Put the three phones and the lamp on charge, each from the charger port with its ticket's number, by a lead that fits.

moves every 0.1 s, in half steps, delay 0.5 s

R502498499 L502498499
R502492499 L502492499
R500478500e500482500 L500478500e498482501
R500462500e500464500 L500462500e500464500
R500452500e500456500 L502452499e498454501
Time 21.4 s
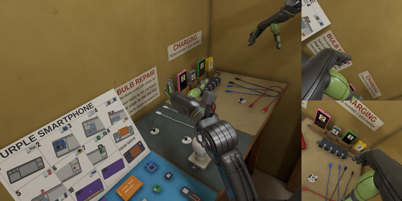C533 R618573450500600500438499578096t515488623i521606624m504606625r487607622l472604602e706507409 L522569379531483593594494467096t515512623i521394624m504394625r487393622l472396602e556640290

R502452499e502458499 L502452499e496456502
R502458499e500460500 L500458500e500460500
R502472499e496460502 L500470500e511466495
L502488499
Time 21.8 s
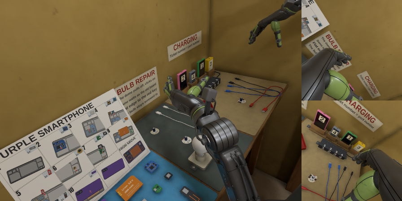C533 R618569450499600500438499578096t515488623i521606624m504606625r487607622l472604602e706505409 L522566379531482593594494467096t515512623i521394624m504394625r487393622l472396602e555638291

R500498500
hold
hold
hold
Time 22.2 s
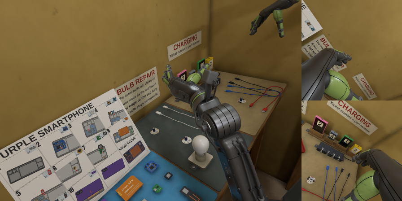C533 R618560450499600500438499578096t515488623i521606624m504606625r487607622l472604602e706496409 L522556379531483593594494467096t515512623i521394624m504394625r487393622l472396602e554629291

B500501502
B502507511
R501498497 B505517526
B507527541
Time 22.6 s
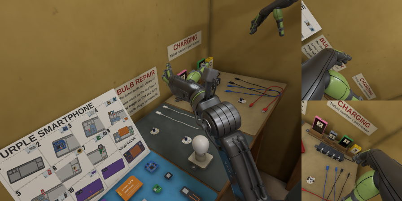C533 R618559450500600500438500578096t515488623i521606624m504606625r487607622l472604602e705493409 L522556379531483593594494467096t515512623i521394624m504394625r487393622l472396602e556627290

B509536554
B510542563
B510546569
B510545568
B509542564
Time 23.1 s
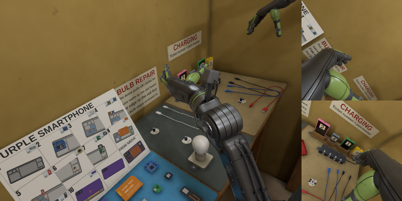C533 R609559448499600500434499575096t515488623i521606624m504606625r487607622l472604602e693493411 L517555372527483595596494472096t515512623i521394624m504394625r487393622l472396602e553627281

B508537557
B507530547
B506521532
B503511517
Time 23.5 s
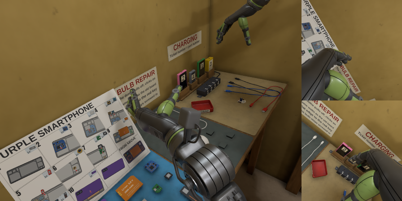C533 R572559432500600500422500563096t515488623i521606624m504606625r487607622l472604602e667493411 L494556341510483598599494489096t515512623i521394624m504394625r487393622l472396602e548627262

hold
hold
hold
hold
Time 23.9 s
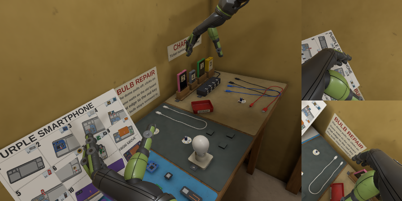C533 R541559410500600501412500548096t515488623i521606624m504606625r487607622l472604602e638493407 L480556307493482598600494506096t515512623i521394624m504394625r487393622l472396602e546627239

hold
hold
hold
hold
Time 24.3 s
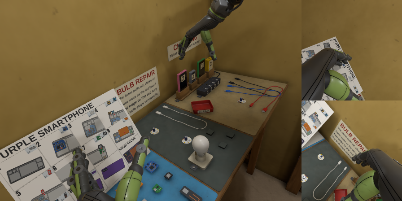C533 R536559407499600500411499546096t515488623i521606624m504606625r487607622l472604602e633493406 L478556302490483598599494509096t515512623i521394624m504394625r487393622l472396602e546627235

hold
Rm500498500
Ri498500500m500481499r500489501l500498501
Ri496500500m500456485r500458494l502476507
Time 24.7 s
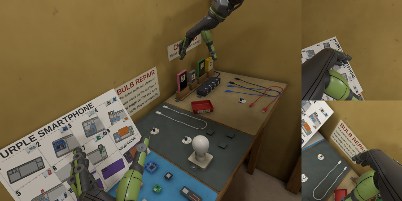C533 R536559406499600500411499545096t515488623i521606624m504606625r487607622l472604602e633493405 L478556302490483598599494509096t515512623i521394624m504394625r487393622l472396602e546627235

Ri495500500m502444462r502436467l506446496
Rm502458456r503448447l507438468
Ri498500500m502481468r502475456l504461454
Rl502488463
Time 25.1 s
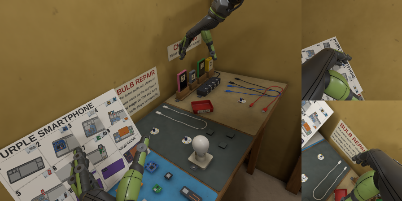C533 R536559406499600500411499546096t515488623i521606624m504606625r487607622l472604602e633493405 L478556302490483598599494509096t515512623i521394624m504394625r487393622l472396602e546627235

Rm500499494l500501483
Rt500501500i500499500m500500495r500501495l501501494
R506502504t500512501i500489501
R512510510t500514501i500488501e510514515
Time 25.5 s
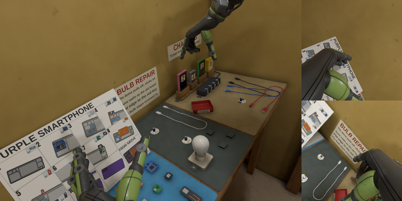C533 R536559406499600500411499546072t515488623i516604624m506545586r490540581l478542587e633493405 L478556302490483598599494509096t515512623i521394624m504394625r487393622l472396602e546627235

R512510510t500514499i499485495e509516518
Rt500511493i500486488
Rt500513485i500486483
Rt500511485i501489488
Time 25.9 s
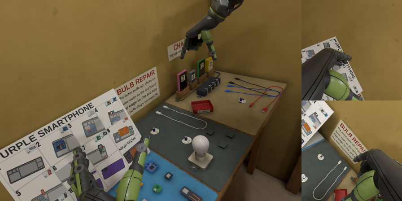C533 R536559406499600500411499546071t515488623i516605624m506543576r490539570l479539561e633493405 L478556302490483598599494509096t515512623i521394624m504394625r487393622l472396602e546627235

Rt501511489i501490494
R502498499t501510495i501491499
Rt501508498i501494500
R504496500t501503499
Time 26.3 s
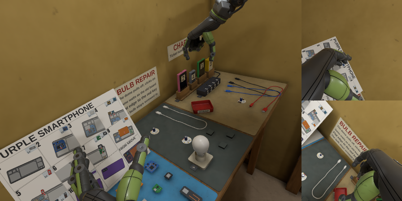C533 R538561408499600500411499546044t515505622i515585620m506543574r490540567l479539560e634495408 L478556302490483598599494509096t515512623i521394624m504394625r487393622l472396602e546627235

Ri500499500
hold
Rt499500500i500499499
Rt500504499i501494498m500500499r500500498l500500499
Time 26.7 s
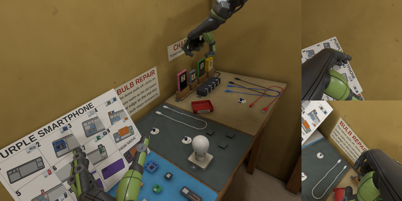C533 R538561408499600500411499546023t516520607i517571608m506543574r490540567l479539560e634495408 L478556302490483598599494509096t515512623i521394624m504394625r487393622l472396602e546627235

Rt500501500i500498500m500500501r500500499l500499500
R503500501t501506498i501494498m500500499r500501498l500500499
R502506504498502501500t500501501i499503501m500500501r500500501l500500501e499508512
R503512510496504502500e500518522
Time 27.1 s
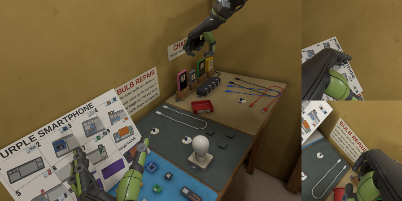C533 R538561408499600500411499546018t517523606i517569608m506543574r490540567l479539560e635495408 L478556302490483598599494509096t515512623i521394624m504394625r487393622l472396602e546627235

R503518519494508501500i499504501r500500501e503528532
R504524525492510502500t500499500e503538541
R506532529491514505500e506548546
R508538534491518505500e509558549
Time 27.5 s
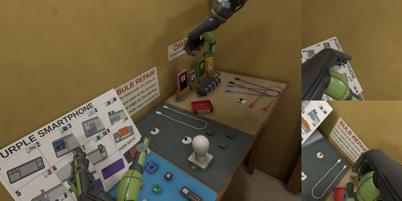C533 R538561408499600500411499546012t517527605i518564607m506543574r490540565l479539559e635495408 L478556302490483598599494509096t515512623i521394624m504394625r487393622l472396602e546627235

R510544542489522505500e513570552
R512548550488524508500e517580552
R516552554488530508500e522588547
R524558560489536510500e530596541
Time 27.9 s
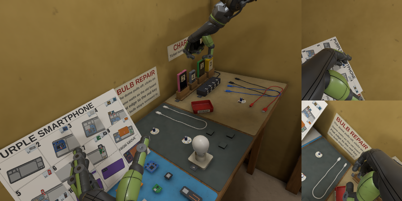C533 R539566413498600495414501551015t517526607i517568608m506543574r490540566l479539560e635501415 L478556302490483598599494509096t515512623i521394624m504394625r487393622l472396602e546627235

R531564565489540510500e535602534
R537564569492544511500e539602523
R548568572492550511500e546600510
R559570571492552511500e549600500
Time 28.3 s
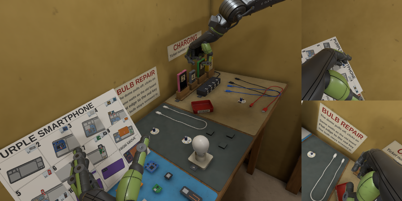C533 R540576422492599487424502565015t517526606i517568608m506543574r490540566l479539560e638516426 L478556302490483598599494509096t515512623i521394624m504394625r487393622l472396602e546627235

R569570570496554509500
R581568567497556508500
R589564560499556507500e554580470
R595560555501556506500e555564463
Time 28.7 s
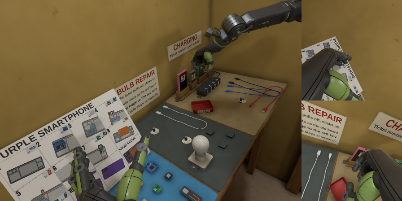C533 R547591438479596484449504586015t517526606i517568608m506543574r490540566l479539560e645538433 L478556302490483598599494509096t515512623i521394624m504394625r487393622l472396602e546626235

R598552547504552503500e552554460
R593544538505548502500e544548459
R589538529504544500500e539536462
R581530522504538500500e534528465
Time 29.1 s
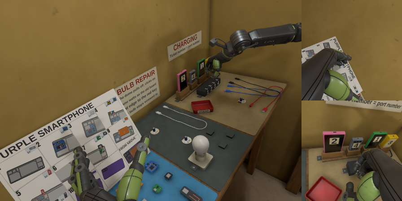C533 R563607454467594491488506599015t517526606i517568608m506543574r490540566l479539560e657561431 L478556302490483598599494509096t515512623i521394624m504394625r487393622l472396602e546627235

R566522516506530499500e528520470
R552516510504522498500
R531508504502514499500
R514502502
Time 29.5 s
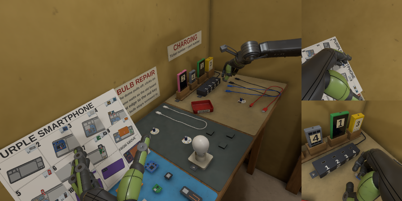C533 R584618465463593506526504596015t517526606i517568608m506543574r490540566l479539560e669574422 L478556302490483598599494509096t515512623i521394624m504394625r487393622l472396602e546627235

R502500499502502499500
R499498498
hold
hold
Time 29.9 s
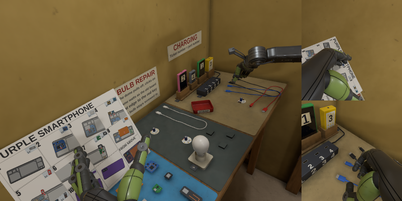C533 R598623468466593516546501589015t517526606i517568608m506543574r490540566l479539560e676579415 L479556302490483598599494509096t515512623i521394624m504394625r487393622l472396602e546627235

hold
R497498499
R495498498
hold
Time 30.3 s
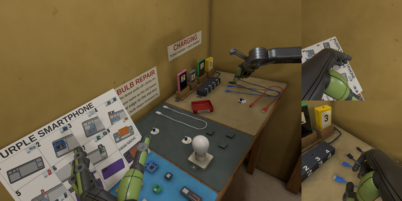C533 R599624469466592518547500588015t517526606i517568608m506543574r490540566l479539560e677580414 L478556302490483598599494509096t515512623i521394624m504394625r487393622l472396602e546627235

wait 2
R492492506
R485492514499498498500
R485518514
R489546510
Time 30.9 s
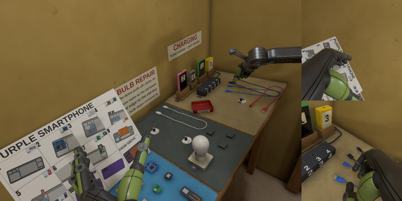C533 R598624469466592518547500588015t517526606i517568608m506543574r490540566l479539560e676579415 L478556302490483598599494509096t515512623i521394624m504394625r487393622l472396602e546627235

R494556505
R498552501
R499542498
R499530498
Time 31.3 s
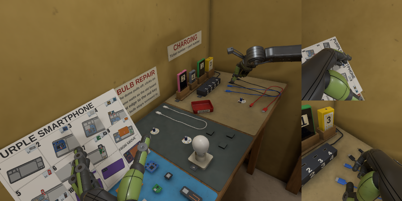C533 R596623471467593517546500589015t517526606i517568608m506543574r490540566l479539560e675578417 L479556302490483598599494509096t515512623i521394624m504394625r487393622l472396602e546627235

R499514498
hold
hold
hold
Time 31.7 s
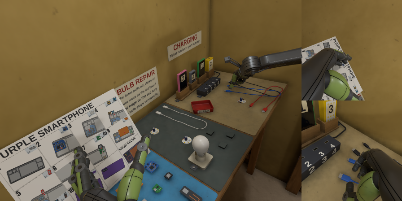C533 R596635472467593517547500589015t517526606i517568608m506543574r490540566l479539560e672577419 L478556302490483598599494509096t515512623i521394624m504394625r487393622l472396602e546627235

R501502502e499494503
R502506504e497494504
R500506504e497496504
R500506504e497496504
R500508504
R500508504
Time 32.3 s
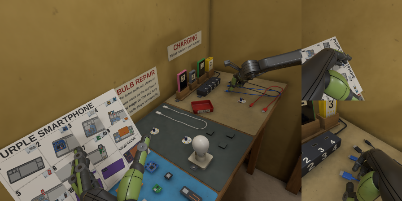C533 R595639472467593517546500589015t517526606i517568608m506543574r490540566l479539560e671577420 L478556302490483598599494509096t515512623i521394624m504394625r487393622l472396602e546627235

R500506504
R501506506
R500506504
R500506500
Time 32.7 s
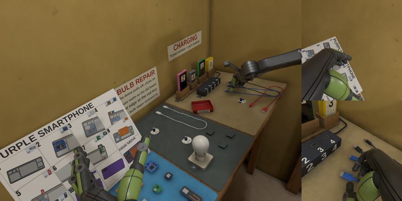C533 R596641473467593517546500589015t517526606i517568608m506543574r490540566l479539560e670575421 L478556302490483598599494509096t515512623i521394624m504394625r487393622l472396602e546627235

R499506498
R499508498
R499506498
R499506498
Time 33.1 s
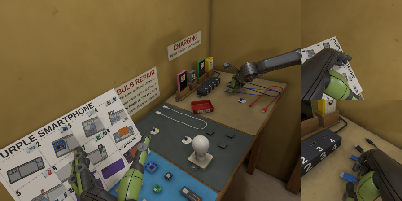C533 R596642475467593517546500589015t517526606i517568608m506543574r490540566l479539560e670575422 L478556302490483598599494509096t515512623i521394624m504394625r487393622l472396602e546627235

R499506498
R499506498
R499506498
R499498498
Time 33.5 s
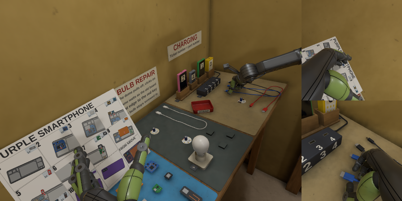C533 R596644475467593517546500589015t517526606i517568608m506543574r490540566l479539560e669575422 L478556302490483598599494509096t515512623i521394624m504394625r487393622l472396602e546627235

hold
R500498500
hold
hold
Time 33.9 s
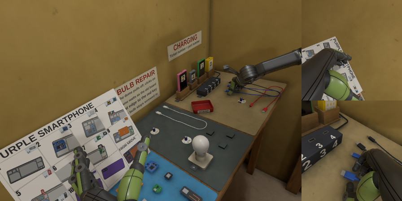C533 R596646475467593517546500589015t517526606i517568607m506543574r490540566l479539560e668574423 L478556302490483598599494509096t515512623i521394624m504394625r487393622l472396602e546627235

hold
Rt500505500i500495500
hold
R501500497
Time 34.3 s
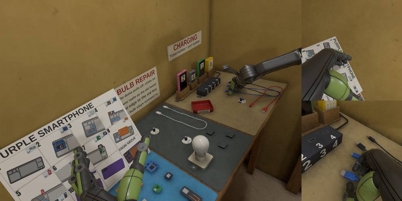C533 R596646475467593517546500589015t517526606i517568608m506543574r490540566l479539560e668574423 L478556302490483598599494509096t515512623i521394624m504394625r487393622l472396602e546627235

Ri500495500
R499502498t500501500
Rt500501500i501495500
Rt500503500i500495500
Rt500503500
R499500498t500500499i500499500
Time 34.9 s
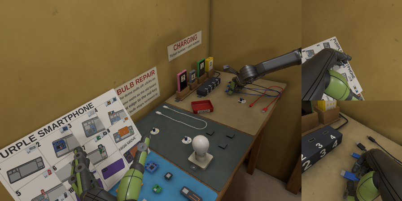C533 R596646475467593517546500589009t517530606i518564608m506543574r490540566l479539560e668575423 L478556302490483598599494509096t515512623i521394624m504394625r487393622l472396602e546627235

Rt500502498i500498498m500500498r500500498l500500498
Rt501503498i501496497m500500497r500500497l501500497
Ri501496498m500500497
Rt500503499m500500497r500500497l501501497
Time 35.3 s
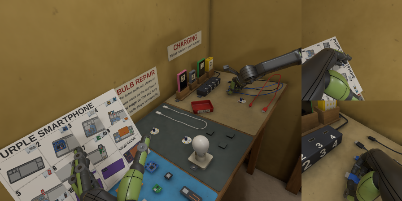C533 R596646475467593517546500589005t518531606i518560608m506543574r490540566l479539560e668574423 L478556302490483598599494509096t515512623i521394624m504394625r487393622l472396602e546627235

R500500500m500500497r500500497
Rm500500497l500500498
Rm500500497r500500497l500500498
hold
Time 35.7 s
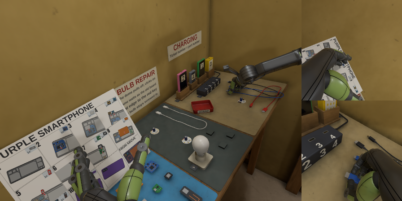C533 R596646475467593517546500589004t518533605i518559607m506543573r490540564l479539558e668574423 L478556302490483598599494509096t515512623i521394624m504394625r487393622l472396602e546627235

Rm500500497r500501497l500501498
hold
Rm500500497r500501498l500501498
hold
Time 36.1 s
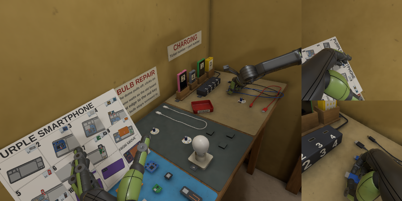C533 R596646475467593517546500589003t518533606i519559607m506543568r490540561l479540555e668574423 L478556302490483598599494509096t515512623i521394624m504394625r487393622l472396602e546627235

hold
R500498500t500502499i500497499
Rt500501500i500499500m500500501l500500501
Rt500498500i500502500
R501496497t500495501i500504500
R503490496t499492501i499508499m500500502r500500502l500500501
R506484495503504501500i499507500m500500505r500500504l501498503
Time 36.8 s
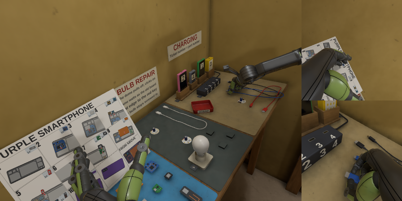C533 R596646475467593517546500589003t518533606i519559607m506543564r490541557l478541552e668574423 L478556302490483598599494509096t515512623i521394624m504394625r487393622l472396602e546627235

R510482493503506501500t499497499m500500506r500499503l500499502
R510486493500506500500m500500506r500499506l501497503
R506492495m500500505l501498503
R501496497500502500500
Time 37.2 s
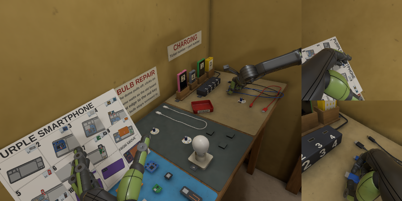C533 R596646475467593517546500589008t518530606i518562607m506543565r490541557l478541553e668575423 L478556302490483598599494509096t515512623i521394624m504394625r487393622l472396602e546627235

Rr500500502
R499498498t500500501l500501501
hold
Rl500501501
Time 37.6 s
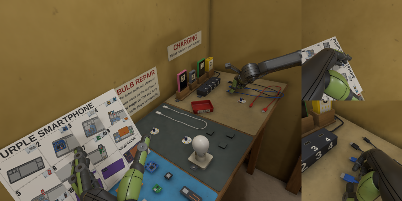C533 R598643474467593519550500587016t517525606i517568607m506543572r490540563l478539556e671576420 L478556302490483598599494509096t515512623i521394624m504394625r487393622l472396602e546627235

R499498498500502500500l500500501
Rl500500501
R499500498500502500500
R499506498500502500500
R499510498
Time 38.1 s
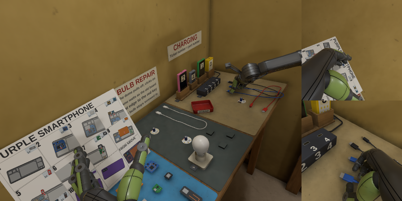C533 R598643474467593519550500586016t517525607i517568607m506543574r490540566l479539558e671576420 L478556302490483598599494509096t515512623i521394624m504394625r487393622l472396602e546627235

R499512498
R499508498
R499502498
hold
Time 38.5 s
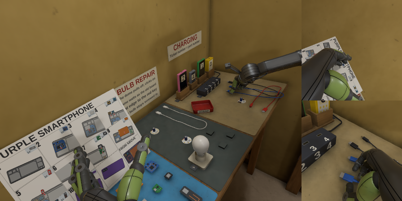C533 R598643474468593519552500586016t517525607i517568607m506543574r490540566l479539559e671576421 L478556302490483598599494509096t515512623i521394624m504394625r487393622l472396602e546627235

hold
Rt500505500i500495500
hold
hold
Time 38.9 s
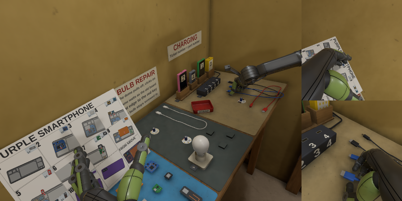C533 R598646473468593520552500586015t517526607i517568607m506543574r490540566l479539559e669576421 L478556302490483598599494509096t515512623i521394624m504394625r487393622l472396602e546627235

Rt500502500i500495500
hold
Rt500497500i501495500
Ri501495500
Ri501495500
Ri500495500
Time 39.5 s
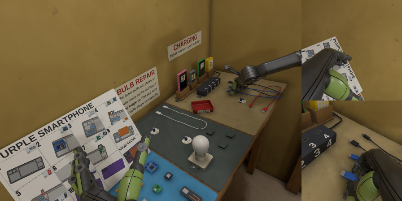C533 R598646473468593519552500586009t517530607i518564608m506543574r490540566l479539559e669576422 L478556302490483598599494509096t515512623i521394624m504394625r487393622l472396602e546627235

Ri500495500
R499500498t500501499i500499499
Rt500504499i500498498m500501498r500501498l500501499
R499502498t500505499m500500497r500500497l501500497
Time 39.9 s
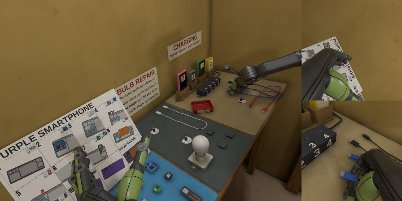C533 R598646474468593520552500586007t517528606i519558608m506543574r490540566l479539559e669576422 L478556302490483598599494509096t515512623i521394624m504394625r487393622l472396602e546627235

Rm500500497
Ri501496498m500500497r500500497l501500497
Rm500500497r500500497
Rm500500497l500500498
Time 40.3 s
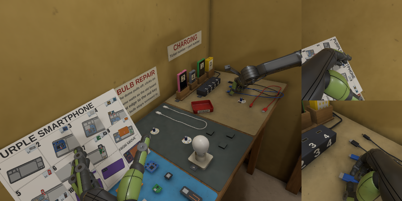C533 R598646473468593520552500586007t517528606i519555608m506543574r490540566l479539559e669576422 L478556302490483598599494509096t515512623i521394624m504394625r487393622l472396602e546627235

Rm500500497r500500497l500500498
Rm500500497l500501498
hold
R500500500m500500497r499501498l500501498
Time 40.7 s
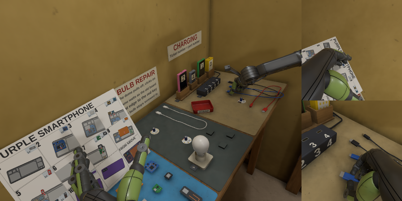C533 R598646473468593520552500586005t518531606i518557608m506543570r491540563l479539556e669576422 L478556302490483598599494509096t515512623i521394624m504394625r487393622l472396602e546627235

hold
hold
R500502500m500501499r500501499l500501499
hold
hold
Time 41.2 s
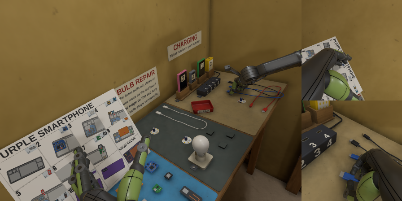C533 R598646473468593520552500586005t518531606i519557608m506543566r491540559l479540553e669576422 L478556302490483598599494509096t515512623i521394624m504394625r487393622l472396602e546627235

R500486500t500504498i501492496r500502499
R500472500500502500500t500505497
R499464498498508505500t499502498i501494496
R499464498494516510500t499499498i501496497
R497470499492522515500m500500501r500500501l500500501
R494476501492526520500i501495498
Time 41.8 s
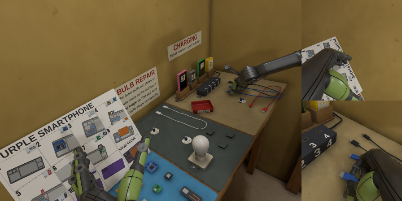C533 R598646473468593520552500586005t518531606i519557608m506544563r490541557l478541551e669576422 L478556302490483598599494509096t515512623i521394624m504394625r487393622l472396602e546627235

R492480502490528521500i501496498
R491482500490528521500
R491482500491526522500
R491480500492526524500
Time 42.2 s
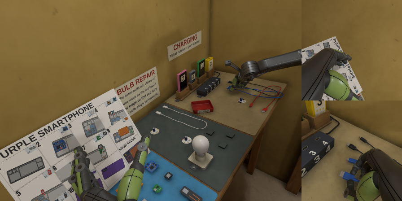C533 R598640473466592519557504582005t517531606i518557608m506544563r490543556l478541551e671577420 L478556302490483598599494509096t515512623i521394624m504394625r487393622l472396602e546627235

R491478500494526523500
R488480499494524523500
R488480499492524524500
R489480501490526525500
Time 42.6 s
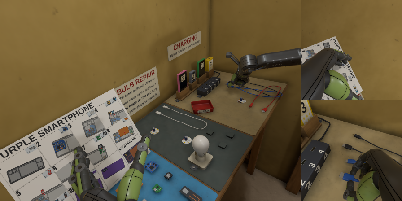C533 R596635474456587521571519568006t517529606i519556608m506544564r490543557l478541552e670580420 L478556302490483598599494509096t515512623i521394624m504394625r487393622l472396602e546627235

R488480499490524525500
R488480499492524524500
R487480500492524524500
R485482501490524525500
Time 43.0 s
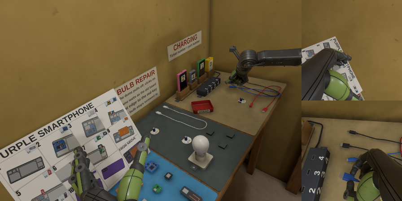C533 R594631474445579526577536552006t517529606i519556608m506545564r490543557l478541552e670584418 L478556302490483598599494509096t515512623i521394624m504394625r487393622l472396602e546627235

R487482500489522526500
R487482500489522526500
R485484501489522526500
R482484500488522524500
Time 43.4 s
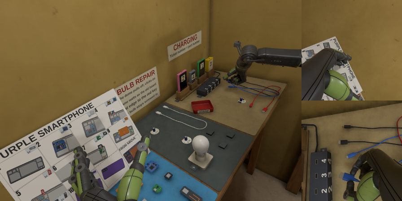C533 R590626475436569533576556532006t517529606i519556608m506545564r490543557l478541552e668589417 L478556302490483598599494509096t515512623i521394624m504394625r487393622l472396602e546627235

R482484500488522524500
R482484500489520526500
R482484500487520527500
R482486500484520526500
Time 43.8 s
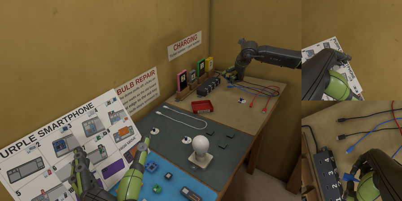C533 R588623475430560539569571515006t517529606i519556608m506545564r490543557l478541552e667592416 L478556302490483598599494509096t515512623i521394624m504394625r487393622l472396602e546627235

R483486502484520526500t501503499m500500501r500499501
R482488500486520525500
R480488501483520524500
R480490501483518524500
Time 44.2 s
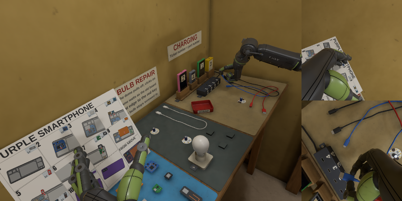C533 R584619476426550545555583498006t517529606i519556608m506545564r490543557l478541552e664597415 L478556302490483598599494509096t515512623i521394624m504394625r487393622l472396602e546627235

R480490501483518524500
R482490500481518525500
R479488499481518525500
R480488501481518525500
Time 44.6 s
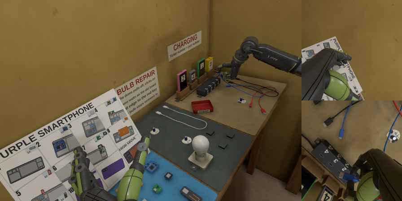C533 R580616477425541552536591480005t518530606i519557608m506544565r490542558l478541552e660601415 L478556302490483598599494509096t515512623i521394624m504394625r487393622l472396602e546627235

R480490501480518523500
R480488501480518523500
R482488500480516523500
R482488500479516524500
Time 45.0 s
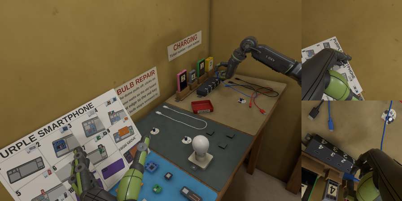C533 R575614478426534558512591461005t518531606i519557608m506545565r490542558l478541552e655606414 L478556302490483598599494509096t515512623i521394624m504394625r487393622l472396602e546627235

R482488500476516523500
R483486502478516523500
R483486502478516523500
R482486500478514523500
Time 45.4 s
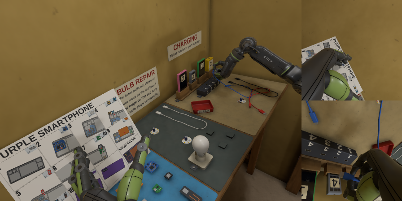C533 R571612478428530562492586449005t518531606i519557608m506545565r490542558l478541552e651609413 L478556302490483598599494509096t515512623i521394624m504394625r487393622l472396602e546627235

R482486500475514522500
R483488502475514522500
R485486501475512522500
R485484501475512522500e469512496
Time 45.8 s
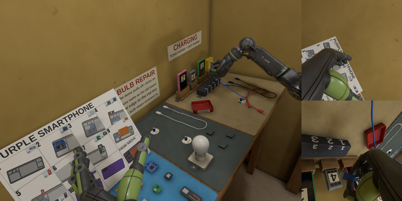C533 R567610479431529566471573438005t518531606i519557608m506545565r490542558l478541552e646612412 L478556302490483598599494509096t515512623i521394624m504394625r487393622l472396602e546627235

R486484503475512522500
R485486501475512522500
R487486500473510523500
R488488499472510521500
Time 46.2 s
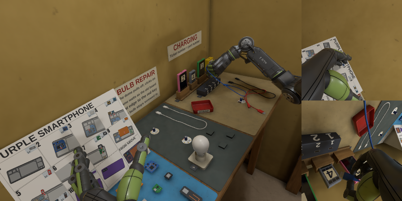C533 R564608480433530568453554430005t518531606i519557608m506545565r490542558l478541552e641614412 L478556302490483598599494509096t515512623i521394624m504394625r487393622l472396602e546627235

R489488501475510517500
R489490501477508516500
R494494501482506514500
R497502499488504508500
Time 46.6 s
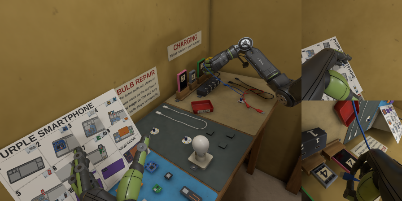C533 R560605480434533568439530426005t518531606i519557608m506545565r490542558l478541552e634617411 L478556302490483598599494509096t515512623i521394624m504394625r487393622l472396602e546627235

hold
R499498498498500501500
hold
hold
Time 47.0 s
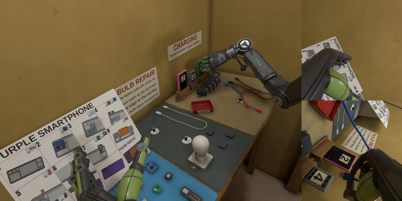C533 R557603481434537565432506427005t518531606i519557608m506545565r490542558l478541552e630618410 L478556302490483598599494509096t515512623i521394624m504394625r487393622l472396602e546627235

hold
hold
hold
R504496498
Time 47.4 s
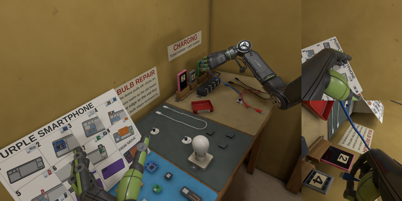C533 R557604481434538564430500428005t518531606i519557608m506545565r490542558l478541552e629618410 L478556302490483598599494509096t515512623i521394624m504394625r487393622l472396602e546627235

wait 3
R502526495496506505500
R502552495493510508500e490530462
R502556495494506505500e490526467
R501546497
R502538499
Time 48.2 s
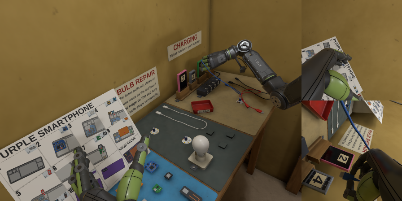C533 R557604481434538564430500428005t518531606i519557608m506545565r490542558l478541552e629618410 L478556302490483598599494509096t515512623i521394624m504394625r487393622l472396602e546627235

R502526499
R501512497
R499502498
hold
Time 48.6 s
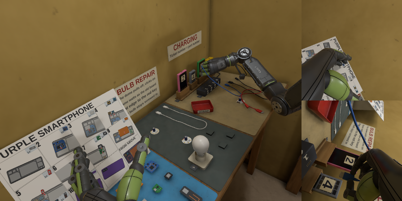C533 R557612480435538566428494431005t518531606i519557608m506545565r490542558l478541552e628623404 L478556302490483598599494509096t515512623i521394624m504394625r487393622l472396602e546627235

hold
R503512496508500507500
R506526495514500513500
R504532495510500511500
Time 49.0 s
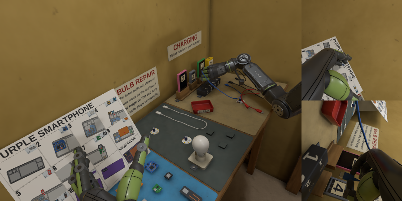C533 R558619480435539565427494431005t518531606i519557608m506545565r490542558l478541552e628624402 L478556302490483598599494509096t515512623i521394624m504394625r487393622l472396602e546627235

R501526497
R499522498
R499520498
R502514499
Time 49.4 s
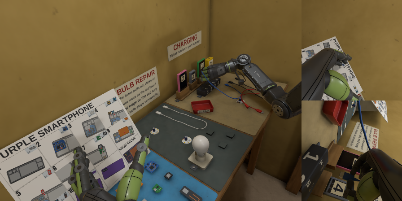C533 R558620480434536566428495431005t518531606i519557608m506545565r490542558l478541552e628625401 L478556302490483598599494509096t515512623i521394624m504394625r487393622l472396602e546627235

R502510499
R501506497
R499504498499500503500
hold
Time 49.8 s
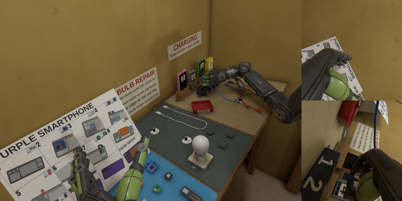C533 R558626480433530568428494431005t518531606i519557608m506545565r490542558l478541552e627627397 L478556302490483598599494509096t515512623i521394624m504394625r487393622l472396602e546627235

hold
hold
hold
hold
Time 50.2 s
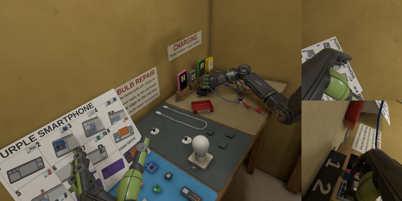C533 R558629480433530568428494431005t518531606i519557608m506545565r490542558l478541552e627628396 L478556302490483598599494509096t515512623i521394624m504394625r487393622l472396602e546627235

R500500500
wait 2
R501504497500498500500t500503498i501493497
R502506499t500505498i501492497m500500499r499501499
R500508500499496498500t501507497i502490495
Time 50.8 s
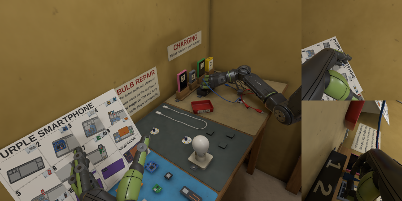C533 R558630480432529568428493431005t518531606i519557608m506545565r490542558l478541552e627628396 L478556302490483598599494509096t515512623i521394624m504394625r487393622l472396602e546627235

R500510500501496497500t501509496i502488494m500500498l500500499
R499514498502496499500t501510495i502486492r500501499
R499516498500496500500t502511494i502484491
R499514498499496498500t503512493i503483489
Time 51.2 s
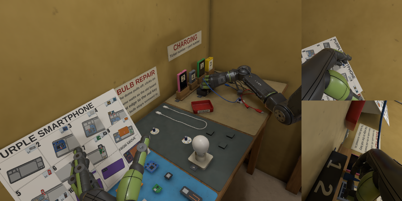C533 R558630480432529567429493430005t517531606i519557609m506545565r490542558l478541552e627628396 L478556302490483598599494509096t515512623i521394624m504394625r487393622l472396602e546627235

Rt504513492i503482488r500500499
hold
Rt503513492m500501500
hold
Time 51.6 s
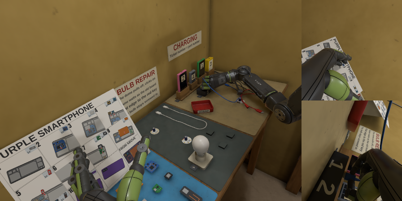C533 R558631480430529565430494428004t516533607i519558610m506545563r490543557l478541551e627627397 L478556302490482598599494509096t515512623i521394624m504394625r487393622l472396602e546627235

Rt503517490i505479485
R497512499500502500500t505524484i507473478
R497516499t505525483i507473477e489504492
R499520498497502499500t505526482i507471476
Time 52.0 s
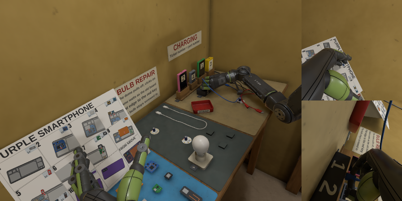C533 R558632480430529565431494428004t516533607i518558610m506545563r490543556l478541551e627627398 L478556302490483598599494509096t515512623i521394624m504394625r487393622l472396602e546627235

R498524496497502499500
R498528496497502499500
R498530496497502499500
R498532496497502499500
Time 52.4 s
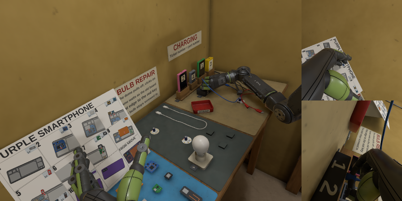C533 R558632480430528566430495428004t516533606i518558610m506545563r490543556l478541551e627627397 L478556302490482598599494509096t515512623i521394624m504394625r487393622l472396602e546627235

R496532497496502497500
R496530497
R497522495
R497506495
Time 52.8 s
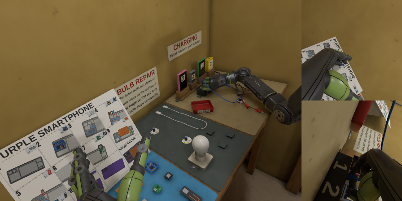C533 R558633480432528567429494430003t512535606i518558610m506545563r490543556l478541551e626628396 L479556301490482598599494509096t515512623i521394624m504394625r487393622l472396602e546627235

R497492495
R497490495
hold
R497494495503500501500
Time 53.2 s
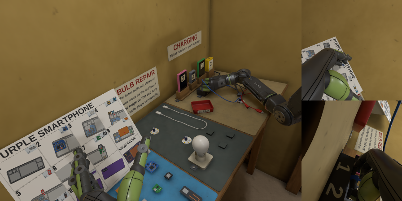C533 R558634480433528568428494431002t512535606i518558610m506545563r490543556l478541551e626628395 L479556301490482598599494509096t515512623i521394624m504394625r487393622l472396602e546627235

hold
hold
Rt505520488i505478484
R497496495t501506497i501492496
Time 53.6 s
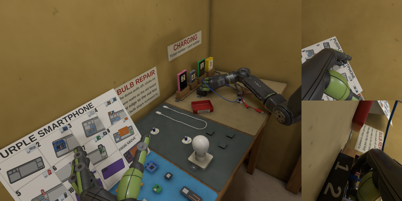C533 R558634480433530568428494431003t514534607i518558610m506545563r490543556l478541551e627628395 L478556302490483598599494509096t515512623i521394624m504394625r487393622l472396602e546627235

R498494496t500499500i500501500
R500490496t500496500i500504500
R509482491t500495499i500507499m500500501r500500501
R522474486t501490501i499511498m500499505r500500503l501499504
R540472477502498499500t502495499i499507498m500500506r500499504l500499503
R551470472507494496500t502499499i499503498m500500506r500496505l501498506e533504485
R545468477515488490500t502503499i500499499m500500505r500498505l500500503
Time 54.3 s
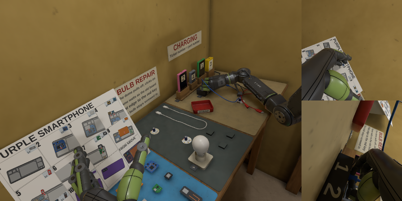C533 R558633480433529568428494431004t514533608i518558610m506545563r490543556l478541551e627628395 L478556302490483598599494509096t515512623i521394624m504394625r487393622l472396602e546627235

R530464485522482486500m500499504r500500504l500500503
R521460492526480485500m500499504r500501503l500500502
R517460494528480484500r500500502
R516458492528480484500
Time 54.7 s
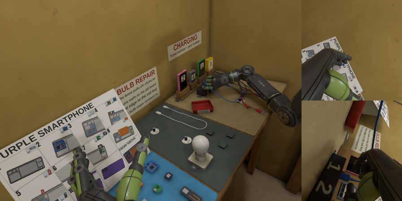C533 R563629477433529568428495431017t515524608i517568609m506545567r490543559l478540554e631629393 L478556302490483598599494509096t515512623i521394624m504394625r487393622l472396602e546627235

R516456492526480485500r500499501l501500501
R514454493526480485500
R512452492529480486500r500500501e516476528
R504452487527480486500
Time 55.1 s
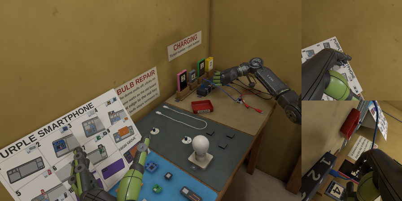C533 R571620473427525563439515423013t517527607i517567608m506544573r490541564l478540558e640625397 L478556302490483598599494509096t515512623i521394624m504394625r487393622l472396602e546627235

R495454485525478487500
R482460482526476489500
R470464477524474490500
R460472475522474491500
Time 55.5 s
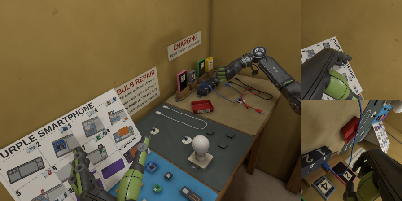C533 R573612472421522557452535420013t517528607i517567608m506544574r490540566l479540559e644621402 L478556302490483598599494509096t515512623i521394624m504394625r487393622l472396602e546627235

R453476474522472491500
R448482473522472491500
R443486471522472491500
R441490472522472491500e471476531
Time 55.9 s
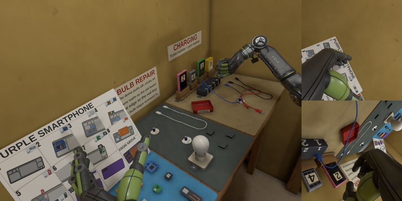C533 R572602468414519548469556423013t517527607i517567608m506544574r490540566l479540559e647616408 L478556302490483598599494509096t515512623i521394624m504394625r487393622l472396602e546627235

R439494473521472492500
R436496472521472489500
R436498472521472489500
R436500472521472489500
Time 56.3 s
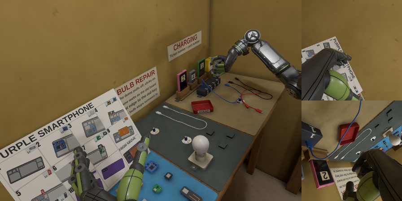C533 R562597462407519532489570429013t517527607i517567608m506544574r490540566l479540559e645610415 L478556302490483598599494509096t515512623i521394624m504394625r487393622l472396602e546627235

R436502472523474488500
R437504474524474486500
R440506474524476486500e436482515
R441508476523478484500
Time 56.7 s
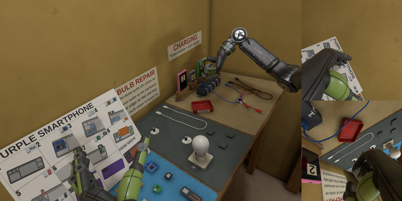C533 R548597456404522515509581441013t517527607i517567608m506544574r490540566l479540559e638604422 L478556302490483598599494509096t515512623i521394624m504394625r487393622l472396602e546626235

R443510475522478482500
R446512478522480482500
R450516481524480481500
R453518483525482478500
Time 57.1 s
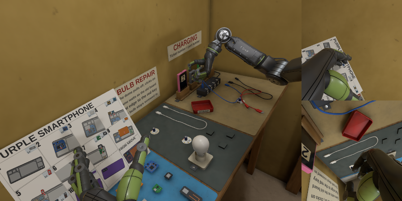C533 R534598450405530500527587460013t517527607i517567608m506544574r490540566l479540559e628598427 L478556302490483598599494509096t515512623i521394624m504394625r487393622l472396602e546627235

R456520484525484478500
R459522485523484479500
R462524488524484477500e448472495
R468524489524486477500e453470495
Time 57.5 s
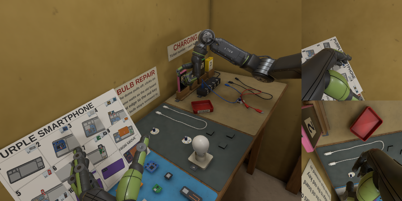C533 R521601445410543491544588481013t517527607i517567608m506544574r490540566l479540559e613594429 L478556302490483598599494509096t515512623i521394624m504394625r487393622l472396602e546627235

R471524492525488478500
R473526491525486478500
R474526493524486477500
R477524494524486477500e453478483
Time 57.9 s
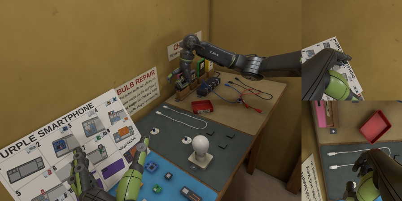C533 R511607441420559488559581504013t517527607i517567608m506544574r490540566l479540559e600590428 L478556302490483598599494509096t515512623i521394624m504394625r487393622l472396602e546627235

R478524493527486477500e458476483
R478524493528486479500e459478481
R480524492526484480500e461480480
R483524493523484479500e461484477
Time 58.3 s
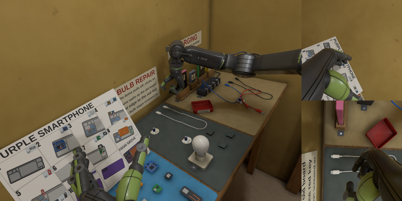C533 R505614440433574493570566525013t517527607i517567608m506544574r490540566l479540559e589585425 L478556302490483598599494509096t515512623i521394624m504394625r487393622l472396602e546627235

R481522494523484479500e461484473
R482520496526482480500e461484473
R484520495526480480500e465490471
R486522494524480481500e468500469
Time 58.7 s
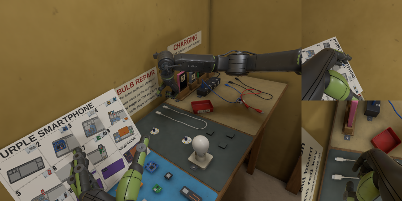C533 R499621439449586503577544547013t517527607i517567608m506544574r490540566l479540559e578579420 L478556302490483598599494509096t515512623i521394624m504394625r487393622l472396602e546627235

R486526494522480482500e468496469
R491534496518484486500e476502474
R494538496513488491500
R497540499506492495500
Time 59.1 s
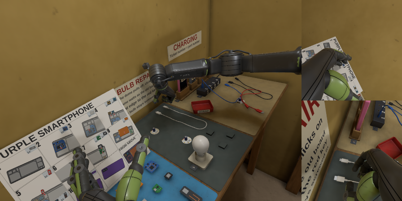C533 R496626438460591512575524561013t517527607i517567608m506544574r490540566l479540559e571576416 L478556302490483598599494509096t515512623i521394624m504394625r487393622l472396602e546627235

R500532500
R503516501
hold
hold
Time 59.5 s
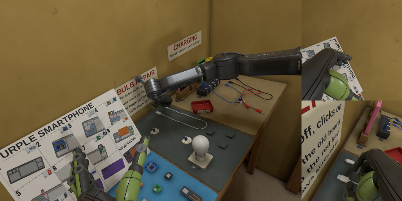C533 R493632437470593523567504574013t517527607i517567608m506544574r490540566l479540559e565576410 L478556302490482598599494509096t515512623i521394624m504394625r487393622l472396602e546627235

hold
hold
hold
R505496502
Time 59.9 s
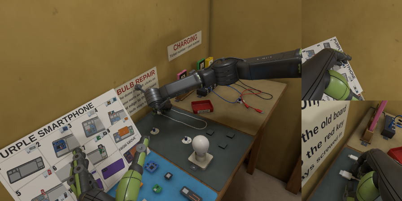C533 R492639437472593524565500576013t517527607i517567608m506544574r490540566l479540559e564579407 L478556302490483598599494509096t515512623i521394624m504394625r487393622l472396602e546627235

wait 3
R503506505
R504514512500502500500
R505518515
R506516512501502502500
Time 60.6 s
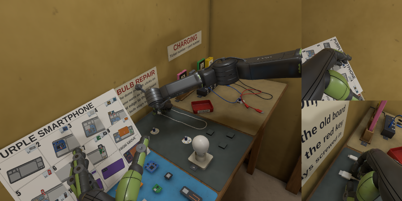C533 R493639438472593524565500576013t517527607i517567608m506544574r490540566l479540559e564579407 L478556302490483598599494509096t515512623i521394624m504394625r487393622l472396602e546627235

R505516509
R504514503
R502512499
R502508499
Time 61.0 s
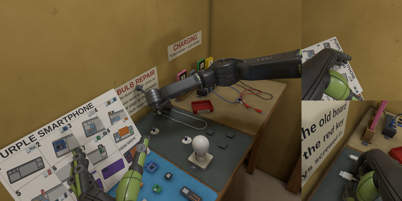C533 R493641439472593524565500576013t517527607i517567608m506544574r490540566l479540559e564580407 L478556302490483598599494509096t515512623i521394624m504394625r487393622l472396602e546627235

R503504501
hold
hold
Rt500505500i500495500
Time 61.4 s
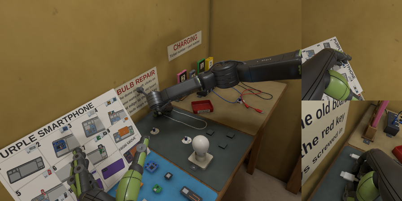C533 R493645441471593525566500575013t517527607i517567608m506544574r490540566l479540559e564581406 L478556302490483598599494509096t515512623i521394624m504394625r487393622l472396602e546627235

hold
Ri500495500
Ri501495500
Ri501495500
Rt500498500i501495500
R502500499t500499499i500499499
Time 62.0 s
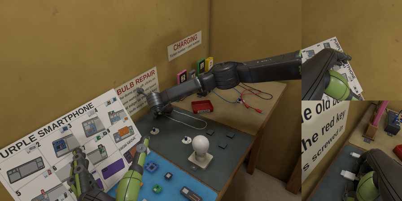C533 R493646441471592525566500575010t517529606i517565608m506544574r490540566l479540559e564582405 L478556302490483598599494509096t515512623i521394624m504394625r487393622l472396602e546627235

R502502499t500502498i500498498m500500497r500500497l500500498
Rt500504498i500498498
Rt500505499i500496499m500500497r500500497l501500497
Rm500500497r500500497
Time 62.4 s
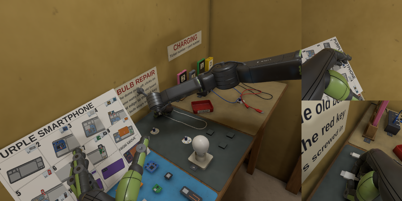C533 R493646441471593525566500575005t518532606i518560608m506544574r490540566l479540559e564582405 L478556302490482598599494509096t515512623i521394624m504394625r487393622l472396602e546627235

Rm500500497r500500497l501501498
Rm500500497r500500497l500500498
hold
Rm500500497r500501497l500500498
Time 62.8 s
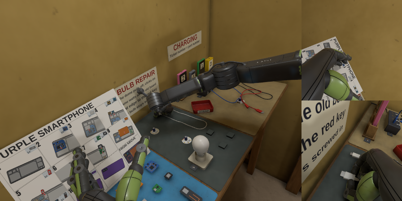C533 R493646441471592525566500575005t518532605i518559607m506544572r490540564l479540558e564582405 L478556302490483598599494509096t515512623i521394624m504394625r487393622l472396602e546627235

hold
hold
Rm500500497r500501498l500501498
hold
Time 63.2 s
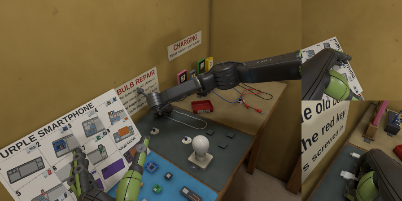C533 R493646441471592525566500575004t518533606i518559608m507544568r490540560l479540555e563582405 L478556302490482598599494509096t515512623i521394624m504394625r487393622l472396602e546627235

hold
R504482500498502501500t500505498i501493497m500501499r499501499l500501499
R508468498497506504500t500506497i501493496
R511462499494516510500i502492496r499501499
R514466497487524514500t500504498i501494497
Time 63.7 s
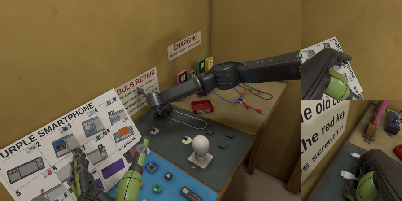C533 R493646441471592525566500575004t518533606i518559608m507544564r490541557l478541552e563582405 L478556302490482598599494509096t515512623i521394624m504394625r487393622l472396602e546627235

R517474498483528515500t500503499i501495498m500500501r500501500
R516484496484530517500r500500501l501499501
R515490499484530517500m500500502
R514492497483528515500r500500501
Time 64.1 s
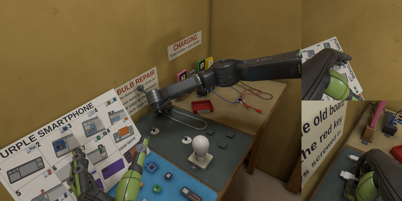C533 R494642440471592525569502573004t518533606i518559608m507545563r490542556l478542551e564580407 L478556302490483598599494509096t515512623i521394624m504394625r487393622l472396602e546627235

R517494498483528515500
R516494496484528517500
R517494498484530517500
R516494496482528518500
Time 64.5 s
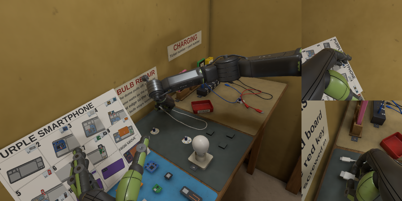C533 R497637440464591521581519555004t518533607i518559608m507545564r490543556l478541551e567578411 L478556302490483598599494509096t515512623i521394624m504394625r487393622l472396602e546627235

R519494497482526518500
R519492497482526518500
R518494495482526518500
R518494495482526518500
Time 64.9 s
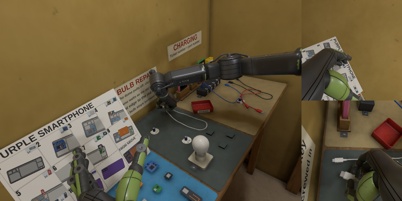C533 R500636439457588518588537530004t518533607i518559608m507545565r490543557l478541552e572579416 L478556302490483598599494509096t515512623i521394624m504394625r487393622l472396602e546627235

R518494495480526519500
R521494496480526519500
R521494496481524521500
R520494495481524521500
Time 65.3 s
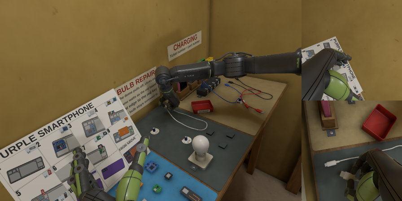C533 R503635438448584516585552506004t518533607i518559608m507545565r490543557l478541552e579581421 L478556302490483598599494509096t515512623i521394624m504394625r487393622l472396602e546627235

R520494495481522521500
R522494495480522522500
R522494495480522523500
R522494495482522522500
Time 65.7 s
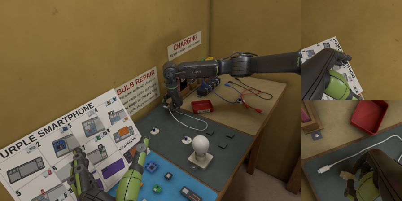C533 R506634437441579516578561485004t518533607i518559608m507545565r490543557l478541552e586583424 L478556302490483598599494509096t515512623i521394624m504394625r487393622l472396602e546627235

R522494495482522522500
R522494495481520525500
R525492496481520525500e564518503
R525492496484520526500
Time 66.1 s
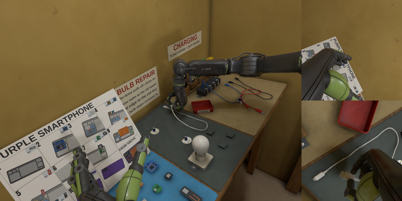C533 R510633437431571516562569463004t518533607i518559608m507545565r490543557l478541552e597587428 L478556302490483598599494509096t515512623i521394624m504394625r487393622l472396602e546627235

R526492498484520526500
R526490498484520526500
R527488500485520528500
R526490503486518530500
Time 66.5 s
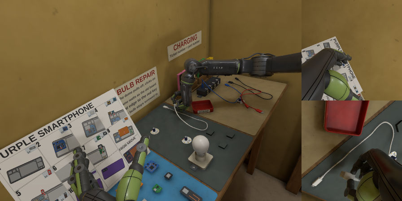C533 R514632436422560519542572444004t518533607i518559608m507545565r490543557l478541552e610590430 L478556302490483598599494509096t515512623i521394624m504394625r487393622l472396602e546627235

R526488503488518529500t501504498r500500501l500500501
R526488503489520530500
R527486504490520530500t501503498
R529484508490520530500t501504498
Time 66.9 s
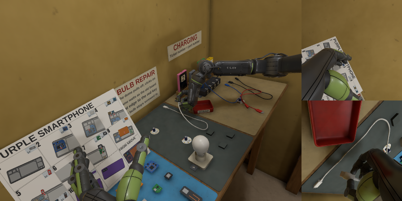C533 R519629436416547526518570431004t518533607i518559608m507545565r490543557l478541552e625592431 L478556302490483598599494509096t515512623i521394624m504394625r487393622l472396602e546627235

R530482510490520530500t500503498
R530482511492520529500
R530480514492522529500
R529478517492522529500
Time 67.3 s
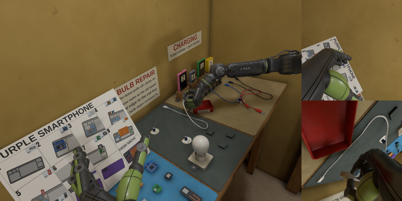C533 R525626438411528537488563424004t518533607i518559608m507545565r490542558l478541553e643590429 L478556302490483598599494509096t515512623i521394624m504394625r487393622l472396602e546627235

R531474520492522529500e537492485
R532472524490524530500t500504498e541528466
R536468531489524528500e546570441
R543464541488524524500i501494497r500500499l501500499
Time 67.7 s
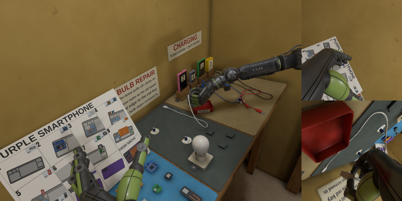C533 R531623441413514548466554423004t518533606i518559608m507545565r490542558l478541553e651586428 L478556302490483598599494509096t515512623i521394624m504394625r487393622l472396602e546627235

R552460554481522521500i501495497
R558454565476518519500t501503499i501495498
R558458574472512512500t500504498
R555462582471508504500
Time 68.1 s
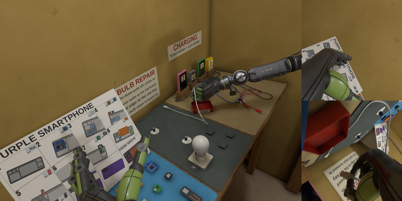C533 R538617447421500562443539427004t518533606i518559608m507545565r490542558l478541553e660585424 L478556302490483598599494509096t515512623i521394624m504394625r487393622l472396602e546627235

R548472586467504497500
R544480587465500493500
R536486580467498488500
R530490568469496484500l500500501
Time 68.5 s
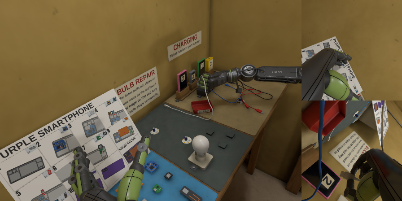C533 R552607462432502573428516432004t518533607i519559608m507545565r490542557l479541552e668601409 L478556302490483598599494509096t515512623i521394624m504394625r487393622l472396602e546627235

R522494552477498485500
R515500533485498488500
R507502514
hold
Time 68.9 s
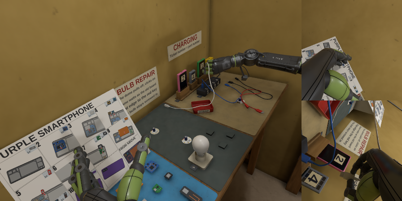C533 R561604479433521571428502431004t518533607i519559609m507545565r490542557l479541552e668595413 L478556302490483598599494509096t515512623i521394624m504394625r487393622l472396602e546627235

R499498498500502500500
hold
hold
hold
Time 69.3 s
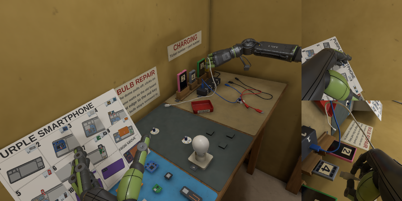C533 R566604489434538564430499429004t518533607i519559609m507545565r490542557l478541553e664585422 L478556302490483598599494509096t515512623i521394624m504394625r487393622l472396602e546627235

hold
R498496496
R497496495
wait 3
R498522501494502501500
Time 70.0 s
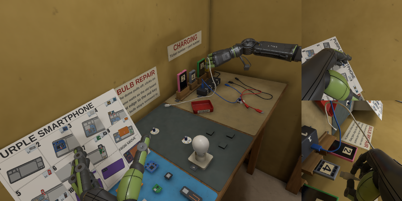C533 R566604489434538565429498429004t518533607i519559609m507545565r490542557l478541553e664585422 L478556302490483598599494509096t515512623i521394624m504394625r487393622l472396602e546627235

R498546501490506503500
R500552500
R499546498
R499536498500500500500
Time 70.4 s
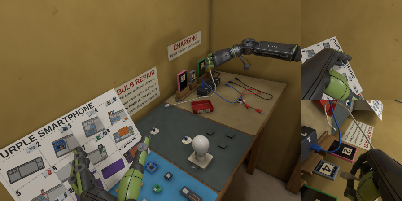C533 R565604488434538565429498429004t518533607i519559609m507545565r490542557l478541553e664585422 L478556302490483598599494509096t515512623i521394624m504394625r487393622l472396602e546627235

R501528497
R501514497
hold
hold
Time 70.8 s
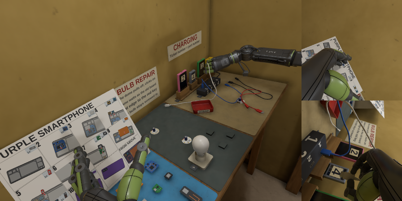C533 R565614489436541565428495431004t518533607i519559609m507545565r490542557l478541553e663588421 L478556302490483598599494509096t515512623i521394624m504394625r487393622l472396602e546627235

hold
R500510496508500507500
R504526494514500513500
R504532494510500511500
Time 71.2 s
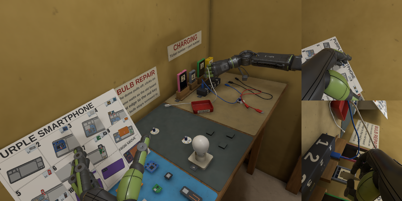C533 R565619489436541565427494431004t518533607i519559609m507545565r490542557l478541553e662592420 L478556302490483598599494509096t515512623i521394624m504394625r487393622l472396602e546627235

R500526496
R499522498
R499518498
R499514498
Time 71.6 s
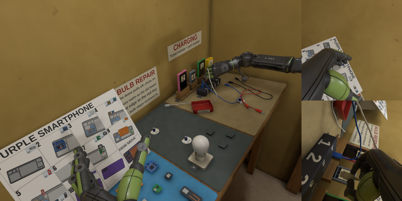C533 R566622489434534567428494431004t518533607i519559609m507545565r490542557l478541553e661598417 L478556302490483598599494509096t515512623i521394624m504394625r487393622l472396602e546627235

R499508498
R501506497
R501504497
hold
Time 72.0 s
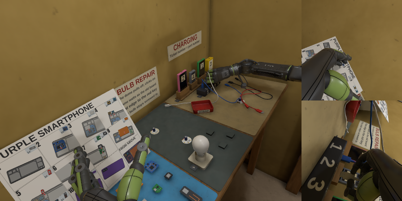C533 R566627488433532567428494431004t518533607i519559609m507545565r490542557l478541553e659602415 L478556302490483598599494509096t515512623i521394624m504394625r487393622l472396602e546627235

R499500498
hold
hold
R500502500497496499500i501494497
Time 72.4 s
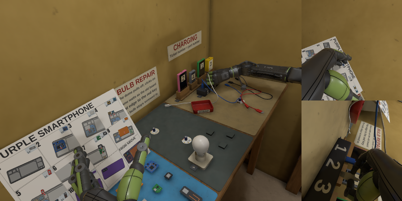C533 R566629488433532567428494431004t518533607i519559609m507545565r490542557l478541553e658603415 L478556302490483598599494509096t515512623i521394624m504394625r487393622l472396602e546627235

R500506500497492499500t501507497i501492496l500500499
R500508500497490499500t501508496i501490495m500500499
R500510500497488499500t502510495i502489494r500501499
R499512498496488497500t502511494i502487493m500500498l500501499
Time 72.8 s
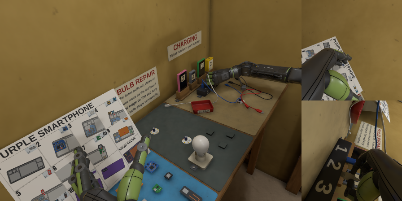C533 R566630488433532567428494431004t517533606i519559609m507545565r490542557l478541553e658603415 L478556302490483598599494509096t515512623i521394624m504394625r487393622l472396602e546627235

R499514498496490497500t503513494i503486492
Rt503514493i503485491r500500499
R499508498499496498500t503515493i503484490
R499506498499498498500t503515492
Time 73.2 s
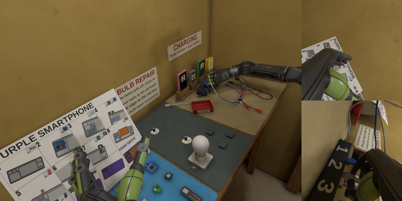C533 R566630488429533562432493427004t516533606i518559609m507545564r490542557l478541552e656603416 L478556302490483598599494509096t515512623i521394624m504394625r487393622l472396602e546627235

Ri502484490
hold
hold
hold
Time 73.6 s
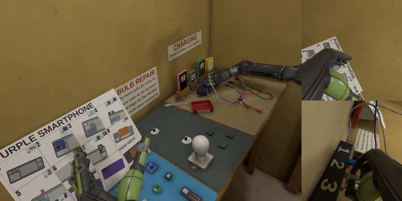C533 R565631488426535557437492423004t516534606i520559609m507545563r490543556l478542551e653602418 L478556302490483598599494509096t515512623i521394624m504394625r487393622l472396602e546627235

hold
hold
R499508498t505516491i504483488
R499510498498500501500t505518490i504482487
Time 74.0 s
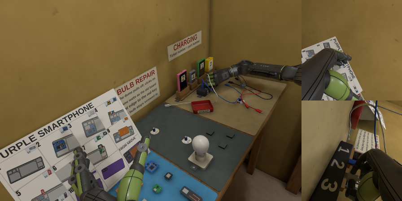C533 R566632488426535557437492423004t515534606i518559609m507545563r490543556l478542551e653602418 L478556302490483598599494509096t515512623i521394624m504394625r487393622l472396602e546627235

Ri504481487
R498512496
hold
hold
R502514499
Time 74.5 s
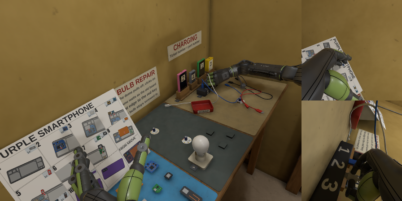C533 R566632488426535557437492423003t515534606i518559609m507545563r490543556l478542551e653602418 L478556302490483598599494509096t515512623i521394624m504394625r487393622l472396602e546627235

R502516499t506520488i505479485
R502518499
Rt506521488
hold
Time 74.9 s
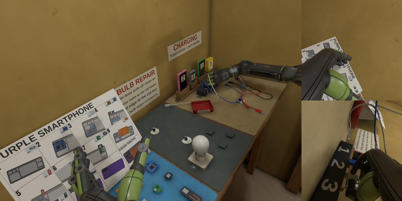C533 R565632488426535557437491423003t515534606i519559609m507545563r490543556l478542551e653602418 L479556302490482598599494509096t515512623i521394624m504394625r487393622l472396602e546627235

R500516500
Rt506519489i505480486
R499510498501502497500t506516492i504483489
R499504498502506499500t505513493i503485490
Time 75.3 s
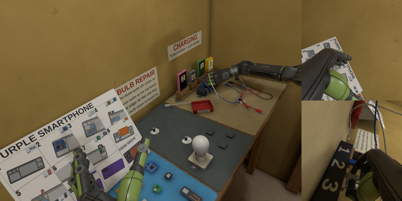C533 R566632488426534557437491423003t515534606i518559609m507545563r490543556l478542551e652602418 L478556301490482598599494509096t515512623i521394624m504394625r487393622l472396602e546627235

R499498498502508499500t505512495i503486492
R498492496503508501500t505511495i503488492
R500488496503508501500t502511495i501488493
R500484496503508501500t501509496i501490495
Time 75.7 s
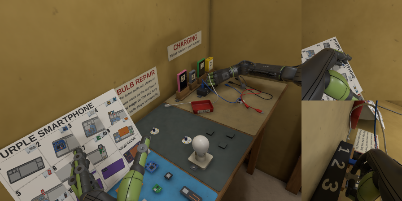C533 R566632488426535557437491423003t515534606i518559609m507545563r490543556l478542551e652602419 L479556301490482598599494509096t515512623i521394624m504394625r487393622l472396602e546627235

R500480496504508500500t500508496i499491495
R498480496505508502500t500504498i501494497
Rm500500501
R499494498r500500501l501499501
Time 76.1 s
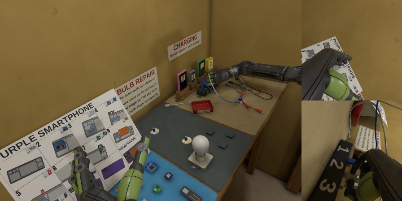C533 R565631488429534562432493427004t518533607i521559609m507545563r490543556l478542551e655602417 L478556302490483598599494509096t515512623i521394624m504394625r487393622l472396602e546627235

R499496498500500500500
hold
hold
R501506497504502503500
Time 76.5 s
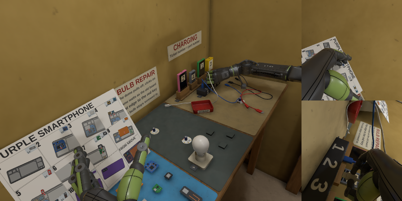C533 R566627488433532567428494431004t517533607i518558609m507545563r490543556l478542551e659602415 L478556302490483598599494509096t515512623i521394624m504394625r487393622l472396602e545627235

R501512497507506505500m500499501r500499501
R499512498
R499508498
R499508498501500502500
R501506497
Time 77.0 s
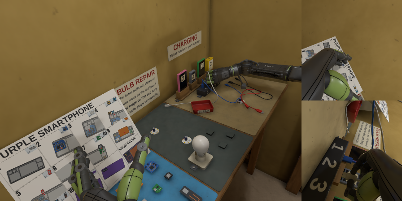C533 R566627488433532567428494431004t517533607i518558609m507545564r490543557l478541552e659602415 L478556302490483598599494509096t515512623i521394624m504394625r487393622l472396602e546627235

hold
R499500498m500500501
hold
hold
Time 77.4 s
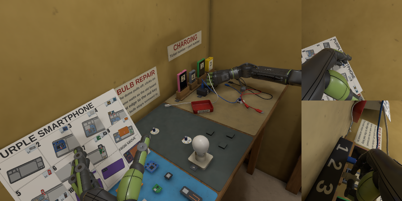C533 R566630488434528570426494433004t517533607i518558609m507544564r490542558l478541552e658605413 L478556302490483598599494509096t515512623i521394624m504394625r487393622l472396602e546627235

Rt501505497m500501500
R500500500t501506497i501493497m500501499r500501499
R500502500499496498500t501508497i501492496m500501498
R500506500500492496500t501509496i502490495r500501498l500501499
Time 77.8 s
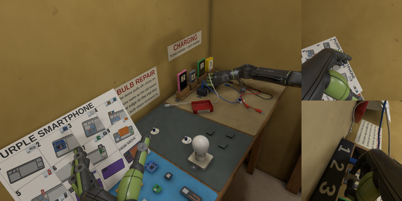C533 R566631488434527570426494433004t517533607i518558609m507544565r490542558l478541552e657606412 L478556302490483598599494509096t515512623i521394624m504394625r487393622l472396602e546627235

R500508500502492495500t502511495i502489494
R500510500502492495500t503512494i503487493
R500514500499490494500t503514493i503486492
R499516498499490494500t503515492i502484490m500500499
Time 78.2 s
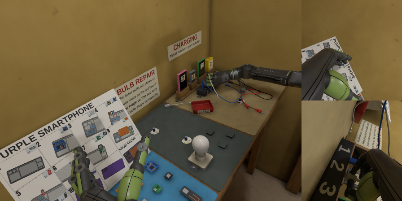C533 R566631488434528570426494433004t517533607i518558609m507545565r490542558l478541552e657606412 L478556302490483598599494509096t515512623i521394624m504394625r487393622l472396602e546627235

R500508500i499484489
Rt504516491
hold
hold
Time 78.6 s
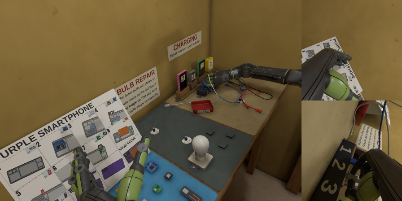C533 R566631488431529566430497429004t516533607i519558609m507545563r490543556l478542551e656605414 L478556302490482598599494509096t515512623i521394624m504394625r487393622l472396602e546627235

hold
R500504500t505523486i505478483m500500501
R499510498t506527481i506474478
R499514498t506528480i507473477
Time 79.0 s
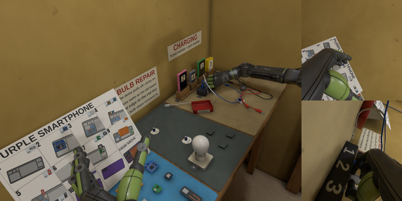C533 R566634488429531563433498426004t516533607i519559610m507545563r490543556l478542551e655604416 L478556302490483598599494509096t515512623i521394624m504394625r487393622l472396602e546627235

R500518500i507473477
R500520500m500500499
R500520500
R500524500
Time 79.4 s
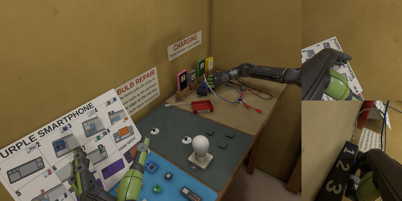C533 R566634488429531563433498426004t516533607i518559610m507545563r490543556l478542551e654604416 L478556302490483598599494509096t515512623i521394624m504394625r487393622l472396602e546627235

R500528500
R500530500
R500526500
R500512500
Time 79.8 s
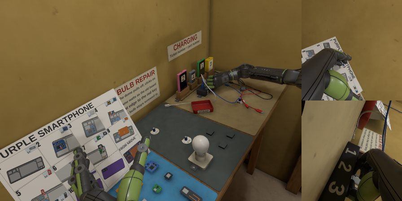C533 R565635488429530563433498426004t516533608i518559609m507545563r490543556l478542551e654605416 L479556301490482598599494509096t515512623i521394624m504394625r487393622l472396602e546627235

R500498500e505500497
R499494498
hold
hold
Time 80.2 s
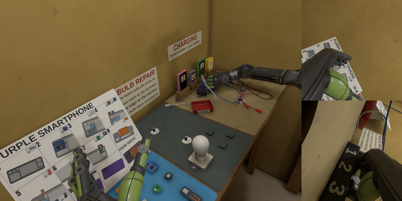C533 R565635488428529563433498426004t516533608i518559609m507545562r490543556l478542551e653605416 L479556301490482598599494509096t515512623i521394624m504394625r487393622l472396602e546627235

Rt504529479i507473478
hold
Rt502522486i504479486
R499496498t501507497i501493497
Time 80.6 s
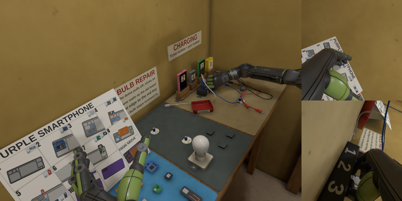C533 R565634488429531563433498426004t517533608i518559609m507545562r490543556l478542551e654605415 L478556302490483598599494509096t515512623i521394624m504394625r487393622l472396602e546627235

R500494500t501499500i500501500
Rt501496500i499504500
Rt501494501i499506500
R502490499501496497500t500497500i499506500m500499502r500499501l500499501
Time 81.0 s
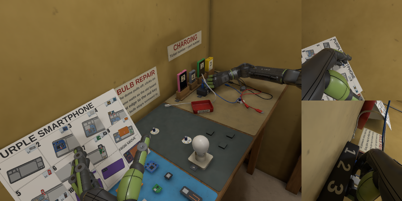C533 R565634488429531563433498426004t517533608i518559609m507545562r490543556l478542551e654605415 L478556302490483598599494509096t515512623i521394624m504394625r487393622l472396602e545627235

R501484497500494496500t500500499i499505500
R499482498498494496500i500504500
R499486498498492496500
R500484500498492496500i500501500
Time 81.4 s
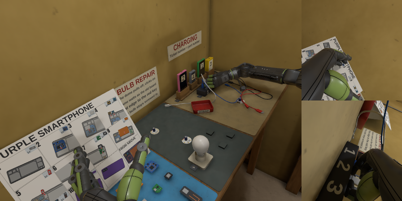C533 R565634488429531563433498426007t517531608i518560609m507545562r490543556l478542551e654605416 L478556302490483598599494509096t515512623i521394624m504394625r487393622l472396602e546627235

R500484500498494496500i500498499m500500503r500500502l501499502
R500484500499494498500t500501500m500500506l501498503
R500484500499494498500t500501499i500498499m500500506r500499506l501499505
R499490498499496498500m500500506r500499504
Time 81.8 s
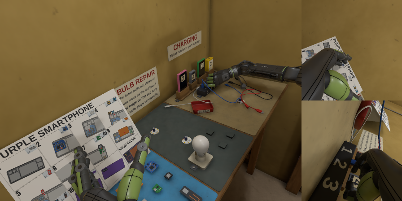C533 R566632488427533560436499423011t517529608i517565609m507544564r490542557l478541552e654602417 L478556302490483598599494509096t515512623i521394624m504394625r487393622l472396602e546627235

Ri500499499m500500504r500500504l500500503
Rr500500502l500500502
Ri500499500m500500502r500500502l500500502
Rt500504500i500495500r500499502
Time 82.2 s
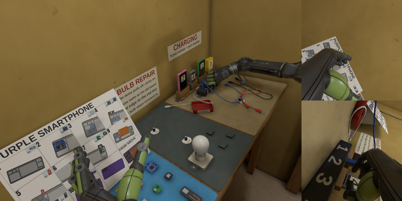C533 R565629489425535556440500420010t517529607i517565608m507544567r490542559l478540554e654599420 L478556302490483598599494509096t515512623i521394624m504394625r487393622l472396602e546627235

hold
Rt500504500i501495500
Ri501495500
Rt500502500i501495500
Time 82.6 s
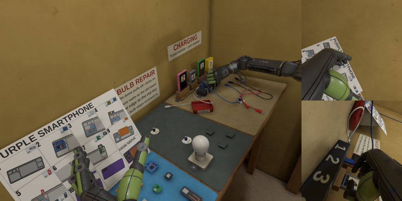C533 R565628488424536554442500419009t517530606i518564608m507544573r490541564l478539558e653598421 L478556302490483598599494509096t515512623i521394624m504394625r487393622l472396602e546627235

Rt500502500i500495500
Rt500497500i500495500
Rt500502498i500497498m500500499
Rt502512494i503489493m500500497r500500498l501500498
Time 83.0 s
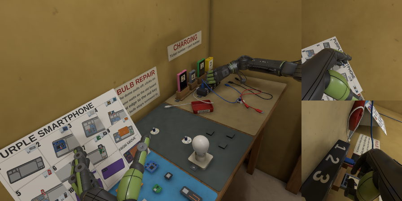C533 R565628489424536554442500419002t517534606i518559608m507544574r490540565l478539559e653598421 L478556302490483598599494509096t515512623i521394624m504394625r487393622l472396602e546627235

Rt500503500i500499500m499500500r500500501l500500501
Rt500502502
Rt500502502
Rt500504500m500500501
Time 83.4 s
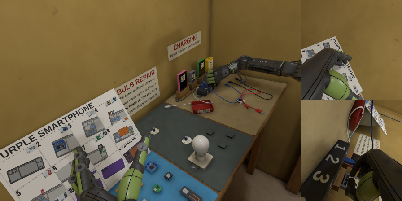C533 R565628489424536554442500419000t517535606i519553608m507544574r490540565l478539559e653598421 L478556302490483598599494509096t515512623i521394624m504394625r487393622l472396602e546627235

Rt501503498i501497498l501500500
Rm500500498r500500497l501500498
Rt500502498m500500497
Rt500502499i500497499m500500497l500500497
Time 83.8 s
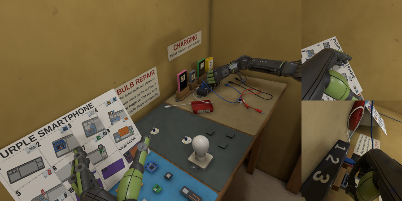C533 R565628489424536554442500419000t517538606i519551608m506544574r490540566l478539560e653598421 L478556302490483598599494509096t515512623i521394624m504394625r487393622l472396602e546627235

Rm500500497r500500497
Rm500500497l500500498
R501498497t500502499i500498499r499501498l500501498
R501504497496500502500
R499510498493500504500m500500499
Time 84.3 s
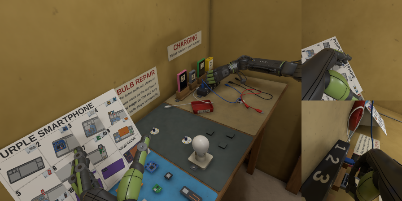C533 R565628489424536554442500419000t518540606i520551607m506544572r490540564l479539558e653598421 L478556302490483598599494509096t515512623i521394624m504394625r487393622l472396602e546627235

R499512498494500505500t500501499
R499512498494500505500i500499499r500500499
R499512498494500505500
R499512498494500505500
R501512497493500504500
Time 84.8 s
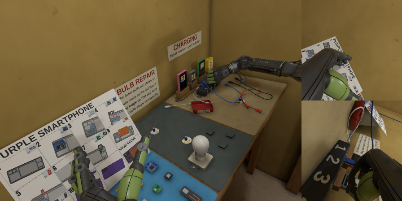C533 R566629488424536554442498419000t517540606i519551608m506544569r490541561l479540555e653599421 L478556302490483598599494509096t515512623i521394624m504394625r487393622l472396602e546627235

R501510497493500504500
R499504498
hold
R501498497500500500500t501507496i501494496
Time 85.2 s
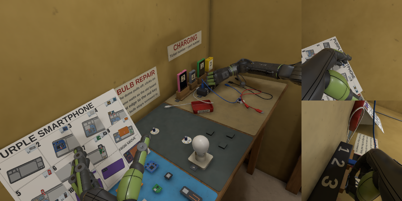C533 R565632489423536552442492419000t517539606i519551608m506544568r490541561l478541555e650601420 L478556302490483598599494509096t515512623i521394624m504394625r487393622l472396602e546627235

Rt502513492i503488492m500500499l500500499
Rt502513493m500500497r500501498l500500498
Rr500501497l500501498
Rm500500497l501501498
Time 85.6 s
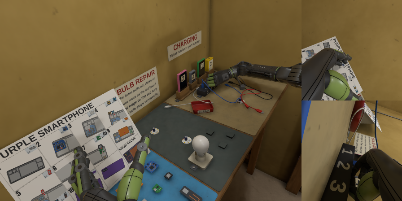C533 R565634488421536550442486420000t517539606i519551608m506544568r490541560l478540555e648602420 L478556302490483598599494509096t515512623i521394624m504394625r487393622l472396602e546627235

R502498499m500501498r500501498l500501498
Rm500501498r500501498
hold
Rr500501499
hold
R508488498t502510494i502492494m500500501r500500501
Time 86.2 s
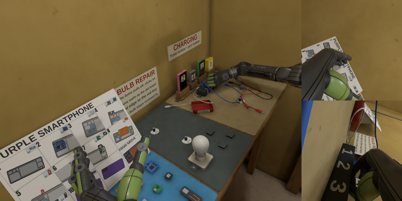C533 R565634488421536550442486420000t517540606i519550607m506544565r490542558l478541553e648602420 L478556302490483598599494509096t515512623i521394624m504394625r487393622l472396602e546627235

R519474497t501502498i500501498m500500502r500500503l500500502
R528458497491496496500t501493500i499511500m500499507r500498507l501499504
R535448494478492491500t500490501i498513501m500499506r500498508l501498505
R528452493476484488500
R516466492481476485500m500500502r500499503
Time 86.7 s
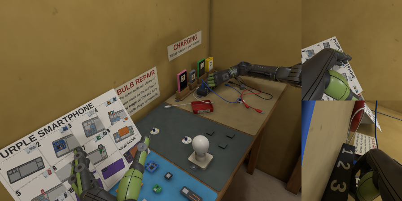C533 R566635488421536550442486420000t517540606i519550607m506545563r490543556l478542551e648602420 L478556302490483598599494509096t515512623i521394624m504394625r487393622l472396602e546627235

R507474492486472482500m500500502r500500502l500500502
R504476491488468481500m500500502r500500501
R506476490492468484500m500500502l500500502
R505476488495468485500m500500502
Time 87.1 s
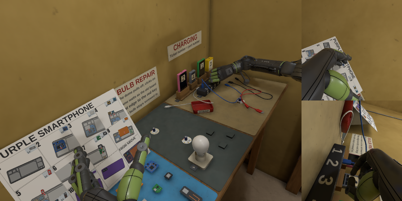C533 R572626488421545543445481419004t518533606i518561607m506544570r490541564l479540556e653594424 L478556302490483598599494509096t515512623i521394624m504394625r487393622l472396602e546627235

R502476486499466485500m500500502
R499476485503464487500
R496480484504470491500l501499501
R495484487504482495500
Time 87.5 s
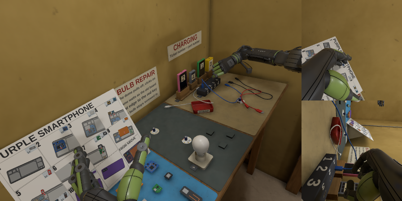C533 R574622486421557522459478411008t517531607i518564608m506544571r490540566l478540558e645588430 L478556302490483598599494509096t515512623i521394624m504394625r487393622l472396602e546627235

R496490488503488496500
R495492489502488499500e477474503
R495492489504490498500e484476508
R498490492504490498500e487474502
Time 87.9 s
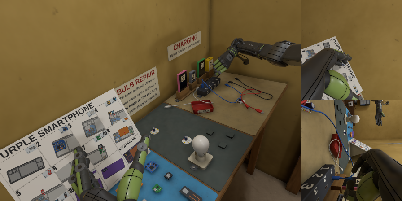C533 R575618482424565502480480404008t517530607i518564608m506543574r490540566l478540559e628580435 L478556302490483598599494509096t515512623i521394624m504394625r487393622l472396602e546627235

R499492489504490498500e488482506
R494492483505482497500e487478502
R485488474511472499500
R479490468517464498500
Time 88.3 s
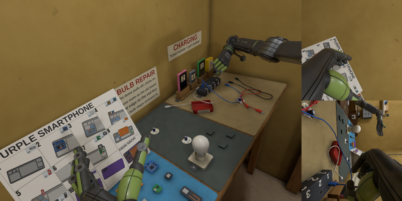C533 R574616480426567494491482402008t517530607i518564608m506543574r490540566l479539560e621575437 L478556302490483598599494509096t515512623i521394624m504394625r487393622l472396602e545627235

R478492466517466498500
R476494465518468500500
R472494467521470503500
R470494468524472503500
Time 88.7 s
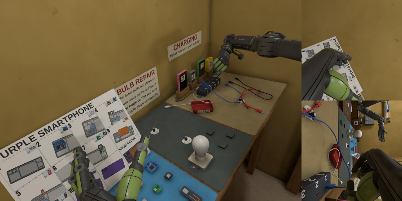C533 R573615478427568490499485401008t517530607i518564608m506543574r490540566l479539560e619571437 L478556302490483598599494509096t515512623i521394624m504394625r487393622l472396602e546627235

R469496466524474503500
R468496467526474503500
R468496467527476504500
R468496467529478508500
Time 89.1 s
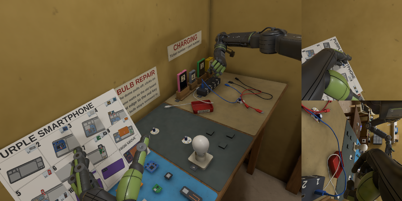C533 R568614471432570481525498403008t517530607i518564608m506543574r490540566l479539560e621567438 L478556302490483598599494509096t515512623i521394624m504394625r487393622l472396602e546627235

R469498466529480508500
R468500464530480507500
R469502466530480507500
R470504468532482506500e507490501
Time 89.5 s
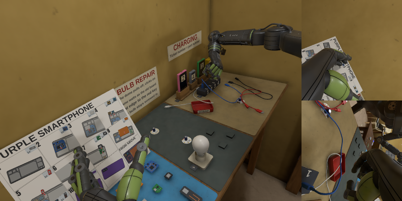C533 R561613464434573481544517412008t517530607i518564608m506543574r490540566l479539560e625564438 L478556302490483598599494509096t515512623i521394624m504394625r487393622l472396602e546627235

R472510472531482504500e504488500
R478514475530482498500
R483518480530480494500
R486518487528478488500
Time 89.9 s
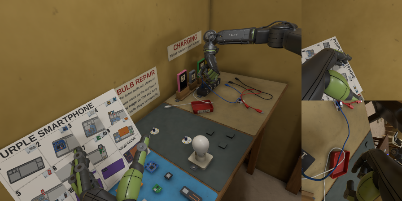C533 R553614458433573486556538426008t517530607i518564608m506543574r490540566l479539560e629562438 L478556302490483598599494509096t515512623i521394624m504394625r487393622l472396602e546627235

R489518492523478484500
R493516495521478480500
R495512496520478478500
R496508497519478479500
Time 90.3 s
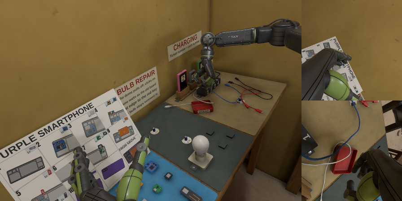C533 R547616452433574494564554446008t517530607i518564608m506543574r490540566l479539560e629560438 L478556302490483598599494509096t515512623i521394624m504394625r487393622l472396602e546627235

R496506497518478478500
R496506497519478475500
R495506498519476475500
R496506500517476476500
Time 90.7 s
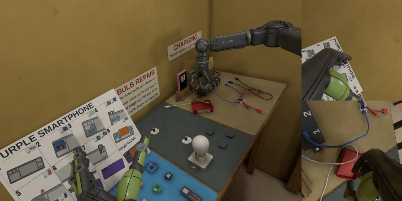C533 R545621450443582498578554469008t517530607i518564608m506543574r490540566l479539560e623560439 L478556302490483598599494509096t515512623i521394624m504394625r487393622l472396602e546627235

R497504499518478478500
R497504499518478478500
R496506497518478478500e457490490
R498510501518478478500
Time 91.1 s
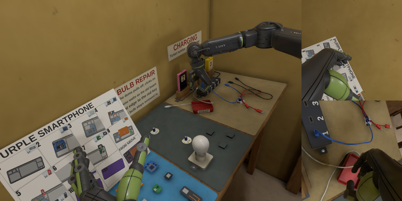C533 R544624450458591502590542490008t517530607i518564608m506543574r490540566l479539560e613560438 L478556302490483598599494509096t515512623i521394624m504394625r487393622l472396602e546627235

R498512505518478478500
R499524512516478478500
R503536519515478481500
R504536521510484488500
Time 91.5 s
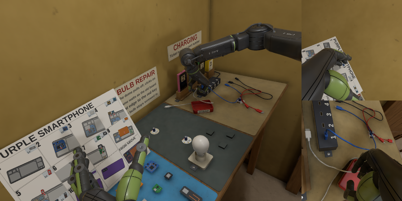C533 R544626451474596508596525511008t517530607i518564608m506543574r490540566l479539560e604560436 L478556302490483598599494509096t515512623i521394624m504394625r487393622l472396602e546627235

R503528519504492495500
R504516512
R502504504
hold
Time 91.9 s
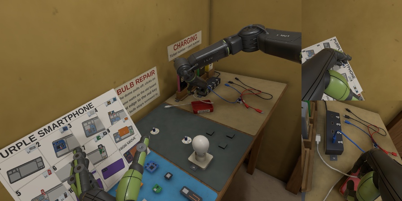C533 R544629453488598517595506530008t517530607i518564608m506543574r490540566l479539560e596560434 L478556302490483598599494509096t515512623i521394624m504394625r487393622l472396602e545627235

hold
R505502504499502503500
R508508512
R511512512
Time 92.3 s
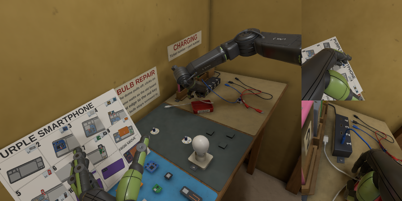C533 R544636457492597521593499537008t517530607i518564608m506543574r490540566l479539560e594563433 L478556302490483598599494509096t515512623i521394624m504394625r487393622l472396602e545627235

R512514510
R508514507
R504514503
R502512499
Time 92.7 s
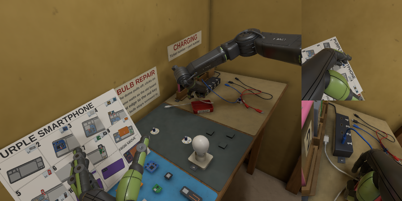C533 R545637458491597521593501536008t517530607i518564608m506543574r490540566l479539560e594563433 L478556302490483598599494509096t515512623i521394624m504394625r487393622l472396602e545627235

R502508499
R502504499
hold
hold
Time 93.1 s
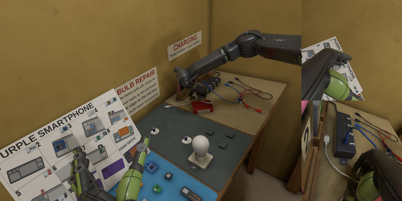C533 R546641460491597521593501536008t517530607i518564608m506543574r490540566l479539560e595565433 L478556302490483598599494509096t515512623i521394624m504394625r487393622l472396602e545627235

hold
Rt501505500i501495500
hold
Rt500504500i500495500
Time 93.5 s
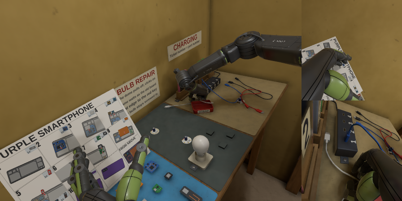C533 R546642460491597521593501536008t517530607i518564608m506543574r490540566l479539560e594565433 L478556302490483598599494509096t515512623i521394624m504394625r487393622l472396602e545627235

Rt500502500i501495500
Ri500495500
Rt500497500i501495500
Rt500496500i501495500
Ri501495499
Ri501495499
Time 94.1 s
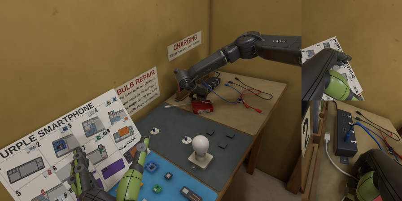C533 R546642460491597521593501536002t518535607i518559608m506543574r490540566l479539560e594566433 L478556302490483598599494509096t515512623i521394624m504394625r487393622l472396602e545627235

Rt500501500i500499500
Rt500504499i500498499r500500499l500500499
Rt500507497i500496497m500500497r500500497l500500497
Rt501509496i501493495
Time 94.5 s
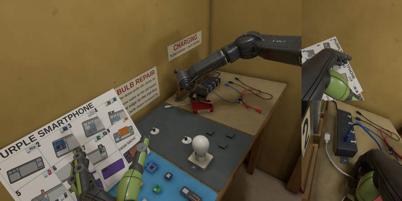C533 R546642460491597521593501536000t518533607i519553608m506543574r490540566l479539560e594565433 L478556302490483598599494509096t515512623i521394624m504394625r487393622l472396602e545627235

Rm500500497r500500497l501500497
Rm500500497r500500497l501501497
Rt500507497m500500497
Ri500493496m500500497r500500497l500500498
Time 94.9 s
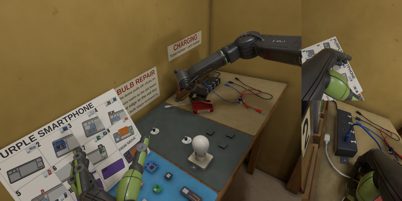C533 R546642460491597521593501536000t518533607i520550608m506544574r490540566l479539560e595565433 L478556302490483598599494509096t515512623i521394624m504394625r487393622l472396602e545627235

Rm500500497r500500497l500500498
Rm500500497l500500498
Rt500507497m500500497r500501497l500501498
Rm500500497
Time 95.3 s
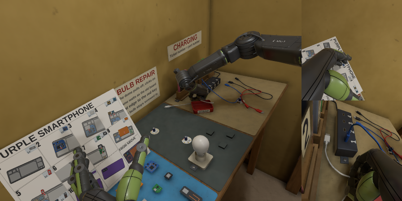C533 R546642460491597521593501536000t518536605i521549607m507544570r490540562l479539556e595565433 L478556302490483598599494509096t515512623i521394624m504394625r487393622l472396602e545627235

Rm500501498l500501499
Ri500493496r499501499l500501499
Rm500501499
Rt500506497i500494496
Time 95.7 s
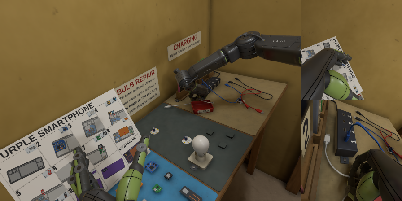C533 R546642460491597521593501536000t518537605i521548607m507544566r490540559l479540553e594565433 L478556302490483598599494509096t515512623i521394624m504394625r487393622l472396602e545627235

Rt500502499i499502499m500499504r500500503l501499503
Rt500497500i498511500m500498508r500499508
Rt500494501i498514501m500499507l500499505
Rt500494501i498513501m500500504r500500504l500499503
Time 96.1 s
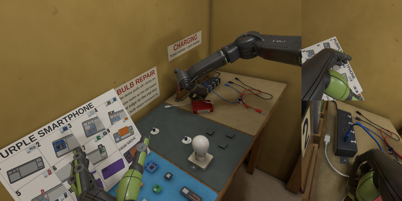C533 R546642460491597521593501536000t518537606i521548607m507544563r490541557l479541552e594565433 L478556302490483598599494509096t515512623i521394624m504394625r487393622l472396602e545627235

Ri499506501m500500502r500500502
Rm500500502r500500502l500500502
Rm500500504l500500502
Rm500500502
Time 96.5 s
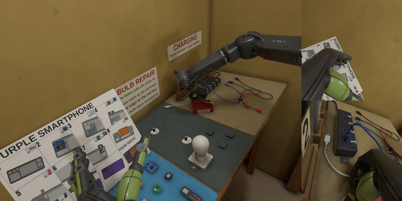C533 R546642460491597521593501536000t517537605i519552607m507543567r490541560l479540554e594565433 L478556302490483598599494509096t515512623i521394624m504394625r487393622l472396602e545627235

Rm500500502l501500501
Rl501500501
hold
R502500499
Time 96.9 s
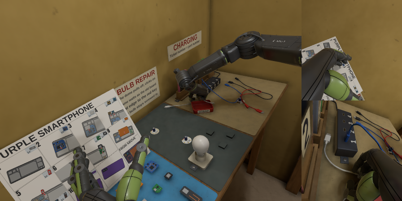C533 R546642460491597521593501536007t517531606i518563608m507543572r490541565l478540557e594565433 L478556302490483598599494509096t515512623i521394624m504394625r487393622l472396602e545627235

R502504499
R501504497
hold
R502500499
Rr500499501l500499501
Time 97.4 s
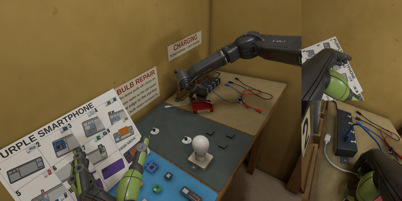C533 R546642460491597521593501536007t517531606i518563608m507543574r490541566l479539559e594565433 L478556302490483598599494509096t515512623i521394624m504394625r487393622l472396602e545627235

hold
R501496502503504501500t500498500i500502499
R499488507510506502500
R496484513516510501500
R495488516518512500500i500501500
R495494516518512500500r500501499
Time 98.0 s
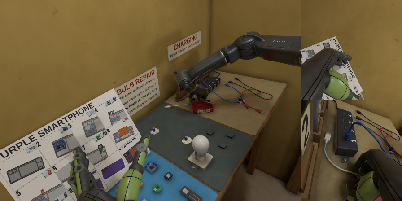C533 R546643460491597521593501536007t517531606i518563608m507543574r490540566l479539559e594566433 L478556302490483598599494509096t515512623i521394624m504394625r487393622l472396602e545627235

R497498515516510501500
R496500511513508503500
R500500504
hold
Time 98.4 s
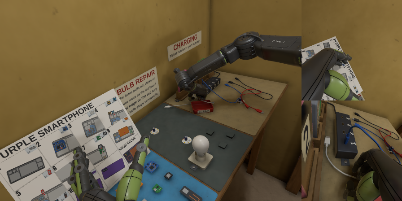C533 R546642462492596527595499532010t517529606i518565607m507543574r490540567l479538560e593566432 L478556302490483598599494509096t515512623i521394624m504394625r487393622l472396602e545627235

hold
R503506501
R504514503500498500500
R503516501l500501500
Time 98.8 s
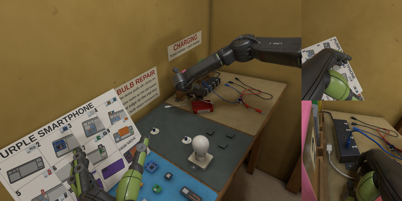C533 R545641466494592538597496524010t517529606i518565607m507543574r490540566l479538560e589567430 L478556302490483598599494509096t515512623i521394624m504394625r487393622l472396602e545627235

R501514497
R501512497
R502506499
R502502499
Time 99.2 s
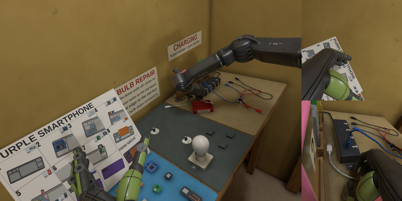C533 R545642466494592539597496524010t517529606i518565607m507543574r490540566l479538560e589568430 L478556302490483598599494509096t515512623i521394624m504394625r487393622l472396602e545627235

hold
Rl501500500
hold
hold
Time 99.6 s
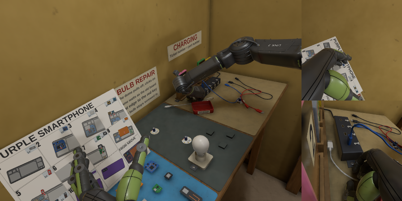C533 R545645466494592539597496525010t517529606i518565607m507543574r490541566l479539560e588569429 L478556302490483598599494509096t515512623i521394624m504394625r487393622l472396602e545627235

Rt500499501
hold
Rt499504501i500496501
hold
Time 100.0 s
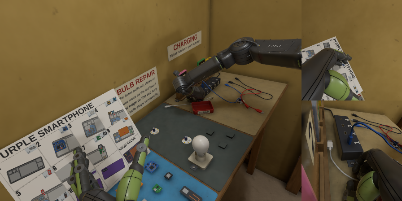C533 R545646466494592539597496525010t518529606i518565607m507543574r490541566l479539560e588570429 L478556302490483598599494509096t515512623i521394624m504394625r487393622l472396602e545627235

Rt500504500i501495500
Rt500503500i501494500
hold
Rt499499500i500495500
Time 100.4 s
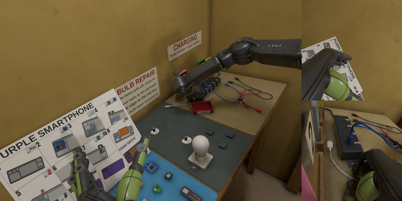C533 R545646466494592539597496525010t518529606i518565607m507543574r490541566l479539560e588570429 L478556302490483598599494509096t515512623i521394624m504394625r487393622l472396602e545627235

Rt499496500i500495500
Rt500496500i501495500
Ri501495499
Ri501495499
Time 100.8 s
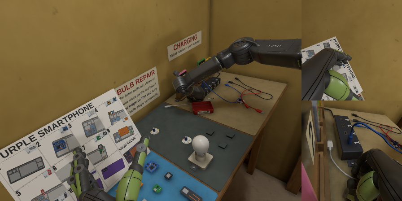C533 R545646466494592539597496525004t518533606i518560608m507543574r490541566l479539560e588570429 L478556302490483598599494509096t515512623i521394624m504394625r487393622l472396602e545627235

Ri501495499
Rt500501500i500499499
R502500499t500505499i500497498m500500498r500500498l500500498
Rt500507498i500496497m500500497r500500497l500500497
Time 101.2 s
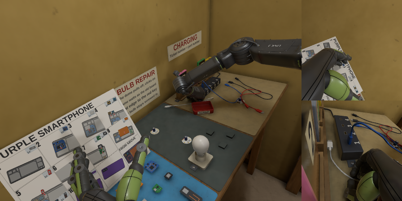C533 R545646466494592539597496525002t518532606i519554608m507543574r490541566l479539560e588570429 L478556302490483598599494509096t515512623i521394624m504394625r487393622l472396602e545627235

R502500499t500507498i501495497m500500497r500500497
Rt500504499i501496498m500500497r500500497l501500497
Rt500505498i501495497m500500497r500500497
R502502499t500506498i501494497m500500497l500500498
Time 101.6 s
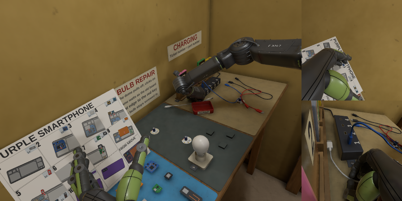C533 R545646466494592539597496525000t518532606i520549607m507543574r490541566l479539560e588570429 L478556302490483598599494509096t515512623i521394624m504394625r487393622l472396602e545627235

Ri500494496m500500497r500500497l500500498
R502500499m500500497l500500498
Rt500507497m500500497r500501497l500501498
Rm500500497l500501498
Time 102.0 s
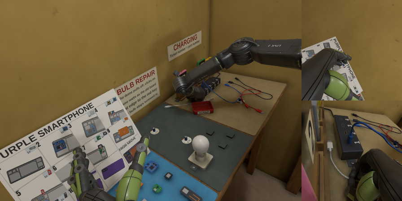C533 R545646466494592539597496525000t518535606i520548607m507543571r490540562l479539557e588570429 L478556302490483598599494509096t515512623i521394624m504394625r487393622l472396602e545627235

hold
Rm500501498r499501499l500501498
hold
Rm500501499r500501499l500501499
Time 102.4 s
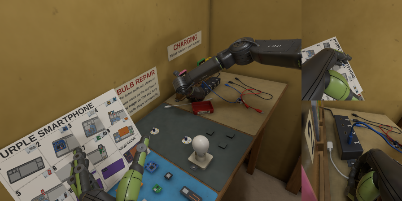C533 R545646466494592539597496525000t518535606i520548607m507543567r490540559l479540554e588570429 L478556302490483598599494509096t515512623i521394624m504394625r487393622l472396602e545627235

Rm500501499r500501499
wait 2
R502496499
R502494499
R503490501t500506497i500494496
R502486499t500504499i500496498
R502482499t500503499m500499502r500500501l501499501
R501478497i500497498m500499503r500500502l501499502
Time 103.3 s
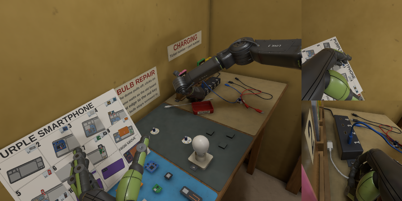C533 R545646466494592539597496525000t518536606i521548607m507545563r490542556l478542551e588570429 L478556302490483598599494509096t515512623i521394624m504394625r487393622l472396602e545627235

R501476497
R502478499m500500502r500499502l500500502
R502478499
R500478500
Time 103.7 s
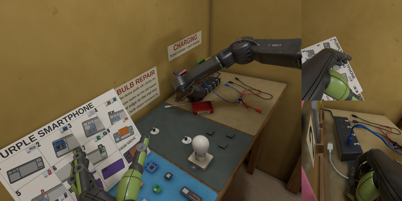C533 R545644466494592539597496525000t518536606i521548607m507545563r490543556l478542551e589569430 L478556302490483598599494509096t515512623i521394624m504394625r487393622l472396602e545627235

R500486500m500500501
R502494499
hold
hold
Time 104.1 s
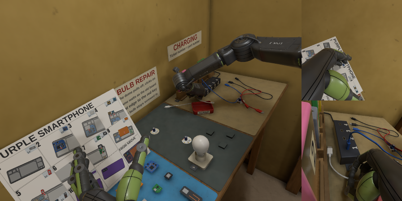C533 R545640466494592539597496525000t518535607i521548608m507544566r490542558l479541553e590567431 L478556302490483598599494509096t515512623i521394624m504394625r487393622l472396602e545627235

R500482496
R498466492
R495454487500496500500
R495446482498492501500
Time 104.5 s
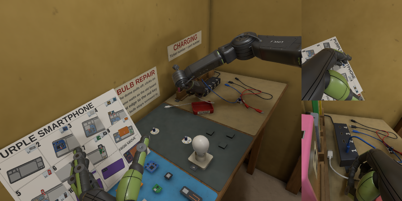C533 R545637466494592539597496525000t518535607i521548608m507544567r490541559l478541554e590565431 L478556302490483598599494509096t515512623i521394624m504394625r487393622l472396602e545627235

R495444480496488502500
R495444480496484502500
R494446479494478501500
R494448476494474501500e519462506
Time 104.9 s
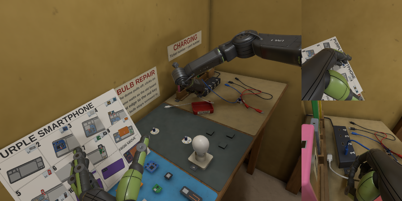C533 R544632465493592539597496526000t518535607i521548608m507544567r490541559l478541554e592562432 L478556302490483598599494509096t515512623i521394624m504394625r487393622l472396602e545627235

R494448476496470500500e522454504
R495452478497470499500t500504498i500496497e524460503
R496456479496468497500i500497497
R495456480496468497500i499496497m500500499
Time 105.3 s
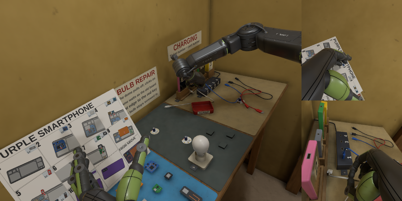C533 R543621461489593535594498535000t518535607i521548608m507544567r490541559l478541554e595557433 L478556302490483598599494509096t515512623i521394624m504394625r487393622l472396602e545627235

R495458480496468497500i499497498
R495462482497470499500
R497466486497474499500m500500501
R499474489499480498500
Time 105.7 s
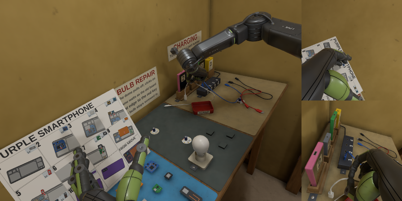C533 R541611456481594529583499556000t519536606i522548607m507544567r490541559l478541554e600549434 L478556302490482598599494509096t515512623i521394624m504394625r487393622l472396602e545627235

R498486492
hold
R502498499
hold
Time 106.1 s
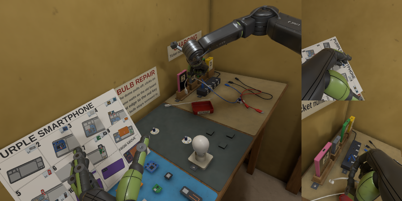C533 R539602452477595521567500574000t518536606i521548607m507544566r490541559l478541554e605544435 L478556302490483598599494509096t515512623i521394624m504394625r487393622l472396602e545627235

hold
hold
hold
hold
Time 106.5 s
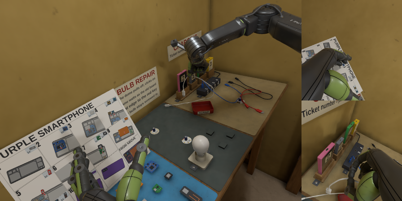C533 R539600451476595520562499578000t518536606i521548607m507544567r490541559l478541554e607543436 L478556302490483598599494509096t515512623i521394624m504394625r487393622l472396602e545627235

R502498499500498500500
hold
hold
R501496497
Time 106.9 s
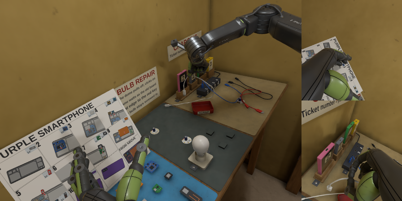C533 R539600451476595520563499578000t518536606i521548607m507544567r490541559l478541554e608543436 L478556302490483598599494509096t515512623i521394624m504394625r487393622l472396602e545627235

hold
hold
R501498497
R497496490501490502500
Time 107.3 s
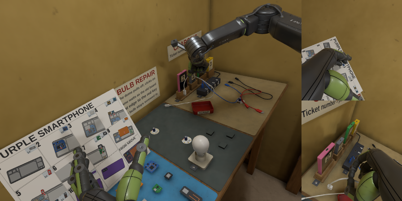C533 R539600451476595520562499579000t518536606i521548607m507544567r490541559l478541554e608543436 L478556302490483598599494509096t515512623i521394624m504394625r487393622l472396602e545627235

R495496480501480502500
R492494475502474504500
R490494471502470504500
R487496471501468502500
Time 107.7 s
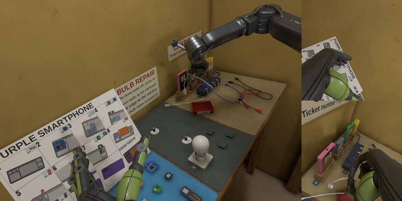C533 R539600451476595520562499579000t518536606i521548607m507544567r490541559l478541554e608543436 L478556302490483598599494509096t515512623i521394624m504394625r487393622l472396602e545627235

R486496473501468502500
R486496473499468503500
R486498473499468503500
R487498475500468504500
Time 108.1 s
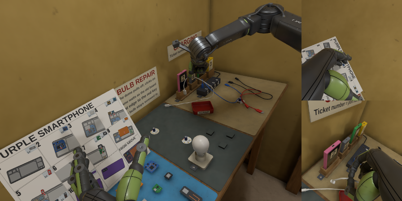C533 R537599446471594516546500589000t518536606i521548607m507544567r490541559l478541554e611543436 L478556302490483598599494509096t515512623i521394624m504394625r487393622l472396602e545627235

R485498474502468504500
R486500476501468502500
R486500476498468501500
R484500477499468503500
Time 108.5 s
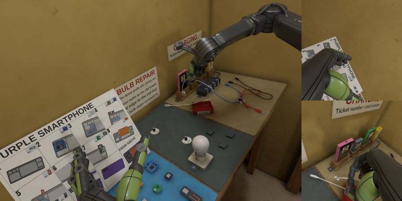C533 R534599440467594509526500596000t518536606i521548607m507544567r490541559l478541554e613543437 L478556302490483598599494509096t515512623i521394624m504394625r487393622l472396602e545627235

R484502477501468502500e512498501
R484504477500468500500
R483504475498468501500
R482506478499468503500
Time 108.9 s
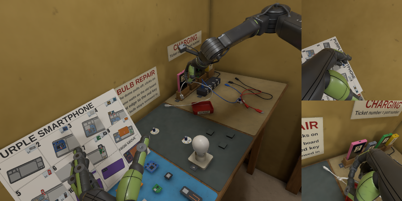C533 R530599435464593501502500600000t518536606i521548607m507544567r490541559l478541554e616544437 L478556302490483598599494509096t515512623i521394624m504394625r487393622l472396602e545627235

R482508478501468502500
R482510478500468500500
R481510476498468501500
R480510479499468503500
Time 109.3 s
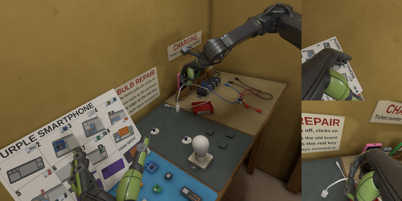C533 R525601429465593491475500597000t518536606i521548607m507544567r490541559l478541554e619545438 L478556302490483598599494509096t515512623i521394624m504394625r487393622l472396602e545627235

R480512479501468502500
R480514479500468500500
R479514477498468501500
R479514477498468501500e486496498
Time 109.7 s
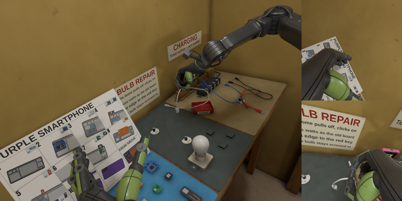C533 R521603425467593483455500589000t518536606i521548607m507544567r490541559l478541554e619546438 L478556302490483598599494509096t515512623i521394624m504394625r487393622l472396602e545627235

R480516479500470500500
R482512482500474500500
R488508486500480500500
R495504494
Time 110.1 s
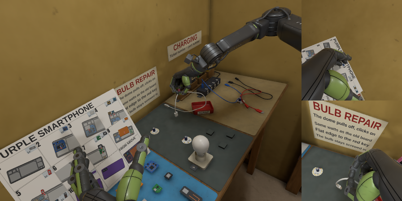C533 R517606420472593476434500575000t518536606i521548607m507544567r490541559l478541554e618548438 L478556302490483598599494509096t515512623i521394624m504394625r487393622l472396602e545627235

R499500498
hold
hold
hold
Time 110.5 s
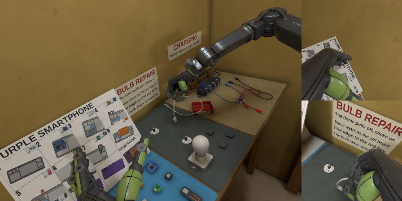C533 R512609416478593470420500560000t518536606i521548607m507544567r490541559l478541554e615547438 L478556302490483598599494509096t515512623i521394624m504394625r487393622l472396602e545627235

hold
hold
hold
hold
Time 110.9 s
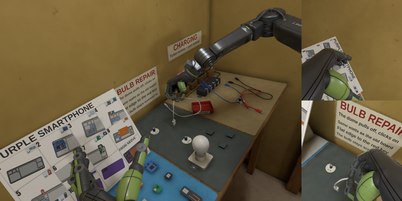C533 R512610415478593470418500558000t518536606i521548607m507544567r490541559l478541554e614548437 L478556302490483598599494509096t515512623i521394624m504394625r487393622l472396602e545627235

hold
hold
R505490497498508496500
R510482497497518490500
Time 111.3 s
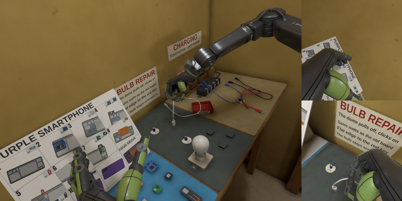C533 R512610415478593470418500558000t518536606i521548607m507544567r490541559l478541554e614548437 L478556302490483598599494509096t515512623i521394624m504394625r487393622l472396602e545627235

R512476496498526487500
R513474498495532487500
R514474497495534487500
R516478496495534487500
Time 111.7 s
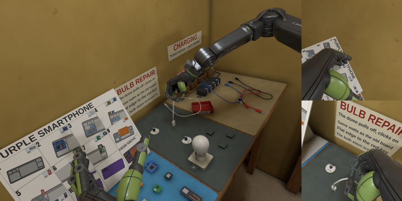C533 R512609415479593470420501560000t518536606i521548607m507544567r490541559l478541554e614547437 L478556302490483598599494509096t515512623i521394624m504394625r487393622l472396602e545627235

R516480496495534489500
R516482496495536491500
R516484496495536491500
R518486495495536491500e482478491
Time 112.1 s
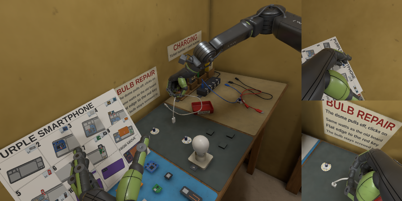C533 R515605415481594471434510574000t518536606i521548607m507544567r490541559l478541554e612544437 L478556302490483598599494509096t515512623i521394624m504394625r487393622l472396602e545627235

R518488495495536494500
R518488495495534496500
R518490495497536495500
R520492495497536495500
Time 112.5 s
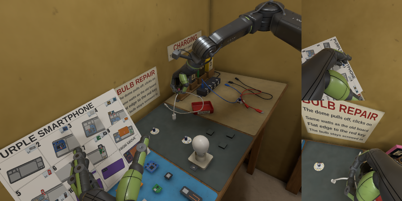C533 R518601414480594472457517589000t518536606i521548607m507544567r490541559l478541554e609541435 L478556302490483598599494509096t515512623i521394624m504394625r487393622l472396602e545627235

R520492495498536496500
R520494495498536496500
R519494493498536496500
R520494495496538497500
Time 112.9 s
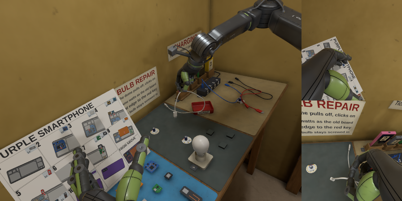C533 R521599414477594474483522596000t518536606i521548607m507544567r490541559l478541554e606537434 L478556302490483598599494509096t515512623i521394624m504394625r487393622l472396602e545627235

R520496495496538497500e487488493
R521496494497536499500
R524496494498536501500
R524496494496536502500
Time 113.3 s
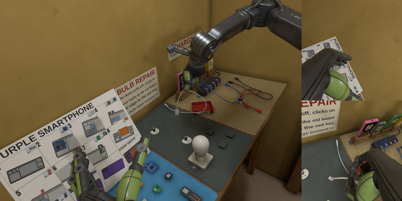C533 R525598413474594480511524596000t518536606i521548607m507544567r490541559l478541554e603535432 L478556302490483598599494509096t515512623i521394624m504394625r487393622l472396602e545627235

R524496494496536502500
R524496494496538502500
R523496493497536504500
R525498492497536504500
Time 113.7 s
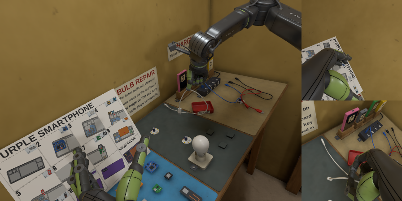C533 R529597412469594486538526589000t518536606i521548607m507544567r490541559l478541554e600533431 L478556302490483598599494509096t515512623i521394624m504394625r487393622l472396602e545627235

R528498493498536505500
R529498494498536505500
R529498494501536506500e507494501
R528498493501538506500e507492501
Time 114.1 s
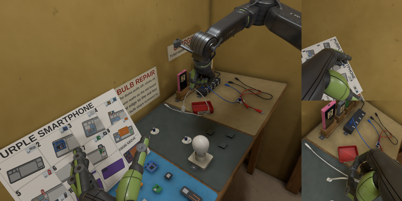C533 R534597411465593493561529574000t518536606i521548607m507544567r490541559l478541554e600533431 L478556302490483598599494509096t515512623i521394624m504394625r487393622l472396602e545627235

R528498493502538508500
R529500494502536508500
R529500494503534505500
R530502494502536504500
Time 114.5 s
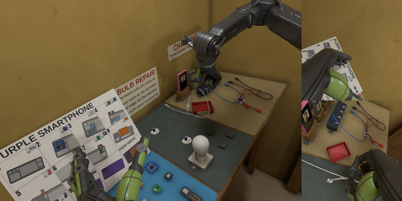C533 R539597410460592502577533555000t518536606i521548607m507544567r490541559l478541554e601534431 L478556302490483598599494509096t515512623i521394624m504394625r487393622l472396602e545627235

R529502494504538503500
R529504494504536503500
R528504493503536501500
R529506494502538499500
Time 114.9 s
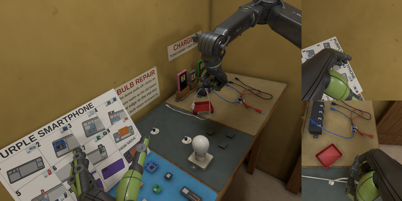C533 R545597409457589515588537532000t518536606i521548607m507544567r490541559l478541554e603533432 L478556302490483598599494509096t515512623i521394624m504394625r487393622l472396602e545627235

R529506494502536499500e504496500
R529506494499536498500
R527506495499536498500
R527508495501538497500
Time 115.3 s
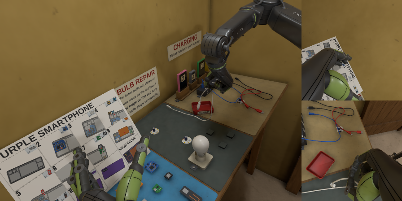C533 R551598409462588528592538507000t518536606i521548607m507544567r490541559l478541554e604533432 L478556302490483598599494509096t515512623i521394624m504394625r487393622l472396602e545627235

R527508495498538496500
R527508495498536496500
R527510495498536496500
R527510495496536497500
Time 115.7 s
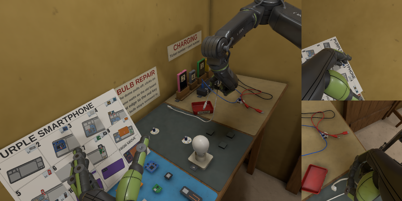C533 R558600408474588539590537478000t518536606i521548607m507544567r490541559l478541554e605534433 L478556302490483598599494509096t515512623i521394624m504394625r487393622l472396602e545627235

R527510495494536496500
R528510497494536496500
R526512498495536496500
R525512496494536496500e528508506
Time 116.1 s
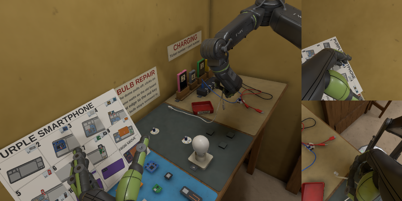C533 R564602407486589544583534456000t518536606i521548607m507544567r490541559l478541554e606535433 L478556302490483598599494509096t515512623i521394624m504394625r487393622l472396602e545627235

R525510496495534498500
R522508495495530498500
R516506496496522500500
R513504498497514499500
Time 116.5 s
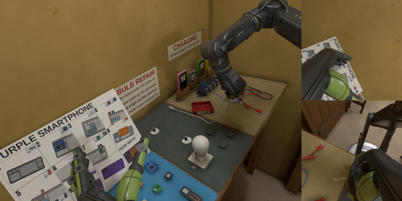C533 R570605407501591542568530434000t518536606i521548607m507544567r490541559l478541554e611538435 L478556302490483598599494509096t515512623i521394624m504394625r487393622l472396602e545627235

hold
R502498499500502500500
R501498497
hold
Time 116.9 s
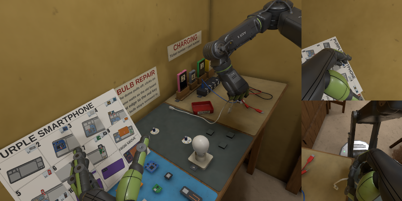C533 R575607406512592536551526418000t518536606i521548607m507544567r490541559l478541554e617541437 L478556302490483598599494509096t515512623i521394624m504394625r487393622l472396602e545627235

R502498499
hold
hold
hold
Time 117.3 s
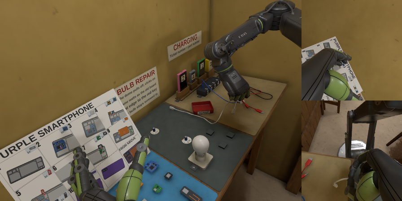C533 R576608406514593535547525415000t518536606i521548607m507544567r490541559l478541554e620542437 L478556302490483598599494509096t515512623i521394624m504394625r487393622l472396602e545627235

hold
hold
hold
hold
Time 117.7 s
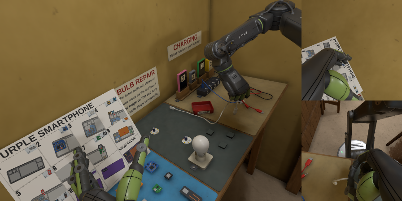C533 R576608406514593535547525415000t518536606i521548607m507544567r490541559l478541554e620542437 L478556302490483598599494509096t515512623i521394624m504394625r487393622l472396602e545627235

hold
R513500486500498500500
R528502475
R534504469499496498500
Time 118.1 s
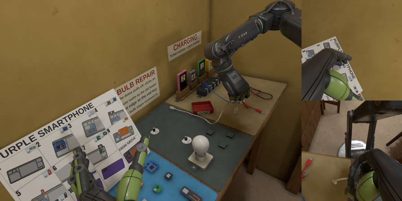C533 R576608406514593535547525415000t518536606i521548607m507544567r490541559l478541554e620542437 L478556302490483598599494509096t515512623i521394624m504394625r487393622l472396602e545627235

R536508468496496497500
R534518474495496496500
R525528483497496495500
R506530504497498495500
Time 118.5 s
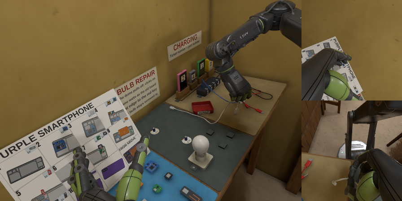C533 R578608404514593535548525416000t518536606i521548607m507544567r490541559l478541554e620542437 L478556302490483598599494509096t515512623i521394624m504394625r487393622l472396602e545627235

R489526523495502496500
R480518535495504496500
R474512538495506496500e487500500
R471512535498508496500e479498499
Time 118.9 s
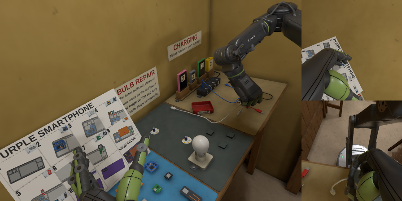C533 R585612398515593534551522417000t518536606i521548607m507544567r490541559l478541554e623544438 L478556302490483598599494509096t515512623i521394624m504394625r487393622l472396602e545627235

R469516532499510498500e477502498
R467520528499512498500
R467524523499514498500
R467528519496514497500
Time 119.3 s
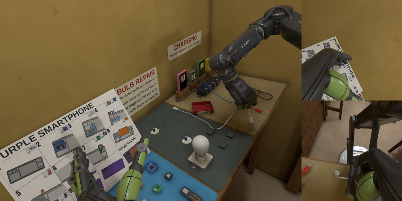C533 R582617404519593531550517415000t518536606i521548607m507544567r490541559l478541554e621547438 L478556302490483598599494509096t515512623i521394624m504394625r487393622l472396602e545627235

R469530518497514499500
R469532514499514498500
R469534509497514499500
R471536508497514499500
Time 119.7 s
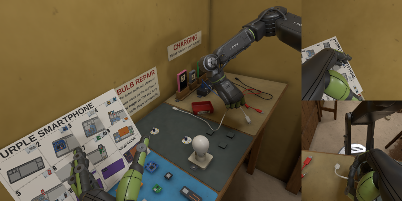C533 R574622411525593527542515410000t518536606i521548607m507544567r490541559l478541554e614548437 L478556302490483598599494509096t515512623i521394624m504394625r487393622l472396602e545627235

R472536507498514501500
R478530505498514501500
R483524502498510501500
R491512500
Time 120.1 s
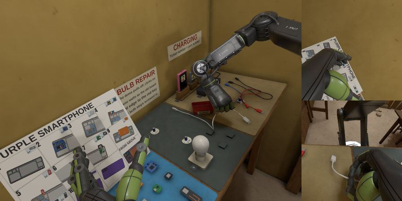C533 R568629414529593522534512407000t518536606i521548607m507544567r490541559l478541554e609550437 L478556302490483598599494509096t515512623i521394624m504394625r487393622l472396602e545627235

R497502499500502500500
hold
R502498499
hold
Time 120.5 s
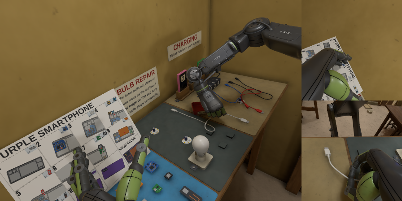C533 R562637416531593517523510403000t518536606i521548607m507544567r490541559l478541554e602556436 L478556302490483598599494509096t515512623i521394624m504394625r487393622l472396602e545627235

R502504499t499500499i499501499m500500502r500500502l500500501
R502508499t499495500i498511500m500499505
R502506499t499491501i497518500m499500506r500497504l501498504
Rt499491501i497518501m499500505r500498504
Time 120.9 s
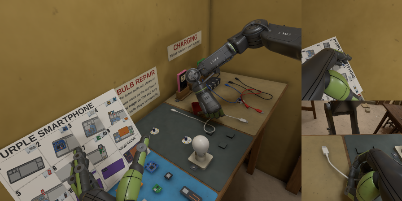C533 R561638416532593517522510403000t518536606i521548607m507544567r490541559l478541554e601556435 L478556302490483598599494509096t515512623i521394624m504394625r487393622l472396602e545627235

Rm500500503
R502496499l500500502
R502482499r500501501
R504468498500502500500r500501501l500500502
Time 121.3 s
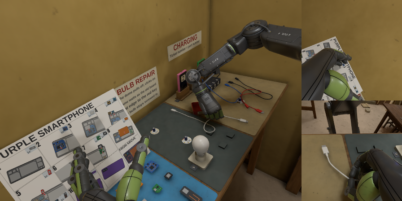C533 R561639416532593517522510403000t518533606i520554607m507543570r490541561l478541554e601557435 L478556302490483598599494509096t515512623i521394624m504394625r487393622l472396602e545627235

R512470496498514501500r500501501
R522480495497528499500r500500501
R534490496496534497500
R540496495495536498500e561498509
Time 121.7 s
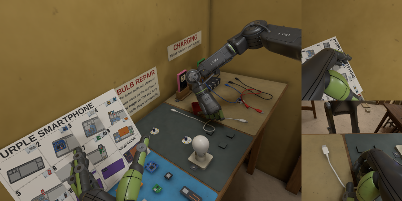C533 R561639416532593517522510403015t517526607i517568608m506543574r490539564l479539558e601557435 L478556302490483598599494509096t515512623i521394624m504394625r487393622l472396602e545627235

R544500493496536500500
R547500492496534500500
R547500492496534500500e584516502
R547500492496536500500
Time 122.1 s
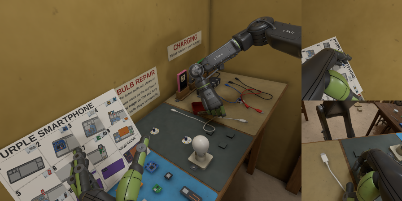C533 R564633415534593511508508401015t517526607i517568608m506543574r490540566l479539560e607555437 L478556302490483598599494509096t515512623i521394624m504394625r487393622l472396602e545627235

R546500494496536500500
R542500494496536500500
R535504494496534500500
R529508494496528500500
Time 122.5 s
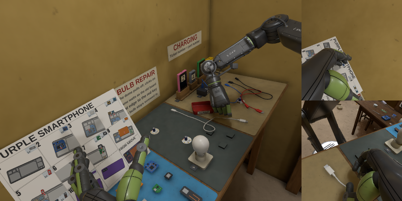C533 R574634413535593498482505402015t517526607i517568608m506543574r490540566l479539560e622555439 L478556302490483598599494509096t515512623i521394624m504394625r487393622l472396602e545627235

R516518496497518499500
R505524497
R499516498
hold
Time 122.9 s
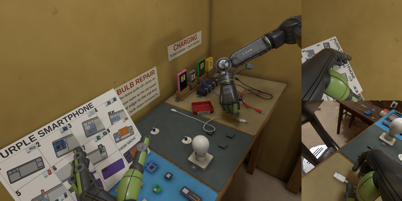C533 R584635412533593484453501412015t517526607i517568608m506543574r490540566l479539560e643558436 L478556302490483598599494509096t515512623i521394624m504394625r487393622l472396602e545627235

hold
R502498499
hold
hold
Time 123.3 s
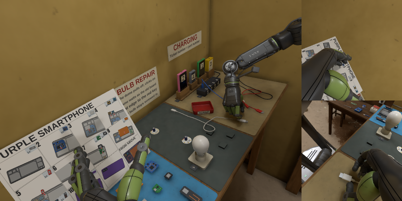C533 R587638411531593480446500416015t517526607i517568608m506543574r490540566l479539560e646559435 L478556302490483598599494509096t515512623i521394624m504394625r487393622l472396602e545627235

Re508510498 Le500500500
hold
Re507512496
R499496498501500502500 Le500500500
R501498497e507512496 Le504500500
Re504516495
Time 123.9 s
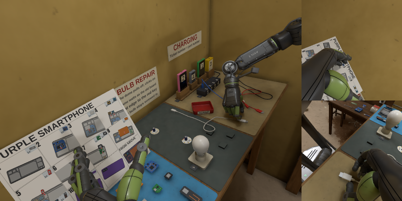C533 R586639411531593480446500416015t517526607i517568608m506543574r490540566l479539560e646559436 L478556302490483598599494509096t515512623i521394624m504394625r487393622l472396602e545627235

hold
Re504510495
hold
Re504512495
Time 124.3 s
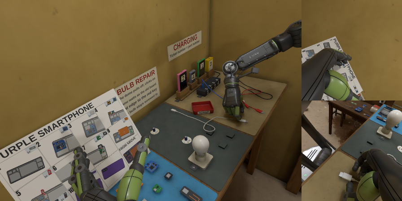C533 R587639411531593480446500416015t517526607i517568608m506543574r490540566l479539560e647562435 L478556302490483598599494509096t515512623i521394624m504394625r487393622l472396602e545627235

hold
Re503514496
hold
Re504516495
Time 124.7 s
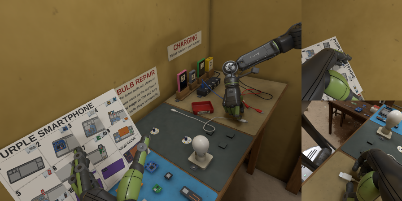C533 R586639412531593480446500416015t517526607i517568608m506543574r490540566l479539560e648564435 L478556302490483598599494509096t515512623i521394624m504394625r487393622l472396602e545627235

Re506520495
hold
R499498498e504518495
Re508522494
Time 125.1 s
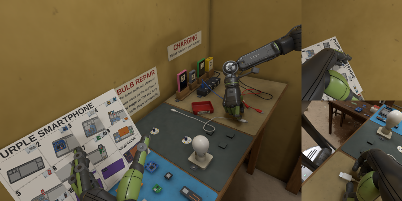C533 R586639412531593481446500416015t517526607i517568608m506543574r490540566l479539560e649567434 L478556302490483598599494509096t515512623i521394624m504394625r487393622l472396602e545627235

Re507526492
Re507524492
Re508530489
Re506542486
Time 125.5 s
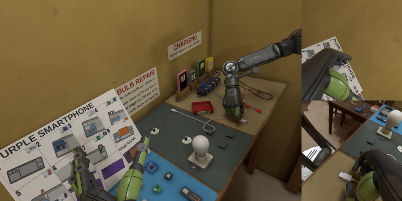C533 R587639411531593480446500416015t517526607i517568608m506543574r490540566l479539560e650570433 L478556302490483598599494509096t515512623i521394624m504394625r487393622l472396602e545627235

R500498500e507546483
Re503552480
hold
hold
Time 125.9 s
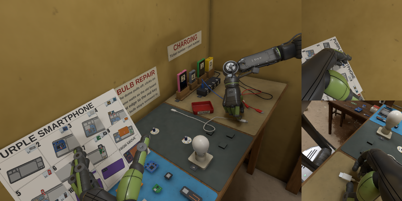C533 R587639411531593480446500416015t517526607i517568608m506543574r490540566l479539560e652577431 L478556302490483598599494509096t515512623i521394624m504394625r487393622l472396602e545627235

hold
hold
R499506494e500512496
R499514489
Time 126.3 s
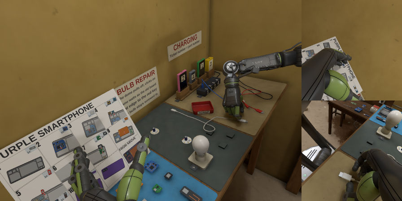C533 R587639411531593480446500416015t517526607i517568608m506543574r490540566l479539560e653585428 L478556302490483598599494509096t515512623i521394624m504394625r487393622l472396602e545627235

R498518487
R499518489
R499518494
R501516497
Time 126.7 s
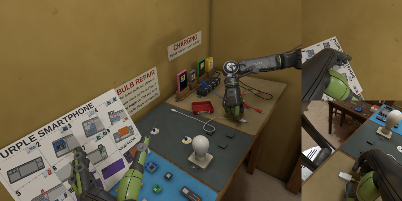C533 R587639411531593480446500416015t517526607i517568608m506543574r490540566l479539560e653586428 L478556302490483598599494509096t515512623i521394624m504394625r487393622l472396602e545627235

R500512500
R499508498
R499504498
hold
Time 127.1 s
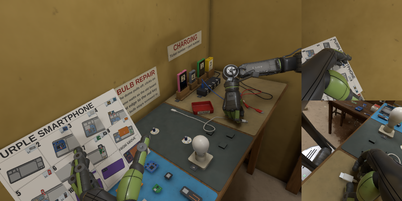C533 R586643409531593480446500416015t517526607i517568608m506543574r490540566l479539560e653589426 L478556302490483598599494509096t515512623i521394624m504394625r487393622l472396602e545627235

hold
Rt500505500i500495500
hold
Ri500495500
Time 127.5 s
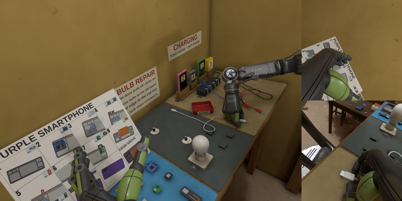C533 R586646409531593480446500416016t517526607i517568608m506543574r490540566l479539560e653591426 L478556302490483598599494509096t515512623i521394624m504394625r487393622l472396602e545627235

Ri501495500
Ri501495500
Rt500497500i501495500
Ri501495500
Ri500495500
R502500499i500495500
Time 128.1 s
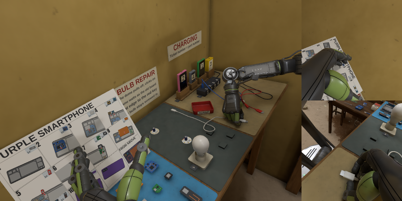C533 R586646409531593481446500416009t518529606i518564608m507543574r490540566l479539560e652591426 L478556302490483598599494509096t515512623i521394624m504394625r487393622l472396602e545627235

Rt499500500i500499500
Rt500503499i500499498m500500499r500500499l500500499
Rt500506498i500497497m500500497r500500497l501500497
R500502500
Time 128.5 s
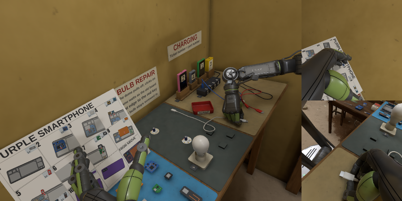C533 R586646409531593480446500416007t518529606i519558608m507543574r490540566l479539560e652591426 L478556302490483598599494509096t515512623i521394624m504394625r487393622l472396602e545627235

Rt500504499i501495498m500500497r500500497
Rm500500497r500500497l501500497
R501500497m500500497
Rm500500497r500500497
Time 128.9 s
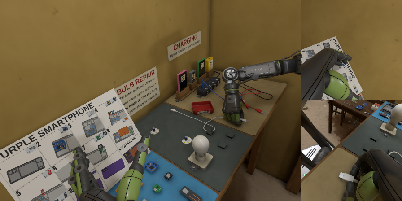C533 R586646409531593480446500416007t518528606i519556608m507543574r490540566l479539560e653591426 L478556302490483598599494509096t515512623i521394624m504394625r487393622l472396602e545627235

Rt499502498m500500497r500500497l500500498
hold
Rm500500497r500501498l500501498
hold
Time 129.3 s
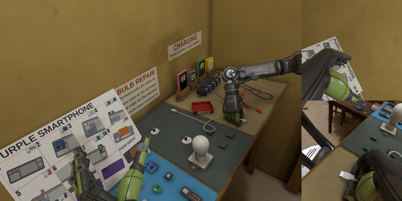C533 R586646409531593480446500416004t518531606i519557608m507544570r490540562l479539556e653591426 L478556302490483598599494509096t515512623i521394624m504394625r487393622l472396602e545627235

Rm500500497r499501499
Rm500501498r499501499l500501499
hold
hold
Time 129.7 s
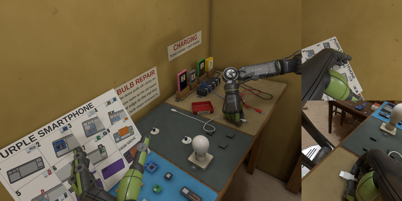C533 R586646409531593480446500416004t518531606i519557608m507544567r491540559l479539553e653590426 L478556302490483598599494509096t515512623i521394624m504394625r487393622l472396602e545627235

R500486500t499504497i501492496r500502499l500501499
R500470500500498500500t500505497
R497450499500494504500t500504498
R496436502500488509500t499501498i501494497r500501499
R491426505500482518500t499500498i501495497r499500500
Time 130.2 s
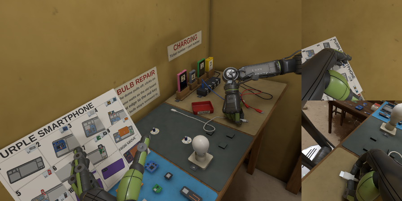C533 R586646409531593480446500416005t518531606i519557608m507544563r490541557l479541552e653590426 L478556302490483598599494509096t515512623i521394624m504394625r487393622l472396602e545627235

R488420506502480526500i501494497m500500501r500500501l500500501
R485418510505478527500e502476508
R483420511506478529500t500501499m500500502
R480424513506482530500t500502499m500500501
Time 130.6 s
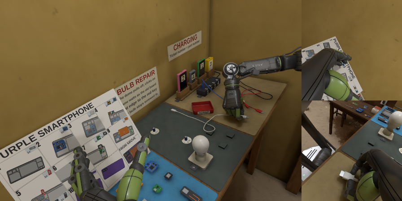C533 R586638410530594481449499414004t518532607i518557609m507545563r490543556l478542551e653587427 L478556302490483598599494509096t515512623i521394624m504394625r487393622l472396602e545627235

R480428517508486529500t500503499i501494497m500500499
R475432522511488530500t500502499r500500499
R473438523512490532500i501495497m500500499
R471442526512494532500t499501498m500500501r499500500e492506502
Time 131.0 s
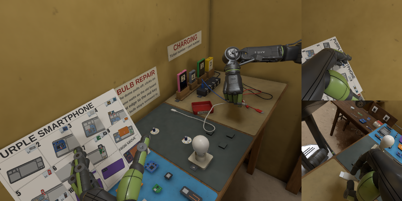C533 R582619412511599488466493406005t517530606i518557608m507544564r490543557l478542552e653580430 L478556302490483598599494509096t515512623i521394624m504394625r487393622l472396602e545627235

R470446529512498532500r500500501e496510500
R469450536513500534500l501499501
R470454542513502534500
R473460557515506533500
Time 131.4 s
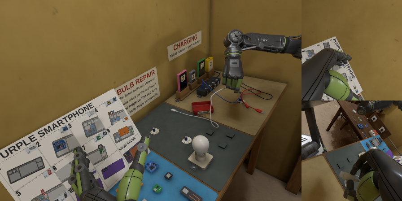C533 R575604417488599496477493403005t518531607i518557609m507544563r490543557l478542552e653576431 L478556302490483598599494509096t515512623i521394624m504394625r487393622l472396602e545627235

R480470571517512529500
R492484585517516525500
R499496595518518522500t500502499
R505506598518520522500
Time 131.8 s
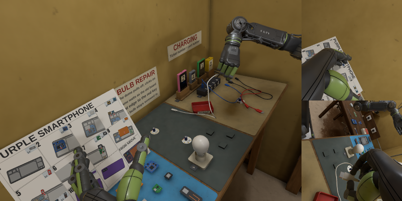C533 R569594424467594504479496402005t517530606i518557608m507544564r490543558l478541552e652577431 L478556302490483598599494509096t515512623i521394624m504394625r487393622l472396602e545627235

R509512597516522523500i501494497l500501499
R508518586514522524500t500503498i501493496m500500499r500500499
R506522578514522524500t500504498
R504524570514522524500t501505497i502492495r500501498l500500499
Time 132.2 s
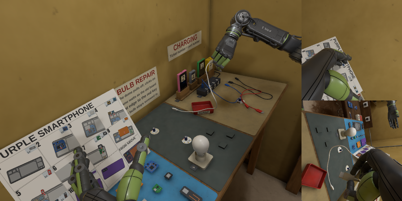C533 R564589442448584518470503404005t517530606i518557608m507544565r490543558l479541553e651581430 L478556302490483598599494509096t515512623i521394624m504394625r487393622l472396602e545627235

R500524563514522527500t500505497i502491495m500501499
R498528557514522527500
R499528555513522525500t499503497i501492495
R498526548513524525500t500504497i501491495e480554470
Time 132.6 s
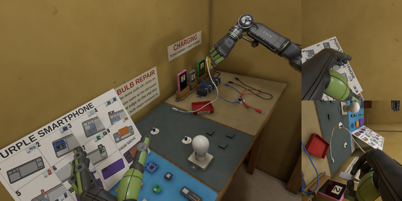C533 R565593465438568538453506412005t517531607i518557608m507544564r490542557l478542552e652591426 L478556302490483598599494509096t515512623i521394624m504394625r487393622l472396602e545627235

R496526545514522522500i501491496
R495524534511518517500t501505497i502490496
R497518521508514512500t500503498i501493497
R500510509i501492497m500499501r499500501
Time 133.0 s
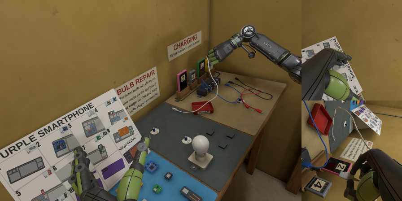C533 R565598478434553553440504420005t518532607i519557609m507545563r490543556l478542551e651599422 L478556302490483598599494509096t515512623i521394624m504394625r487393622l472396602e545627235

R500502500501502502500i501492496r499499501l501500501
Rm500499502
R501496497t500504497r500499501
hold
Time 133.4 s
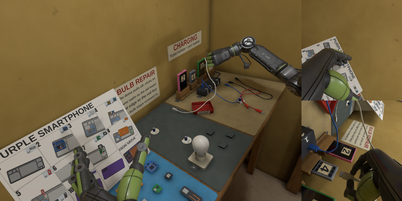C533 R565603488436539566428500430005t518532607i518557610m507545563r490543556l478542551e647609416 L478556302490483598599494509096t515512623i521394624m504394625r487393622l472396602e545627235

hold
hold
hold
hold
hold
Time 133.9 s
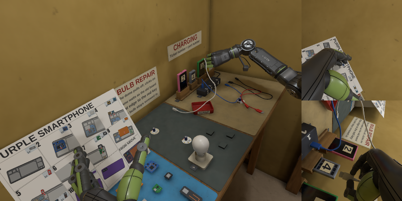C533 R565604489436537568427499432004t518532608i518557610m507544565r490542557l479541552e646611415 L478556302490483598599494509096t515512623i521394624m504394625r487393622l472396602e545627235

hold
hold
hold
hold
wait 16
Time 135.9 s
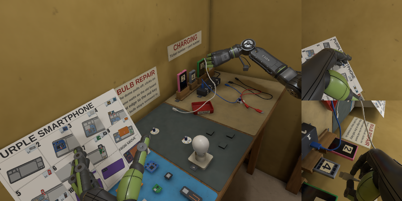C533 R565604489436537568427499432004t518532608i518557610m507544565r490542557l479541552e646610415 L478556302490483598599494509096t515512623i521394624m504394625r487393622l472396602e545627235

hold
hold
hold
hold
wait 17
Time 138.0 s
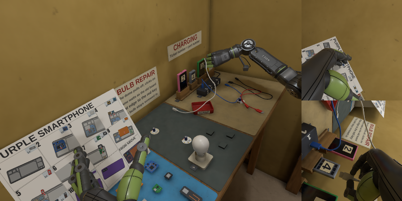C533 R565604489436537568427499432004t518532608i518557610m507544565r490542557l479541552e646610415 L478556302490483598599494509096t515512623i521394624m504394625r487393622l472396602e545627235

hold
hold
hold
hold
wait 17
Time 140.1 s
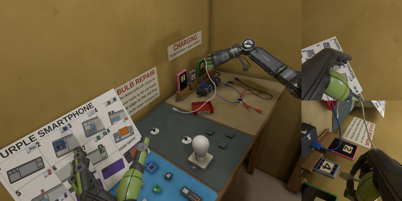C533 R565604489436537568427499432004t518532608i518557610m507544565r490542557l479541552e646610415 L478556302490483598599494509096t515512623i521394624m504394625r487393622l472396602e545627235

hold
hold
hold
hold
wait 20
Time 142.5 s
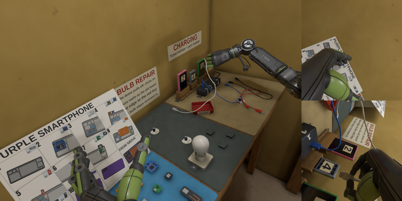C533 R565604489436537568427499432004t518532608i518557610m507544565r490542557l479541552e646610415 L478556302490483598599494509096t515512623i521394624m504394625r487393622l472396602e545627235

hold
hold
hold
hold
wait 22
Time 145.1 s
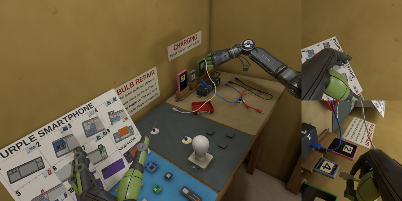C533 R565604489436537568427499432004t518532608i518557610m507544565r490542557l479541552e646610415 L478556302490483598599494509096t515512623i521394624m504394625r487393622l472396602e545627235

hold
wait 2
R510496488
R520498478499500498500
R524502472491502491500
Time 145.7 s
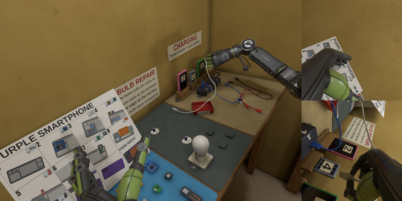C533 R565604489436537568427499432004t518532608i518557610m507544565r490542557l479541552e646610415 L478556302490483598599494509096t515512623i521394624m504394625r487393622l472396602e545627235

R523506475480504483500
R519510479476504479500
R515514481472504476500
R513518482472504476500
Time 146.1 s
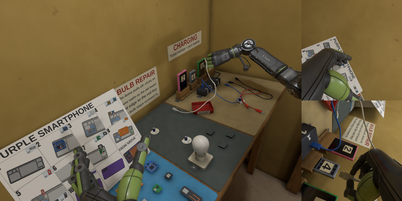C533 R566604488437537568427499432004t518532608i518557610m507544565r490542557l479541552e647611414 L478556302490483598599494509096t515512623i521394624m504394625r487393622l472396602e545627235

R513520482472504476500
R515520481472504476500
R515522481473504478500
R515524481471504479500
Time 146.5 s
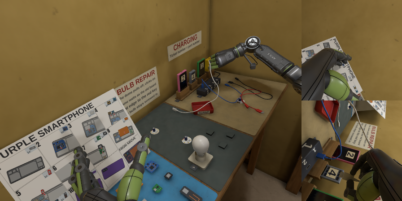C533 R571607483444555562425499434004t518532608i518557610m507544565r490542557l479541552e653606415 L478556302490483598599494509096t515512623i521394624m504394625r487393622l472396602e545627235

R515524481471504479500
R515524481472504476500
R515524481470504477500
R517524480471504479500e489484514
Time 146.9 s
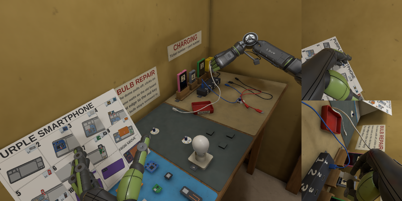C533 R574612479456573552423499436004t518532608i518557610m507544565r490542557l479541552e655601418 L478556302490483598599494509096t515512623i521394624m504394625r487393622l472396602e545627235

R517526480471504479500
R515526481471504479500
R515526481471504479500
R515526481471504479500
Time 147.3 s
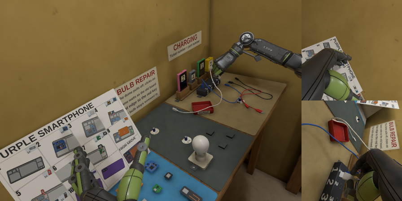C533 R578619475472589535421499439004t518532608i518557610m507544565r490542557l479541552e656595422 L478556302490483598599494509096t515512623i521394624m504394625r487393622l472396602e545627235

R514524484471504479500
R512524485469504480500
R513524486469506480500
R513524486469506480500
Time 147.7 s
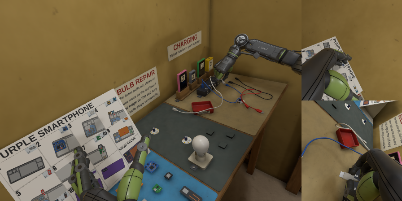C533 R583625470488598515419499442004t518532608i518557610m507544565r490542557l479541552e653591425 L478556302490483598599494509096t515512623i521394624m504394625r487393622l472396602e545627235

R512524487472504480500
R506530490478502484500
R504536494484502490500
R502534495491500496500
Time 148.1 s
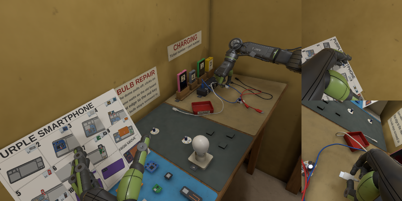C533 R586631466504600492417499444004t518532608i518557610m507544565r490542557l479541552e648589428 L478556302490483598599494509096t515512623i521394624m504394625r487393622l472396602e545627235

R501526497
R501512497502500499500
hold
hold
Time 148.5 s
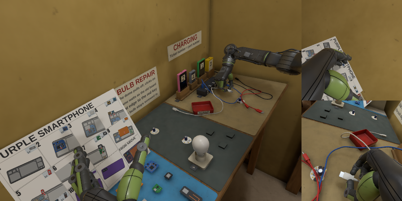C533 R589638463517594471415499447004t518532608i518557610m507544565r490542557l479541552e639591430 L478556302490483598599494509096t515512623i521394624m504394625r487393622l472396602e545627235

hold
R500500500
R500504500
R499506498
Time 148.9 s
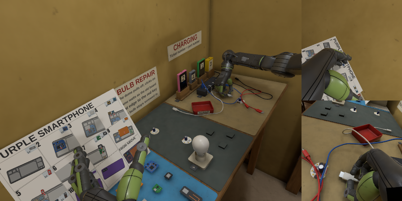C533 R590644462519593467415499448004t518532608i518557610m507544565r490542557l479541552e635593430 L478556302490483598599494509096t515512623i521394624m504394625r487393622l472396602e545627235

R499506498
R501504497
R501496497i502491495
Rt500505497m500500499r500501499
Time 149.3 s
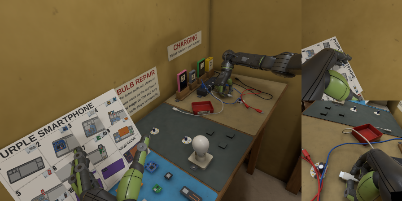C533 R590644463519593468415499448004t518532608i518557610m507544565r490542557l479541552e635593430 L478556302490483598599494509096t515512623i521394624m504394625r487393622l472396602e545627235

Rl500500499
Rm500501498
hold
hold
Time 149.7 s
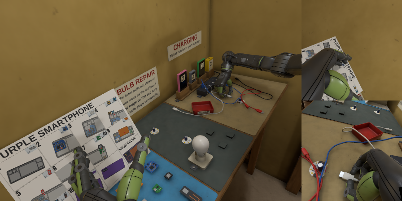C533 R590645463519593468415499448004t518532607i518557610m507544565r490542557l479541552e634593430 L478556302490483598599494509096t515512623i521394624m504394625r487393622l472396602e545627235

Rt500504498i501493497
Rt500501499i500498499
Rt500499500i500501500
Rt500496500i500504500
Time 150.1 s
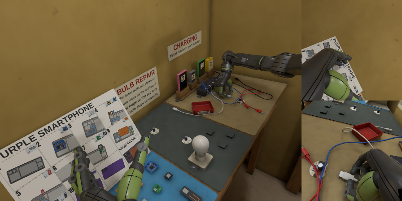C533 R590645463519593468415499448004t518532607i519557610m507544564r490543557l478541551e634593430 L478556302490483598599494509096t515512623i521394624m504394625r487393622l472396602e545627235

Rt500494500i500507500m500499501r500500501l500500501
Rt499493499i499510498m500499505r500498504l501498503
Rt499499499i499506498m500498507r500499503l501498505
Rt499502499i499502498m500499507r500497504l500499504
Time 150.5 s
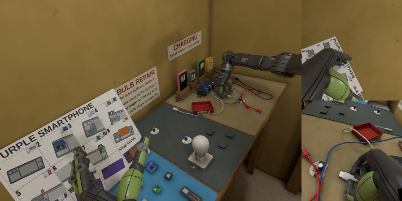C533 R590645463519593468415499448005t518532608i518557610m507545563r490543557l478541551e634593430 L478556302490483598599494509096t515512623i521394624m504394625r487393622l472396602e545627235

Rm500500506r500498504l500500502
Rl500500502
Rm499500503
Rr500500502l500500502
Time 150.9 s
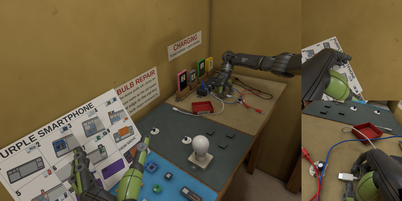C533 R590645463519593468415499448015t518525607i518566609m507544566r490542559l478540553e634593430 L478556302490483598599494509096t515512623i521394624m504394625r487393622l472396602e545627235

hold
R501500497l501500502
Rr500501501
R501502497r500501501
hold
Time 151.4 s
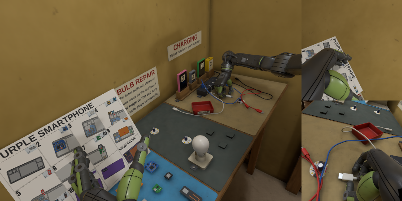C533 R590645463519593468415499448012t517528606i517566608m506543574r490539563l478539557e634593430 L478556302490483598599494509096t515512623i521394624m504394625r487393622l472396602e545627235

hold
hold
R500496496500494500500
R502494495500488500500
R504496494500486500500
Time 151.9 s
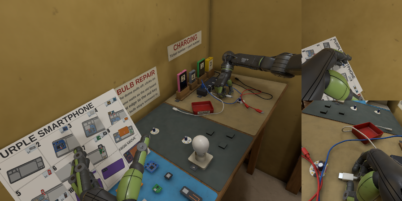C533 R590646463519593468415499448012t517528606i517566608m506543574r490540565l479540559e634593430 L478556302490483598599494509096t515512623i521394624m504394625r487393622l472396602e545627235

R504498495499488498500
hold
R501498497
hold
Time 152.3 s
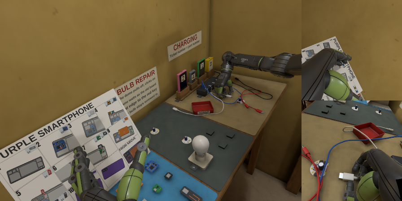C533 R590646462520593468416499445012t517528606i517566608m506543574r490540566l479540559e634593430 L478556302490483598599494509096t515512623i521394624m504394625r487393622l472396602e545627235

hold
Rt500505500i500495500
hold
hold
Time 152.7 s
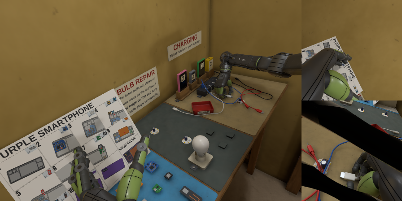C533 R590646462523592469420500440012t517528606i517566608m506543574r490540566l479540559e631593430 L478556302490483598599494509096t515512623i521394624m504394625r487393622l472396602e545627235

Ri501495500
Ri501495500
R501498497t500499500i500499500
R501500497t501500499i500499499m500500499
R501502497t501503498i501497497m501500497r500500497l500500497
hold
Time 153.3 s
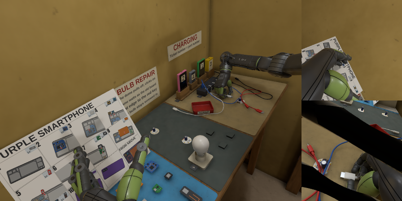C533 R590646462523592469420500440006t517532606i518562608m506543574r490540566l479540559e631593430 L478556302490483598599494509096t515512623i521394624m504394625r487393622l472396602e545627235

Rt500504499i500495499m500500497r500500497
R501500497m500500497r500500497l501501498
Rm500500497l501501498
R502502499t500504498i501496498m500500497r500500497l501501498
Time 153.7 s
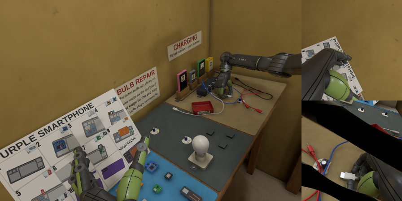C533 R590646462523592469420500440005t518532606i518560608m506543573r490540566l479540559e631593430 L478556302490483598599494509096t515512623i521394624m504394625r487393622l472396602e545627235

Rm500500497r500500497l500500498
hold
Rm500500497r500501497l500500498
hold
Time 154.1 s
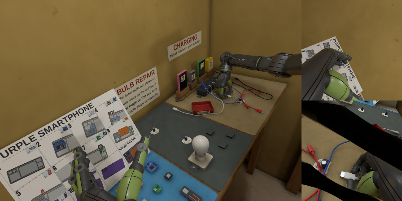C533 R590646462523592469420500440004t518533606i518559608m506543569r490540562l479540556e631593430 L478556302490483598599494509096t515512623i521394624m504394625r487393622l472396602e545627235

hold
Rt499503499m500501498r499501499l500501499
hold
hold
Rm500501500r500502499l500500499
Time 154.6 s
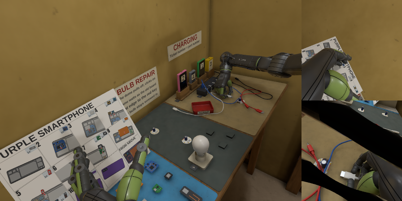C533 R590646462523592469420500440004t518533606i519560607m506543564r490541557l479541552e631593430 L478556302490483598599494509096t515512623i521394624m504394625r487393622l472396602e545627235

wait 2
R501486497t500506497i501493497
R501470497503500501500
R501452497507500505500t500507497i501492497e543474505
R502440495511502512500
R503432492518502518500
R501432488523502524500t500508496e582462490
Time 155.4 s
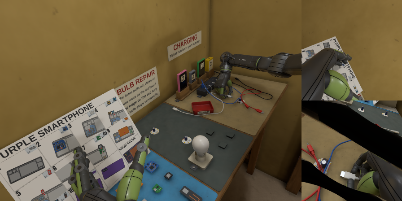C533 R590646462523592469420500440004t518533606i518560607m506545563r490543556l478542551e631593430 L478556302490483598599494509096t515512623i521394624m504394625r487393622l472396602e545627235

R498430487524504526500e577468483
R494428488524504526500e563480479
R490430489524502526500t500506497e549496477
R485432492526502525500i501494497
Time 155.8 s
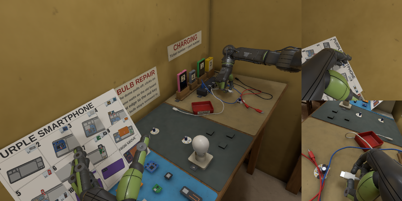C533 R590636462517596476420499440004t518533606i518559608m506545563r490543556l478542551e640588431 L478556302490483598599494509096t515512623i521394624m504394625r487393622l472396602e545627235

R479432495526502525500t499503498i501496498
R475432495526500525500m500500501r500500501l501500501
R470434495526500525500
R470438498525500523500r500499502
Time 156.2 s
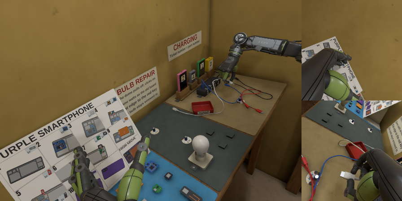C533 R588620461498600495419495441004t518533606i518559608m506545563r490543556l478541551e656581428 L478556302490483598599494509096t515512623i521394624m504394625r487393622l472396602e545627235

R465444506526500525500
R463456516526500525500
R469482532528500524500
R477508543528498524500m500499501l500500501
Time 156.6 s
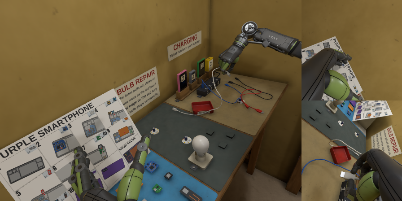C533 R583606460479597514420492440004t518533606i518559608m506545563r490543556l478541551e661585424 L478556302490483598599494509096t515512623i521394624m504394625r487393622l472396602e545627235

R484530548528498524500t500504498i501495497r500500499
R490542550528498524500l500500499
R491546549528498524500m500501499r500501499l500500499
R490546547528498524500
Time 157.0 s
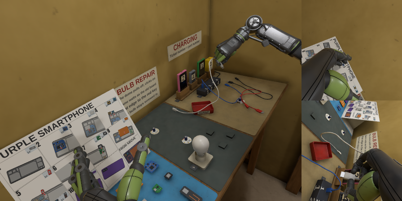C533 R575595464462587533422489438004t518533606i518560608m506545564r490542558l479541552e660588423 L478556302490483598599494509096t515512623i521394624m504394625r487393622l472396602e545627235

R486544543530498523500
R482540540529498521500
R481538534528498520500
R484538526525498519500
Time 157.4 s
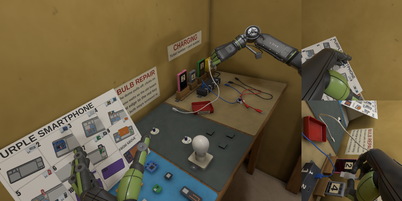C533 R571602475447570548425488435004t518533606i519559608m506544565r490542557l478541552e658596420 L478556302490483598599494509096t515512623i521394624m504394625r487393622l472396602e545627235

R491534513516500510500
R497526504506500504500
R501514497
R500504496
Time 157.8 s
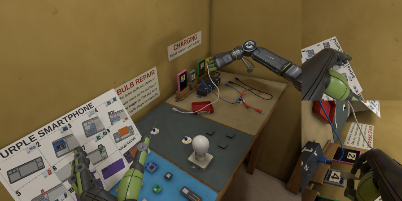C533 R567612487435546561428490431004t518533606i519559608m506545564r490543557l478541552e651609414 L478556302490483598599494509096t515512623i521394624m504394625r487393622l472396602e545627235

hold
hold
R501514497505502506500
R503532496510502515500
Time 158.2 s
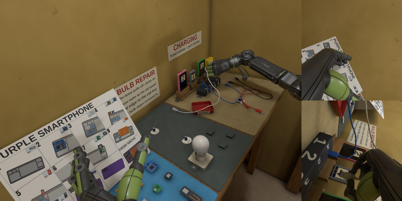C533 R566618489433538564429491430004t518533606i519559608m506545564r490543557l478541552e647613412 L478556302490483598599494509096t515512623i521394624m504394625r487393622l472396602e545627235

R502536495506500512500
R499526498
R499522498
R501520497
R501514497
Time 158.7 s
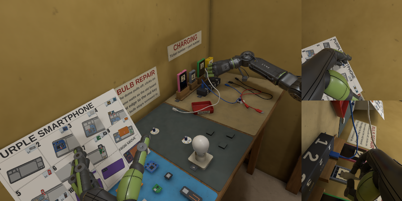C533 R566620489433536565429491430004t518533606i519559608m506545564r490543557l478541552e647614411 L478556302490483598599494509096t515512623i521394624m504394625r487393622l472396602e545627235

R499508498
R499506498
R501504497
R501500497498500501500
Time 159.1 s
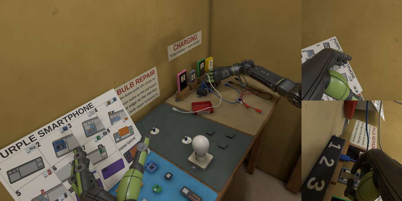C533 R566627488431530565429489430004t518533606i519559608m506545564r490543557l478541552e644618407 L478556302490483598599494509096t515512623i521394624m504394625r487393622l472396602e545627235

hold
R500500500
hold
Ri501494498
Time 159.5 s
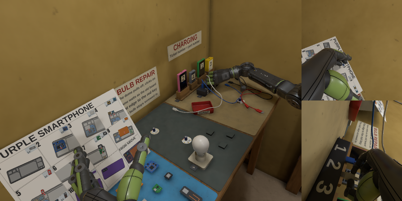C533 R566630488431530565429489430004t518533606i519559608m506545564r490543557l478541552e644618407 L478556302490483598599494509096t515512623i521394624m504394625r487393622l472396602e545627235

Rm500500499r500500499
hold
Rt501507497i501492496
R499502498t501510495i501489494
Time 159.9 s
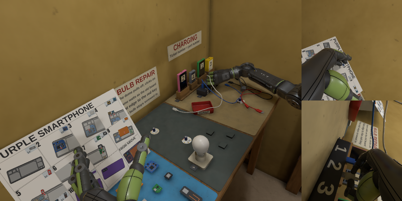C533 R566630488431531565429488430004t517533606i519559608m506545564r490543557l478541552e643618407 L478556302490483598599494509096t515512623i521394624m504394625r487393622l472396602e545627235

R499506498502500499500t501511495i502489494
R499508498t502512494i503487493
R499512498t502514493i503486492
R499514498500500500500t503515492i502485490
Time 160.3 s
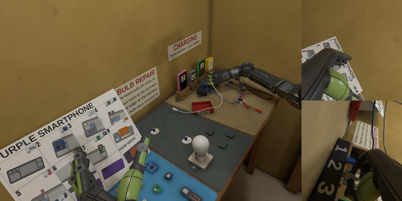C533 R566630488431531565429488430004t517533606i519559608m506545563r490543556l478541551e643618407 L478556302490483598599494509096t515512623i521394624m504394625r487393622l472396602e545627235

R500512500
hold
Ri503485491
hold
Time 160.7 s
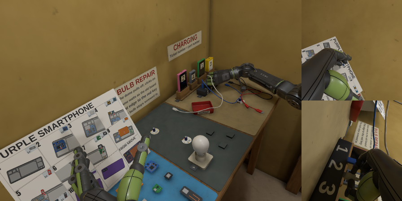C533 R566630488431530566429489430004t517534606i519559609m506545563r490543556l478541551e643619407 L478556302490483598599494509096t515512623i521394624m504394625r487393622l472396602e545627235

hold
R499508498
hold
hold
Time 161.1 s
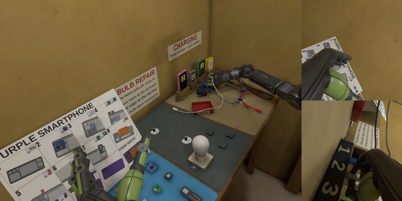C533 R566632488431530566429489430004t516534606i518559608m506545563r490543556l478541551e643619407 L478556302490483598599494509096t515512623i521394624m504394625r487393622l472396602e545627235

hold
hold
hold
hold
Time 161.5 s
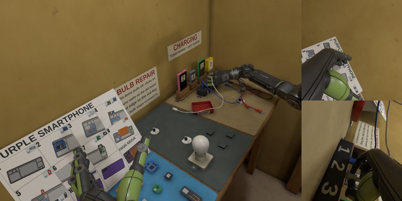C533 R566631488431530566429489430004t516534606i519559609m506545563r490543556l478541551e643619407 L478556302490482598599494509096t515512623i521394624m504394625r487393622l472396602e545627235

hold
Rt504521488i503479485
Rt505523486i504477483
R499510498
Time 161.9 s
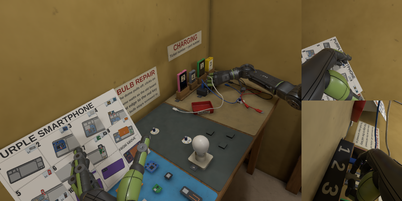C533 R566632488431530566429489430004t516534606i520559609m506545563r490543556l478541551e643619407 L478556302490483598599494509096t515512623i521394624m504394625r487393622l472396602e545627235

R499514498t505523485
R499516498
R499520498499500498500
R497520499
hold
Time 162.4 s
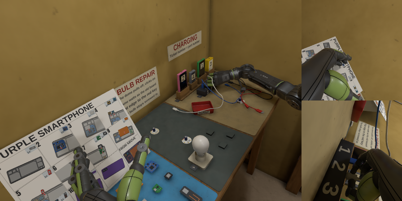C533 R566632488431530566429489430003t515534606i518559609m506545563r490543556l478541551e643619407 L478556302490483598599494509096t515512623i521394624m504394625r487393622l472396602e545627235

hold
hold
hold
hold
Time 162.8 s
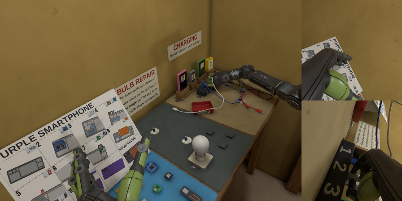C533 R566633488431529566429490430003t514535606i518559609m506545563r490543556l478541551e643619407 L478556301490482598599494509096t515512623i521394624m504394625r487393622l472396602e545627235

hold
hold
hold
hold
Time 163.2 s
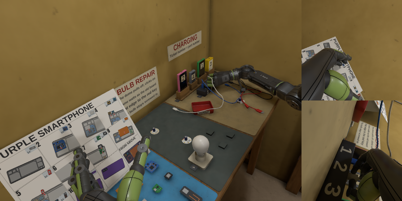C533 R566633488431529566429490430003t514535606i518559609m506545563r490543556l478541551e643619407 L479556301490482598599494509096t515512623i521394624m504394625r487393622l472396602e545627235

hold
hold
hold
hold
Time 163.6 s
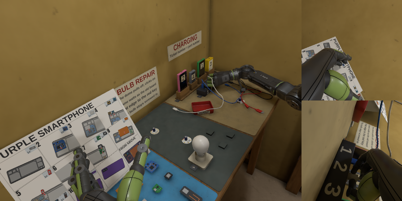C533 R566633488431529566429490430003t514535606i518559609m506545563r490543556l478541551e643619407 L479556301490482598599494509096t515512623i521394624m504394625r487393622l472396602e545627235

R499516498495500494500t507524484i506475480e496502500
R499516498490500489500t508525483i507474479
R499520498490500489500t508526483
R499524498490500489500
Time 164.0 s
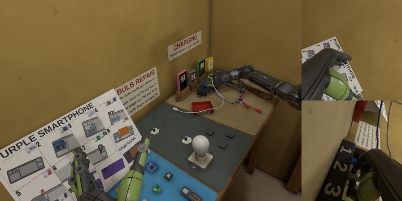C533 R566633488431529566429490430003t514535606i518559609m506545563r490543556l478541551e643619407 L479556301490482598599494509096t515512623i521394624m504394625r487393622l472396602e545627235

R499530498491498491500
R499532498492498493500t507526482
R500532496
R500532496
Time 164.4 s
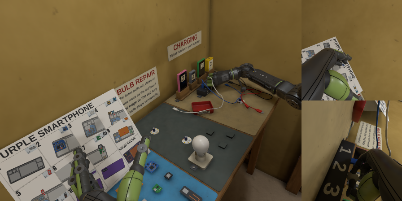C533 R566633488432534565428490431003t514535606i518559609m506545563r490543556l478541551e643619407 L478556301490482598599494509096t515512623i521394624m504394625r487393622l472396602e545627235

hold
hold
hold
hold
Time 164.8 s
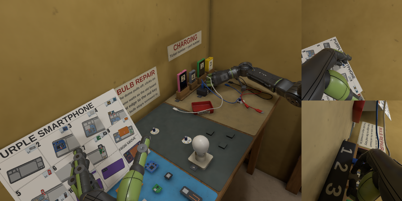C533 R566634489434540563428490431003t514535606i518560609m506545563r490543556l478541551e643617409 L478556301490482598599494509096t515512623i521394624m504394625r487393622l472396602e545627235

hold
R500520496
R500510496
R501500497
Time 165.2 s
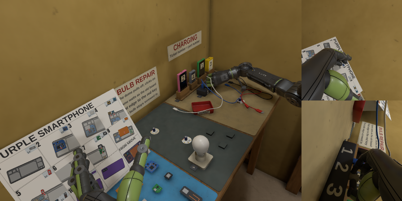C533 R566634489434540563428490431002t513535606i518560609m506545563r490543556l478541551e643617409 L479556301490482598599494509096t515512623i521394624m504394625r487393622l472396602e545627235

R501494497
R501492497
hold
Rt507524483i506475480l500501499
hold
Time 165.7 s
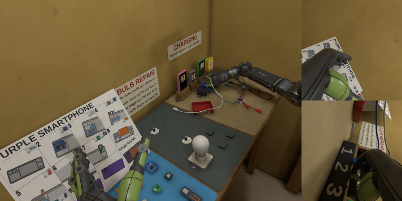C533 R566634489434541563428490431002t513535606i518560609m506545563r490543556l478541551e643617409 L478556302490482598599494509096t515512623i521394624m504394625r487393622l472396602e545627235

Rt505520487i505479485
R501496497t501508496i501492496l500499501
Rt500499500i500501500
Rt500497500i500503500
R504494498t500495500i500505500
R514492493t501494501i499506499m500499505r500498504l500500502
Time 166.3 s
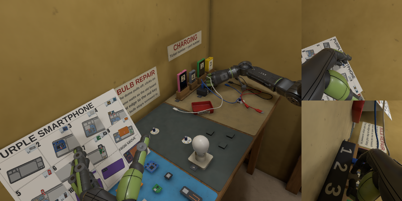C533 R566634489434542563428490431003t514535606i518559609m506545563r490543556l478542551e644616409 L478556302490483598599494509096t515512623i521394624m504394625r487393622l472396602e545627235

R531490486497500499500t502497500m500499506r500499504l500500503
R552484478491502500500t503499500i500501499m500500506r500498507l501499503
R568476470483506502500m500500506l501498505
R568464461474506506500m500499505r500499505e550500466
R560454454468506512500i500499500m500499504r500500502l501499504e543502465
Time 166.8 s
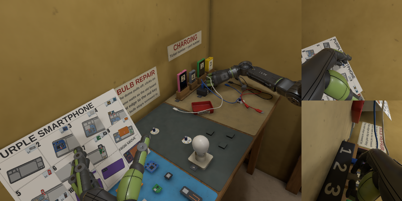C533 R566634489434541563428490431007t514532606i518562609m506545563r490543556l478541551e644616409 L478556302490483598599494509096t515512623i521394624m504394625r487393622l472396602e545627235

R543452456468508516500r500500502
R527458464471510519500
R512474480484506513500
R503492492
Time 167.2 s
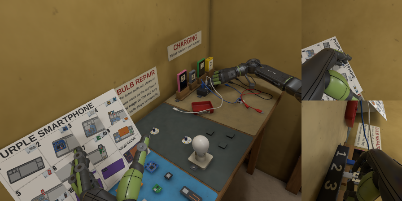C533 R577631484435546561427485434011t517529606i518566608m506544570r490540563l478540555e653616405 L478556302490483598599494509096t515512623i521394624m504394625r487393622l472396602e545627235

hold
hold
hold
hold
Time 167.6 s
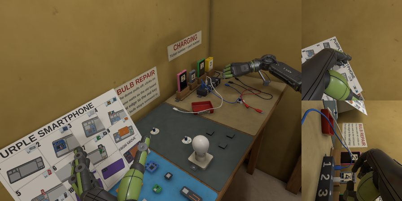C533 R587621475433551554426461445010t517529606i518565608m506543574r490540566l479539559e661617397 L479556302490483598599494509096t515512623i521394624m504394625r487393622l472396602e545627235

hold
R497498499
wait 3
R506484486488506508500t500498500i500502499
R512468471476510519500
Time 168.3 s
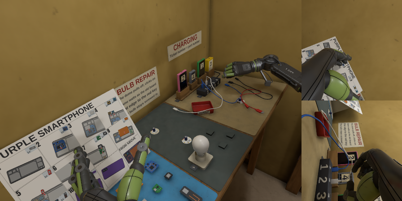C533 R587620474433551553426460445010t517529606i518565608m506543574r490540566l479539559e661617397 L478556302490483598599494509096t515512623i521394624m504394625r487393622l472396602e545627235

R513462464474512524500i500501500
R512462462474510524500
R506466463475508526500
R500470464473506527500
R495472464473504527500e486524460
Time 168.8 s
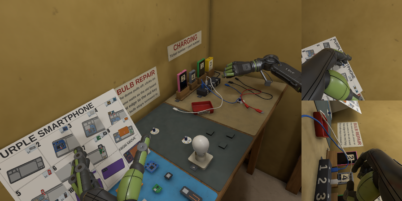C533 R588618473432551552427453450011t517528606i518566608m506543574r490540566l479539559e662619393 L478556302490483598599494509096t515512623i521394624m504394625r487393622l472396602e545627235

R490474462476502528500
R484478463476500528500
R482482464473498527500
R478484466473494527500
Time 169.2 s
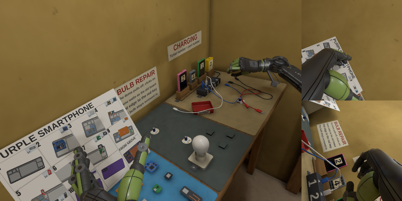C533 R590612465427548548433434465013t517527606i518566608m506543574r490540566l479539559e663621386 L479556302490483598599494509096t515512623i521394624m504394625r487393622l472396602e545627235

R477486467475492526500
R475488468474492524500
R471490470473492523500
R470492472472492523500
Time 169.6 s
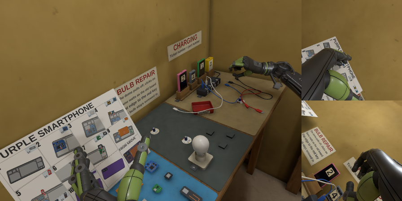C533 R588606457418541541448416481013t517527606i518566608m506543574r490540566l479539559e660626377 L478556302490483598599494509096t515512623i521394624m504394625r487393622l472396602e545627235

R470494472471490522500e472514476
R468494472471490519500
R466494472470492520500e488506477
R467496474469494518500
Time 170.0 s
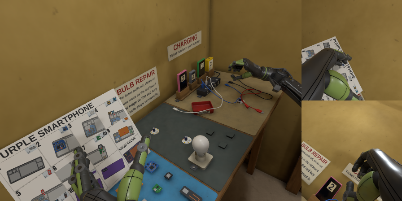C533 R583603450410531529466406497013t517527606i518566608m506543574r490540566l479539559e656630371 L478556302490483598599494509096t515512623i521394624m504394625r487393622l472396602e545627235

R467496474468496516500
R465498475466498513500
R464498478465500511500
R465500480465504511500
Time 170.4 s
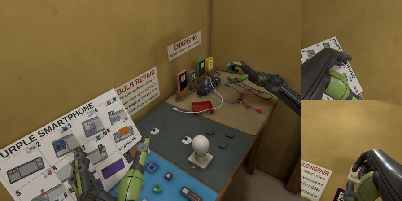C533 R576601443404521517482403517013t517527606i518566608m506543574r490540566l479539559e651632366 L478556302490483598599494509096t515512623i521394624m504394625r487393622l472396602e545627235

R466500481464508509500
R467500483466510508500
R468502485465512506500
R468504485464514505500
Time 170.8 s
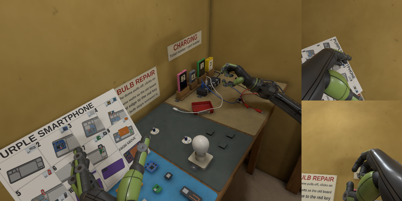C533 R568600437401512509492409540013t517527606i518566608m506543574r490540566l479539559e649633360 L478556302490483598599494509096t515512623i521394624m504394625r487393622l472396602e545627235

R467504488466516504500
R466504490468518503500
R467506492467518501500
R468508494468518498500e507500546
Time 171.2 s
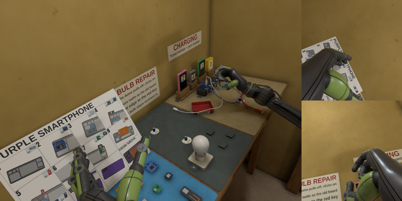C533 R559600432401507512502425566013t517527606i518566608m506543574r490540566l479539559e649633353 L478556302490482598599494509096t515512623i521394624m504394625r487393622l472396602e545627235

R469510496468520498500e495502552
R470512498470522498500e477506552
R470510499469522496500e461510547
R469512500469522496500e446512543
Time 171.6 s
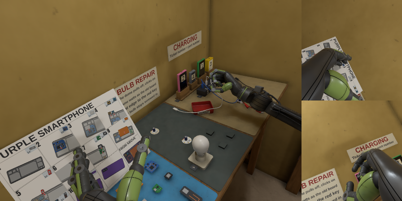C533 R553601430403509521512441580013t517527606i518566608m506543574r490540566l479539559e651632353 L478556302490482598599494509096t515512623i521394624m504394625r487393622l472396602e545627235

R470514502470524495500e437510539
R471516504471524492500e429510536
R473516505471524492500e424506536
R474516506471524492500e422502535
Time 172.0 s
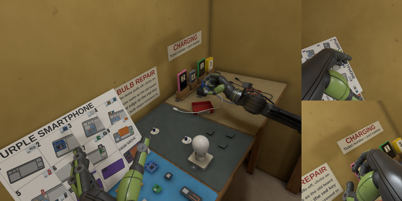C533 R545604429407517534526464590013t517527606i518566608m506543574r490540566l479539559e647634366 L478556302490482598599494509096t515512623i521394624m504394625r487393622l472396602e545627235

R473516509471524492500e420496536
R472518512470522490500e421490538
R475518513470522490500e424484536
R476520514470522490500e421484517
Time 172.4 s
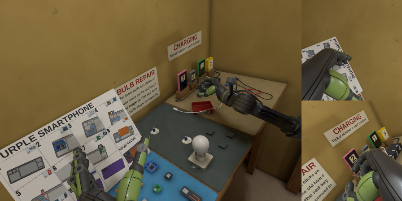C533 R539607429414528543539480590013t517527606i518566608m506543574r490540566l479539559e636635372 L478556302490483598599494509096t515512623i521394624m504394625r487393622l472396602e545627235

R472522516470522490500e419486499
R471522519470520489500
R470524520470516486500
R469526523470510481500
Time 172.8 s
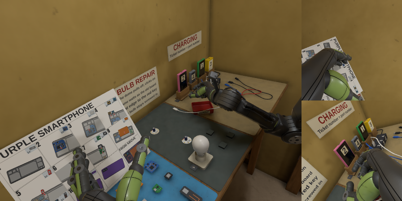C533 R533612431425543550554496584013t517527606i518566608m506543574r490540566l479539559e619635380 L478556302490483598599494509096t515512623i521394624m504394625r487393622l472396602e545627235

R467528523471506479500
R469528523474500475500
R471526522479494472500
R472524516486492469500
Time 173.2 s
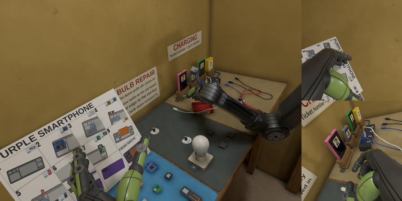C533 R527618435439562549569511572013t517527606i518566608m506543574r490540566l479539559e597630381 L478556302490483598599494509096t515512623i521394624m504394625r487393622l472396602e545627235

R475524513493492468500
R479534511492498471500
R486544507491504478500
R493542504495504489500
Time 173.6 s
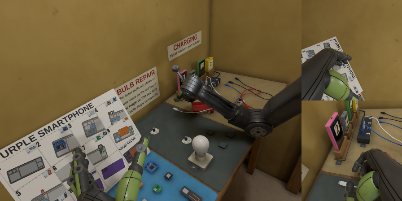C533 R520626439453580536573512568013t517527606i518566608m506543574r490540566l479539559e585623384 L478556302490483598599494509096t515512623i521394624m504394625r487393622l472396602e545627235

R499532503498502496500e501498502
R503516501
hold
hold
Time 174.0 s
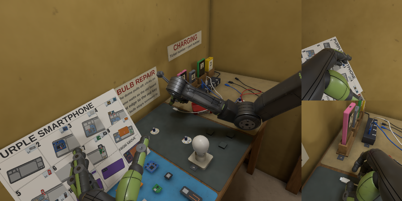C533 R515632442470591529572502570013t517527606i518566608m506543574r490540566l479539559e578617386 L478556302490483598599494509096t515512623i521394624m504394625r487393622l472396602e545627235

hold
hold
hold
R505498502
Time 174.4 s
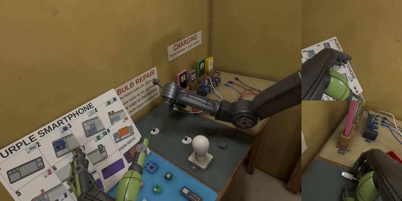C533 R514639442476593527573499568013t517527606i518566608m506543574r490540566l479539559e577616386 L478556302490483598599494509096t515512623i521394624m504394625r487393622l472396602e545627235

hold
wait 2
R505506504
R507514510
R507518514
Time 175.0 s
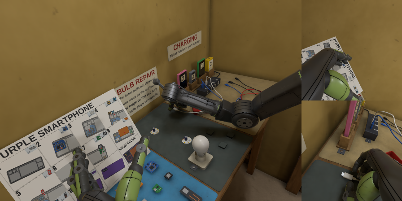C533 R515639442475593527573499568013t517527606i518566608m506543574r490540566l479539559e577616386 L478556302490483598599494509096t515512623i521394624m504394625r487393622l472396602e545627235

R507518514
R506518508
R503516501
R502512499
R502508499
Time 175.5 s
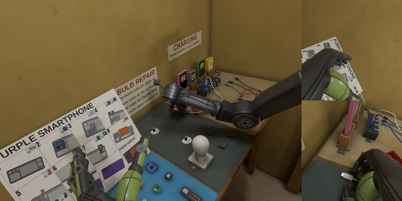C533 R515641443475593527573499568013t517527606i518566608m506543574r490540566l479539559e578617387 L478556302490482598599494509096t515512623i521394624m504394625r487393622l472396602e545627235

hold
hold
hold
Rt500505500i500495500
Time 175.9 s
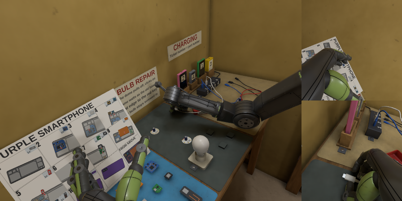C533 R516645445475593527573499568013t517527606i518566608m506543574r490540566l479539559e579617387 L478556302490483598599494509096t515512623i521394624m504394625r487393622l472396602e545627235

hold
Ri500495500
Ri500495500
Rt500501500i500495500
Rt500498500i501495500
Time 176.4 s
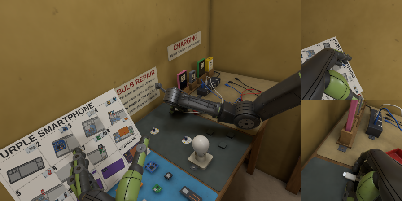C533 R516647445475593527573499568013t517527606i518566608m506543574r490540566l479539559e579618387 L478556302490483598599494509096t515512623i521394624m504394625r487393622l472396602e545627235

Rt500496500i501494500
R503500501t500501500i500498499
R503502501t501505499i501498498m500500498r500500498l500500498
Rm500500497r500500497
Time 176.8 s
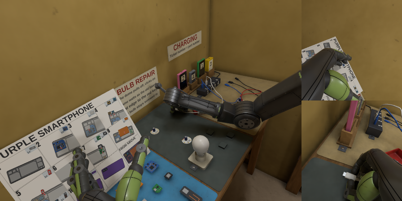C533 R516646445475593527573499568005t517532606i518561608m506543574r490540566l479539559e579618387 L478556302490483598599494509096t515512623i521394624m504394625r487393622l472396602e545627235

R502502499i500498498m500500497l501500497
Ri500497498m500500497r500500497
R503502501t499504499i500495498m500500497r500500497l501501497
Rm500500497
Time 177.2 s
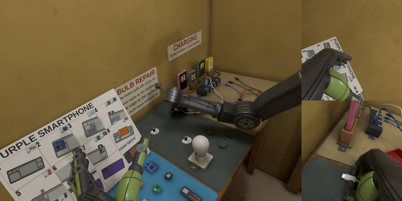C533 R516647445475593527573499568005t517530606i519555608m506543574r490540566l479539559e579618387 L478556302490483598599494509096t515512623i521394624m504394625r487393622l472396602e545627235

Rm500500497r500500497l500500498
Rm500500497l500500498
R503502501m500500497r500501497l500500498
hold
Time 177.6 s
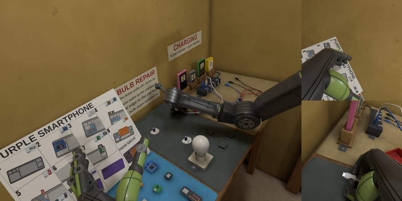C533 R516647445475593527573499568002t518534606i519557607m507543570r490540563l479539556e579618386 L478556302490482598599494509096t515512623i521394624m504394625r487393622l472396602e545627235

Rm500501498l500501499
Rm500501498r499501499l500501499
hold
hold
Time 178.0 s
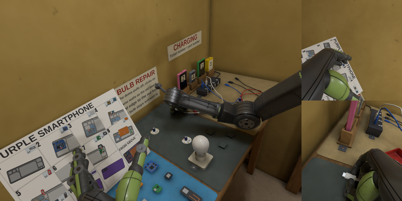C533 R516647445475593528573499568001t518534606i519556608m507544567r491540559l479540554e579618386 L478556302490482598599494509096t515512623i521394624m504394625r487393622l472396602e545627235

Rt500503498r500501499l500501499
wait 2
R503486501t500505497i502493496r500501500
R503470501498500501500t500506497i502492496
R503454501496492500500t500505497i501493496
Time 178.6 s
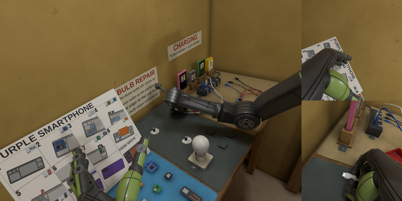C533 R516647445475593527573499568002t518534606i519556608m507545563r490542557l479541552e579618386 L478556302490482598599494509096t515512623i521394624m504394625r487393622l472396602e545627235

R504448500493484495500t500503499i500495498
R504450500489476492500t500502499i500497499l500500501
R504460500488470490500m500500501r500500501
R507466501489466492500i501496498m500500502
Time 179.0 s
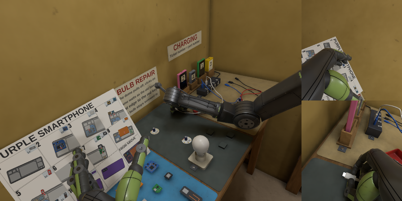C533 R516645445475593527573500568002t518534606i519556608m507545563r490543556l478542551e579617387 L478556302490483598599494509096t515512623i521394624m504394625r487393622l472396602e545627235

R506466499491464491500r500499501l501499501
R506466499492464493500
R504468498495464494500
R505470497497464495500
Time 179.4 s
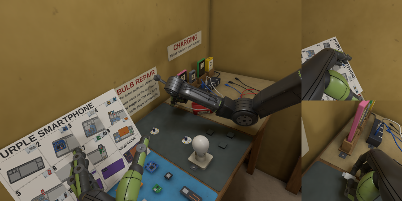C533 R516635444476595518563502578002t517534607i519556608m507545563r490543556l478542551e579616389 L478556302490482598599494509096t515512623i521394624m504394625r487393622l472396602e545627235

R505470497497464495500
R505470497498464496500e518494527
R505468497500464496500
R506470499502464495500
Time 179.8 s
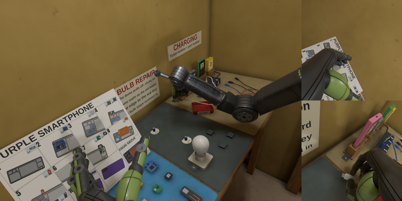C533 R517628444479598505540504591002t517534607i519556608m507545565r490542558l479541552e581615394 L478556302490483598599494509096t515512623i521394624m504394625r487393622l472396602e545627235

R506472499503464496500
R506472499504464498500
R506472499505464497500
R507470501507466496500
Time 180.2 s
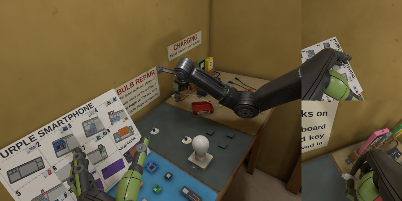C533 R518622443482598498514504599002t517534607i519556608m507545565r490542558l479541552e584615399 L478556302490483598599494509096t515512623i521394624m504394625r487393622l472396602e545627235

R507472501507466496500
R508472503507464496500
R511472504509464495500t500503497i500497499
R511470504512466496500
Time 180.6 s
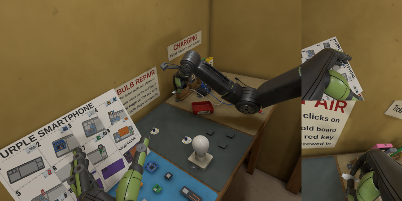C533 R519616443486599496486502599002t517533607i519556608m507545565r490542558l479541552e588614403 L478556302490483598599494509096t515512623i521394624m504394625r487393622l472396602e545627235

R511472504512466496500
R512472505511466495500
R512472505511468495500
R513472507513466495500
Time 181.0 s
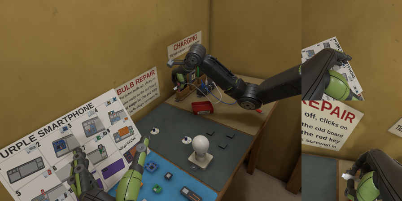C533 R520610443490600499460497592002t517534607i519556608m507545565r490542558l479541552e592612408 L478556302490483598599494509096t515512623i521394624m504394625r487393622l472396602e545627235

R513472509513466495500
R516474510515468495500
R516474510515468495500
R516474510515468495500
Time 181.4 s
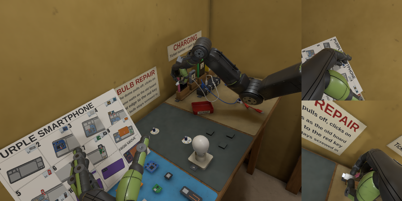C533 R523604445493600505438492578002t517534606i519557609m507545565r490542558l479541552e596610413 L478556302490483598599494509096t515512623i521394624m504394625r487393622l472396602e545627235

R516474510517468494500
R517476512517468494500
R518476513518470495500
R516476514518470495500
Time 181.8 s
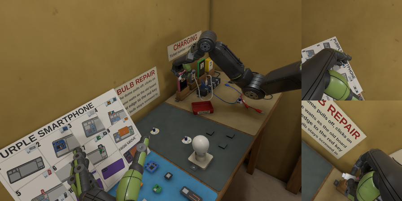C533 R525599447495599515420487558002t517534606i519557609m507545565r490542558l479541552e601607418 L478556302490483598599494509096t515512623i521394624m504394625r487393622l472396602e545627235

R516476514520470495500
R516476514521470496500
R516476514521470498500
R515476517521470498500
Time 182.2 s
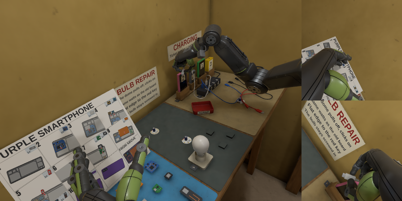C533 R529593451494596526408485535002t517534606i519557609m507545565r490542558l479541552e606603422 L478556302490483598599494509096t515512623i521394624m504394625r487393622l472396602e545627235

R514478518521472498500
R512478519524472499500
R510478520524474499500
R509480522525474501500
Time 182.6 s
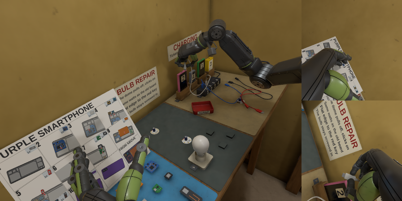C533 R532588454490592539402485510002t517534606i519557609m507545565r490542558l479541552e612600426 L478556302490483598599494509096t515512623i521394624m504394625r487393622l472396602e545627235

R507480523526474503500
R504480525526474503500
R502484526527476504500
R498484528528476506500
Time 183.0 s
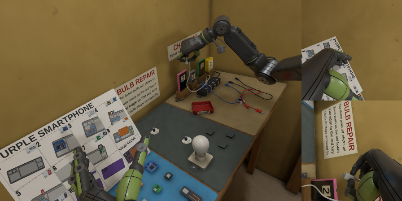C533 R534583459481584551402486486002t517534606i519557609m507545565r490542558l479541552e618597428 L478556302490483598599494509096t515512623i521394624m504394625r487393622l472396602e545627235

R497486529529478508500
R496488527530480510500
R496488527530480510500
R496490527530484510500
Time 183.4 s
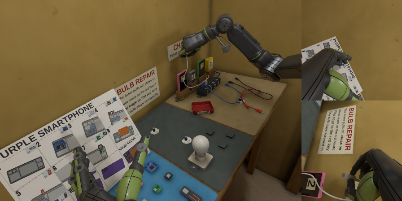C533 R534579465469573561407489465002t517534606i518557609m507545565r490542558l479541552e623594430 L478556302490483598599494509096t515512623i521394624m504394625r487393622l472396602e545627235

R496490527529488512500
R489498523518492509500
R485502519509494504500
R488502508
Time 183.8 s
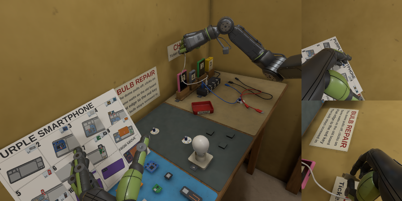C533 R532576472454556569415493448002t517534606i518557609m507545565r490542558l479541552e627595430 L478556302490483598599494509096t515512623i521394624m504394625r487393622l472396602e545627235

R497500499
hold
hold
hold
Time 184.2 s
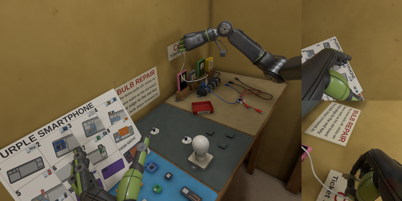C533 R530575479445541573420497441002t517534606i518557609m507545565r490542558l479541552e628596429 L478556302490483598599494509096t515512623i521394624m504394625r487393622l472396602e545627235

hold
R500496496
hold
hold
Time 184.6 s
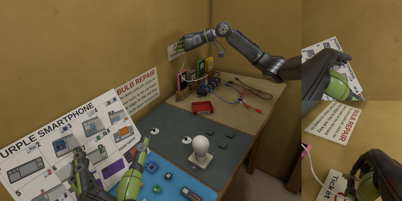C533 R529575479444540572420497440002t517534606i518557609m507545565r490542558l479541552e627597429 L478556302490483598599494509096t515512623i521394624m504394625r487393622l472396602e545627235

hold
R496498505503496501500
R488500515503492501500
R480500523502490499500
R477500530502488499500
R477500530504486500500
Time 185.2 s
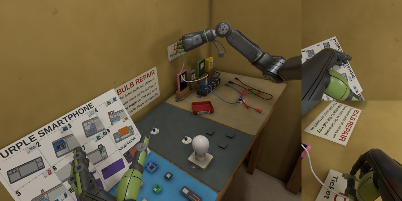C533 R529575479444540572420497440002t517534606i518557609m507545565r490542558l479541552e626597429 L478556302490483598599494509096t515512623i521394624m504394625r487393622l472396602e545627235

R480500526504486498500
R486498521502490499500
R491498513502494499500
R496498505
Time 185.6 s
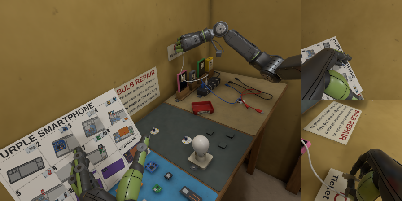C533 R525576483439539569424498435002t517534606i518557609m507545565r490542558l479541552e621594430 L478556302490483598599494509096t515512623i521394624m504394625r487393622l472396602e545627235

hold
hold
hold
R500496500
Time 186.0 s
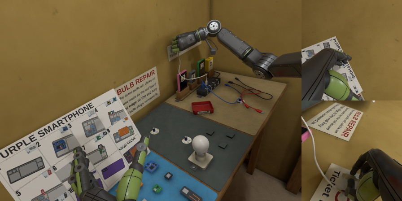C533 R521576488434538565430499429002t517534606i518557609m507545565r490542558l479541552e616591431 L478556302490483598599494509096t515512623i521394624m504394625r487393622l472396602e545627235

R498496501
R496498502
hold
R497496499
R498496501501498502500
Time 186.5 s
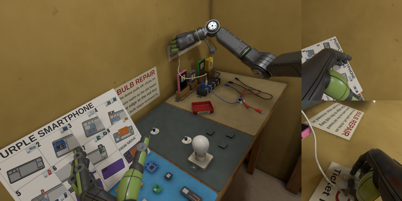C533 R520577489433538564431500428002t517534606i518557609m507545565r490542558l479541552e614590431 L478556302490483598599494509096t515512623i521394624m504394625r487393622l472396602e545627235

R498496501
R498496501500500500500
R498496501i501495497
R501496497t499504498i501494497m500500499
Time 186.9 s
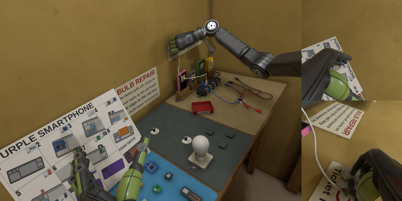C533 R520577490433538564431500428002t517534606i518557609m507545565r490542558l479541552e613590431 L478556302490483598599494509096t515512623i521394624m504394625r487393622l472396602e545627235

Rr499501499l500501499
Rm500500498
Rr500501498
hold
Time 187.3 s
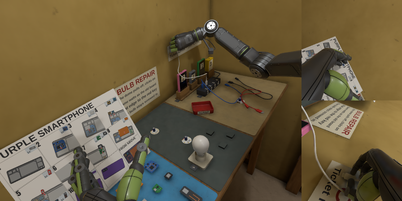C533 R519577490433538564431500427002t517534606i518557609m507545565r490542558l479541552e612590431 L478556302490483598599494509096t515512623i521394624m504394625r487393622l472396602e545627235

hold
Rt501503498i501496498
R500496500i501495497
Ri501496498
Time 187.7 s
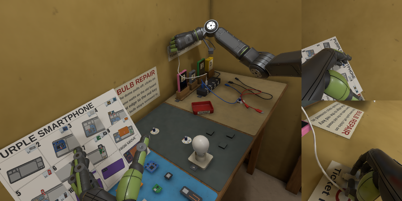C533 R519577490433538564431500428002t517534606i518557608m507545564r490543557l478542552e612590431 L478556302490483598599494509096t515512623i521394624m504394625r487393622l472396602e545627235

R500498500t500503498m500500501r500500501
hold
R497498499l500499501
Rt500504497i500495498
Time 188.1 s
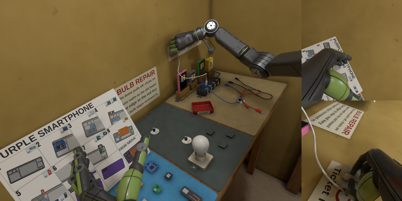C533 R519576490433538564431500428002t517534606i519556608m507545563r490543556l478542551e612590431 L478556302490483598599494509096t515512623i521394624m504394625r487393622l472396602e545627235

Rt500505497
R500498500t500506496i501494497m500500499r500500499l500501499
Ri501493497
Rt501507496
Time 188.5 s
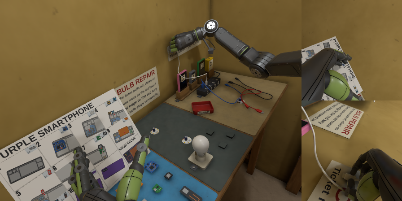C533 R519576490433538564431500428002t517534606i519556608m507544564r490543557l478542551e612589431 L478556302490483598599494509096t515512623i521394624m504394625r487393622l472396602e545627235

Rt502508496i502492496
hold
R498498501t501507496m500501500
Rt501507497i500493497
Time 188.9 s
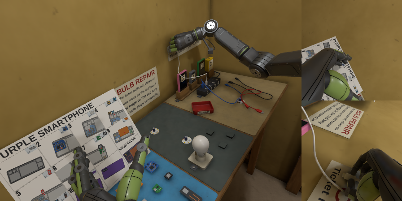C533 R519576490433538564431500428002t517534606i519556608m507545563r490543557l478541552e612589431 L478556302490483598599494509096t515512623i521394624m504394625r487393622l472396602e545627235

R496500502t501506497
R496500505i500494497
R494498505i501494498
R494498505
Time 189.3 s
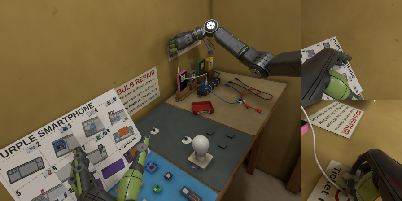C533 R519576491433538564431500428002t517534607i520556608m507545563r490543556l478542551e612589431 L478556302490483598599494509096t515512623i521394624m504394625r487393622l472396602e545627235

R494500505t500505498
hold
hold
R506500495t499506497
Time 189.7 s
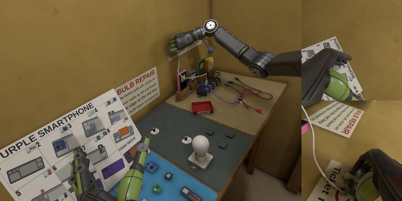C533 R519576491433538564431500428002t518534606i519556607m507545563r490543556l478542551e611589431 L478556302490483598599494509096t515512623i521394624m504394625r487393622l472396602e545627235

R520500481t500508497i502492497
R534502465t500509496i502492496
R548502449t500506497i501494497
R559504434501500502500i500496498
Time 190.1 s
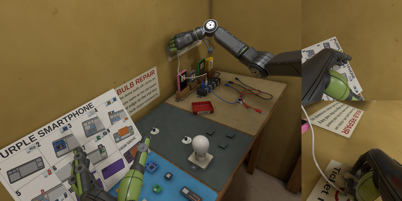C533 R518576491433538564431500428002t519534606i519556607m507545563r490543556l478542551e611589431 L479556302490482598599494509096t515512623i521394624m504394625r487393622l472396602e545627235

R564512427502500504500i500495497
R560534432t501507496i501494497
R546552445504500503500t501508495i501493496
R514556479t501509495
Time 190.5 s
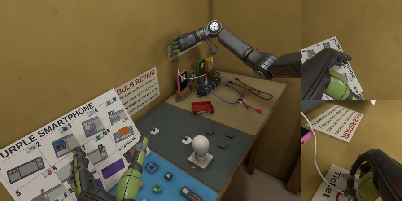C533 R523577486433538564431500428002t518533607i520555608m507545563r490543556l478542551e617592431 L478556302490483598599494509096t515512623i521394624m504394625r487393622l472396602e545627235

R484548513501498502500
R468526530t500508496
R463506532500500500500t500505497i500496498
R469494527
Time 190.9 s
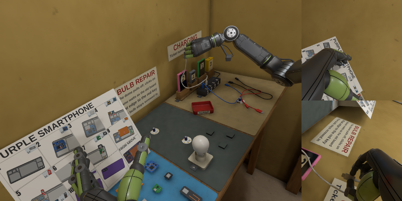C533 R536582472432536565431499428002t518533607i520555608m507545563r490543556l478542551e635600426 L478556302490483598599494509096t515512623i521394624m504394625r487393622l472396602e545627235

R480492517t500506496
R490492507t500505497
Rt500504497m500499501r499500501l501499501
hold
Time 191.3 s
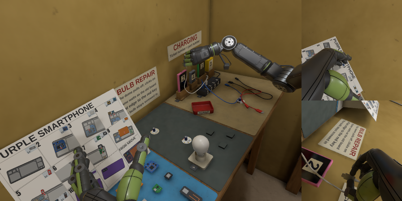C533 R533591475431534564431499427002t517533608i519555608m507545563r490543556l478542551e635605422 L478556302490483598599494509096t515512623i521394624m504394625r487393622l472396602e545627235

Rm500499502
R502498499500502500500t500505497
R501498497500510500500m500501500
R501498497500518500500t500506497i501495498r500500499l500501499
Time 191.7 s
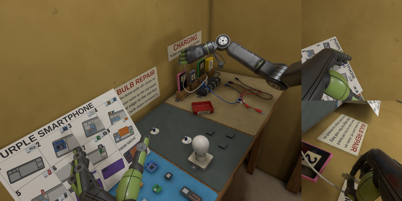C533 R529590478432534565431499428002t517533608i519555608m507545563r490543556l478542551e629603424 L478556302490483598599494509096t515512623i521394624m504394625r487393622l472396602e545627235

R504496494500526500500t500506496m500501498
R504494491500530500500
R506494490500532500500e495522485
R506494490500534500500
R506492490500536500500
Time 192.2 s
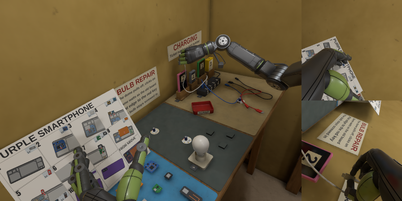C533 R529590479434534567429499430002t517533607i519555608m507544565r489543557l478541552e630603424 L478556302490483598599494509096t515512623i521394624m504394625r487393622l472396602e545627235

R508492489500536500500
R509492491500536500500
R508492494500536500500
R506494495500536500500
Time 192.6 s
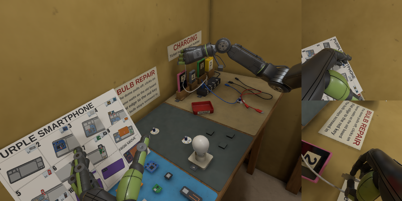C533 R530590478450535579416500447002t517533607i519555608m507545563r490543556l478542551e630606422 L478556302490483598599494509096t515512623i521394624m504394625r487393622l472396602e545627235

R504496495500536500500
R503496496500534500500
R500496500500534500500
R497498504500536500500
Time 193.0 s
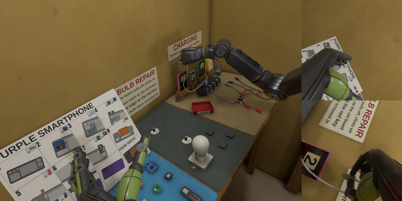C533 R532589477473535589404500471002t517533607i519555608m507545563r490543556l478542551e624612417 L478556302490483598599494509096t515512623i521394624m504394625r487393622l472396602e545627235

R496498505500536500500
R494498505500534500500
R492500506502534499500
R490500507502534499500
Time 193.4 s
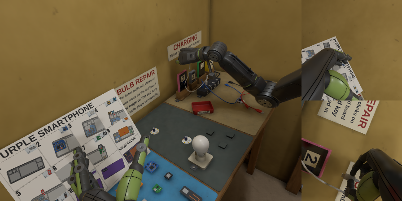C533 R534589476500536593400499500002t517533607i519555608m507545563r490543556l478542551e610616411 L478556302490483598599494509096t515512623i521394624m504394625r487393622l472396602e545627235

R491500509500534500500
R491500509498534501500
R492500506500534500500
R494500505500532500500
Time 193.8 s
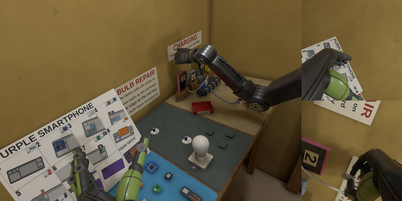C533 R533589477522536591403500523002t517533607i519555608m507545563r490543556l478542551e600616408 L478556302490483598599494509096t515512623i521394624m504394625r487393622l472396602e545627235

R496500505500528500500
R499498503500522500500
R501498502500516500500
R503498501500510500500
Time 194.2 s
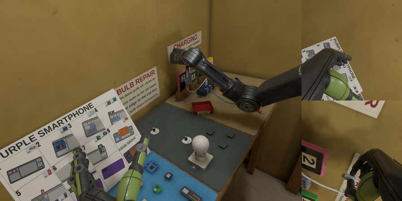C533 R532590479545536582412500548002t517533607i519555608m507545563r490543556l478542551e588612405 L478556302490483598599494509096t515512623i521394624m504394625r487393622l472396602e545627235

R502498499
hold
hold
hold
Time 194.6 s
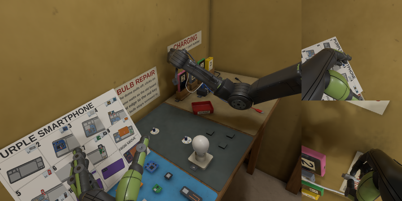C533 R531590479562536569426500567002t517533607i519555608m507545563r490543556l478542551e579606404 L478556302490483598599494509096t515512623i521394624m504394625r487393622l472396602e545627235

hold
R503498501
hold
hold
hold
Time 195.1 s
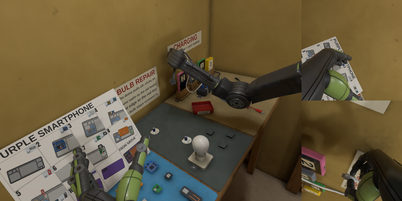C533 R531590479564536568427500569002t517533607i519555608m507545563r490543556l478542551e578605404 L478556302490483598599494509096t515512623i521394624m504394625r487393622l472396602e545627235

R504502498500488500500
R504506498501474502500
R505508497501468502500
R505508497503468501500
R504510495503468501500
R503508496501466502500
R503508496501466502500
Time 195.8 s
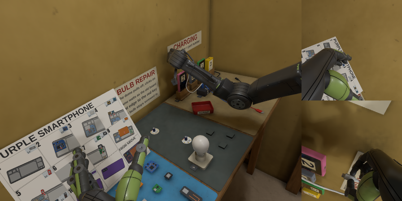C533 R531591479560536572423500564002t517533607i519555608m507545563r490543556l478542551e580607404 L478556302490483598599494509096t515512623i521394624m504394625r487393622l472396602e545627235

R505508497503468501500
R505508497503466501500
R503508496501466502500
R503508496501468502500
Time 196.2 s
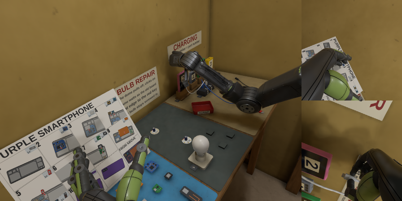C533 R531593479540536585410499543002t517533607i519555608m507545563r490543556l478542551e590614405 L478556302490483598599494509096t515512623i521394624m504394625r487393622l472396602e545627235

R504508495501470502500
R503506496501474502500
R504504498501480502500
R504500498500488500500
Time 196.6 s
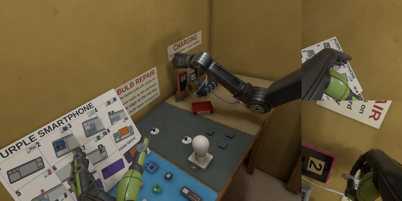C533 R530595479516534592402497518002t517533607i519555608m507545563r490543556l478542551e602618407 L478556302490483598599494509096t515512623i521394624m504394625r487393622l472396602e545627235

R502500499500496500500
hold
hold
R502504499497502499500
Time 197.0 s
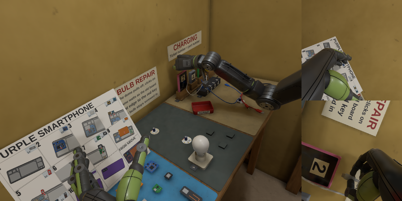C533 R530597479496534594400496497002t517533607i519555608m507545563r490543556l478542551e614618411 L478556302490483598599494509096t515512623i521394624m504394625r487393622l472396602e545627235

R502510499497504499500e490508489
R502512499
R502510499
R503506501499500503500
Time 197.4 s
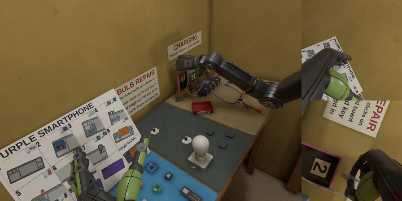C533 R530597479493534594400496494002t517533607i519555608m507545563r490543556l478542551e617617412 L478556302490483598599494509096t515512623i521394624m504394625r487393622l472396602e545627235

R503504501498500505500t499506496i501495497
R504502498
hold
R502500499
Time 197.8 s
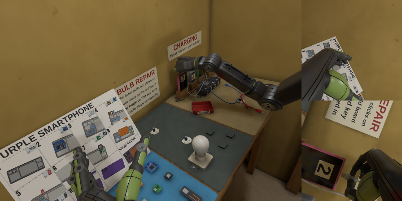C533 R530600479495535594400496496002t517533607i519555608m507545563r490543556l478542551e616618410 L478556302490483598599494509096t515512623i521394624m504394625r487393622l472396602e545627235

hold
hold
R500498500501510502500
R500498500502520504500
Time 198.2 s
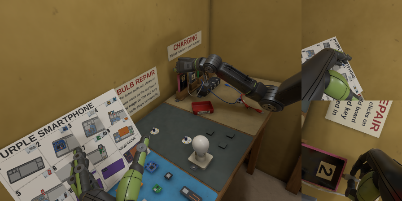C533 R530601479494536593400494496002t516534607i519555607m507545563r490543556l478542551e616619409 L478556302490483598599494509096t515512623i521394624m504394625r487393622l472396602e545627235

R499496498500524504500
R500496500500524504500i501495498
R500496500502524504500
R502496499502522504500t502505497
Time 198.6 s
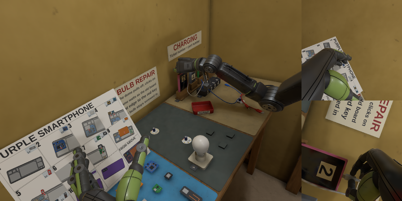C533 R530601479497535593400493499001t515534607i519555607m507545563r490543556l478542551e615620408 L478556302490483598599494509096t515512623i521394624m504394625r487393622l472396602e545627235

R502496499502514504500
R502500499
hold
R503502501
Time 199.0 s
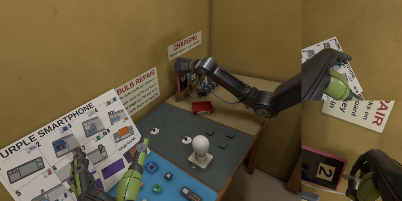C533 R530601479510535593401491514001t515534607i519555607m507545563r490543556l478542551e608622404 L478556302490483598599494509096t515512623i521394624m504394625r487393622l472396602e545627235

hold
Rt501505498i500495498
R502500499
hold
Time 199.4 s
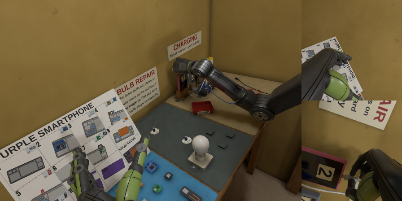C533 R530601479518535592403489523000t516535606i520554607m507545563r490543556l478542551e603623401 L478556302490483598599494509096t515512623i521394624m504394625r487393622l472396602e545627235

hold
hold
R503494501
R503490501500502500500
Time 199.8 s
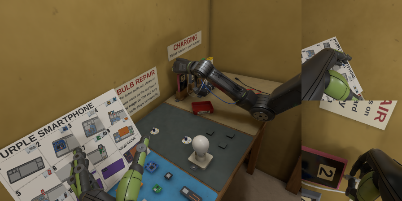C533 R530601479518535592403489523000t516535606i519554608m507545563r490543556l478542551e603623401 L478556302490483598599494509096t515512623i521394624m504394625r487393622l472396602e545627235

R500490500501512497500
R499496498502522495500
R498498496502528495500
R496498497503528496500
R497498499504528495500
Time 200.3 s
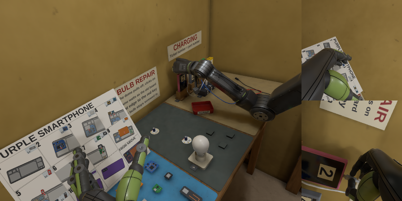C533 R530601479518535592403489523000t516535606i519554608m507545563r490543556l478542551e603622401 L478556302490483598599494509096t515512623i521394624m504394625r487393622l472396602e545627235

R499498498504528494500
R499498498502528495500e463476503
R498500501502526495500e473474514
R501498502503516496500
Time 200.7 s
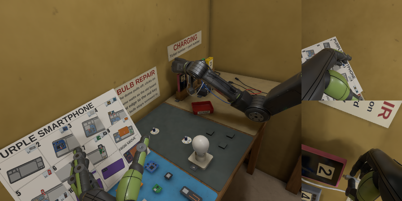C533 R530601479531533589407492536000t516535606i519554608m507545563r490543556l478542551e596621398 L478556302490483598599494509096t515512623i521394624m504394625r487393622l472396602e545627235

R502498499
hold
hold
R502500499498500501500
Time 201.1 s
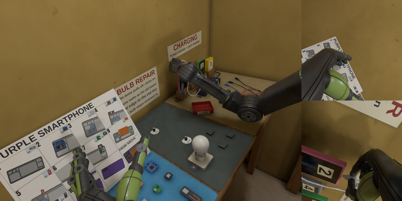C533 R530600478553529579418495557000t516535606i519554608m507545563r490543556l478542551e586616398 L478556302490483598599494509096t515512623i521394624m504394625r487393622l472396602e545627235

R503502501497502504500
R503502501
R502504499502500504500
R502504499
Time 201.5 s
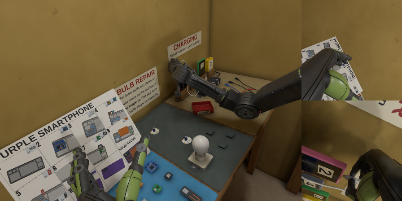C533 R530601478557528577421495561000t516535606i519554608m507545563r490543556l478542551e585615398 L478556302490483598599494509096t515512623i521394624m504394625r487393622l472396602e545627235

R502504499501500502500i501494496
R503504501501500502500t501504499
hold
Rt502506498i502493496
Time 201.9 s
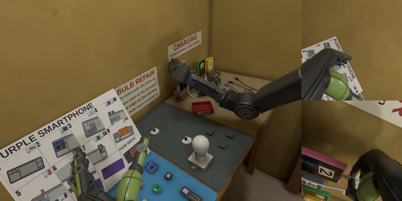C533 R530601478558529576421495561000t516535606i519554608m507545563r490543556l478542551e585615398 L478556302490483598599494509096t515512623i521394624m504394625r487393622l472396602e545627235

Rt502505498i501495497
Rt502507497i501494496
Rt502507497i500497499
Rt501505498i500498500
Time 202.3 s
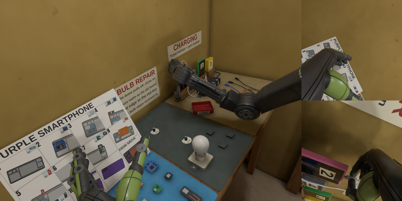C533 R530602478557530577421492561000t516535606i519554608m507545563r490543556l478542551e585616397 L478556302490483598599494509096t515512623i521394624m504394625r487393622l472396602e545627235

Rt501504498
Rt501504498i501497499
Rt501505498i501496499
Ri501496498
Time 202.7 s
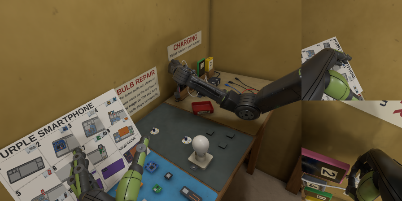C533 R530603478557530577421493561000t517538606i520550605m507545563r490543556l478542551e585616397 L478556302490483598599494509096t515512623i521394624m504394625r487393622l472396602e545627235

Rt501507496i500494497
Rt501509496
Rt501510495i500493496
Rt501508496i498495497m500500499r500501498l500500499
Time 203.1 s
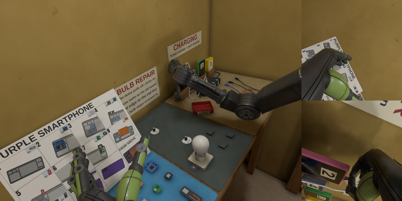C533 R530603478557530577421492561000t517539606i520550606m507545563r490543556l478542551e585616397 L478556302490483598599494509096t515512623i521394624m504394625r487393622l472396602e545627235

Rt501503499i498499500m500501497l500501498
Rt502501500i500500499m499500500r500501500l501500500
Rm500499503r500499503l501499502
Rt501501498i500500499m500498505r500498504l501498504
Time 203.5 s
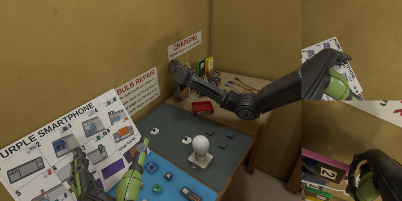C533 R530602478557530577421492561000t517540605i523548606m507545563r490543556l478542551e585616397 L478556302490483598599494509096t515512623i521394624m504394625r487393622l472396602e545627235

R502496499497500504500t500500499i500501500m500499505
R502494499490502507500t500496500i499506501m500499505r500498503l501499504
R503492501482502514500t500491500i499511501m500500506r500497504l500499503e490488507
R503492501478500518500t500490502i498512501m500500506r500499506e494482519
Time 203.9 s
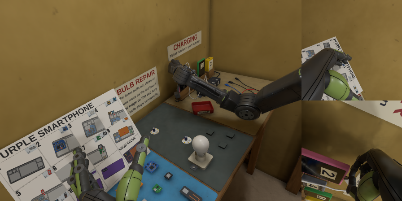C533 R530602478557530577421492561000t516540606i520550607m507546561r490544555l478542550e585616397 L478556302490483598599494509096t515512623i521394624m504394625r487393622l472396602e545627235

R504490503474502520500t500493500m500500505r500500505l500500502e491480518
R504490500472502521500e485480510
R504490500472502521500t500500499l501500502
R504494503474502520500t501501500i500499500r500500501
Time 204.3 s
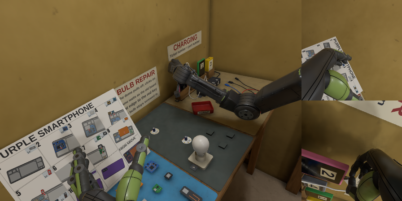C533 R530602478556533575422492562000t517538606i520553607m506544567r490541559l478540554e584616397 L478556302490483598599494509096t515512623i521394624m504394625r487393622l472396602e545627235

R507496505474502520500l500500502
R508498507472502521500l500500501
R511498508472502521500i499500500
R512500510472502521500l501499501
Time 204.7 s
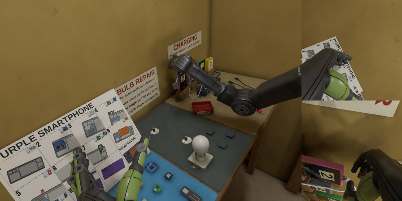C533 R530602478551555566424493564010t517529606i518564608m506544574r490540565l478540557e582612400 L478556302490483598599494509096t515512623i521394624m504394625r487393622l472396602e545627235

R513502512472502521500
R513502512473502523500
R513502509476502519500
R511504508479502515500
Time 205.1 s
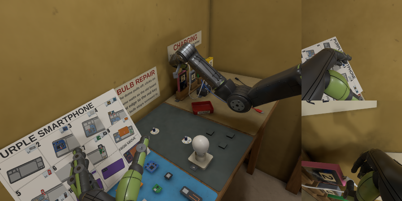C533 R531602479541576550426495567009t518530606i518563608m506544574r490540566l478540559e578607402 L478556302490483598599494509096t515512623i521394624m504394625r487393622l472396602e545627235

R508504507484500513500
R507506505489500510500
R506506504
hold
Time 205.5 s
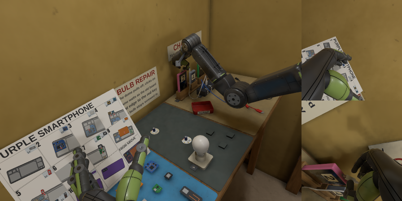C533 R533603480528590533427498569009t518530606i518564608m506544574r490540566l479539560e577603404 L478556302490483598599494509096t515512623i521394624m504394625r487393622l472396602e545627235

R502498499500500500500
hold
hold
R501494497t500505500i501495500
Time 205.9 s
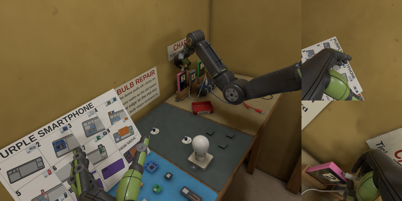C533 R534605481521595523427499569009t518530606i518564608m506544574r490540566l479539560e577602405 L478556302490483598599494509096t515512623i521394624m504394625r487393622l472396602e545627235

R502492495
Ri501495500
Ri501495500
Ri500495500
Rt500497500i500495500
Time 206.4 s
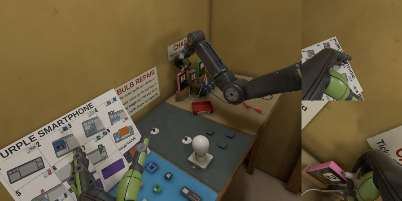C533 R534605482520595522428500569008t518530606i518564608m506544574r490540566l479539560e577602406 L478556302490483598599494509096t515512623i521394624m504394625r487393622l472396602e545627235

Rt500499499i500498498
Rt500506497i501495496m500500498r500501498l500501498
Rt501512494i502492494m500500497r500500497l501500497
Rt501512494i502491494m500500497
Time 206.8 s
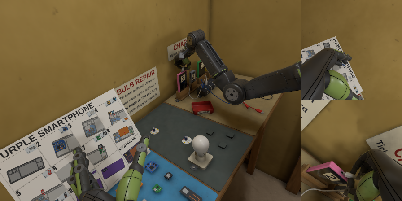C533 R534605481520595522428499569000t518535606i519557608m506544574r490540566l479539560e577602405 L478556302490483598599494509096t515512623i521394624m504394625r487393622l472396602e545627235

Rt501511495i502489494m500500497r500500497l501500497
Rm500500497r500500497
Rm500500497l500500498
Rm500500497r500500497l500500498
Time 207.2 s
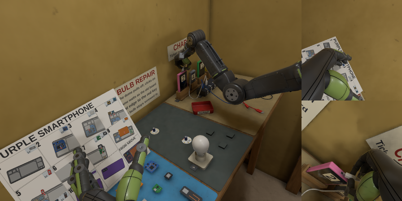C533 R534605481520595522428499569000t518535605i519554607m507544573r490540565l479539559e577602405 L478556302490483598599494509096t515512623i521394624m504394625r487393622l472396602e545627235

hold
Rm500500497r500501497l500501498
R502496499t502512493i502488492m500500497r500501497l500501498
R499492498504500495500t502513492i502487491
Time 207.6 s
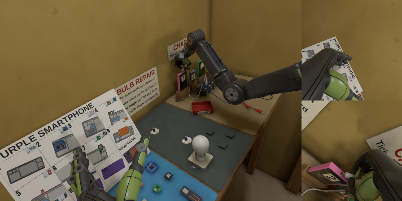C533 R534605481520595522428499569000t518536605i520554608m507544569r490540562l479539555e577602405 L478556302490483598599494509096t515512623i521394624m504394625r487393622l472396602e545627235

R498488496512500492500t502515492i503486491m500501498r500501498l500501498
R500488496520500486500
R499490494524500481500r499501499l500501499
R497492495527500477500r499502499
R496492493528500477500
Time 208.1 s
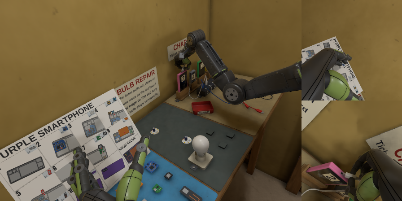C533 R534604481521595522428500569000t518537605i519554608m507544564r490541558l479540552e577602405 L478556302490483598599494509096t515512623i521394624m504394625r487393622l472396602e545627235

R496494493527500477500
R497496495527500477500
R497496495528498479500
R496496493528498479500
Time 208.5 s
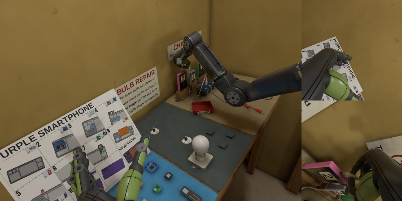C533 R534602481532588536427498569000t518537605i519554608m507545563r490542556l478541551e577604404 L478556302490483598599494509096t515512623i521394624m504394625r487393622l472396602e545627235

R496496493527500477500
R497500495527500477500
R497500495524500481500
R499500494520500483500
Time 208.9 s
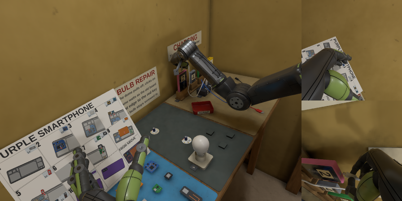C533 R533601480546571553427496568000t518537605i519554608m507545563r490543556l478542551e579607403 L478556302490483598599494509096t515512623i521394624m504394625r487393622l472396602e545627235

R498498496518500486500
R499498498513500491500
R501500497506500495500
hold
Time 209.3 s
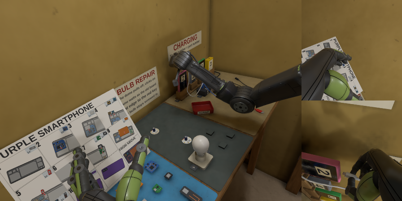C533 R532600480555551566425494566000t518537605i519554608m507545563r490543556l478542551e582610402 L478556302490483598599494509096t515512623i521394624m504394625r487393622l472396602e545627235

hold
hold
hold
hold
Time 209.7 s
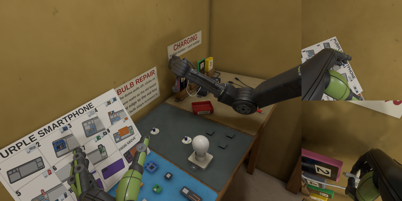C533 R532600479559537571425493566000t518537605i519554608m507545563r490543556l478542551e584612402 L478556302490483598599494509096t515512623i521394624m504394625r487393622l472396602e545627235

R504500503497500495500t502515491i503484489
R505502504495500489500t502516490i504483488
R504504503
R502504499t502517490
R502506499503502501500
R502506499504502503500
R502504499501500502500
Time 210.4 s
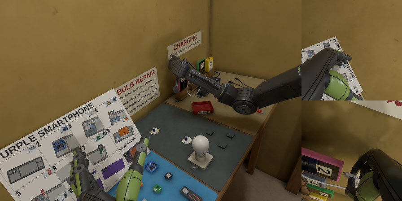C533 R532600479560536571425495566000t518537605i519554608m507545563r490543556l478542551e584612402 L478556302490483598599494509096t515512623i521394624m504394625r487393622l472396602e545627235

hold
hold
hold
hold
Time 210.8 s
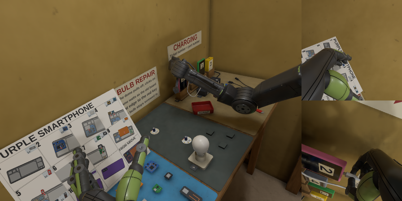C533 R532601480562535570425498566000t517537605i519554608m507545563r490543556l478542551e584612402 L478556302490483598599494509096t515512623i521394624m504394625r487393622l472396602e545627235

hold
hold
hold
hold
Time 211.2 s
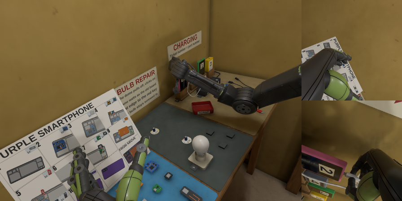C533 R532601480561535571425497566000t517537605i519554608m507545563r490543556l478542551e584612402 L478556302490483598599494509096t515512623i521394624m504394625r487393622l472396602e545627235

hold
R502506499501500502500t505523484i506478482
R502510499502500504500t505524483i506477480
R501512497504500503500t505525483i506476480
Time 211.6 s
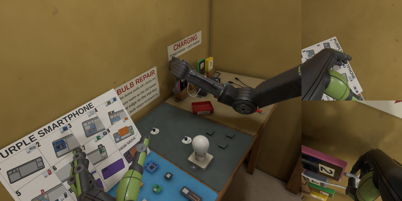C533 R532601480561535571425497566000t517537605i519554608m507545563r490543556l478542551e584612402 L478556302490483598599494509096t515512623i521394624m504394625r487393622l472396602e545627235

R501516497504500503500
R501518497502498504500
R499520498502498504500
hold
hold
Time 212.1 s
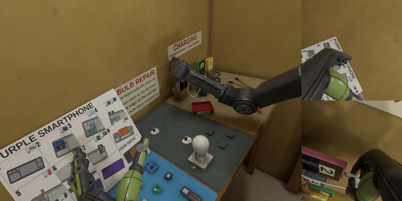C533 R532601480561535571425495566000t517537605i519554608m507545563r490543556l478542551e584612402 L478556302490482598599494509096t515512623i521394624m504394625r487393622l472396602e545627235

hold
R500506500t504516491i504483489
R500502500t501503499i501496499
R502500499t500498500i500501500
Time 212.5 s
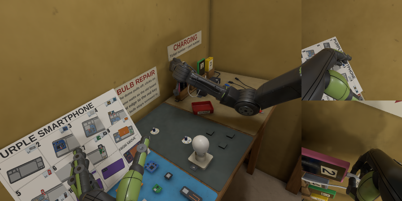C533 R532603480559535573425490566000t516538605i519554608m507545563r490543556l478542551e586614401 L478556302490482598599494509096t515512623i521394624m504394625r487393622l472396602e545627235

Rt500496500i500504500
R504500498t500493501i499509499m500500502r500499501l500499501
R501496497t501492502i498509499m500499506r500499502
R496494488t501497500i499505499r500498506l501498505
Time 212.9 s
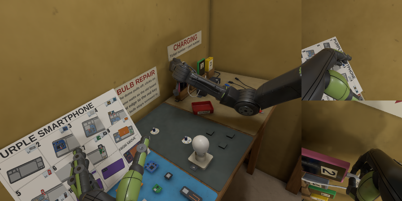C533 R532603480559535572425491566000t516538606i519554608m507545563r490543556l478542551e586614401 L478556302490482598599494509096t515512623i521394624m504394625r487393622l472396602e545627235

R490492476i500501500m500500506r500499504l501499504
R482480460497494504500t501502499m500500506
R482462451496488509500r500498503l500500502
R503448453490486516500r500498503
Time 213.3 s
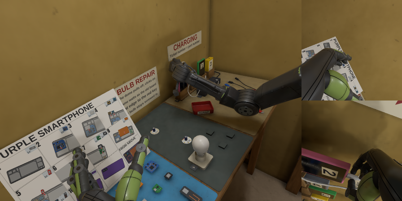C533 R532603480559535572425491566006t516532606i518561608m507545564r490542556l478541551e586614401 L478556302490483598599494509096t515512623i521394624m504394625r487393622l472396602e545627235

R527442461486486525500r500499503l500500502
R542442472483484529500r500500502
R546444476481484530500l501500502
R550446479483484529500r500501502
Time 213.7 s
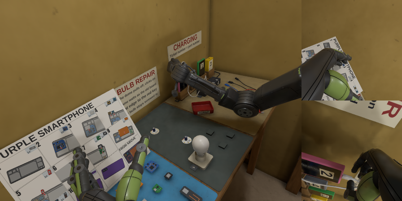C533 R528599472555538574423490562008t517531606i518564608m507544573r490541561l478540556e584614398 L478556302490483598599494509096t515512623i521394624m504394625r487393622l472396602e545627235

R554448482485482528500
R560456485485480528500l500500501
R567462486485480528500
R573468490485480528500
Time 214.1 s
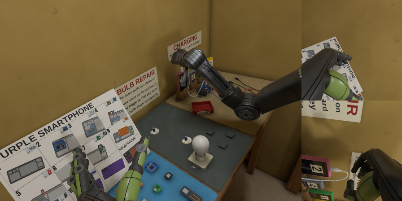C533 R534589465539554575419482555008t517531606i518564608m507544574r490539564l478540557e585616397 L478556302490482598599494509096t515512623i521394624m504394625r487393622l472396602e545627235

R577474492484480526500
R584482498485476523500
R590490506486474521500
R596500521483472515500
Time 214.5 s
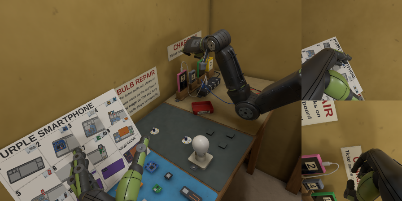C533 R544579461514569571416470546008t517531606i518564608m507544574r490540566l479539559e587617398 L478556302490483598599494509096t515512623i521394624m504394625r487393622l472396602e545627235

R596508534482468509500e559482558
R586516546481466503500e598486565
R578524548483468497500e616486556
R569530539481468494500e610484540
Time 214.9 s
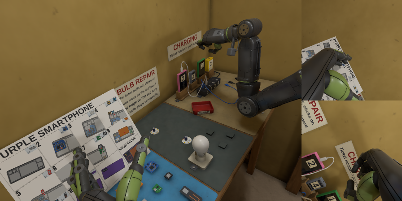C533 R561574460489577563416459535008t517531606i518564608m507544574r490540566l479539559e590616401 L478556302490483598599494509096t515512623i521394624m504394625r487393622l472396602e545627235

R561532527480468492500e599482528
R555532515478468493500e590480519
R549536504478470491500e585482513
R542538494476472492500e578482508
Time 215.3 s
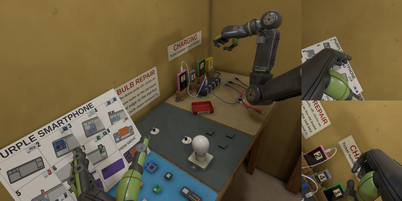C533 R580578468471583547412458520008t517531606i518564608m507544574r490540566l479539559e604614412 L478556302490483598599494509096t515512623i521394624m504394625r487393622l472396602e545627235

R537538488475474490500e571480502
R531538482476476488500e564480499
R525540474473476487500e561480496
R520544465473476487500e555484494
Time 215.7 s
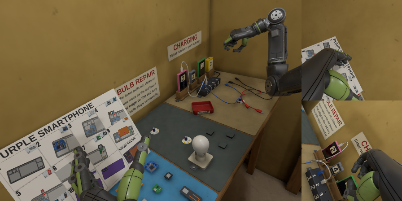C533 R593585473467591526407464504008t517531606i518564608m507544574r490540566l479539559e626610419 L478556302490483598599494509096t515512623i521394624m504394625r487393622l472396602e545627235

R517544458474478484500e551486490
R510546448473480482500e549488486
R507548438473480482500e549488482
R502552429476482479500e552488478
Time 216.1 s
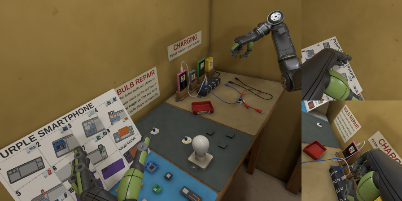C533 R601595469471596502404472492008t517531606i518564608m507544574r490540566l479539559e642605420 L478556302490483598599494509096t515512623i521394624m504394625r487393622l472396602e545627235

R499556422477486476500e557484475
R494566422484490477500e558480473
R494574427495496478500e556482469
R496570439513502486500e548506453
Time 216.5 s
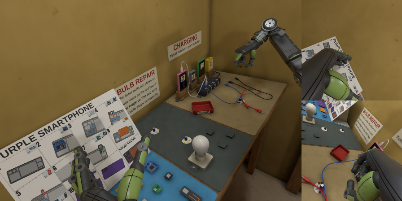C533 R605607457487596476404482479008t517531606i518564608m507544574r490540566l479539559e656602417 L478556302490483598599494509096t515512623i521394624m504394625r487393622l472396602e545627235

R501562453526506498500e535530437
R503554474515506503500
R502550490499504503500
R498544501496500500500
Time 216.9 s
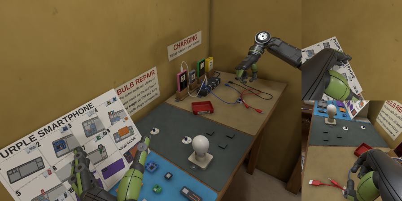C533 R605619442505593465404495473008t517531606i518564608m507544574r490540566l479539559e666599413 L478556302490483598599494509096t515512623i521394624m504394625r487393622l472396602e545627235

R496534502
R498516501
hold
hold
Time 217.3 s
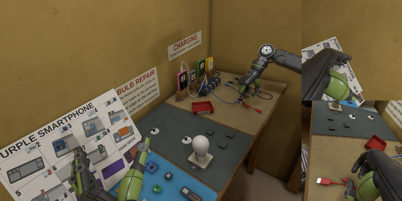C533 R606634434506596474403500477008t517531606i518564608m507544574r490540566l479539559e673603401 L479556302490483598599494509096t515512623i521394624m504394625r487393622l472396602e545627235

R499498498
hold
R497498499
R496498497
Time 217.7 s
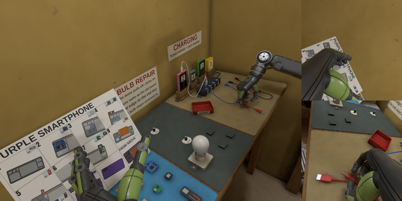C533 R605639434507596473403500476008t517531606i518564608m507544574r490540566l479539559e673604401 L478556302490483598599494509096t515512623i521394624m504394625r487393622l472396602e545627235

hold
hold
hold
R494506496
R489514492
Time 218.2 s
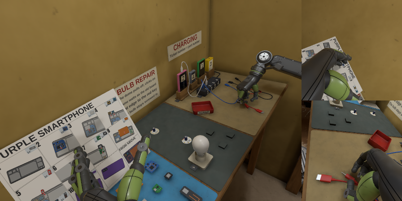C533 R605639434507596473403500476008t517531606i518564608m507544574r490540566l479539559e673604401 L478556302490483598599494509096t515512623i521394624m504394625r487393622l472396602e545627235

R488516490
R488516490
R492516493
R496516497
R500512500
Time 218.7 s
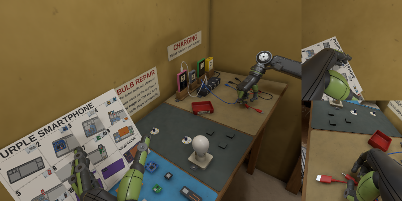C533 R605640434507596473403500476008t517531606i518564608m507544574r490540566l479539559e672605401 L479556302490483598599494509096t515512623i521394624m504394625r487393622l472396602e545627235

R500508500
hold
hold
Rt500499501
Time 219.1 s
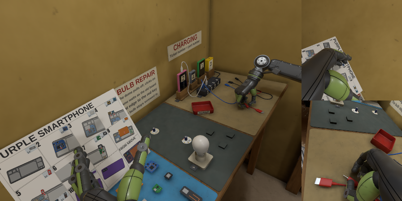C533 R602644432507596473403500476008t517531606i518564608m507544574r490540566l479539559e672606400 L478556302490483598599494509096t515512623i521394624m504394625r487393622l472396602e545627235

hold
Rt500504501i501495500
Ri500495500
Ri500495500
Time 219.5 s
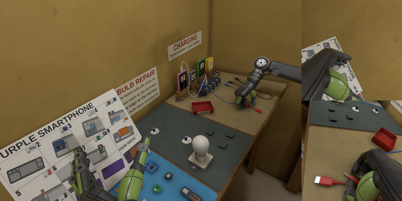C533 R602646432507596473403500476008t518531606i518564608m507544574r490540566l479539559e671607400 L479556302490483598599494509096t515512623i521394624m504394625r487393622l472396602e545627235

Ri500495500
Ri501495500
R499500498t499503500i500497500
Rt500501499i501498499
R499500498t500504497i501495497m500500498r500500498l500500498
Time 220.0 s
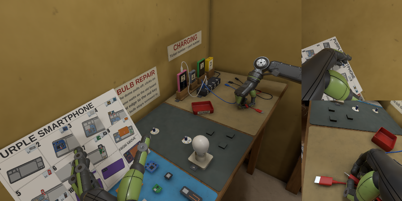C533 R603646432507596473403500476004t518533607i518559608m507544574r490540566l479539559e672607400 L479556302490483598599494509096t515512623i521394624m504394625r487393622l472396602e545627235

Rt500507496i501493496m500500497r500500497l501500497
Rm500500497
Rm500500497r500500497l501501498
Rm500500497r500500497l501500498
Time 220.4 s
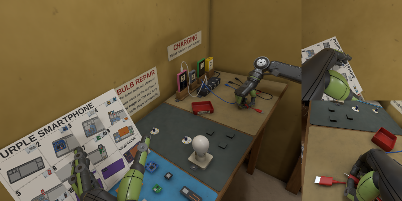C533 R603645432507596473403500476001t518534607i518556609m507544574r490540566l479539559e672607400 L479556302490483598599494509096t515512623i521394624m504394625r487393622l472396602e545627235

Rm500500497l500500498
R499500498m500500497r500500497l500500498
hold
Rm500500497r500501497l500501498
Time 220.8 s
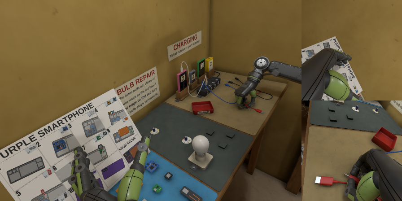C533 R603646432507596473403500476000t518534606i519555608m507544571r490540563l479540557e672607400 L479556302490483598599494509096t515512623i521394624m504394625r487393622l472396602e545627235

hold
Rm500500497r500501498l500501498
hold
hold
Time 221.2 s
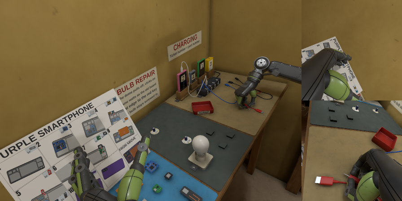C533 R603646432507596473403500476000t517535606i519555608m507544567r490540559l479540554e672607400 L479556302490483598599494509096t515512623i521394624m504394625r487393622l472396602e545627235

Rm500501499r500501499l500501499
hold
hold
Rr499501499
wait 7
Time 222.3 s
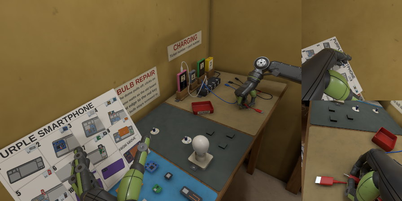C533 R603646432507596473403500476001t517535606i519555608m507545563r490542556l478542551e672607400 L479556302490483598599494509096t515512623i521394624m504394625r487393622l472396602e545627235

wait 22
R497500499
hold
hold
hold
R499496498
R500486500
R500474500500498500500
R503458501498492501500
R512448501498486501500
R532448506499478498500
R554458509496470497500e514458524
R567478513497466499500e525442523
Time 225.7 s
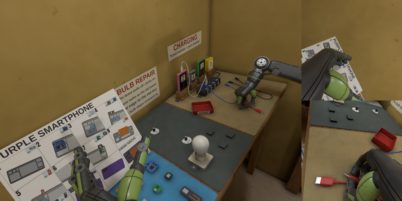C533 R603645432507596473403500476001t517535606i519555608m507545563r490542556l478542551e672606400 L478556302490483598599494509096t515512623i521394624m504394625r487393622l472396602e545627235

R572502513497466499500e527442518
R564526510496466497500e514460515
R547542508496470497500e505470518
R527546504499478498500e502472517
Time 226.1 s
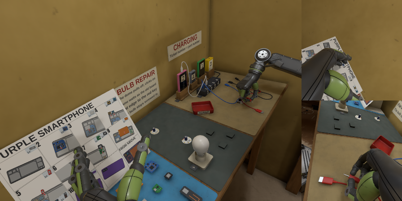C533 R606635433509596473406500466001t517535606i519555608m507545563r490542556l478542551e672602404 L478556302490483598599494509096t515512623i521394624m504394625r487393622l472396602e545627235

R512542501e498486510
R502532499500496500500
R499524498
hold
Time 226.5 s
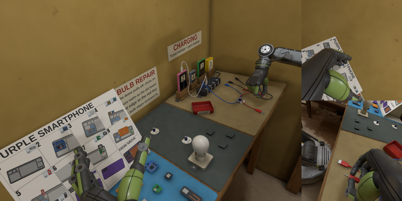C533 R622636436518595474419499441000t517535606i519555608m507545563r490542556l478542551e677590409 L479556302490483598599494509096t515512623i521394624m504394625r487393622l472396602e545627235

R499502498
hold
hold
R499498498t501503499i501496498
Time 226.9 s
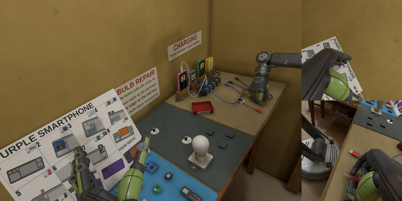C533 R625644437520595475424499435000t517535606i519555608m507545563r490542556l478542551e677588410 L479556302490483598599494509096t515512623i521394624m504394625r487393622l472396602e545627235

R499496498t500500501i500499500
R499494498t500498500i500502500
R499490498t500495500i499505500
R497480499t500492500i499510499m500499503r500499502l500499501
R497470499502502499500t500495500m500499507r501497503l501498505
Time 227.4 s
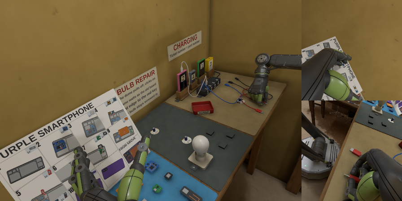C533 R625646437520595475424499435000t517535606i519555608m507545563r490542556l478542551e676589410 L479556302490483598599494509096t515512623i521394624m504394625r487393622l472396602e546627235

R498458501502508499500t500499500m500499508r500498506l500499503
R498450505499518498500i500501500m499499507r500499504l501498505
R496458511497528499500m499500505r500500503l500500503
R497470515498534501500r500500502
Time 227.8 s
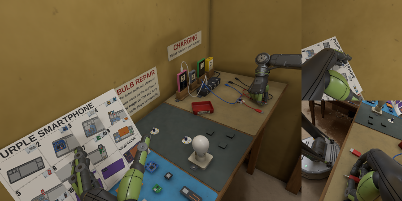C533 R625644437520595475424499435006t517531606i518559608m507545563r490542556l478542551e677588410 L479556302490483598599494509096t515512623i521394624m504394625r487393622l472396602e545627235

R496478518500536500500r500500502l500500502
R496480518499536498500m500500501r500500502e510500488
R495478521499538498500r500500502
R493478522500538500500r500500502l501500501
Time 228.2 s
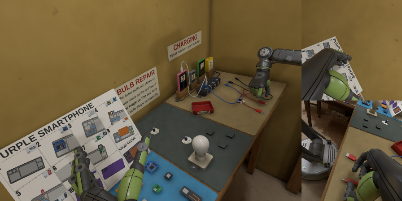C533 R625637437519595475420500440011t517528606i518566607m507543571r490540561l478540555e678588409 L479556302490483598599494509096t515512623i521394624m504394625r487393622l472396602e545627235

R493480522500538500500
R493482522500536500500
R494482523500536500500l500499501
R494484523499536498500
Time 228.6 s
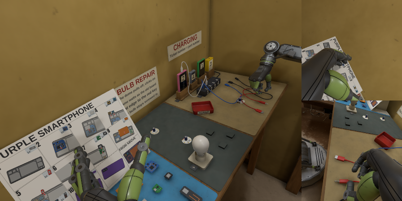C533 R624631441511595469407499463011t517529606i518565608m506543574r490540564l478540558e680589406 L479556302490483598599494509096t515512623i521394624m504394625r487393622l472396602e546627235

R492486524499536498500
R491486527500538500500e508500489
R491488527500538500500
R493490526500536500500
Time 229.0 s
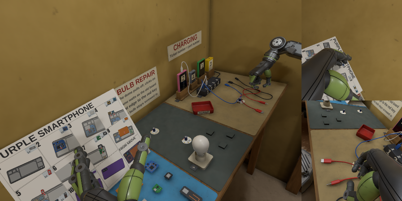C533 R622627447501594467400499495011t517529606i518565608m506543574r490540565l479540559e682591403 L479556302490483598599494509096t515512623i521394624m504394625r487393622l472396602e546627235

R491490527500536500500
R491492527500538500500
R491494527500536500500
R490494530500536500500
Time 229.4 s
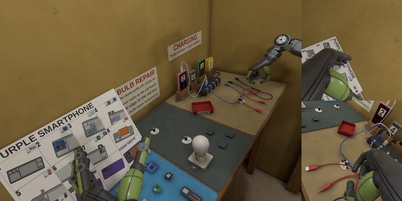C533 R621624452493594467402500520011t517529606i518565608m506543574r490540566l478539560e682591401 L479556302490483598599494509096t515512623i521394624m504394625r487393622l472396602e545627235

R490496530500538500500
R491496527500538500500
R491498527501536502500e504498495
R489498528503536501500
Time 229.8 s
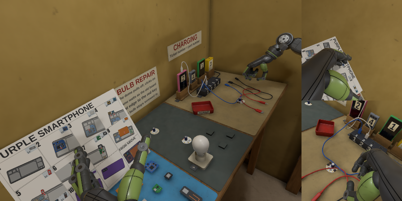C533 R619623458484594469412500547011t517529606i518565608m506543574r490540566l478539560e683592399 L479556302490483598599494509096t515512623i521394624m504394625r487393622l472396602e545627235

R489498528502536499500
R489498528500538500500
R489500528498538501500
R491500527500538500500
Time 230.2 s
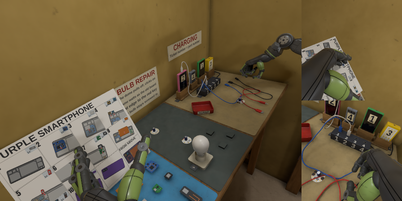C533 R617622465476594474428501569011t517529606i518565608m506543574r490540566l478539560e683593398 L479556302490483598599494509096t515512623i521394624m504394625r487393622l472396602e545627235

R491500527500538500500
R490502525501536502500
R489502526501536502500
R489502526500538500500
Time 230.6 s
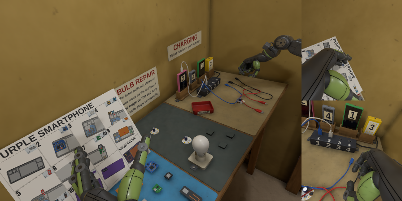C533 R615622472470594482450500587011t517529606i518565608m506543574r490540566l478539560e684592398 L479556302490483598599494509096t515512623i521394624m504394625r487393622l472396602e545627235

R490504525500538500500
R490506525500538500500e485500519
R489508523500536500500e484498522
R491508522500536500500e480500523
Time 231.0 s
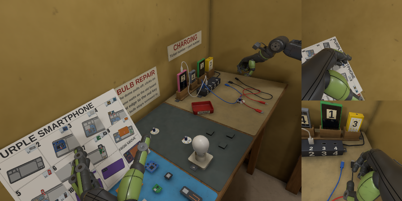C533 R613623479465593491476500597011t517529606i518565608m506543574r490540566l478539560e682593400 L479556302490483598599494509096t515512623i521394624m504394625r487393622l472396602e545627235

R491510522501538502500e478504523
R490510521501538502500
R492512520500538500500
R492512520500538500500
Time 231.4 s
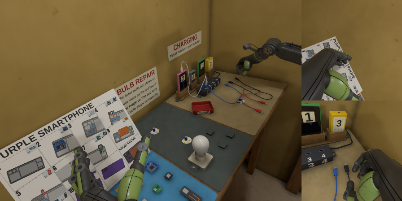C533 R611625486464593503508500600011t517529606i518565608m506543574r490540566l478539560e678593405 L479556302490483598599494509096t515512623i521394624m504394625r487393622l472396602e545627235

R491512518500536500500
R492516515500536500500e470494529
R493526513500530500500e473498523
R495534507502522499500e480504513
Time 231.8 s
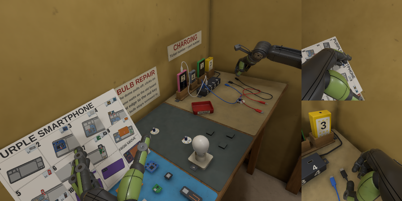C533 R609627491465593513536501593011t517529606i518565608m506543574r490540566l478539560e672594411 L479556302490483598599494509096t515512623i521394624m504394625r487393622l472396602e545627235

R498536501500512500500e488510504
R499528498e495510498
R499516498e498506496
hold
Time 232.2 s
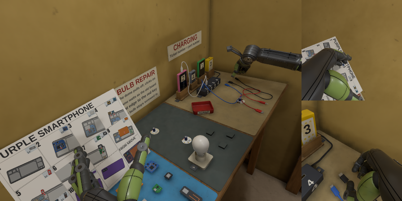C533 R608631495469593521557501582011t517529606i518565608m506543574r490540566l478539560e667594415 L478556302490483598599494509096t515512623i521394624m504394625r487393622l472396602e545627235

hold
hold
hold
hold
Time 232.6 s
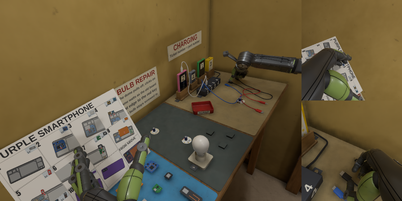C533 R607638497472593524566501575011t517529606i518565608m506543574r490540566l478539560e664595417 L478556302490483598599494509096t515512623i521394624m504394625r487393622l472396602e545627235

hold
R501496497
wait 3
R501506502503502501500
R501514506
R500518509500502500500
R500516509500502500500
R503514505502502499500
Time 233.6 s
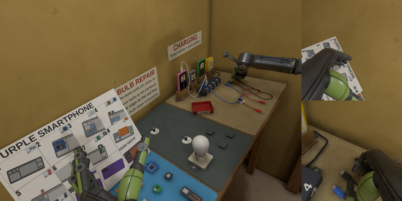C533 R608639497472593524566501576011t517529606i518565608m506543574r490540566l478539560e664595417 L478556302490483598599494509096t515512623i521394624m504394625r487393622l472396602e545627235

R500514500
R499512498
R499508498
hold
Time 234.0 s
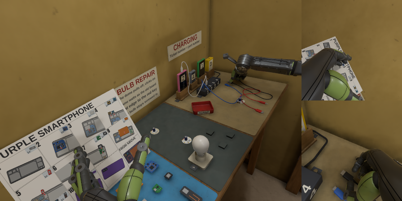C533 R608642498472593525566500575011t517529606i518565608m506543574r490540566l478539560e663597417 L478556302490483598599494509096t515512623i521394624m504394625r487393622l472396602e545627235

R501504497500500500500
Rt500499501
hold
Rt500505500i500495500
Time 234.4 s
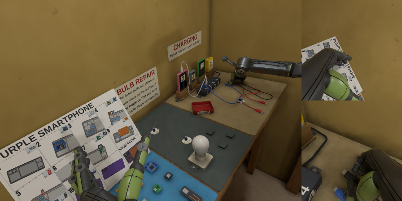C533 R608645499472593526567500574011t517529606i518565608m506543574r490540566l478539560e662598416 L478556302490483598599494509096t515512623i521394624m504394625r487393622l472396602e545627235

Rt500505500
R499502498
Ri501495500
Rt500502500i501495500
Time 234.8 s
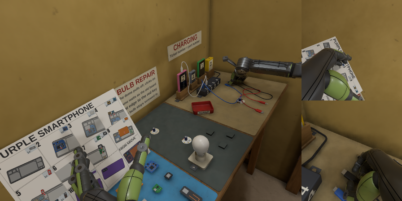C533 R608645499472592526567500574011t518529606i518565608m506543574r490540566l478539560e662598416 L478556302490483598599494509096t515512623i521394624m504394625r487393622l472396602e545627235

Rt500498499i500499499
Rt500501498i500498498m500500499r500501499l500500499
Rt500503498i500497498m500500497r500500497l501500497
hold
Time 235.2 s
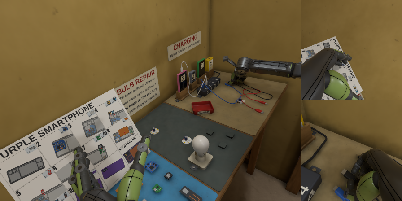C533 R608645499472592525567500574005t518532607i518561608m506543574r490540566l478539560e662598416 L478556302490483598599494509096t515512623i521394624m504394625r487393622l472396602e545627235

Rt501504498i501495498m500500497r500500497l501501497
Rt500504498m500500497r500500497l501501497
Rm500500497
Rm500500497r500500497l500500498
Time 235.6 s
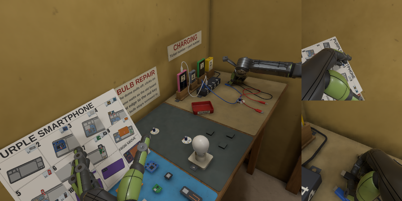C533 R608645499472592526567500574005t518532606i518559607m506543574r490540565l478539560e662598416 L478556302490483598599494509096t515512623i521394624m504394625r487393622l472396602e545627235

Rm500500497r500501497l500500498
R499502498
Rm500500497r500501498l500501498
hold
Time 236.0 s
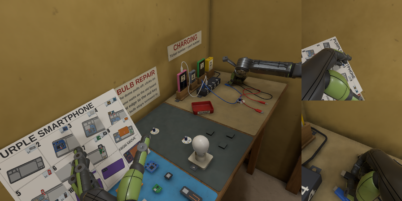C533 R608646499472593526567500574004t518533606i518560607m506543570r490540562l479540556e662598416 L478556302490483598599494509096t515512623i521394624m504394625r487393622l472396602e545627235

hold
R499486498t500506497i501493497m500501499r499501499l500501499
R499472498t500507497i501492497
R499462498504492494500i501491496m500501499r500501499
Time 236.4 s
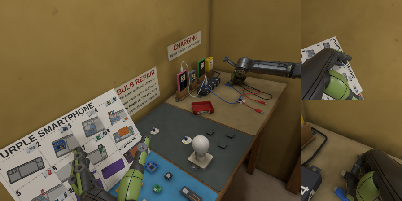C533 R608646499472592526567500574004t518533606i518560607m506543566r490541558l479540553e662598416 L478556302490483598599494509096t515512623i521394624m504394625r487393622l472396602e545627235

R498460496505484488500t500508496m500501499r500502499
R497464495507478483500
R497472495510476479500
R497476495509474478500
R496478493509474478500e516470505
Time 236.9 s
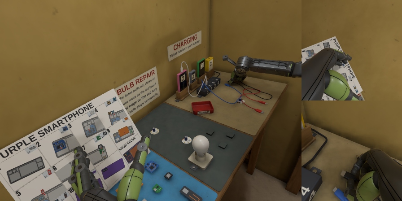C533 R608643499472593525567500574004t518533606i518559608m506544564r490542557l478541552e662598416 L478556302490483598599494509096t515512623i521394624m504394625r487393622l472396602e545627235

R496478493508472476500
R494478492508472476500
R495476491511474477500
R495476491511476477500
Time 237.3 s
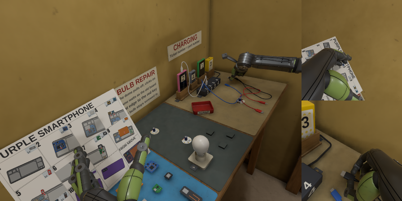C533 R608636498481594527552486584005t518533607i518559608m506545563r490543556l478542551e666592417 L478556302490483598599494509096t515512623i521394624m504394625r487393622l472396602e545627235

R494476492511476477500
R491476491511474477500
R489476488511472478500
R486476487511472481500
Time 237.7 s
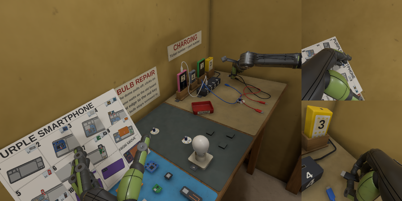C533 R607631497492595530530473592005t518533607i518559608m506545563r490543556l478542551e669586418 L478556302490483598599494509096t515512623i521394624m504394625r487393622l472396602e545627235

R485478488512472483500e514488493
R483480488512470485500e514488493
R480482488512470485500
R480484488512470487500e512508485
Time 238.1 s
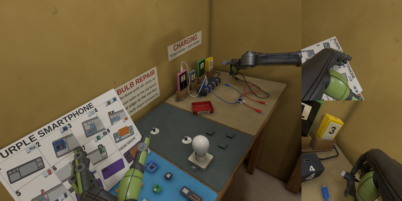C533 R607627496501593536510464593005t518533607i518559608m506545563r490543556l478542551e671584418 L478556302490483598599494509096t515512623i521394624m504394625r487393622l472396602e545627235

R478486489512468489500e513520478
R479488490513468491500e512514480
R477486489513468491500e512512483
R477488489513468491500e511516481
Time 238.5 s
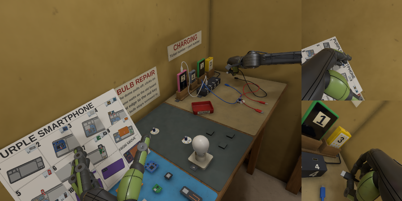C533 R603622494505588546480455587005t518533607i518559608m506545563r490543556l478542551e675581416 L478556302490483598599494509096t515512623i521394624m504394625r487393622l472396602e545627235

R478490491514468493500
R476490492515468495500
R477492494517468494500
R478492496517468494500
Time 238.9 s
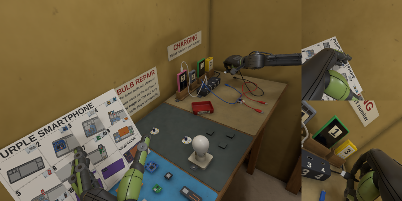C533 R598619492500583555457450575005t518533607i518559608m506545563r490543556l478542551e677584412 L479556302490483598599494509096t515512623i521394624m504394625r487393622l472396602e545627235

R480494497516470492500
R479494497518470491500
R479494499520470490500
R480494501519470488500
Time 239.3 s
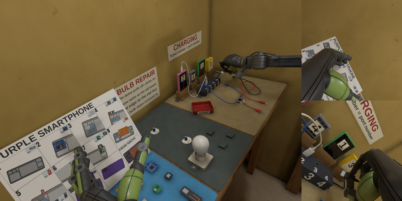C533 R594618491491578562440446559005t518533607i518559608m506545563r490543556l478542551e679585409 L478556302490483598599494509096t515512623i521394624m504394625r487393622l472396602e545627235

R482496500518472486500
R483496502518474486500
R483496502520474486500
R484496504520474486500
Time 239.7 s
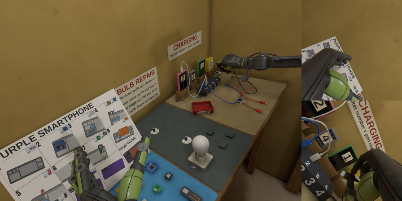C533 R589616491481570569425444536005t518533607i518559608m506545563r490543556l478542551e680584409 L479556302490483598599494509096t515512623i521394624m504394625r487393622l472396602e545627235

R486496503520474486500
R486496503520474486500
R486496503520474486500
R487498505520474486500e486504512
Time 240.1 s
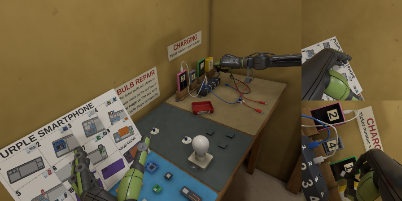C533 R584615492472562573415449511005t518533607i518559608m506545563r490543556l478542551e679582411 L479556302490483598599494509096t515512623i521394624m504394625r487393622l472396602e545627235

R487498505521474485500e484504513
R487498505521474485500e483498515
R488496504520474487500e485496514
R488498504520474487500
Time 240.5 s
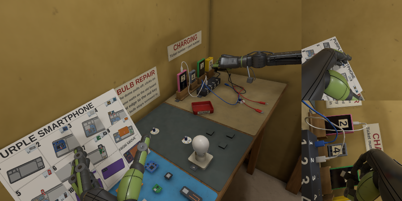C533 R581615493463555575410459486005t518533607i518559608m506545563r490543556l478542551e677580414 L478556302490483598599494509096t515512623i521394624m504394625r487393622l472396602e545627235

R488498504520474487500
R488498504520474486500
R488498504520474486500
R490498503520474486500
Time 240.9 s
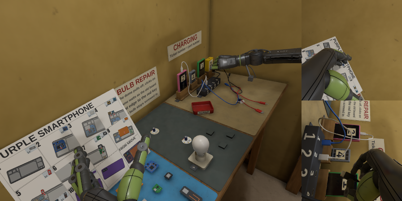C533 R578614494454547575411474463005t518533607i518559608m506545563r490543556l478542551e673580417 L478556302490483598599494509096t515512623i521394624m504394625r487393622l472396602e545627235

R491502505520476486500
R493506504518480486500
R496516500510488493500
R499522498
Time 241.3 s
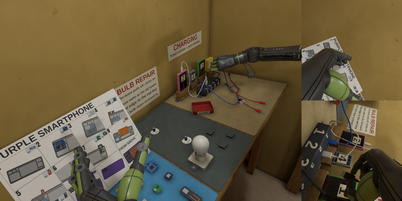C533 R575614495444541572419490442005t518533607i518559608m506545563r490543556l478542551e669579421 L478556302490483598599494509096t515512623i521394624m504394625r487393622l472396602e545627235

R501514497
R501504497500500500500
hold
hold
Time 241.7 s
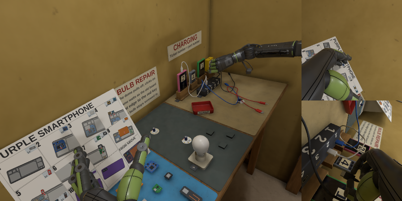C533 R572615496435537567430507429005t518533607i518559608m506545563r490543556l478542551e664575425 L478556302490483598599494509096t515512623i521394624m504394625r487393622l472396602e545627235

R504514494506502504500
R507530492512504510500
R506532495509504509500
R504526498
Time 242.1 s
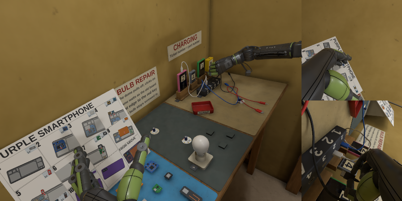C533 R572618496434537566432509427005t518533607i518559608m506545563r490543556l478542551e663577426 L478556302490483598599494509096t515512623i521394624m504394625r487393622l472396602e545627235

R499522498
R498518496
R499514498
R502510499
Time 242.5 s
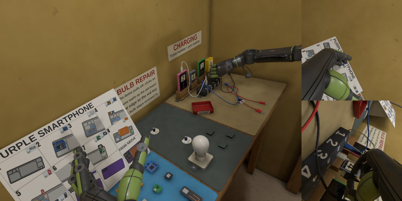C533 R573622495434532568431509429005t518533607i518559608m506545563r490543556l478542551e664582424 L478556302490483598599494509096t515512623i521394624m504394625r487393622l472396602e545627235

R502506499498500501500
R501504497
hold
hold
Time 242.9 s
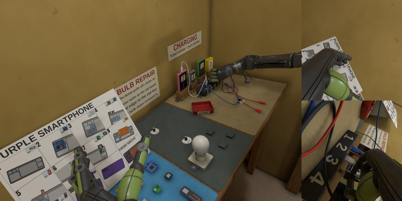C533 R573627495434530569430509429005t518533607i518559608m506545563r490543556l478542551e663586422 L478556302490483598599494509096t515512623i521394624m504394625r487393622l472396602e545627235

R499504498498500501500t501512494i502488494
R499508498t502514493i503487493
R499510498499500503500i503486492
R502512499
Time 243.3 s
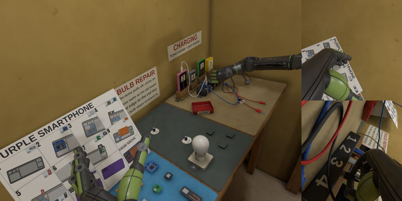C533 R574630496434530569430508429005t518533607i518559608m506545563r490543556l478542551e662588422 L478556302490483598599494509096t515512623i521394624m504394625r487393622l472396602e545627235

R501508502
hold
hold
hold
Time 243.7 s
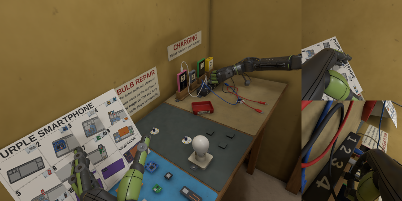C533 R573630495434530569430507429005t517533607i519559608m506545563r490543556l478542551e661589422 L478556302490483598599494509096t515512623i521394624m504394625r487393622l472396602e545627235

R502492499t503512493i501487492
R504484498t502511494i500488493
R518476491t502510495i499489494
R530476480498502501500i498490494
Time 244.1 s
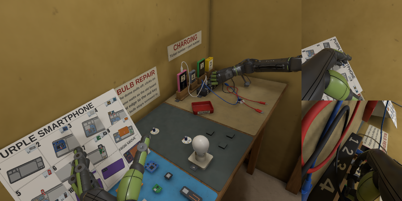C533 R573632495434530569430506429004t517533607i520559609m506545563r490543556l478542551e661590422 L478556302490483598599494509096t515512623i521394624m504394625r487393622l472396602e545627235

R533478477492510506500t501510494i502491495
R530482480484518513500
R524488486480522514500
R520492490480524517500t500509495
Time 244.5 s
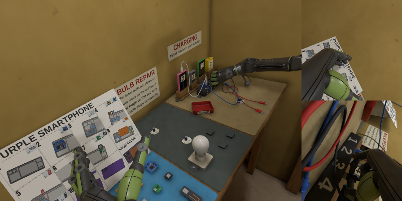C533 R574631495434530569430507429004t518533607i522558609m506545563r490543556l478542551e662589422 L478556302490483598599494509096t515512623i521394624m504394625r487393622l472396602e545627235

R517494494480526517500
R517496494478526518500i501492495
R516496492480526517500
R516496492479524515500
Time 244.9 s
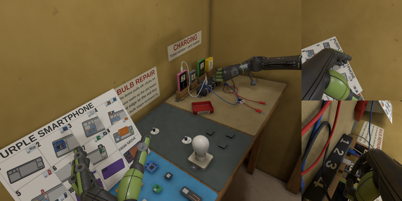C533 R581627492437532571425499434005t519532607i518559608m506545563r490543556l478542551e670587417 L479556302490483598599494509096t515512623i521394624m504394625r487393622l472396602e545627235

R519496493477524516500
R520496495480526517500
R519496493480526517500
R519496493480526517500
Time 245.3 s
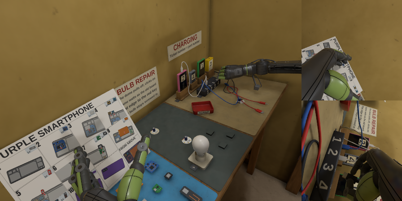C533 R585626490447537577415479452005t519532607i518559608m506545563r490543556l478542551e675591410 L478556302490483598599494509096t515512623i521394624m504394625r487393622l472396602e545627235

R520496495480524517500
R520496495479524515500
R521496494479526515500
R521496494479526515500
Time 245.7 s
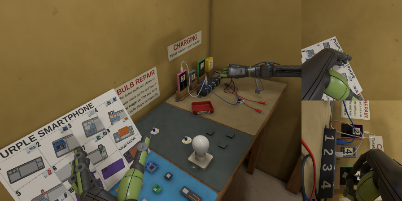C533 R590626489457544579412462473005t519532607i518559608m506545563r490543556l478542551e679594403 L479556302490483598599494509096t515512623i521394624m504394625r487393622l472396602e545627235

R521496494480524517500
R521496494478526518500
R520494495479526515500
R521496496479524515500
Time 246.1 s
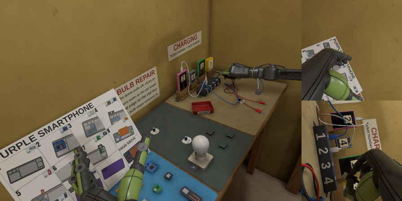C533 R595626488466552578415448498005t519532607i518559608m506545563r490543556l478542551e681597397 L479556302490483598599494509096t515512623i521394624m504394625r487393622l472396602e545627235

R522496495480524517500
R522496495480526517500
R522498495479526515500
R522498495479526515500
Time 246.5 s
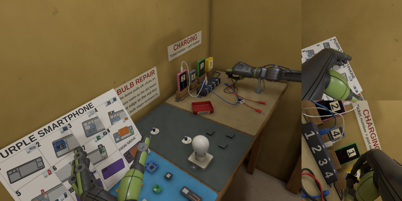C533 R601626487475562574426439527005t519532607i518559608m506545563r490543556l478542551e683600390 L479556302490483598599494509096t515512623i521394624m504394625r487393622l472396602e545627235

R522500495477524516500
R521500496477524516500
R521502496479526515500
R521504498479526515500
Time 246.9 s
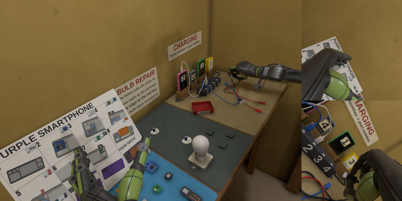C533 R606626486479570568439436547005t519532607i518559608m506545563r490543556l478542551e683603387 L479556302490483598599494509096t515512623i521394624m504394625r487393622l472396602e545627235

R521504498479524515500
R521506496480526517500
R521508496480526517500
R519510497479524515500e490508503
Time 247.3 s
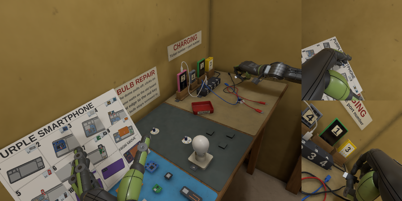C533 R611627484482579559458440568005t519532607i518559608m506545563r490543556l478542551e682605384 L479556302490483598599494509096t515512623i521394624m504394625r487393622l472396602e545627235

R519510497479524515500
R518512500477526516500
R517514498477526516500t499509495
R515514499479526515500
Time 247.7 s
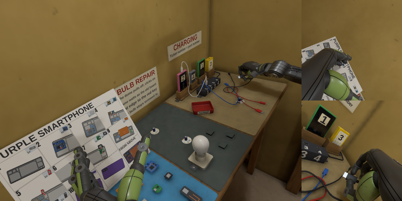C533 R617629483482586547483450585005t519532607i518559608m506545563r490543556l478542551e679610382 L479556302490483598599494509096t515512623i521394624m504394625r487393622l472396602e545627235

R515514499479526515500
R515514499479524515500
R515514499479524515500
R513516498479524515500e487506514
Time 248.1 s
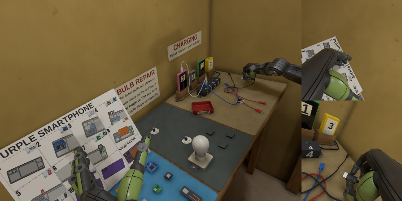C533 R620631483479590537502462593005t519532607i518559608m506545563r490543556l478542551e677611383 L479556302490483598599494509096t515512623i521394624m504394625r487393622l472396602e545627235

R511518499480524514500e488506513
R511522499482520514500
R506524499488512508500
R502526499
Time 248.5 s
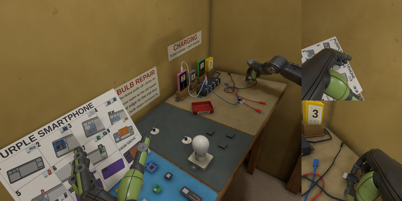C533 R624635482474593527524480595005t518532607i518559608m506545563r490543556l478542551e673615384 L479556302490483598599494509096t515512623i521394624m504394625r487393622l472396602e546627235

R499516498
hold
hold
R498502501
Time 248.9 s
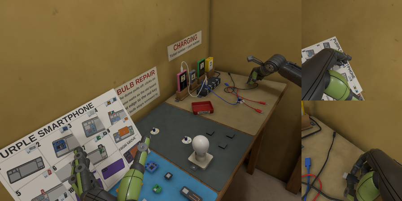C533 R626640482467593518542498591005t518533607i518559608m506545563r490543556l478542551e670616387 L479556302490483598599494509096t515512623i521394624m504394625r487393622l472396602e545627235

R498508501
R499508498
R499504498
hold
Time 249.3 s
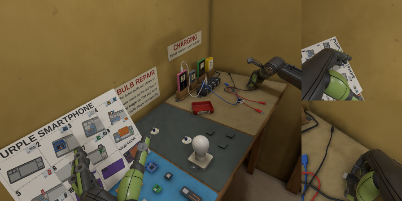C533 R627643481466593516543500590005t518533607i518559608m506545563r490543556l478542551e669617386 L479556302490483598599494509096t515512623i521394624m504394625r487393622l472396602e545627235

hold
hold
hold
R498500501
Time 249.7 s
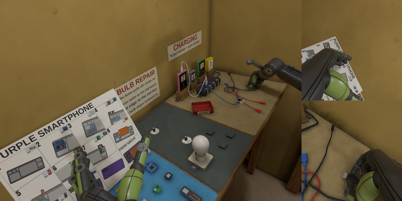C533 R627645482467593516543500590005t518533607i518559608m506545563r490543556l478542551e669618385 L479556302490483598599494509096t515512623i521394624m504394625r487393622l472396602e545627235

hold
hold
Rt499507497i501493497
Rt500502499i501498499
Rt500499500i500501500
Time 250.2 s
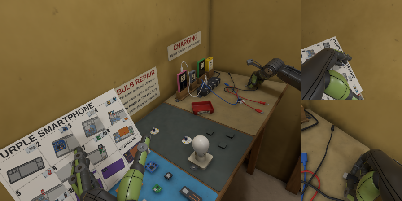C533 R627645482467593516543500590005t518533607i518559608m506545563r490543556l478542551e669618385 L479556302490483598599494509096t515512623i521394624m504394625r487393622l472396602e545627235

Rt501496501i500503500
Rt500494501i499506500
Rt500496500i499506500m500499505r500498503l500499501
Rt499499499m500499506r500499503l501498505
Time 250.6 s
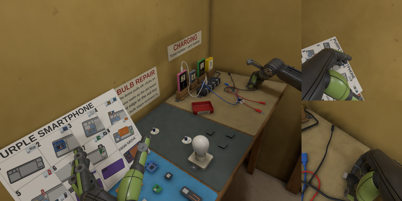C533 R627645482467593516543500590005t518533607i518559608m506545563r490543556l478542551e669618386 L479556302490483598599494509096t515512623i521394624m504394625r487393622l472396602e545627235

Rm500500506r500498507l500499504
Ri500500499m500500506r500499503l500499503
Rm500500505r500497504l500500502
Rm500499504r500499503
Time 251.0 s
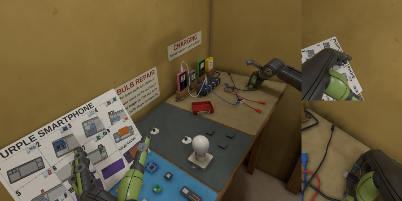C533 R626646482467593516543500590011t518528608i518563608m506545563r490543556l478542551e668618386 L479556302490483598599494509096t515512623i521394624m504394625r487393622l472396602e545627235

Rm500500502r500500504l501500502
Rr500500502
Rm500500501r500500502l500500502
Rr500500501
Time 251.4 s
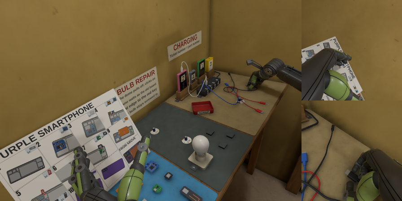C533 R626645482467593516543500590012t517528607i517566608m506544570r490541562l478540555e668618386 L479556302490483598599494509096t515512623i521394624m504394625r487393622l472396602e545627235

R499498498500502500500l500500501
R504498498500512500500
R507498496500520500500
R509498495500524500500l501499501
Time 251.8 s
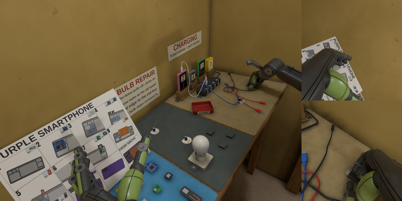C533 R626645482467593516543500590012t517528607i517566608m506543574r490540566l478540558e669618386 L479556302490483598599494509096t515512623i521394624m504394625r487393622l472396602e545627235

R507498496500524500500
R505502497500516500500
R502506499
hold
hold
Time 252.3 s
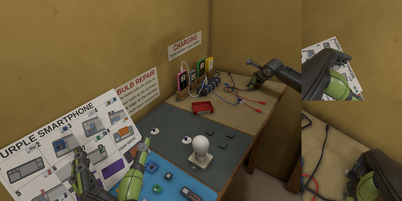C533 R628646481468593520552500585012t517528607i517566608m506543574r490540566l478540559e667619385 L479556302490483598599494509096t515512623i521394624m504394625r487393622l472396602e545627235

R499502498t500505500i500495500
R497504499
hold
R500504500i501495500
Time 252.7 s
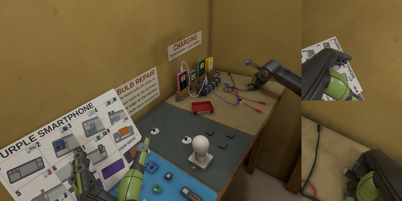C533 R629646481470593523560500580012t517528607i517566608m506543574r490540566l479539560e664622385 L478556302490483598599494509096t515512623i521394624m504394625r487393622l472396602e545627235

Ri500499500
Rt500499499i500499499
Rt500501498i500497498m500500497r500500498l500500498
Rt500502498i501496498r500500497l501500497
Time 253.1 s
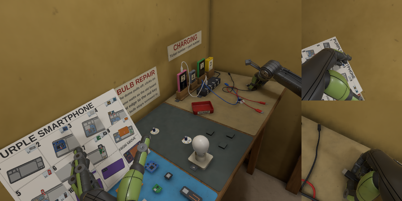C533 R629646481470593523560500580006t518532606i518562608m506543574r490540566l479539560e664622385 L478556302490482598599494509096t515512623i521394624m504394625r487393622l472396602e545627235

Rt500504499i501496499m500500497
Ri501496499m500500497r500500497l501500497
Rm500500497r500500497
R500502500498500501500i500495498m500500497l500500497
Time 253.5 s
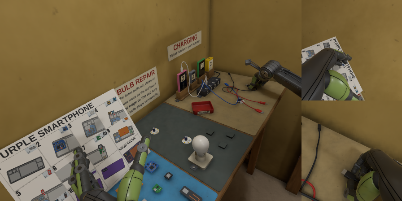C533 R629647481470593523560500580006t518532606i518561607m506543574r490540566l479539560e664622384 L478556302490483598599494509096t515512623i521394624m504394625r487393622l472396602e545627235

Rm500500497r500500497
hold
Rt500504498i501495498m500500497r500501497l500501498
R499496498t500506497i501493497m500500497
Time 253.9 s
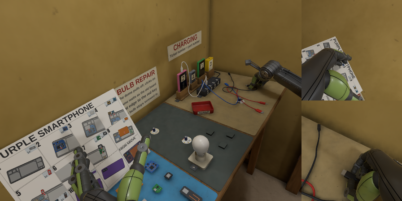C533 R629647481470593523560500580004t518533605i519560607m506543570r490540563l480539556e664622384 L479556302490483598599494509096t515512623i521394624m504394625r487393622l472396602e545627235

R499488498t501506497
R500478500t501505498m500501498r499501498l500501499
R500472500t501503499i501495498e507490510
R499480498t501502499i501496498m500501500r499502499e508492507
Rl500501500
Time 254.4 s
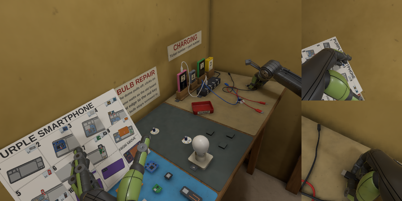C533 R629647481470593522560500580004t518533606i518560607m506543566r491540559l479539553e664622385 L478556302490483598599494509096t515512623i521394624m504394625r487393622l472396602e545627235

Rm500500501r500501501
Rm500500501l500500501
R498496501
R498484501
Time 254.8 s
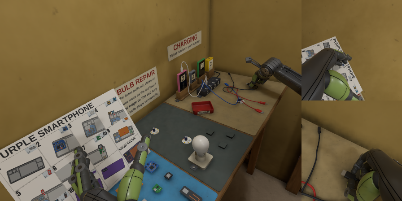C533 R629642481470593522560501580004t518533606i518560608m506544563r490541557l478541552e665620386 L479556302490483598599494509096t515512623i521394624m504394625r487393622l472396602e545627235

R498472501499498498500
R494470501495486496500
R490474503493474490500
R489478505492468488500
R488480506489466488500
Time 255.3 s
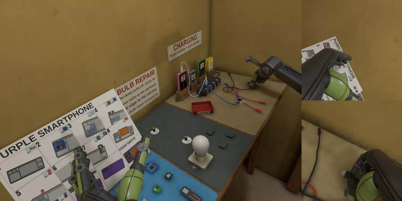C533 R629642481470593522560501580004t518533606i518560608m506545564r490542558l478541552e665620386 L479556302490483598599494509096t515512623i521394624m504394625r487393622l472396602e545627235

R487482505491468487500
R484482504493468486500
R484482504493468486500
R482480505493466486500e512462532
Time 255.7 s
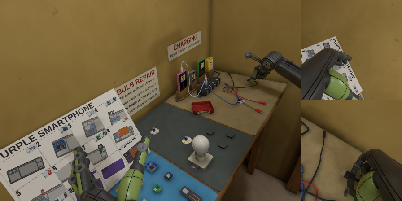C533 R628637482471594516552501586004t518533606i518560608m506545564r490542558l478541552e667617390 L478556302490483598599494509096t515512623i521394624m504394625r487393622l472396602e545627235

R482480505495466485500e511462530
R484482504497468486500e506466529
R482480505497468486500
R482480505497468486500
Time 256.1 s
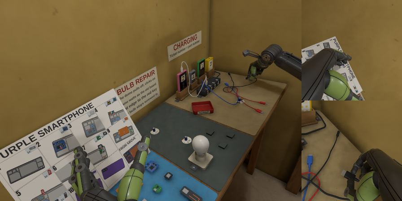C533 R625633483479598503529503596004t518533606i518560608m506545564r490542558l478541552e670610397 L479556302490483598599494509096t515512623i521394624m504394625r487393622l472396602e545627235

R479482504499468485500
R479484504501468484500
R479484502501468484500
R476484501501468484500
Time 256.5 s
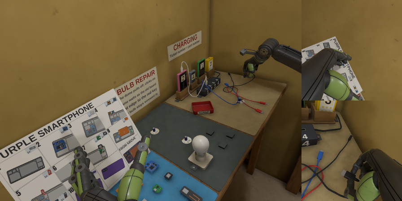C533 R622629483490599495504505600004t518533606i518560608m506545564r490542558l478541552e672602404 L479556302490483598599494509096t515512623i521394624m504394625r487393622l472396602e545627235

R477484503502468486500
R477486503503468485500
R476488501505468484500
R476488501506468486500
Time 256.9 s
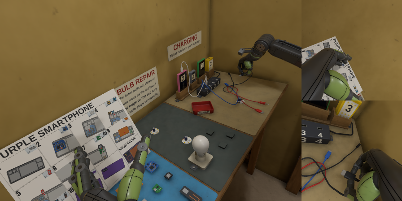C533 R619626485503600493481507598004t518533606i518560608m506545564r490542558l478541552e672596410 L479556302490483598599494509096t515512623i521394624m504394625r487393622l472396602e545627235

R478488500506468486500
R476488501506468486500
R475490499509466487500
R475490499510468488500
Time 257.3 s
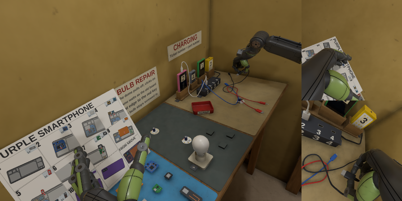C533 R613623486518598498455510589004t518533606i518560608m506545564r490542558l478541552e670589416 L478556302490483598599494509096t515512623i521394624m504394625r487393622l472396602e545627235

R476490501510468488500
R476492501510468488500e498478510
R475494499512468489500
R475492499512468489500
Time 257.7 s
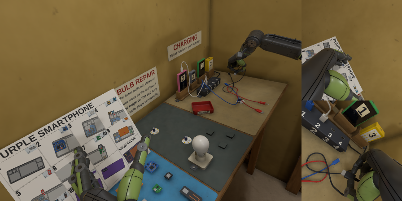C533 R609621487527596507438512578004t518533606i518560608m506545564r490542558l478541552e669585418 L478556302490483598599494509096t515512623i521394624m504394625r487393622l472396602e545627235

R477492498513468491500
R477492498514466493500
R478494500514466493500
R478494500514468493500
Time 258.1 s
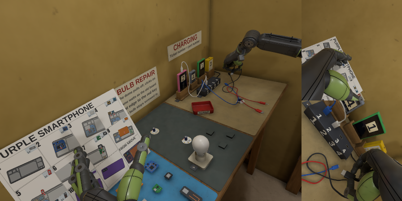C533 R604619488533592522422513561004t518533606i518560608m506545564r490542558l478541552e669581420 L478556302490483598599494509096t515512623i521394624m504394625r487393622l472396602e546627235

R478494500515468495500
R478494500516468496500
R478494500516468496500
R479494499516468496500
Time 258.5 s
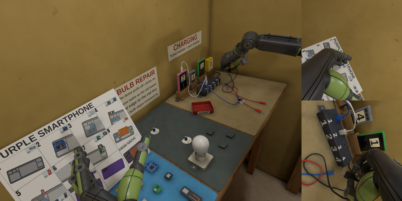C533 R599618489532586539410514541004t518533606i518560608m506545564r490542558l478541552e669580421 L478556302490483598599494509096t515512623i521394624m504394625r487393622l472396602e546627235

R480494501517468498500
R481494503516468501500
R481496503517468503500
R481496503517468503500
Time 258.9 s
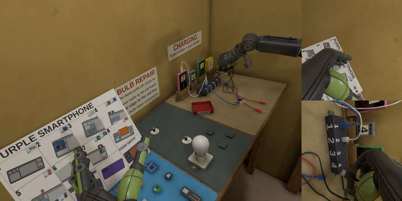C533 R594617490524580556403515520004t518533606i518560608m506545564r490542558l478541552e669580421 L478556302490483598599494509096t515512623i521394624m504394625r487393622l472396602e546627235

R479496502515466503500
R479496504515466503500
R481496503516468505500
R482496505516468505500
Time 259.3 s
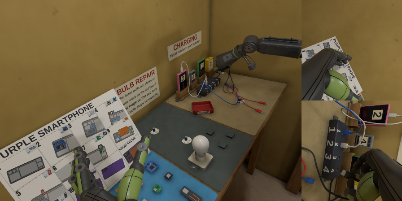C533 R589616491510571569401516498004t518533606i518560608m506545564r490542558l478541552e670580420 L478556302490483598599494509096t515512623i521394624m504394625r487393622l472396602e546627235

R481498507514468506500e496500505
R481496507515466508500
R483498506514466511500
R483496506514468511500
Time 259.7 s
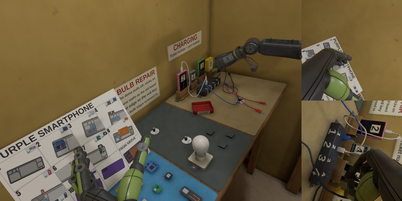C533 R584615493489563577404515475004t518533606i518560608m506545564r490542558l478541552e671581419 L478556302490483598599494509096t515512623i521394624m504394625r487393622l472396602e546627235

R482498505513468512500
R480498505513466512500
R483504506511468512500
R485508505510472511500
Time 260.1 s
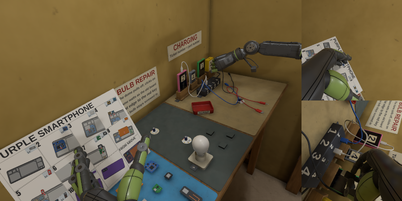C533 R578615495464551578414514451004t518533606i518560608m506545564r490542558l478541552e669584419 L478556302490483598599494509096t515512623i521394624m504394625r487393622l472396602e545627235

R490516503505482506500
R497520499e487508502
R501516497e497502499
hold
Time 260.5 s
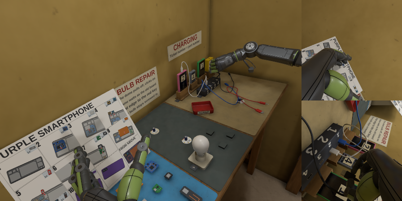C533 R574615496444542572425512435004t518533606i518560608m506545564r490542558l478541552e664591420 L478556302490483598599494509096t515512623i521394624m504394625r487393622l472396602e545627235

hold
hold
hold
hold
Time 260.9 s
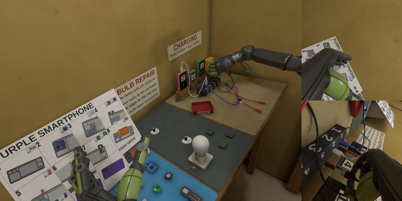C533 R572618497433535565434510426004t518533606i518560608m506545564r490542558l478541552e657595421 L478556302490483598599494509096t515512623i521394624m504394625r487393622l472396602e545627235

R501496497
hold
R501496497
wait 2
R501504497505500506500
R504514495510500511500
R506518495512500510500
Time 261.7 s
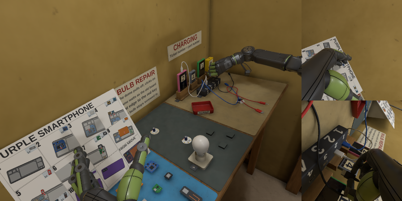C533 R572619496433536565434511426004t518533606i518560608m506545564r490542558l478541552e657595421 L478556302490483598599494509096t515512623i521394624m504394625r487393622l472396602e546627235

R504518494512500510500
R500520496
R499524498
R500522500
R499518498
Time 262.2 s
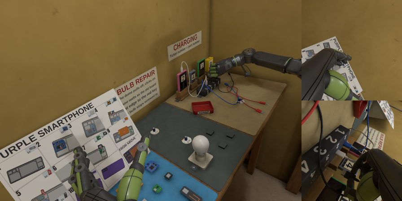C533 R572620496432531566433511426004t518533606i518560608m506545564r490542558l478541552e657598419 L478556302490483598599494509096t515512623i521394624m504394625r487393622l472396602e546627235

R501514497
R501510497
R501506497499500503500
R499504498
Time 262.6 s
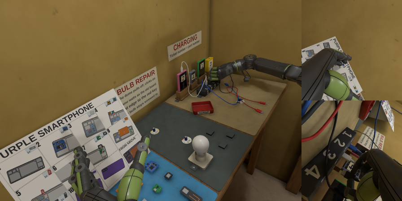C533 R573625496430524568433511427004t518533606i518560608m506545564r490542558l478541552e655603416 L478556302490483598599494509096t515512623i521394624m504394625r487393622l472396602e546627235

R499500498
hold
hold
hold
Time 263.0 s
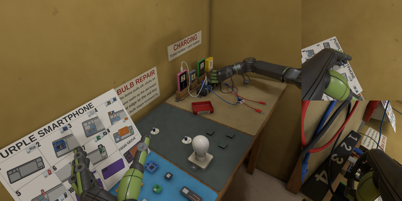C533 R573629496430524568433511427004t518533606i518560608m506545564r490542558l478541552e654605415 L478556302490483598599494509096t515512623i521394624m504394625r487393622l472396602e546627235

hold
hold
R499500498
hold
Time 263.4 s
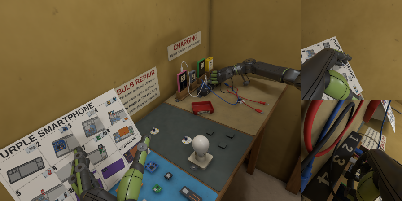C533 R573630496430524567433510427004t518533606i518560608m506545564r490542558l478541552e653606415 L478556302490483598599494509096t515512623i521394624m504394625r487393622l472396602e546627235

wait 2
R499502498t500505498i501493498
R499506498t500506497i501492497r500501499l501501499
R499508498t501507497i501492496m500500499
R499508498t502508496i502490495
R500510500501500497500t502510495i502489494r500500499l500500499
R500514500t502511494i502488493
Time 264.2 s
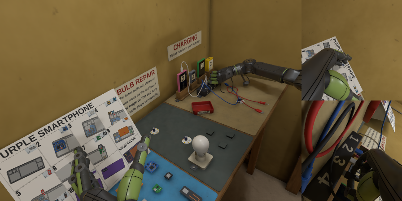C533 R573630496430524567433510427004t518533606i518560608m506545564r490542558l478541552e653606415 L478556302490483598599494509096t515512623i521394624m504394625r487393622l472396602e546627235

Rt503513494i503487492e503498501
Rt503514493i503485491m500501499
R500510500
hold
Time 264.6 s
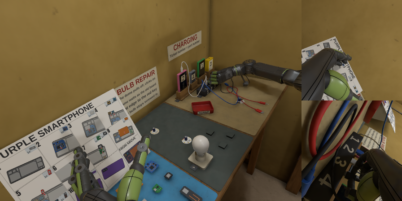C533 R573631496430523568433510427004t517533606i518559608m506545564r490543557l479542552e652606415 L478556302490483598599494509096t515512623i521394624m504394625r487393622l472396602e546627235

hold
hold
hold
hold
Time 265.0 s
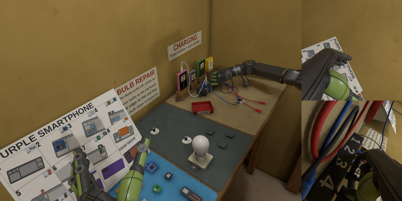C533 R573632495430524567433511427004t517534606i521559609m506545563r490543556l478542551e653606415 L478556301490482598599494509096t515512623i521394624m504394625r487393622l472396602e545627235

hold
hold
R500498500t501510495i500489494
R501496497t501502499i500497499
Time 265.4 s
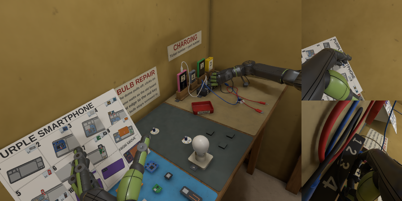C533 R573633495430524567433511427004t518533607i520559609m506546563r490543556l478542551e653606415 L478556302490483598599494509096t515512623i521394624m504394625r487393622l472396602e545627235

Rt500498500i500501500
R499494498t500496500i501504500
R500490500494502501500t500497500
R498484501488502499500t500499500i500504500m500499502r500499501l500499501
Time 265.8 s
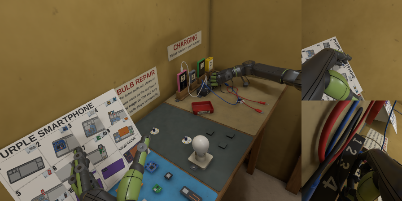C533 R573633495430524567433511427004t518533607i520559609m506546563r490543556l478542551e653606415 L478556302490483598599494509096t515512623i521394624m504394625r487393622l472396602e545627235

R497480499486502498500i499502500m500499504r500498502
R497480499487502500500
R496482500487502500500i499502500r500500502l501500501
R496482500487502500500l501500502
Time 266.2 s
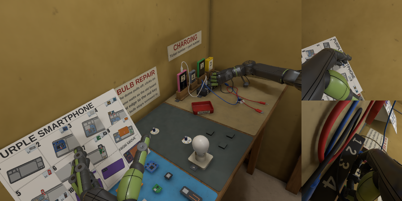C533 R573632496431525568433511427008t518531607i520561609m506546563r490543556l478542551e653606415 L478556302490483598599494509096t515512623i521394624m504394625r487393622l472396602e545627235

R497488499
R500494500497500499500i500499500m500499504r500499504l501498503
Ri499499500m500499505r500499505l501498503
Rm500500505l500498503
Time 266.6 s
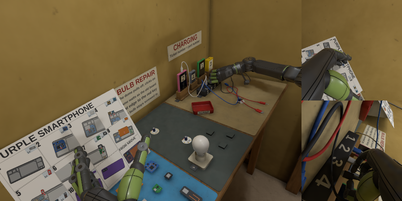C533 R573629496432532566432503427008t518531607i519563608m506544566r490541558l478541552e654603417 L479556302490483598599494509096t515512623i521394624m504394625r487393622l472396602e545627235

Rt500505500i500495500m500500505r500500504l500500504
Ri500495500m500500503
R499496498i500495500
Ri500495500
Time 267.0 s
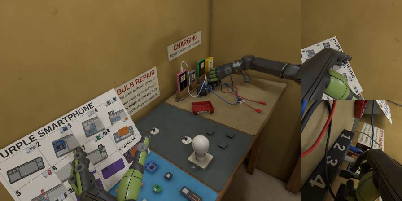C533 R572628496432536564431500427009t518530607i519564608m506544569r490541561l479540555e654602418 L478556302490483598599494509096t515512623i521394624m504394625r487393622l472396602e545627235

Rt500501498i501495497
Rt501513492i503485491m500500498r500500498l500500498
Rt503524484i506477483m500500497r500500497
R499498498t503526482i506476481m500500497l501500497
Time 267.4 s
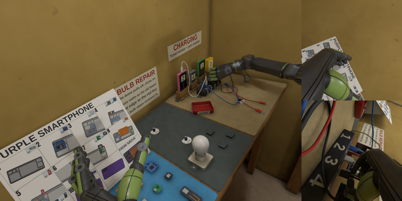C533 R572628496432536564431500427003t518534607i518560608m506544574r490540566l479539559e654601418 L478556302490483598599494509096t515512623i521394624m504394625r487393622l472396602e545627235

Rt503524484i505477483m500500497r500500497l501501497
Rt502520487i504480486m500500497r500500497
Rt502516491i504484490m500500497l500500498
Rt501514492i503485491m500500497r500500497l500500498
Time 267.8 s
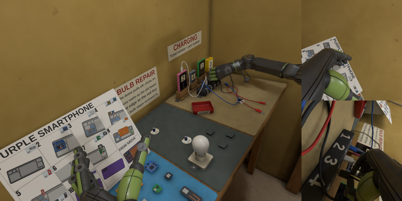C533 R572627496432536564431500427003t518534607i519559609m506544573r490540565l479539558e654601418 L478556302490483598599494509096t515512623i521394624m504394625r487393622l472396602e545627235

R499496498m500500497l500500498
R501494497
R501492497m500500497r500501497l500501498
Rt502515491i503484490
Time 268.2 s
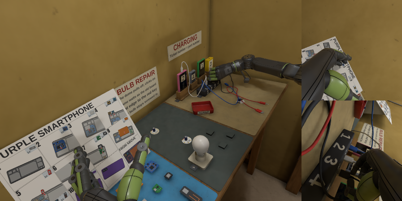C533 R572628496432536564431500428002t518534607i518558609m506544569r490540561l479540555e654601418 L478556302490483598599494509096t515512623i521394624m504394625r487393622l472396602e545627235

Rt502518489i504481487m500501498
Rt502521487i504479485r499501499l500501499
Rt502523485i505477483m500501499
Rt503526482i506475480r499502499
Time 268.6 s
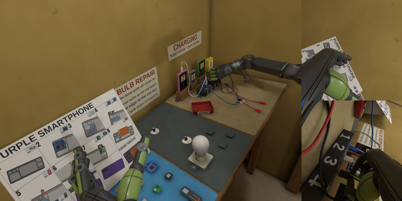C533 R572627496432536564431500427002t518534607i519559609m506544566r490540559l479540553e654601418 L478556302490483598599494509096t515512623i521394624m504394625r487393622l472396602e545627235

Ri506474479
R501504497t503523485i505477482m500501499r500501499l500501499
R500508500497500499500t502518489i504480486m500501498r500501498
R499512498t502510494i502491495
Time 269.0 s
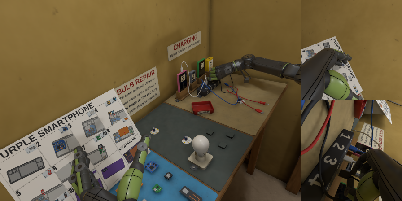C533 R572627496432536564431500428003t518534607i518558609m506545563r490542556l478541551e654601418 L478556302490483598599494509096t515512623i521394624m504394625r487393622l472396602e545627235

R499512498496500500500t502513492i502489493r500501500
R501516497493500499500t502516490i503486491m500499501
R501520497493500499500t503519488i504483489r500500501
R500524496493500499500t504521485i505481486l501499501
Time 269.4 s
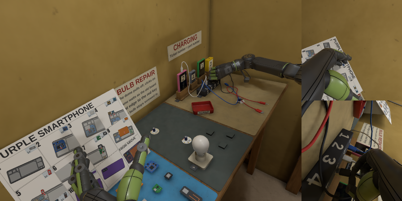C533 R572627496432535564431499428000t518540604i520551605m506545562r490543556l478542550e654601418 L478556302490483598599494509096t515512623i521394624m504394625r487393622l472396602e545627235

R498526496490498498500t504523482i505479483
Rt505524482i506478482
hold
R500526496
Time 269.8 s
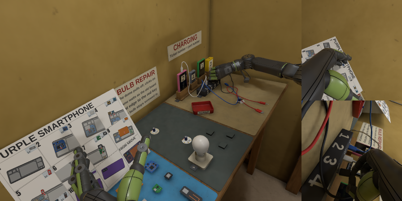C533 R572627496432537563431497428000t517541605i519551606m506545562r490544555l478543550e653601419 L479556302490482598599494509096t515512623i521394624m504394625r487393622l472396602e545627235

R500526496
Rt505524481
hold
R498526501
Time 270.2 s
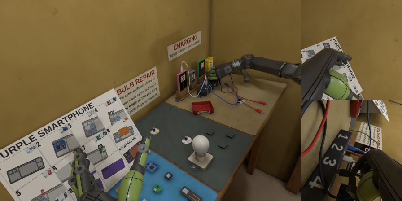C533 R572628496432539562431494428000t517541605i519551606m506545562r490543556l478542551e652601420 L479556301490482598599494509096t515512623i521394624m504394625r487393622l472396602e545627235

R499526503
R497528504497500499500
R497528504i506477481
R498524501496500500500t505525481
R500526496
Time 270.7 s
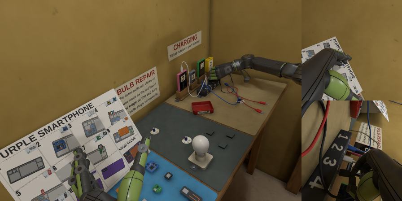C533 R572628496432539562431494428000t517541605i519551607m506545562r490543556l478542551e652601420 L479556301490482598599494509096t515512623i521394624m504394625r487393622l472396602e545627235

R500528496496500500500t505525480i506477480
R498530496495500498500
hold
hold
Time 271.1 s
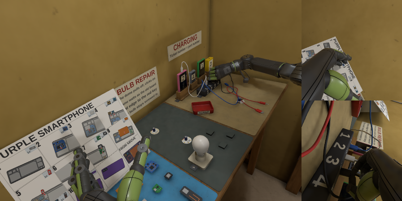C533 R572629498432540561431493428000t517541605i519551607m506545562r490543556l478542551e650601421 L479556302490482598599494509096t515512623i521394624m504394625r487393622l472396602e545627235

R500522496502498495500
R500512496505498493500
R498502496508500494500e516494496
R500494496507500496500
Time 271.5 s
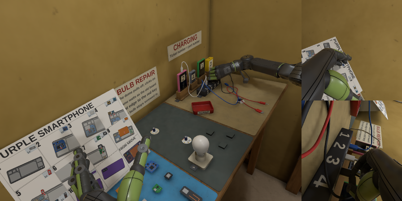C533 R572629498431540561431491428000t517542606i519551607m506545562r490543556l478542551e649601421 L479556301490482598599494509096t515512623i521394624m504394625r487393622l472396602e545627235

R500494496505500497500
R498494496t505524481i506478481
Rt504521485i505481485m500501499r500500499l500501499
Rt504517488i504484488r500501498
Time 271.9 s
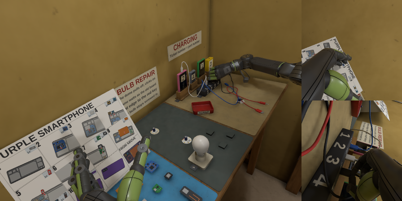C533 R572629498432541561431494428000t517542606i519551607m506545562r490543556l478542551e650600421 L479556302490482598599494509096t515512623i521394624m504394625r487393622l472396602e545627235

Rt503515490i503486490r500501499
R500496496t502509494i502493494m500500502r500499502l500499501
R500498496t501497499i499507498m500498507r500497504l500499504
Rt500487500i498516500m500498509r500497507l501497508
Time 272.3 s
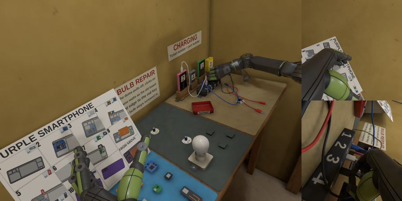C533 R572629498433541563431498428000t517541606i519550607m506545562r490543556l478542551e652599421 L478556302490483598599494509096t515512623i521394624m504394625r487393622l472396602e545627235

R502496495t500486501i498518501l501497508
R512492485t500486502i498517502
R527486473t500491501i498514501m500500502r500500502
R540480459t500493500i498511500m500500505r500500502
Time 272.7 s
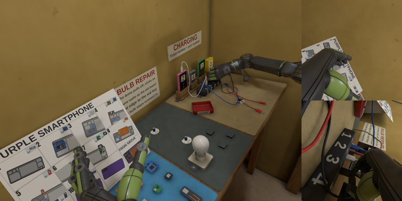C533 R572629498433540563431498428000t517541606i519550607m506545562r490543556l478542550e652599420 L478556302490483598599494509096t515512623i521394624m504394625r487393622l472396602e546627235

R550474448497500499500r500500502
R558470441489500492500t500498500r500500502e570476469
R556476447478502484500t500507498i501491497m500500499e564458481
R544476458474504480500t501519493i503480492m500500497r500500499l501501498e551450490
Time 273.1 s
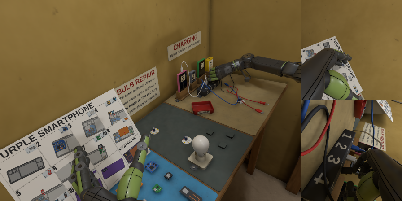C533 R575629496434541563431499428015t517526607i518567609m506544571r490541562l479539559e656600418 L478556303490483598599494509096t515512623i521394624m504394625r487393622l472396602e546627235

R536478464473504478500t500503500i501496501m500500499r500500501l500500501e538450496
R531476460472504476500t500503500i500498501l500501500
R531476455472504476500t499492503i498507504l500500501
R530480449472504476500e520480490
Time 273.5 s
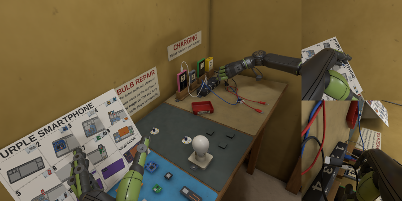C533 R585624486436546561430498428022t517522607i516574607m506544575r490541565l479539559e667598413 L478556301490482598599494509096t515512623i521394624m504394625r487393622l472396602e546627235

R526486446473504478500t500496501e510502488
R524490445473506478500i500501501e504514487
R521494444470506477500e502514490
R519496441470504477500e505504493
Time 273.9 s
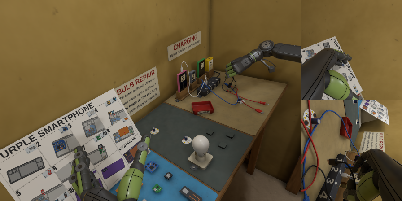C533 R594620477447568551428495431009t517531605i518565606m507544574r490540565l479539559e676587411 L479556302490483598599494509096t515512623i521394624m504394625r487393622l472396602e545627235

R517498440473504478500e504502494
R516500438472504476500e502506495
R514502439472504476500e503502496
R515506441473504478500e500508496
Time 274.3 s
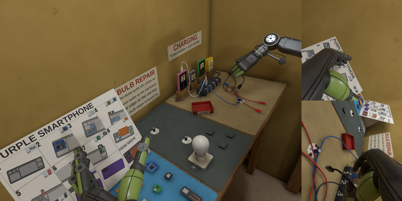C533 R600618465462585537424494435014t517527606i517568608m506544574r490541566l479539559e679586408 L479556302490483598599494509096t515512623i521394624m504394625r487393622l472396602e545627235

R515508441471504479500e499510494
R513510442470506477500e502498499
R513514446472504476500
R512520449473504478500
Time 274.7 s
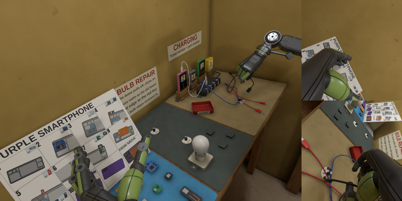C533 R605619451479596518421494439014t517526606i517568608m506544574r490541566l479539559e680588406 L479556302490483598599494509096t515512623i521394624m504394625r487393622l472396602e545627235

R510524454473504478500
R510530461473504478500
R508536471473504478500
R504544482478504484500e488502513
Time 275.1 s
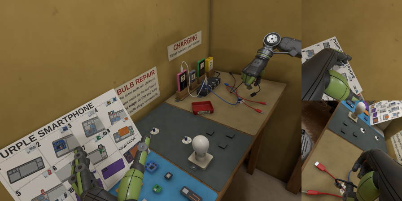C533 R610622436499600495418496443014t517526606i517568608m506544574r490541566l479539559e681588406 L479556302490483598599494509096t515512623i521394624m504394625r487393622l472396602e545627235

R502546490486502489500e487518505
R499540494e488520499
R498532496
R499518498
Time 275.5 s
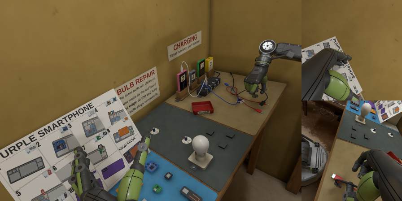C533 R613628428513597477416499446014t517526606i517568608m506544574r490541566l479539559e681586407 L479556302490483598599494509096t515512623i521394624m504394625r487393622l472396602e545627235

hold
hold
hold
hold
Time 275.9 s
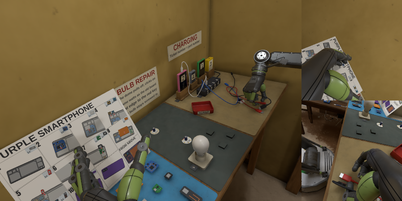C533 R613637426520593468415500447014t517526606i517568608m506544574r490541566l479539559e678588408 L479556302490483598599494509096t515512623i521394624m504394625r487393622l472396602e545627235

R498482501
R499468503
R508466516500498500500
R516474532499496498500
R522486547499494498500
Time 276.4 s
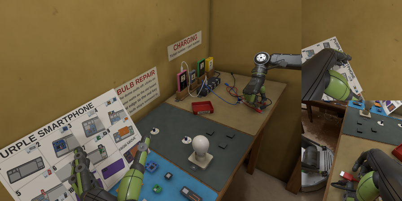C533 R613639426519593469415500447014t517526606i517568608m506544574r490541566l479539559e678589408 L479556302490483598599494509096t515512623i521394624m504394625r487393622l472396602e546627235

R525496557500494500500
R527500558500494500500
R527500558500494500500e481472532
R527500558501494497500
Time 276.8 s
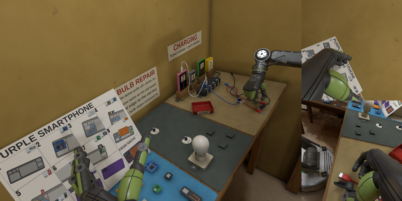C533 R614634427519593469415500447014t517526606i517568608m506544574r490541566l479539559e678588409 L479556302490483598599494509096t515512623i521394624m504394625r487393622l472396602e546627235

R527498558501494497500
R524498553500492500500
R521500545500494500500
R514506531502496499500
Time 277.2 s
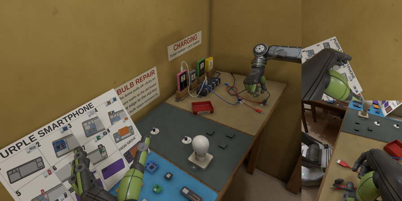C533 R620632439520593469418499443014t517526606i517568608m506544574r490541566l479539559e674585414 L479556302490483598599494509096t515512623i521394624m504394625r487393622l472396602e546627235

R509512518
hold
R500500500
R499498498
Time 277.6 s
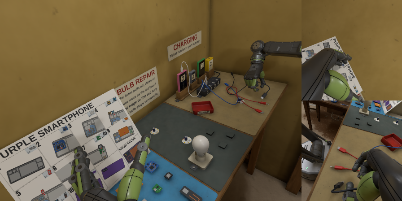C533 R626633452522593470420499440014t517526606i517568608m506544574r490541566l479539559e669578422 L479556302490483598599494509096t515512623i521394624m504394625r487393622l472396602e545627235

hold
Rt499494500i499506499
R498500501504500495500t498485506i498516507
R496502505509502491500t497485508
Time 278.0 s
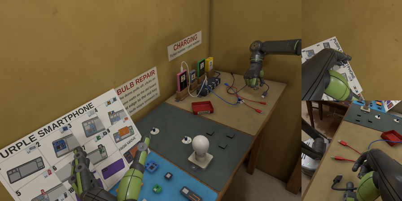C533 R628635457523593470421500438014t517526606i517568608m506544574r490541566l479539559e665576425 L478556302490483598599494509096t515512623i521394624m504394625r487393622l472396602e545627235

R494502505510502488500
R494502505510502488500
R494502505511504490500t500499500
R494502505511504490500
R494502505511502490500t501500500
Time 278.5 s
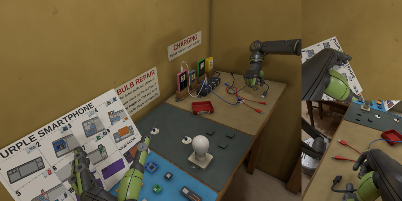C533 R628635457524593472421502438023t516521608i516574609m506544574r490541566l479539559e665576425 L478556302490483598599494509096t515512623i521394624m504394625r487393622l472396602e545627235

R494502505511502490500e498486505
R494504505510504488500
R494502505510504488500
R500500509
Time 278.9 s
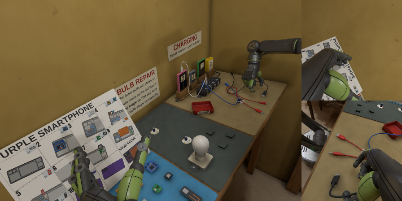C533 R627636459531592478421513441038t514510614i515583615m506544574r490541566l479539559e665574425 L478556302490483598599494509096t515512623i521394624m504394625r487393622l472396602e545627235

R508498512
R509496513
R508494512
R508494512
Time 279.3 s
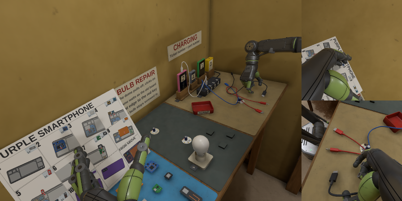C533 R626637461539591484421524444038t515510614i515583615m506544574r490541566l479539559e665572426 L478556302490483598599494509096t515512623i521394624m504394625r487393622l472396602e545627235

R508496512
hold
hold
hold
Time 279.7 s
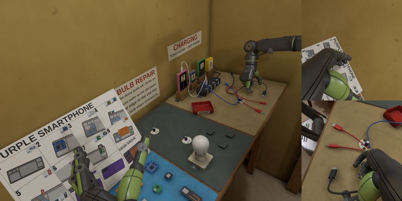C533 R627637464541590486421528445038t515510614i515583615m506544574r490541566l479539559e663570427 L478556302490483598599494509096t515512623i521394624m504394625r487393622l472396602e545627235

R502496499t500499502i500502504
R503496501t500492509i500514511
R503496501t500487510i500512510
R503494501t499488507
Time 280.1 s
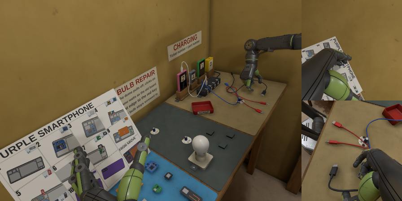C533 R629637466541590486421527445038t515510614i515583615m506544574r490541566l479539559e662569428 L478556302490483598599494509096t515512623i521394624m504394625r487393622l472396602e545627235

R504494503t500493502i500502500
Rt501497501
R503494501t500498500
R503494501t500499500
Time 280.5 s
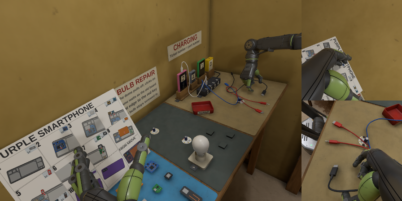C533 R629637467541590486421527445043t515508617i515589621m506544574r490541566l479539559e662569428 L478556302490483598599494509096t515512623i521394624m504394625r487393622l472396602e545627235

R503496501
R503496501
hold
hold
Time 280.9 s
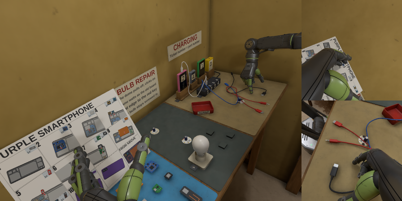C533 R630636468541590486421527445060t516496625i515598625m506544574r490541566l479539559e662569428 L478556302490483598599494509096t515512623i521394624m504394625r487393622l472396602e545627235

R499496498
hold
hold
hold
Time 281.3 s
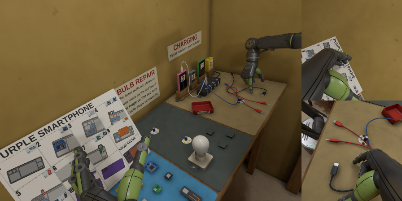C533 R630636468541590486421527445061t515495625i515598625m506544574r490541566l479539559e662568428 L478556302490483598599494509096t515512623i521394624m504394625r487393622l472396602e545627235

R499486498500504500500t500509499i500490497
R501476497500510500500t500512495i500487493
R504478495499520503500t500511492i500487488
R505486493496530506500t500511485i501488485
R507492492496534506500t501511486i502489489
R508494489498536505500t501512490i501490494
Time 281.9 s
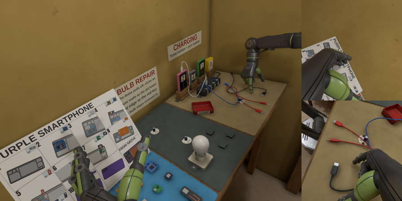C533 R630634468541590486420527446058t515497625i515595625m506544574r490541566l479539559e662569428 L478556302490483598599494509096t515512623i521394624m504394625r487393622l472396602e545627235

R509494487498536505500t501511496i501491499
R509494487498536505500t500507499i500495500
R509496487499536507500t500502499i500496500e530524467
R509498487499534507500
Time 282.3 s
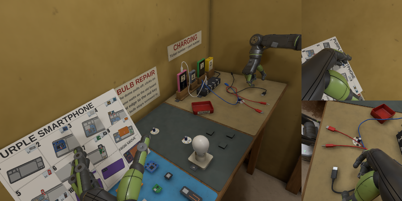C533 R631632467535591478412524460034t516512613i516578611m506544574r490541566l479539559e665573425 L478556302490483598599494509096t515512623i521394624m504394625r487393622l472396602e545627235

R509500487499534507500t501500500i500499500
R509500487499536507500t500502500
R509500487499536507500t500504499i501495498m500500499r500500499
R509502487499536507500t500502500i500500499m500500501r500500501
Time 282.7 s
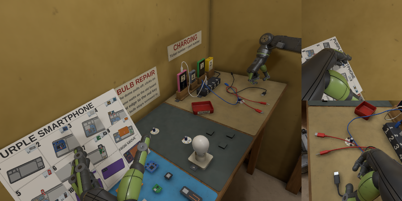C533 R633631465523592468403519485018t517524607i517569608m506544574r490541566l479539559e671580419 L478556302490483598599494509096t515512623i521394624m504394625r487393622l472396602e545627235

R510504488501536506500i500501500
R510504488501534506500r500500501
R510506488504534507500
R511508490504536507500e518522448
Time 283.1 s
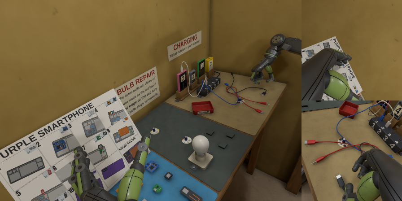C533 R635631461506593463402513515015t517525606i517567607m506544574r490541566l479539559e679588408 L479556302490483598599494509096t515512623i521394624m504394625r487393622l472396602e545627235

R510508493504536507500
R508508494503534505500
R505508493503534505500
R505508493503530505500
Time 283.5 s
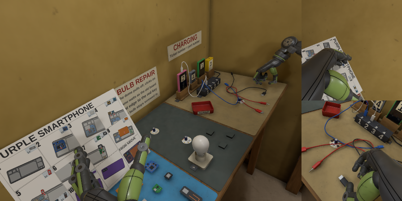C533 R637633459492593464409507541015t517526606i517568607m506544575r490540566l479539559e683594398 L479556302490483598599494509096t515512623i521394624m504394625r487393622l472396602e545627235

R503512496503520505500
R499516498503512501500
R497512499
R497504499500500500500
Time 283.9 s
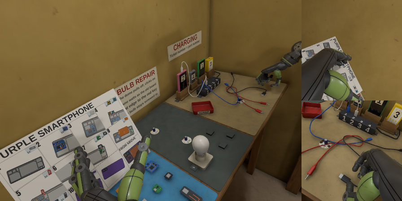C533 R638635458480593469421503561015t517526606i517568607m506544575r490540566l479539559e685597389 L479556302490483598599494509096t515512623i521394624m504394625r487393622l472396602e546627235

hold
hold
R496508500500502500500
R490516503500504500500
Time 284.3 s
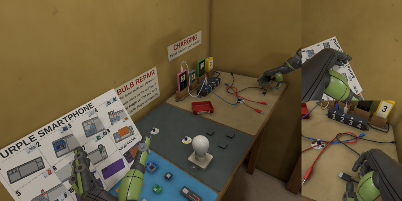C533 R639638458474593474430500572015t517526606i517568607m506544575r490540566l479539559e686602382 L479556302490483598599494509096t515512623i521394624m504394625r487393622l472396602e546627235

R488520504500506500500
R488520504500506500500
R494518501
R497514499
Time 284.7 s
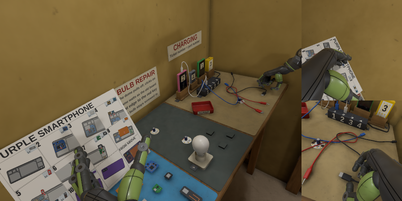C533 R639638458473593474430500572015t517526606i517568607m506544575r490540566l479539559e686602382 L479556302490483598599494509096t515512623i521394624m504394625r487393622l472396602e546627235

R497512499
R497510499
hold
hold
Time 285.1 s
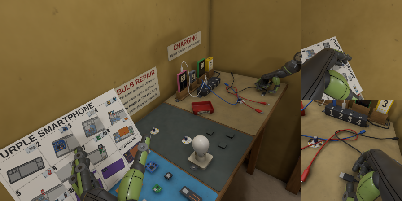C533 R637643459472593475433500574015t517526606i517568607m506544575r490540566l479539559e684604382 L479556302490483598599494509096t515512623i521394624m504394625r487393622l472396602e546627235

Rt500505500i500495500
hold
R497502499
Ri500495500
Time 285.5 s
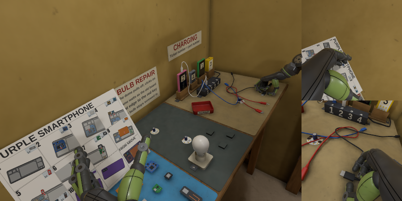C533 R637646459472593475433500574015t517526606i517568607m506544575r490540566l479539559e683605381 L479556302490483598599494509096t515512623i521394624m504394625r487393622l472396602e546627235

Ri501495500
Rt500502500
Rt500503500i501495500
Rt500499500i500499500
Rt500502499i500497499m500500498r500500499l500500499
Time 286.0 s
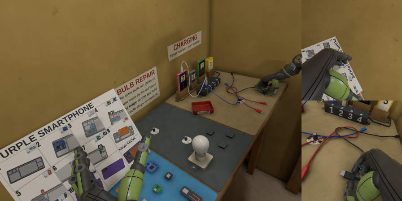C533 R637646458472593475433500574009t518530606i518563608m507544575r490540566l479539559e683605381 L479556302490483598599494509096t515512623i521394624m504394625r487393622l472396602e546627235

Rt500505498i500495497m500500497r500500497l501500497
R500500500m500500497
Ri501495498m500500497r500500497
Rm500500497r500500497l500500498
Rt500504498m500500497l500500498
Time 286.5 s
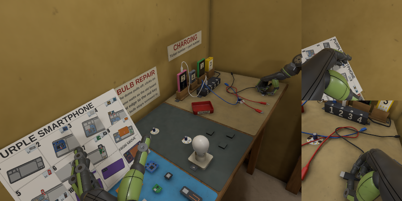C533 R637646458472593475433500574005t518531606i519558608m507544575r490540566l479539559e683605381 L479556302490483598599494509096t515512623i521394624m504394625r487393622l472396602e546627235

Rm500500497r500500497l500500498
Rt500504498m500500497r500500497l501501498
hold
Rm500500497r500501497l500501498
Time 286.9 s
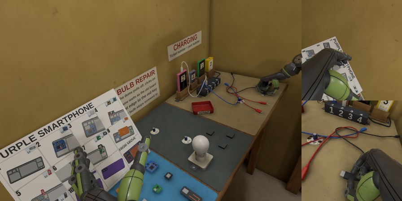C533 R637646458472593475433500574004t518533606i518559608m507544571r490540563l479539557e683605381 L479556302490483598599494509096t515512623i521394624m504394625r487393622l472396602e546627235

hold
hold
R498488501t500507497i501492496m500501498r499501499l500501499
R498472501i501491496
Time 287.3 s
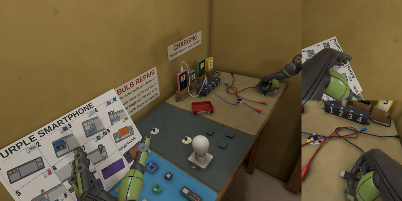C533 R637646458472593475433500574004t518533606i518559608m507544567r490540560l479539554e683605381 L479556302490483598599494509096t515512623i521394624m504394625r487393622l472396602e546627235

R492458502504492495500t500505497i501493497r499501499
R487450505511484490500t500503498i501495498r500501499
R480452510515480486500m500500501r500501500
R477458512517476485500l500500501
R476462514519474484500m500500502r500500501
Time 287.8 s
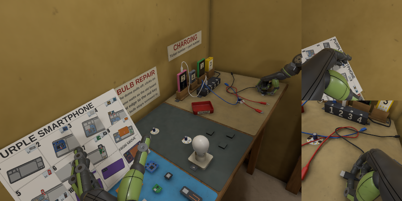C533 R637645459472593475433500574004t518533606i518559608m507544564r490541557l479541552e684605381 L479556302490483598599494509096t515512623i521394624m504394625r487393622l472396602e546627235

R474462515521474485500
R472462516522476486500
R472464516521476489500
R468466516521474489500e500478527
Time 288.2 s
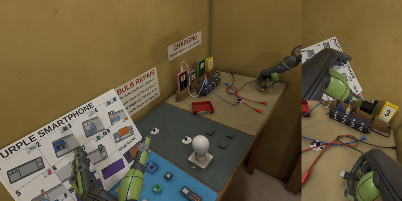C533 R635636460480596479426500568004t518533607i518559609m507545563r490542556l478541551e685601385 L479556302490483598599494509096t515512623i521394624m504394625r487393622l472396602e546627235

R466468517524474490500
R464474518524474490500
R463478519523476493500
R461480520524476494500
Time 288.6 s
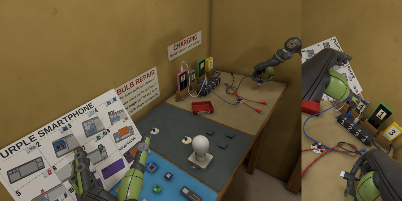C533 R630628464494600492415499552004t518533607i518559609m507545565r490542557l478541552e685596391 L479556302490483598599494509096t515512623i521394624m504394625r487393622l472396602e546627235

R459482521524474494500
R458484519525474496500
R460488518526476498500
R460490518526474498500
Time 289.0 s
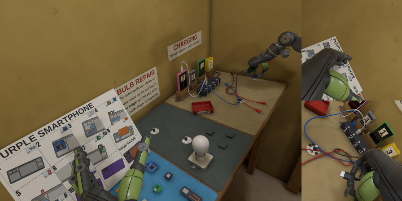C533 R623622469502600509406499534004t518533607i518559609m507545565r490542557l478541552e684592398 L479556302490483598599494509096t515512623i521394624m504394625r487393622l472396602e545627235

R461490520524474499500
R459492521525476501500
R459494521526476503500
R461494520526474503500
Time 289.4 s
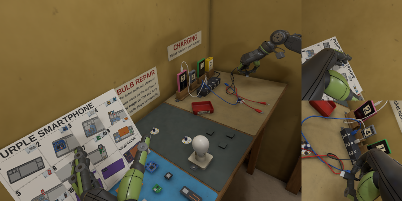C533 R615618474502596528401498515004t518533607i518559609m507545565r490542557l478541552e681591403 L479556302490483598599494509096t515512623i521394624m504394625r487393622l472396602e545627235

R458492519525474505500e488498515
R458494519523474506500
R463496519524474508500
R462494517524474508500
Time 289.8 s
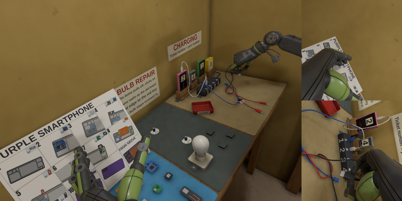C533 R606616480496589546400498496004t518533607i518559609m507545565r490542557l478541552e678591407 L479556302490483598599494509096t515512623i521394624m504394625r487393622l472396602e545627235

R462496517524476508500i501495497
R460496518525476510500
R462496517523474511500
R463496516522474511500
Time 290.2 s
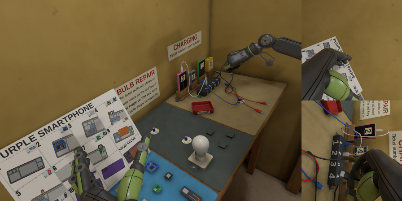C533 R596615485483579559403498476004t518533607i518559609m507545565r490542557l478541552e675591410 L479556302490483598599494509096t515512623i521394624m504394625r487393622l472396602e545627235

R462498517522474513500
R463500516521474514500
R465500515521474514500
R467504515521474514500
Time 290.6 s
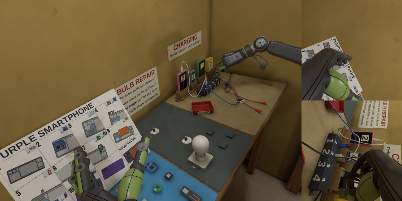C533 R587614490466565568410497457004t518533607i518559608m507545565r490542557l478541552e670594412 L478556302490483598599494509096t515512623i521394624m504394625r487393622l472396602e545627235

R472508512516478514500
R483516506509488509500
R496522500504496503500e489506501
R501514497
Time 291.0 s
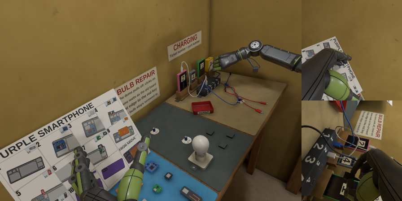C533 R579614494447550569420497440004t518533607i518559608m507545565r490542557l478541552e662598416 L478556302490483598599494509096t515512623i521394624m504394625r487393622l472396602e545627235

R501504497
hold
hold
R504514495508502507500
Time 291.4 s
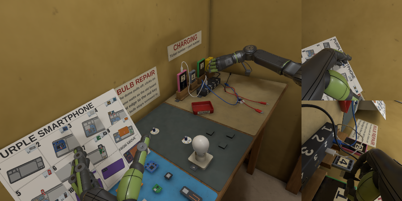C533 R572617497432536564430497428004t518533607i518559608m507545565r490542557l478541552e653603418 L478556302490483598599494509096t515512623i521394624m504394625r487393622l472396602e545627235

R507532492514506513500
R504538491510504511500
R502528495
R499522498
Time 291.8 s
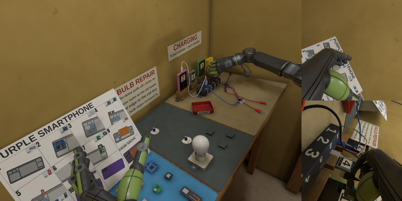C533 R572618496432536564430498428004t518533607i518559608m507545565r490542557l478541552e653603418 L478556302490483598599494509096t515512623i521394624m504394625r487393622l472396602e545627235

R499518498
R501514497
R501510497
R499506498
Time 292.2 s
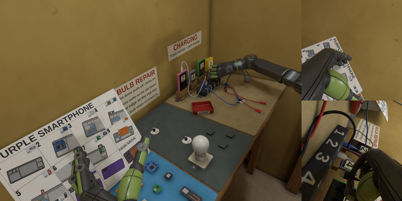C533 R573624496432528568429497430004t518533607i518559608m507545565r490542557l478541552e651609413 L478556302490483598599494509096t515512623i521394624m504394625r487393622l472396602e545627235

R499502498498500501500
R499500498
hold
hold
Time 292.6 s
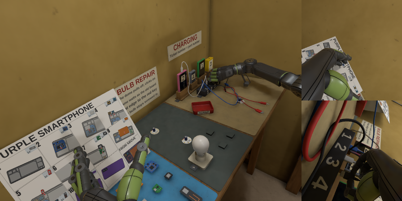C533 R573628496432527568429497430004t518533607i518559608m507545565r490542557l478541552e649611413 L478556302490483598599494509096t515512623i521394624m504394625r487393622l472396602e545627235

hold
hold
hold
Rt501505498i501493497
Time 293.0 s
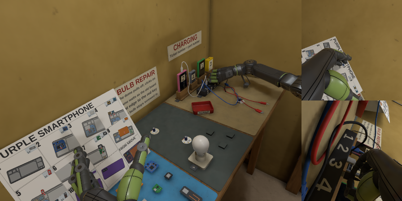C533 R573630496432527568429497430004t518533606i518559608m507545565r490542557l478541552e649611412 L478556302490483598599494509096t515512623i521394624m504394625r487393622l472396602e545627235

R502502499t501508496i501491495m500500499
R502506499498500501500i502491495r500501499l500500499
R499508498494500501500t501509495i502490494m500500498
R499512498494500501500t502511495i503488493
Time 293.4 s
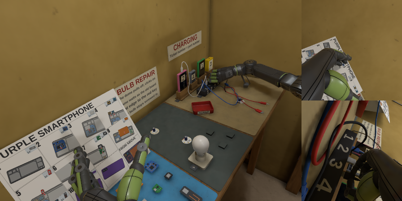C533 R573630496432527568429497430004t518533606i518559608m507545565r490542557l478541552e649611412 L478556302490483598599494509096t515512623i521394624m504394625r487393622l472396602e545627235

R499514498494500501500t503513494i503486492r500500499
R499514498495500498500t503514492i503484490
Rt503516491i501483488
Rt503518490i504481487
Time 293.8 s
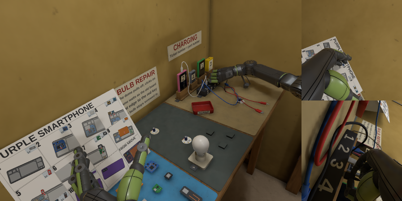C533 R573630496431528567429495430004t517533606i518559608m507545564r490543557l478541552e648611413 L478556302490483598599494509096t515512623i521394624m504394625r487393622l472396602e545627235

R499506498
hold
hold
hold
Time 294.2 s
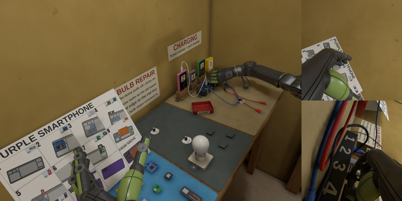C533 R573632496432530566429493430004t517533606i518559609m507545563r490543556l478541551e648611413 L478556302490483598599494509096t515512623i521394624m504394625r487393622l472396602e545627235

hold
R502500499t502511495i502488493
R502496499t500502499i500498499
Rt500498500i500502500
Rt500496500i500504500
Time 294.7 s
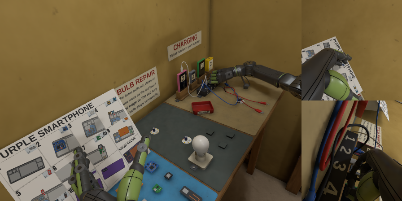C533 R573632496432530566429493430004t517534606i519559609m507545563r490543556l478541551e648611413 L478556302490483598599494509096t515512623i521394624m504394625r487393622l472396602e545627235

Rt500496500i500503500
R499496498t500499500
R497490499501498497500i499501500
R497484499502498495500
R497482499501498493500i499502500
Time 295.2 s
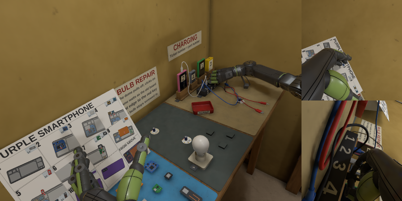C533 R573632496432531566429493430004t517533606i519560609m507545563r490543556l478541551e648611413 L478556302490483598599494509096t515512623i521394624m504394625r487393622l472396602e545627235

R497484499500498491500i500502500
R497482499502496490500i500502500m500500502r500499501l500499501
R499484498503496492500i500500499m500499505r500498504l501499504e513480512
R499490498m500500506l500499503
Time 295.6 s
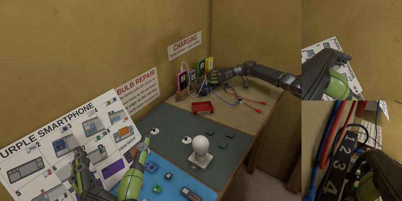C533 R573631496431531566430494429008t517531606i518562609m507545563r490543556l478541551e648610414 L478556302490483598599494509096t515512623i521394624m504394625r487393622l472396602e545627235

R499494498499500498500m500500506r500499507l501499505
Rm500500506l501499504
Rl501499504
Rt500505500i500495500m500499503r500500503l500500503
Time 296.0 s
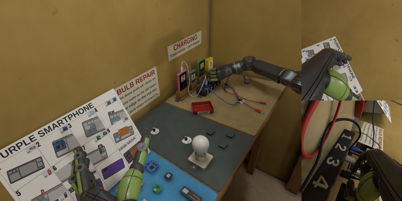C533 R573628496432535565431499428009t517531606i518564609m507545563r490543556l478541551e650607416 L478556302490483598599494509096t515512623i521394624m504394625r487393622l472396602e545627235

hold
R500496500i500495500l500500501
Ri501495500
Ri501495500
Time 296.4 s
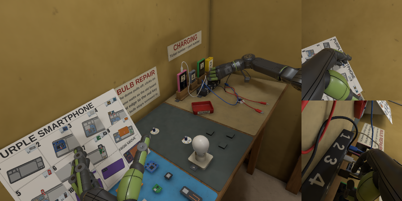C533 R573627496433537564431500428008t517531606i518564608m507544571r490541563l478539557e651605417 L478556302490483598599494509096t515512623i521394624m504394625r487393622l472396602e545627235

R501498497t501501500i501495500
Rt500502500i500495499
Rt500503500i500495499
Rt500503500i501495499
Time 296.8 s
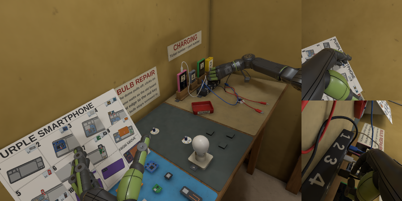C533 R573627496433537564431500428001t517535606i518559608m507543574r490541566l478539560e651605417 L478556302490483598599494509096t515512623i521394624m504394625r487393622l472396602e545627235

R500502500498500501500t500504500i501495499
R500506500496500502500t500504500i501495498
R500510500496500500500t500505500
R500514500495500498500t500505500
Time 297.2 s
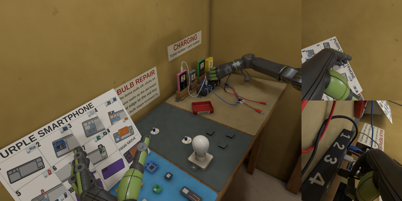C533 R573627496433536564431500428000t518537606i519554608m507543574r490541566l478539560e651605417 L478556302490483598599494509096t515512623i521394624m504394625r487393622l472396602e545627235

R500520500493500499500t502510494i502490493m500500499r500500499l501500499
R500524500493500499500t504519486i505481485m500500497r500500497l501500497
R500528500493500499500t506525478i507475477
R500524500493500499500i506476478m500500497r500500497l501500497
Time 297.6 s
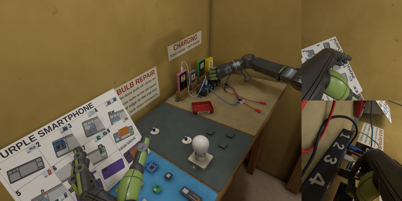C533 R573627497432536564431499428000t517539607i519551609m507543574r490541566l478539560e650605417 L478556302490483598599494509096t515512623i521394624m504394625r487393622l472396602e545627235

R502528499m500500497r500500497l501500497
R502530499494500496500m500500497
R500534500492500497500m500500497r500500497l500500498
R502536499m500500497r500500497l500500498
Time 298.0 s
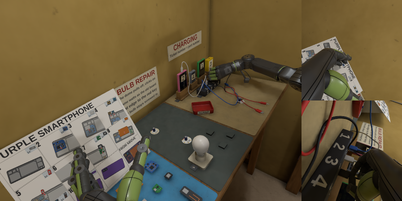C533 R573629497432539562431495428000t517542606i519550607m507543573r490541565l479539559e649605418 L478556301490482598599494509096t515512623i521394624m504394625r487393622l472396602e545627235

R502536499t505524480i506476479m500500497l500500498
Rm500500497r500501497l500501498
hold
Rm500501498l500501499
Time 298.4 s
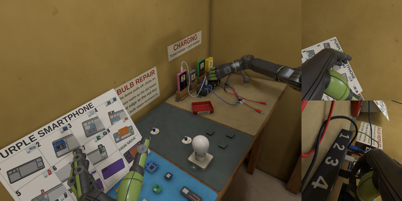C533 R572629497432540561431493428000t517543606i519551607m507543569r490540561l480539555e647605419 L478556301490482598599494509096t515512623i521394624m504394625r487393622l472396602e546627235

R502534499r499501499l500501499
R504526495499498494500
R506516495503500492500r499501499l500501499
R504506495505500493500r500502499
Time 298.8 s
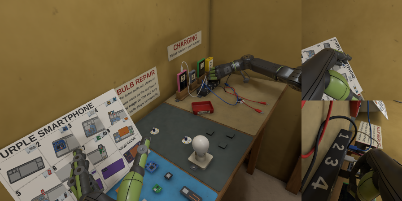C533 R572629497432540561431492428000t516543606i519551607m507543565r491541558l479540552e647605419 L479556301490482598599494509096t515512623i521394624m504394625r487393622l472396602e546627235

R504498495506500495500
R503496496505500497500
hold
hold
Ri506476478
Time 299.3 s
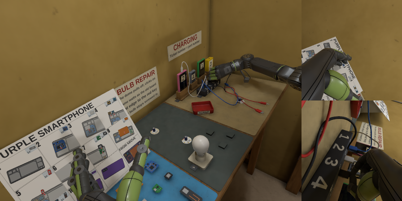C533 R572629497433541561431494428000t516543605i519551607m507544563r490542556l478541551e648604419 L478556301490482598599494509096t515512623i521394624m504394625r487393622l472396602e545627235

hold
R503496496
R503494496
hold
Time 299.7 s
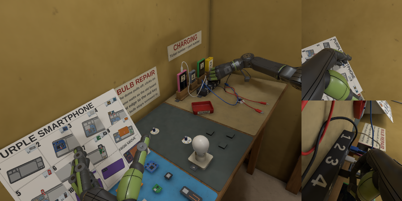C533 R573629497434541562431499428000t516543605i519550607m507544563r490543556l478542551e650604418 L478556302490483598599494509096t515512623i521394624m504394625r487393622l472396602e545627235

hold
Rt505521483i505478481r500500501l500500501
Rt503510492i502490491m499499504r500499502l501498502
Rt502495500i499505499m499498508r500499505l501498505
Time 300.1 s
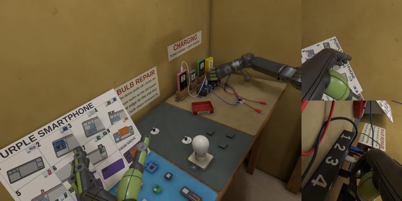C533 R573629496434541563431498428000t516543605i519550607m507544563r490543556l478542551e650605418 L478556302490483598599494509096t515512623i521394624m504394625r487393622l472396602e545627235

Rt501489502i498511500m500498508r500498505l501498507
Rt501488503i498513501m500500503l500499506
Rt500491502i498511501m500500502r500500502
Rt500497500i499504501m500500502r500500502l500500502
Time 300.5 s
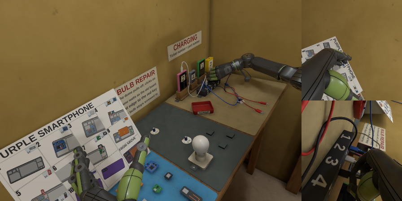C533 R573629496434541563431499428000t516543605i520550607m507544564r490543557l478541552e650605418 L478556302490483598599494509096t515512623i521394624m504394625r487393622l472396602e545627235

Rt500501499i500499500m500500502
Rm500501502r500500502
R499496498r500500502
hold
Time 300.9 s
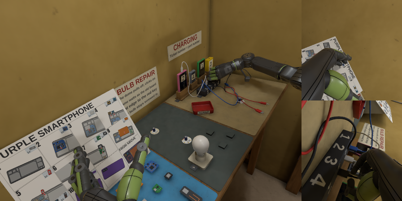C533 R573628496434541563431498428005t517533607i518562608m506543571r490541562l479539558e650604418 L478556302490483598599494509096t515512623i521394624m504394625r487393622l472396602e545627235

Ri500499500r500499501
Rr500499501
hold
hold
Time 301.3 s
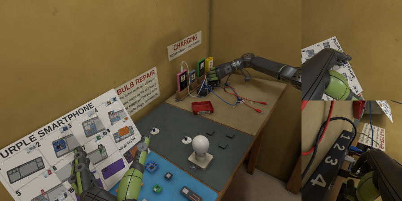C533 R573628496434541563431498428006t517532606i518563608m506543573r490541564l478539559e650604418 L478556302490483598599494509096t515512623i521394624m504394625r487393622l472396602e545627235

R501496497m500500501
R504496494
R507496492
R509496491
R509494491
R509494491
R508494489
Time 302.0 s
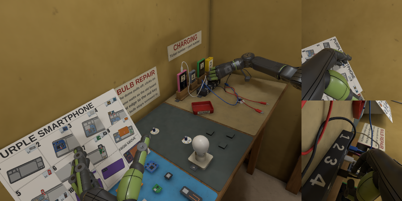C533 R573628496434541563431499428005t517533606i518562608m506543574r490540566l479539559e650604418 L478556302490483598599494509096t515512623i521394624m504394625r487393622l472396602e545627235

R508494489
R507496492
R507496492
R509494491
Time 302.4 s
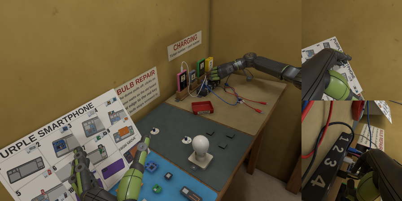C533 R575627495434541563431499428005t517533606i518562608m506543574r490540566l479539559e652605416 L478556302490483598599494509096t515512623i521394624m504394625r487393622l472396602e545627235

R509494491e513496495
R509496491e513496495
R507494492
R509496491
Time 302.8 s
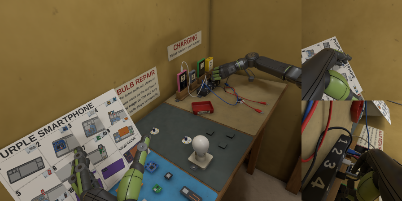C533 R577627493434541563431499428005t517533606i518562608m506543574r490540566l479539559e655605415 L478556302490483598599494509096t515512623i521394624m504394625r487393622l472396602e545627235

R509496491
R507496492
hold
hold
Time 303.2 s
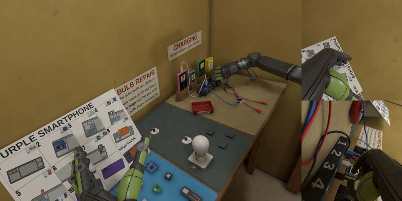C533 R579626492434541563431499428005t517533606i518562608m506543574r490540566l479539559e657605414 L478556302490483598599494509096t515512623i521394624m504394625r487393622l472396602e545627235

hold
hold
hold
R496500497
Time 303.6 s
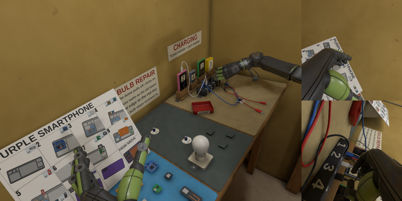C533 R581626490434541563431499428005t517533606i518562608m506543574r490540566l479539559e659605412 L478556302490483598599494509096t515512623i521394624m504394625r487393622l472396602e545627235

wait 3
R512492489t500494500i499506500
R526486476499500498500
R536484464493502495500
R536482457487504488500
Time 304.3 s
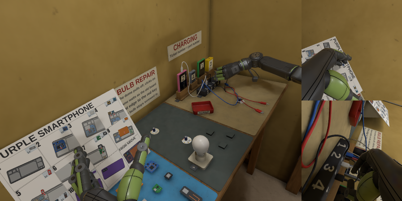C533 R580626490434541563431499428005t517533606i518562608m506543574r490540566l479539559e659605412 L478556302490483598599494509096t515512623i521394624m504394625r487393622l472396602e545627235

R530482453482504482500e551468485
R522486455476506479500e546456494
R517490453474508475500e538456499
R516492452474506475500
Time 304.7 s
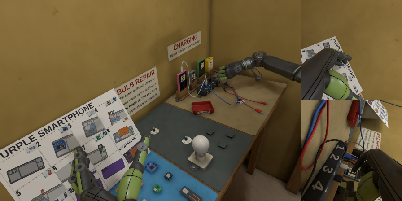C533 R584625487434542562431498428013t517528606i517567608m506543574r490540566l479539559e662605410 L478556302490483598599494509096t515512623i521394624m504394625r487393622l472396602e545627235

R518492448472506476500
R518492448472508476500
R518494448472508476500
R518494448470506477500
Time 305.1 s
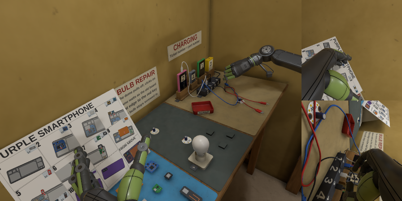C533 R591623476446563556427498432014t517527606i517568608m506543574r490540566l479539559e674597406 L479556302490483598599494509096t515512623i521394624m504394625r487393622l472396602e546627235

R518494446470506477500e507488501
R518496448472506476500e503496501
R518498448470508477500e503494501
R518498448470508477500e497504499
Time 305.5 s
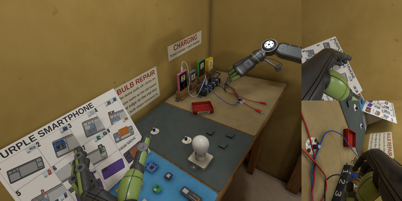C533 R596622466460580545423498436014t517527606i517568608m506543574r490540566l479539559e678591406 L479556302490483598599494509096t515512623i521394624m504394625r487393622l472396602e546627235

R518500448471506479500
R518502448469506480500
R518508448469506478500e498504501
R518510451469506480500e494512501
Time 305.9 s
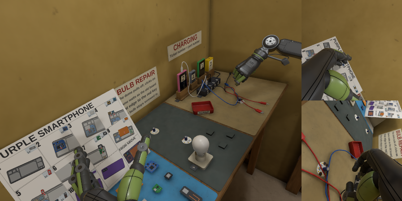C533 R602622452479594525419498441014t517527606i517568608m506543574r490540566l479539559e681588406 L479556302490483598599494509096t515512623i521394624m504394625r487393622l472396602e545627235

R515514454469506480500
R516520456469506480500
R516524461469506480500
R513528464470506481500
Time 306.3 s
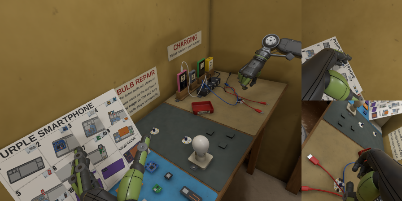C533 R606623442494600507417499445014t517527606i517568608m506543574r490540566l479539559e681588406 L479556302490483598599494509096t515512623i521394624m504394625r487393622l472396602e546627235

R509536473477504485500
R504542482483502488500
R501540493491502496500
R499532498
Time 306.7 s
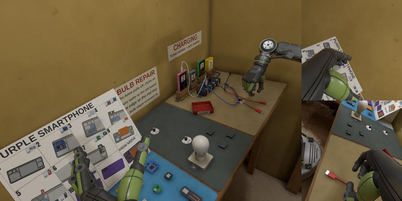C533 R611627431509598484414500449014t517527606i517568608m506543574r490540566l479539559e680588406 L479556302490483598599494509096t515512623i521394624m504394625r487393622l472396602e545627235

R499516498
R499504498
hold
hold
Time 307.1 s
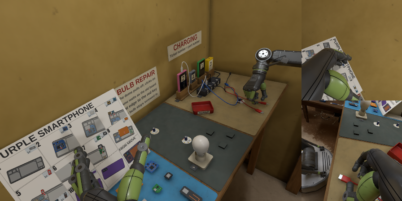C533 R613635425519593468413501451014t517527606i517568608m506543574r490540566l479539559e679588408 L479556302490483598599494509096t515512623i521394624m504394625r487393622l472396602e545627235

R496506497
R495514494500502500500
R494516492500504500500
R494516492500504500500
R495516496
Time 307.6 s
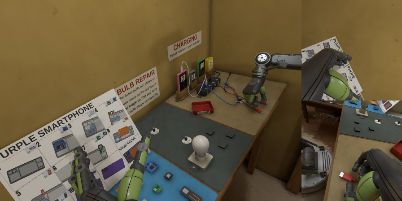C533 R613639425518593467413500452014t517527606i517568608m506543574r490540566l479539559e679589407 L479556302490483598599494509096t515512623i521394624m504394625r487393622l472396602e545627235

R497514499
R499512498e499496503
R499510498
hold
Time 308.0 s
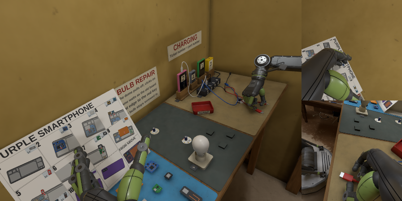C533 R612642425518593467412500453014t517527606i517568608m506543574r490540566l479539559e679590407 L479556302490483598599494509096t515512623i521394624m504394625r487393622l472396602e545627235

hold
hold
R500502500t500505500i500495500
hold
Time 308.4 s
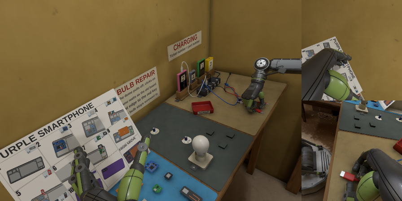C533 R612646424518593467411500454014t517527606i517568608m506543574r490540566l479539559e679590407 L479556302490483598599494509096t515512623i521394624m504394625r487393622l472396602e545627235

R499504498i501495500
Ri501495500
Ri501495500
Rt499497500i500495500
Ri500495500
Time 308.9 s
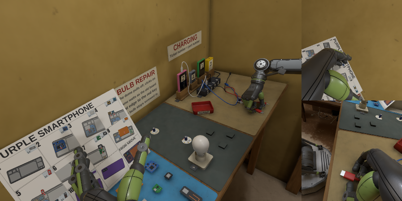C533 R612646424517593467411500454011t518528606i517566608m506543574r490540566l479539559e678590407 L479556302490483598599494509096t515512623i521394624m504394625r487393622l472396602e545627235

Rt500501500i500499500m500500499
Rt500505499i500499499m500500497r500500498l500500498
R503502501i500499499r500500497l501500497
Rt500505499i500497499m500500497
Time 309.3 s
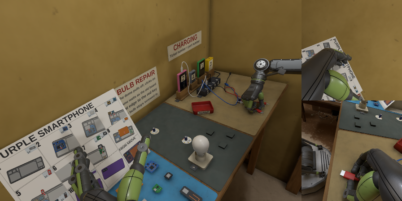C533 R611646424517593467411500454006t518531606i519560608m506543574r490540566l479539559e678590407 L479556302490483598599494509096t515512623i521394624m504394625r487393622l472396602e545627235

Ri501495499m500500497r500500497l501501497
Rm500500497r500500497
hold
R499500498t500504498i501494498m500500497r500500497l500500498
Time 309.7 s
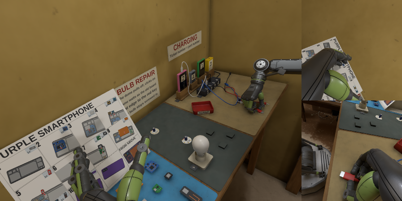C533 R611646424518593467411500454004t518532606i518559607m506543573r490540565l478539559e678590407 L478556302490483598599494509096t515512623i521394624m504394625r487393622l472396602e545627235

R500490500t500506497i501493496m500500497l500500498
R502474499t500507497m500500497r500501497l500500498
R503456505505498502500t500504498i501495497m500500497l500501498
R505444513512498505500t500502499i501497498m500501498
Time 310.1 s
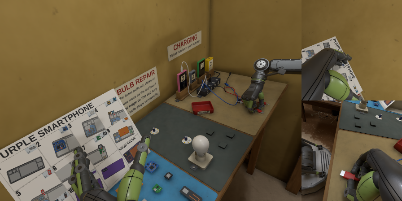C533 R611646424517593467411500454004t518533606i518559608m507543569r490540561l479540555e678590407 L478556302490483598599494509096t515512623i521394624m504394625r487393622l472396602e545627235

R510442524521496510500r499502499
R514444536528494515500m500501500
R515446544529492517500t500502498i500496498r499501500
R516448548529492517500
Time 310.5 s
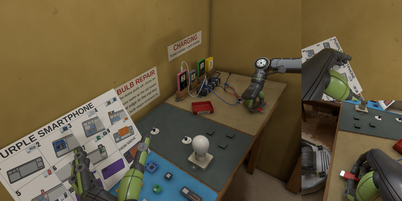C533 R612644424518593467411500454003t518533606i518559608m507543566r491540558l479540553e679590407 L479556302490483598599494509096t515512623i521394624m504394625r487393622l472396602e545627235

R512452554529494517500t500503498
R509460554528494515500i501495497m500500499e501498502
R504476534518496509500i501495498r500501499l500501500
Rt500502499i501496498
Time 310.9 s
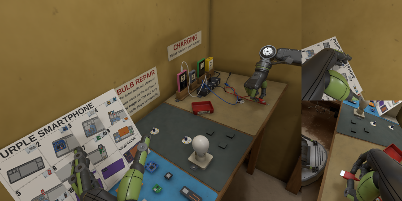C533 R614632430511598481413500451004t518533606i519559608m507544564r490542557l479541552e682589404 L479556302490483598599494509096t515512623i521394624m504394625r487393622l472396602e545627235

Rm500500501r500500501
Rl501499501
hold
hold
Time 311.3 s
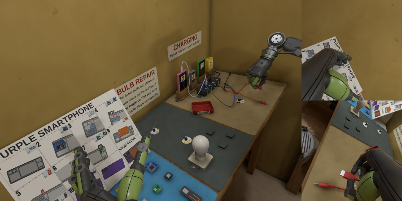C533 R616622443498600503415500447004t518533606i518559608m507545564r490542557l478541552e682590403 L479556302490483598599494509096t515512623i521394624m504394625r487393622l472396602e545627235

hold
hold
hold
hold
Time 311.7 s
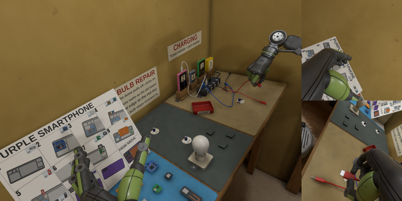C533 R616621444497600506416500446004t518533606i518559608m507545564r490542558l478541552e682589403 L479556302490483598599494509096t515512623i521394624m504394625r487393622l472396602e545627235

hold
hold
hold
hold
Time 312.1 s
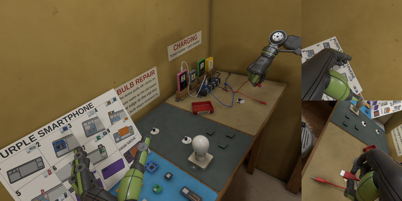C533 R616621444497600506416501446004t518533606i518559608m507545565r490542558l479541553e682589403 L479556302490483598599494509096t515512623i521394624m504394625r487393622l472396602e545627235

R498488528513496507500
R499478559524494517500
R496478572528494520500
R492482573530494519500
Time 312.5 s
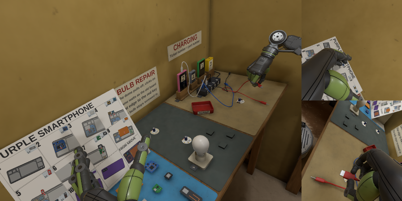C533 R616621444497600506416501446004t518533606i518559608m507545565r490542558l479541553e682589403 L479556302490483598599494509096t515512623i521394624m504394625r487393622l472396602e545627235

R487486572530492519500
R483490569528492520500
R477492570528494520500e482502518
R472492568529494521500e480502519
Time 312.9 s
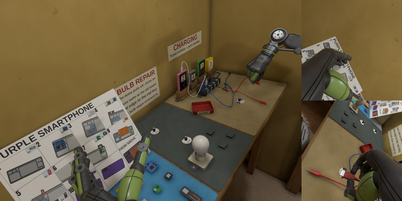C533 R616619451491599514417500444004t518533606i518559608m507545565r490542558l479541553e681590404 L479556302490483598599494509096t515512623i521394624m504394625r487393622l472396602e545627235

R465494563529494521500e476506519
R457494560529494521500
R450494557527494522500r500500499
R448496551527492522500t500503498i501494497m500500499l500501499
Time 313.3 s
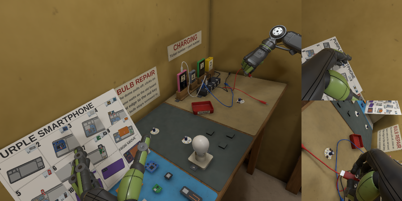C533 R613616468475591533420500440004t518533606i518559608m507545565r490542558l479541553e677592408 L479556302490483598599494509096t515512623i521394624m504394625r487393622l472396602e545627235

R443498547527492522500t500504498r500501498
R440500546527494522500t500505497i501493496l500501499
R441500543525494523500t500506497i501492496
R443502542525494523500m500501499e451518518
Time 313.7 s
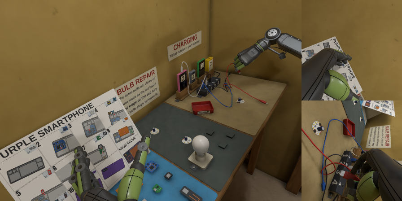C533 R605614483459577550423500436004t518533606i518559608m507545565r490542558l479541553e672592412 L479556302490483598599494509096t515512623i521394624m504394625r487393622l472396602e546627235

R449506537523494522500e451516518
R459510530518496518500
R477518516510498511500t500505497i501493496
R493522504t500503498i501495497
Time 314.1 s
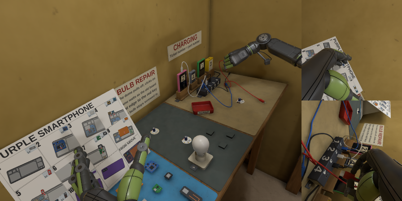C533 R592614495445558560426501432004t518533606i518559608m507545564r490543556l478542552e663596417 L478556302490483598599494509096t515512623i521394624m504394625r487393622l472396602e546627235

R501514497t500502499i501496498m500499501
R503502496r500499501
Rm500499502l501499501
hold
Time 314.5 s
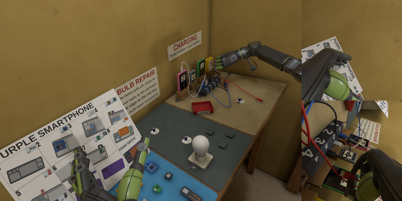C533 R581615504435538566429500429004t518533606i518559608m507545563r490543556l478542551e652599421 L478556302490483598599494509096t515512623i521394624m504394625r487393622l472396602e545627235

hold
hold
hold
R501494497
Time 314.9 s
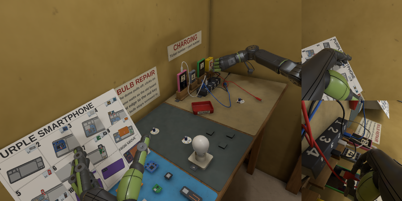C533 R580618504434536566429500429004t518533606i518559608m507545563r490543556l478542551e650601421 L478556302490483598599494509096t515512623i521394624m504394625r487393622l472396602e545627235

hold
hold
hold
hold
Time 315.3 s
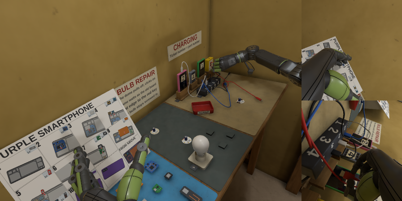C533 R580618504434536566429500429004t518533606i518559608m507544565r490542557l479541552e650601421 L478556302490483598599494509096t515512623i521394624m504394625r487393622l472396602e545627235

hold
hold
hold
hold
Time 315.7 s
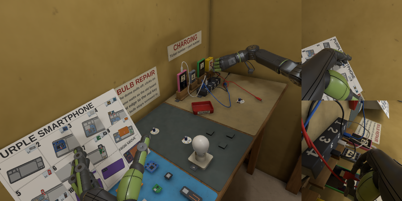C533 R580618504434536566429500429004t518533606i518559608m507544565r490542557l479541552e650601421 L478556302490483598599494509096t515512623i521394624m504394625r487393622l472396602e545627235

hold
hold
R500506496505502504500
R501516493510504511500
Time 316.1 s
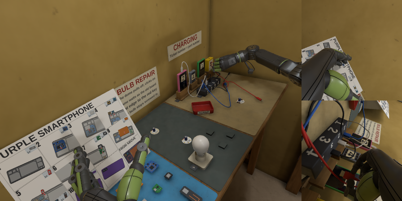C533 R580618504434536566429500429004t518533606i518559608m507544565r490542557l479541552e650601421 L478556302490483598599494509096t515512623i521394624m504394625r487393622l472396602e545627235

R501520493512506514500
R502520495511506512500
R502522495506504508500
R500526496
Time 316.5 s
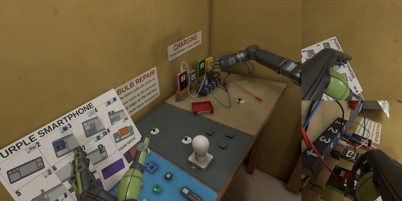C533 R580618504434536566429500429004t518533606i518559608m507544565r490542557l479541552e650601421 L478556302490483598599494509096t515512623i521394624m504394625r487393622l472396602e545627235

R499522498
R499518498
R499514498
R499508498
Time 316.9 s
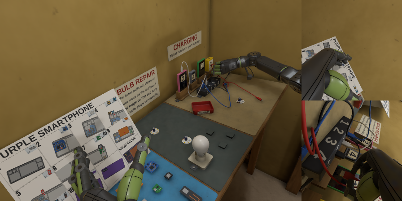C533 R580622504434525571427499432004t518533606i518559608m507544565r490542557l479541552e649607416 L478556302490483598599494509096t515512623i521394624m504394625r487393622l472396602e545627235

R501506497
R501504497498500501500
hold
R499500498
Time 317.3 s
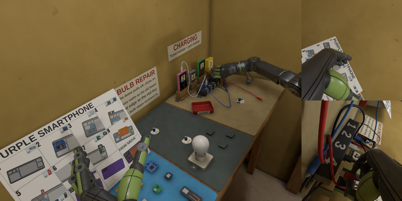C533 R580627503434524571426498432004t518533606i518559608m507544565r490542557l479541552e647610415 L478556302490483598599494509096t515512623i521394624m504394625r487393622l472396602e545627235

hold
hold
R499504498498500501500t500506497i501493496r500500501
R499508498496500500500t501510494i502489493
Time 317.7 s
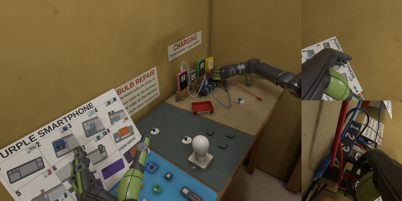C533 R580629503434524571426498432004t518533606i518559608m507544565r490542557l479541552e646610415 L478556302490483598599494509096t515512623i521394624m504394625r487393622l472396602e545627235

R499510498496500500500t502514492i503485491m500500499r500500499
R499512498496500500500t503516491i504483489r500501498l500501499
R499516498494500501500t503517491
R500518500493500499500m500501499
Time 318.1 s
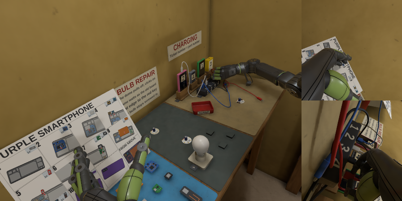C533 R580630503434524571426497432004t518533606i518559608m507544565r490542557l479541552e646610415 L478556302490483598599494509096t515512623i521394624m504394625r487393622l472396602e545627235

Rt504516491
hold
hold
hold
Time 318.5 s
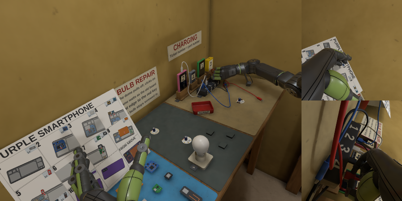C533 R580630503434526570426494433003t516534606i518559608m507544564r490543557l478541552e645610416 L478556302490482598599494509096t515512623i521394624m504394625r487393622l472396602e545627235

hold
R499502498501498497500t502510495i502489493
R499496498500498496500t500502499i500498499
Rt500498500i500502500
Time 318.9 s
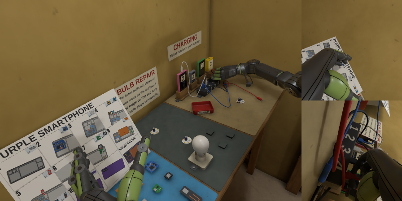C533 R580631503434527570426493433004t516534606i518559608m507545563r490543556l478542551e645609416 L478556302490482598599494509096t515512623i521394624m504394625r487393622l472396602e545627235

R499496498t500496501i500503500
hold
Rt500499500
R497490499500498496500
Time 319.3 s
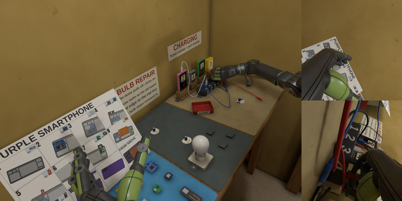C533 R580631503434528569427494432004t516534606i518559608m507545563r490543556l478542551e645609416 L478556302490483598599494509096t515512623i521394624m504394625r487393622l472396602e545627235

R497486499498496492500i499502500
R498484501498494492500
R498486501498494492500i499502501
R500486500500494491500i500501500m500499503r500499502l500499501
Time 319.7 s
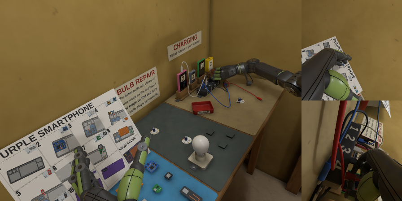C533 R581631503434529569427494432008t516530607i518561608m507545563r490543556l478542551e645609416 L478556302490483598599494509096t515512623i521394624m504394625r487393622l472396602e545627235

R499486498499494494500t501500500m500498506r500498504l500500503
Rm500498508r500499503l501498505
Rm500499507r500499507l500499503
R499498498m500500505r500499505l501497504
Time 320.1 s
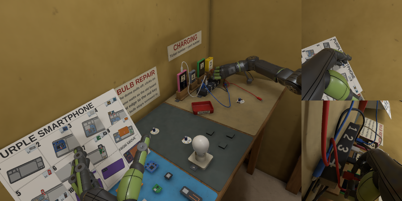C533 R580629504433533566429497430008t516531606i518563608m507545563r490543556l478542551e646606419 L478556302490483598599494509096t515512623i521394624m504394625r487393622l472396602e545627235

Rr500499505
Rt501505500i501495500l501499504
Rl500501502
Ri500495500
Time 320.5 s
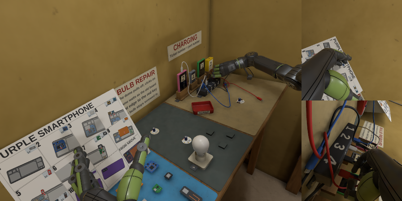C533 R580628504432536564431499427008t517531606i518563608m507543570r490541560l479540555e646604420 L478556302490483598599494509096t515512623i521394624m504394625r487393622l472396602e545627235

Ri500495500
Rt501506496i502491495m500500499r500500499l500500499
Rt502516490i504483488m500500497r500500497l500500497
R501498497501500497500t502520487i504481486l501500497
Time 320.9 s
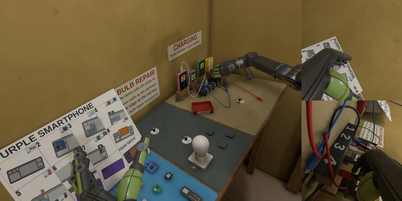C533 R580628504432536564431499427006t517532606i518563608m507543574r490540565l479538558e646604420 L478556302490483598599494509096t515512623i521394624m504394625r487393622l472396602e545627235

R501498497t502513493i502489494m500500497r500500497e505494502
R501498497500500500500t502513492i503488493m500500497r500500497l501501498e505494502
Rt502517490i503485491m500500497l501501498
Rt500503499i500497500m500500504r500500503l500500503
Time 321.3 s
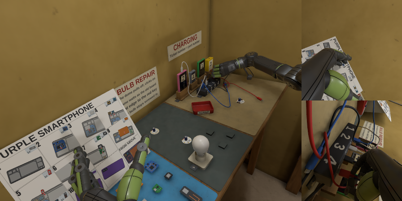C533 R580628504432536564431499427000t518536606i519556608m507543574r490540566l479539559e646604420 L478556302490483598599494509096t515512623i521394624m504394625r487393622l472396602e545627235

Rt502513492i503488493m500500502r500501502l500500502
Rt504522484i505480485m500501499r499501499l500500499
R499502498497500499500t504523483i505479484m500500497r500500497
R500506500496500500500t504523482m500500497r500500497
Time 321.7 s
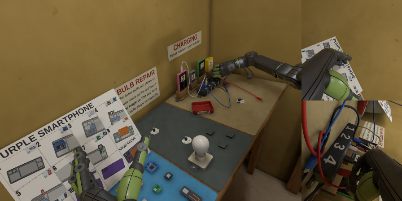C533 R580627504432536564431500427000t518541604i520551605m507543569r490540562l479539556e646603421 L478556302490483598599494509096t515512623i521394624m504394625r487393622l472396602e545627235

R500512500496500500500t504524482i505479483m500500497r500500497l500500498
R500516500496500500500l500501498
R500520500493500499500m500500497r500501497l500501498
R498524501493500499500t505524481i505478482m500500497l500501498
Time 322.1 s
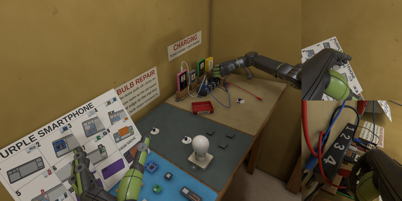C533 R580627504432536564431500427000t518541605i520551606m507543570r490541563l479540557e646603421 L478556302490483598599494509096t515512623i521394624m504394625r487393622l472396602e545627235

R498528501493500499500m500501498r500501498
R498530501492500497500
R500530500m500501499r499501499l500501499
R503532496495500498500i506477481
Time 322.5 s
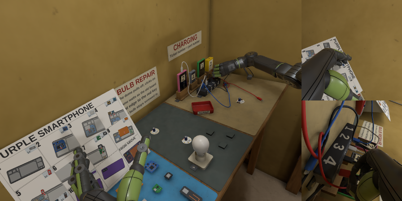C533 R580628504432537563431497427000t517542605i519551606m507544566r490541559l479540554e645602421 L478556301490482598599494509096t515512623i521394624m504394625r487393622l472396602e545627235

R503534496495500498500r499501499
R501536497495498498500
hold
R500536496495500496500r500501500
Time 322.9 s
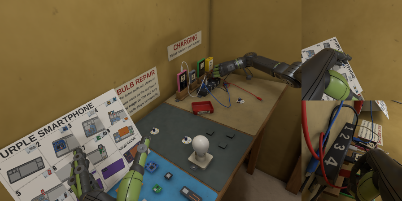C533 R579629504432539561431494428000t517543605i519551606m507544563r490542557l478541552e643601423 L478556301490482598599494509096t515512623i521394624m504394625r487393622l472396602e546627235

hold
hold
R503526492502500495500
R504514489505500493500
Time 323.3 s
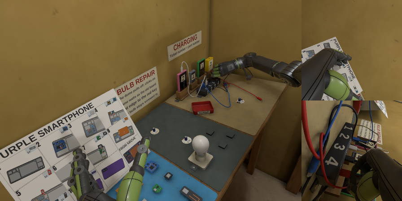C533 R579629505431540560432492428000t516543605i519551606m507545563r489543556l478542551e641600424 L478556301490482598599494509096t515512623i521394624m504394625r487393622l472396602e545627235

R504506491506498495500t506524480
R504498491506498495500t506525480i506477480
R503496492
hold
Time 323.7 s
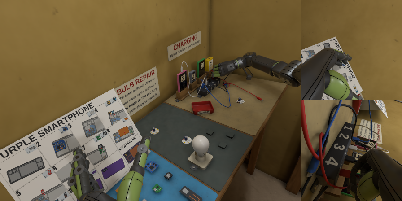C533 R579629505431541560431491428000t516543605i519551606m507545563r490543556l478542551e641600424 L479556301490482598599494509096t515512623i521394624m504394625r487393622l472396602e546627235

Rt506526479i506477479
hold
R501496497
hold
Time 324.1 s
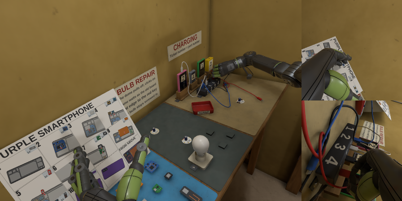C533 R580629504433541562431497427000t517542606i519550607m507545563r490543556l478542551e645601422 L478556302490483598599494509096t515512623i521394624m504394625r487393622l472396602e545627235

hold
hold
R501496497
hold
hold
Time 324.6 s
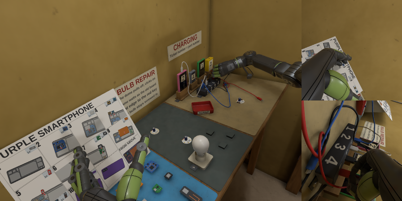C533 R580629504433541562432498427000t516542606i519550607m507545562r490543556l478542551e645601422 L478556302490483598599494509096t515512623i521394624m504394625r487393622l472396602e545627235

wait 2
R502496495t505522482i505480482m500500501r500500501l501499501
R503496492t503510492i502492492m500498504r500498503
Rt501495499i499507499m499497507r500499505l501497505
Rt501490502i498512501m499499510r500498508l500498505
Rt501489502i498513501l500499504
Rt501492501i499511501m500502504l500500502
Rt500498499i499503500m500501502r500500502l500500502
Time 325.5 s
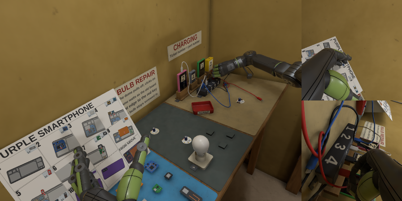C533 R580629504433541562431498427000t517542606i519550607m507545563r490543557l478542551e645601422 L478556302490483598599494509096t515512623i521394624m504394625r487393622l472396602e545627235

Ri500499500
Ri500497500l501500502
hold
hold
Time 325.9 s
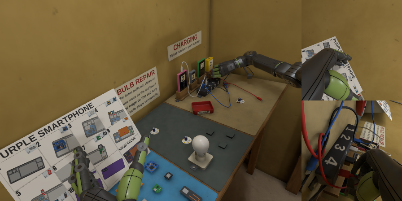C533 R580628504433541562432498427005t518533607i518562608m506543573r490541564l478539557e645601422 L478556302490483598599494509096t515512623i521394624m504394625r487393622l472396602e546627235

hold
R501496497
hold
R499496498
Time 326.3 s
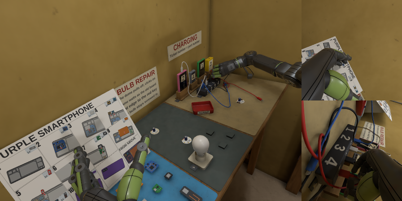C533 R580629504433541562432498427006t517532606i518562608m506544574r490541566l479539559e645601422 L478556302490483598599494509096t515512623i521394624m504394625r487393622l472396602e545627235

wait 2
R502496495
R505494493
R509494491
R509494491
R508496489
R508496489
R508494489
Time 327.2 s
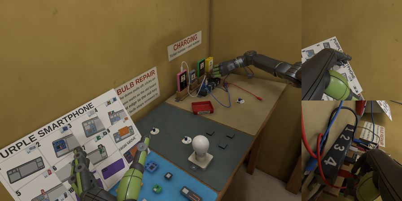C533 R580628504433541562432498427006t517532606i518562608m506544574r490541566l479539559e646601422 L478556302490483598599494509096t515512623i521394624m504394625r487393622l472396602e545627235

R507492492
R507492492
R508494489
R508496489
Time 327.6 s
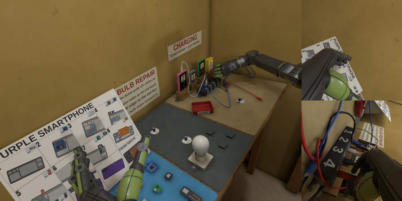C533 R582628502433541562431498427006t517532606i518562608m506544574r490541566l479539559e648602420 L478556302490483598599494509096t515512623i521394624m504394625r487393622l472396602e545627235

R509494491
R507494492
hold
hold
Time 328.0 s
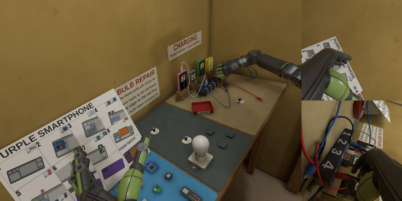C533 R583627500433541562431498427006t517532606i518562608m506544574r490541566l479539559e651603419 L478556302490483598599494509096t515512623i521394624m504394625r487393622l472396602e545627235

R501494497t500499500i500500499
R505482493
R511470486500502500500
R514462479495506496500
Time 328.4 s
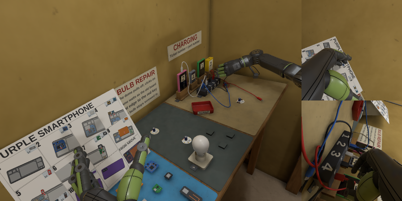C533 R585626499433541562432498427006t517532606i518562608m506544574r490541566l479539559e653603417 L478556302490483598599494509096t515512623i521394624m504394625r487393622l472396602e545627235

R515462477487510488500
R508474476483516484500e543476492
R503488476479520481500
R499498476478520482500
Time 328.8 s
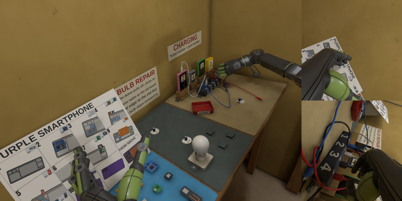C533 R586625498433541562431498427007t517532606i518562607m506544574r490541566l479539559e654603417 L478556302490483598599494509096t515512623i521394624m504394625r487393622l472396602e545627235

R498500474476520483500
R498502474474520484500
R498502474474520484500
R499500471475522486500
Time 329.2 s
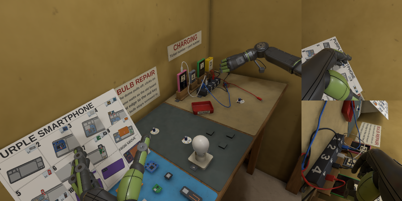C533 R589618494442551563426498433007t517531606i518562607m506544574r490541566l479539559e662600414 L478556302490483598599494509096t515512623i521394624m504394625r487393622l472396602e545627235

R501500470473522487500
R501500470471520488500
R499500471471520488500
R499500471471520488500e505470511
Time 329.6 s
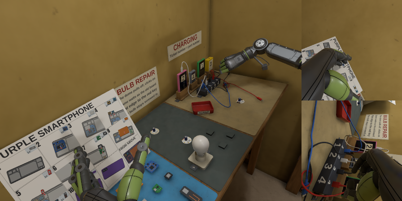C533 R590619489459569560416497446007t517531606i518562607m506544574r490541566l479539559e668595414 L478556302490483598599494509096t515512623i521394624m504394625r487393622l472396602e545627235

R501500470472520489500
R502500472471520492500
R502502472470520493500
R500504473470520493500
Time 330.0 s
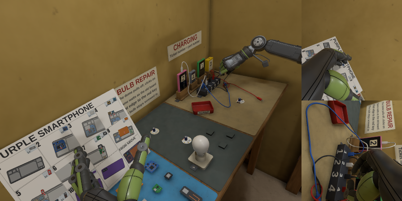C533 R590621482476584549408497460007t517531606i518562607m506544574r490541566l479539559e670590415 L479556302490483598599494509096t515512623i521394624m504394625r487393622l472396602e545627235

R500506473470520493500
R501506475470520495500
R502508477470520498500
R502512477470520498500
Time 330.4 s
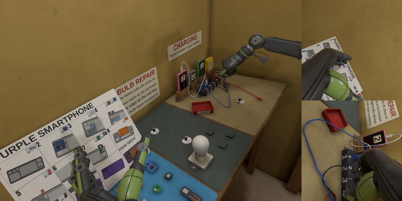C533 R591622476490594532403498475007t517531606i518562607m506544574r490541566l479539559e671585417 L478556302490483598599494509096t515512623i521394624m504394625r487393622l472396602e546627235

R503514479470520498500
R502516481470520499500
R503518483470520502500e500500500
R503520485471518504500
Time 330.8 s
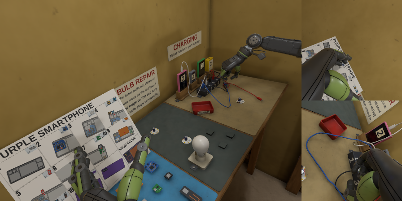C533 R592623470498599511400499491007t517531606i518562607m506544574r490541566l479539559e670583418 L478556302490483598599494509096t515512623i521394624m504394625r487393622l472396602e546627235

R503520487471518504500
R502530490475516504500
R502538495483512502500
R501536497492506502500
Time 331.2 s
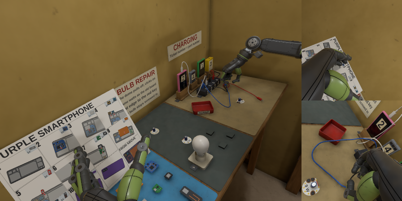C533 R592627464499599488400500507007t517531606i518562607m506544574r490541566l479539559e670583419 L478556302490483598599494509096t515512623i521394624m504394625r487393622l472396602e546627235

R501530497
R498516496
R499504498
hold
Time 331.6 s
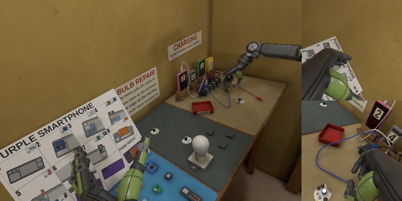C533 R593634461493594466402500521007t517531606i518562607m506544574r490541566l479539559e669585419 L478556302490483598599494509096t515512623i521394624m504394625r487393622l472396602e546627235

hold
R495508498e497496504
R490518498500502500500e496498505
R488522499
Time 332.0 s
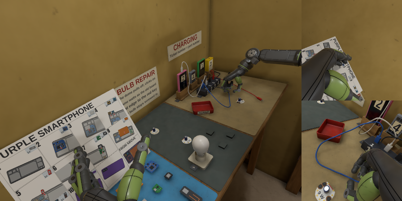C533 R593639461492593464403500523007t517531606i518562607m506544574r490541566l479539559e668587418 L478556302490483598599494509096t515512623i521394624m504394625r487393622l472396602e546627235

R488520499
R492516497
R498510496
R501504497
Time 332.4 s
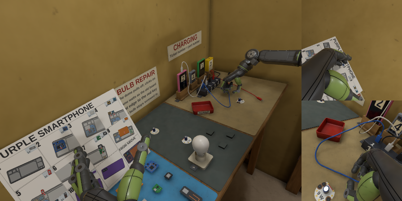C533 R592641461492593464403500523007t517531606i518562607m506544574r490541566l479539559e668586419 L478556302490483598599494509096t515512623i521394624m504394625r487393622l472396602e546627235

hold
R499498498
hold
Rt500505500i500496500
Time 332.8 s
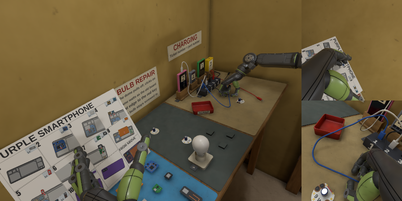C533 R591645461492593464403500524007t517531606i518562607m506544574r490541566l479539559e666587419 L478556302490483598599494509096t515512623i521394624m504394625r487393622l472396602e545627235

hold
Ri500496500
Ri501495500
Rt500501500
Rt500501500i501495500
Rt500496500i500495500
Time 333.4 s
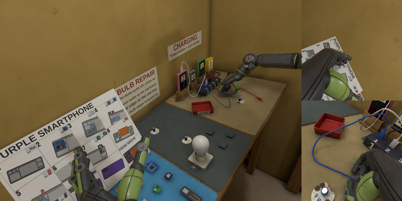C533 R591646461491593464403500524006t517532606i518562607m506544574r490541566l479539559e666588419 L478556302490483598599494509096t515512623i521394624m504394625r487393622l472396602e545627235

Rt500496500
Ri500496499
R499500498i501496499
Rt500501500i500499500
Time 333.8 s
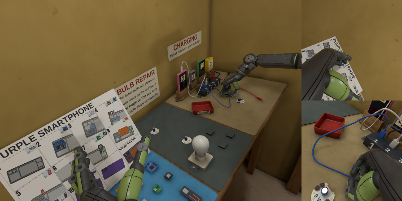C533 R591646461491593464403500524000t518536606i519556608m506544574r490541566l479539559e666588419 L478556302490483598599494509096t515512623i521394624m504394625r487393622l472396602e545627235

R499502498t500504499i500498499m500500499r500500499
Rt501507498i501496497m500500497r500500497l500500497
Rt500507498i501495497
Rt500506498i501495497m500500497r500500497l501500497
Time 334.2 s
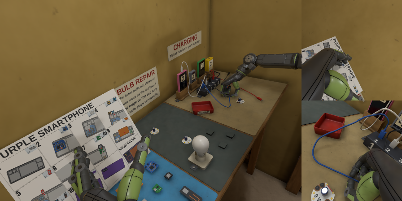C533 R591646461491593464403500524000t518533606i519552608m506544574r490541566l479539559e666588419 L478556302490483598599494509096t515512623i521394624m504394625r487393622l472396602e545627235

Rt500506498i501494497m500500497r500500497l501501498
Rm500500497l501501498
Rm500500497r500500497l500500498
Rt500507497m500500497l500500498
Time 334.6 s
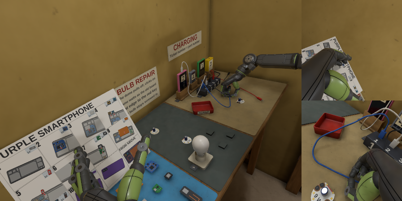C533 R591646461491593464403500524000t518536605i520549607m506544573r490541565l479539559e666588419 L479556302490483598599494509096t515512623i521394624m504394625r487393622l472396602e545627235

Rm500500497r500501497l500500498
Rm500500497l500501498
Rm500500497r500501497
Rr500501498l500501499
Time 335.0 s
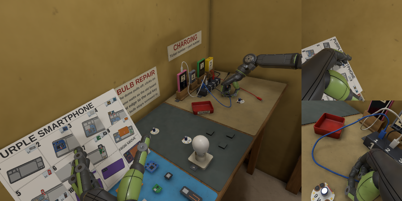C533 R591646461491593464403500524000t518536606i520549607m506544569r490541561l479540555e666588419 L479556302490483598599494509096t515512623i521394624m504394625r487393622l472396602e545627235

Rm500501498l500501499
Rr500501499
R499498498
R499494498
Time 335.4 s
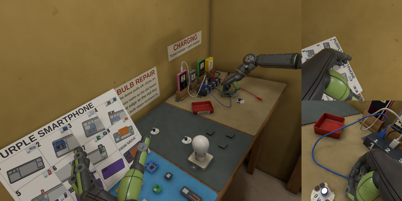C533 R591646461491593464403500524000t518536606i520549607m506544566r490541558l479540552e666588419 L479556302490483598599494509096t515512623i521394624m504394625r487393622l472396602e545627235

R501490497i501494496
R501482497t500505498i501495497
R499476498t500503499i500497498m500500501r499500501l500500501
R500468496m500499502l501499502
R499466494m500499503r500499502
R499476494
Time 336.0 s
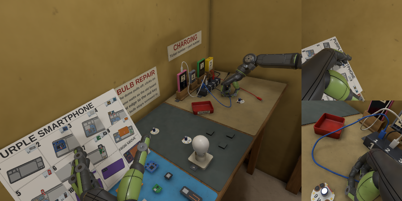C533 R591646461491593464403500524000t518536606i520549608m506545563r490543556l478542551e666588419 L478556302490483598599494509096t515512623i521394624m504394625r487393622l472396602e545627235

Rm500500502r500500501l500500501
Rr500500501l500500501
hold
hold
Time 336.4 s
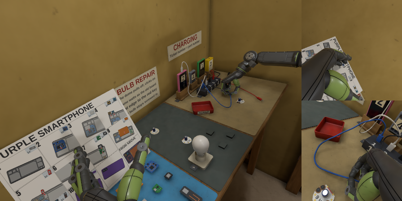C533 R591641460491593464403500524000t518536606i519549608m506545564r490542557l478542552e667586419 L478556302490483598599494509096t515512623i521394624m504394625r487393622l472396602e545627235

hold
hold
hold
hold
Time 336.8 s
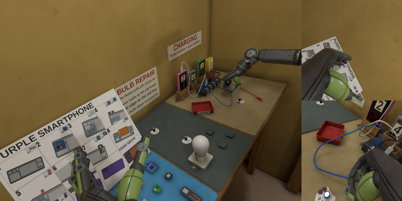C533 R591639460491593464403500524000t518536606i519549608m506544566r490542559l478541553e668586419 L478556302490483598599494509096t515512623i521394624m504394625r487393622l472396602e545627235

hold
hold
hold
hold
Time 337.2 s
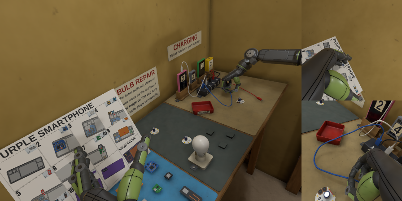C533 R591639460491593464403500524000t518536606i519549608m506544566r490542559l478541554e668586419 L478556302490483598599494509096t515512623i521394624m504394625r487393622l472396602e545627235

Rm500500501
R497492495500502500500
R490472485500506500500
R483456475500512500500
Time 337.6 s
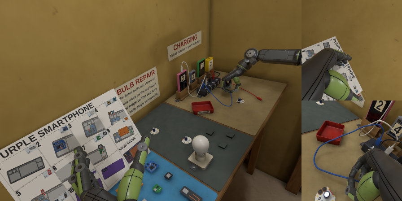C533 R591639460491593464403500524000t518536606i519549608m506544566r490542559l478541554e668586419 L478556302490483598599494509096t515512623i521394624m504394625r487393622l472396602e545627235

R481450471500516500500
R484452472498518501500i501496497
R485454474498520501500t500504498
R485456474500522500500t500503499m500500499e520492486
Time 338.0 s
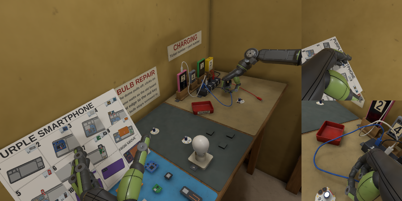C533 R590638460491593464403500524000t518536606i519549608m507544567r490542559l478541554e668586419 L478556302490483598599494509096t515512623i521394624m504394625r487393622l472396602e545627235

R485458474500526500500
R487462475500528500500t500504498
R489462474500532500500t500505498i501495497r500500499l500500499
R490466476500532500500i501494496m500501498r500501498e509516482
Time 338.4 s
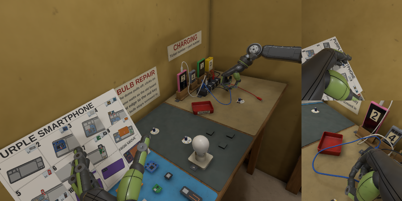C533 R587628454487593465406500535000t518536606i519549608m507544567r490542559l478541554e673585416 L478556302490483598599494509096t515512623i521394624m504394625r487393622l472396602e545627235

R491474482498528501500t500506497l500501498e502522486
R494480488498524501500t500507497i500493495m500501498r500501498e500514491
R495482489500520500500t500506497i500494496m500500498
R496486488499518498500t499503498i499496497m500500499
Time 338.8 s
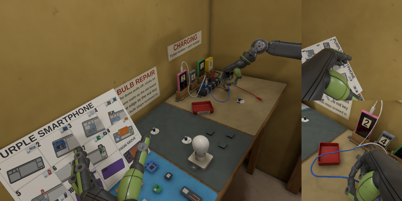C533 R584620449481593468414500552000t518536606i520549608m507544566r490542559l478541554e677584412 L478556302490483598599494509096t515512623i521394624m504394625r487393622l472396602e546627235

Rm500500501r500500501l501499501
R498498496500502500500m500500503r500499502
Rt500504499l501499502
hold
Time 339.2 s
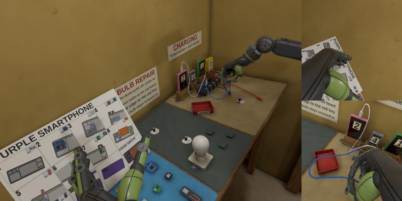C533 R582614446474592473428500569000t518537606i521549608m507545564r490543557l478542552e678587409 L478556302490483598599494509096t515512623i521394624m504394625r487393622l472396602e546627235

hold
Rm500499501
R498498501r500500501
hold
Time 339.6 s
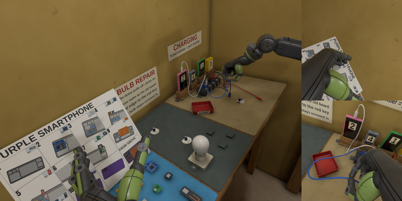C533 R581612444472593475434500575000t518536606i519549608m507545564r490542558l479541552e679588408 L478556302490483598599494509096t515512623i521394624m504394625r487393622l472396602e545627235

R499500498
hold
R499498498
hold
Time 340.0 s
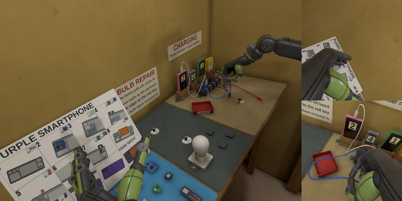C533 R581612444472593475434500575000t518537607i519550608m507544566r490542559l479540553e679588408 L478556302490483598599494509096t515512623i521394624m504394625r487393622l472396602e545627235

R495490494494502492500
R489478488483504484500
R487472484478506482500
R488474486478508482500
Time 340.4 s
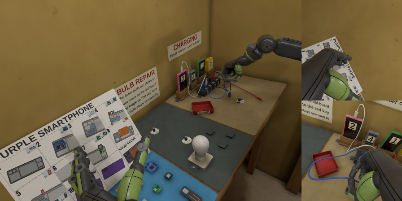C533 R581613445472593475434500575000t518537607i519550608m507544567r490542560l479540554e678588408 L478556302490483598599494509096t515512623i521394624m504394625r487393622l472396602e546627235

R490476485478510482500
R495478485478510484500
R497484486479512486500
R500490487480514488500
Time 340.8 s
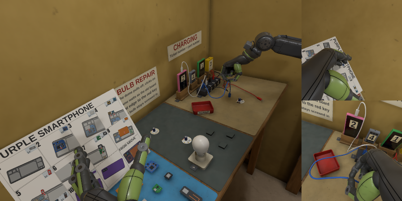C533 R580611443477592469435509576000t518537607i519550608m507544567r490542560l479540554e676584413 L479556302490483598599494509096t515512623i521394624m504394625r487393622l472396602e546627235

R503494487479516490500
R505496488479520490500
R508498485480522492500
R509498482480522492500
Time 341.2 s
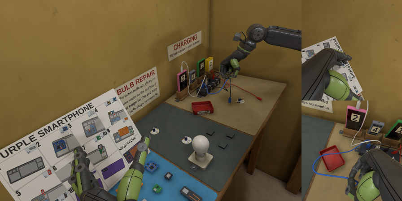C533 R579606439486588455443529577000t518537607i519550608m507544567r490542560l479540554e671576421 L478556302490483598599494509096t515512623i521394624m504394625r487393622l472396602e546627235

R513496482481524494500
R515496481485526497500
R519498479488528499500
R520498478493532499500e525522474
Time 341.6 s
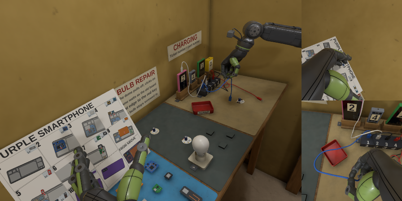C533 R579604437486581444456546577000t518537607i519550608m507544567r490542560l479540554e668573423 L478556302490483598599494509096t515512623i521394624m504394625r487393622l472396602e546627235

R524504481497530499500
R527510486500524500500
R529514490500522500500
R529516490499520498500
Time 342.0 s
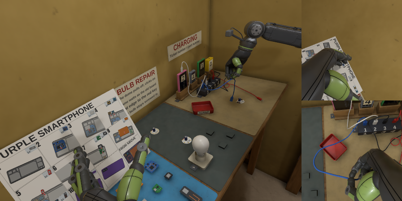C533 R582604433478574436472558577000t518537607i519550608m507544567r490542560l479540554e670575422 L478556302490483598599494509096t515512623i521394624m504394625r487393622l472396602e546627235

R521524492502516499500
R512538496506510499500
R504532500505506497500
hold
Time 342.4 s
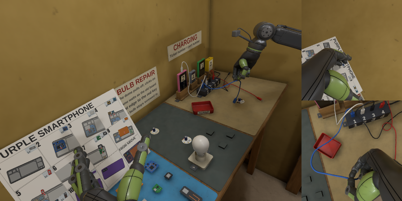C533 R587605429465572440489560579000t518537607i519550608m507544567r490542560l479540554e675581415 L478556302490483598599494509096t515512623i521394624m504394625r487393622l472396602e546627235

hold
hold
hold
hold
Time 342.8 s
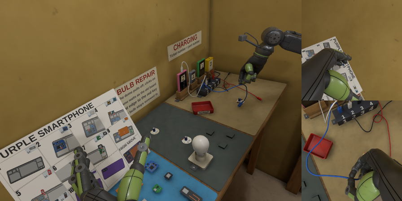C533 R591611428458573446500559581000t518537607i519550608m507544567r490542560l479540554e680586408 L479556302490483598599494509096t515512623i521394624m504394625r487393622l472396602e546627235

R499498498501500502500
R501490497496498502500
R502476495490496503500
R503468492488496504500
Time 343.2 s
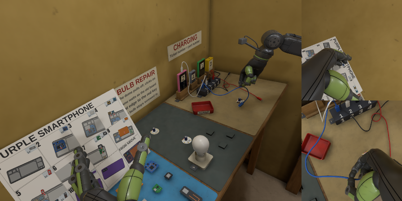C533 R591613428458574447501558581000t518537607i519550608m507544567r490542560l479540554e680586407 L478556302490483598599494509096t515512623i521394624m504394625r487393622l472396602e546627235

R504468489488496504500
R508470485492496502500
R512472480
R512480483
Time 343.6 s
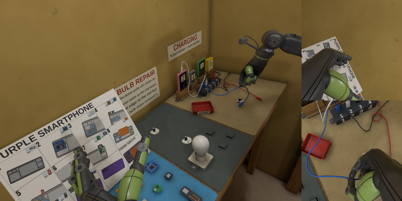C533 R592611428458572445500560580000t518537607i519550608m507544567r490542560l479540554e680587408 L479556302490483598599494509096t515512623i521394624m504394625r487393622l472396602e546627235

hold
hold
hold
hold
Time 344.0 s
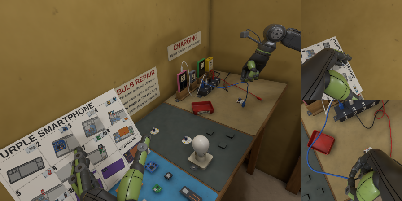C533 R593605426458568440496565576000t518537607i519550608m507544567r490542560l479540554e679587408 L478556302490483598599494509096t515512623i521394624m504394625r487393622l472396602e546627235

R499498498
hold
hold
hold
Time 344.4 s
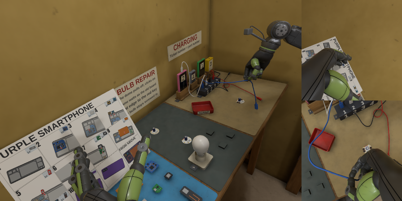C533 R594603424458567440496565576000t518537607i519550608m507544567r490542560l479540554e680587407 L479556302490483598599494509096t515512623i521394624m504394625r487393622l472396602e546627235

hold
hold
hold
hold
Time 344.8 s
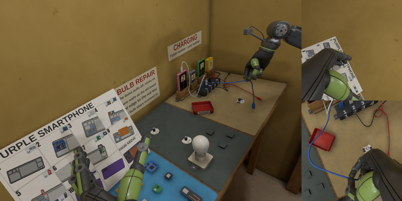C533 R594603424458567439496565575000t518537607i519550608m507544567r490542560l479540554e680587407 L479556302490483598599494509096t515512623i521394624m504394625r487393622l472396602e546627235

hold
hold
hold
hold
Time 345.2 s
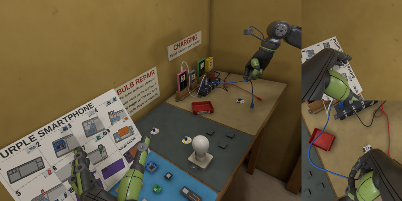C533 R594603424458567439496565575000t518537607i519550608m507544567r490542560l479540554e680587407 L478556302490483598599494509096t515512623i521394624m504394625r487393622l472396602e546627235

hold
hold
R492516506504502498500e504492503
R482532514505502497500
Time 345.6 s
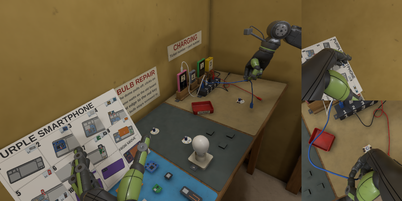C533 R594603424458567439496566575000t518537607i519550608m507544567r490542560l479540554e680587407 L479556302490483598599494509096t515512623i521394624m504394625r487393622l472396602e546627235

R477534521508502498500
R474528524508500498500
R473526527508500498500
R472524530511500499500
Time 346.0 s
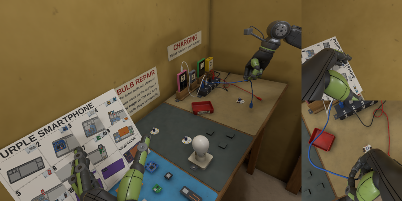C533 R594603424458568440496565576000t518537607i519550608m507544567r490542560l479540554e680587407 L479556302490483598599494509096t515512623i521394624m504394625r487393622l472396602e546627235

R472524530514500502500
R473526527519500506500
R475530526524504512500
R477532525527506518500t500504498r500500499
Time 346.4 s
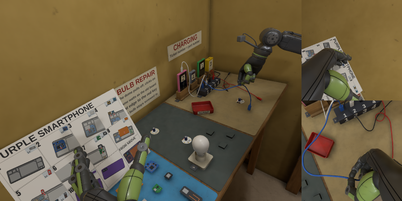C533 R589611429459571443498561579000t518537607i519550608m507544567r490542560l479540554e679585410 L479556302490483598599494509096t515512623i521394624m504394625r487393622l472396602e545627235

R480532522527508513500t500505497i501494496m500501499r500500498l500501499e510512484
R480532522526508507500t501506497m500501498l500501498
R481534521523508502500i502493495r499501498
R481536521521508498500i501494496m500501498r499501498
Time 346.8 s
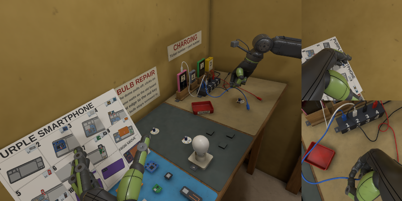C533 R583618437455577455496549587000t518537607i519550608m507544567r490542560l479540554e677584412 L478556302490483598599494509096t515512623i521394624m504394625r487393622l472396602e545627235

R482538518520508499500t500505497l500500499
R484538517520508499500t500503498i501496497
R487540518517508498500m500499501r500500501l500500501
R487538518514508497500m500499502r500499502l501499502e480506514
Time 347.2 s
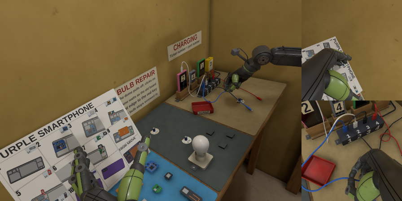C533 R578625442448580470497534594000t518537606i519549608m507544565r490542558l479541552e678586411 L479556302490483598599494509096t515512623i521394624m504394625r487393622l472396602e545627235

R488540517512508496500e480510513
R489538514510506497500m500500502e481516507
R493524508r500500501e490512503
Rl500500501e497506499
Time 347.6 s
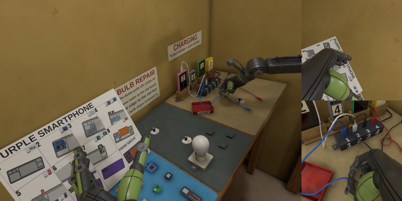C533 R575634447448584485503519598000t518536606i521549608m507545564r490543556l478541551e675587413 L478556302490483598599494509096t515512623i521394624m504394625r487393622l472396602e545627235

hold
hold
R499498498
hold
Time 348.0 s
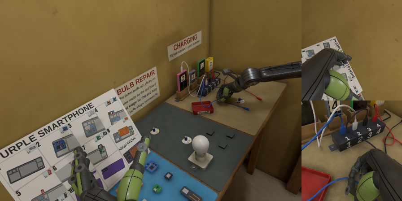C533 R573643451450586494508511599000t518536606i520549608m507544566r490542559l479540553e670590415 L478556302490483598599494509096t515512623i521394624m504394625r487393622l472396602e545627235

Rt500503499i500498498m500500501r500500501
Rt500499499i499504499m500499504r500500502l501500502
Rt500495500i498512500m499500506l500500502
Rt500494500i498513500m499501504r500500502l501498503
Rt500495501m500500502r500500502l501498503
Rm500500502r500500502l501499503
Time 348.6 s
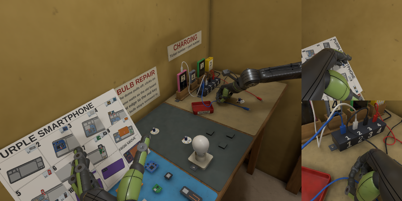C533 R572643451450586495508511599000t518536606i520549608m507544567r490542559l478540554e670590415 L478556302490483598599494509096t515512623i521394624m504394625r487393622l472396602e545627235

Rr500500502
Ri500501500r500500502
Rm500500501l500500501
R500496500r500499501
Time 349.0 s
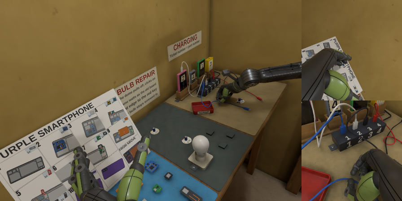C533 R572643451450586495508511599004t518533606i518559607m506544572r490542562l478540556e670590415 L478556302490483598599494509096t515512623i521394624m504394625r487393622l472396602e545627235

R500488500r500499501
R499478498
R501480497
Re502492504
R499496498
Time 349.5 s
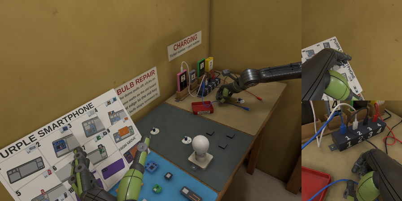C533 R572643451450586495508511599009t518531606i518564608m506544574r490542565l479539559e670590415 L478556302490483598599494509096t515512623i521394624m504394625r487393622l472396602e545627235

hold
hold
hold
Rt500499500i500501500
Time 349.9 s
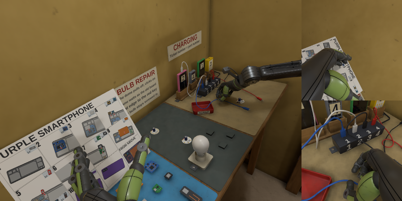C533 R573640451450586495508511599009t518530606i518564608m506544574r490541566l479539560e670589415 L478556302490483598599494509096t515512623i521394624m504394625r487393622l472396602e545627235

R501498497496500500500t498488501i498513500
R500498496488500499500t497486502i498514500
R499498494487500500500t498488502
R499496494487500500500t499494500
R499496494487500497500t500498499
R500494496487500497500
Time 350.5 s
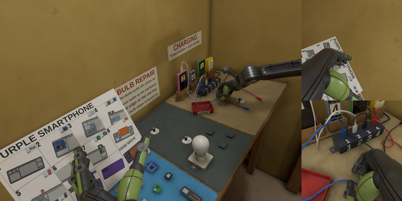C533 R572640451449586494508512599010t518530607i518565608m506544574r490541566l479539560e670588416 L478556302490483598599494509096t515512623i521394624m504394625r487393622l472396602e545627235

R500490496490500498500
R501484497493500499500
R499476498
R499474498
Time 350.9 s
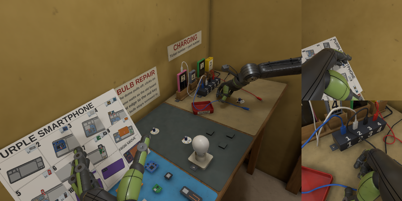C533 R572640450449585486508521598030t515516608i516578608m506544574r490541566l479539560e670587417 L478556302490483598599494509096t515512623i521394624m504394625r487393622l472396602e545627235

R499482498
hold
hold
hold
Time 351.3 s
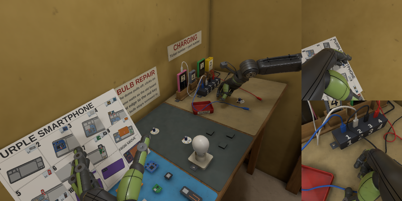C533 R572638449451585480509528596030t515516607i516578608m506544574r490541566l479539560e669585418 L478556302490483598599494509096t515512623i521394624m504394625r487393622l472396602e545627235

Re498518492
R500498500e497540481
Re494554476
Re491556473
R503492501t501508499i501491500e491544478
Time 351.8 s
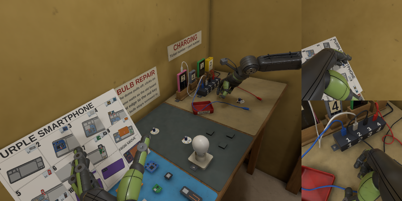C533 R572634449451585480509528596030t515516607i516578608m506544574r490541566l479539560e669584419 L478556302490483598599494509096t515512623i521394624m504394625r487393622l472396602e545627235

R505478506t502511499i502488500e499518489
R514468515502504499500i502488500
R525464528504516500500t501508500i500495500
R533466535506528499500i500496500
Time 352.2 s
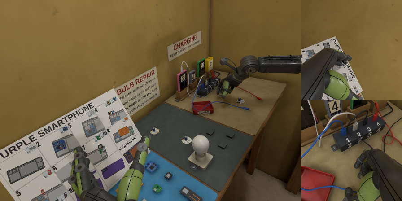C533 R572634449451584480509528595030t515516607i516578608m506544574r490541566l479539560e669592415 L478556302490483598599494509096t515512623i521394624m504394625r487393622l472396602e545627235

R535468538506534499500t500501500i500499500
R536470540509536500500t500495499i501495499m500500499l500500499
R537474542508536498500t500501500i500499500m500499500l500501500
R537476546508536498500t500501499i500498499e496492509
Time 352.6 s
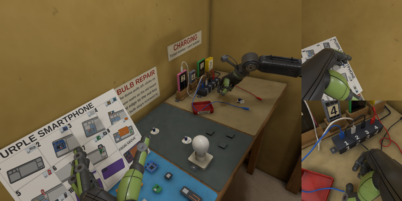C533 R574631451450585481510528596016t517525606i518567608m506544574r490541566l479539560e668597413 L478556302490483598599494509096t515512623i521394624m504394625r487393622l472396602e545627235

R536480549507536496500t500501500i499501500m500500501e494488514
R534486550507536496500i500499500l501500500e490488516
R530490554507536496500t500502499i500497499m500500498r500500499l501500499e486488521
R526496556507536496500t500501500i500500501m499500500r500500501l500499500e482486522
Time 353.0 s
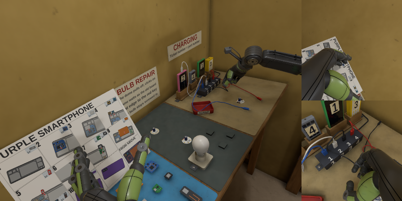C533 R582624460448585497532523592011t517528607i518564608m506544574r490541566l479539560e668597412 L478556302490483598599494509096t515512623i521394624m504394625r487393622l472396602e545627235

R525502559507536496500t501502500i500502500m500500501e479484524
R523508558506536495500t500501501m500500501r500500501
R521512559506536495500
R516514559506536495500
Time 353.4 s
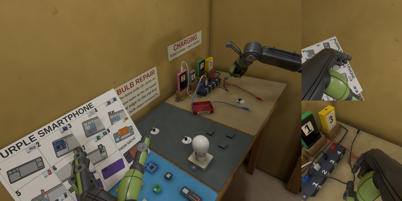C533 R590620471451586516557518581010t517528606i518563607m506543574r490541566l478540560e667595414 L478556302490483598599494509096t515512623i521394624m504394625r487393622l472396602e545627235

R515518560504536495500
R515518560506536495500
R514520558505536493500
R513522556504536494500
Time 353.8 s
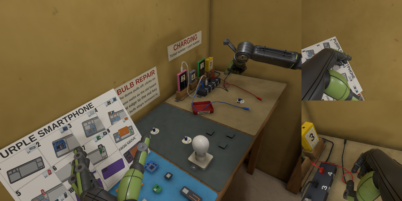C533 R596621485460586532577512563009t518530606i518563607m506543574r490541566l478539560e662592420 L478556302490483598599494509096t515512623i521394624m504394625r487393622l472396602e546627235

R513522556504534495500
R509526549504532495500
R506534535504524495500
R504540521503514496500
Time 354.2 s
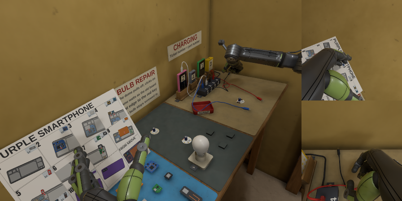C533 R600625499474586544592507540008t517531607i518564607m506543574r490541566l478539560e652591426 L478556302490483598599494509096t515512623i521394624m504394625r487393622l472396602e546627235

R502536508
R500524500
R500512496
hold
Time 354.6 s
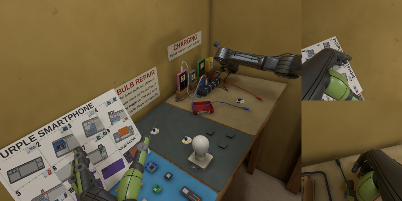C533 R604632513492585551599501512008t517531607i518564607m506543574r490541566l478539560e632595429 L478556302490483598599494509096t515512623i521394624m504394625r487393622l472396602e546627235

R501496497
hold
hold
hold
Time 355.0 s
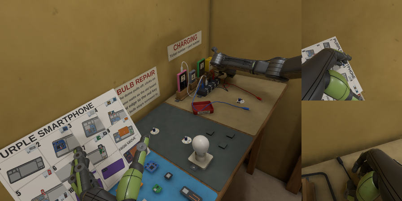C533 R604639515496585552600500508008t517531607i518564607m506543574r490541566l478539560e628597428 L478556302490483598599494509096t515512623i521394624m504394625r487393622l472396602e546627235

R503494496
hold
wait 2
R503504501500504500500
R507512505500506500500
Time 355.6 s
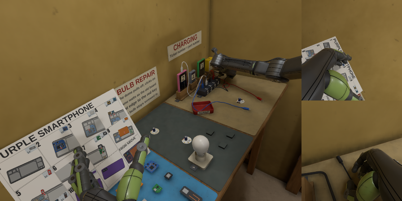C533 R604639515496585552600500508008t517531607i518564607m506543574r490541566l478539560e628597428 L478556302490483598599494509096t515512623i521394624m504394625r487393622l472396602e546627235

R508514507502506499500
R508512507502504499500
R507514505500504500500
R507514505500506500500
R505510502
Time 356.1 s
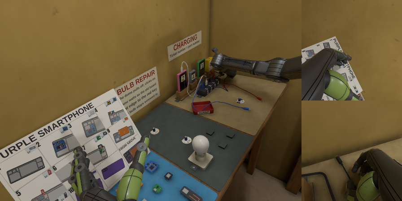C533 R605640515496585552600500507008t517531607i518564607m506543574r490541566l478539560e628597428 L478556302490483598599494509096t515512623i521394624m504394625r487393622l472396602e546627235

R502506499
R501502497
hold
hold
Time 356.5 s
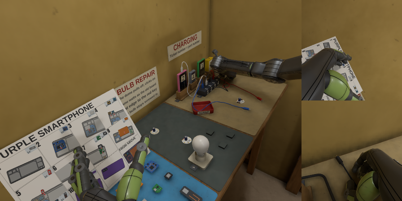C533 R607644517499585552600500503008t517531607i518564607m506543574r490541566l478539560e624597428 L478556302490483598599494509096t515512623i521394624m504394625r487393622l472396602e546627235

Rt500505500i500496501
hold
Ri500495500
Ri501494500
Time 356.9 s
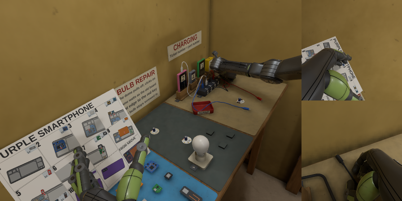C533 R607646518500585553600500502008t517531607i518564607m506543574r490541566l478539560e622597428 L478556302490483598599494509096t515512623i521394624m504394625r487393622l472396602e546627235

hold
R499500498t500498500i501495500
Rt500496500i501495500
Ri501495499
Ri500495499
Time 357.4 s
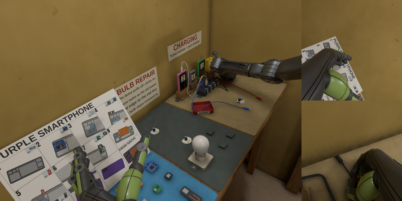C533 R607646518500585553600499501001t518535607i518560608m506543574r490541566l478539560e622597428 L478556302490483598599494509096t515512623i521394624m504394625r487393622l472396602e546627235

Ri500495498
R502500499t500501500i500499499
Rt500504499i501498498m500500499r500500498l501501499
Rt500507498i501496498m500500497r500500497l501501497
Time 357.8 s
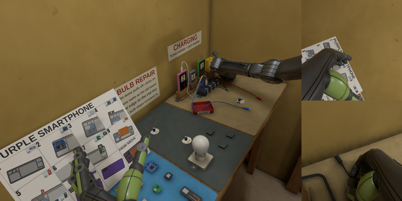C533 R607646518500585553600499501000t518534606i519553608m506543574r490541566l478539560e622597428 L478556302490483598599494509096t515512623i521394624m504394625r487393622l472396602e546627235

Ri501495498
Rt500506498i500495498m500500497r500500497l501500497
R499500498t500506498m500500497r500500497l501500498
Rt500506498i500495498m500500497l500500498
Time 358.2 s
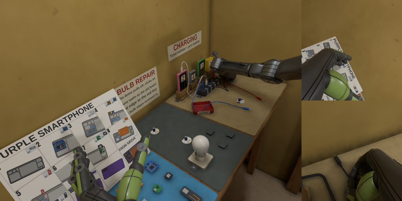C533 R607646518500585553600500502000t518533606i520550607m506543574r490540566l478539560e622597428 L478556302490483598599494509096t515512623i521394624m504394625r487393622l472396602e546627235

R501500497t500506498i498496498m500500497r500500497l500500498
Ri499495497m500500497l500500498
Rm500500497r500501497l500501498
Rt501506497m500500497r500501497l500501498
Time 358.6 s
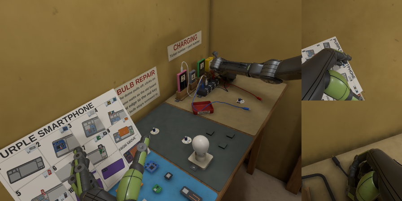C533 R607646518500585553600500502000t518537605i522547606m506543570r490541562l479539556e622597428 L478556302490483598599494509096t515512623i521394624m504394625r487393622l472396602e546627235

Rl500501498
Rm500501498r500501498
Rl500501499
Rm500501499
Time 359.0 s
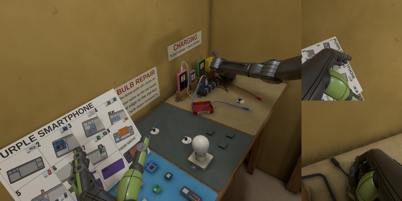C533 R607646518499585553600500502000t517538606i521547607m506543567r490540560l479540554e622597428 L478556302490483598599494509096t515512623i521394624m504394625r487393622l472396602e546627235

Rm500501499r499501499
hold
R500490491500496500500
R500478478501490502500
R507472470501482502500t501505498i501495497
R519478466500476500500t501506497i501495496
R525484465497474499500
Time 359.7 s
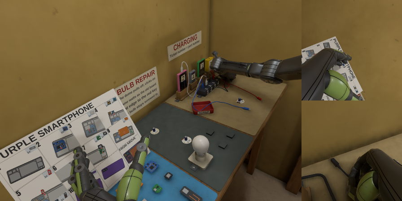C533 R607646518499585553600500501000t517538606i520547607m506545563r490542556l478542551e622597428 L478556302490483598599494509096t515512623i521394624m504394625r487393622l472396602e546627235

R516490478497482499500i501494496
Ri501498497
hold
R499498498t501505498i500498498r500501499l500501499
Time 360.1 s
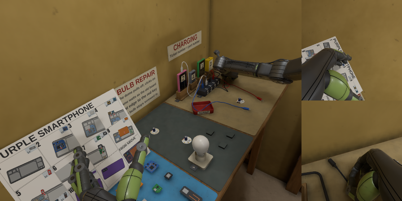C533 R608642513494585553599500511000t517537606i520547607m506545563r490543556l478542551e632598427 L478556302490483598599494509096t515512623i521394624m504394625r487393622l472396602e546627235

Rt501501500i499501500r500501500l501500500
R501496497m500499502r500500502l501499502
Rm500499504r500499503
Rm500499504r500499503l500499503
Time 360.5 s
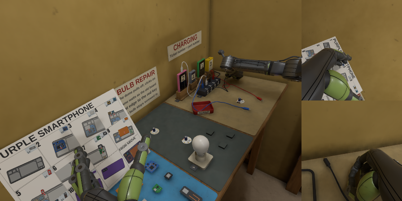C533 R610641510489585551598500522000t517538605i521548606m506545563r490543556l478542551e644597425 L479556302490483598599494509096t515512623i521394624m504394625r487393622l472396602e546627235

Rm500500503r500499502l500499502
hold
Rm500500501r500499501
R500496500m500500501l501500501
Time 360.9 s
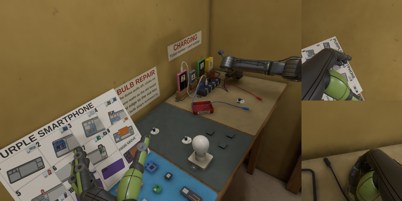C533 R610641510489586551598500522000t517538606i520550607m506544564r490543557l478541552e644597425 L478556302490483598599494509096t515512623i521394624m504394625r487393622l472396602e546627235

R496494505497504499500t500498500i499504500m500500502r500500502l501500502
R492494511495508498500t500494501i498510501m500501503r500500502l501499504
R488496515493510499500t500492502i498512501m500501504r500500502l500499504
R487496518490512498500t501494501m500500502r500500502l500499504
R487498518490512498500t500497500i499505500m500500502r500500502l500500502
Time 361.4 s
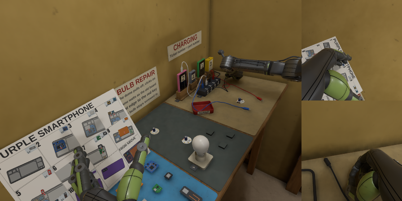C533 R610641510489586551598500522000t517538606i520550607m506544567r490541560l478540554e644597425 L478556302490483598599494509096t515512623i521394624m504394625r487393622l472396602e546627235

R487498518491510500500i500502500m500500502r500500502
R489500514493508499500r500500502
R491500509495508498500
Rm500499501r500499501
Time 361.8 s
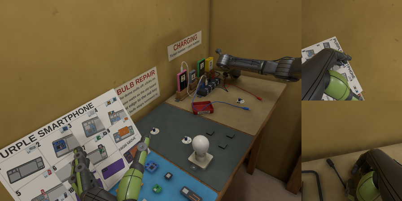C533 R609641513492588547599500516006t517532607i518561608m506545571r490541562l479539558e637597427 L478556302490483598599494509096t515512623i521394624m504394625r487393622l472396602e546627235

R499496498r500499501
Rm500499501
hold
R502500499
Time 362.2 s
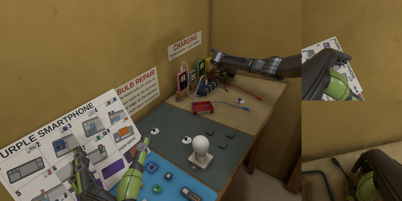C533 R606642517496591541600500508009t517531606i518564608m506545573r490541565l478539560e624595429 L478556302490483598599494509096t515512623i521394624m504394625r487393622l472396602e546627235

R501510497
R501516497
R501516497
R499510498
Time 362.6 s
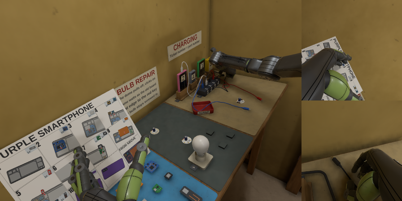C533 R606642517497591541600500507008t517530606i518564608m506543574r490540566l478539560e621594430 L478556302490483598599494509096t515512623i521394624m504394625r487393622l472396602e546627235

hold
hold
Rt500502500i500498500
Rt500505500i500495500
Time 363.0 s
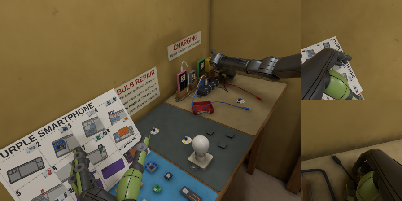C533 R606645517497591541600500507008t517530606i518564608m506543574r490540566l479539560e620594429 L478556302490483598599494509096t515512623i521394624m504394625r487393622l472396602e546627235

hold
Ri500495500
Ri501495500
Rt500501500i501495500
Rt500496500i501495500
Rt500496500i500495499
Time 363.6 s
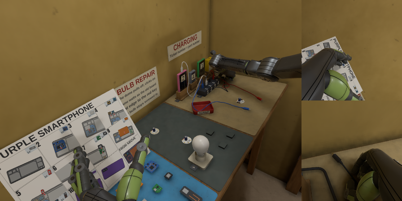C533 R606646517497591541600500507006t517532606i518562608m506543574r490540566l479539560e619595429 L478556302490483598599494509096t515512623i521394624m504394625r487393622l472396602e546627235

R501498497i500495499
Ri500495499
R501500497i501496499
R501502497t500503499i500499499m500500499
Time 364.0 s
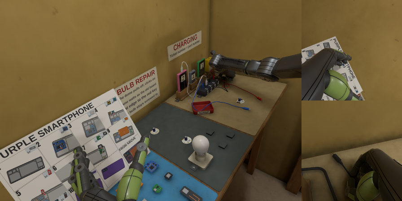C533 R606646517497591541600500507000t517536606i519556608m507543574r490540566l479539560e619595429 L478556302490483598599494509096t515512623i521394624m504394625r487393622l472396602e546627235

Rt501506499i501497498m500500497r500500497l501500497
Rt501507498i501496497
Rt500506498i501495497m500500497r500500497
Rt500506498i500494497m500500497r500500497l501500497
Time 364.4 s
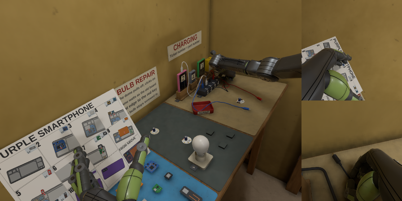C533 R606646517497591541600500507000t517532606i519550608m507543574r490540566l479539560e619595429 L478556302490483598599494509096t515512623i521394624m504394625r487393622l472396602e546627235

Rt500506498m500500497
Ri500494496m500500497r500500497
Rt499507497m500500497r500500497l500500498
Rm500500497l500500498
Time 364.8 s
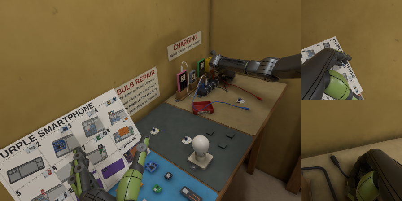C533 R605646517497591541600500507000t518535605i520549607m507543572r490540564l479539558e619595429 L478556302490483598599494509096t515512623i521394624m504394625r487393622l472396602e546627235

Rm500500497r500501497l500501498
Rm500500497
Rm500501498l500501499
Rr500501499l500501499
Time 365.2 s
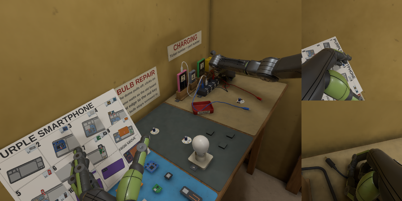C533 R606646517497591541600500507000t518536606i521548607m507543568r490540560l479539555e619595429 L478556302490483598599494509096t515512623i521394624m504394625r487393622l472396602e546627235

Rm500501499
Rr499501499l500501499
Rr499501499
Rr499502499
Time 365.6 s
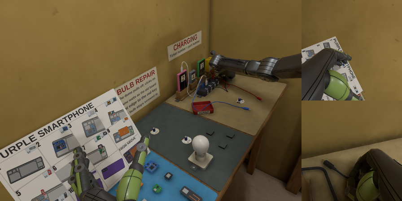C533 R606646517497591541600500507000t518536606i520548607m507544565r490540558l479540552e619595429 L478556302490483598599494509096t515512623i521394624m504394625r487393622l472396602e546627235

R504500487500494500500
R508500471499484498500
R517500462499478498500
R524500463498476501500
R528498466498474501500
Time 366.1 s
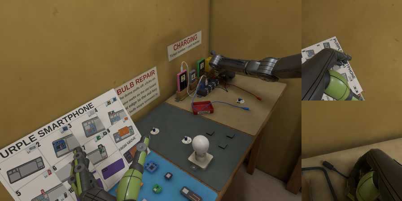C533 R606646517497591541600500507000t518536606i520548607m507545563r490542556l478541551e619595429 L478556302490483598599494509096t515512623i521394624m504394625r487393622l472396602e546627235

R528498468500472500500
R529498469500470500500
R530498471499470498500
R531498473499470498500
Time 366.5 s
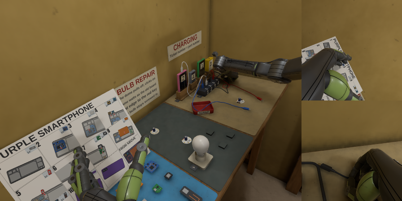C533 R608646512493591540598500519000t518536606i520548607m507545563r490543556l478542551e630598427 L478556302490483598599494509096t515512623i521394624m504394625r487393622l472396602e546627235

R529498474498470501500
R529498474498470501500
R532498475500470500500
R532498475500470500500t500506498i501495496
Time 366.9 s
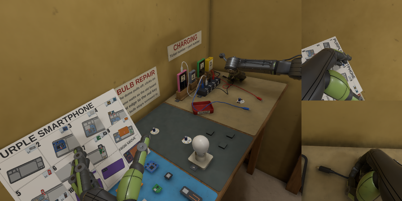C533 R613646505484591538592500539000t518536606i520548607m507545563r490543556l478542551e649596424 L478556302490483598599494509096t515512623i521394624m504394625r487393622l472396602e546627235

R530498476500472500500t500504499i501497497
R530498476502472499500t500503499i500497498m500500502r500499502l501500501
R531500477502472499500m500500503l501499502
R531500477500472500500r500499503
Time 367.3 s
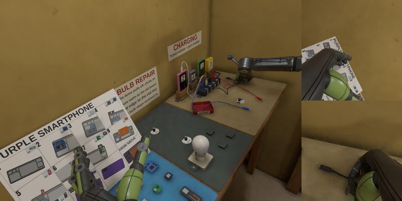C533 R619646500476592532581500559000t518536606i520549607m507545563r490543556l478542551e665590419 L478556302490483598599494509096t515512623i521394624m504394625r487393622l472396602e546627235

R531500477500472500500l500499502
R523500484500480500500t500503499i501496497m500499501
Rt500504499i501495497
Rr500501499l501501499
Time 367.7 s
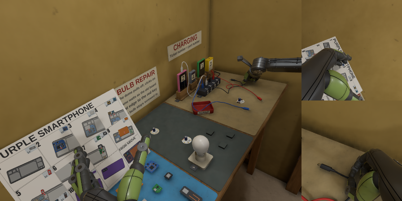C533 R626646495469591527565500576000t518536606i520549608m507545564r490542557l478541551e676589410 L478556302490483598599494509096t515512623i521394624m504394625r487393622l472396602e546627235

R497500499t500505498m500501499r500501498
R497498499m500500498l500500499
Rt500502499i500498498m500501500r500499500
Rt500496500i499508499m500500502r500498503l501498502e497512495
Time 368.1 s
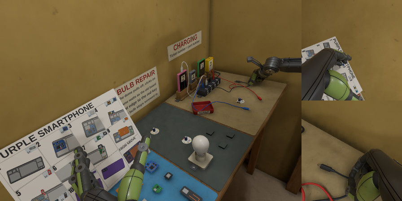C533 R632646491465591521552500586000t518536606i519549608m507544566r490542559l478540554e684588402 L479556302490483598599494509096t515512623i521394624m504394625r487393622l472396602e546627235

Rt500489500i498518500m499499508r500497505l501499506
R499496498t500488502i498519501m499499505r500499507
Rt499490502i498513501l500500504
Rt499494500m500500503
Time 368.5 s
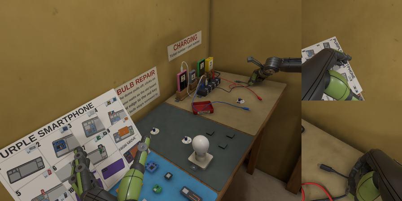C533 R632646491465591521552500586000t517536606i519549608m507544565r490542558l478541553e684588402 L479556302490483598599494509096t515512623i521394624m504394625r487393622l472396602e546627235

R497496499t499497499l500500501
R497492499m500500503r500500501e497512495
R495480503t500501500e495520494
R492468506e490520498
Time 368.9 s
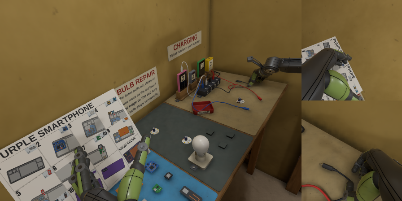C533 R631646491465591521552500586014t518527607i518567608m506543571r490540564l479540558e684589401 L479556302490483598599494509096t515512623i521394624m504394625r487393622l472396602e546627235

R493472504e491514500
R496486500
hold
hold
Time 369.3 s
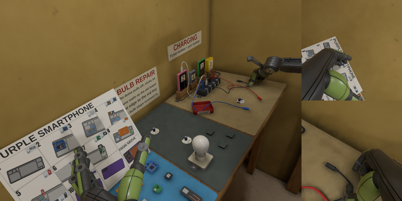C533 R631645491465591521552500586019t517523606i517569608m506543574r490540566l478539559e683590400 L479556302490483598599494509096t515512623i521394624m504394625r487393622l472396602e546627235

hold
hold
R496498500
hold
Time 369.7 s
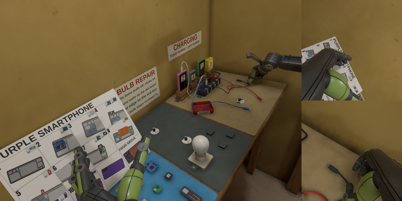C533 R630641492465591521552500586018t517524606i517569608m506543574r490540566l478540559e682593400 L479556302490483598599494509096t515512623i521394624m504394625r487393622l472396602e546627235

hold
hold
hold
hold
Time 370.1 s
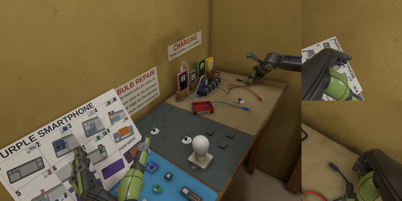C533 R630641492465591521552500586018t517524606i517569608m506543574r490540566l478540559e682593400 L479556302490483598599494509096t515512623i521394624m504394625r487393622l472396602e546627235

hold
hold
hold
hold
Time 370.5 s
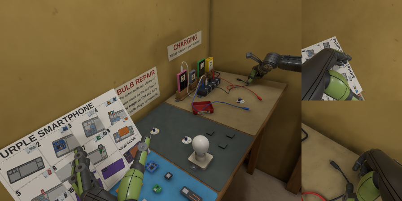C533 R630641492465591521552500586018t517524606i517569608m506543574r490540566l478540559e682593400 L479556302490483598599494509096t515512623i521394624m504394625r487393622l472396602e546627235

hold
R493498508503510501500t501503500i501496500
R485500519505520504500t501505500i501495500
R480500526507528505500
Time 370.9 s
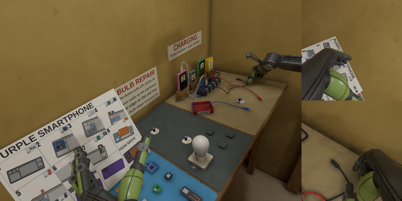C533 R630641492465591521552500586018t517524606i517569608m506543574r490540566l478540559e682593400 L479556302490483598599494509096t515512623i521394624m504394625r487393622l472396602e546627235

R478500531508532507500t500500499i500499499
R476498532508534507500t500501499i500497498m500500499r500500499l501500499
R475498531508534507500t500498500i500499500m500501500r500501500l501500500e456512533
R480498526508528507500t500501499i501497499m500500499r500500499l500500499
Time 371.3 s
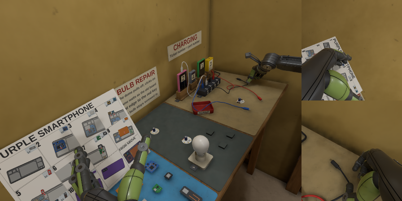C533 R629641494465591524556500583016t517525606i517568608m506543574r490540566l478540559e681594401 L479556302490483598599494509096t515512623i521394624m504394625r487393622l472396602e546627235

R484496522505522506500t500501501i500501501m500500501r500500501l500500501
R491498509502512504500t500502500i500499500m501500500r500499500l500499500
R496498502t500501501i499501501m500500501r500500501
hold
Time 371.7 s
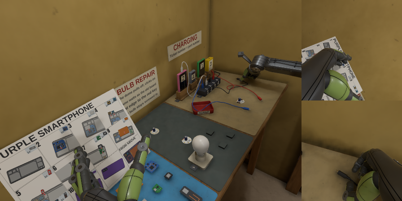C533 R624641501468587537574499567011t518528606i518564607m506543574r490540566l479539559e672599407 L479556302490483598599494509096t515512623i521394624m504394625r487393622l472396602e546627235

hold
R498506496500502500500
R498514496500504500500
R499516498
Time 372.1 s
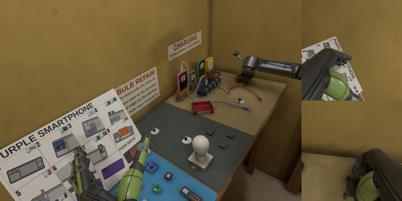C533 R622641505470585544583500556010t518529606i518564608m506543574r490540566l479539559e665600412 L478556302490483598599494509096t515512623i521394624m504394625r487393622l472396602e546627235

R500514500
R499512498
R499508498
R499504498
Ri500501500
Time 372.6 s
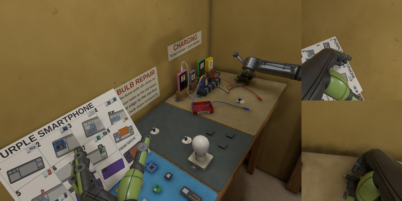C533 R622644505471585544584500555010t518529607i518564608m506543574r490540566l479539559e664602411 L478556302490483598599494509096t515512623i521394624m504394625r487393622l472396602e546627235

hold
hold
Rt500505500i501496500
Ri500496500
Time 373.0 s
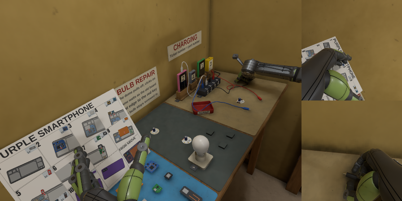C533 R622646505471585544584500555010t518529606i518564608m506543574r490540566l479539559e664602411 L478556302490483598599494509096t515512623i521394624m504394625r487393622l472396602e546627235

Ri500495500
Ri500496500
Ri500496500
R499502498500502500500t499497500i500496500
Rt499499500i500499500r500500499
Rt500503499i501497499m500500498r500500497l500501499
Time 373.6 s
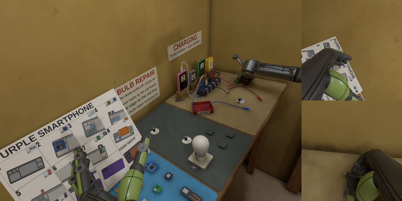C533 R622646505471585544584500555005t518532606i518562607m506543574r490540566l479539559e664602411 L478556302490483598599494509096t515512623i521394624m504394625r487393622l472396602e546627235

Rt500505498i501496498m500500497l501500497
Rm500500497r500500497l501501497
Rm500500497r500500497
Ri500496499m500500497r500500497l501500498
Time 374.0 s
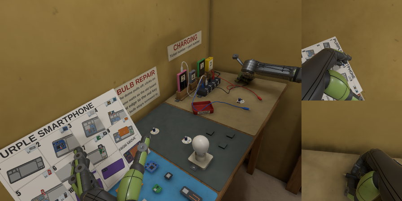C533 R622646505471585544584500554002t518534606i518558608m506543574r490540566l479539559e663602411 L478556302490483598599494509096t515512623i521394624m504394625r487393622l472396602e546627235

Rm500500497r500500497l500500498
Rt500504499m500500497r500500497l500500498
hold
Rm500500497r500501497l500501498
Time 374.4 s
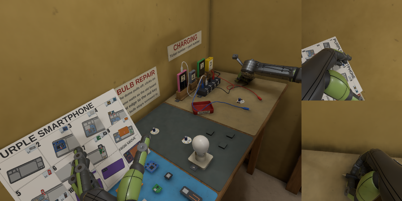C533 R622646505471585545584500554000t518535605i519557607m506543572r490540564l479539557e663603411 L478556302490483598599494509096t515512623i521394624m504394625r487393622l472396602e546627235

hold
Rm500500497l500501498
hold
Rm500501498r499501499l500501499
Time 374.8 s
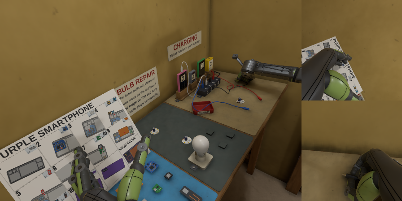C533 R622646505471585545584500554000t518535606i519557607m506543568r490540560l479540554e663603411 L478556302490483598599494509096t515512623i521394624m504394625r487393622l472396602e546627235

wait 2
R498474496492494493500t500506497i501494497m500501500r500502499e507476514
R496448497485490488500t500507497i501493497e509458527
R495446498482488487500t501508496e505456531
R497468495478486484500t501505498i501495498
R497478495478486482500t500503499i500497498
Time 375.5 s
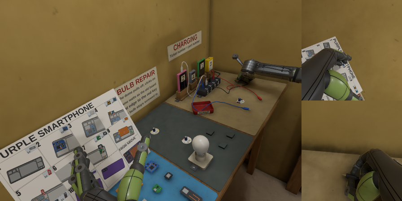C533 R622646505471585545584500554001t518535606i519557607m506544563r490542557l478541551e663603411 L478556302490483598599494509096t515512623i521394624m504394625r487393622l472396602e546627235

R497482495477484480500i501496498m500500501r500499501
R497484495476482479500l501500501
R497486495478482480500
R497490495482484482500
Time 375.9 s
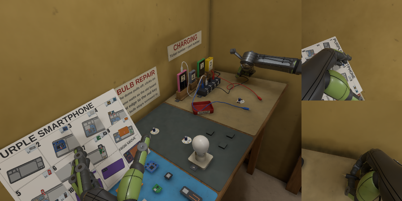C533 R621638504477592530579499561000t518535606i518557608m506545563r490543556l478542551e664594417 L478556302490483598599494509096t515512623i521394624m504394625r487393622l472396602e545627235

R497494495486488485500
R498492496489488488500
R498492496489488488500
R499494494489488488500m500499501r500500501
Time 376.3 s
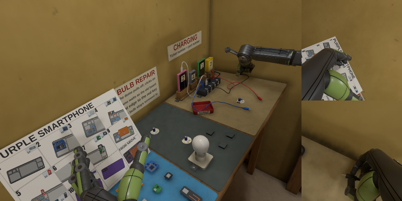C533 R621635503489599512570499571001t518535606i519557608m506545564r490542557l479542552e662586423 L478556302490483598599494509096t515512623i521394624m504394625r487393622l472396602e545627235

R498494496491488487500
R498496496491488487500
R498494496489488488500
R497494495491488487500
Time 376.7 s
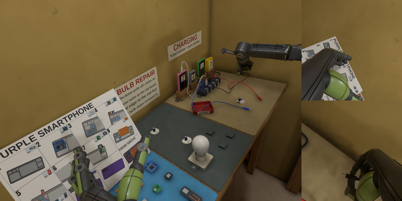C533 R621634502498600502564500577001t518535606i519557608m506545564r490542557l479542552e660583425 L478556302490483598599494509096t515512623i521394624m504394625r487393622l472396602e545627235

R498492496493488486500
R498494496491486487500
R497494495491486487500
R497492495493488486500
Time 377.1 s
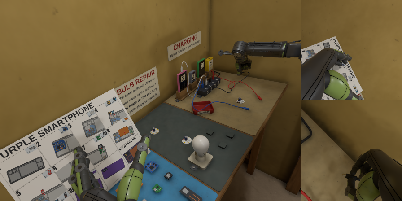C533 R621634501509599494556500583000t518535606i519557608m506544565r490542558l479542552e657578428 L478556302490483598599494509096t515512623i521394624m504394625r487393622l472396602e545627235

R498492496495488485500
R498494496493486486500
R498494496493486486500
R498490496493482481500
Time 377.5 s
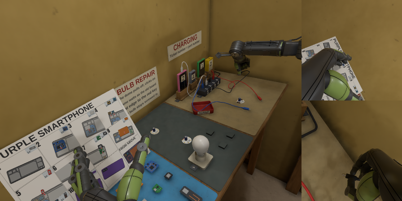C533 R621633500519598489548500588000t518535606i519557608m506544565r490542558l479542552e655577430 L478556302490483598599494509096t515512623i521394624m504394625r487393622l472396602e545627235

R497486495492476475500
R495484496494474474500
R495482498494474476500
R491476505496472475500
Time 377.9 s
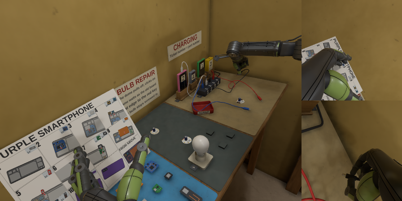C533 R621632500531594487539500592000t518535606i519557608m506544565r490542558l479542552e653577431 L478556302490483598599494509096t515512623i521394624m504394625r487393622l472396602e545627235

R487474509499470476500
R486478507500476482500
R488480508500482487500
R490482507501484488500
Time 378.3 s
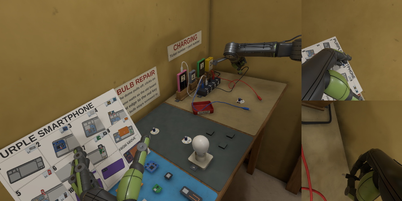C533 R621629499550586489522500597000t518535606i519557608m506544565r490542558l479542552e651578431 L478556302490483598599494509096t515512623i521394624m504394625r487393622l472396602e545627235

R490482507502482490500
R488482506502482490500
R488482508503484492500
R487484509503484492500
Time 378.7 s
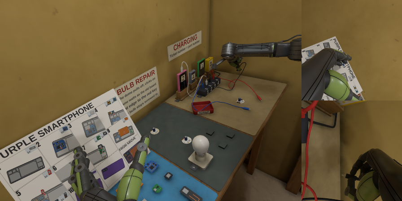C533 R619624502564577499503499600000t518535606i519557608m506544565r490542558l479542552e649577432 L478556302490483598599494509096t515512623i521394624m504394625r487393622l472396602e545627235

R488482508504482491500
R488482506503482492500
R488482506503482492500
R488482508504482494500
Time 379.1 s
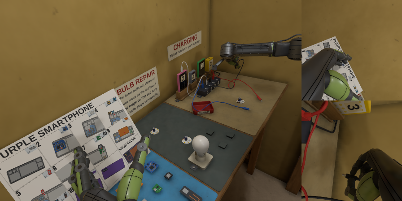C533 R617620505570571509488499599000t518535606i519557608m506544565r490542558l479542552e648577432 L478556302490483598599494509096t515512623i521394624m504394625r487393622l472396602e545627235

R490484507504482494500
R495490503502488495500
R499494498
hold
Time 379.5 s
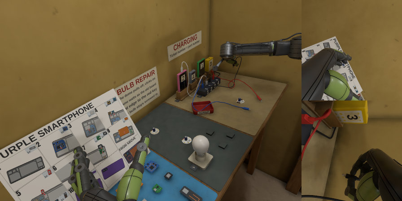C533 R614617507572567519477498597000t518535606i519557608m506544565r490542558l479542552e649576433 L478556302490483598599494509096t515512623i521394624m504394625r487393622l472396602e545627235

hold
hold
hold
hold
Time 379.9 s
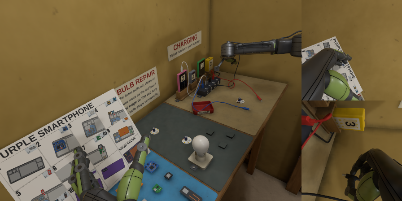C533 R613615509573563528466497594000t518535606i519557608m506544565r490542558l479542552e650573433 L478556302490483598599494509096t515512623i521394624m504394625r487393622l472396602e545627235

R503498496
hold
R501496497t501503499
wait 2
R494490501501492497500
R489484505504482495500
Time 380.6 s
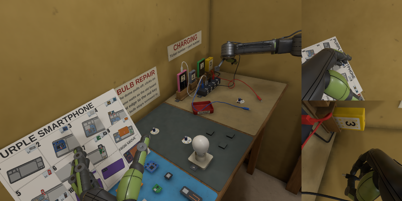C533 R613615509573563528466497594000t518535606i519557608m506544565r490542558l479542552e650573433 L478556302490483598599494509096t515512623i521394624m504394625r487393622l472396602e545627235

R488482508505478493500
R488480508505478493500
R486482507505478493500
R487482509506478495500
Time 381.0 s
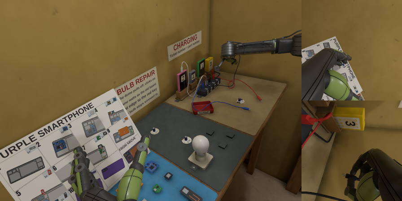C533 R612614509572563529464497593000t518535606i519557608m506544565r490542558l479542552e651572433 L478556302490483598599494509096t515512623i521394624m504394625r487393622l472396602e545627235

R487482509504478495500
R485480510504480495500
R477474516506476495500
R470470524506472495500
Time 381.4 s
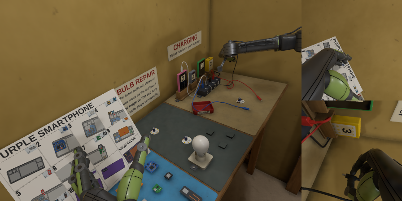C533 R610611512570558542451496587000t518535606i519557608m506544565r490542558l479542552e653569432 L478556302490483598599494509096t515512623i521394624m504394625r487393622l472396602e545627235

R463468532507474496500
R456468536506480499500
R447470542504486500500t500504498
R441474548504490500500t500505498i501495498r500500499
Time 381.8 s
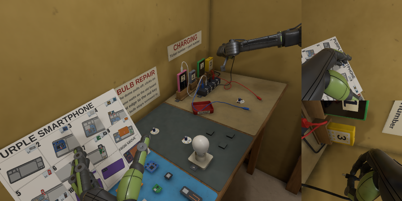C533 R606607515564553555437495578000t518535606i519557608m506544565r490542558l479542552e655563432 L478556302490483598599494509096t515512623i521394624m504394625r487393622l472396602e545627235

R437490548t500506497i501494497m500501499
R441504543t500507497m500501498r500501498l500500499
R461504524504500498500i501493496
Rt500508496i501492495
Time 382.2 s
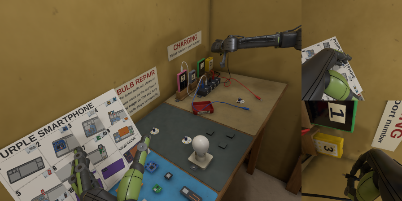C533 R595600525554549568424494565000t518535606i519557608m506544565r490542558l479542552e650571433 L478556302490483598599494509096t515512623i521394624m504394625r487393622l472396602e545627235

R503496496t500507497i501493496
Rt500504498i501495497
Rt500503499i501496498
Rm500500501r500500501l500500501
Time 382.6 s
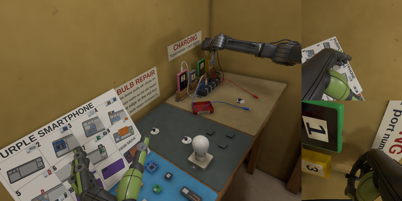C533 R584600533553549570423493563000t518536606i519557608m506545564r490543557l479542552e636581434 L478556302490483598599494509096t515512623i521394624m504394625r487393622l472396602e545627235

R499500498r500499501
R501504497498500496500m500499502
R503510496497500495500
R502518499
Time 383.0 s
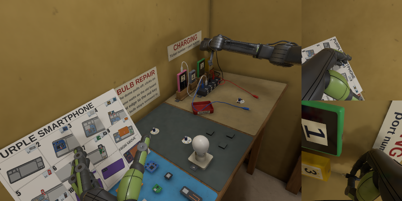C533 R584600533553547570423493563000t518536606i518557608m506545563r490543556l478542551e633582434 L479556302490483598599494509096t515512623i521394624m504394625r487393622l472396602e545627235

R502524499
R501520497
R500514496500500500500
R500510496
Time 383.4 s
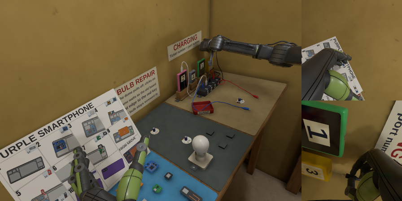C533 R584601534554547570422495563000t518536606i519557608m506544564r490542557l478542552e633582434 L478556302490483598599494509096t515512623i521394624m504394625r487393622l472396602e545627235

R501508497501500502500
R501508497502500504500
R501506497502500504500
Rt501504498
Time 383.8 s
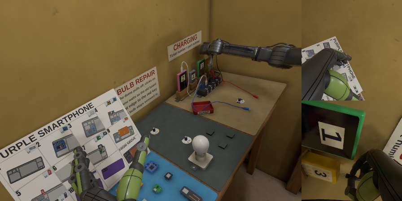C533 R584607534554547570422496563000t518536606i519557608m506544565r490542557l478542552e632584434 L478556302490483598599494509096t515512623i521394624m504394625r487393622l472396602e545627235

Rt502505498i501495497m500501499
Rt502506498i501494497r499501499
Ri501493496m500501498l500500499
Rt502507497
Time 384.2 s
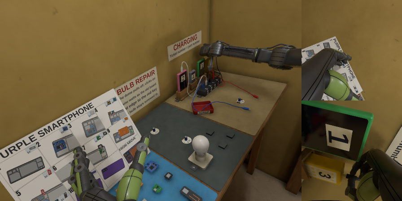C533 R584608534553547570422494563000t517536606i519557609m506544565r490542557l478542552e632585433 L478556302490483598599494509096t515512623i521394624m504394625r487393622l472396602e545627235

Ri501492495
Rt502508496
R501504497504500503500t503512494i503488492
R501506497505500506500t503513494i503487492
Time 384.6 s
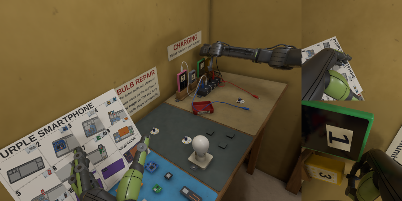C533 R584608534553547570423494563000t517536606i519557609m506545564r490543557l478542552e632585433 L478556302490483598599494509096t515512623i521394624m504394625r487393622l472396602e545627235

R501510497505500509500e510500497
R499512498506500508500r500500499
R498514496i503486491
hold
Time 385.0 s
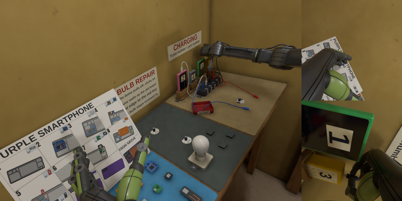C533 R584608534553547570423493563000t517536605i518557609m506545563r489543556l478542551e632585433 L478556302490483598599494509096t515512623i521394624m504394625r487393622l472396602e545627235

hold
hold
R497510499499500503500t504514492i504484488
R497512499t505522485i505477481r500500501
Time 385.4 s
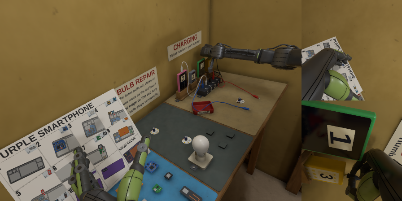C533 R584609534551546573423486563000t517537605i518557609m506545563r489543556l478542551e634586433 L478556302490483598599494509096t515512623i521394624m504394625r487393622l472396602e546627235

R497514499497500504500t506524483i507475479
R497518499496498506500t506525483r500501500
R496524497496498506500
R496526497498500505500t506524484
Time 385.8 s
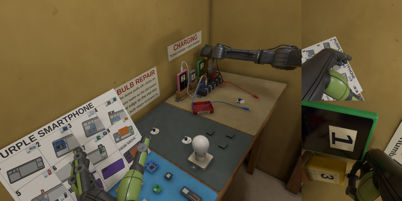C533 R584609534551547573423485563000t516537605i519557609m506545563r490543556l478542551e634586433 L478556302490483598599494509096t515512623i521394624m504394625r487393622l472396602e546627235

R495530498498500505500
R495534498498500505500
hold
hold
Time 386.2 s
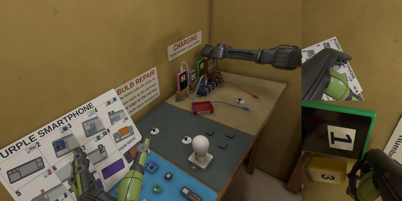C533 R584610534548549573424482562000t515538604i518557609m506545563r490543556l478542551e635586432 L479556301490482598599494509096t515512623i521394624m504394625r487393622l472396602e546627235

hold
R495526498
hold
hold
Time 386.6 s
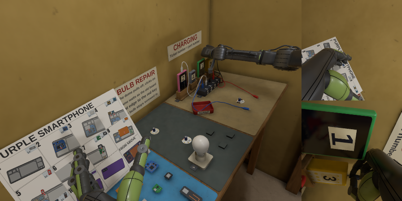C533 R584611534546550573425479562000t513539604i518557609m506545563r490544556l478542551e636587432 L479556301490482598599494509096t515512623i521394624m504394625r487393622l472396602e546627235

hold
hold
R494520496
R493516495
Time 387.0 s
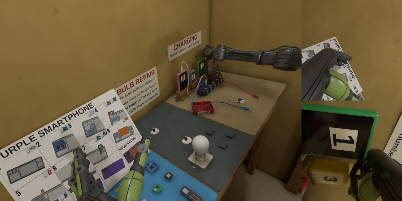C533 R584611534546550573425479563000t512539604i518557609m506545563r490544556l478542551e635587432 L479556301490482598599494509096t515512623i521394624m504394625r487393622l472396602e546627235

R492516493
R492518493
R491520491
R491524491
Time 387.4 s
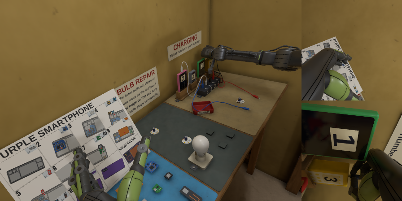C533 R584612534546551573425479563000t512539604i518557608m506545563r490544556l478542551e635587432 L479556301490482598599494509096t515512623i521394624m504394625r487393622l472396602e546627235

hold
hold
R494522496
R496522500
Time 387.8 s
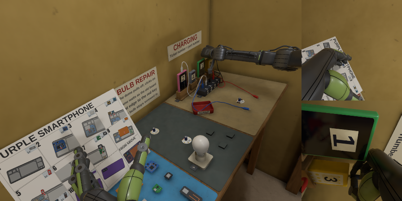C533 R584612533547550573425479563000t512539605i518557609m506545563r490544556l478542551e635587432 L479556302490482598599494509096t515512623i521394624m504394625r487393622l472396602e546627235

R496522502
R499522503
R499524503
hold
R499526503
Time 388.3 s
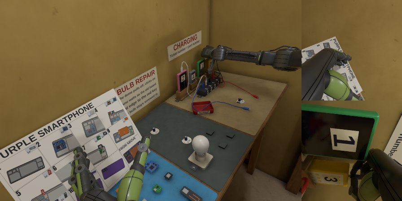C533 R584612534547550573425479563000t512539605i518557609m506545563r490544556l478542551e635587432 L479556302490482598599494509096t515512623i521394624m504394625r487393622l472396602e546627235

hold
hold
R498510501492500488500t505512493i503485491
R497498499488500481500t500499500i500499500
R498496501491498487500t500498500i500502500
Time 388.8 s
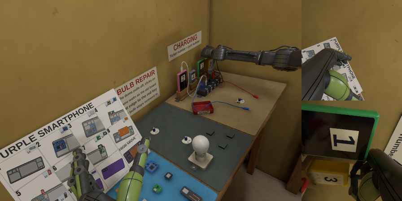C533 R584612534546550573425479562000t512539604i518557608m506545563r490544556l478542551e635587432 L478556301490482598599494509096t515512623i521394624m504394625r487393622l472396602e546627235

Rt499496501i499504500
hold
R503496496t500498500
R501488497500500496500
R501482497499502494500
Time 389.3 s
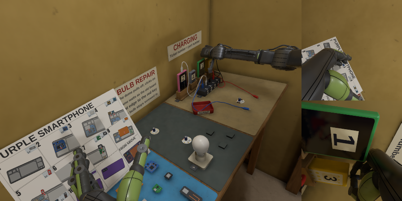C533 R584611534550550571423488563000t512538605i518557609m506545563r490544556l478542551e634585433 L478556302490483598599494509096t515512623i521394624m504394625r487393622l472396602e546627235

R500482496498502492500t502500500m500499503r500499502l500499501
R497482495498500492500t503499501m500499505r500500503l500500503
R498482496499498494500t504499501i500500499m500498507r500498505l501499503
R501480497499500494500t504499501m500499507r500498506l501497504
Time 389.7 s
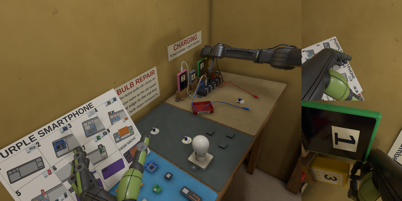C533 R584612534550551570423489563004t511535605i518561609m506545563r490544556l478542551e634585433 L478556302490483598599494509096t515512623i521394624m504394625r487393622l472396602e546627235

R503482496498500492500m500500502r500498505l501498505
R500484496498500492500m500500502r500498503
R501488497m500500502r500500502l500501503
R501494497m500500502r500500502l501500502
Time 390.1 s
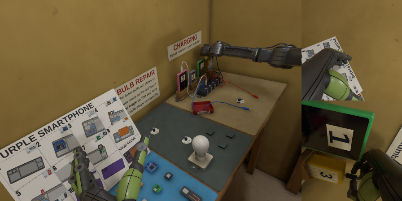C533 R584609534553549569423495563004t513534605i518561609m506544565r490543558l478541552e632584434 L478556302490483598599494509096t515512623i521394624m504394625r487393622l472396602e546627235

R501496497t501500500m500500502
Rm500501502
Rt501505500i501495500
hold
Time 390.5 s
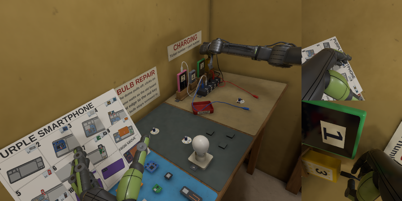C533 R584605533556546569422500563004t517533606i518561608m506543571r490540564l478539558e632583434 L478556302490483598599494509096t515512623i521394624m504394625r487393622l472396602e546627235

Ri501495500
Ri500495500
Rt500502498i500495497
Rt502512491i503486490m500500497r500500497l500500498
Rt503522484i505479483
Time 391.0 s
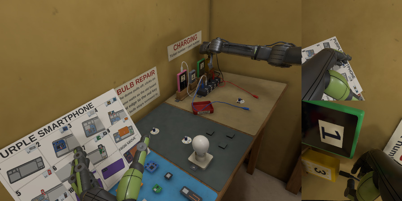C533 R584605534556546569422500563003t518534606i518560608m506544574r490540566l479539560e631583434 L478556302490483598599494509096t515512623i521394624m504394625r487393622l472396602e546627235

Rt504524482i506478482m500500497r500500497l501500497
Rt504526481i506476481m500500497r500500497l501501497
R499498498t503523484i504481486m500500497
Rm500500497r500500497l500500498
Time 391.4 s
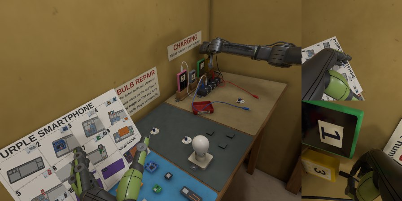C533 R584605534556546569422500563000t518536607i518556609m506544574r490540566l479539560e631583434 L478556302490483598599494509096t515512623i521394624m504394625r487393622l472396602e546627235

Rt503523483i505480484m500500497r500500497l500500498
Rt504524482i505479483m500500497l500500498
Ri505478482m500500497r500501497l500501498
R499502498501500502500t504525481m500500497l500501498
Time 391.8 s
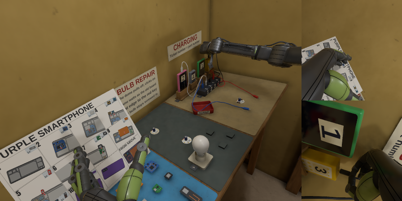C533 R584605533556546569422500563000t519541604i520550604m507544570r490540562l479539556e631583434 L478556302490483598599494509096t515512623i521394624m504394625r487393622l472396602e546627235

R500506500502500504500
R500510500502500504500t504526480i506478480m500501498r500501499l500501499
R500514500500500504500l500501499
R500520500498500505500r500501499
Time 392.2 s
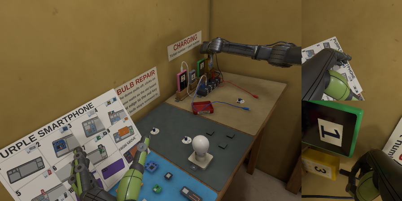C533 R584604533556546569422500563000t518541605i520550606m507544566r490540559l479540554e631583434 L478556302490483598599494509096t515512623i521394624m504394625r487393622l472396602e546627235

R501524502498500505500r499501499
R499528503498500505500
R499532503498500505500
R499536503498500505500
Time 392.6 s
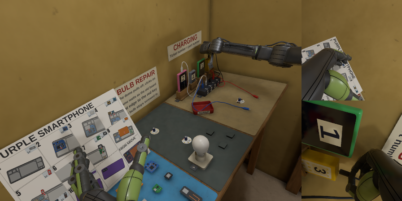C533 R584604533555546569422498563000t518541606i520550607m507544563r490541557l478541552e632583434 L478556302490482598599494509096t515512623i521394624m504394625r487393622l472396602e546627235

R498540505
R496542506496500502500
R496544506496500502500
R496548506496500502500
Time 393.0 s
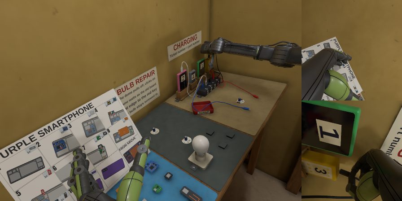C533 R585605533553549570422494563000t518541606i520550607m507545563r490542556l478541551e633583434 L478556301490482598599494509096t515512623i521394624m504394625r487393622l472396602e546627235

hold
hold
hold
R495548507
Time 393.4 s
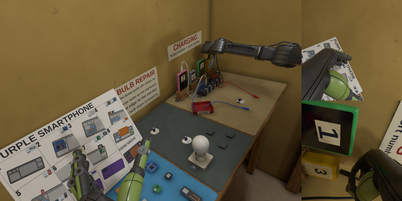C533 R585605533551550570423490563000t518541606i520550607m507545563r489542556l478541551e634583434 L479556300490482598599494509096t515512623i521394624m504394625r487393622l472396602e546627235

R493548508
R490548507
R490550507
R490550507
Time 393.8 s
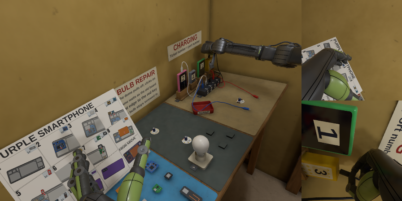C533 R585605533550551570423489562000t518541605i520550607m507545563r489542556l478541551e634583434 L479556301490482598599494509096t515512623i521394624m504394625r487393622l472396602e545627235

R490550507
R490550507
R495544507
hold
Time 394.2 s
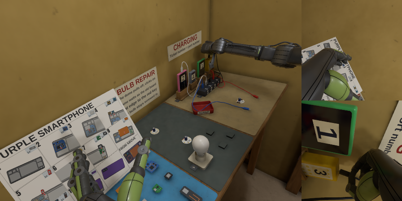C533 R585605534550551570423489563000t518541605i520550606m507545563r489542556l478541551e633584434 L479556300490482598599494509096t515512623i521394624m504394625r487393622l472396602e545627236

hold
R499532503496500493500
R501520502496500488500
R501506502497502486500
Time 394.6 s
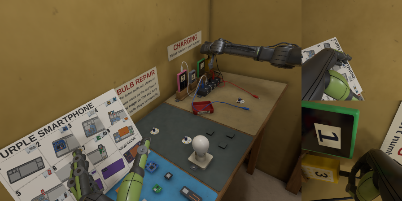C533 R584606534550551570423490562000t518541605i520550606m507545563r489542556l478541551e632584434 L479556300490482598599494509096t515512623i521394624m504394625r487393622l472396602e545627236

R500496500499502485500
R500494500
hold
R502494499502500499500
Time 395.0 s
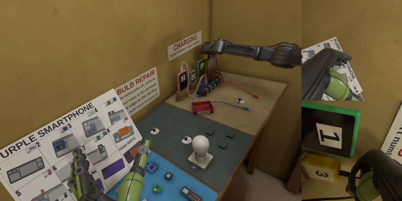C533 R584606533551550570422492562000t518541605i520550606m507545563r489542556l478541551e632584434 L479556301490482598599494509096t515512623i521394624m504394625r487393622l472396602e545627236

hold
Rr500501500
Rt503519485i504484486m500500502r500500501l500500501
Rt501505495i501498496m500497504r501497503l501497503
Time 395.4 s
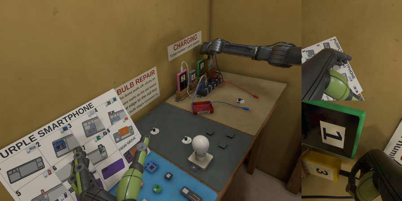C533 R584606533555547569422499563000t518541606i520550607m507545563r489542556l478541551e632583434 L478556302490483598599494509096t515512623i521394624m504394625r487393622l472396602e546627235

Rt499492500i498511500m500499509r501497507l501498505
Rt499490501i498513501m500499506r500499508
Ri497514502m500500506r500500506l500500503
Ri498511502
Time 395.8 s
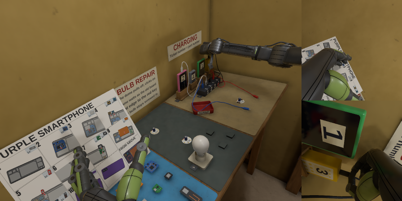C533 R584606534555546569422499563000t518541606i519550607m507545563r490543556l478541551e632583434 L478556302490483598599494509096t515512623i521394624m504394625r487393622l472396602e546627235

Ri499502501r500500502l500500502
Ri500498500m499501502
hold
Rl500500502
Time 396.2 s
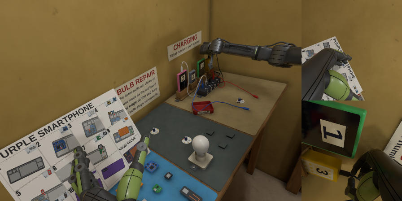C533 R584605534555546569422499563002t517534606i518560607m507543571r490540564l479539556e632583434 L478556302490483598599494509096t515512623i521394624m504394625r487393622l472396602e546627235

Ri500499500
hold
Ri500499500l501500500
hold
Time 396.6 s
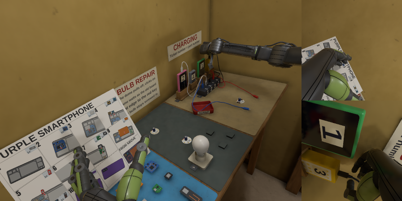C533 R584605534555546569422499563008t517531607i518564608m506543574r490540566l478539558e632583434 L478556302490483598599494509096t515512623i521394624m504394625r487393622l472396602e546627235

R500496496t500496500i500503500
R493490486
R486480471
R484470454496500497500
R484466441493502495500t500499500
R496478430482502491500t500499500
R513496424471500488500
R521508427468496485500
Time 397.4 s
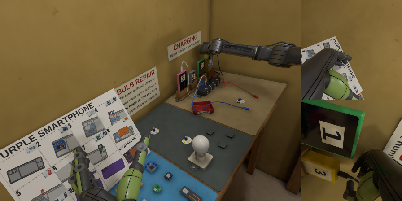C533 R583605533555546569422499563011t517529606i518566608m506544574r490540566l479539559e632583434 L478556302490483598599494509096t515512623i521394624m504394625r487393622l472396602e546627235

R519512432466494486500
R519516436466492486500
R517518440466490486500e521478501
R517518440466488486500
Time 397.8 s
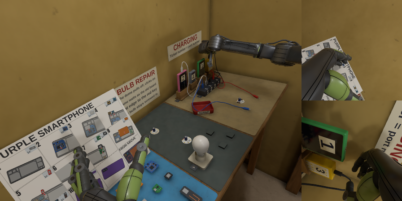C533 R580600521557549566423506563013t517527606i518567608m506544574r490540566l479539559e635581434 L478556302490483598599494509096t515512623i521394624m504394625r487393622l472396602e546627235

R517518440465488489500
R518520442465486489500
R517518444467486488500
R515518445468484489500
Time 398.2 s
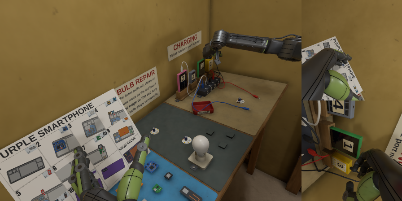C533 R585603506560557556422529555013t517527606i518567608m506544574r490540566l479539559e641577434 L478556302490483598599494509096t515512623i521394624m504394625r487393622l472396602e546627235

R515520445468484489500
R516520447469484491500
R514518448469484491500
R514518448469482491500
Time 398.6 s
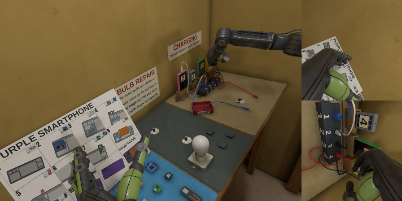C533 R588608493561564546421549537013t517527606i518567608m506544574r490540566l479539559e646572434 L478556302490483598599494509096t515512623i521394624m504394625r487393622l472396602e546627235

R512520449468482494500
R512520449469482496500
R513518451469482496500
R513518451467480497500
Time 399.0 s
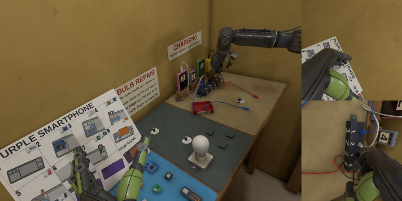C533 R591613481561569538422561513013t517527606i518567608m506544574r490540566l479539559e649569434 L478556302490483598599494509096t515512623i521394624m504394625r487393622l472396602e546627235

R511518452468480498500
R511518452469482500500
R511518452470482502500
R510518453469482505500
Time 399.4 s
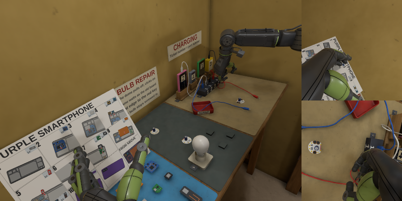C533 R594618470560574530425565487013t517527606i518567608m506544574r490540566l479539559e651567433 L478556302490483598599494509096t515512623i521394624m504394625r487393622l472396602e546627235

R510516454470482506500
R510514457469482509500
R508514458470482511500
R508514458469484514500
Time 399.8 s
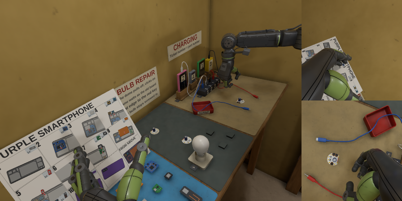C533 R596623459557580520430560461013t517527606i518567608m506544574r490540566l479539559e652566433 L478556302490483598599494509096t515512623i521394624m504394625r487393622l472396602e546627235

R507514456470486515500
R508514458471486517500
R509516460471488517500
R507520461471492517500
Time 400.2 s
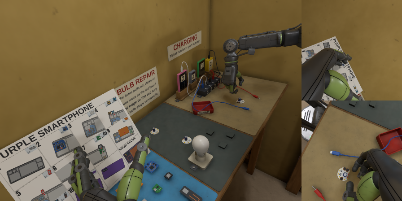C533 R598627449551586508435545438013t517527606i518567608m506544574r490540566l479539559e654564432 L478556302490483598599494509096t515512623i521394624m504394625r487393622l472396602e546627235

R505524466473494518500
R504528478483496511500
R502528490
R499516498
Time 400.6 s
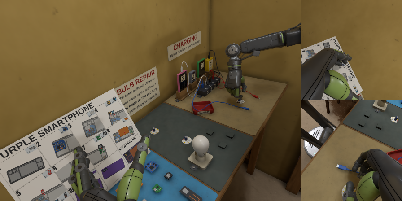C533 R599631439541591494440522423013t517527606i518567608m506544574r490540566l479539559e655561432 L478556302490483598599494509096t515512623i521394624m504394625r487393622l472396602e546627235

R499504498500500500500
hold
hold
R500506496
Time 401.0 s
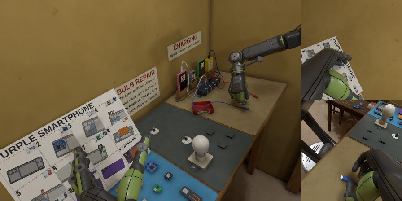C533 R600636432531593479443500418013t517527606i518567608m506544574r490540566l479539559e656563432 L478556302490483598599494509096t515512623i521394624m504394625r487393622l472396602e546627235

R501514493503502501500
R500516491503504501500
R500514491
R501516493
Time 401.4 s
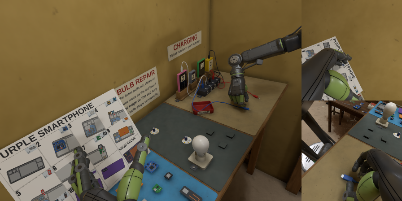C533 R600639432531593478443500418013t517527606i518567608m506544574r490540566l479539559e655565432 L478556302490483598599494509096t515512623i521394624m504394625r487393622l472396602e546627235

R500516496
R499512498
R500508500
R500504500
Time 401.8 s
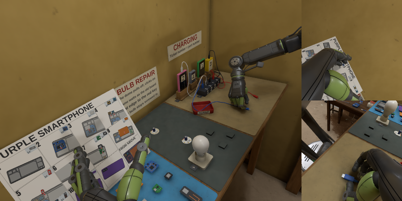C533 R600642431530593479441500419013t517527606i518567608m506544574r490540566l479539559e655566432 L478556302490483598599494509096t515512623i521394624m504394625r487393622l472396602e546627235

hold
hold
Rt500505500i500495500
hold
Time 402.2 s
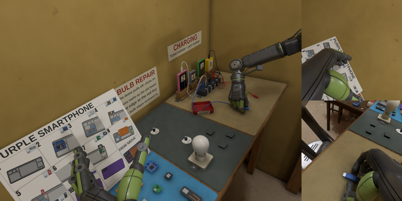C533 R600646431530593479441500419013t517527606i518567608m506544574r490540566l479539559e655569431 L478556302490483598599494509096t515512623i521394624m504394625r487393622l472396602e546627235

Ri500495500
Ri501495500
Ri501495500
Rt500498500i501495500
Rt499496500i500495500
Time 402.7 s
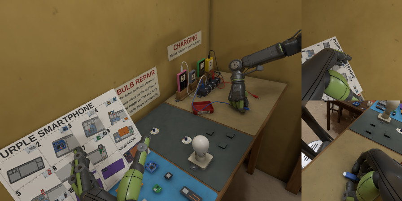C533 R600646431530593479441500419010t518529606i518565608m506544574r490540566l479539559e655569431 L478556302490483598599494509096t515512623i521394624m504394625r487393622l472396602e546627235

Ri500495500
Ri500495500
Ri500497500
Rt500503500i500499499m500500499r500500499
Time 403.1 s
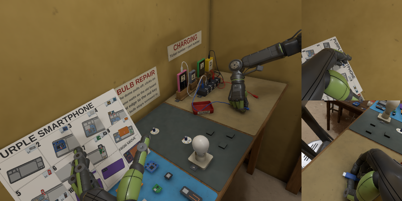C533 R600646431530593479441500419004t518532606i519559608m506544574r490540566l479539559e655569431 L478556302490483598599494509096t515512623i521394624m504394625r487393622l472396602e546627235

Rt501506498i501497497m500500497r500500497l500500497
hold
Ri501495498m500500497r500500497
Rt499502499m500500497r500500497l501501498
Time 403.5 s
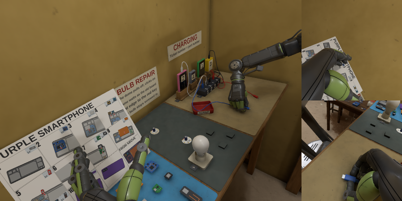C533 R600646430530593479441500419006t517529606i519554608m506544574r490540566l479539559e655569431 L478556302490483598599494509096t515512623i521394624m504394625r487393622l472396602e546627235

Rt499502499m500500497r500500497l501501498
Rm500500497r500500497l501501498
Rm500500497r500500497l500500498
Rt499503498m500500497l500500498
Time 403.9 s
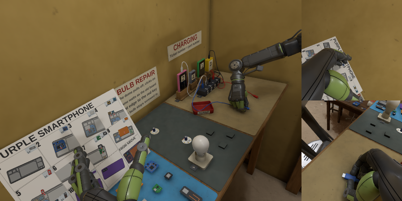C533 R600646431530593479441500419003t518532606i519555608m506544571r490540564l479539557e655569431 L478556302490483598599494509096t515512623i521394624m504394625r487393622l472396602e546627235

Rm500500497r500501497l500500498
hold
Rm500501498l500501498
hold
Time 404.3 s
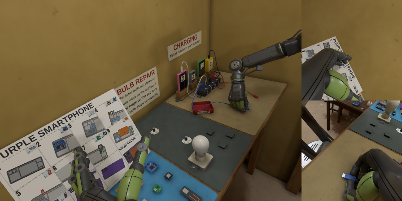C533 R600646431530593479441500419003t518532607i519555608m506544567r490540560l479540554e655569431 L478556302490483598599494509096t515512623i521394624m504394625r487393622l472396602e546627235

Rm500501498r499501499
hold
R501494497t499505497i501492496r499502499
R501480497i501491495
R494464505500498504500t500504497
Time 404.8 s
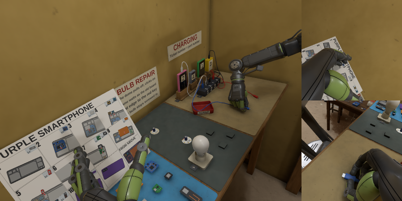C533 R600646431530593479441500419003t518532607i519555609m506545564r491541557l479541551e655569431 L478556302490483598599494509096t515512623i521394624m504394625r487393622l472396602e546627235

R484452517503492514500t499501498i501494496
R474444529505488522500i501495497m500500501l500500501
R465440538507486528500i501494496m500500502r500500501
R465440547511488530500
R469438554514488531500l501500501
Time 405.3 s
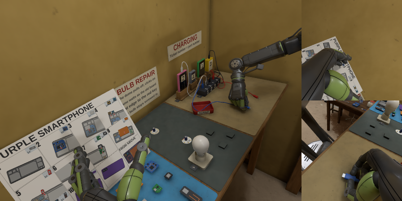C533 R600643431530593479442500419003t518533607i518555609m506545562r490543556l478541551e655567432 L478556302490483598599494509096t515512623i521394624m504394625r487393622l472396602e546627235

R477450543512492523500
R489476519
Rm500500501r500500501
hold
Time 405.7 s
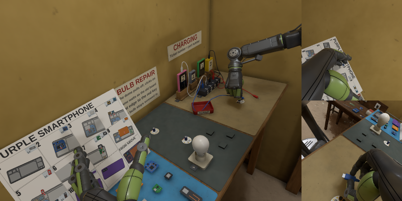C533 R593631438514598485450494414003t517532607i519555609m506545564r490543557l478541551e655563432 L478556302490483598599494509096t515512623i521394624m504394625r487393622l472396602e546627235

hold
hold
R490474525509496513500
R482450554517494525500
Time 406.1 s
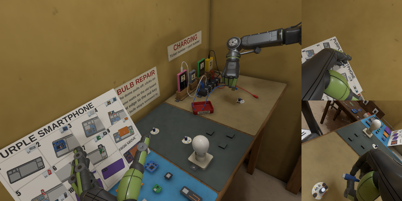C533 R589624446501600491455493411003t517532606i519555609m506545564r490543557l479541552e655562432 L478556302490483598599494509096t515512623i521394624m504394625r487393622l472396602e546627235

R480444566522498529500
R480452566522500529500
R478456567521502528500
R478462567521504528500
R479464565522504529500
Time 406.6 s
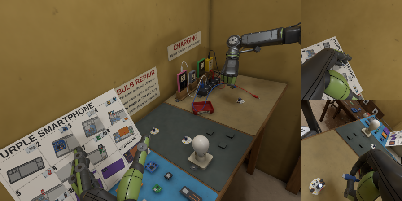C533 R587620450495600496456494410003t517532606i519555609m506545565r490543558l479541552e655562432 L478556302490483598599494509096t515512623i521394624m504394625r487393622l472396602e546627235

R480466562522506529500t499501499
R481466559521508528500
R481470559519508529500e492508502
R479470560520510530500e492510502
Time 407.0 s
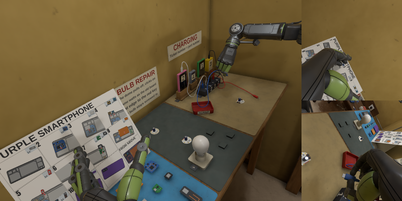C533 R582610466473596511457498410003t517532606i519555609m506545565r490543558l479541552e654562433 L478556302490483598599494509096t515512623i521394624m504394625r487393622l472396602e546627235

R480472557519512529500
R481474555519512529500
R481472555519512529500
R482474552518514527500
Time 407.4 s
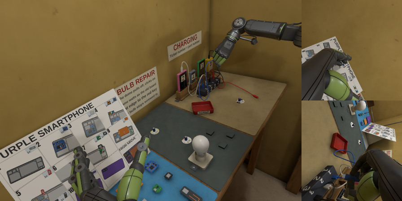C533 R577603480454585527452502412003t517532607i519555609m506545565r490543558l479541552e653565433 L478556302490483598599494509096t515512623i521394624m504394625r487393622l472396602e546627235

R481476550518516527500
R481478550518516527500t500502498
R482480548516516528500i501495497
R480486544513518525500
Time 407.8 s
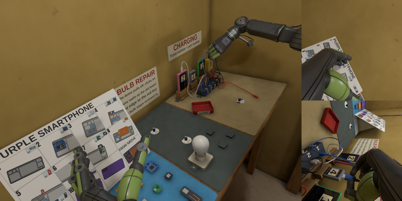C533 R572597494440568542445502417003t517532607i519555608m506545565r490543558l479541552e650568433 L478556302490483598599494509096t515512623i521394624m504394625r487393622l472396602e545627235

R481498539510516520500
R483508529505510511500
R486514516
R491510505
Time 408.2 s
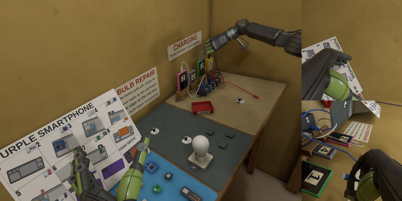C533 R568591506434549557435501424003t517532606i519555608m506545565r490543558l479541552e647573434 L478556302490483598599494509096t515512623i521394624m504394625r487393622l472396602e545627235

hold
hold
hold
hold
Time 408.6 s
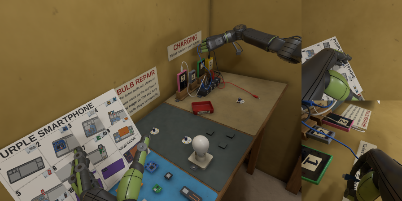C533 R564592515434538565429496430003t517532606i519555608m506545565r490543558l479541552e641578434 L478556302490483598599494509096t515512623i521394624m504394625r487393622l472396602e546627235

hold
R501502493501502506500
R503510492500504509500
R504518494501502506500
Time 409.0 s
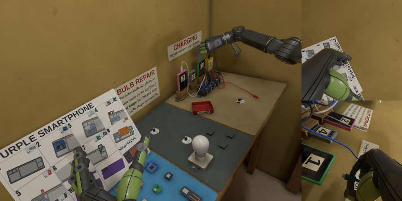C533 R563593515435538565428496430003t517532606i519555608m506545565r490543558l479541552e639579434 L478556302490483598599494509096t515512623i521394624m504394625r487393622l472396602e546627235

R503520496
R501522497
R499518498e497502499
R498512496
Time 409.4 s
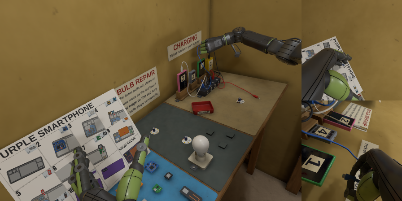C533 R563594515434537566428495431003t517532606i519555608m506545565r490543558l479541552e640580434 L478556302490483598599494509096t515512623i521394624m504394625r487393622l472396602e546627235

R501506497
R501506497496500502500
R501504497496500505500
hold
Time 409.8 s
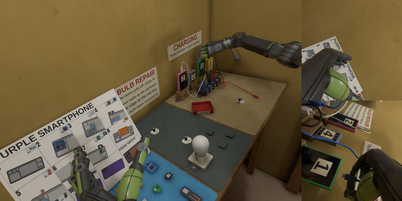C533 R563599514434535566428494431003t517532606i519555608m506545565r490543558l479541552e641583432 L478556302490483598599494509096t515512623i521394624m504394625r487393622l472396602e546627235

hold
hold
hold
hold
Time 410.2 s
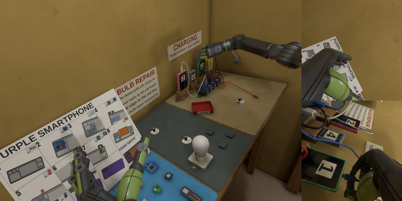C533 R563601514433535566428492431003t517532606i519555608m506545565r490543558l479541552e640584432 L478556302490483598599494509096t515512623i521394624m504394625r487393622l472396602e546627235

R501502497500502500500t500501499
R501504497498504501500t500502499i501494497r500500499
R499506498498506501500t500503498i501493496m500500499
R499506498t501505498i502492495r500500498l500500499
R499504498500502500500t502507497i502490495m500500498
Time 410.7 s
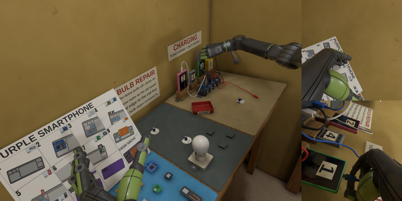C533 R563602514433535566428491431003t517532606i519555608m506545565r490543558l479541552e640584432 L478556302490483598599494509096t515512623i521394624m504394625r487393622l472396602e546627235

R499504498t502508496i502489494
Rt502509495i502487493
Rt502510495r500501499
Ri503486492
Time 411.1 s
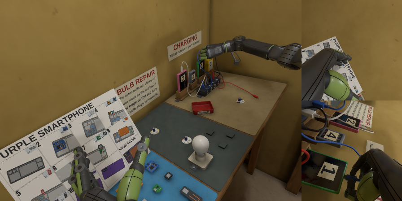C533 R563602514435535567426490434003t516532606i519555609m506545564r490543558l479541552e641585432 L478556302490483598599494509096t515512623i521394624m504394625r487393622l472396602e546627235

hold
hold
R497504499498500501500t502512494i503485491
R496506500t503513493i504484490
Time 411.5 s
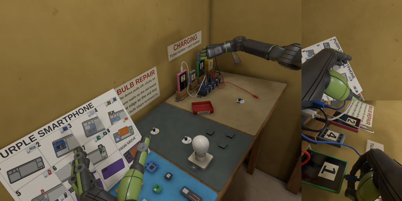C533 R564602514436535568425490434002t516533607i518556610m506545563r490543556l478541551e641585432 L478556302490483598599494509096t515512623i521394624m504394625r487393622l472396602e546627235

R494506501499500503500
R494508501499500503500
R496508500498500501500
hold
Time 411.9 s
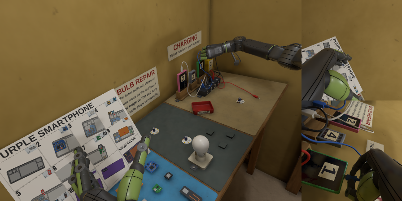C533 R564603514435535568425490434002t516533607i518556610m506545563r490543556l478541551e641585432 L478556302490483598599494509096t515512623i521394624m504394625r487393622l472396602e546627235

hold
hold
hold
hold
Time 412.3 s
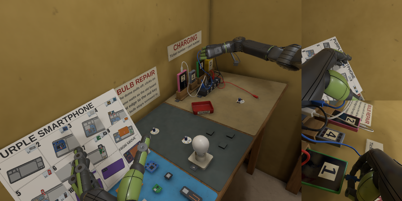C533 R563603515435535568425488435002t516533607i518555610m506545563r490543556l478541551e640586432 L479556302490483598599494509096t515512623i521394624m504394625r487393622l472396602e546627235

hold
R496508500498500501500t503514492i504483489
R495510503t503515491i504483488
R495510503498498501500i504482488
R495512503498498501500
R495510503498500501500
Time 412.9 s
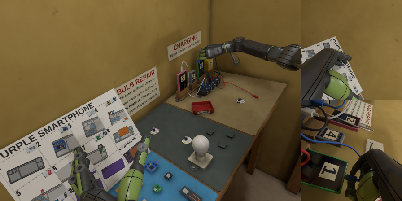C533 R563603515435535568425488435002t516533607i518555610m506545563r490543556l478541551e640586432 L478556302490483598599494509096t515512623i521394624m504394625r487393622l472396602e546627235

hold
hold
R497512499t504518490i505480486
R498516496498500501500t505522486i506477482
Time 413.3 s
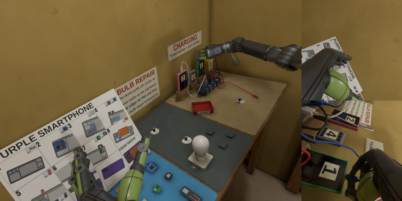C533 R563603515434535567426486434002t516534607i518555610m506545563r490543556l478541551e638586432 L479556302490483598599494509096t515512623i521394624m504394625r487393622l472396602e546627235

R498518496t505522485i506476481
R496520497
hold
Rt505522485
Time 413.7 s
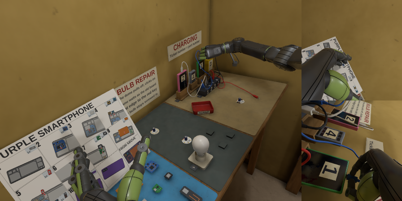C533 R562603516434535567426485435001t516534607i518555610m506545563r490543556l478541551e637586432 L479556302490483598599494509096t515512623i521394624m504394625r487393622l472396602e546627235

hold
hold
R495506496502498495500t503512494i503486492
R495496496506498490500t500499500i500499500
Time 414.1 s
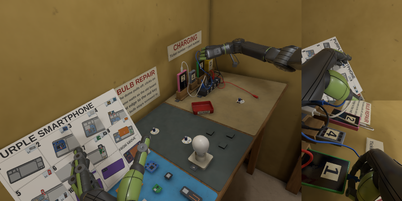C533 R563604516434534567426484435001t515534607i518555610m506545563r490543556l478541551e637587432 L479556302490482598599494509096t515512623i521394624m504394625r487393622l472396602e546627235

R496496497505500493500t500498500i500502500
Rt500496500i500504500
Rt500490499i499513498m500499503r500499502l500499502
Rt501489500i499513498m500499506r500500504l500499504
Rt501496499i499507498r500499504l500499503
Rt502503500i500500499m500500506r500497504l501499505
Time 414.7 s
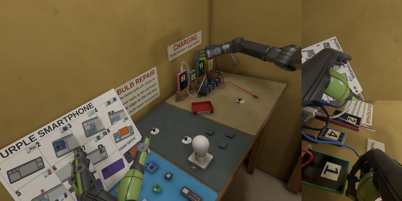C533 R562604515435536567426489434001t516534607i518555610m506545563r490543556l478541551e638586432 L478556302490483598599494509096t515512623i521394624m504394625r487393622l472396602e546627235

Rm500500506r500497504
Rr500499504l501499504
Rm500500503r500501503l500500502
Rr500500502
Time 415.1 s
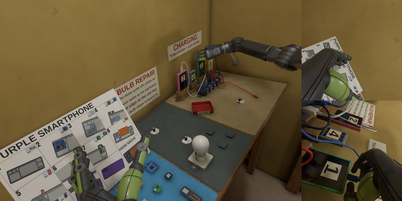C533 R562604516436536568425490434018t516523607i517568608m506544567r490543559l478540554e639586432 L478556302490483598599494509096t515512623i521394624m504394625r487393622l472396602e546627235

R504494494t500499500i500499500r500500502l500500501
R515488486t500504498i501494498m500500499r500499500l500500499
R529484474499500498500t500501499i500498499m500500501r500500501l501500500
R538484460493500495500t500501500i500500501
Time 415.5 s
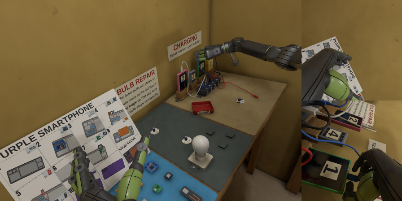C533 R562604516436535568425490434013t517527606i518567608m506543573r490540563l479539558e639586432 L478556302490483598599494509096t515512623i521394624m504394625r487393622l472396602e546627235

R544488453484502490500i499502501m500500501l500500501e570480483
R544500453477504485500
R542512454472504480500
R541518457469504480500
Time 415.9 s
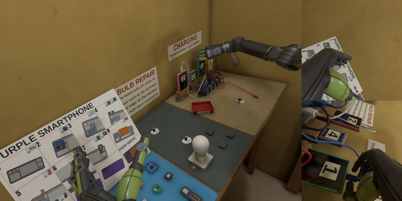C533 R563603515436535568425490434012t517528606i518565607m506543574r490540565l478539559e641586431 L478556302490483598599494509096t515512623i521394624m504394625r487393622l472396602e546627235

R543522456469504478500
R544522455469504478500
R545522452469504480500
R546520454469504480500
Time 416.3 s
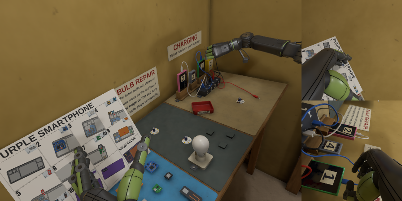C533 R573602506440547565423488437010t517529606i517565608m506543575r490540566l479539560e656581428 L478556302490483598599494509096t515512623i521394624m504394625r487393622l472396602e546627235

R546520454469504478500
R545522452469504478500e519494488
R544522453469504480500e519492488
R544522455469504480500e515494490
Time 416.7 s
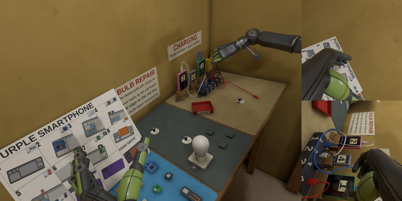C533 R582607496451570553419487442010t517529606i517565608m506543575r490540566l478539560e664578425 L478556302490483598599494509096t515512623i521394624m504394625r487393622l472396602e546627235

R546522454469504480500e515494490
R546522454469504480500e513496491
R544524455469504478500
R543526456469504478500
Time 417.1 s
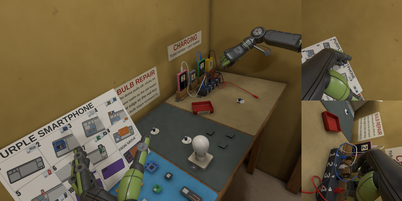C533 R594614484467588533415487449010t517529606i517565608m506543575r490540566l478539560e670577421 L478556302490483598599494509096t515512623i521394624m504394625r487393622l472396602e546627235

R541526457471504479500e504510494
R541528457471504479500e502512495
R540530459469504480500
R539534462469506478500
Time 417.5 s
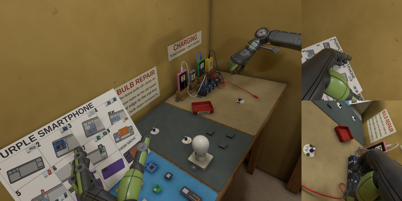C533 R605620473482598512412489454010t517529606i517565608m506543575r490540566l478539560e673577419 L478556302490483598599494509096t515512623i521394624m504394625r487393622l472396602e546627235

R534534465469504480500
R529534469473504482500
R523536475478504484500
R511534486
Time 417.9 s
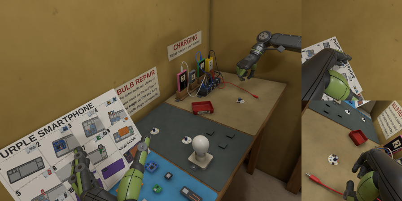C533 R614625465496600493409493458010t517529606i517565608m506543575r490540566l478539560e673578418 L478556302490483598599494509096t515512623i521394624m504394625r487393622l472396602e546627235

R503526496496500497500
R499514498
R497502499
hold
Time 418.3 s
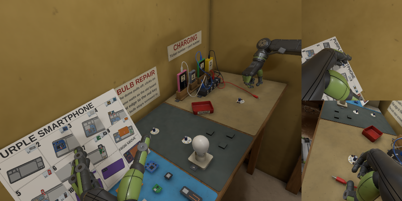C533 R622633456510595471407498463010t517529606i517565608m506543575r490540566l478539560e673577418 L479556302490483598599494509096t515512623i521394624m504394625r487393622l472396602e546627235

hold
hold
hold
hold
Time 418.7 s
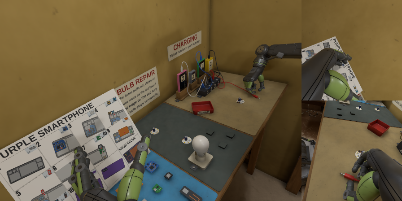C533 R624639454514593465407500463010t517529606i517565608m506543575r490540566l478539560e671578420 L478556302490483598599494509096t515512623i521394624m504394625r487393622l472396602e546627235

R497498499
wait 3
R497506495500502500500e501496502
R494512492
R493514490500504500500
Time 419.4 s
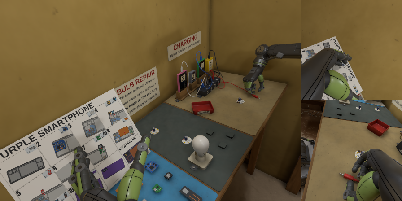C533 R624639455514593465407500463010t517529606i517565608m506543575r490540566l478539560e671578420 L479556302490483598599494509096t515512623i521394624m504394625r487393622l472396602e546627235

R494514492
R497514495
R496514497501502502500
R497512499
R499510498500500500500
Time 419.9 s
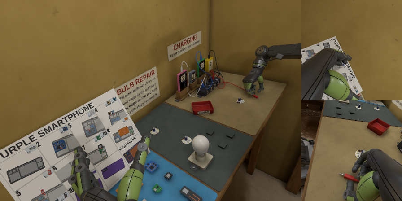C533 R623641454513593465406500465010t517529606i517565608m506543575r490540566l478539560e671578420 L478556302490483598599494509096t515512623i521394624m504394625r487393622l472396602e546627235

hold
hold
R499502498t500505500i501495500
hold
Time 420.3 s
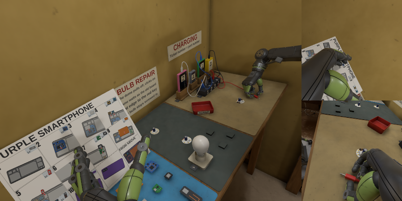C533 R622645453512593465406500466010t517529606i517565608m506543575r490540566l478539560e671579419 L478556302490483598599494509096t515512623i521394624m504394625r487393622l472396602e546627235

hold
Ri500495500
hold
Rt499501501i500496501
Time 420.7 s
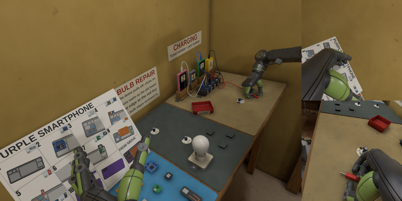C533 R622646453512593465406500466010t518529606i518565608m506543575r490540566l478539560e671579420 L479556302490483598599494509096t515512623i521394624m504394625r487393622l472396602e546627235

Rt499502501i500496501
Ri500498500
Rt500501499m500500499r500500499l501500499
Rt500503497i501497497m500500497r500500497l501500497
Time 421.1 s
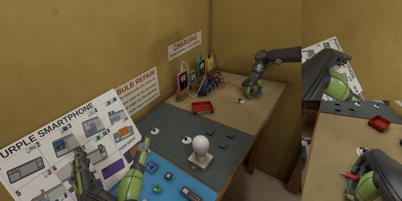C533 R622646453512593465406500466003t518534606i518559607m506543575r490540566l478539560e671579420 L479556302490483598599494509096t515512623i521394624m504394625r487393622l472396602e546627235

hold
Rt500504498i501495498m500500497r500500497
Rm500500497r500500497l501500498
Rm500500497l501500498
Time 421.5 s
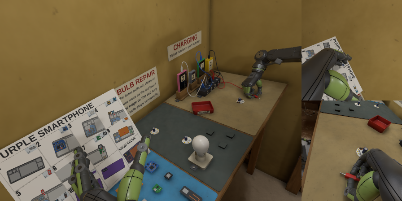C533 R622646453512593465406500466000t518535606i518557608m506543574r490540566l479539560e671579420 L479556302490483598599494509096t515512623i521394624m504394625r487393622l472396602e546627235

R501498497t500505498m500500497r500500497l500500498
R502486499t500507497i501494497m500500497r500500497l500500498
R498472501500498500500t501506498m500500497l500500498
R490454512505490504500t500504499i500496499m500500497r500501497l500501498
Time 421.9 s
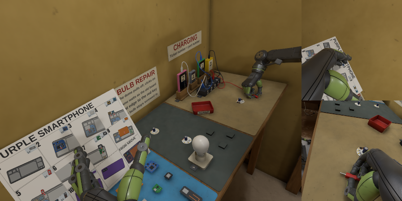C533 R622646453512593465406500466000t518535605i519556607m506543571r490540563l479539557e671579420 L479556302490483598599494509096t515512623i521394624m504394625r487393622l472396602e546627235

R479442524509480509500t500503499i500497499r500501499
R470438533515474512500m500501499r499502499l500501499e476470528
R463440537518476518500e475472526
R454444532520480521500e480478519
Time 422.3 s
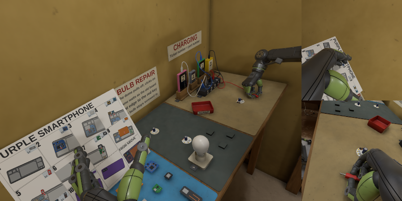C533 R623644453512593465406500466000t518535606i519556607m506543567r490540559l479539554e671579419 L479556302490483598599494509096t515512623i521394624m504394625r487393622l472396602e546627235

R450452525519482524500
R448456517518484527500
R451462514517486525500
R470476506513492516500
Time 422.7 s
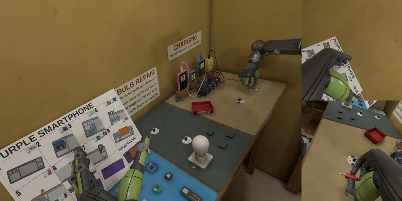C533 R617633460509596475412496452000t518535606i519556608m506544565r490541558l479541552e668575423 L478556302490483598599494509096t515512623i521394624m504394625r487393622l472396602e546627235

hold
hold
hold
hold
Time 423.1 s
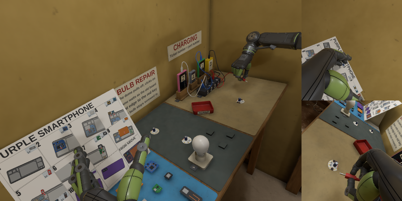C533 R606623466493599489421488440000t518535606i519556608m506544565r490542557l478541552e665571426 L478556302490483598599494509096t515512623i521394624m504394625r487393622l472396602e546627235

R499498498
R487490502504498507500
R463476507512492519500
R448468508520490526500
R444466508522490529500
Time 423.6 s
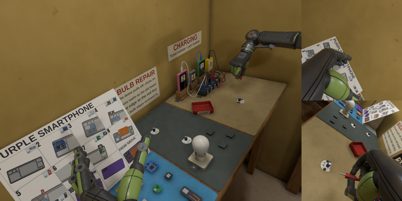C533 R603621467489599492423486438000t518535606i519556608m506544565r490542557l478541552e664572426 L478556302490483598599494509096t515512623i521394624m504394625r487393622l472396602e546627235

R444468508523492531500t501504499i501496498e498502501
R445468510523494531500t501505498r500501500
R445468510524494530500t501503499
R446470512524496530500
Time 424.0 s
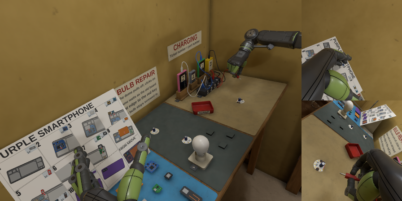C533 R596617468477597500428483433000t518535606i519556608m506544565r490542557l478541552e663572427 L478556302490483598599494509096t515512623i521394624m504394625r487393622l472396602e546627235

R445472515525500528500
R446474516525502528500
R445474519526502529500t500504498e492508502
R445476524527506527500
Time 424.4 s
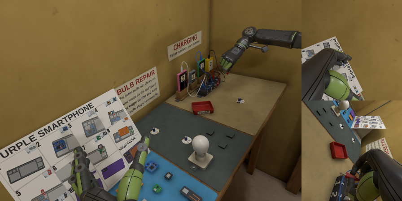C533 R583610471456588514436479426000t518535606i519556608m506544565r490542557l478541552e662573427 L478556302490483598599494509096t515512623i521394624m504394625r487393622l472396602e545627235

R446478530529508526500
R446480534528510524500m500500499r500500499l500501500
R444482544529512521500t501505497i501495497l500501499e474508511
R440482550531514516500t501506497i501494497e463510515
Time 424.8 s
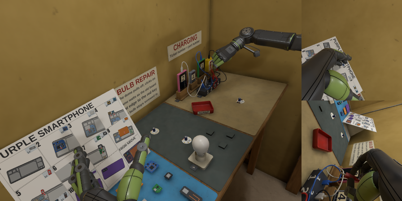C533 R570604476438573530440480423000t518535606i519556608m506544565r490543558l478541552e661575427 L478556302490483598599494509096t515512623i521394624m504394625r487393622l472396602e546627235

R445488550528514511500t501507497i501493496m500501499r500501499e455520514
R452498542523512506500
R464508532517508503500
R479516520t500508496i502492496
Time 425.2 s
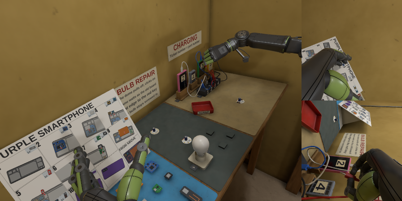C533 R559600484431556546438485423000t518535606i519556608m506544564r490543557l478541552e658577428 L478556302490483598599494509096t515512623i521394624m504394625r487393622l472396602e546627235

R488516508t499507497i501493497
Rt499504498i500496498
hold
Ri501496498m500499501r500499501l501500501
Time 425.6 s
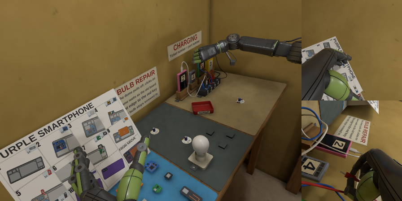C533 R548598495432541561431495427000t519535606i519555608m506545563r490543556l478542551e649581431 L478556302490483598599494509096t515512623i521394624m504394625r487393622l472396602e546627235

hold
Rm500499502
hold
R504496498
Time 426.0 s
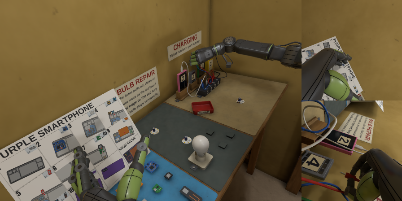C533 R546601497433539562431496428000t518535606i519555608m506545563r490543556l478542551e644584431 L478556302490483598599494509096t515512623i521394624m504394625r487393622l472396602e546627235

hold
hold
hold
R498506496511500504500
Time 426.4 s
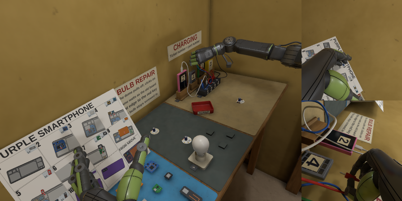C533 R546601497433539562431496428000t518535606i519555608m506544565r490542557l479542552e644584431 L478556302490483598599494509096t515512623i521394624m504394625r487393622l472396602e546627235

R497516495518502509500
R500520496513502507500
R503516496505500502500
R501512497
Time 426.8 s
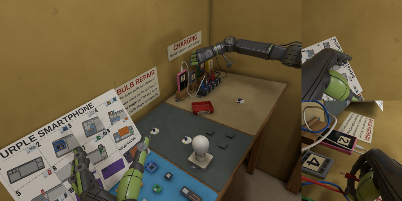C533 R546601497433539562431496428000t518535606i519555608m506544565r490542557l479542552e644584431 L478556302490483598599494509096t515512623i521394624m504394625r487393622l472396602e546627235

R499510498
R499508498498500501500
R501506497496500505500
R501502497
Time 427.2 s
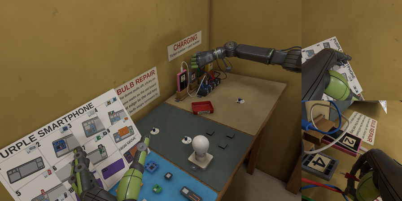C533 R546605497432531566430499428000t518535606i519555608m506544565r490542557l479542552e645589429 L478556302490483598599494509096t515512623i521394624m504394625r487393622l472396602e546627235

hold
hold
hold
hold
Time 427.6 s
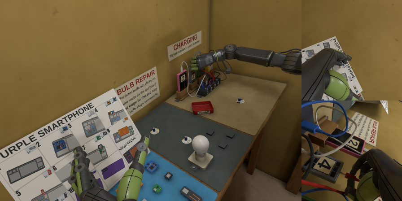C533 R546608497431531566431499428000t518535606i519555608m506544565r490542557l479542552e644590429 L478556302490483598599494509096t515512623i521394624m504394625r487393622l472396602e546627235

R499500498
hold
hold
Rl500499501
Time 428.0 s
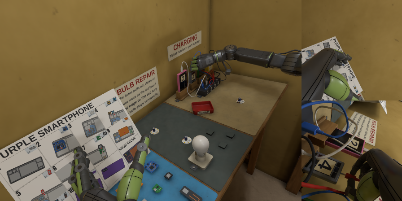C533 R546608497431531565431497428000t517535606i519555608m506544565r490542557l479542552e644592428 L478556302490483598599494509096t515512623i521394624m504394625r487393622l472396602e546627235

Rt501505498i501495497m500501499l500499500
R501500497t501507497i501493496
R501502497498500501500t502512494i502488493
R499506498496500505500t502518490i503484489l500501500
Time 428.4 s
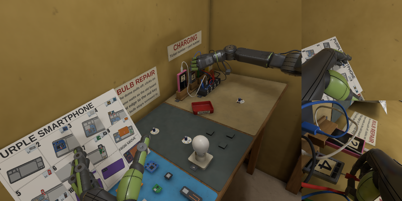C533 R546608497431531565431497428000t517535606i519555608m506544565r490542557l479542552e644592428 L478556302490483598599494509096t515512623i521394624m504394625r487393622l472396602e546627235

R499508498494500505500t503519489i504483488m500500499r500501499l500501499
R499510498494500505500
R497512499494500505500
R497514499494500505500e494508496
R499510498
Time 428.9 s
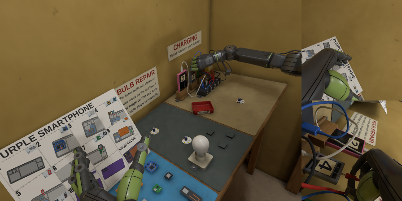C533 R546608497431531565431496428000t517535606i519555608m506545564r490542557l478541552e644592428 L478556302490483598599494509096t515512623i521394624m504394625r487393622l472396602e546627235

hold
hold
R499512498498500501500t505524483i505477482
R499516498497500504500t506526482i506476481
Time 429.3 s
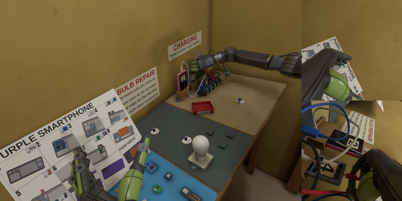C533 R546610497429531564431489428000t516536606i519555608m506545563r490543557l478542551e642594427 L478556302490483598599494509096t515512623i521394624m504394625r487393622l472396602e546627235

R497520499496500505500i506476480r500500499
R497522499495500503500t507526482
R499524498495498503500
R500526500
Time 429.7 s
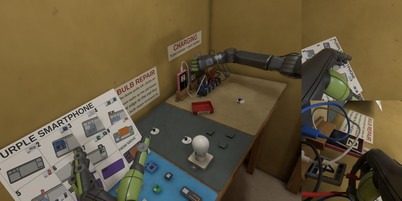C533 R546610497429531563431488429000t515536606i519555608m506545563r490543557l478542551e642594427 L478556302490483598599494509096t515512623i521394624m504394625r487393622l472396602e546627235

R498526501497500499500
hold
R499524498
hold
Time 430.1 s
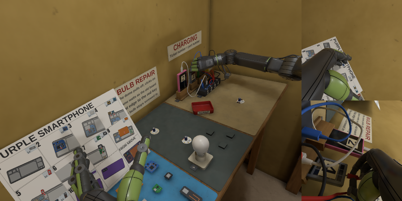C533 R546611497428530563431484429000t513537605i519555608m506545563r490543556l478542551e641596427 L479556301490482598599494509096t515512623i521394624m504394625r487393622l472396602e546627235

R499522498501500497500i506475481
R499508498510500488500t508518488i504482487m500500502r500499502l500499501
R499498498519500479500t506505497i501495496m500497504r500499504l501498505
R499496498515500486500t505496502i499505500m500499509r500497507
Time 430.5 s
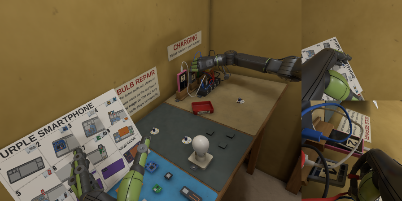C533 R545611497428530562432482429000t512538605i519555607m506545563r490543556l478542551e640597426 L478556301490482598599494509096t515512623i521394624m504394625r487393622l472396602e546627235

R499498498t504495502i499507500r500498508l501499507
Rt503495502i499507501m500501506r500499505l500499504
R499496498500500500500t502496500
R501490497499500498500i500501500m500500502r500500501l500500501
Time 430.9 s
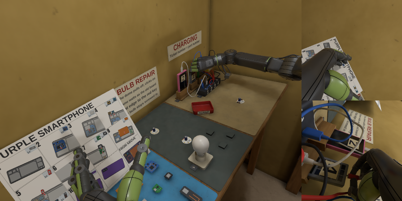C533 R546611497429531564431489428000t513538605i519555608m506545564r490542557l478541552e641596427 L478556302490482598599494509096t515512623i521394624m504394625r487393622l472396602e546627235

R501484497500500496500i500499500
R501482497501500493500
R501482497t500501500
R500482496500500496500t499501500
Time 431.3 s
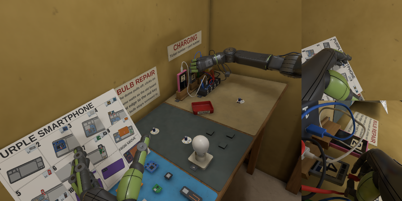C533 R545611497431531565431495428007t518532607i518563608m506544573r490540565l479539559e642593428 L478556302490483598599494509096t515512623i521394624m504394625r487393622l472396602e546627235

R500484496500500496500
R501488497t499501500
hold
hold
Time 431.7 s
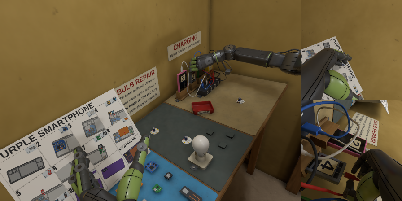C533 R546609497432534565430498428008t518531606i518562608m507544574r490540566l479539559e643591429 L478556302490483598599494509096t515512623i521394624m504394625r487393622l472396602e546627235

R499494498t500504500i501495500
R497492499
Rt500504500i501495500
Ri500495500
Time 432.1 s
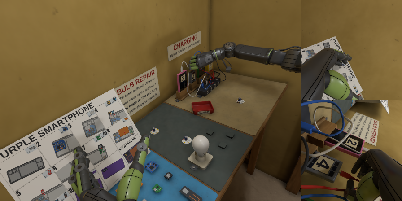C533 R546607497433535565430499428006t517532606i518562608m507544574r490540566l479539559e644588430 L478556302490483598599494509096t515512623i521394624m504394625r487393622l472396602e546627235

Ri500495500
R501498497t500497500i500495500
R501500497499500498500i501495499
R501504497497500499500t501503498i501495497
R499506498496500500500t501512494i502490493m500500497r500500498l500500498
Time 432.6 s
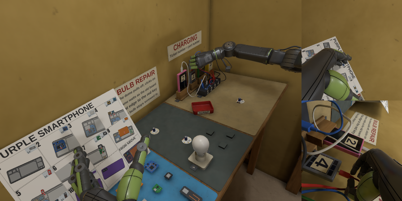C533 R545606497433535565430499428000t517536607i519557608m507544574r490540566l479539559e644588430 L478556302490483598599494509096t515512623i521394624m504394625r487393622l472396602e546627235

R500508500496500500500t502519490i503485489r500500497l501500497
R500512500496498500500t503521487i504483486m500500497
R500518500496500500500t504521486i504481485m500500497r500500497l501501497
R501520502496500500500t505523484i505479483m500500497r500500497
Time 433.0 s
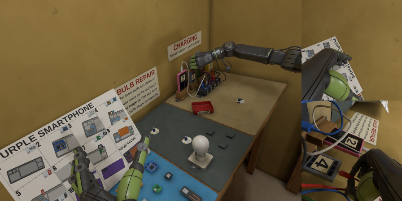C533 R545606497433536565430499428000t517534607i519553609m507544574r490540566l479539559e644588430 L478556302490483598599494509096t515512623i521394624m504394625r487393622l472396602e546627235

R503524501495500498500t505524483i505478482m500500497l500500498
Rt506524482i506477481m500500497r500500497l500500498
Rt506524481i506477480m500500497l500500498
Rt506524481m500500497r500501497l500501498
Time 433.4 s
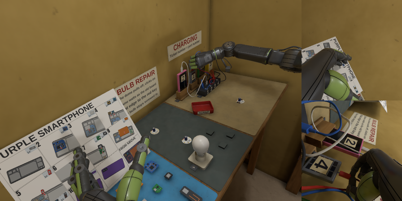C533 R545606497432537563431497428000t516540605i520550606m507544571r490540563l479539557e642588430 L478556302490483598599494509096t515512623i521394624m504394625r487393622l472396602e546627235

Ri506476479m500500497l500501498
R501524502
R499526503497500499500m500501498r499501499l500501499e496504500
R499528503l500501499
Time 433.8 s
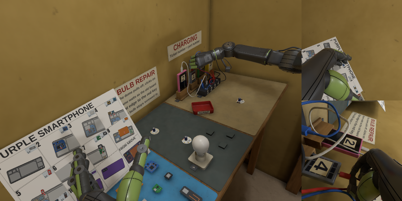C533 R545607497432538563431494428000t516541605i519550607m507544568r491540560l479540554e641589430 L478556301490482598599494509096t515512623i521394624m504394625r487393622l472396602e546627235

R499532503496498497500r499501499
R498526501495498498500r500502499
R498530501
R498532501497500499500
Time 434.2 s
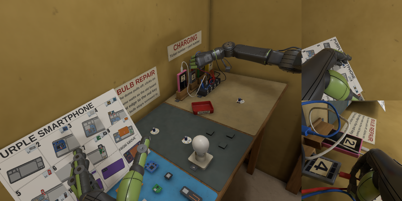C533 R545607497432538563431494428000t516542605i519550607m507544564r491541557l479541552e642589430 L478556301490482598599494509096t515512623i521394624m504394625r487393622l472396602e546627235

R498534501496500497500
R498536501
R499536503496498497500t507524481
hold
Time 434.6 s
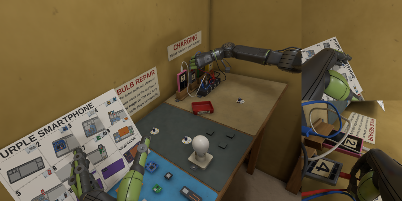C533 R544608497432539561431492428000t515542605i519550607m507545563r490542556l478542551e641589430 L479556301490482598599494509096t515512623i521394624m504394625r487393622l472396602e546627235

R499534503
hold
R499532503
R501522502504500495500
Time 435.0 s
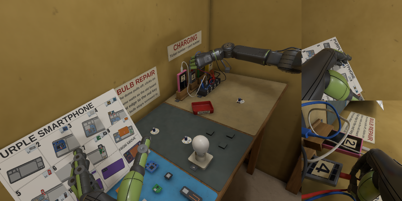C533 R544608497432540561431491429000t515542605i519550607m507545563r490543556l478542551e640589430 L479556301490482598599494509096t515512623i521394624m504394625r487393622l472396602e546627235

R503510501511500495500
R504500500512500496500
R507490501513502498500
hold
R502492499i506476478
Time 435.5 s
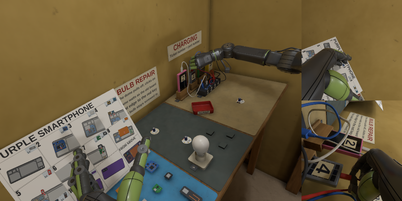C533 R544608497431540560431491428000t514542605i519550607m507545563r490543556l478542551e639589430 L479556301490482598599494509096t515512623i521394624m504394625r487393622l472396602e546627235

Rt508524480
hold
hold
hold
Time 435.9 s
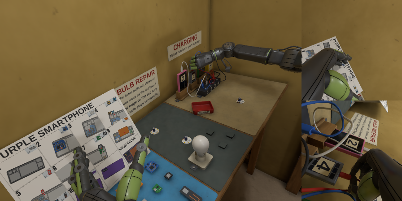C533 R545607497433537564430498428000t514542606i520550607m507545563r490543556l478542551e643588430 L478556302490483598599494509096t515512623i521394624m504394625r487393622l472396602e546627235

R501496497
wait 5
Rt507519485i505481483m500500502r500499501l500499501
Rt504506496i501495494m500499506r500500504l501499504
Rt504493500i499509500m500498506r500499506l501498507
Rt503490502i498512501m499499509r500498508l500499504
Rt501489502i496511502
Rt500491502l500500502
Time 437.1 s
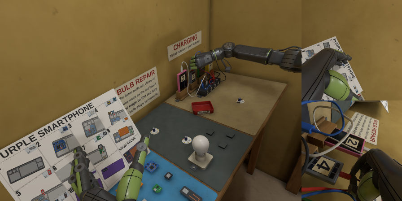C533 R545607497433537564430498428000t514542606i520550607m507545563r490543556l478542551e643588430 L478556302490483598599494509096t515512623i521394624m504394625r487393622l472396602e546627235

Rt500492501i499501500r500500502
hold
Rl500500501
Rt500502500
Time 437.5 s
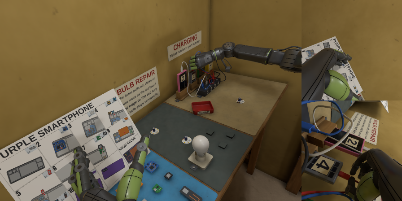C533 R545607497433536564430498428000t518536606i519559607m506543571r490541563l478540556e643588430 L478556302490483598599494509096t515512623i521394624m504394625r487393622l472396602e546627235

Rt500504500
Rl501499501
hold
hold
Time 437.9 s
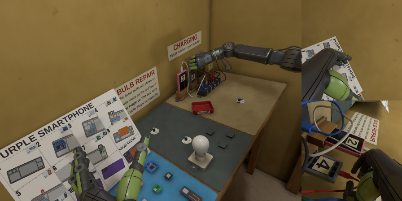C533 R545607498433537565430498428010t518528607i518562608m506543574r490540566l478540558e643588430 L478556302490483598599494509096t515512623i521394624m504394625r487393622l472396602e546627235

R510494488t500499500i500502500
R519492479
R527486469
R531480460498500501500
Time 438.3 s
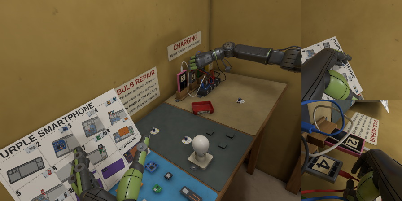C533 R545607497433537564430498428006t518531607i518562608m506543574r490540566l479539559e643588430 L478556302490483598599494509096t515512623i521394624m504394625r487393622l472396602e546627235

R540472451496500497500e562478482
R546464445495500494500e562480477
R554456443491500491500e557494471
R563452443489500488500
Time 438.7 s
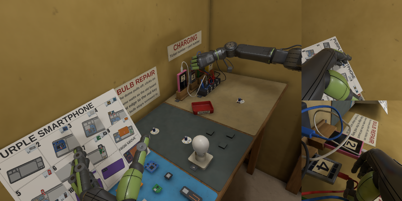C533 R548606495433537564430498428008t518531607i518563608m506543574r490540566l479539560e646587429 L478556302490483598599494509096t515512623i521394624m504394625r487393622l472396602e546627235

R569454447488500486500
R569458451486500487500
R562466459487500488500
R555474467490500489500
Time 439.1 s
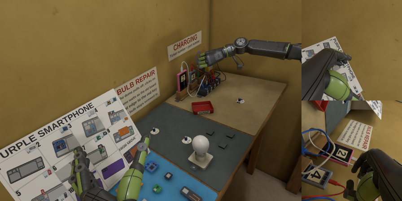C533 R557600484434540563430498428008t518531607i518564608m506543574r490540566l479539560e659583426 L478556302490483598599494509096t515512623i521394624m504394625r487393622l472396602e546627235

R540484477491500491500
R524490486495500494500
R510494493e507494496
hold
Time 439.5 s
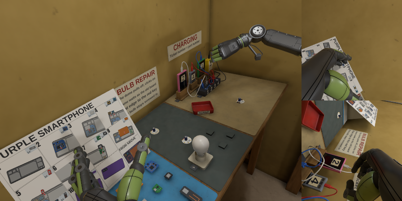C533 R571591473438552559430498428008t518531607i518564608m506543574r490540566l479539560e670584418 L478556302490483598599494509096t515512623i521394624m504394625r487393622l472396602e546627235

hold
hold
hold
hold
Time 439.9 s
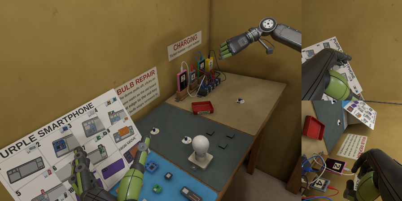C533 R579588469441558556430499428008t518531607i518564608m506543574r490540566l479539560e673586415 L479556302490483598599494509096t515512623i521394624m504394625r487393622l472396602e546627235

hold
hold
hold
hold
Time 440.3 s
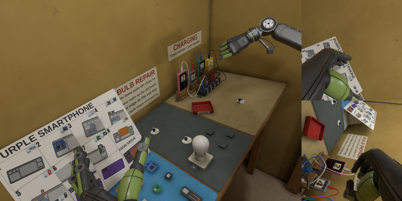C533 R579588469441558556430498428008t518531607i518564608m506543574r490540566l479539560e674585414 L478556302490483598599494509096t515512623i521394624m504394625r487393622l472396602e546627235

hold
hold
hold
hold
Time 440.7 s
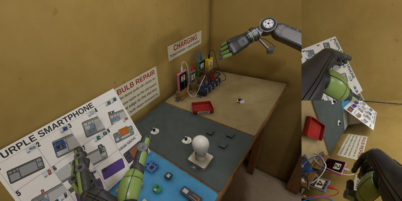C533 R579588469441558556430498428008t518531607i518564608m506543574r490540566l479539560e674585414 L478556302490483598599494509096t515512623i521394624m504394625r487393622l472396602e546627235

done
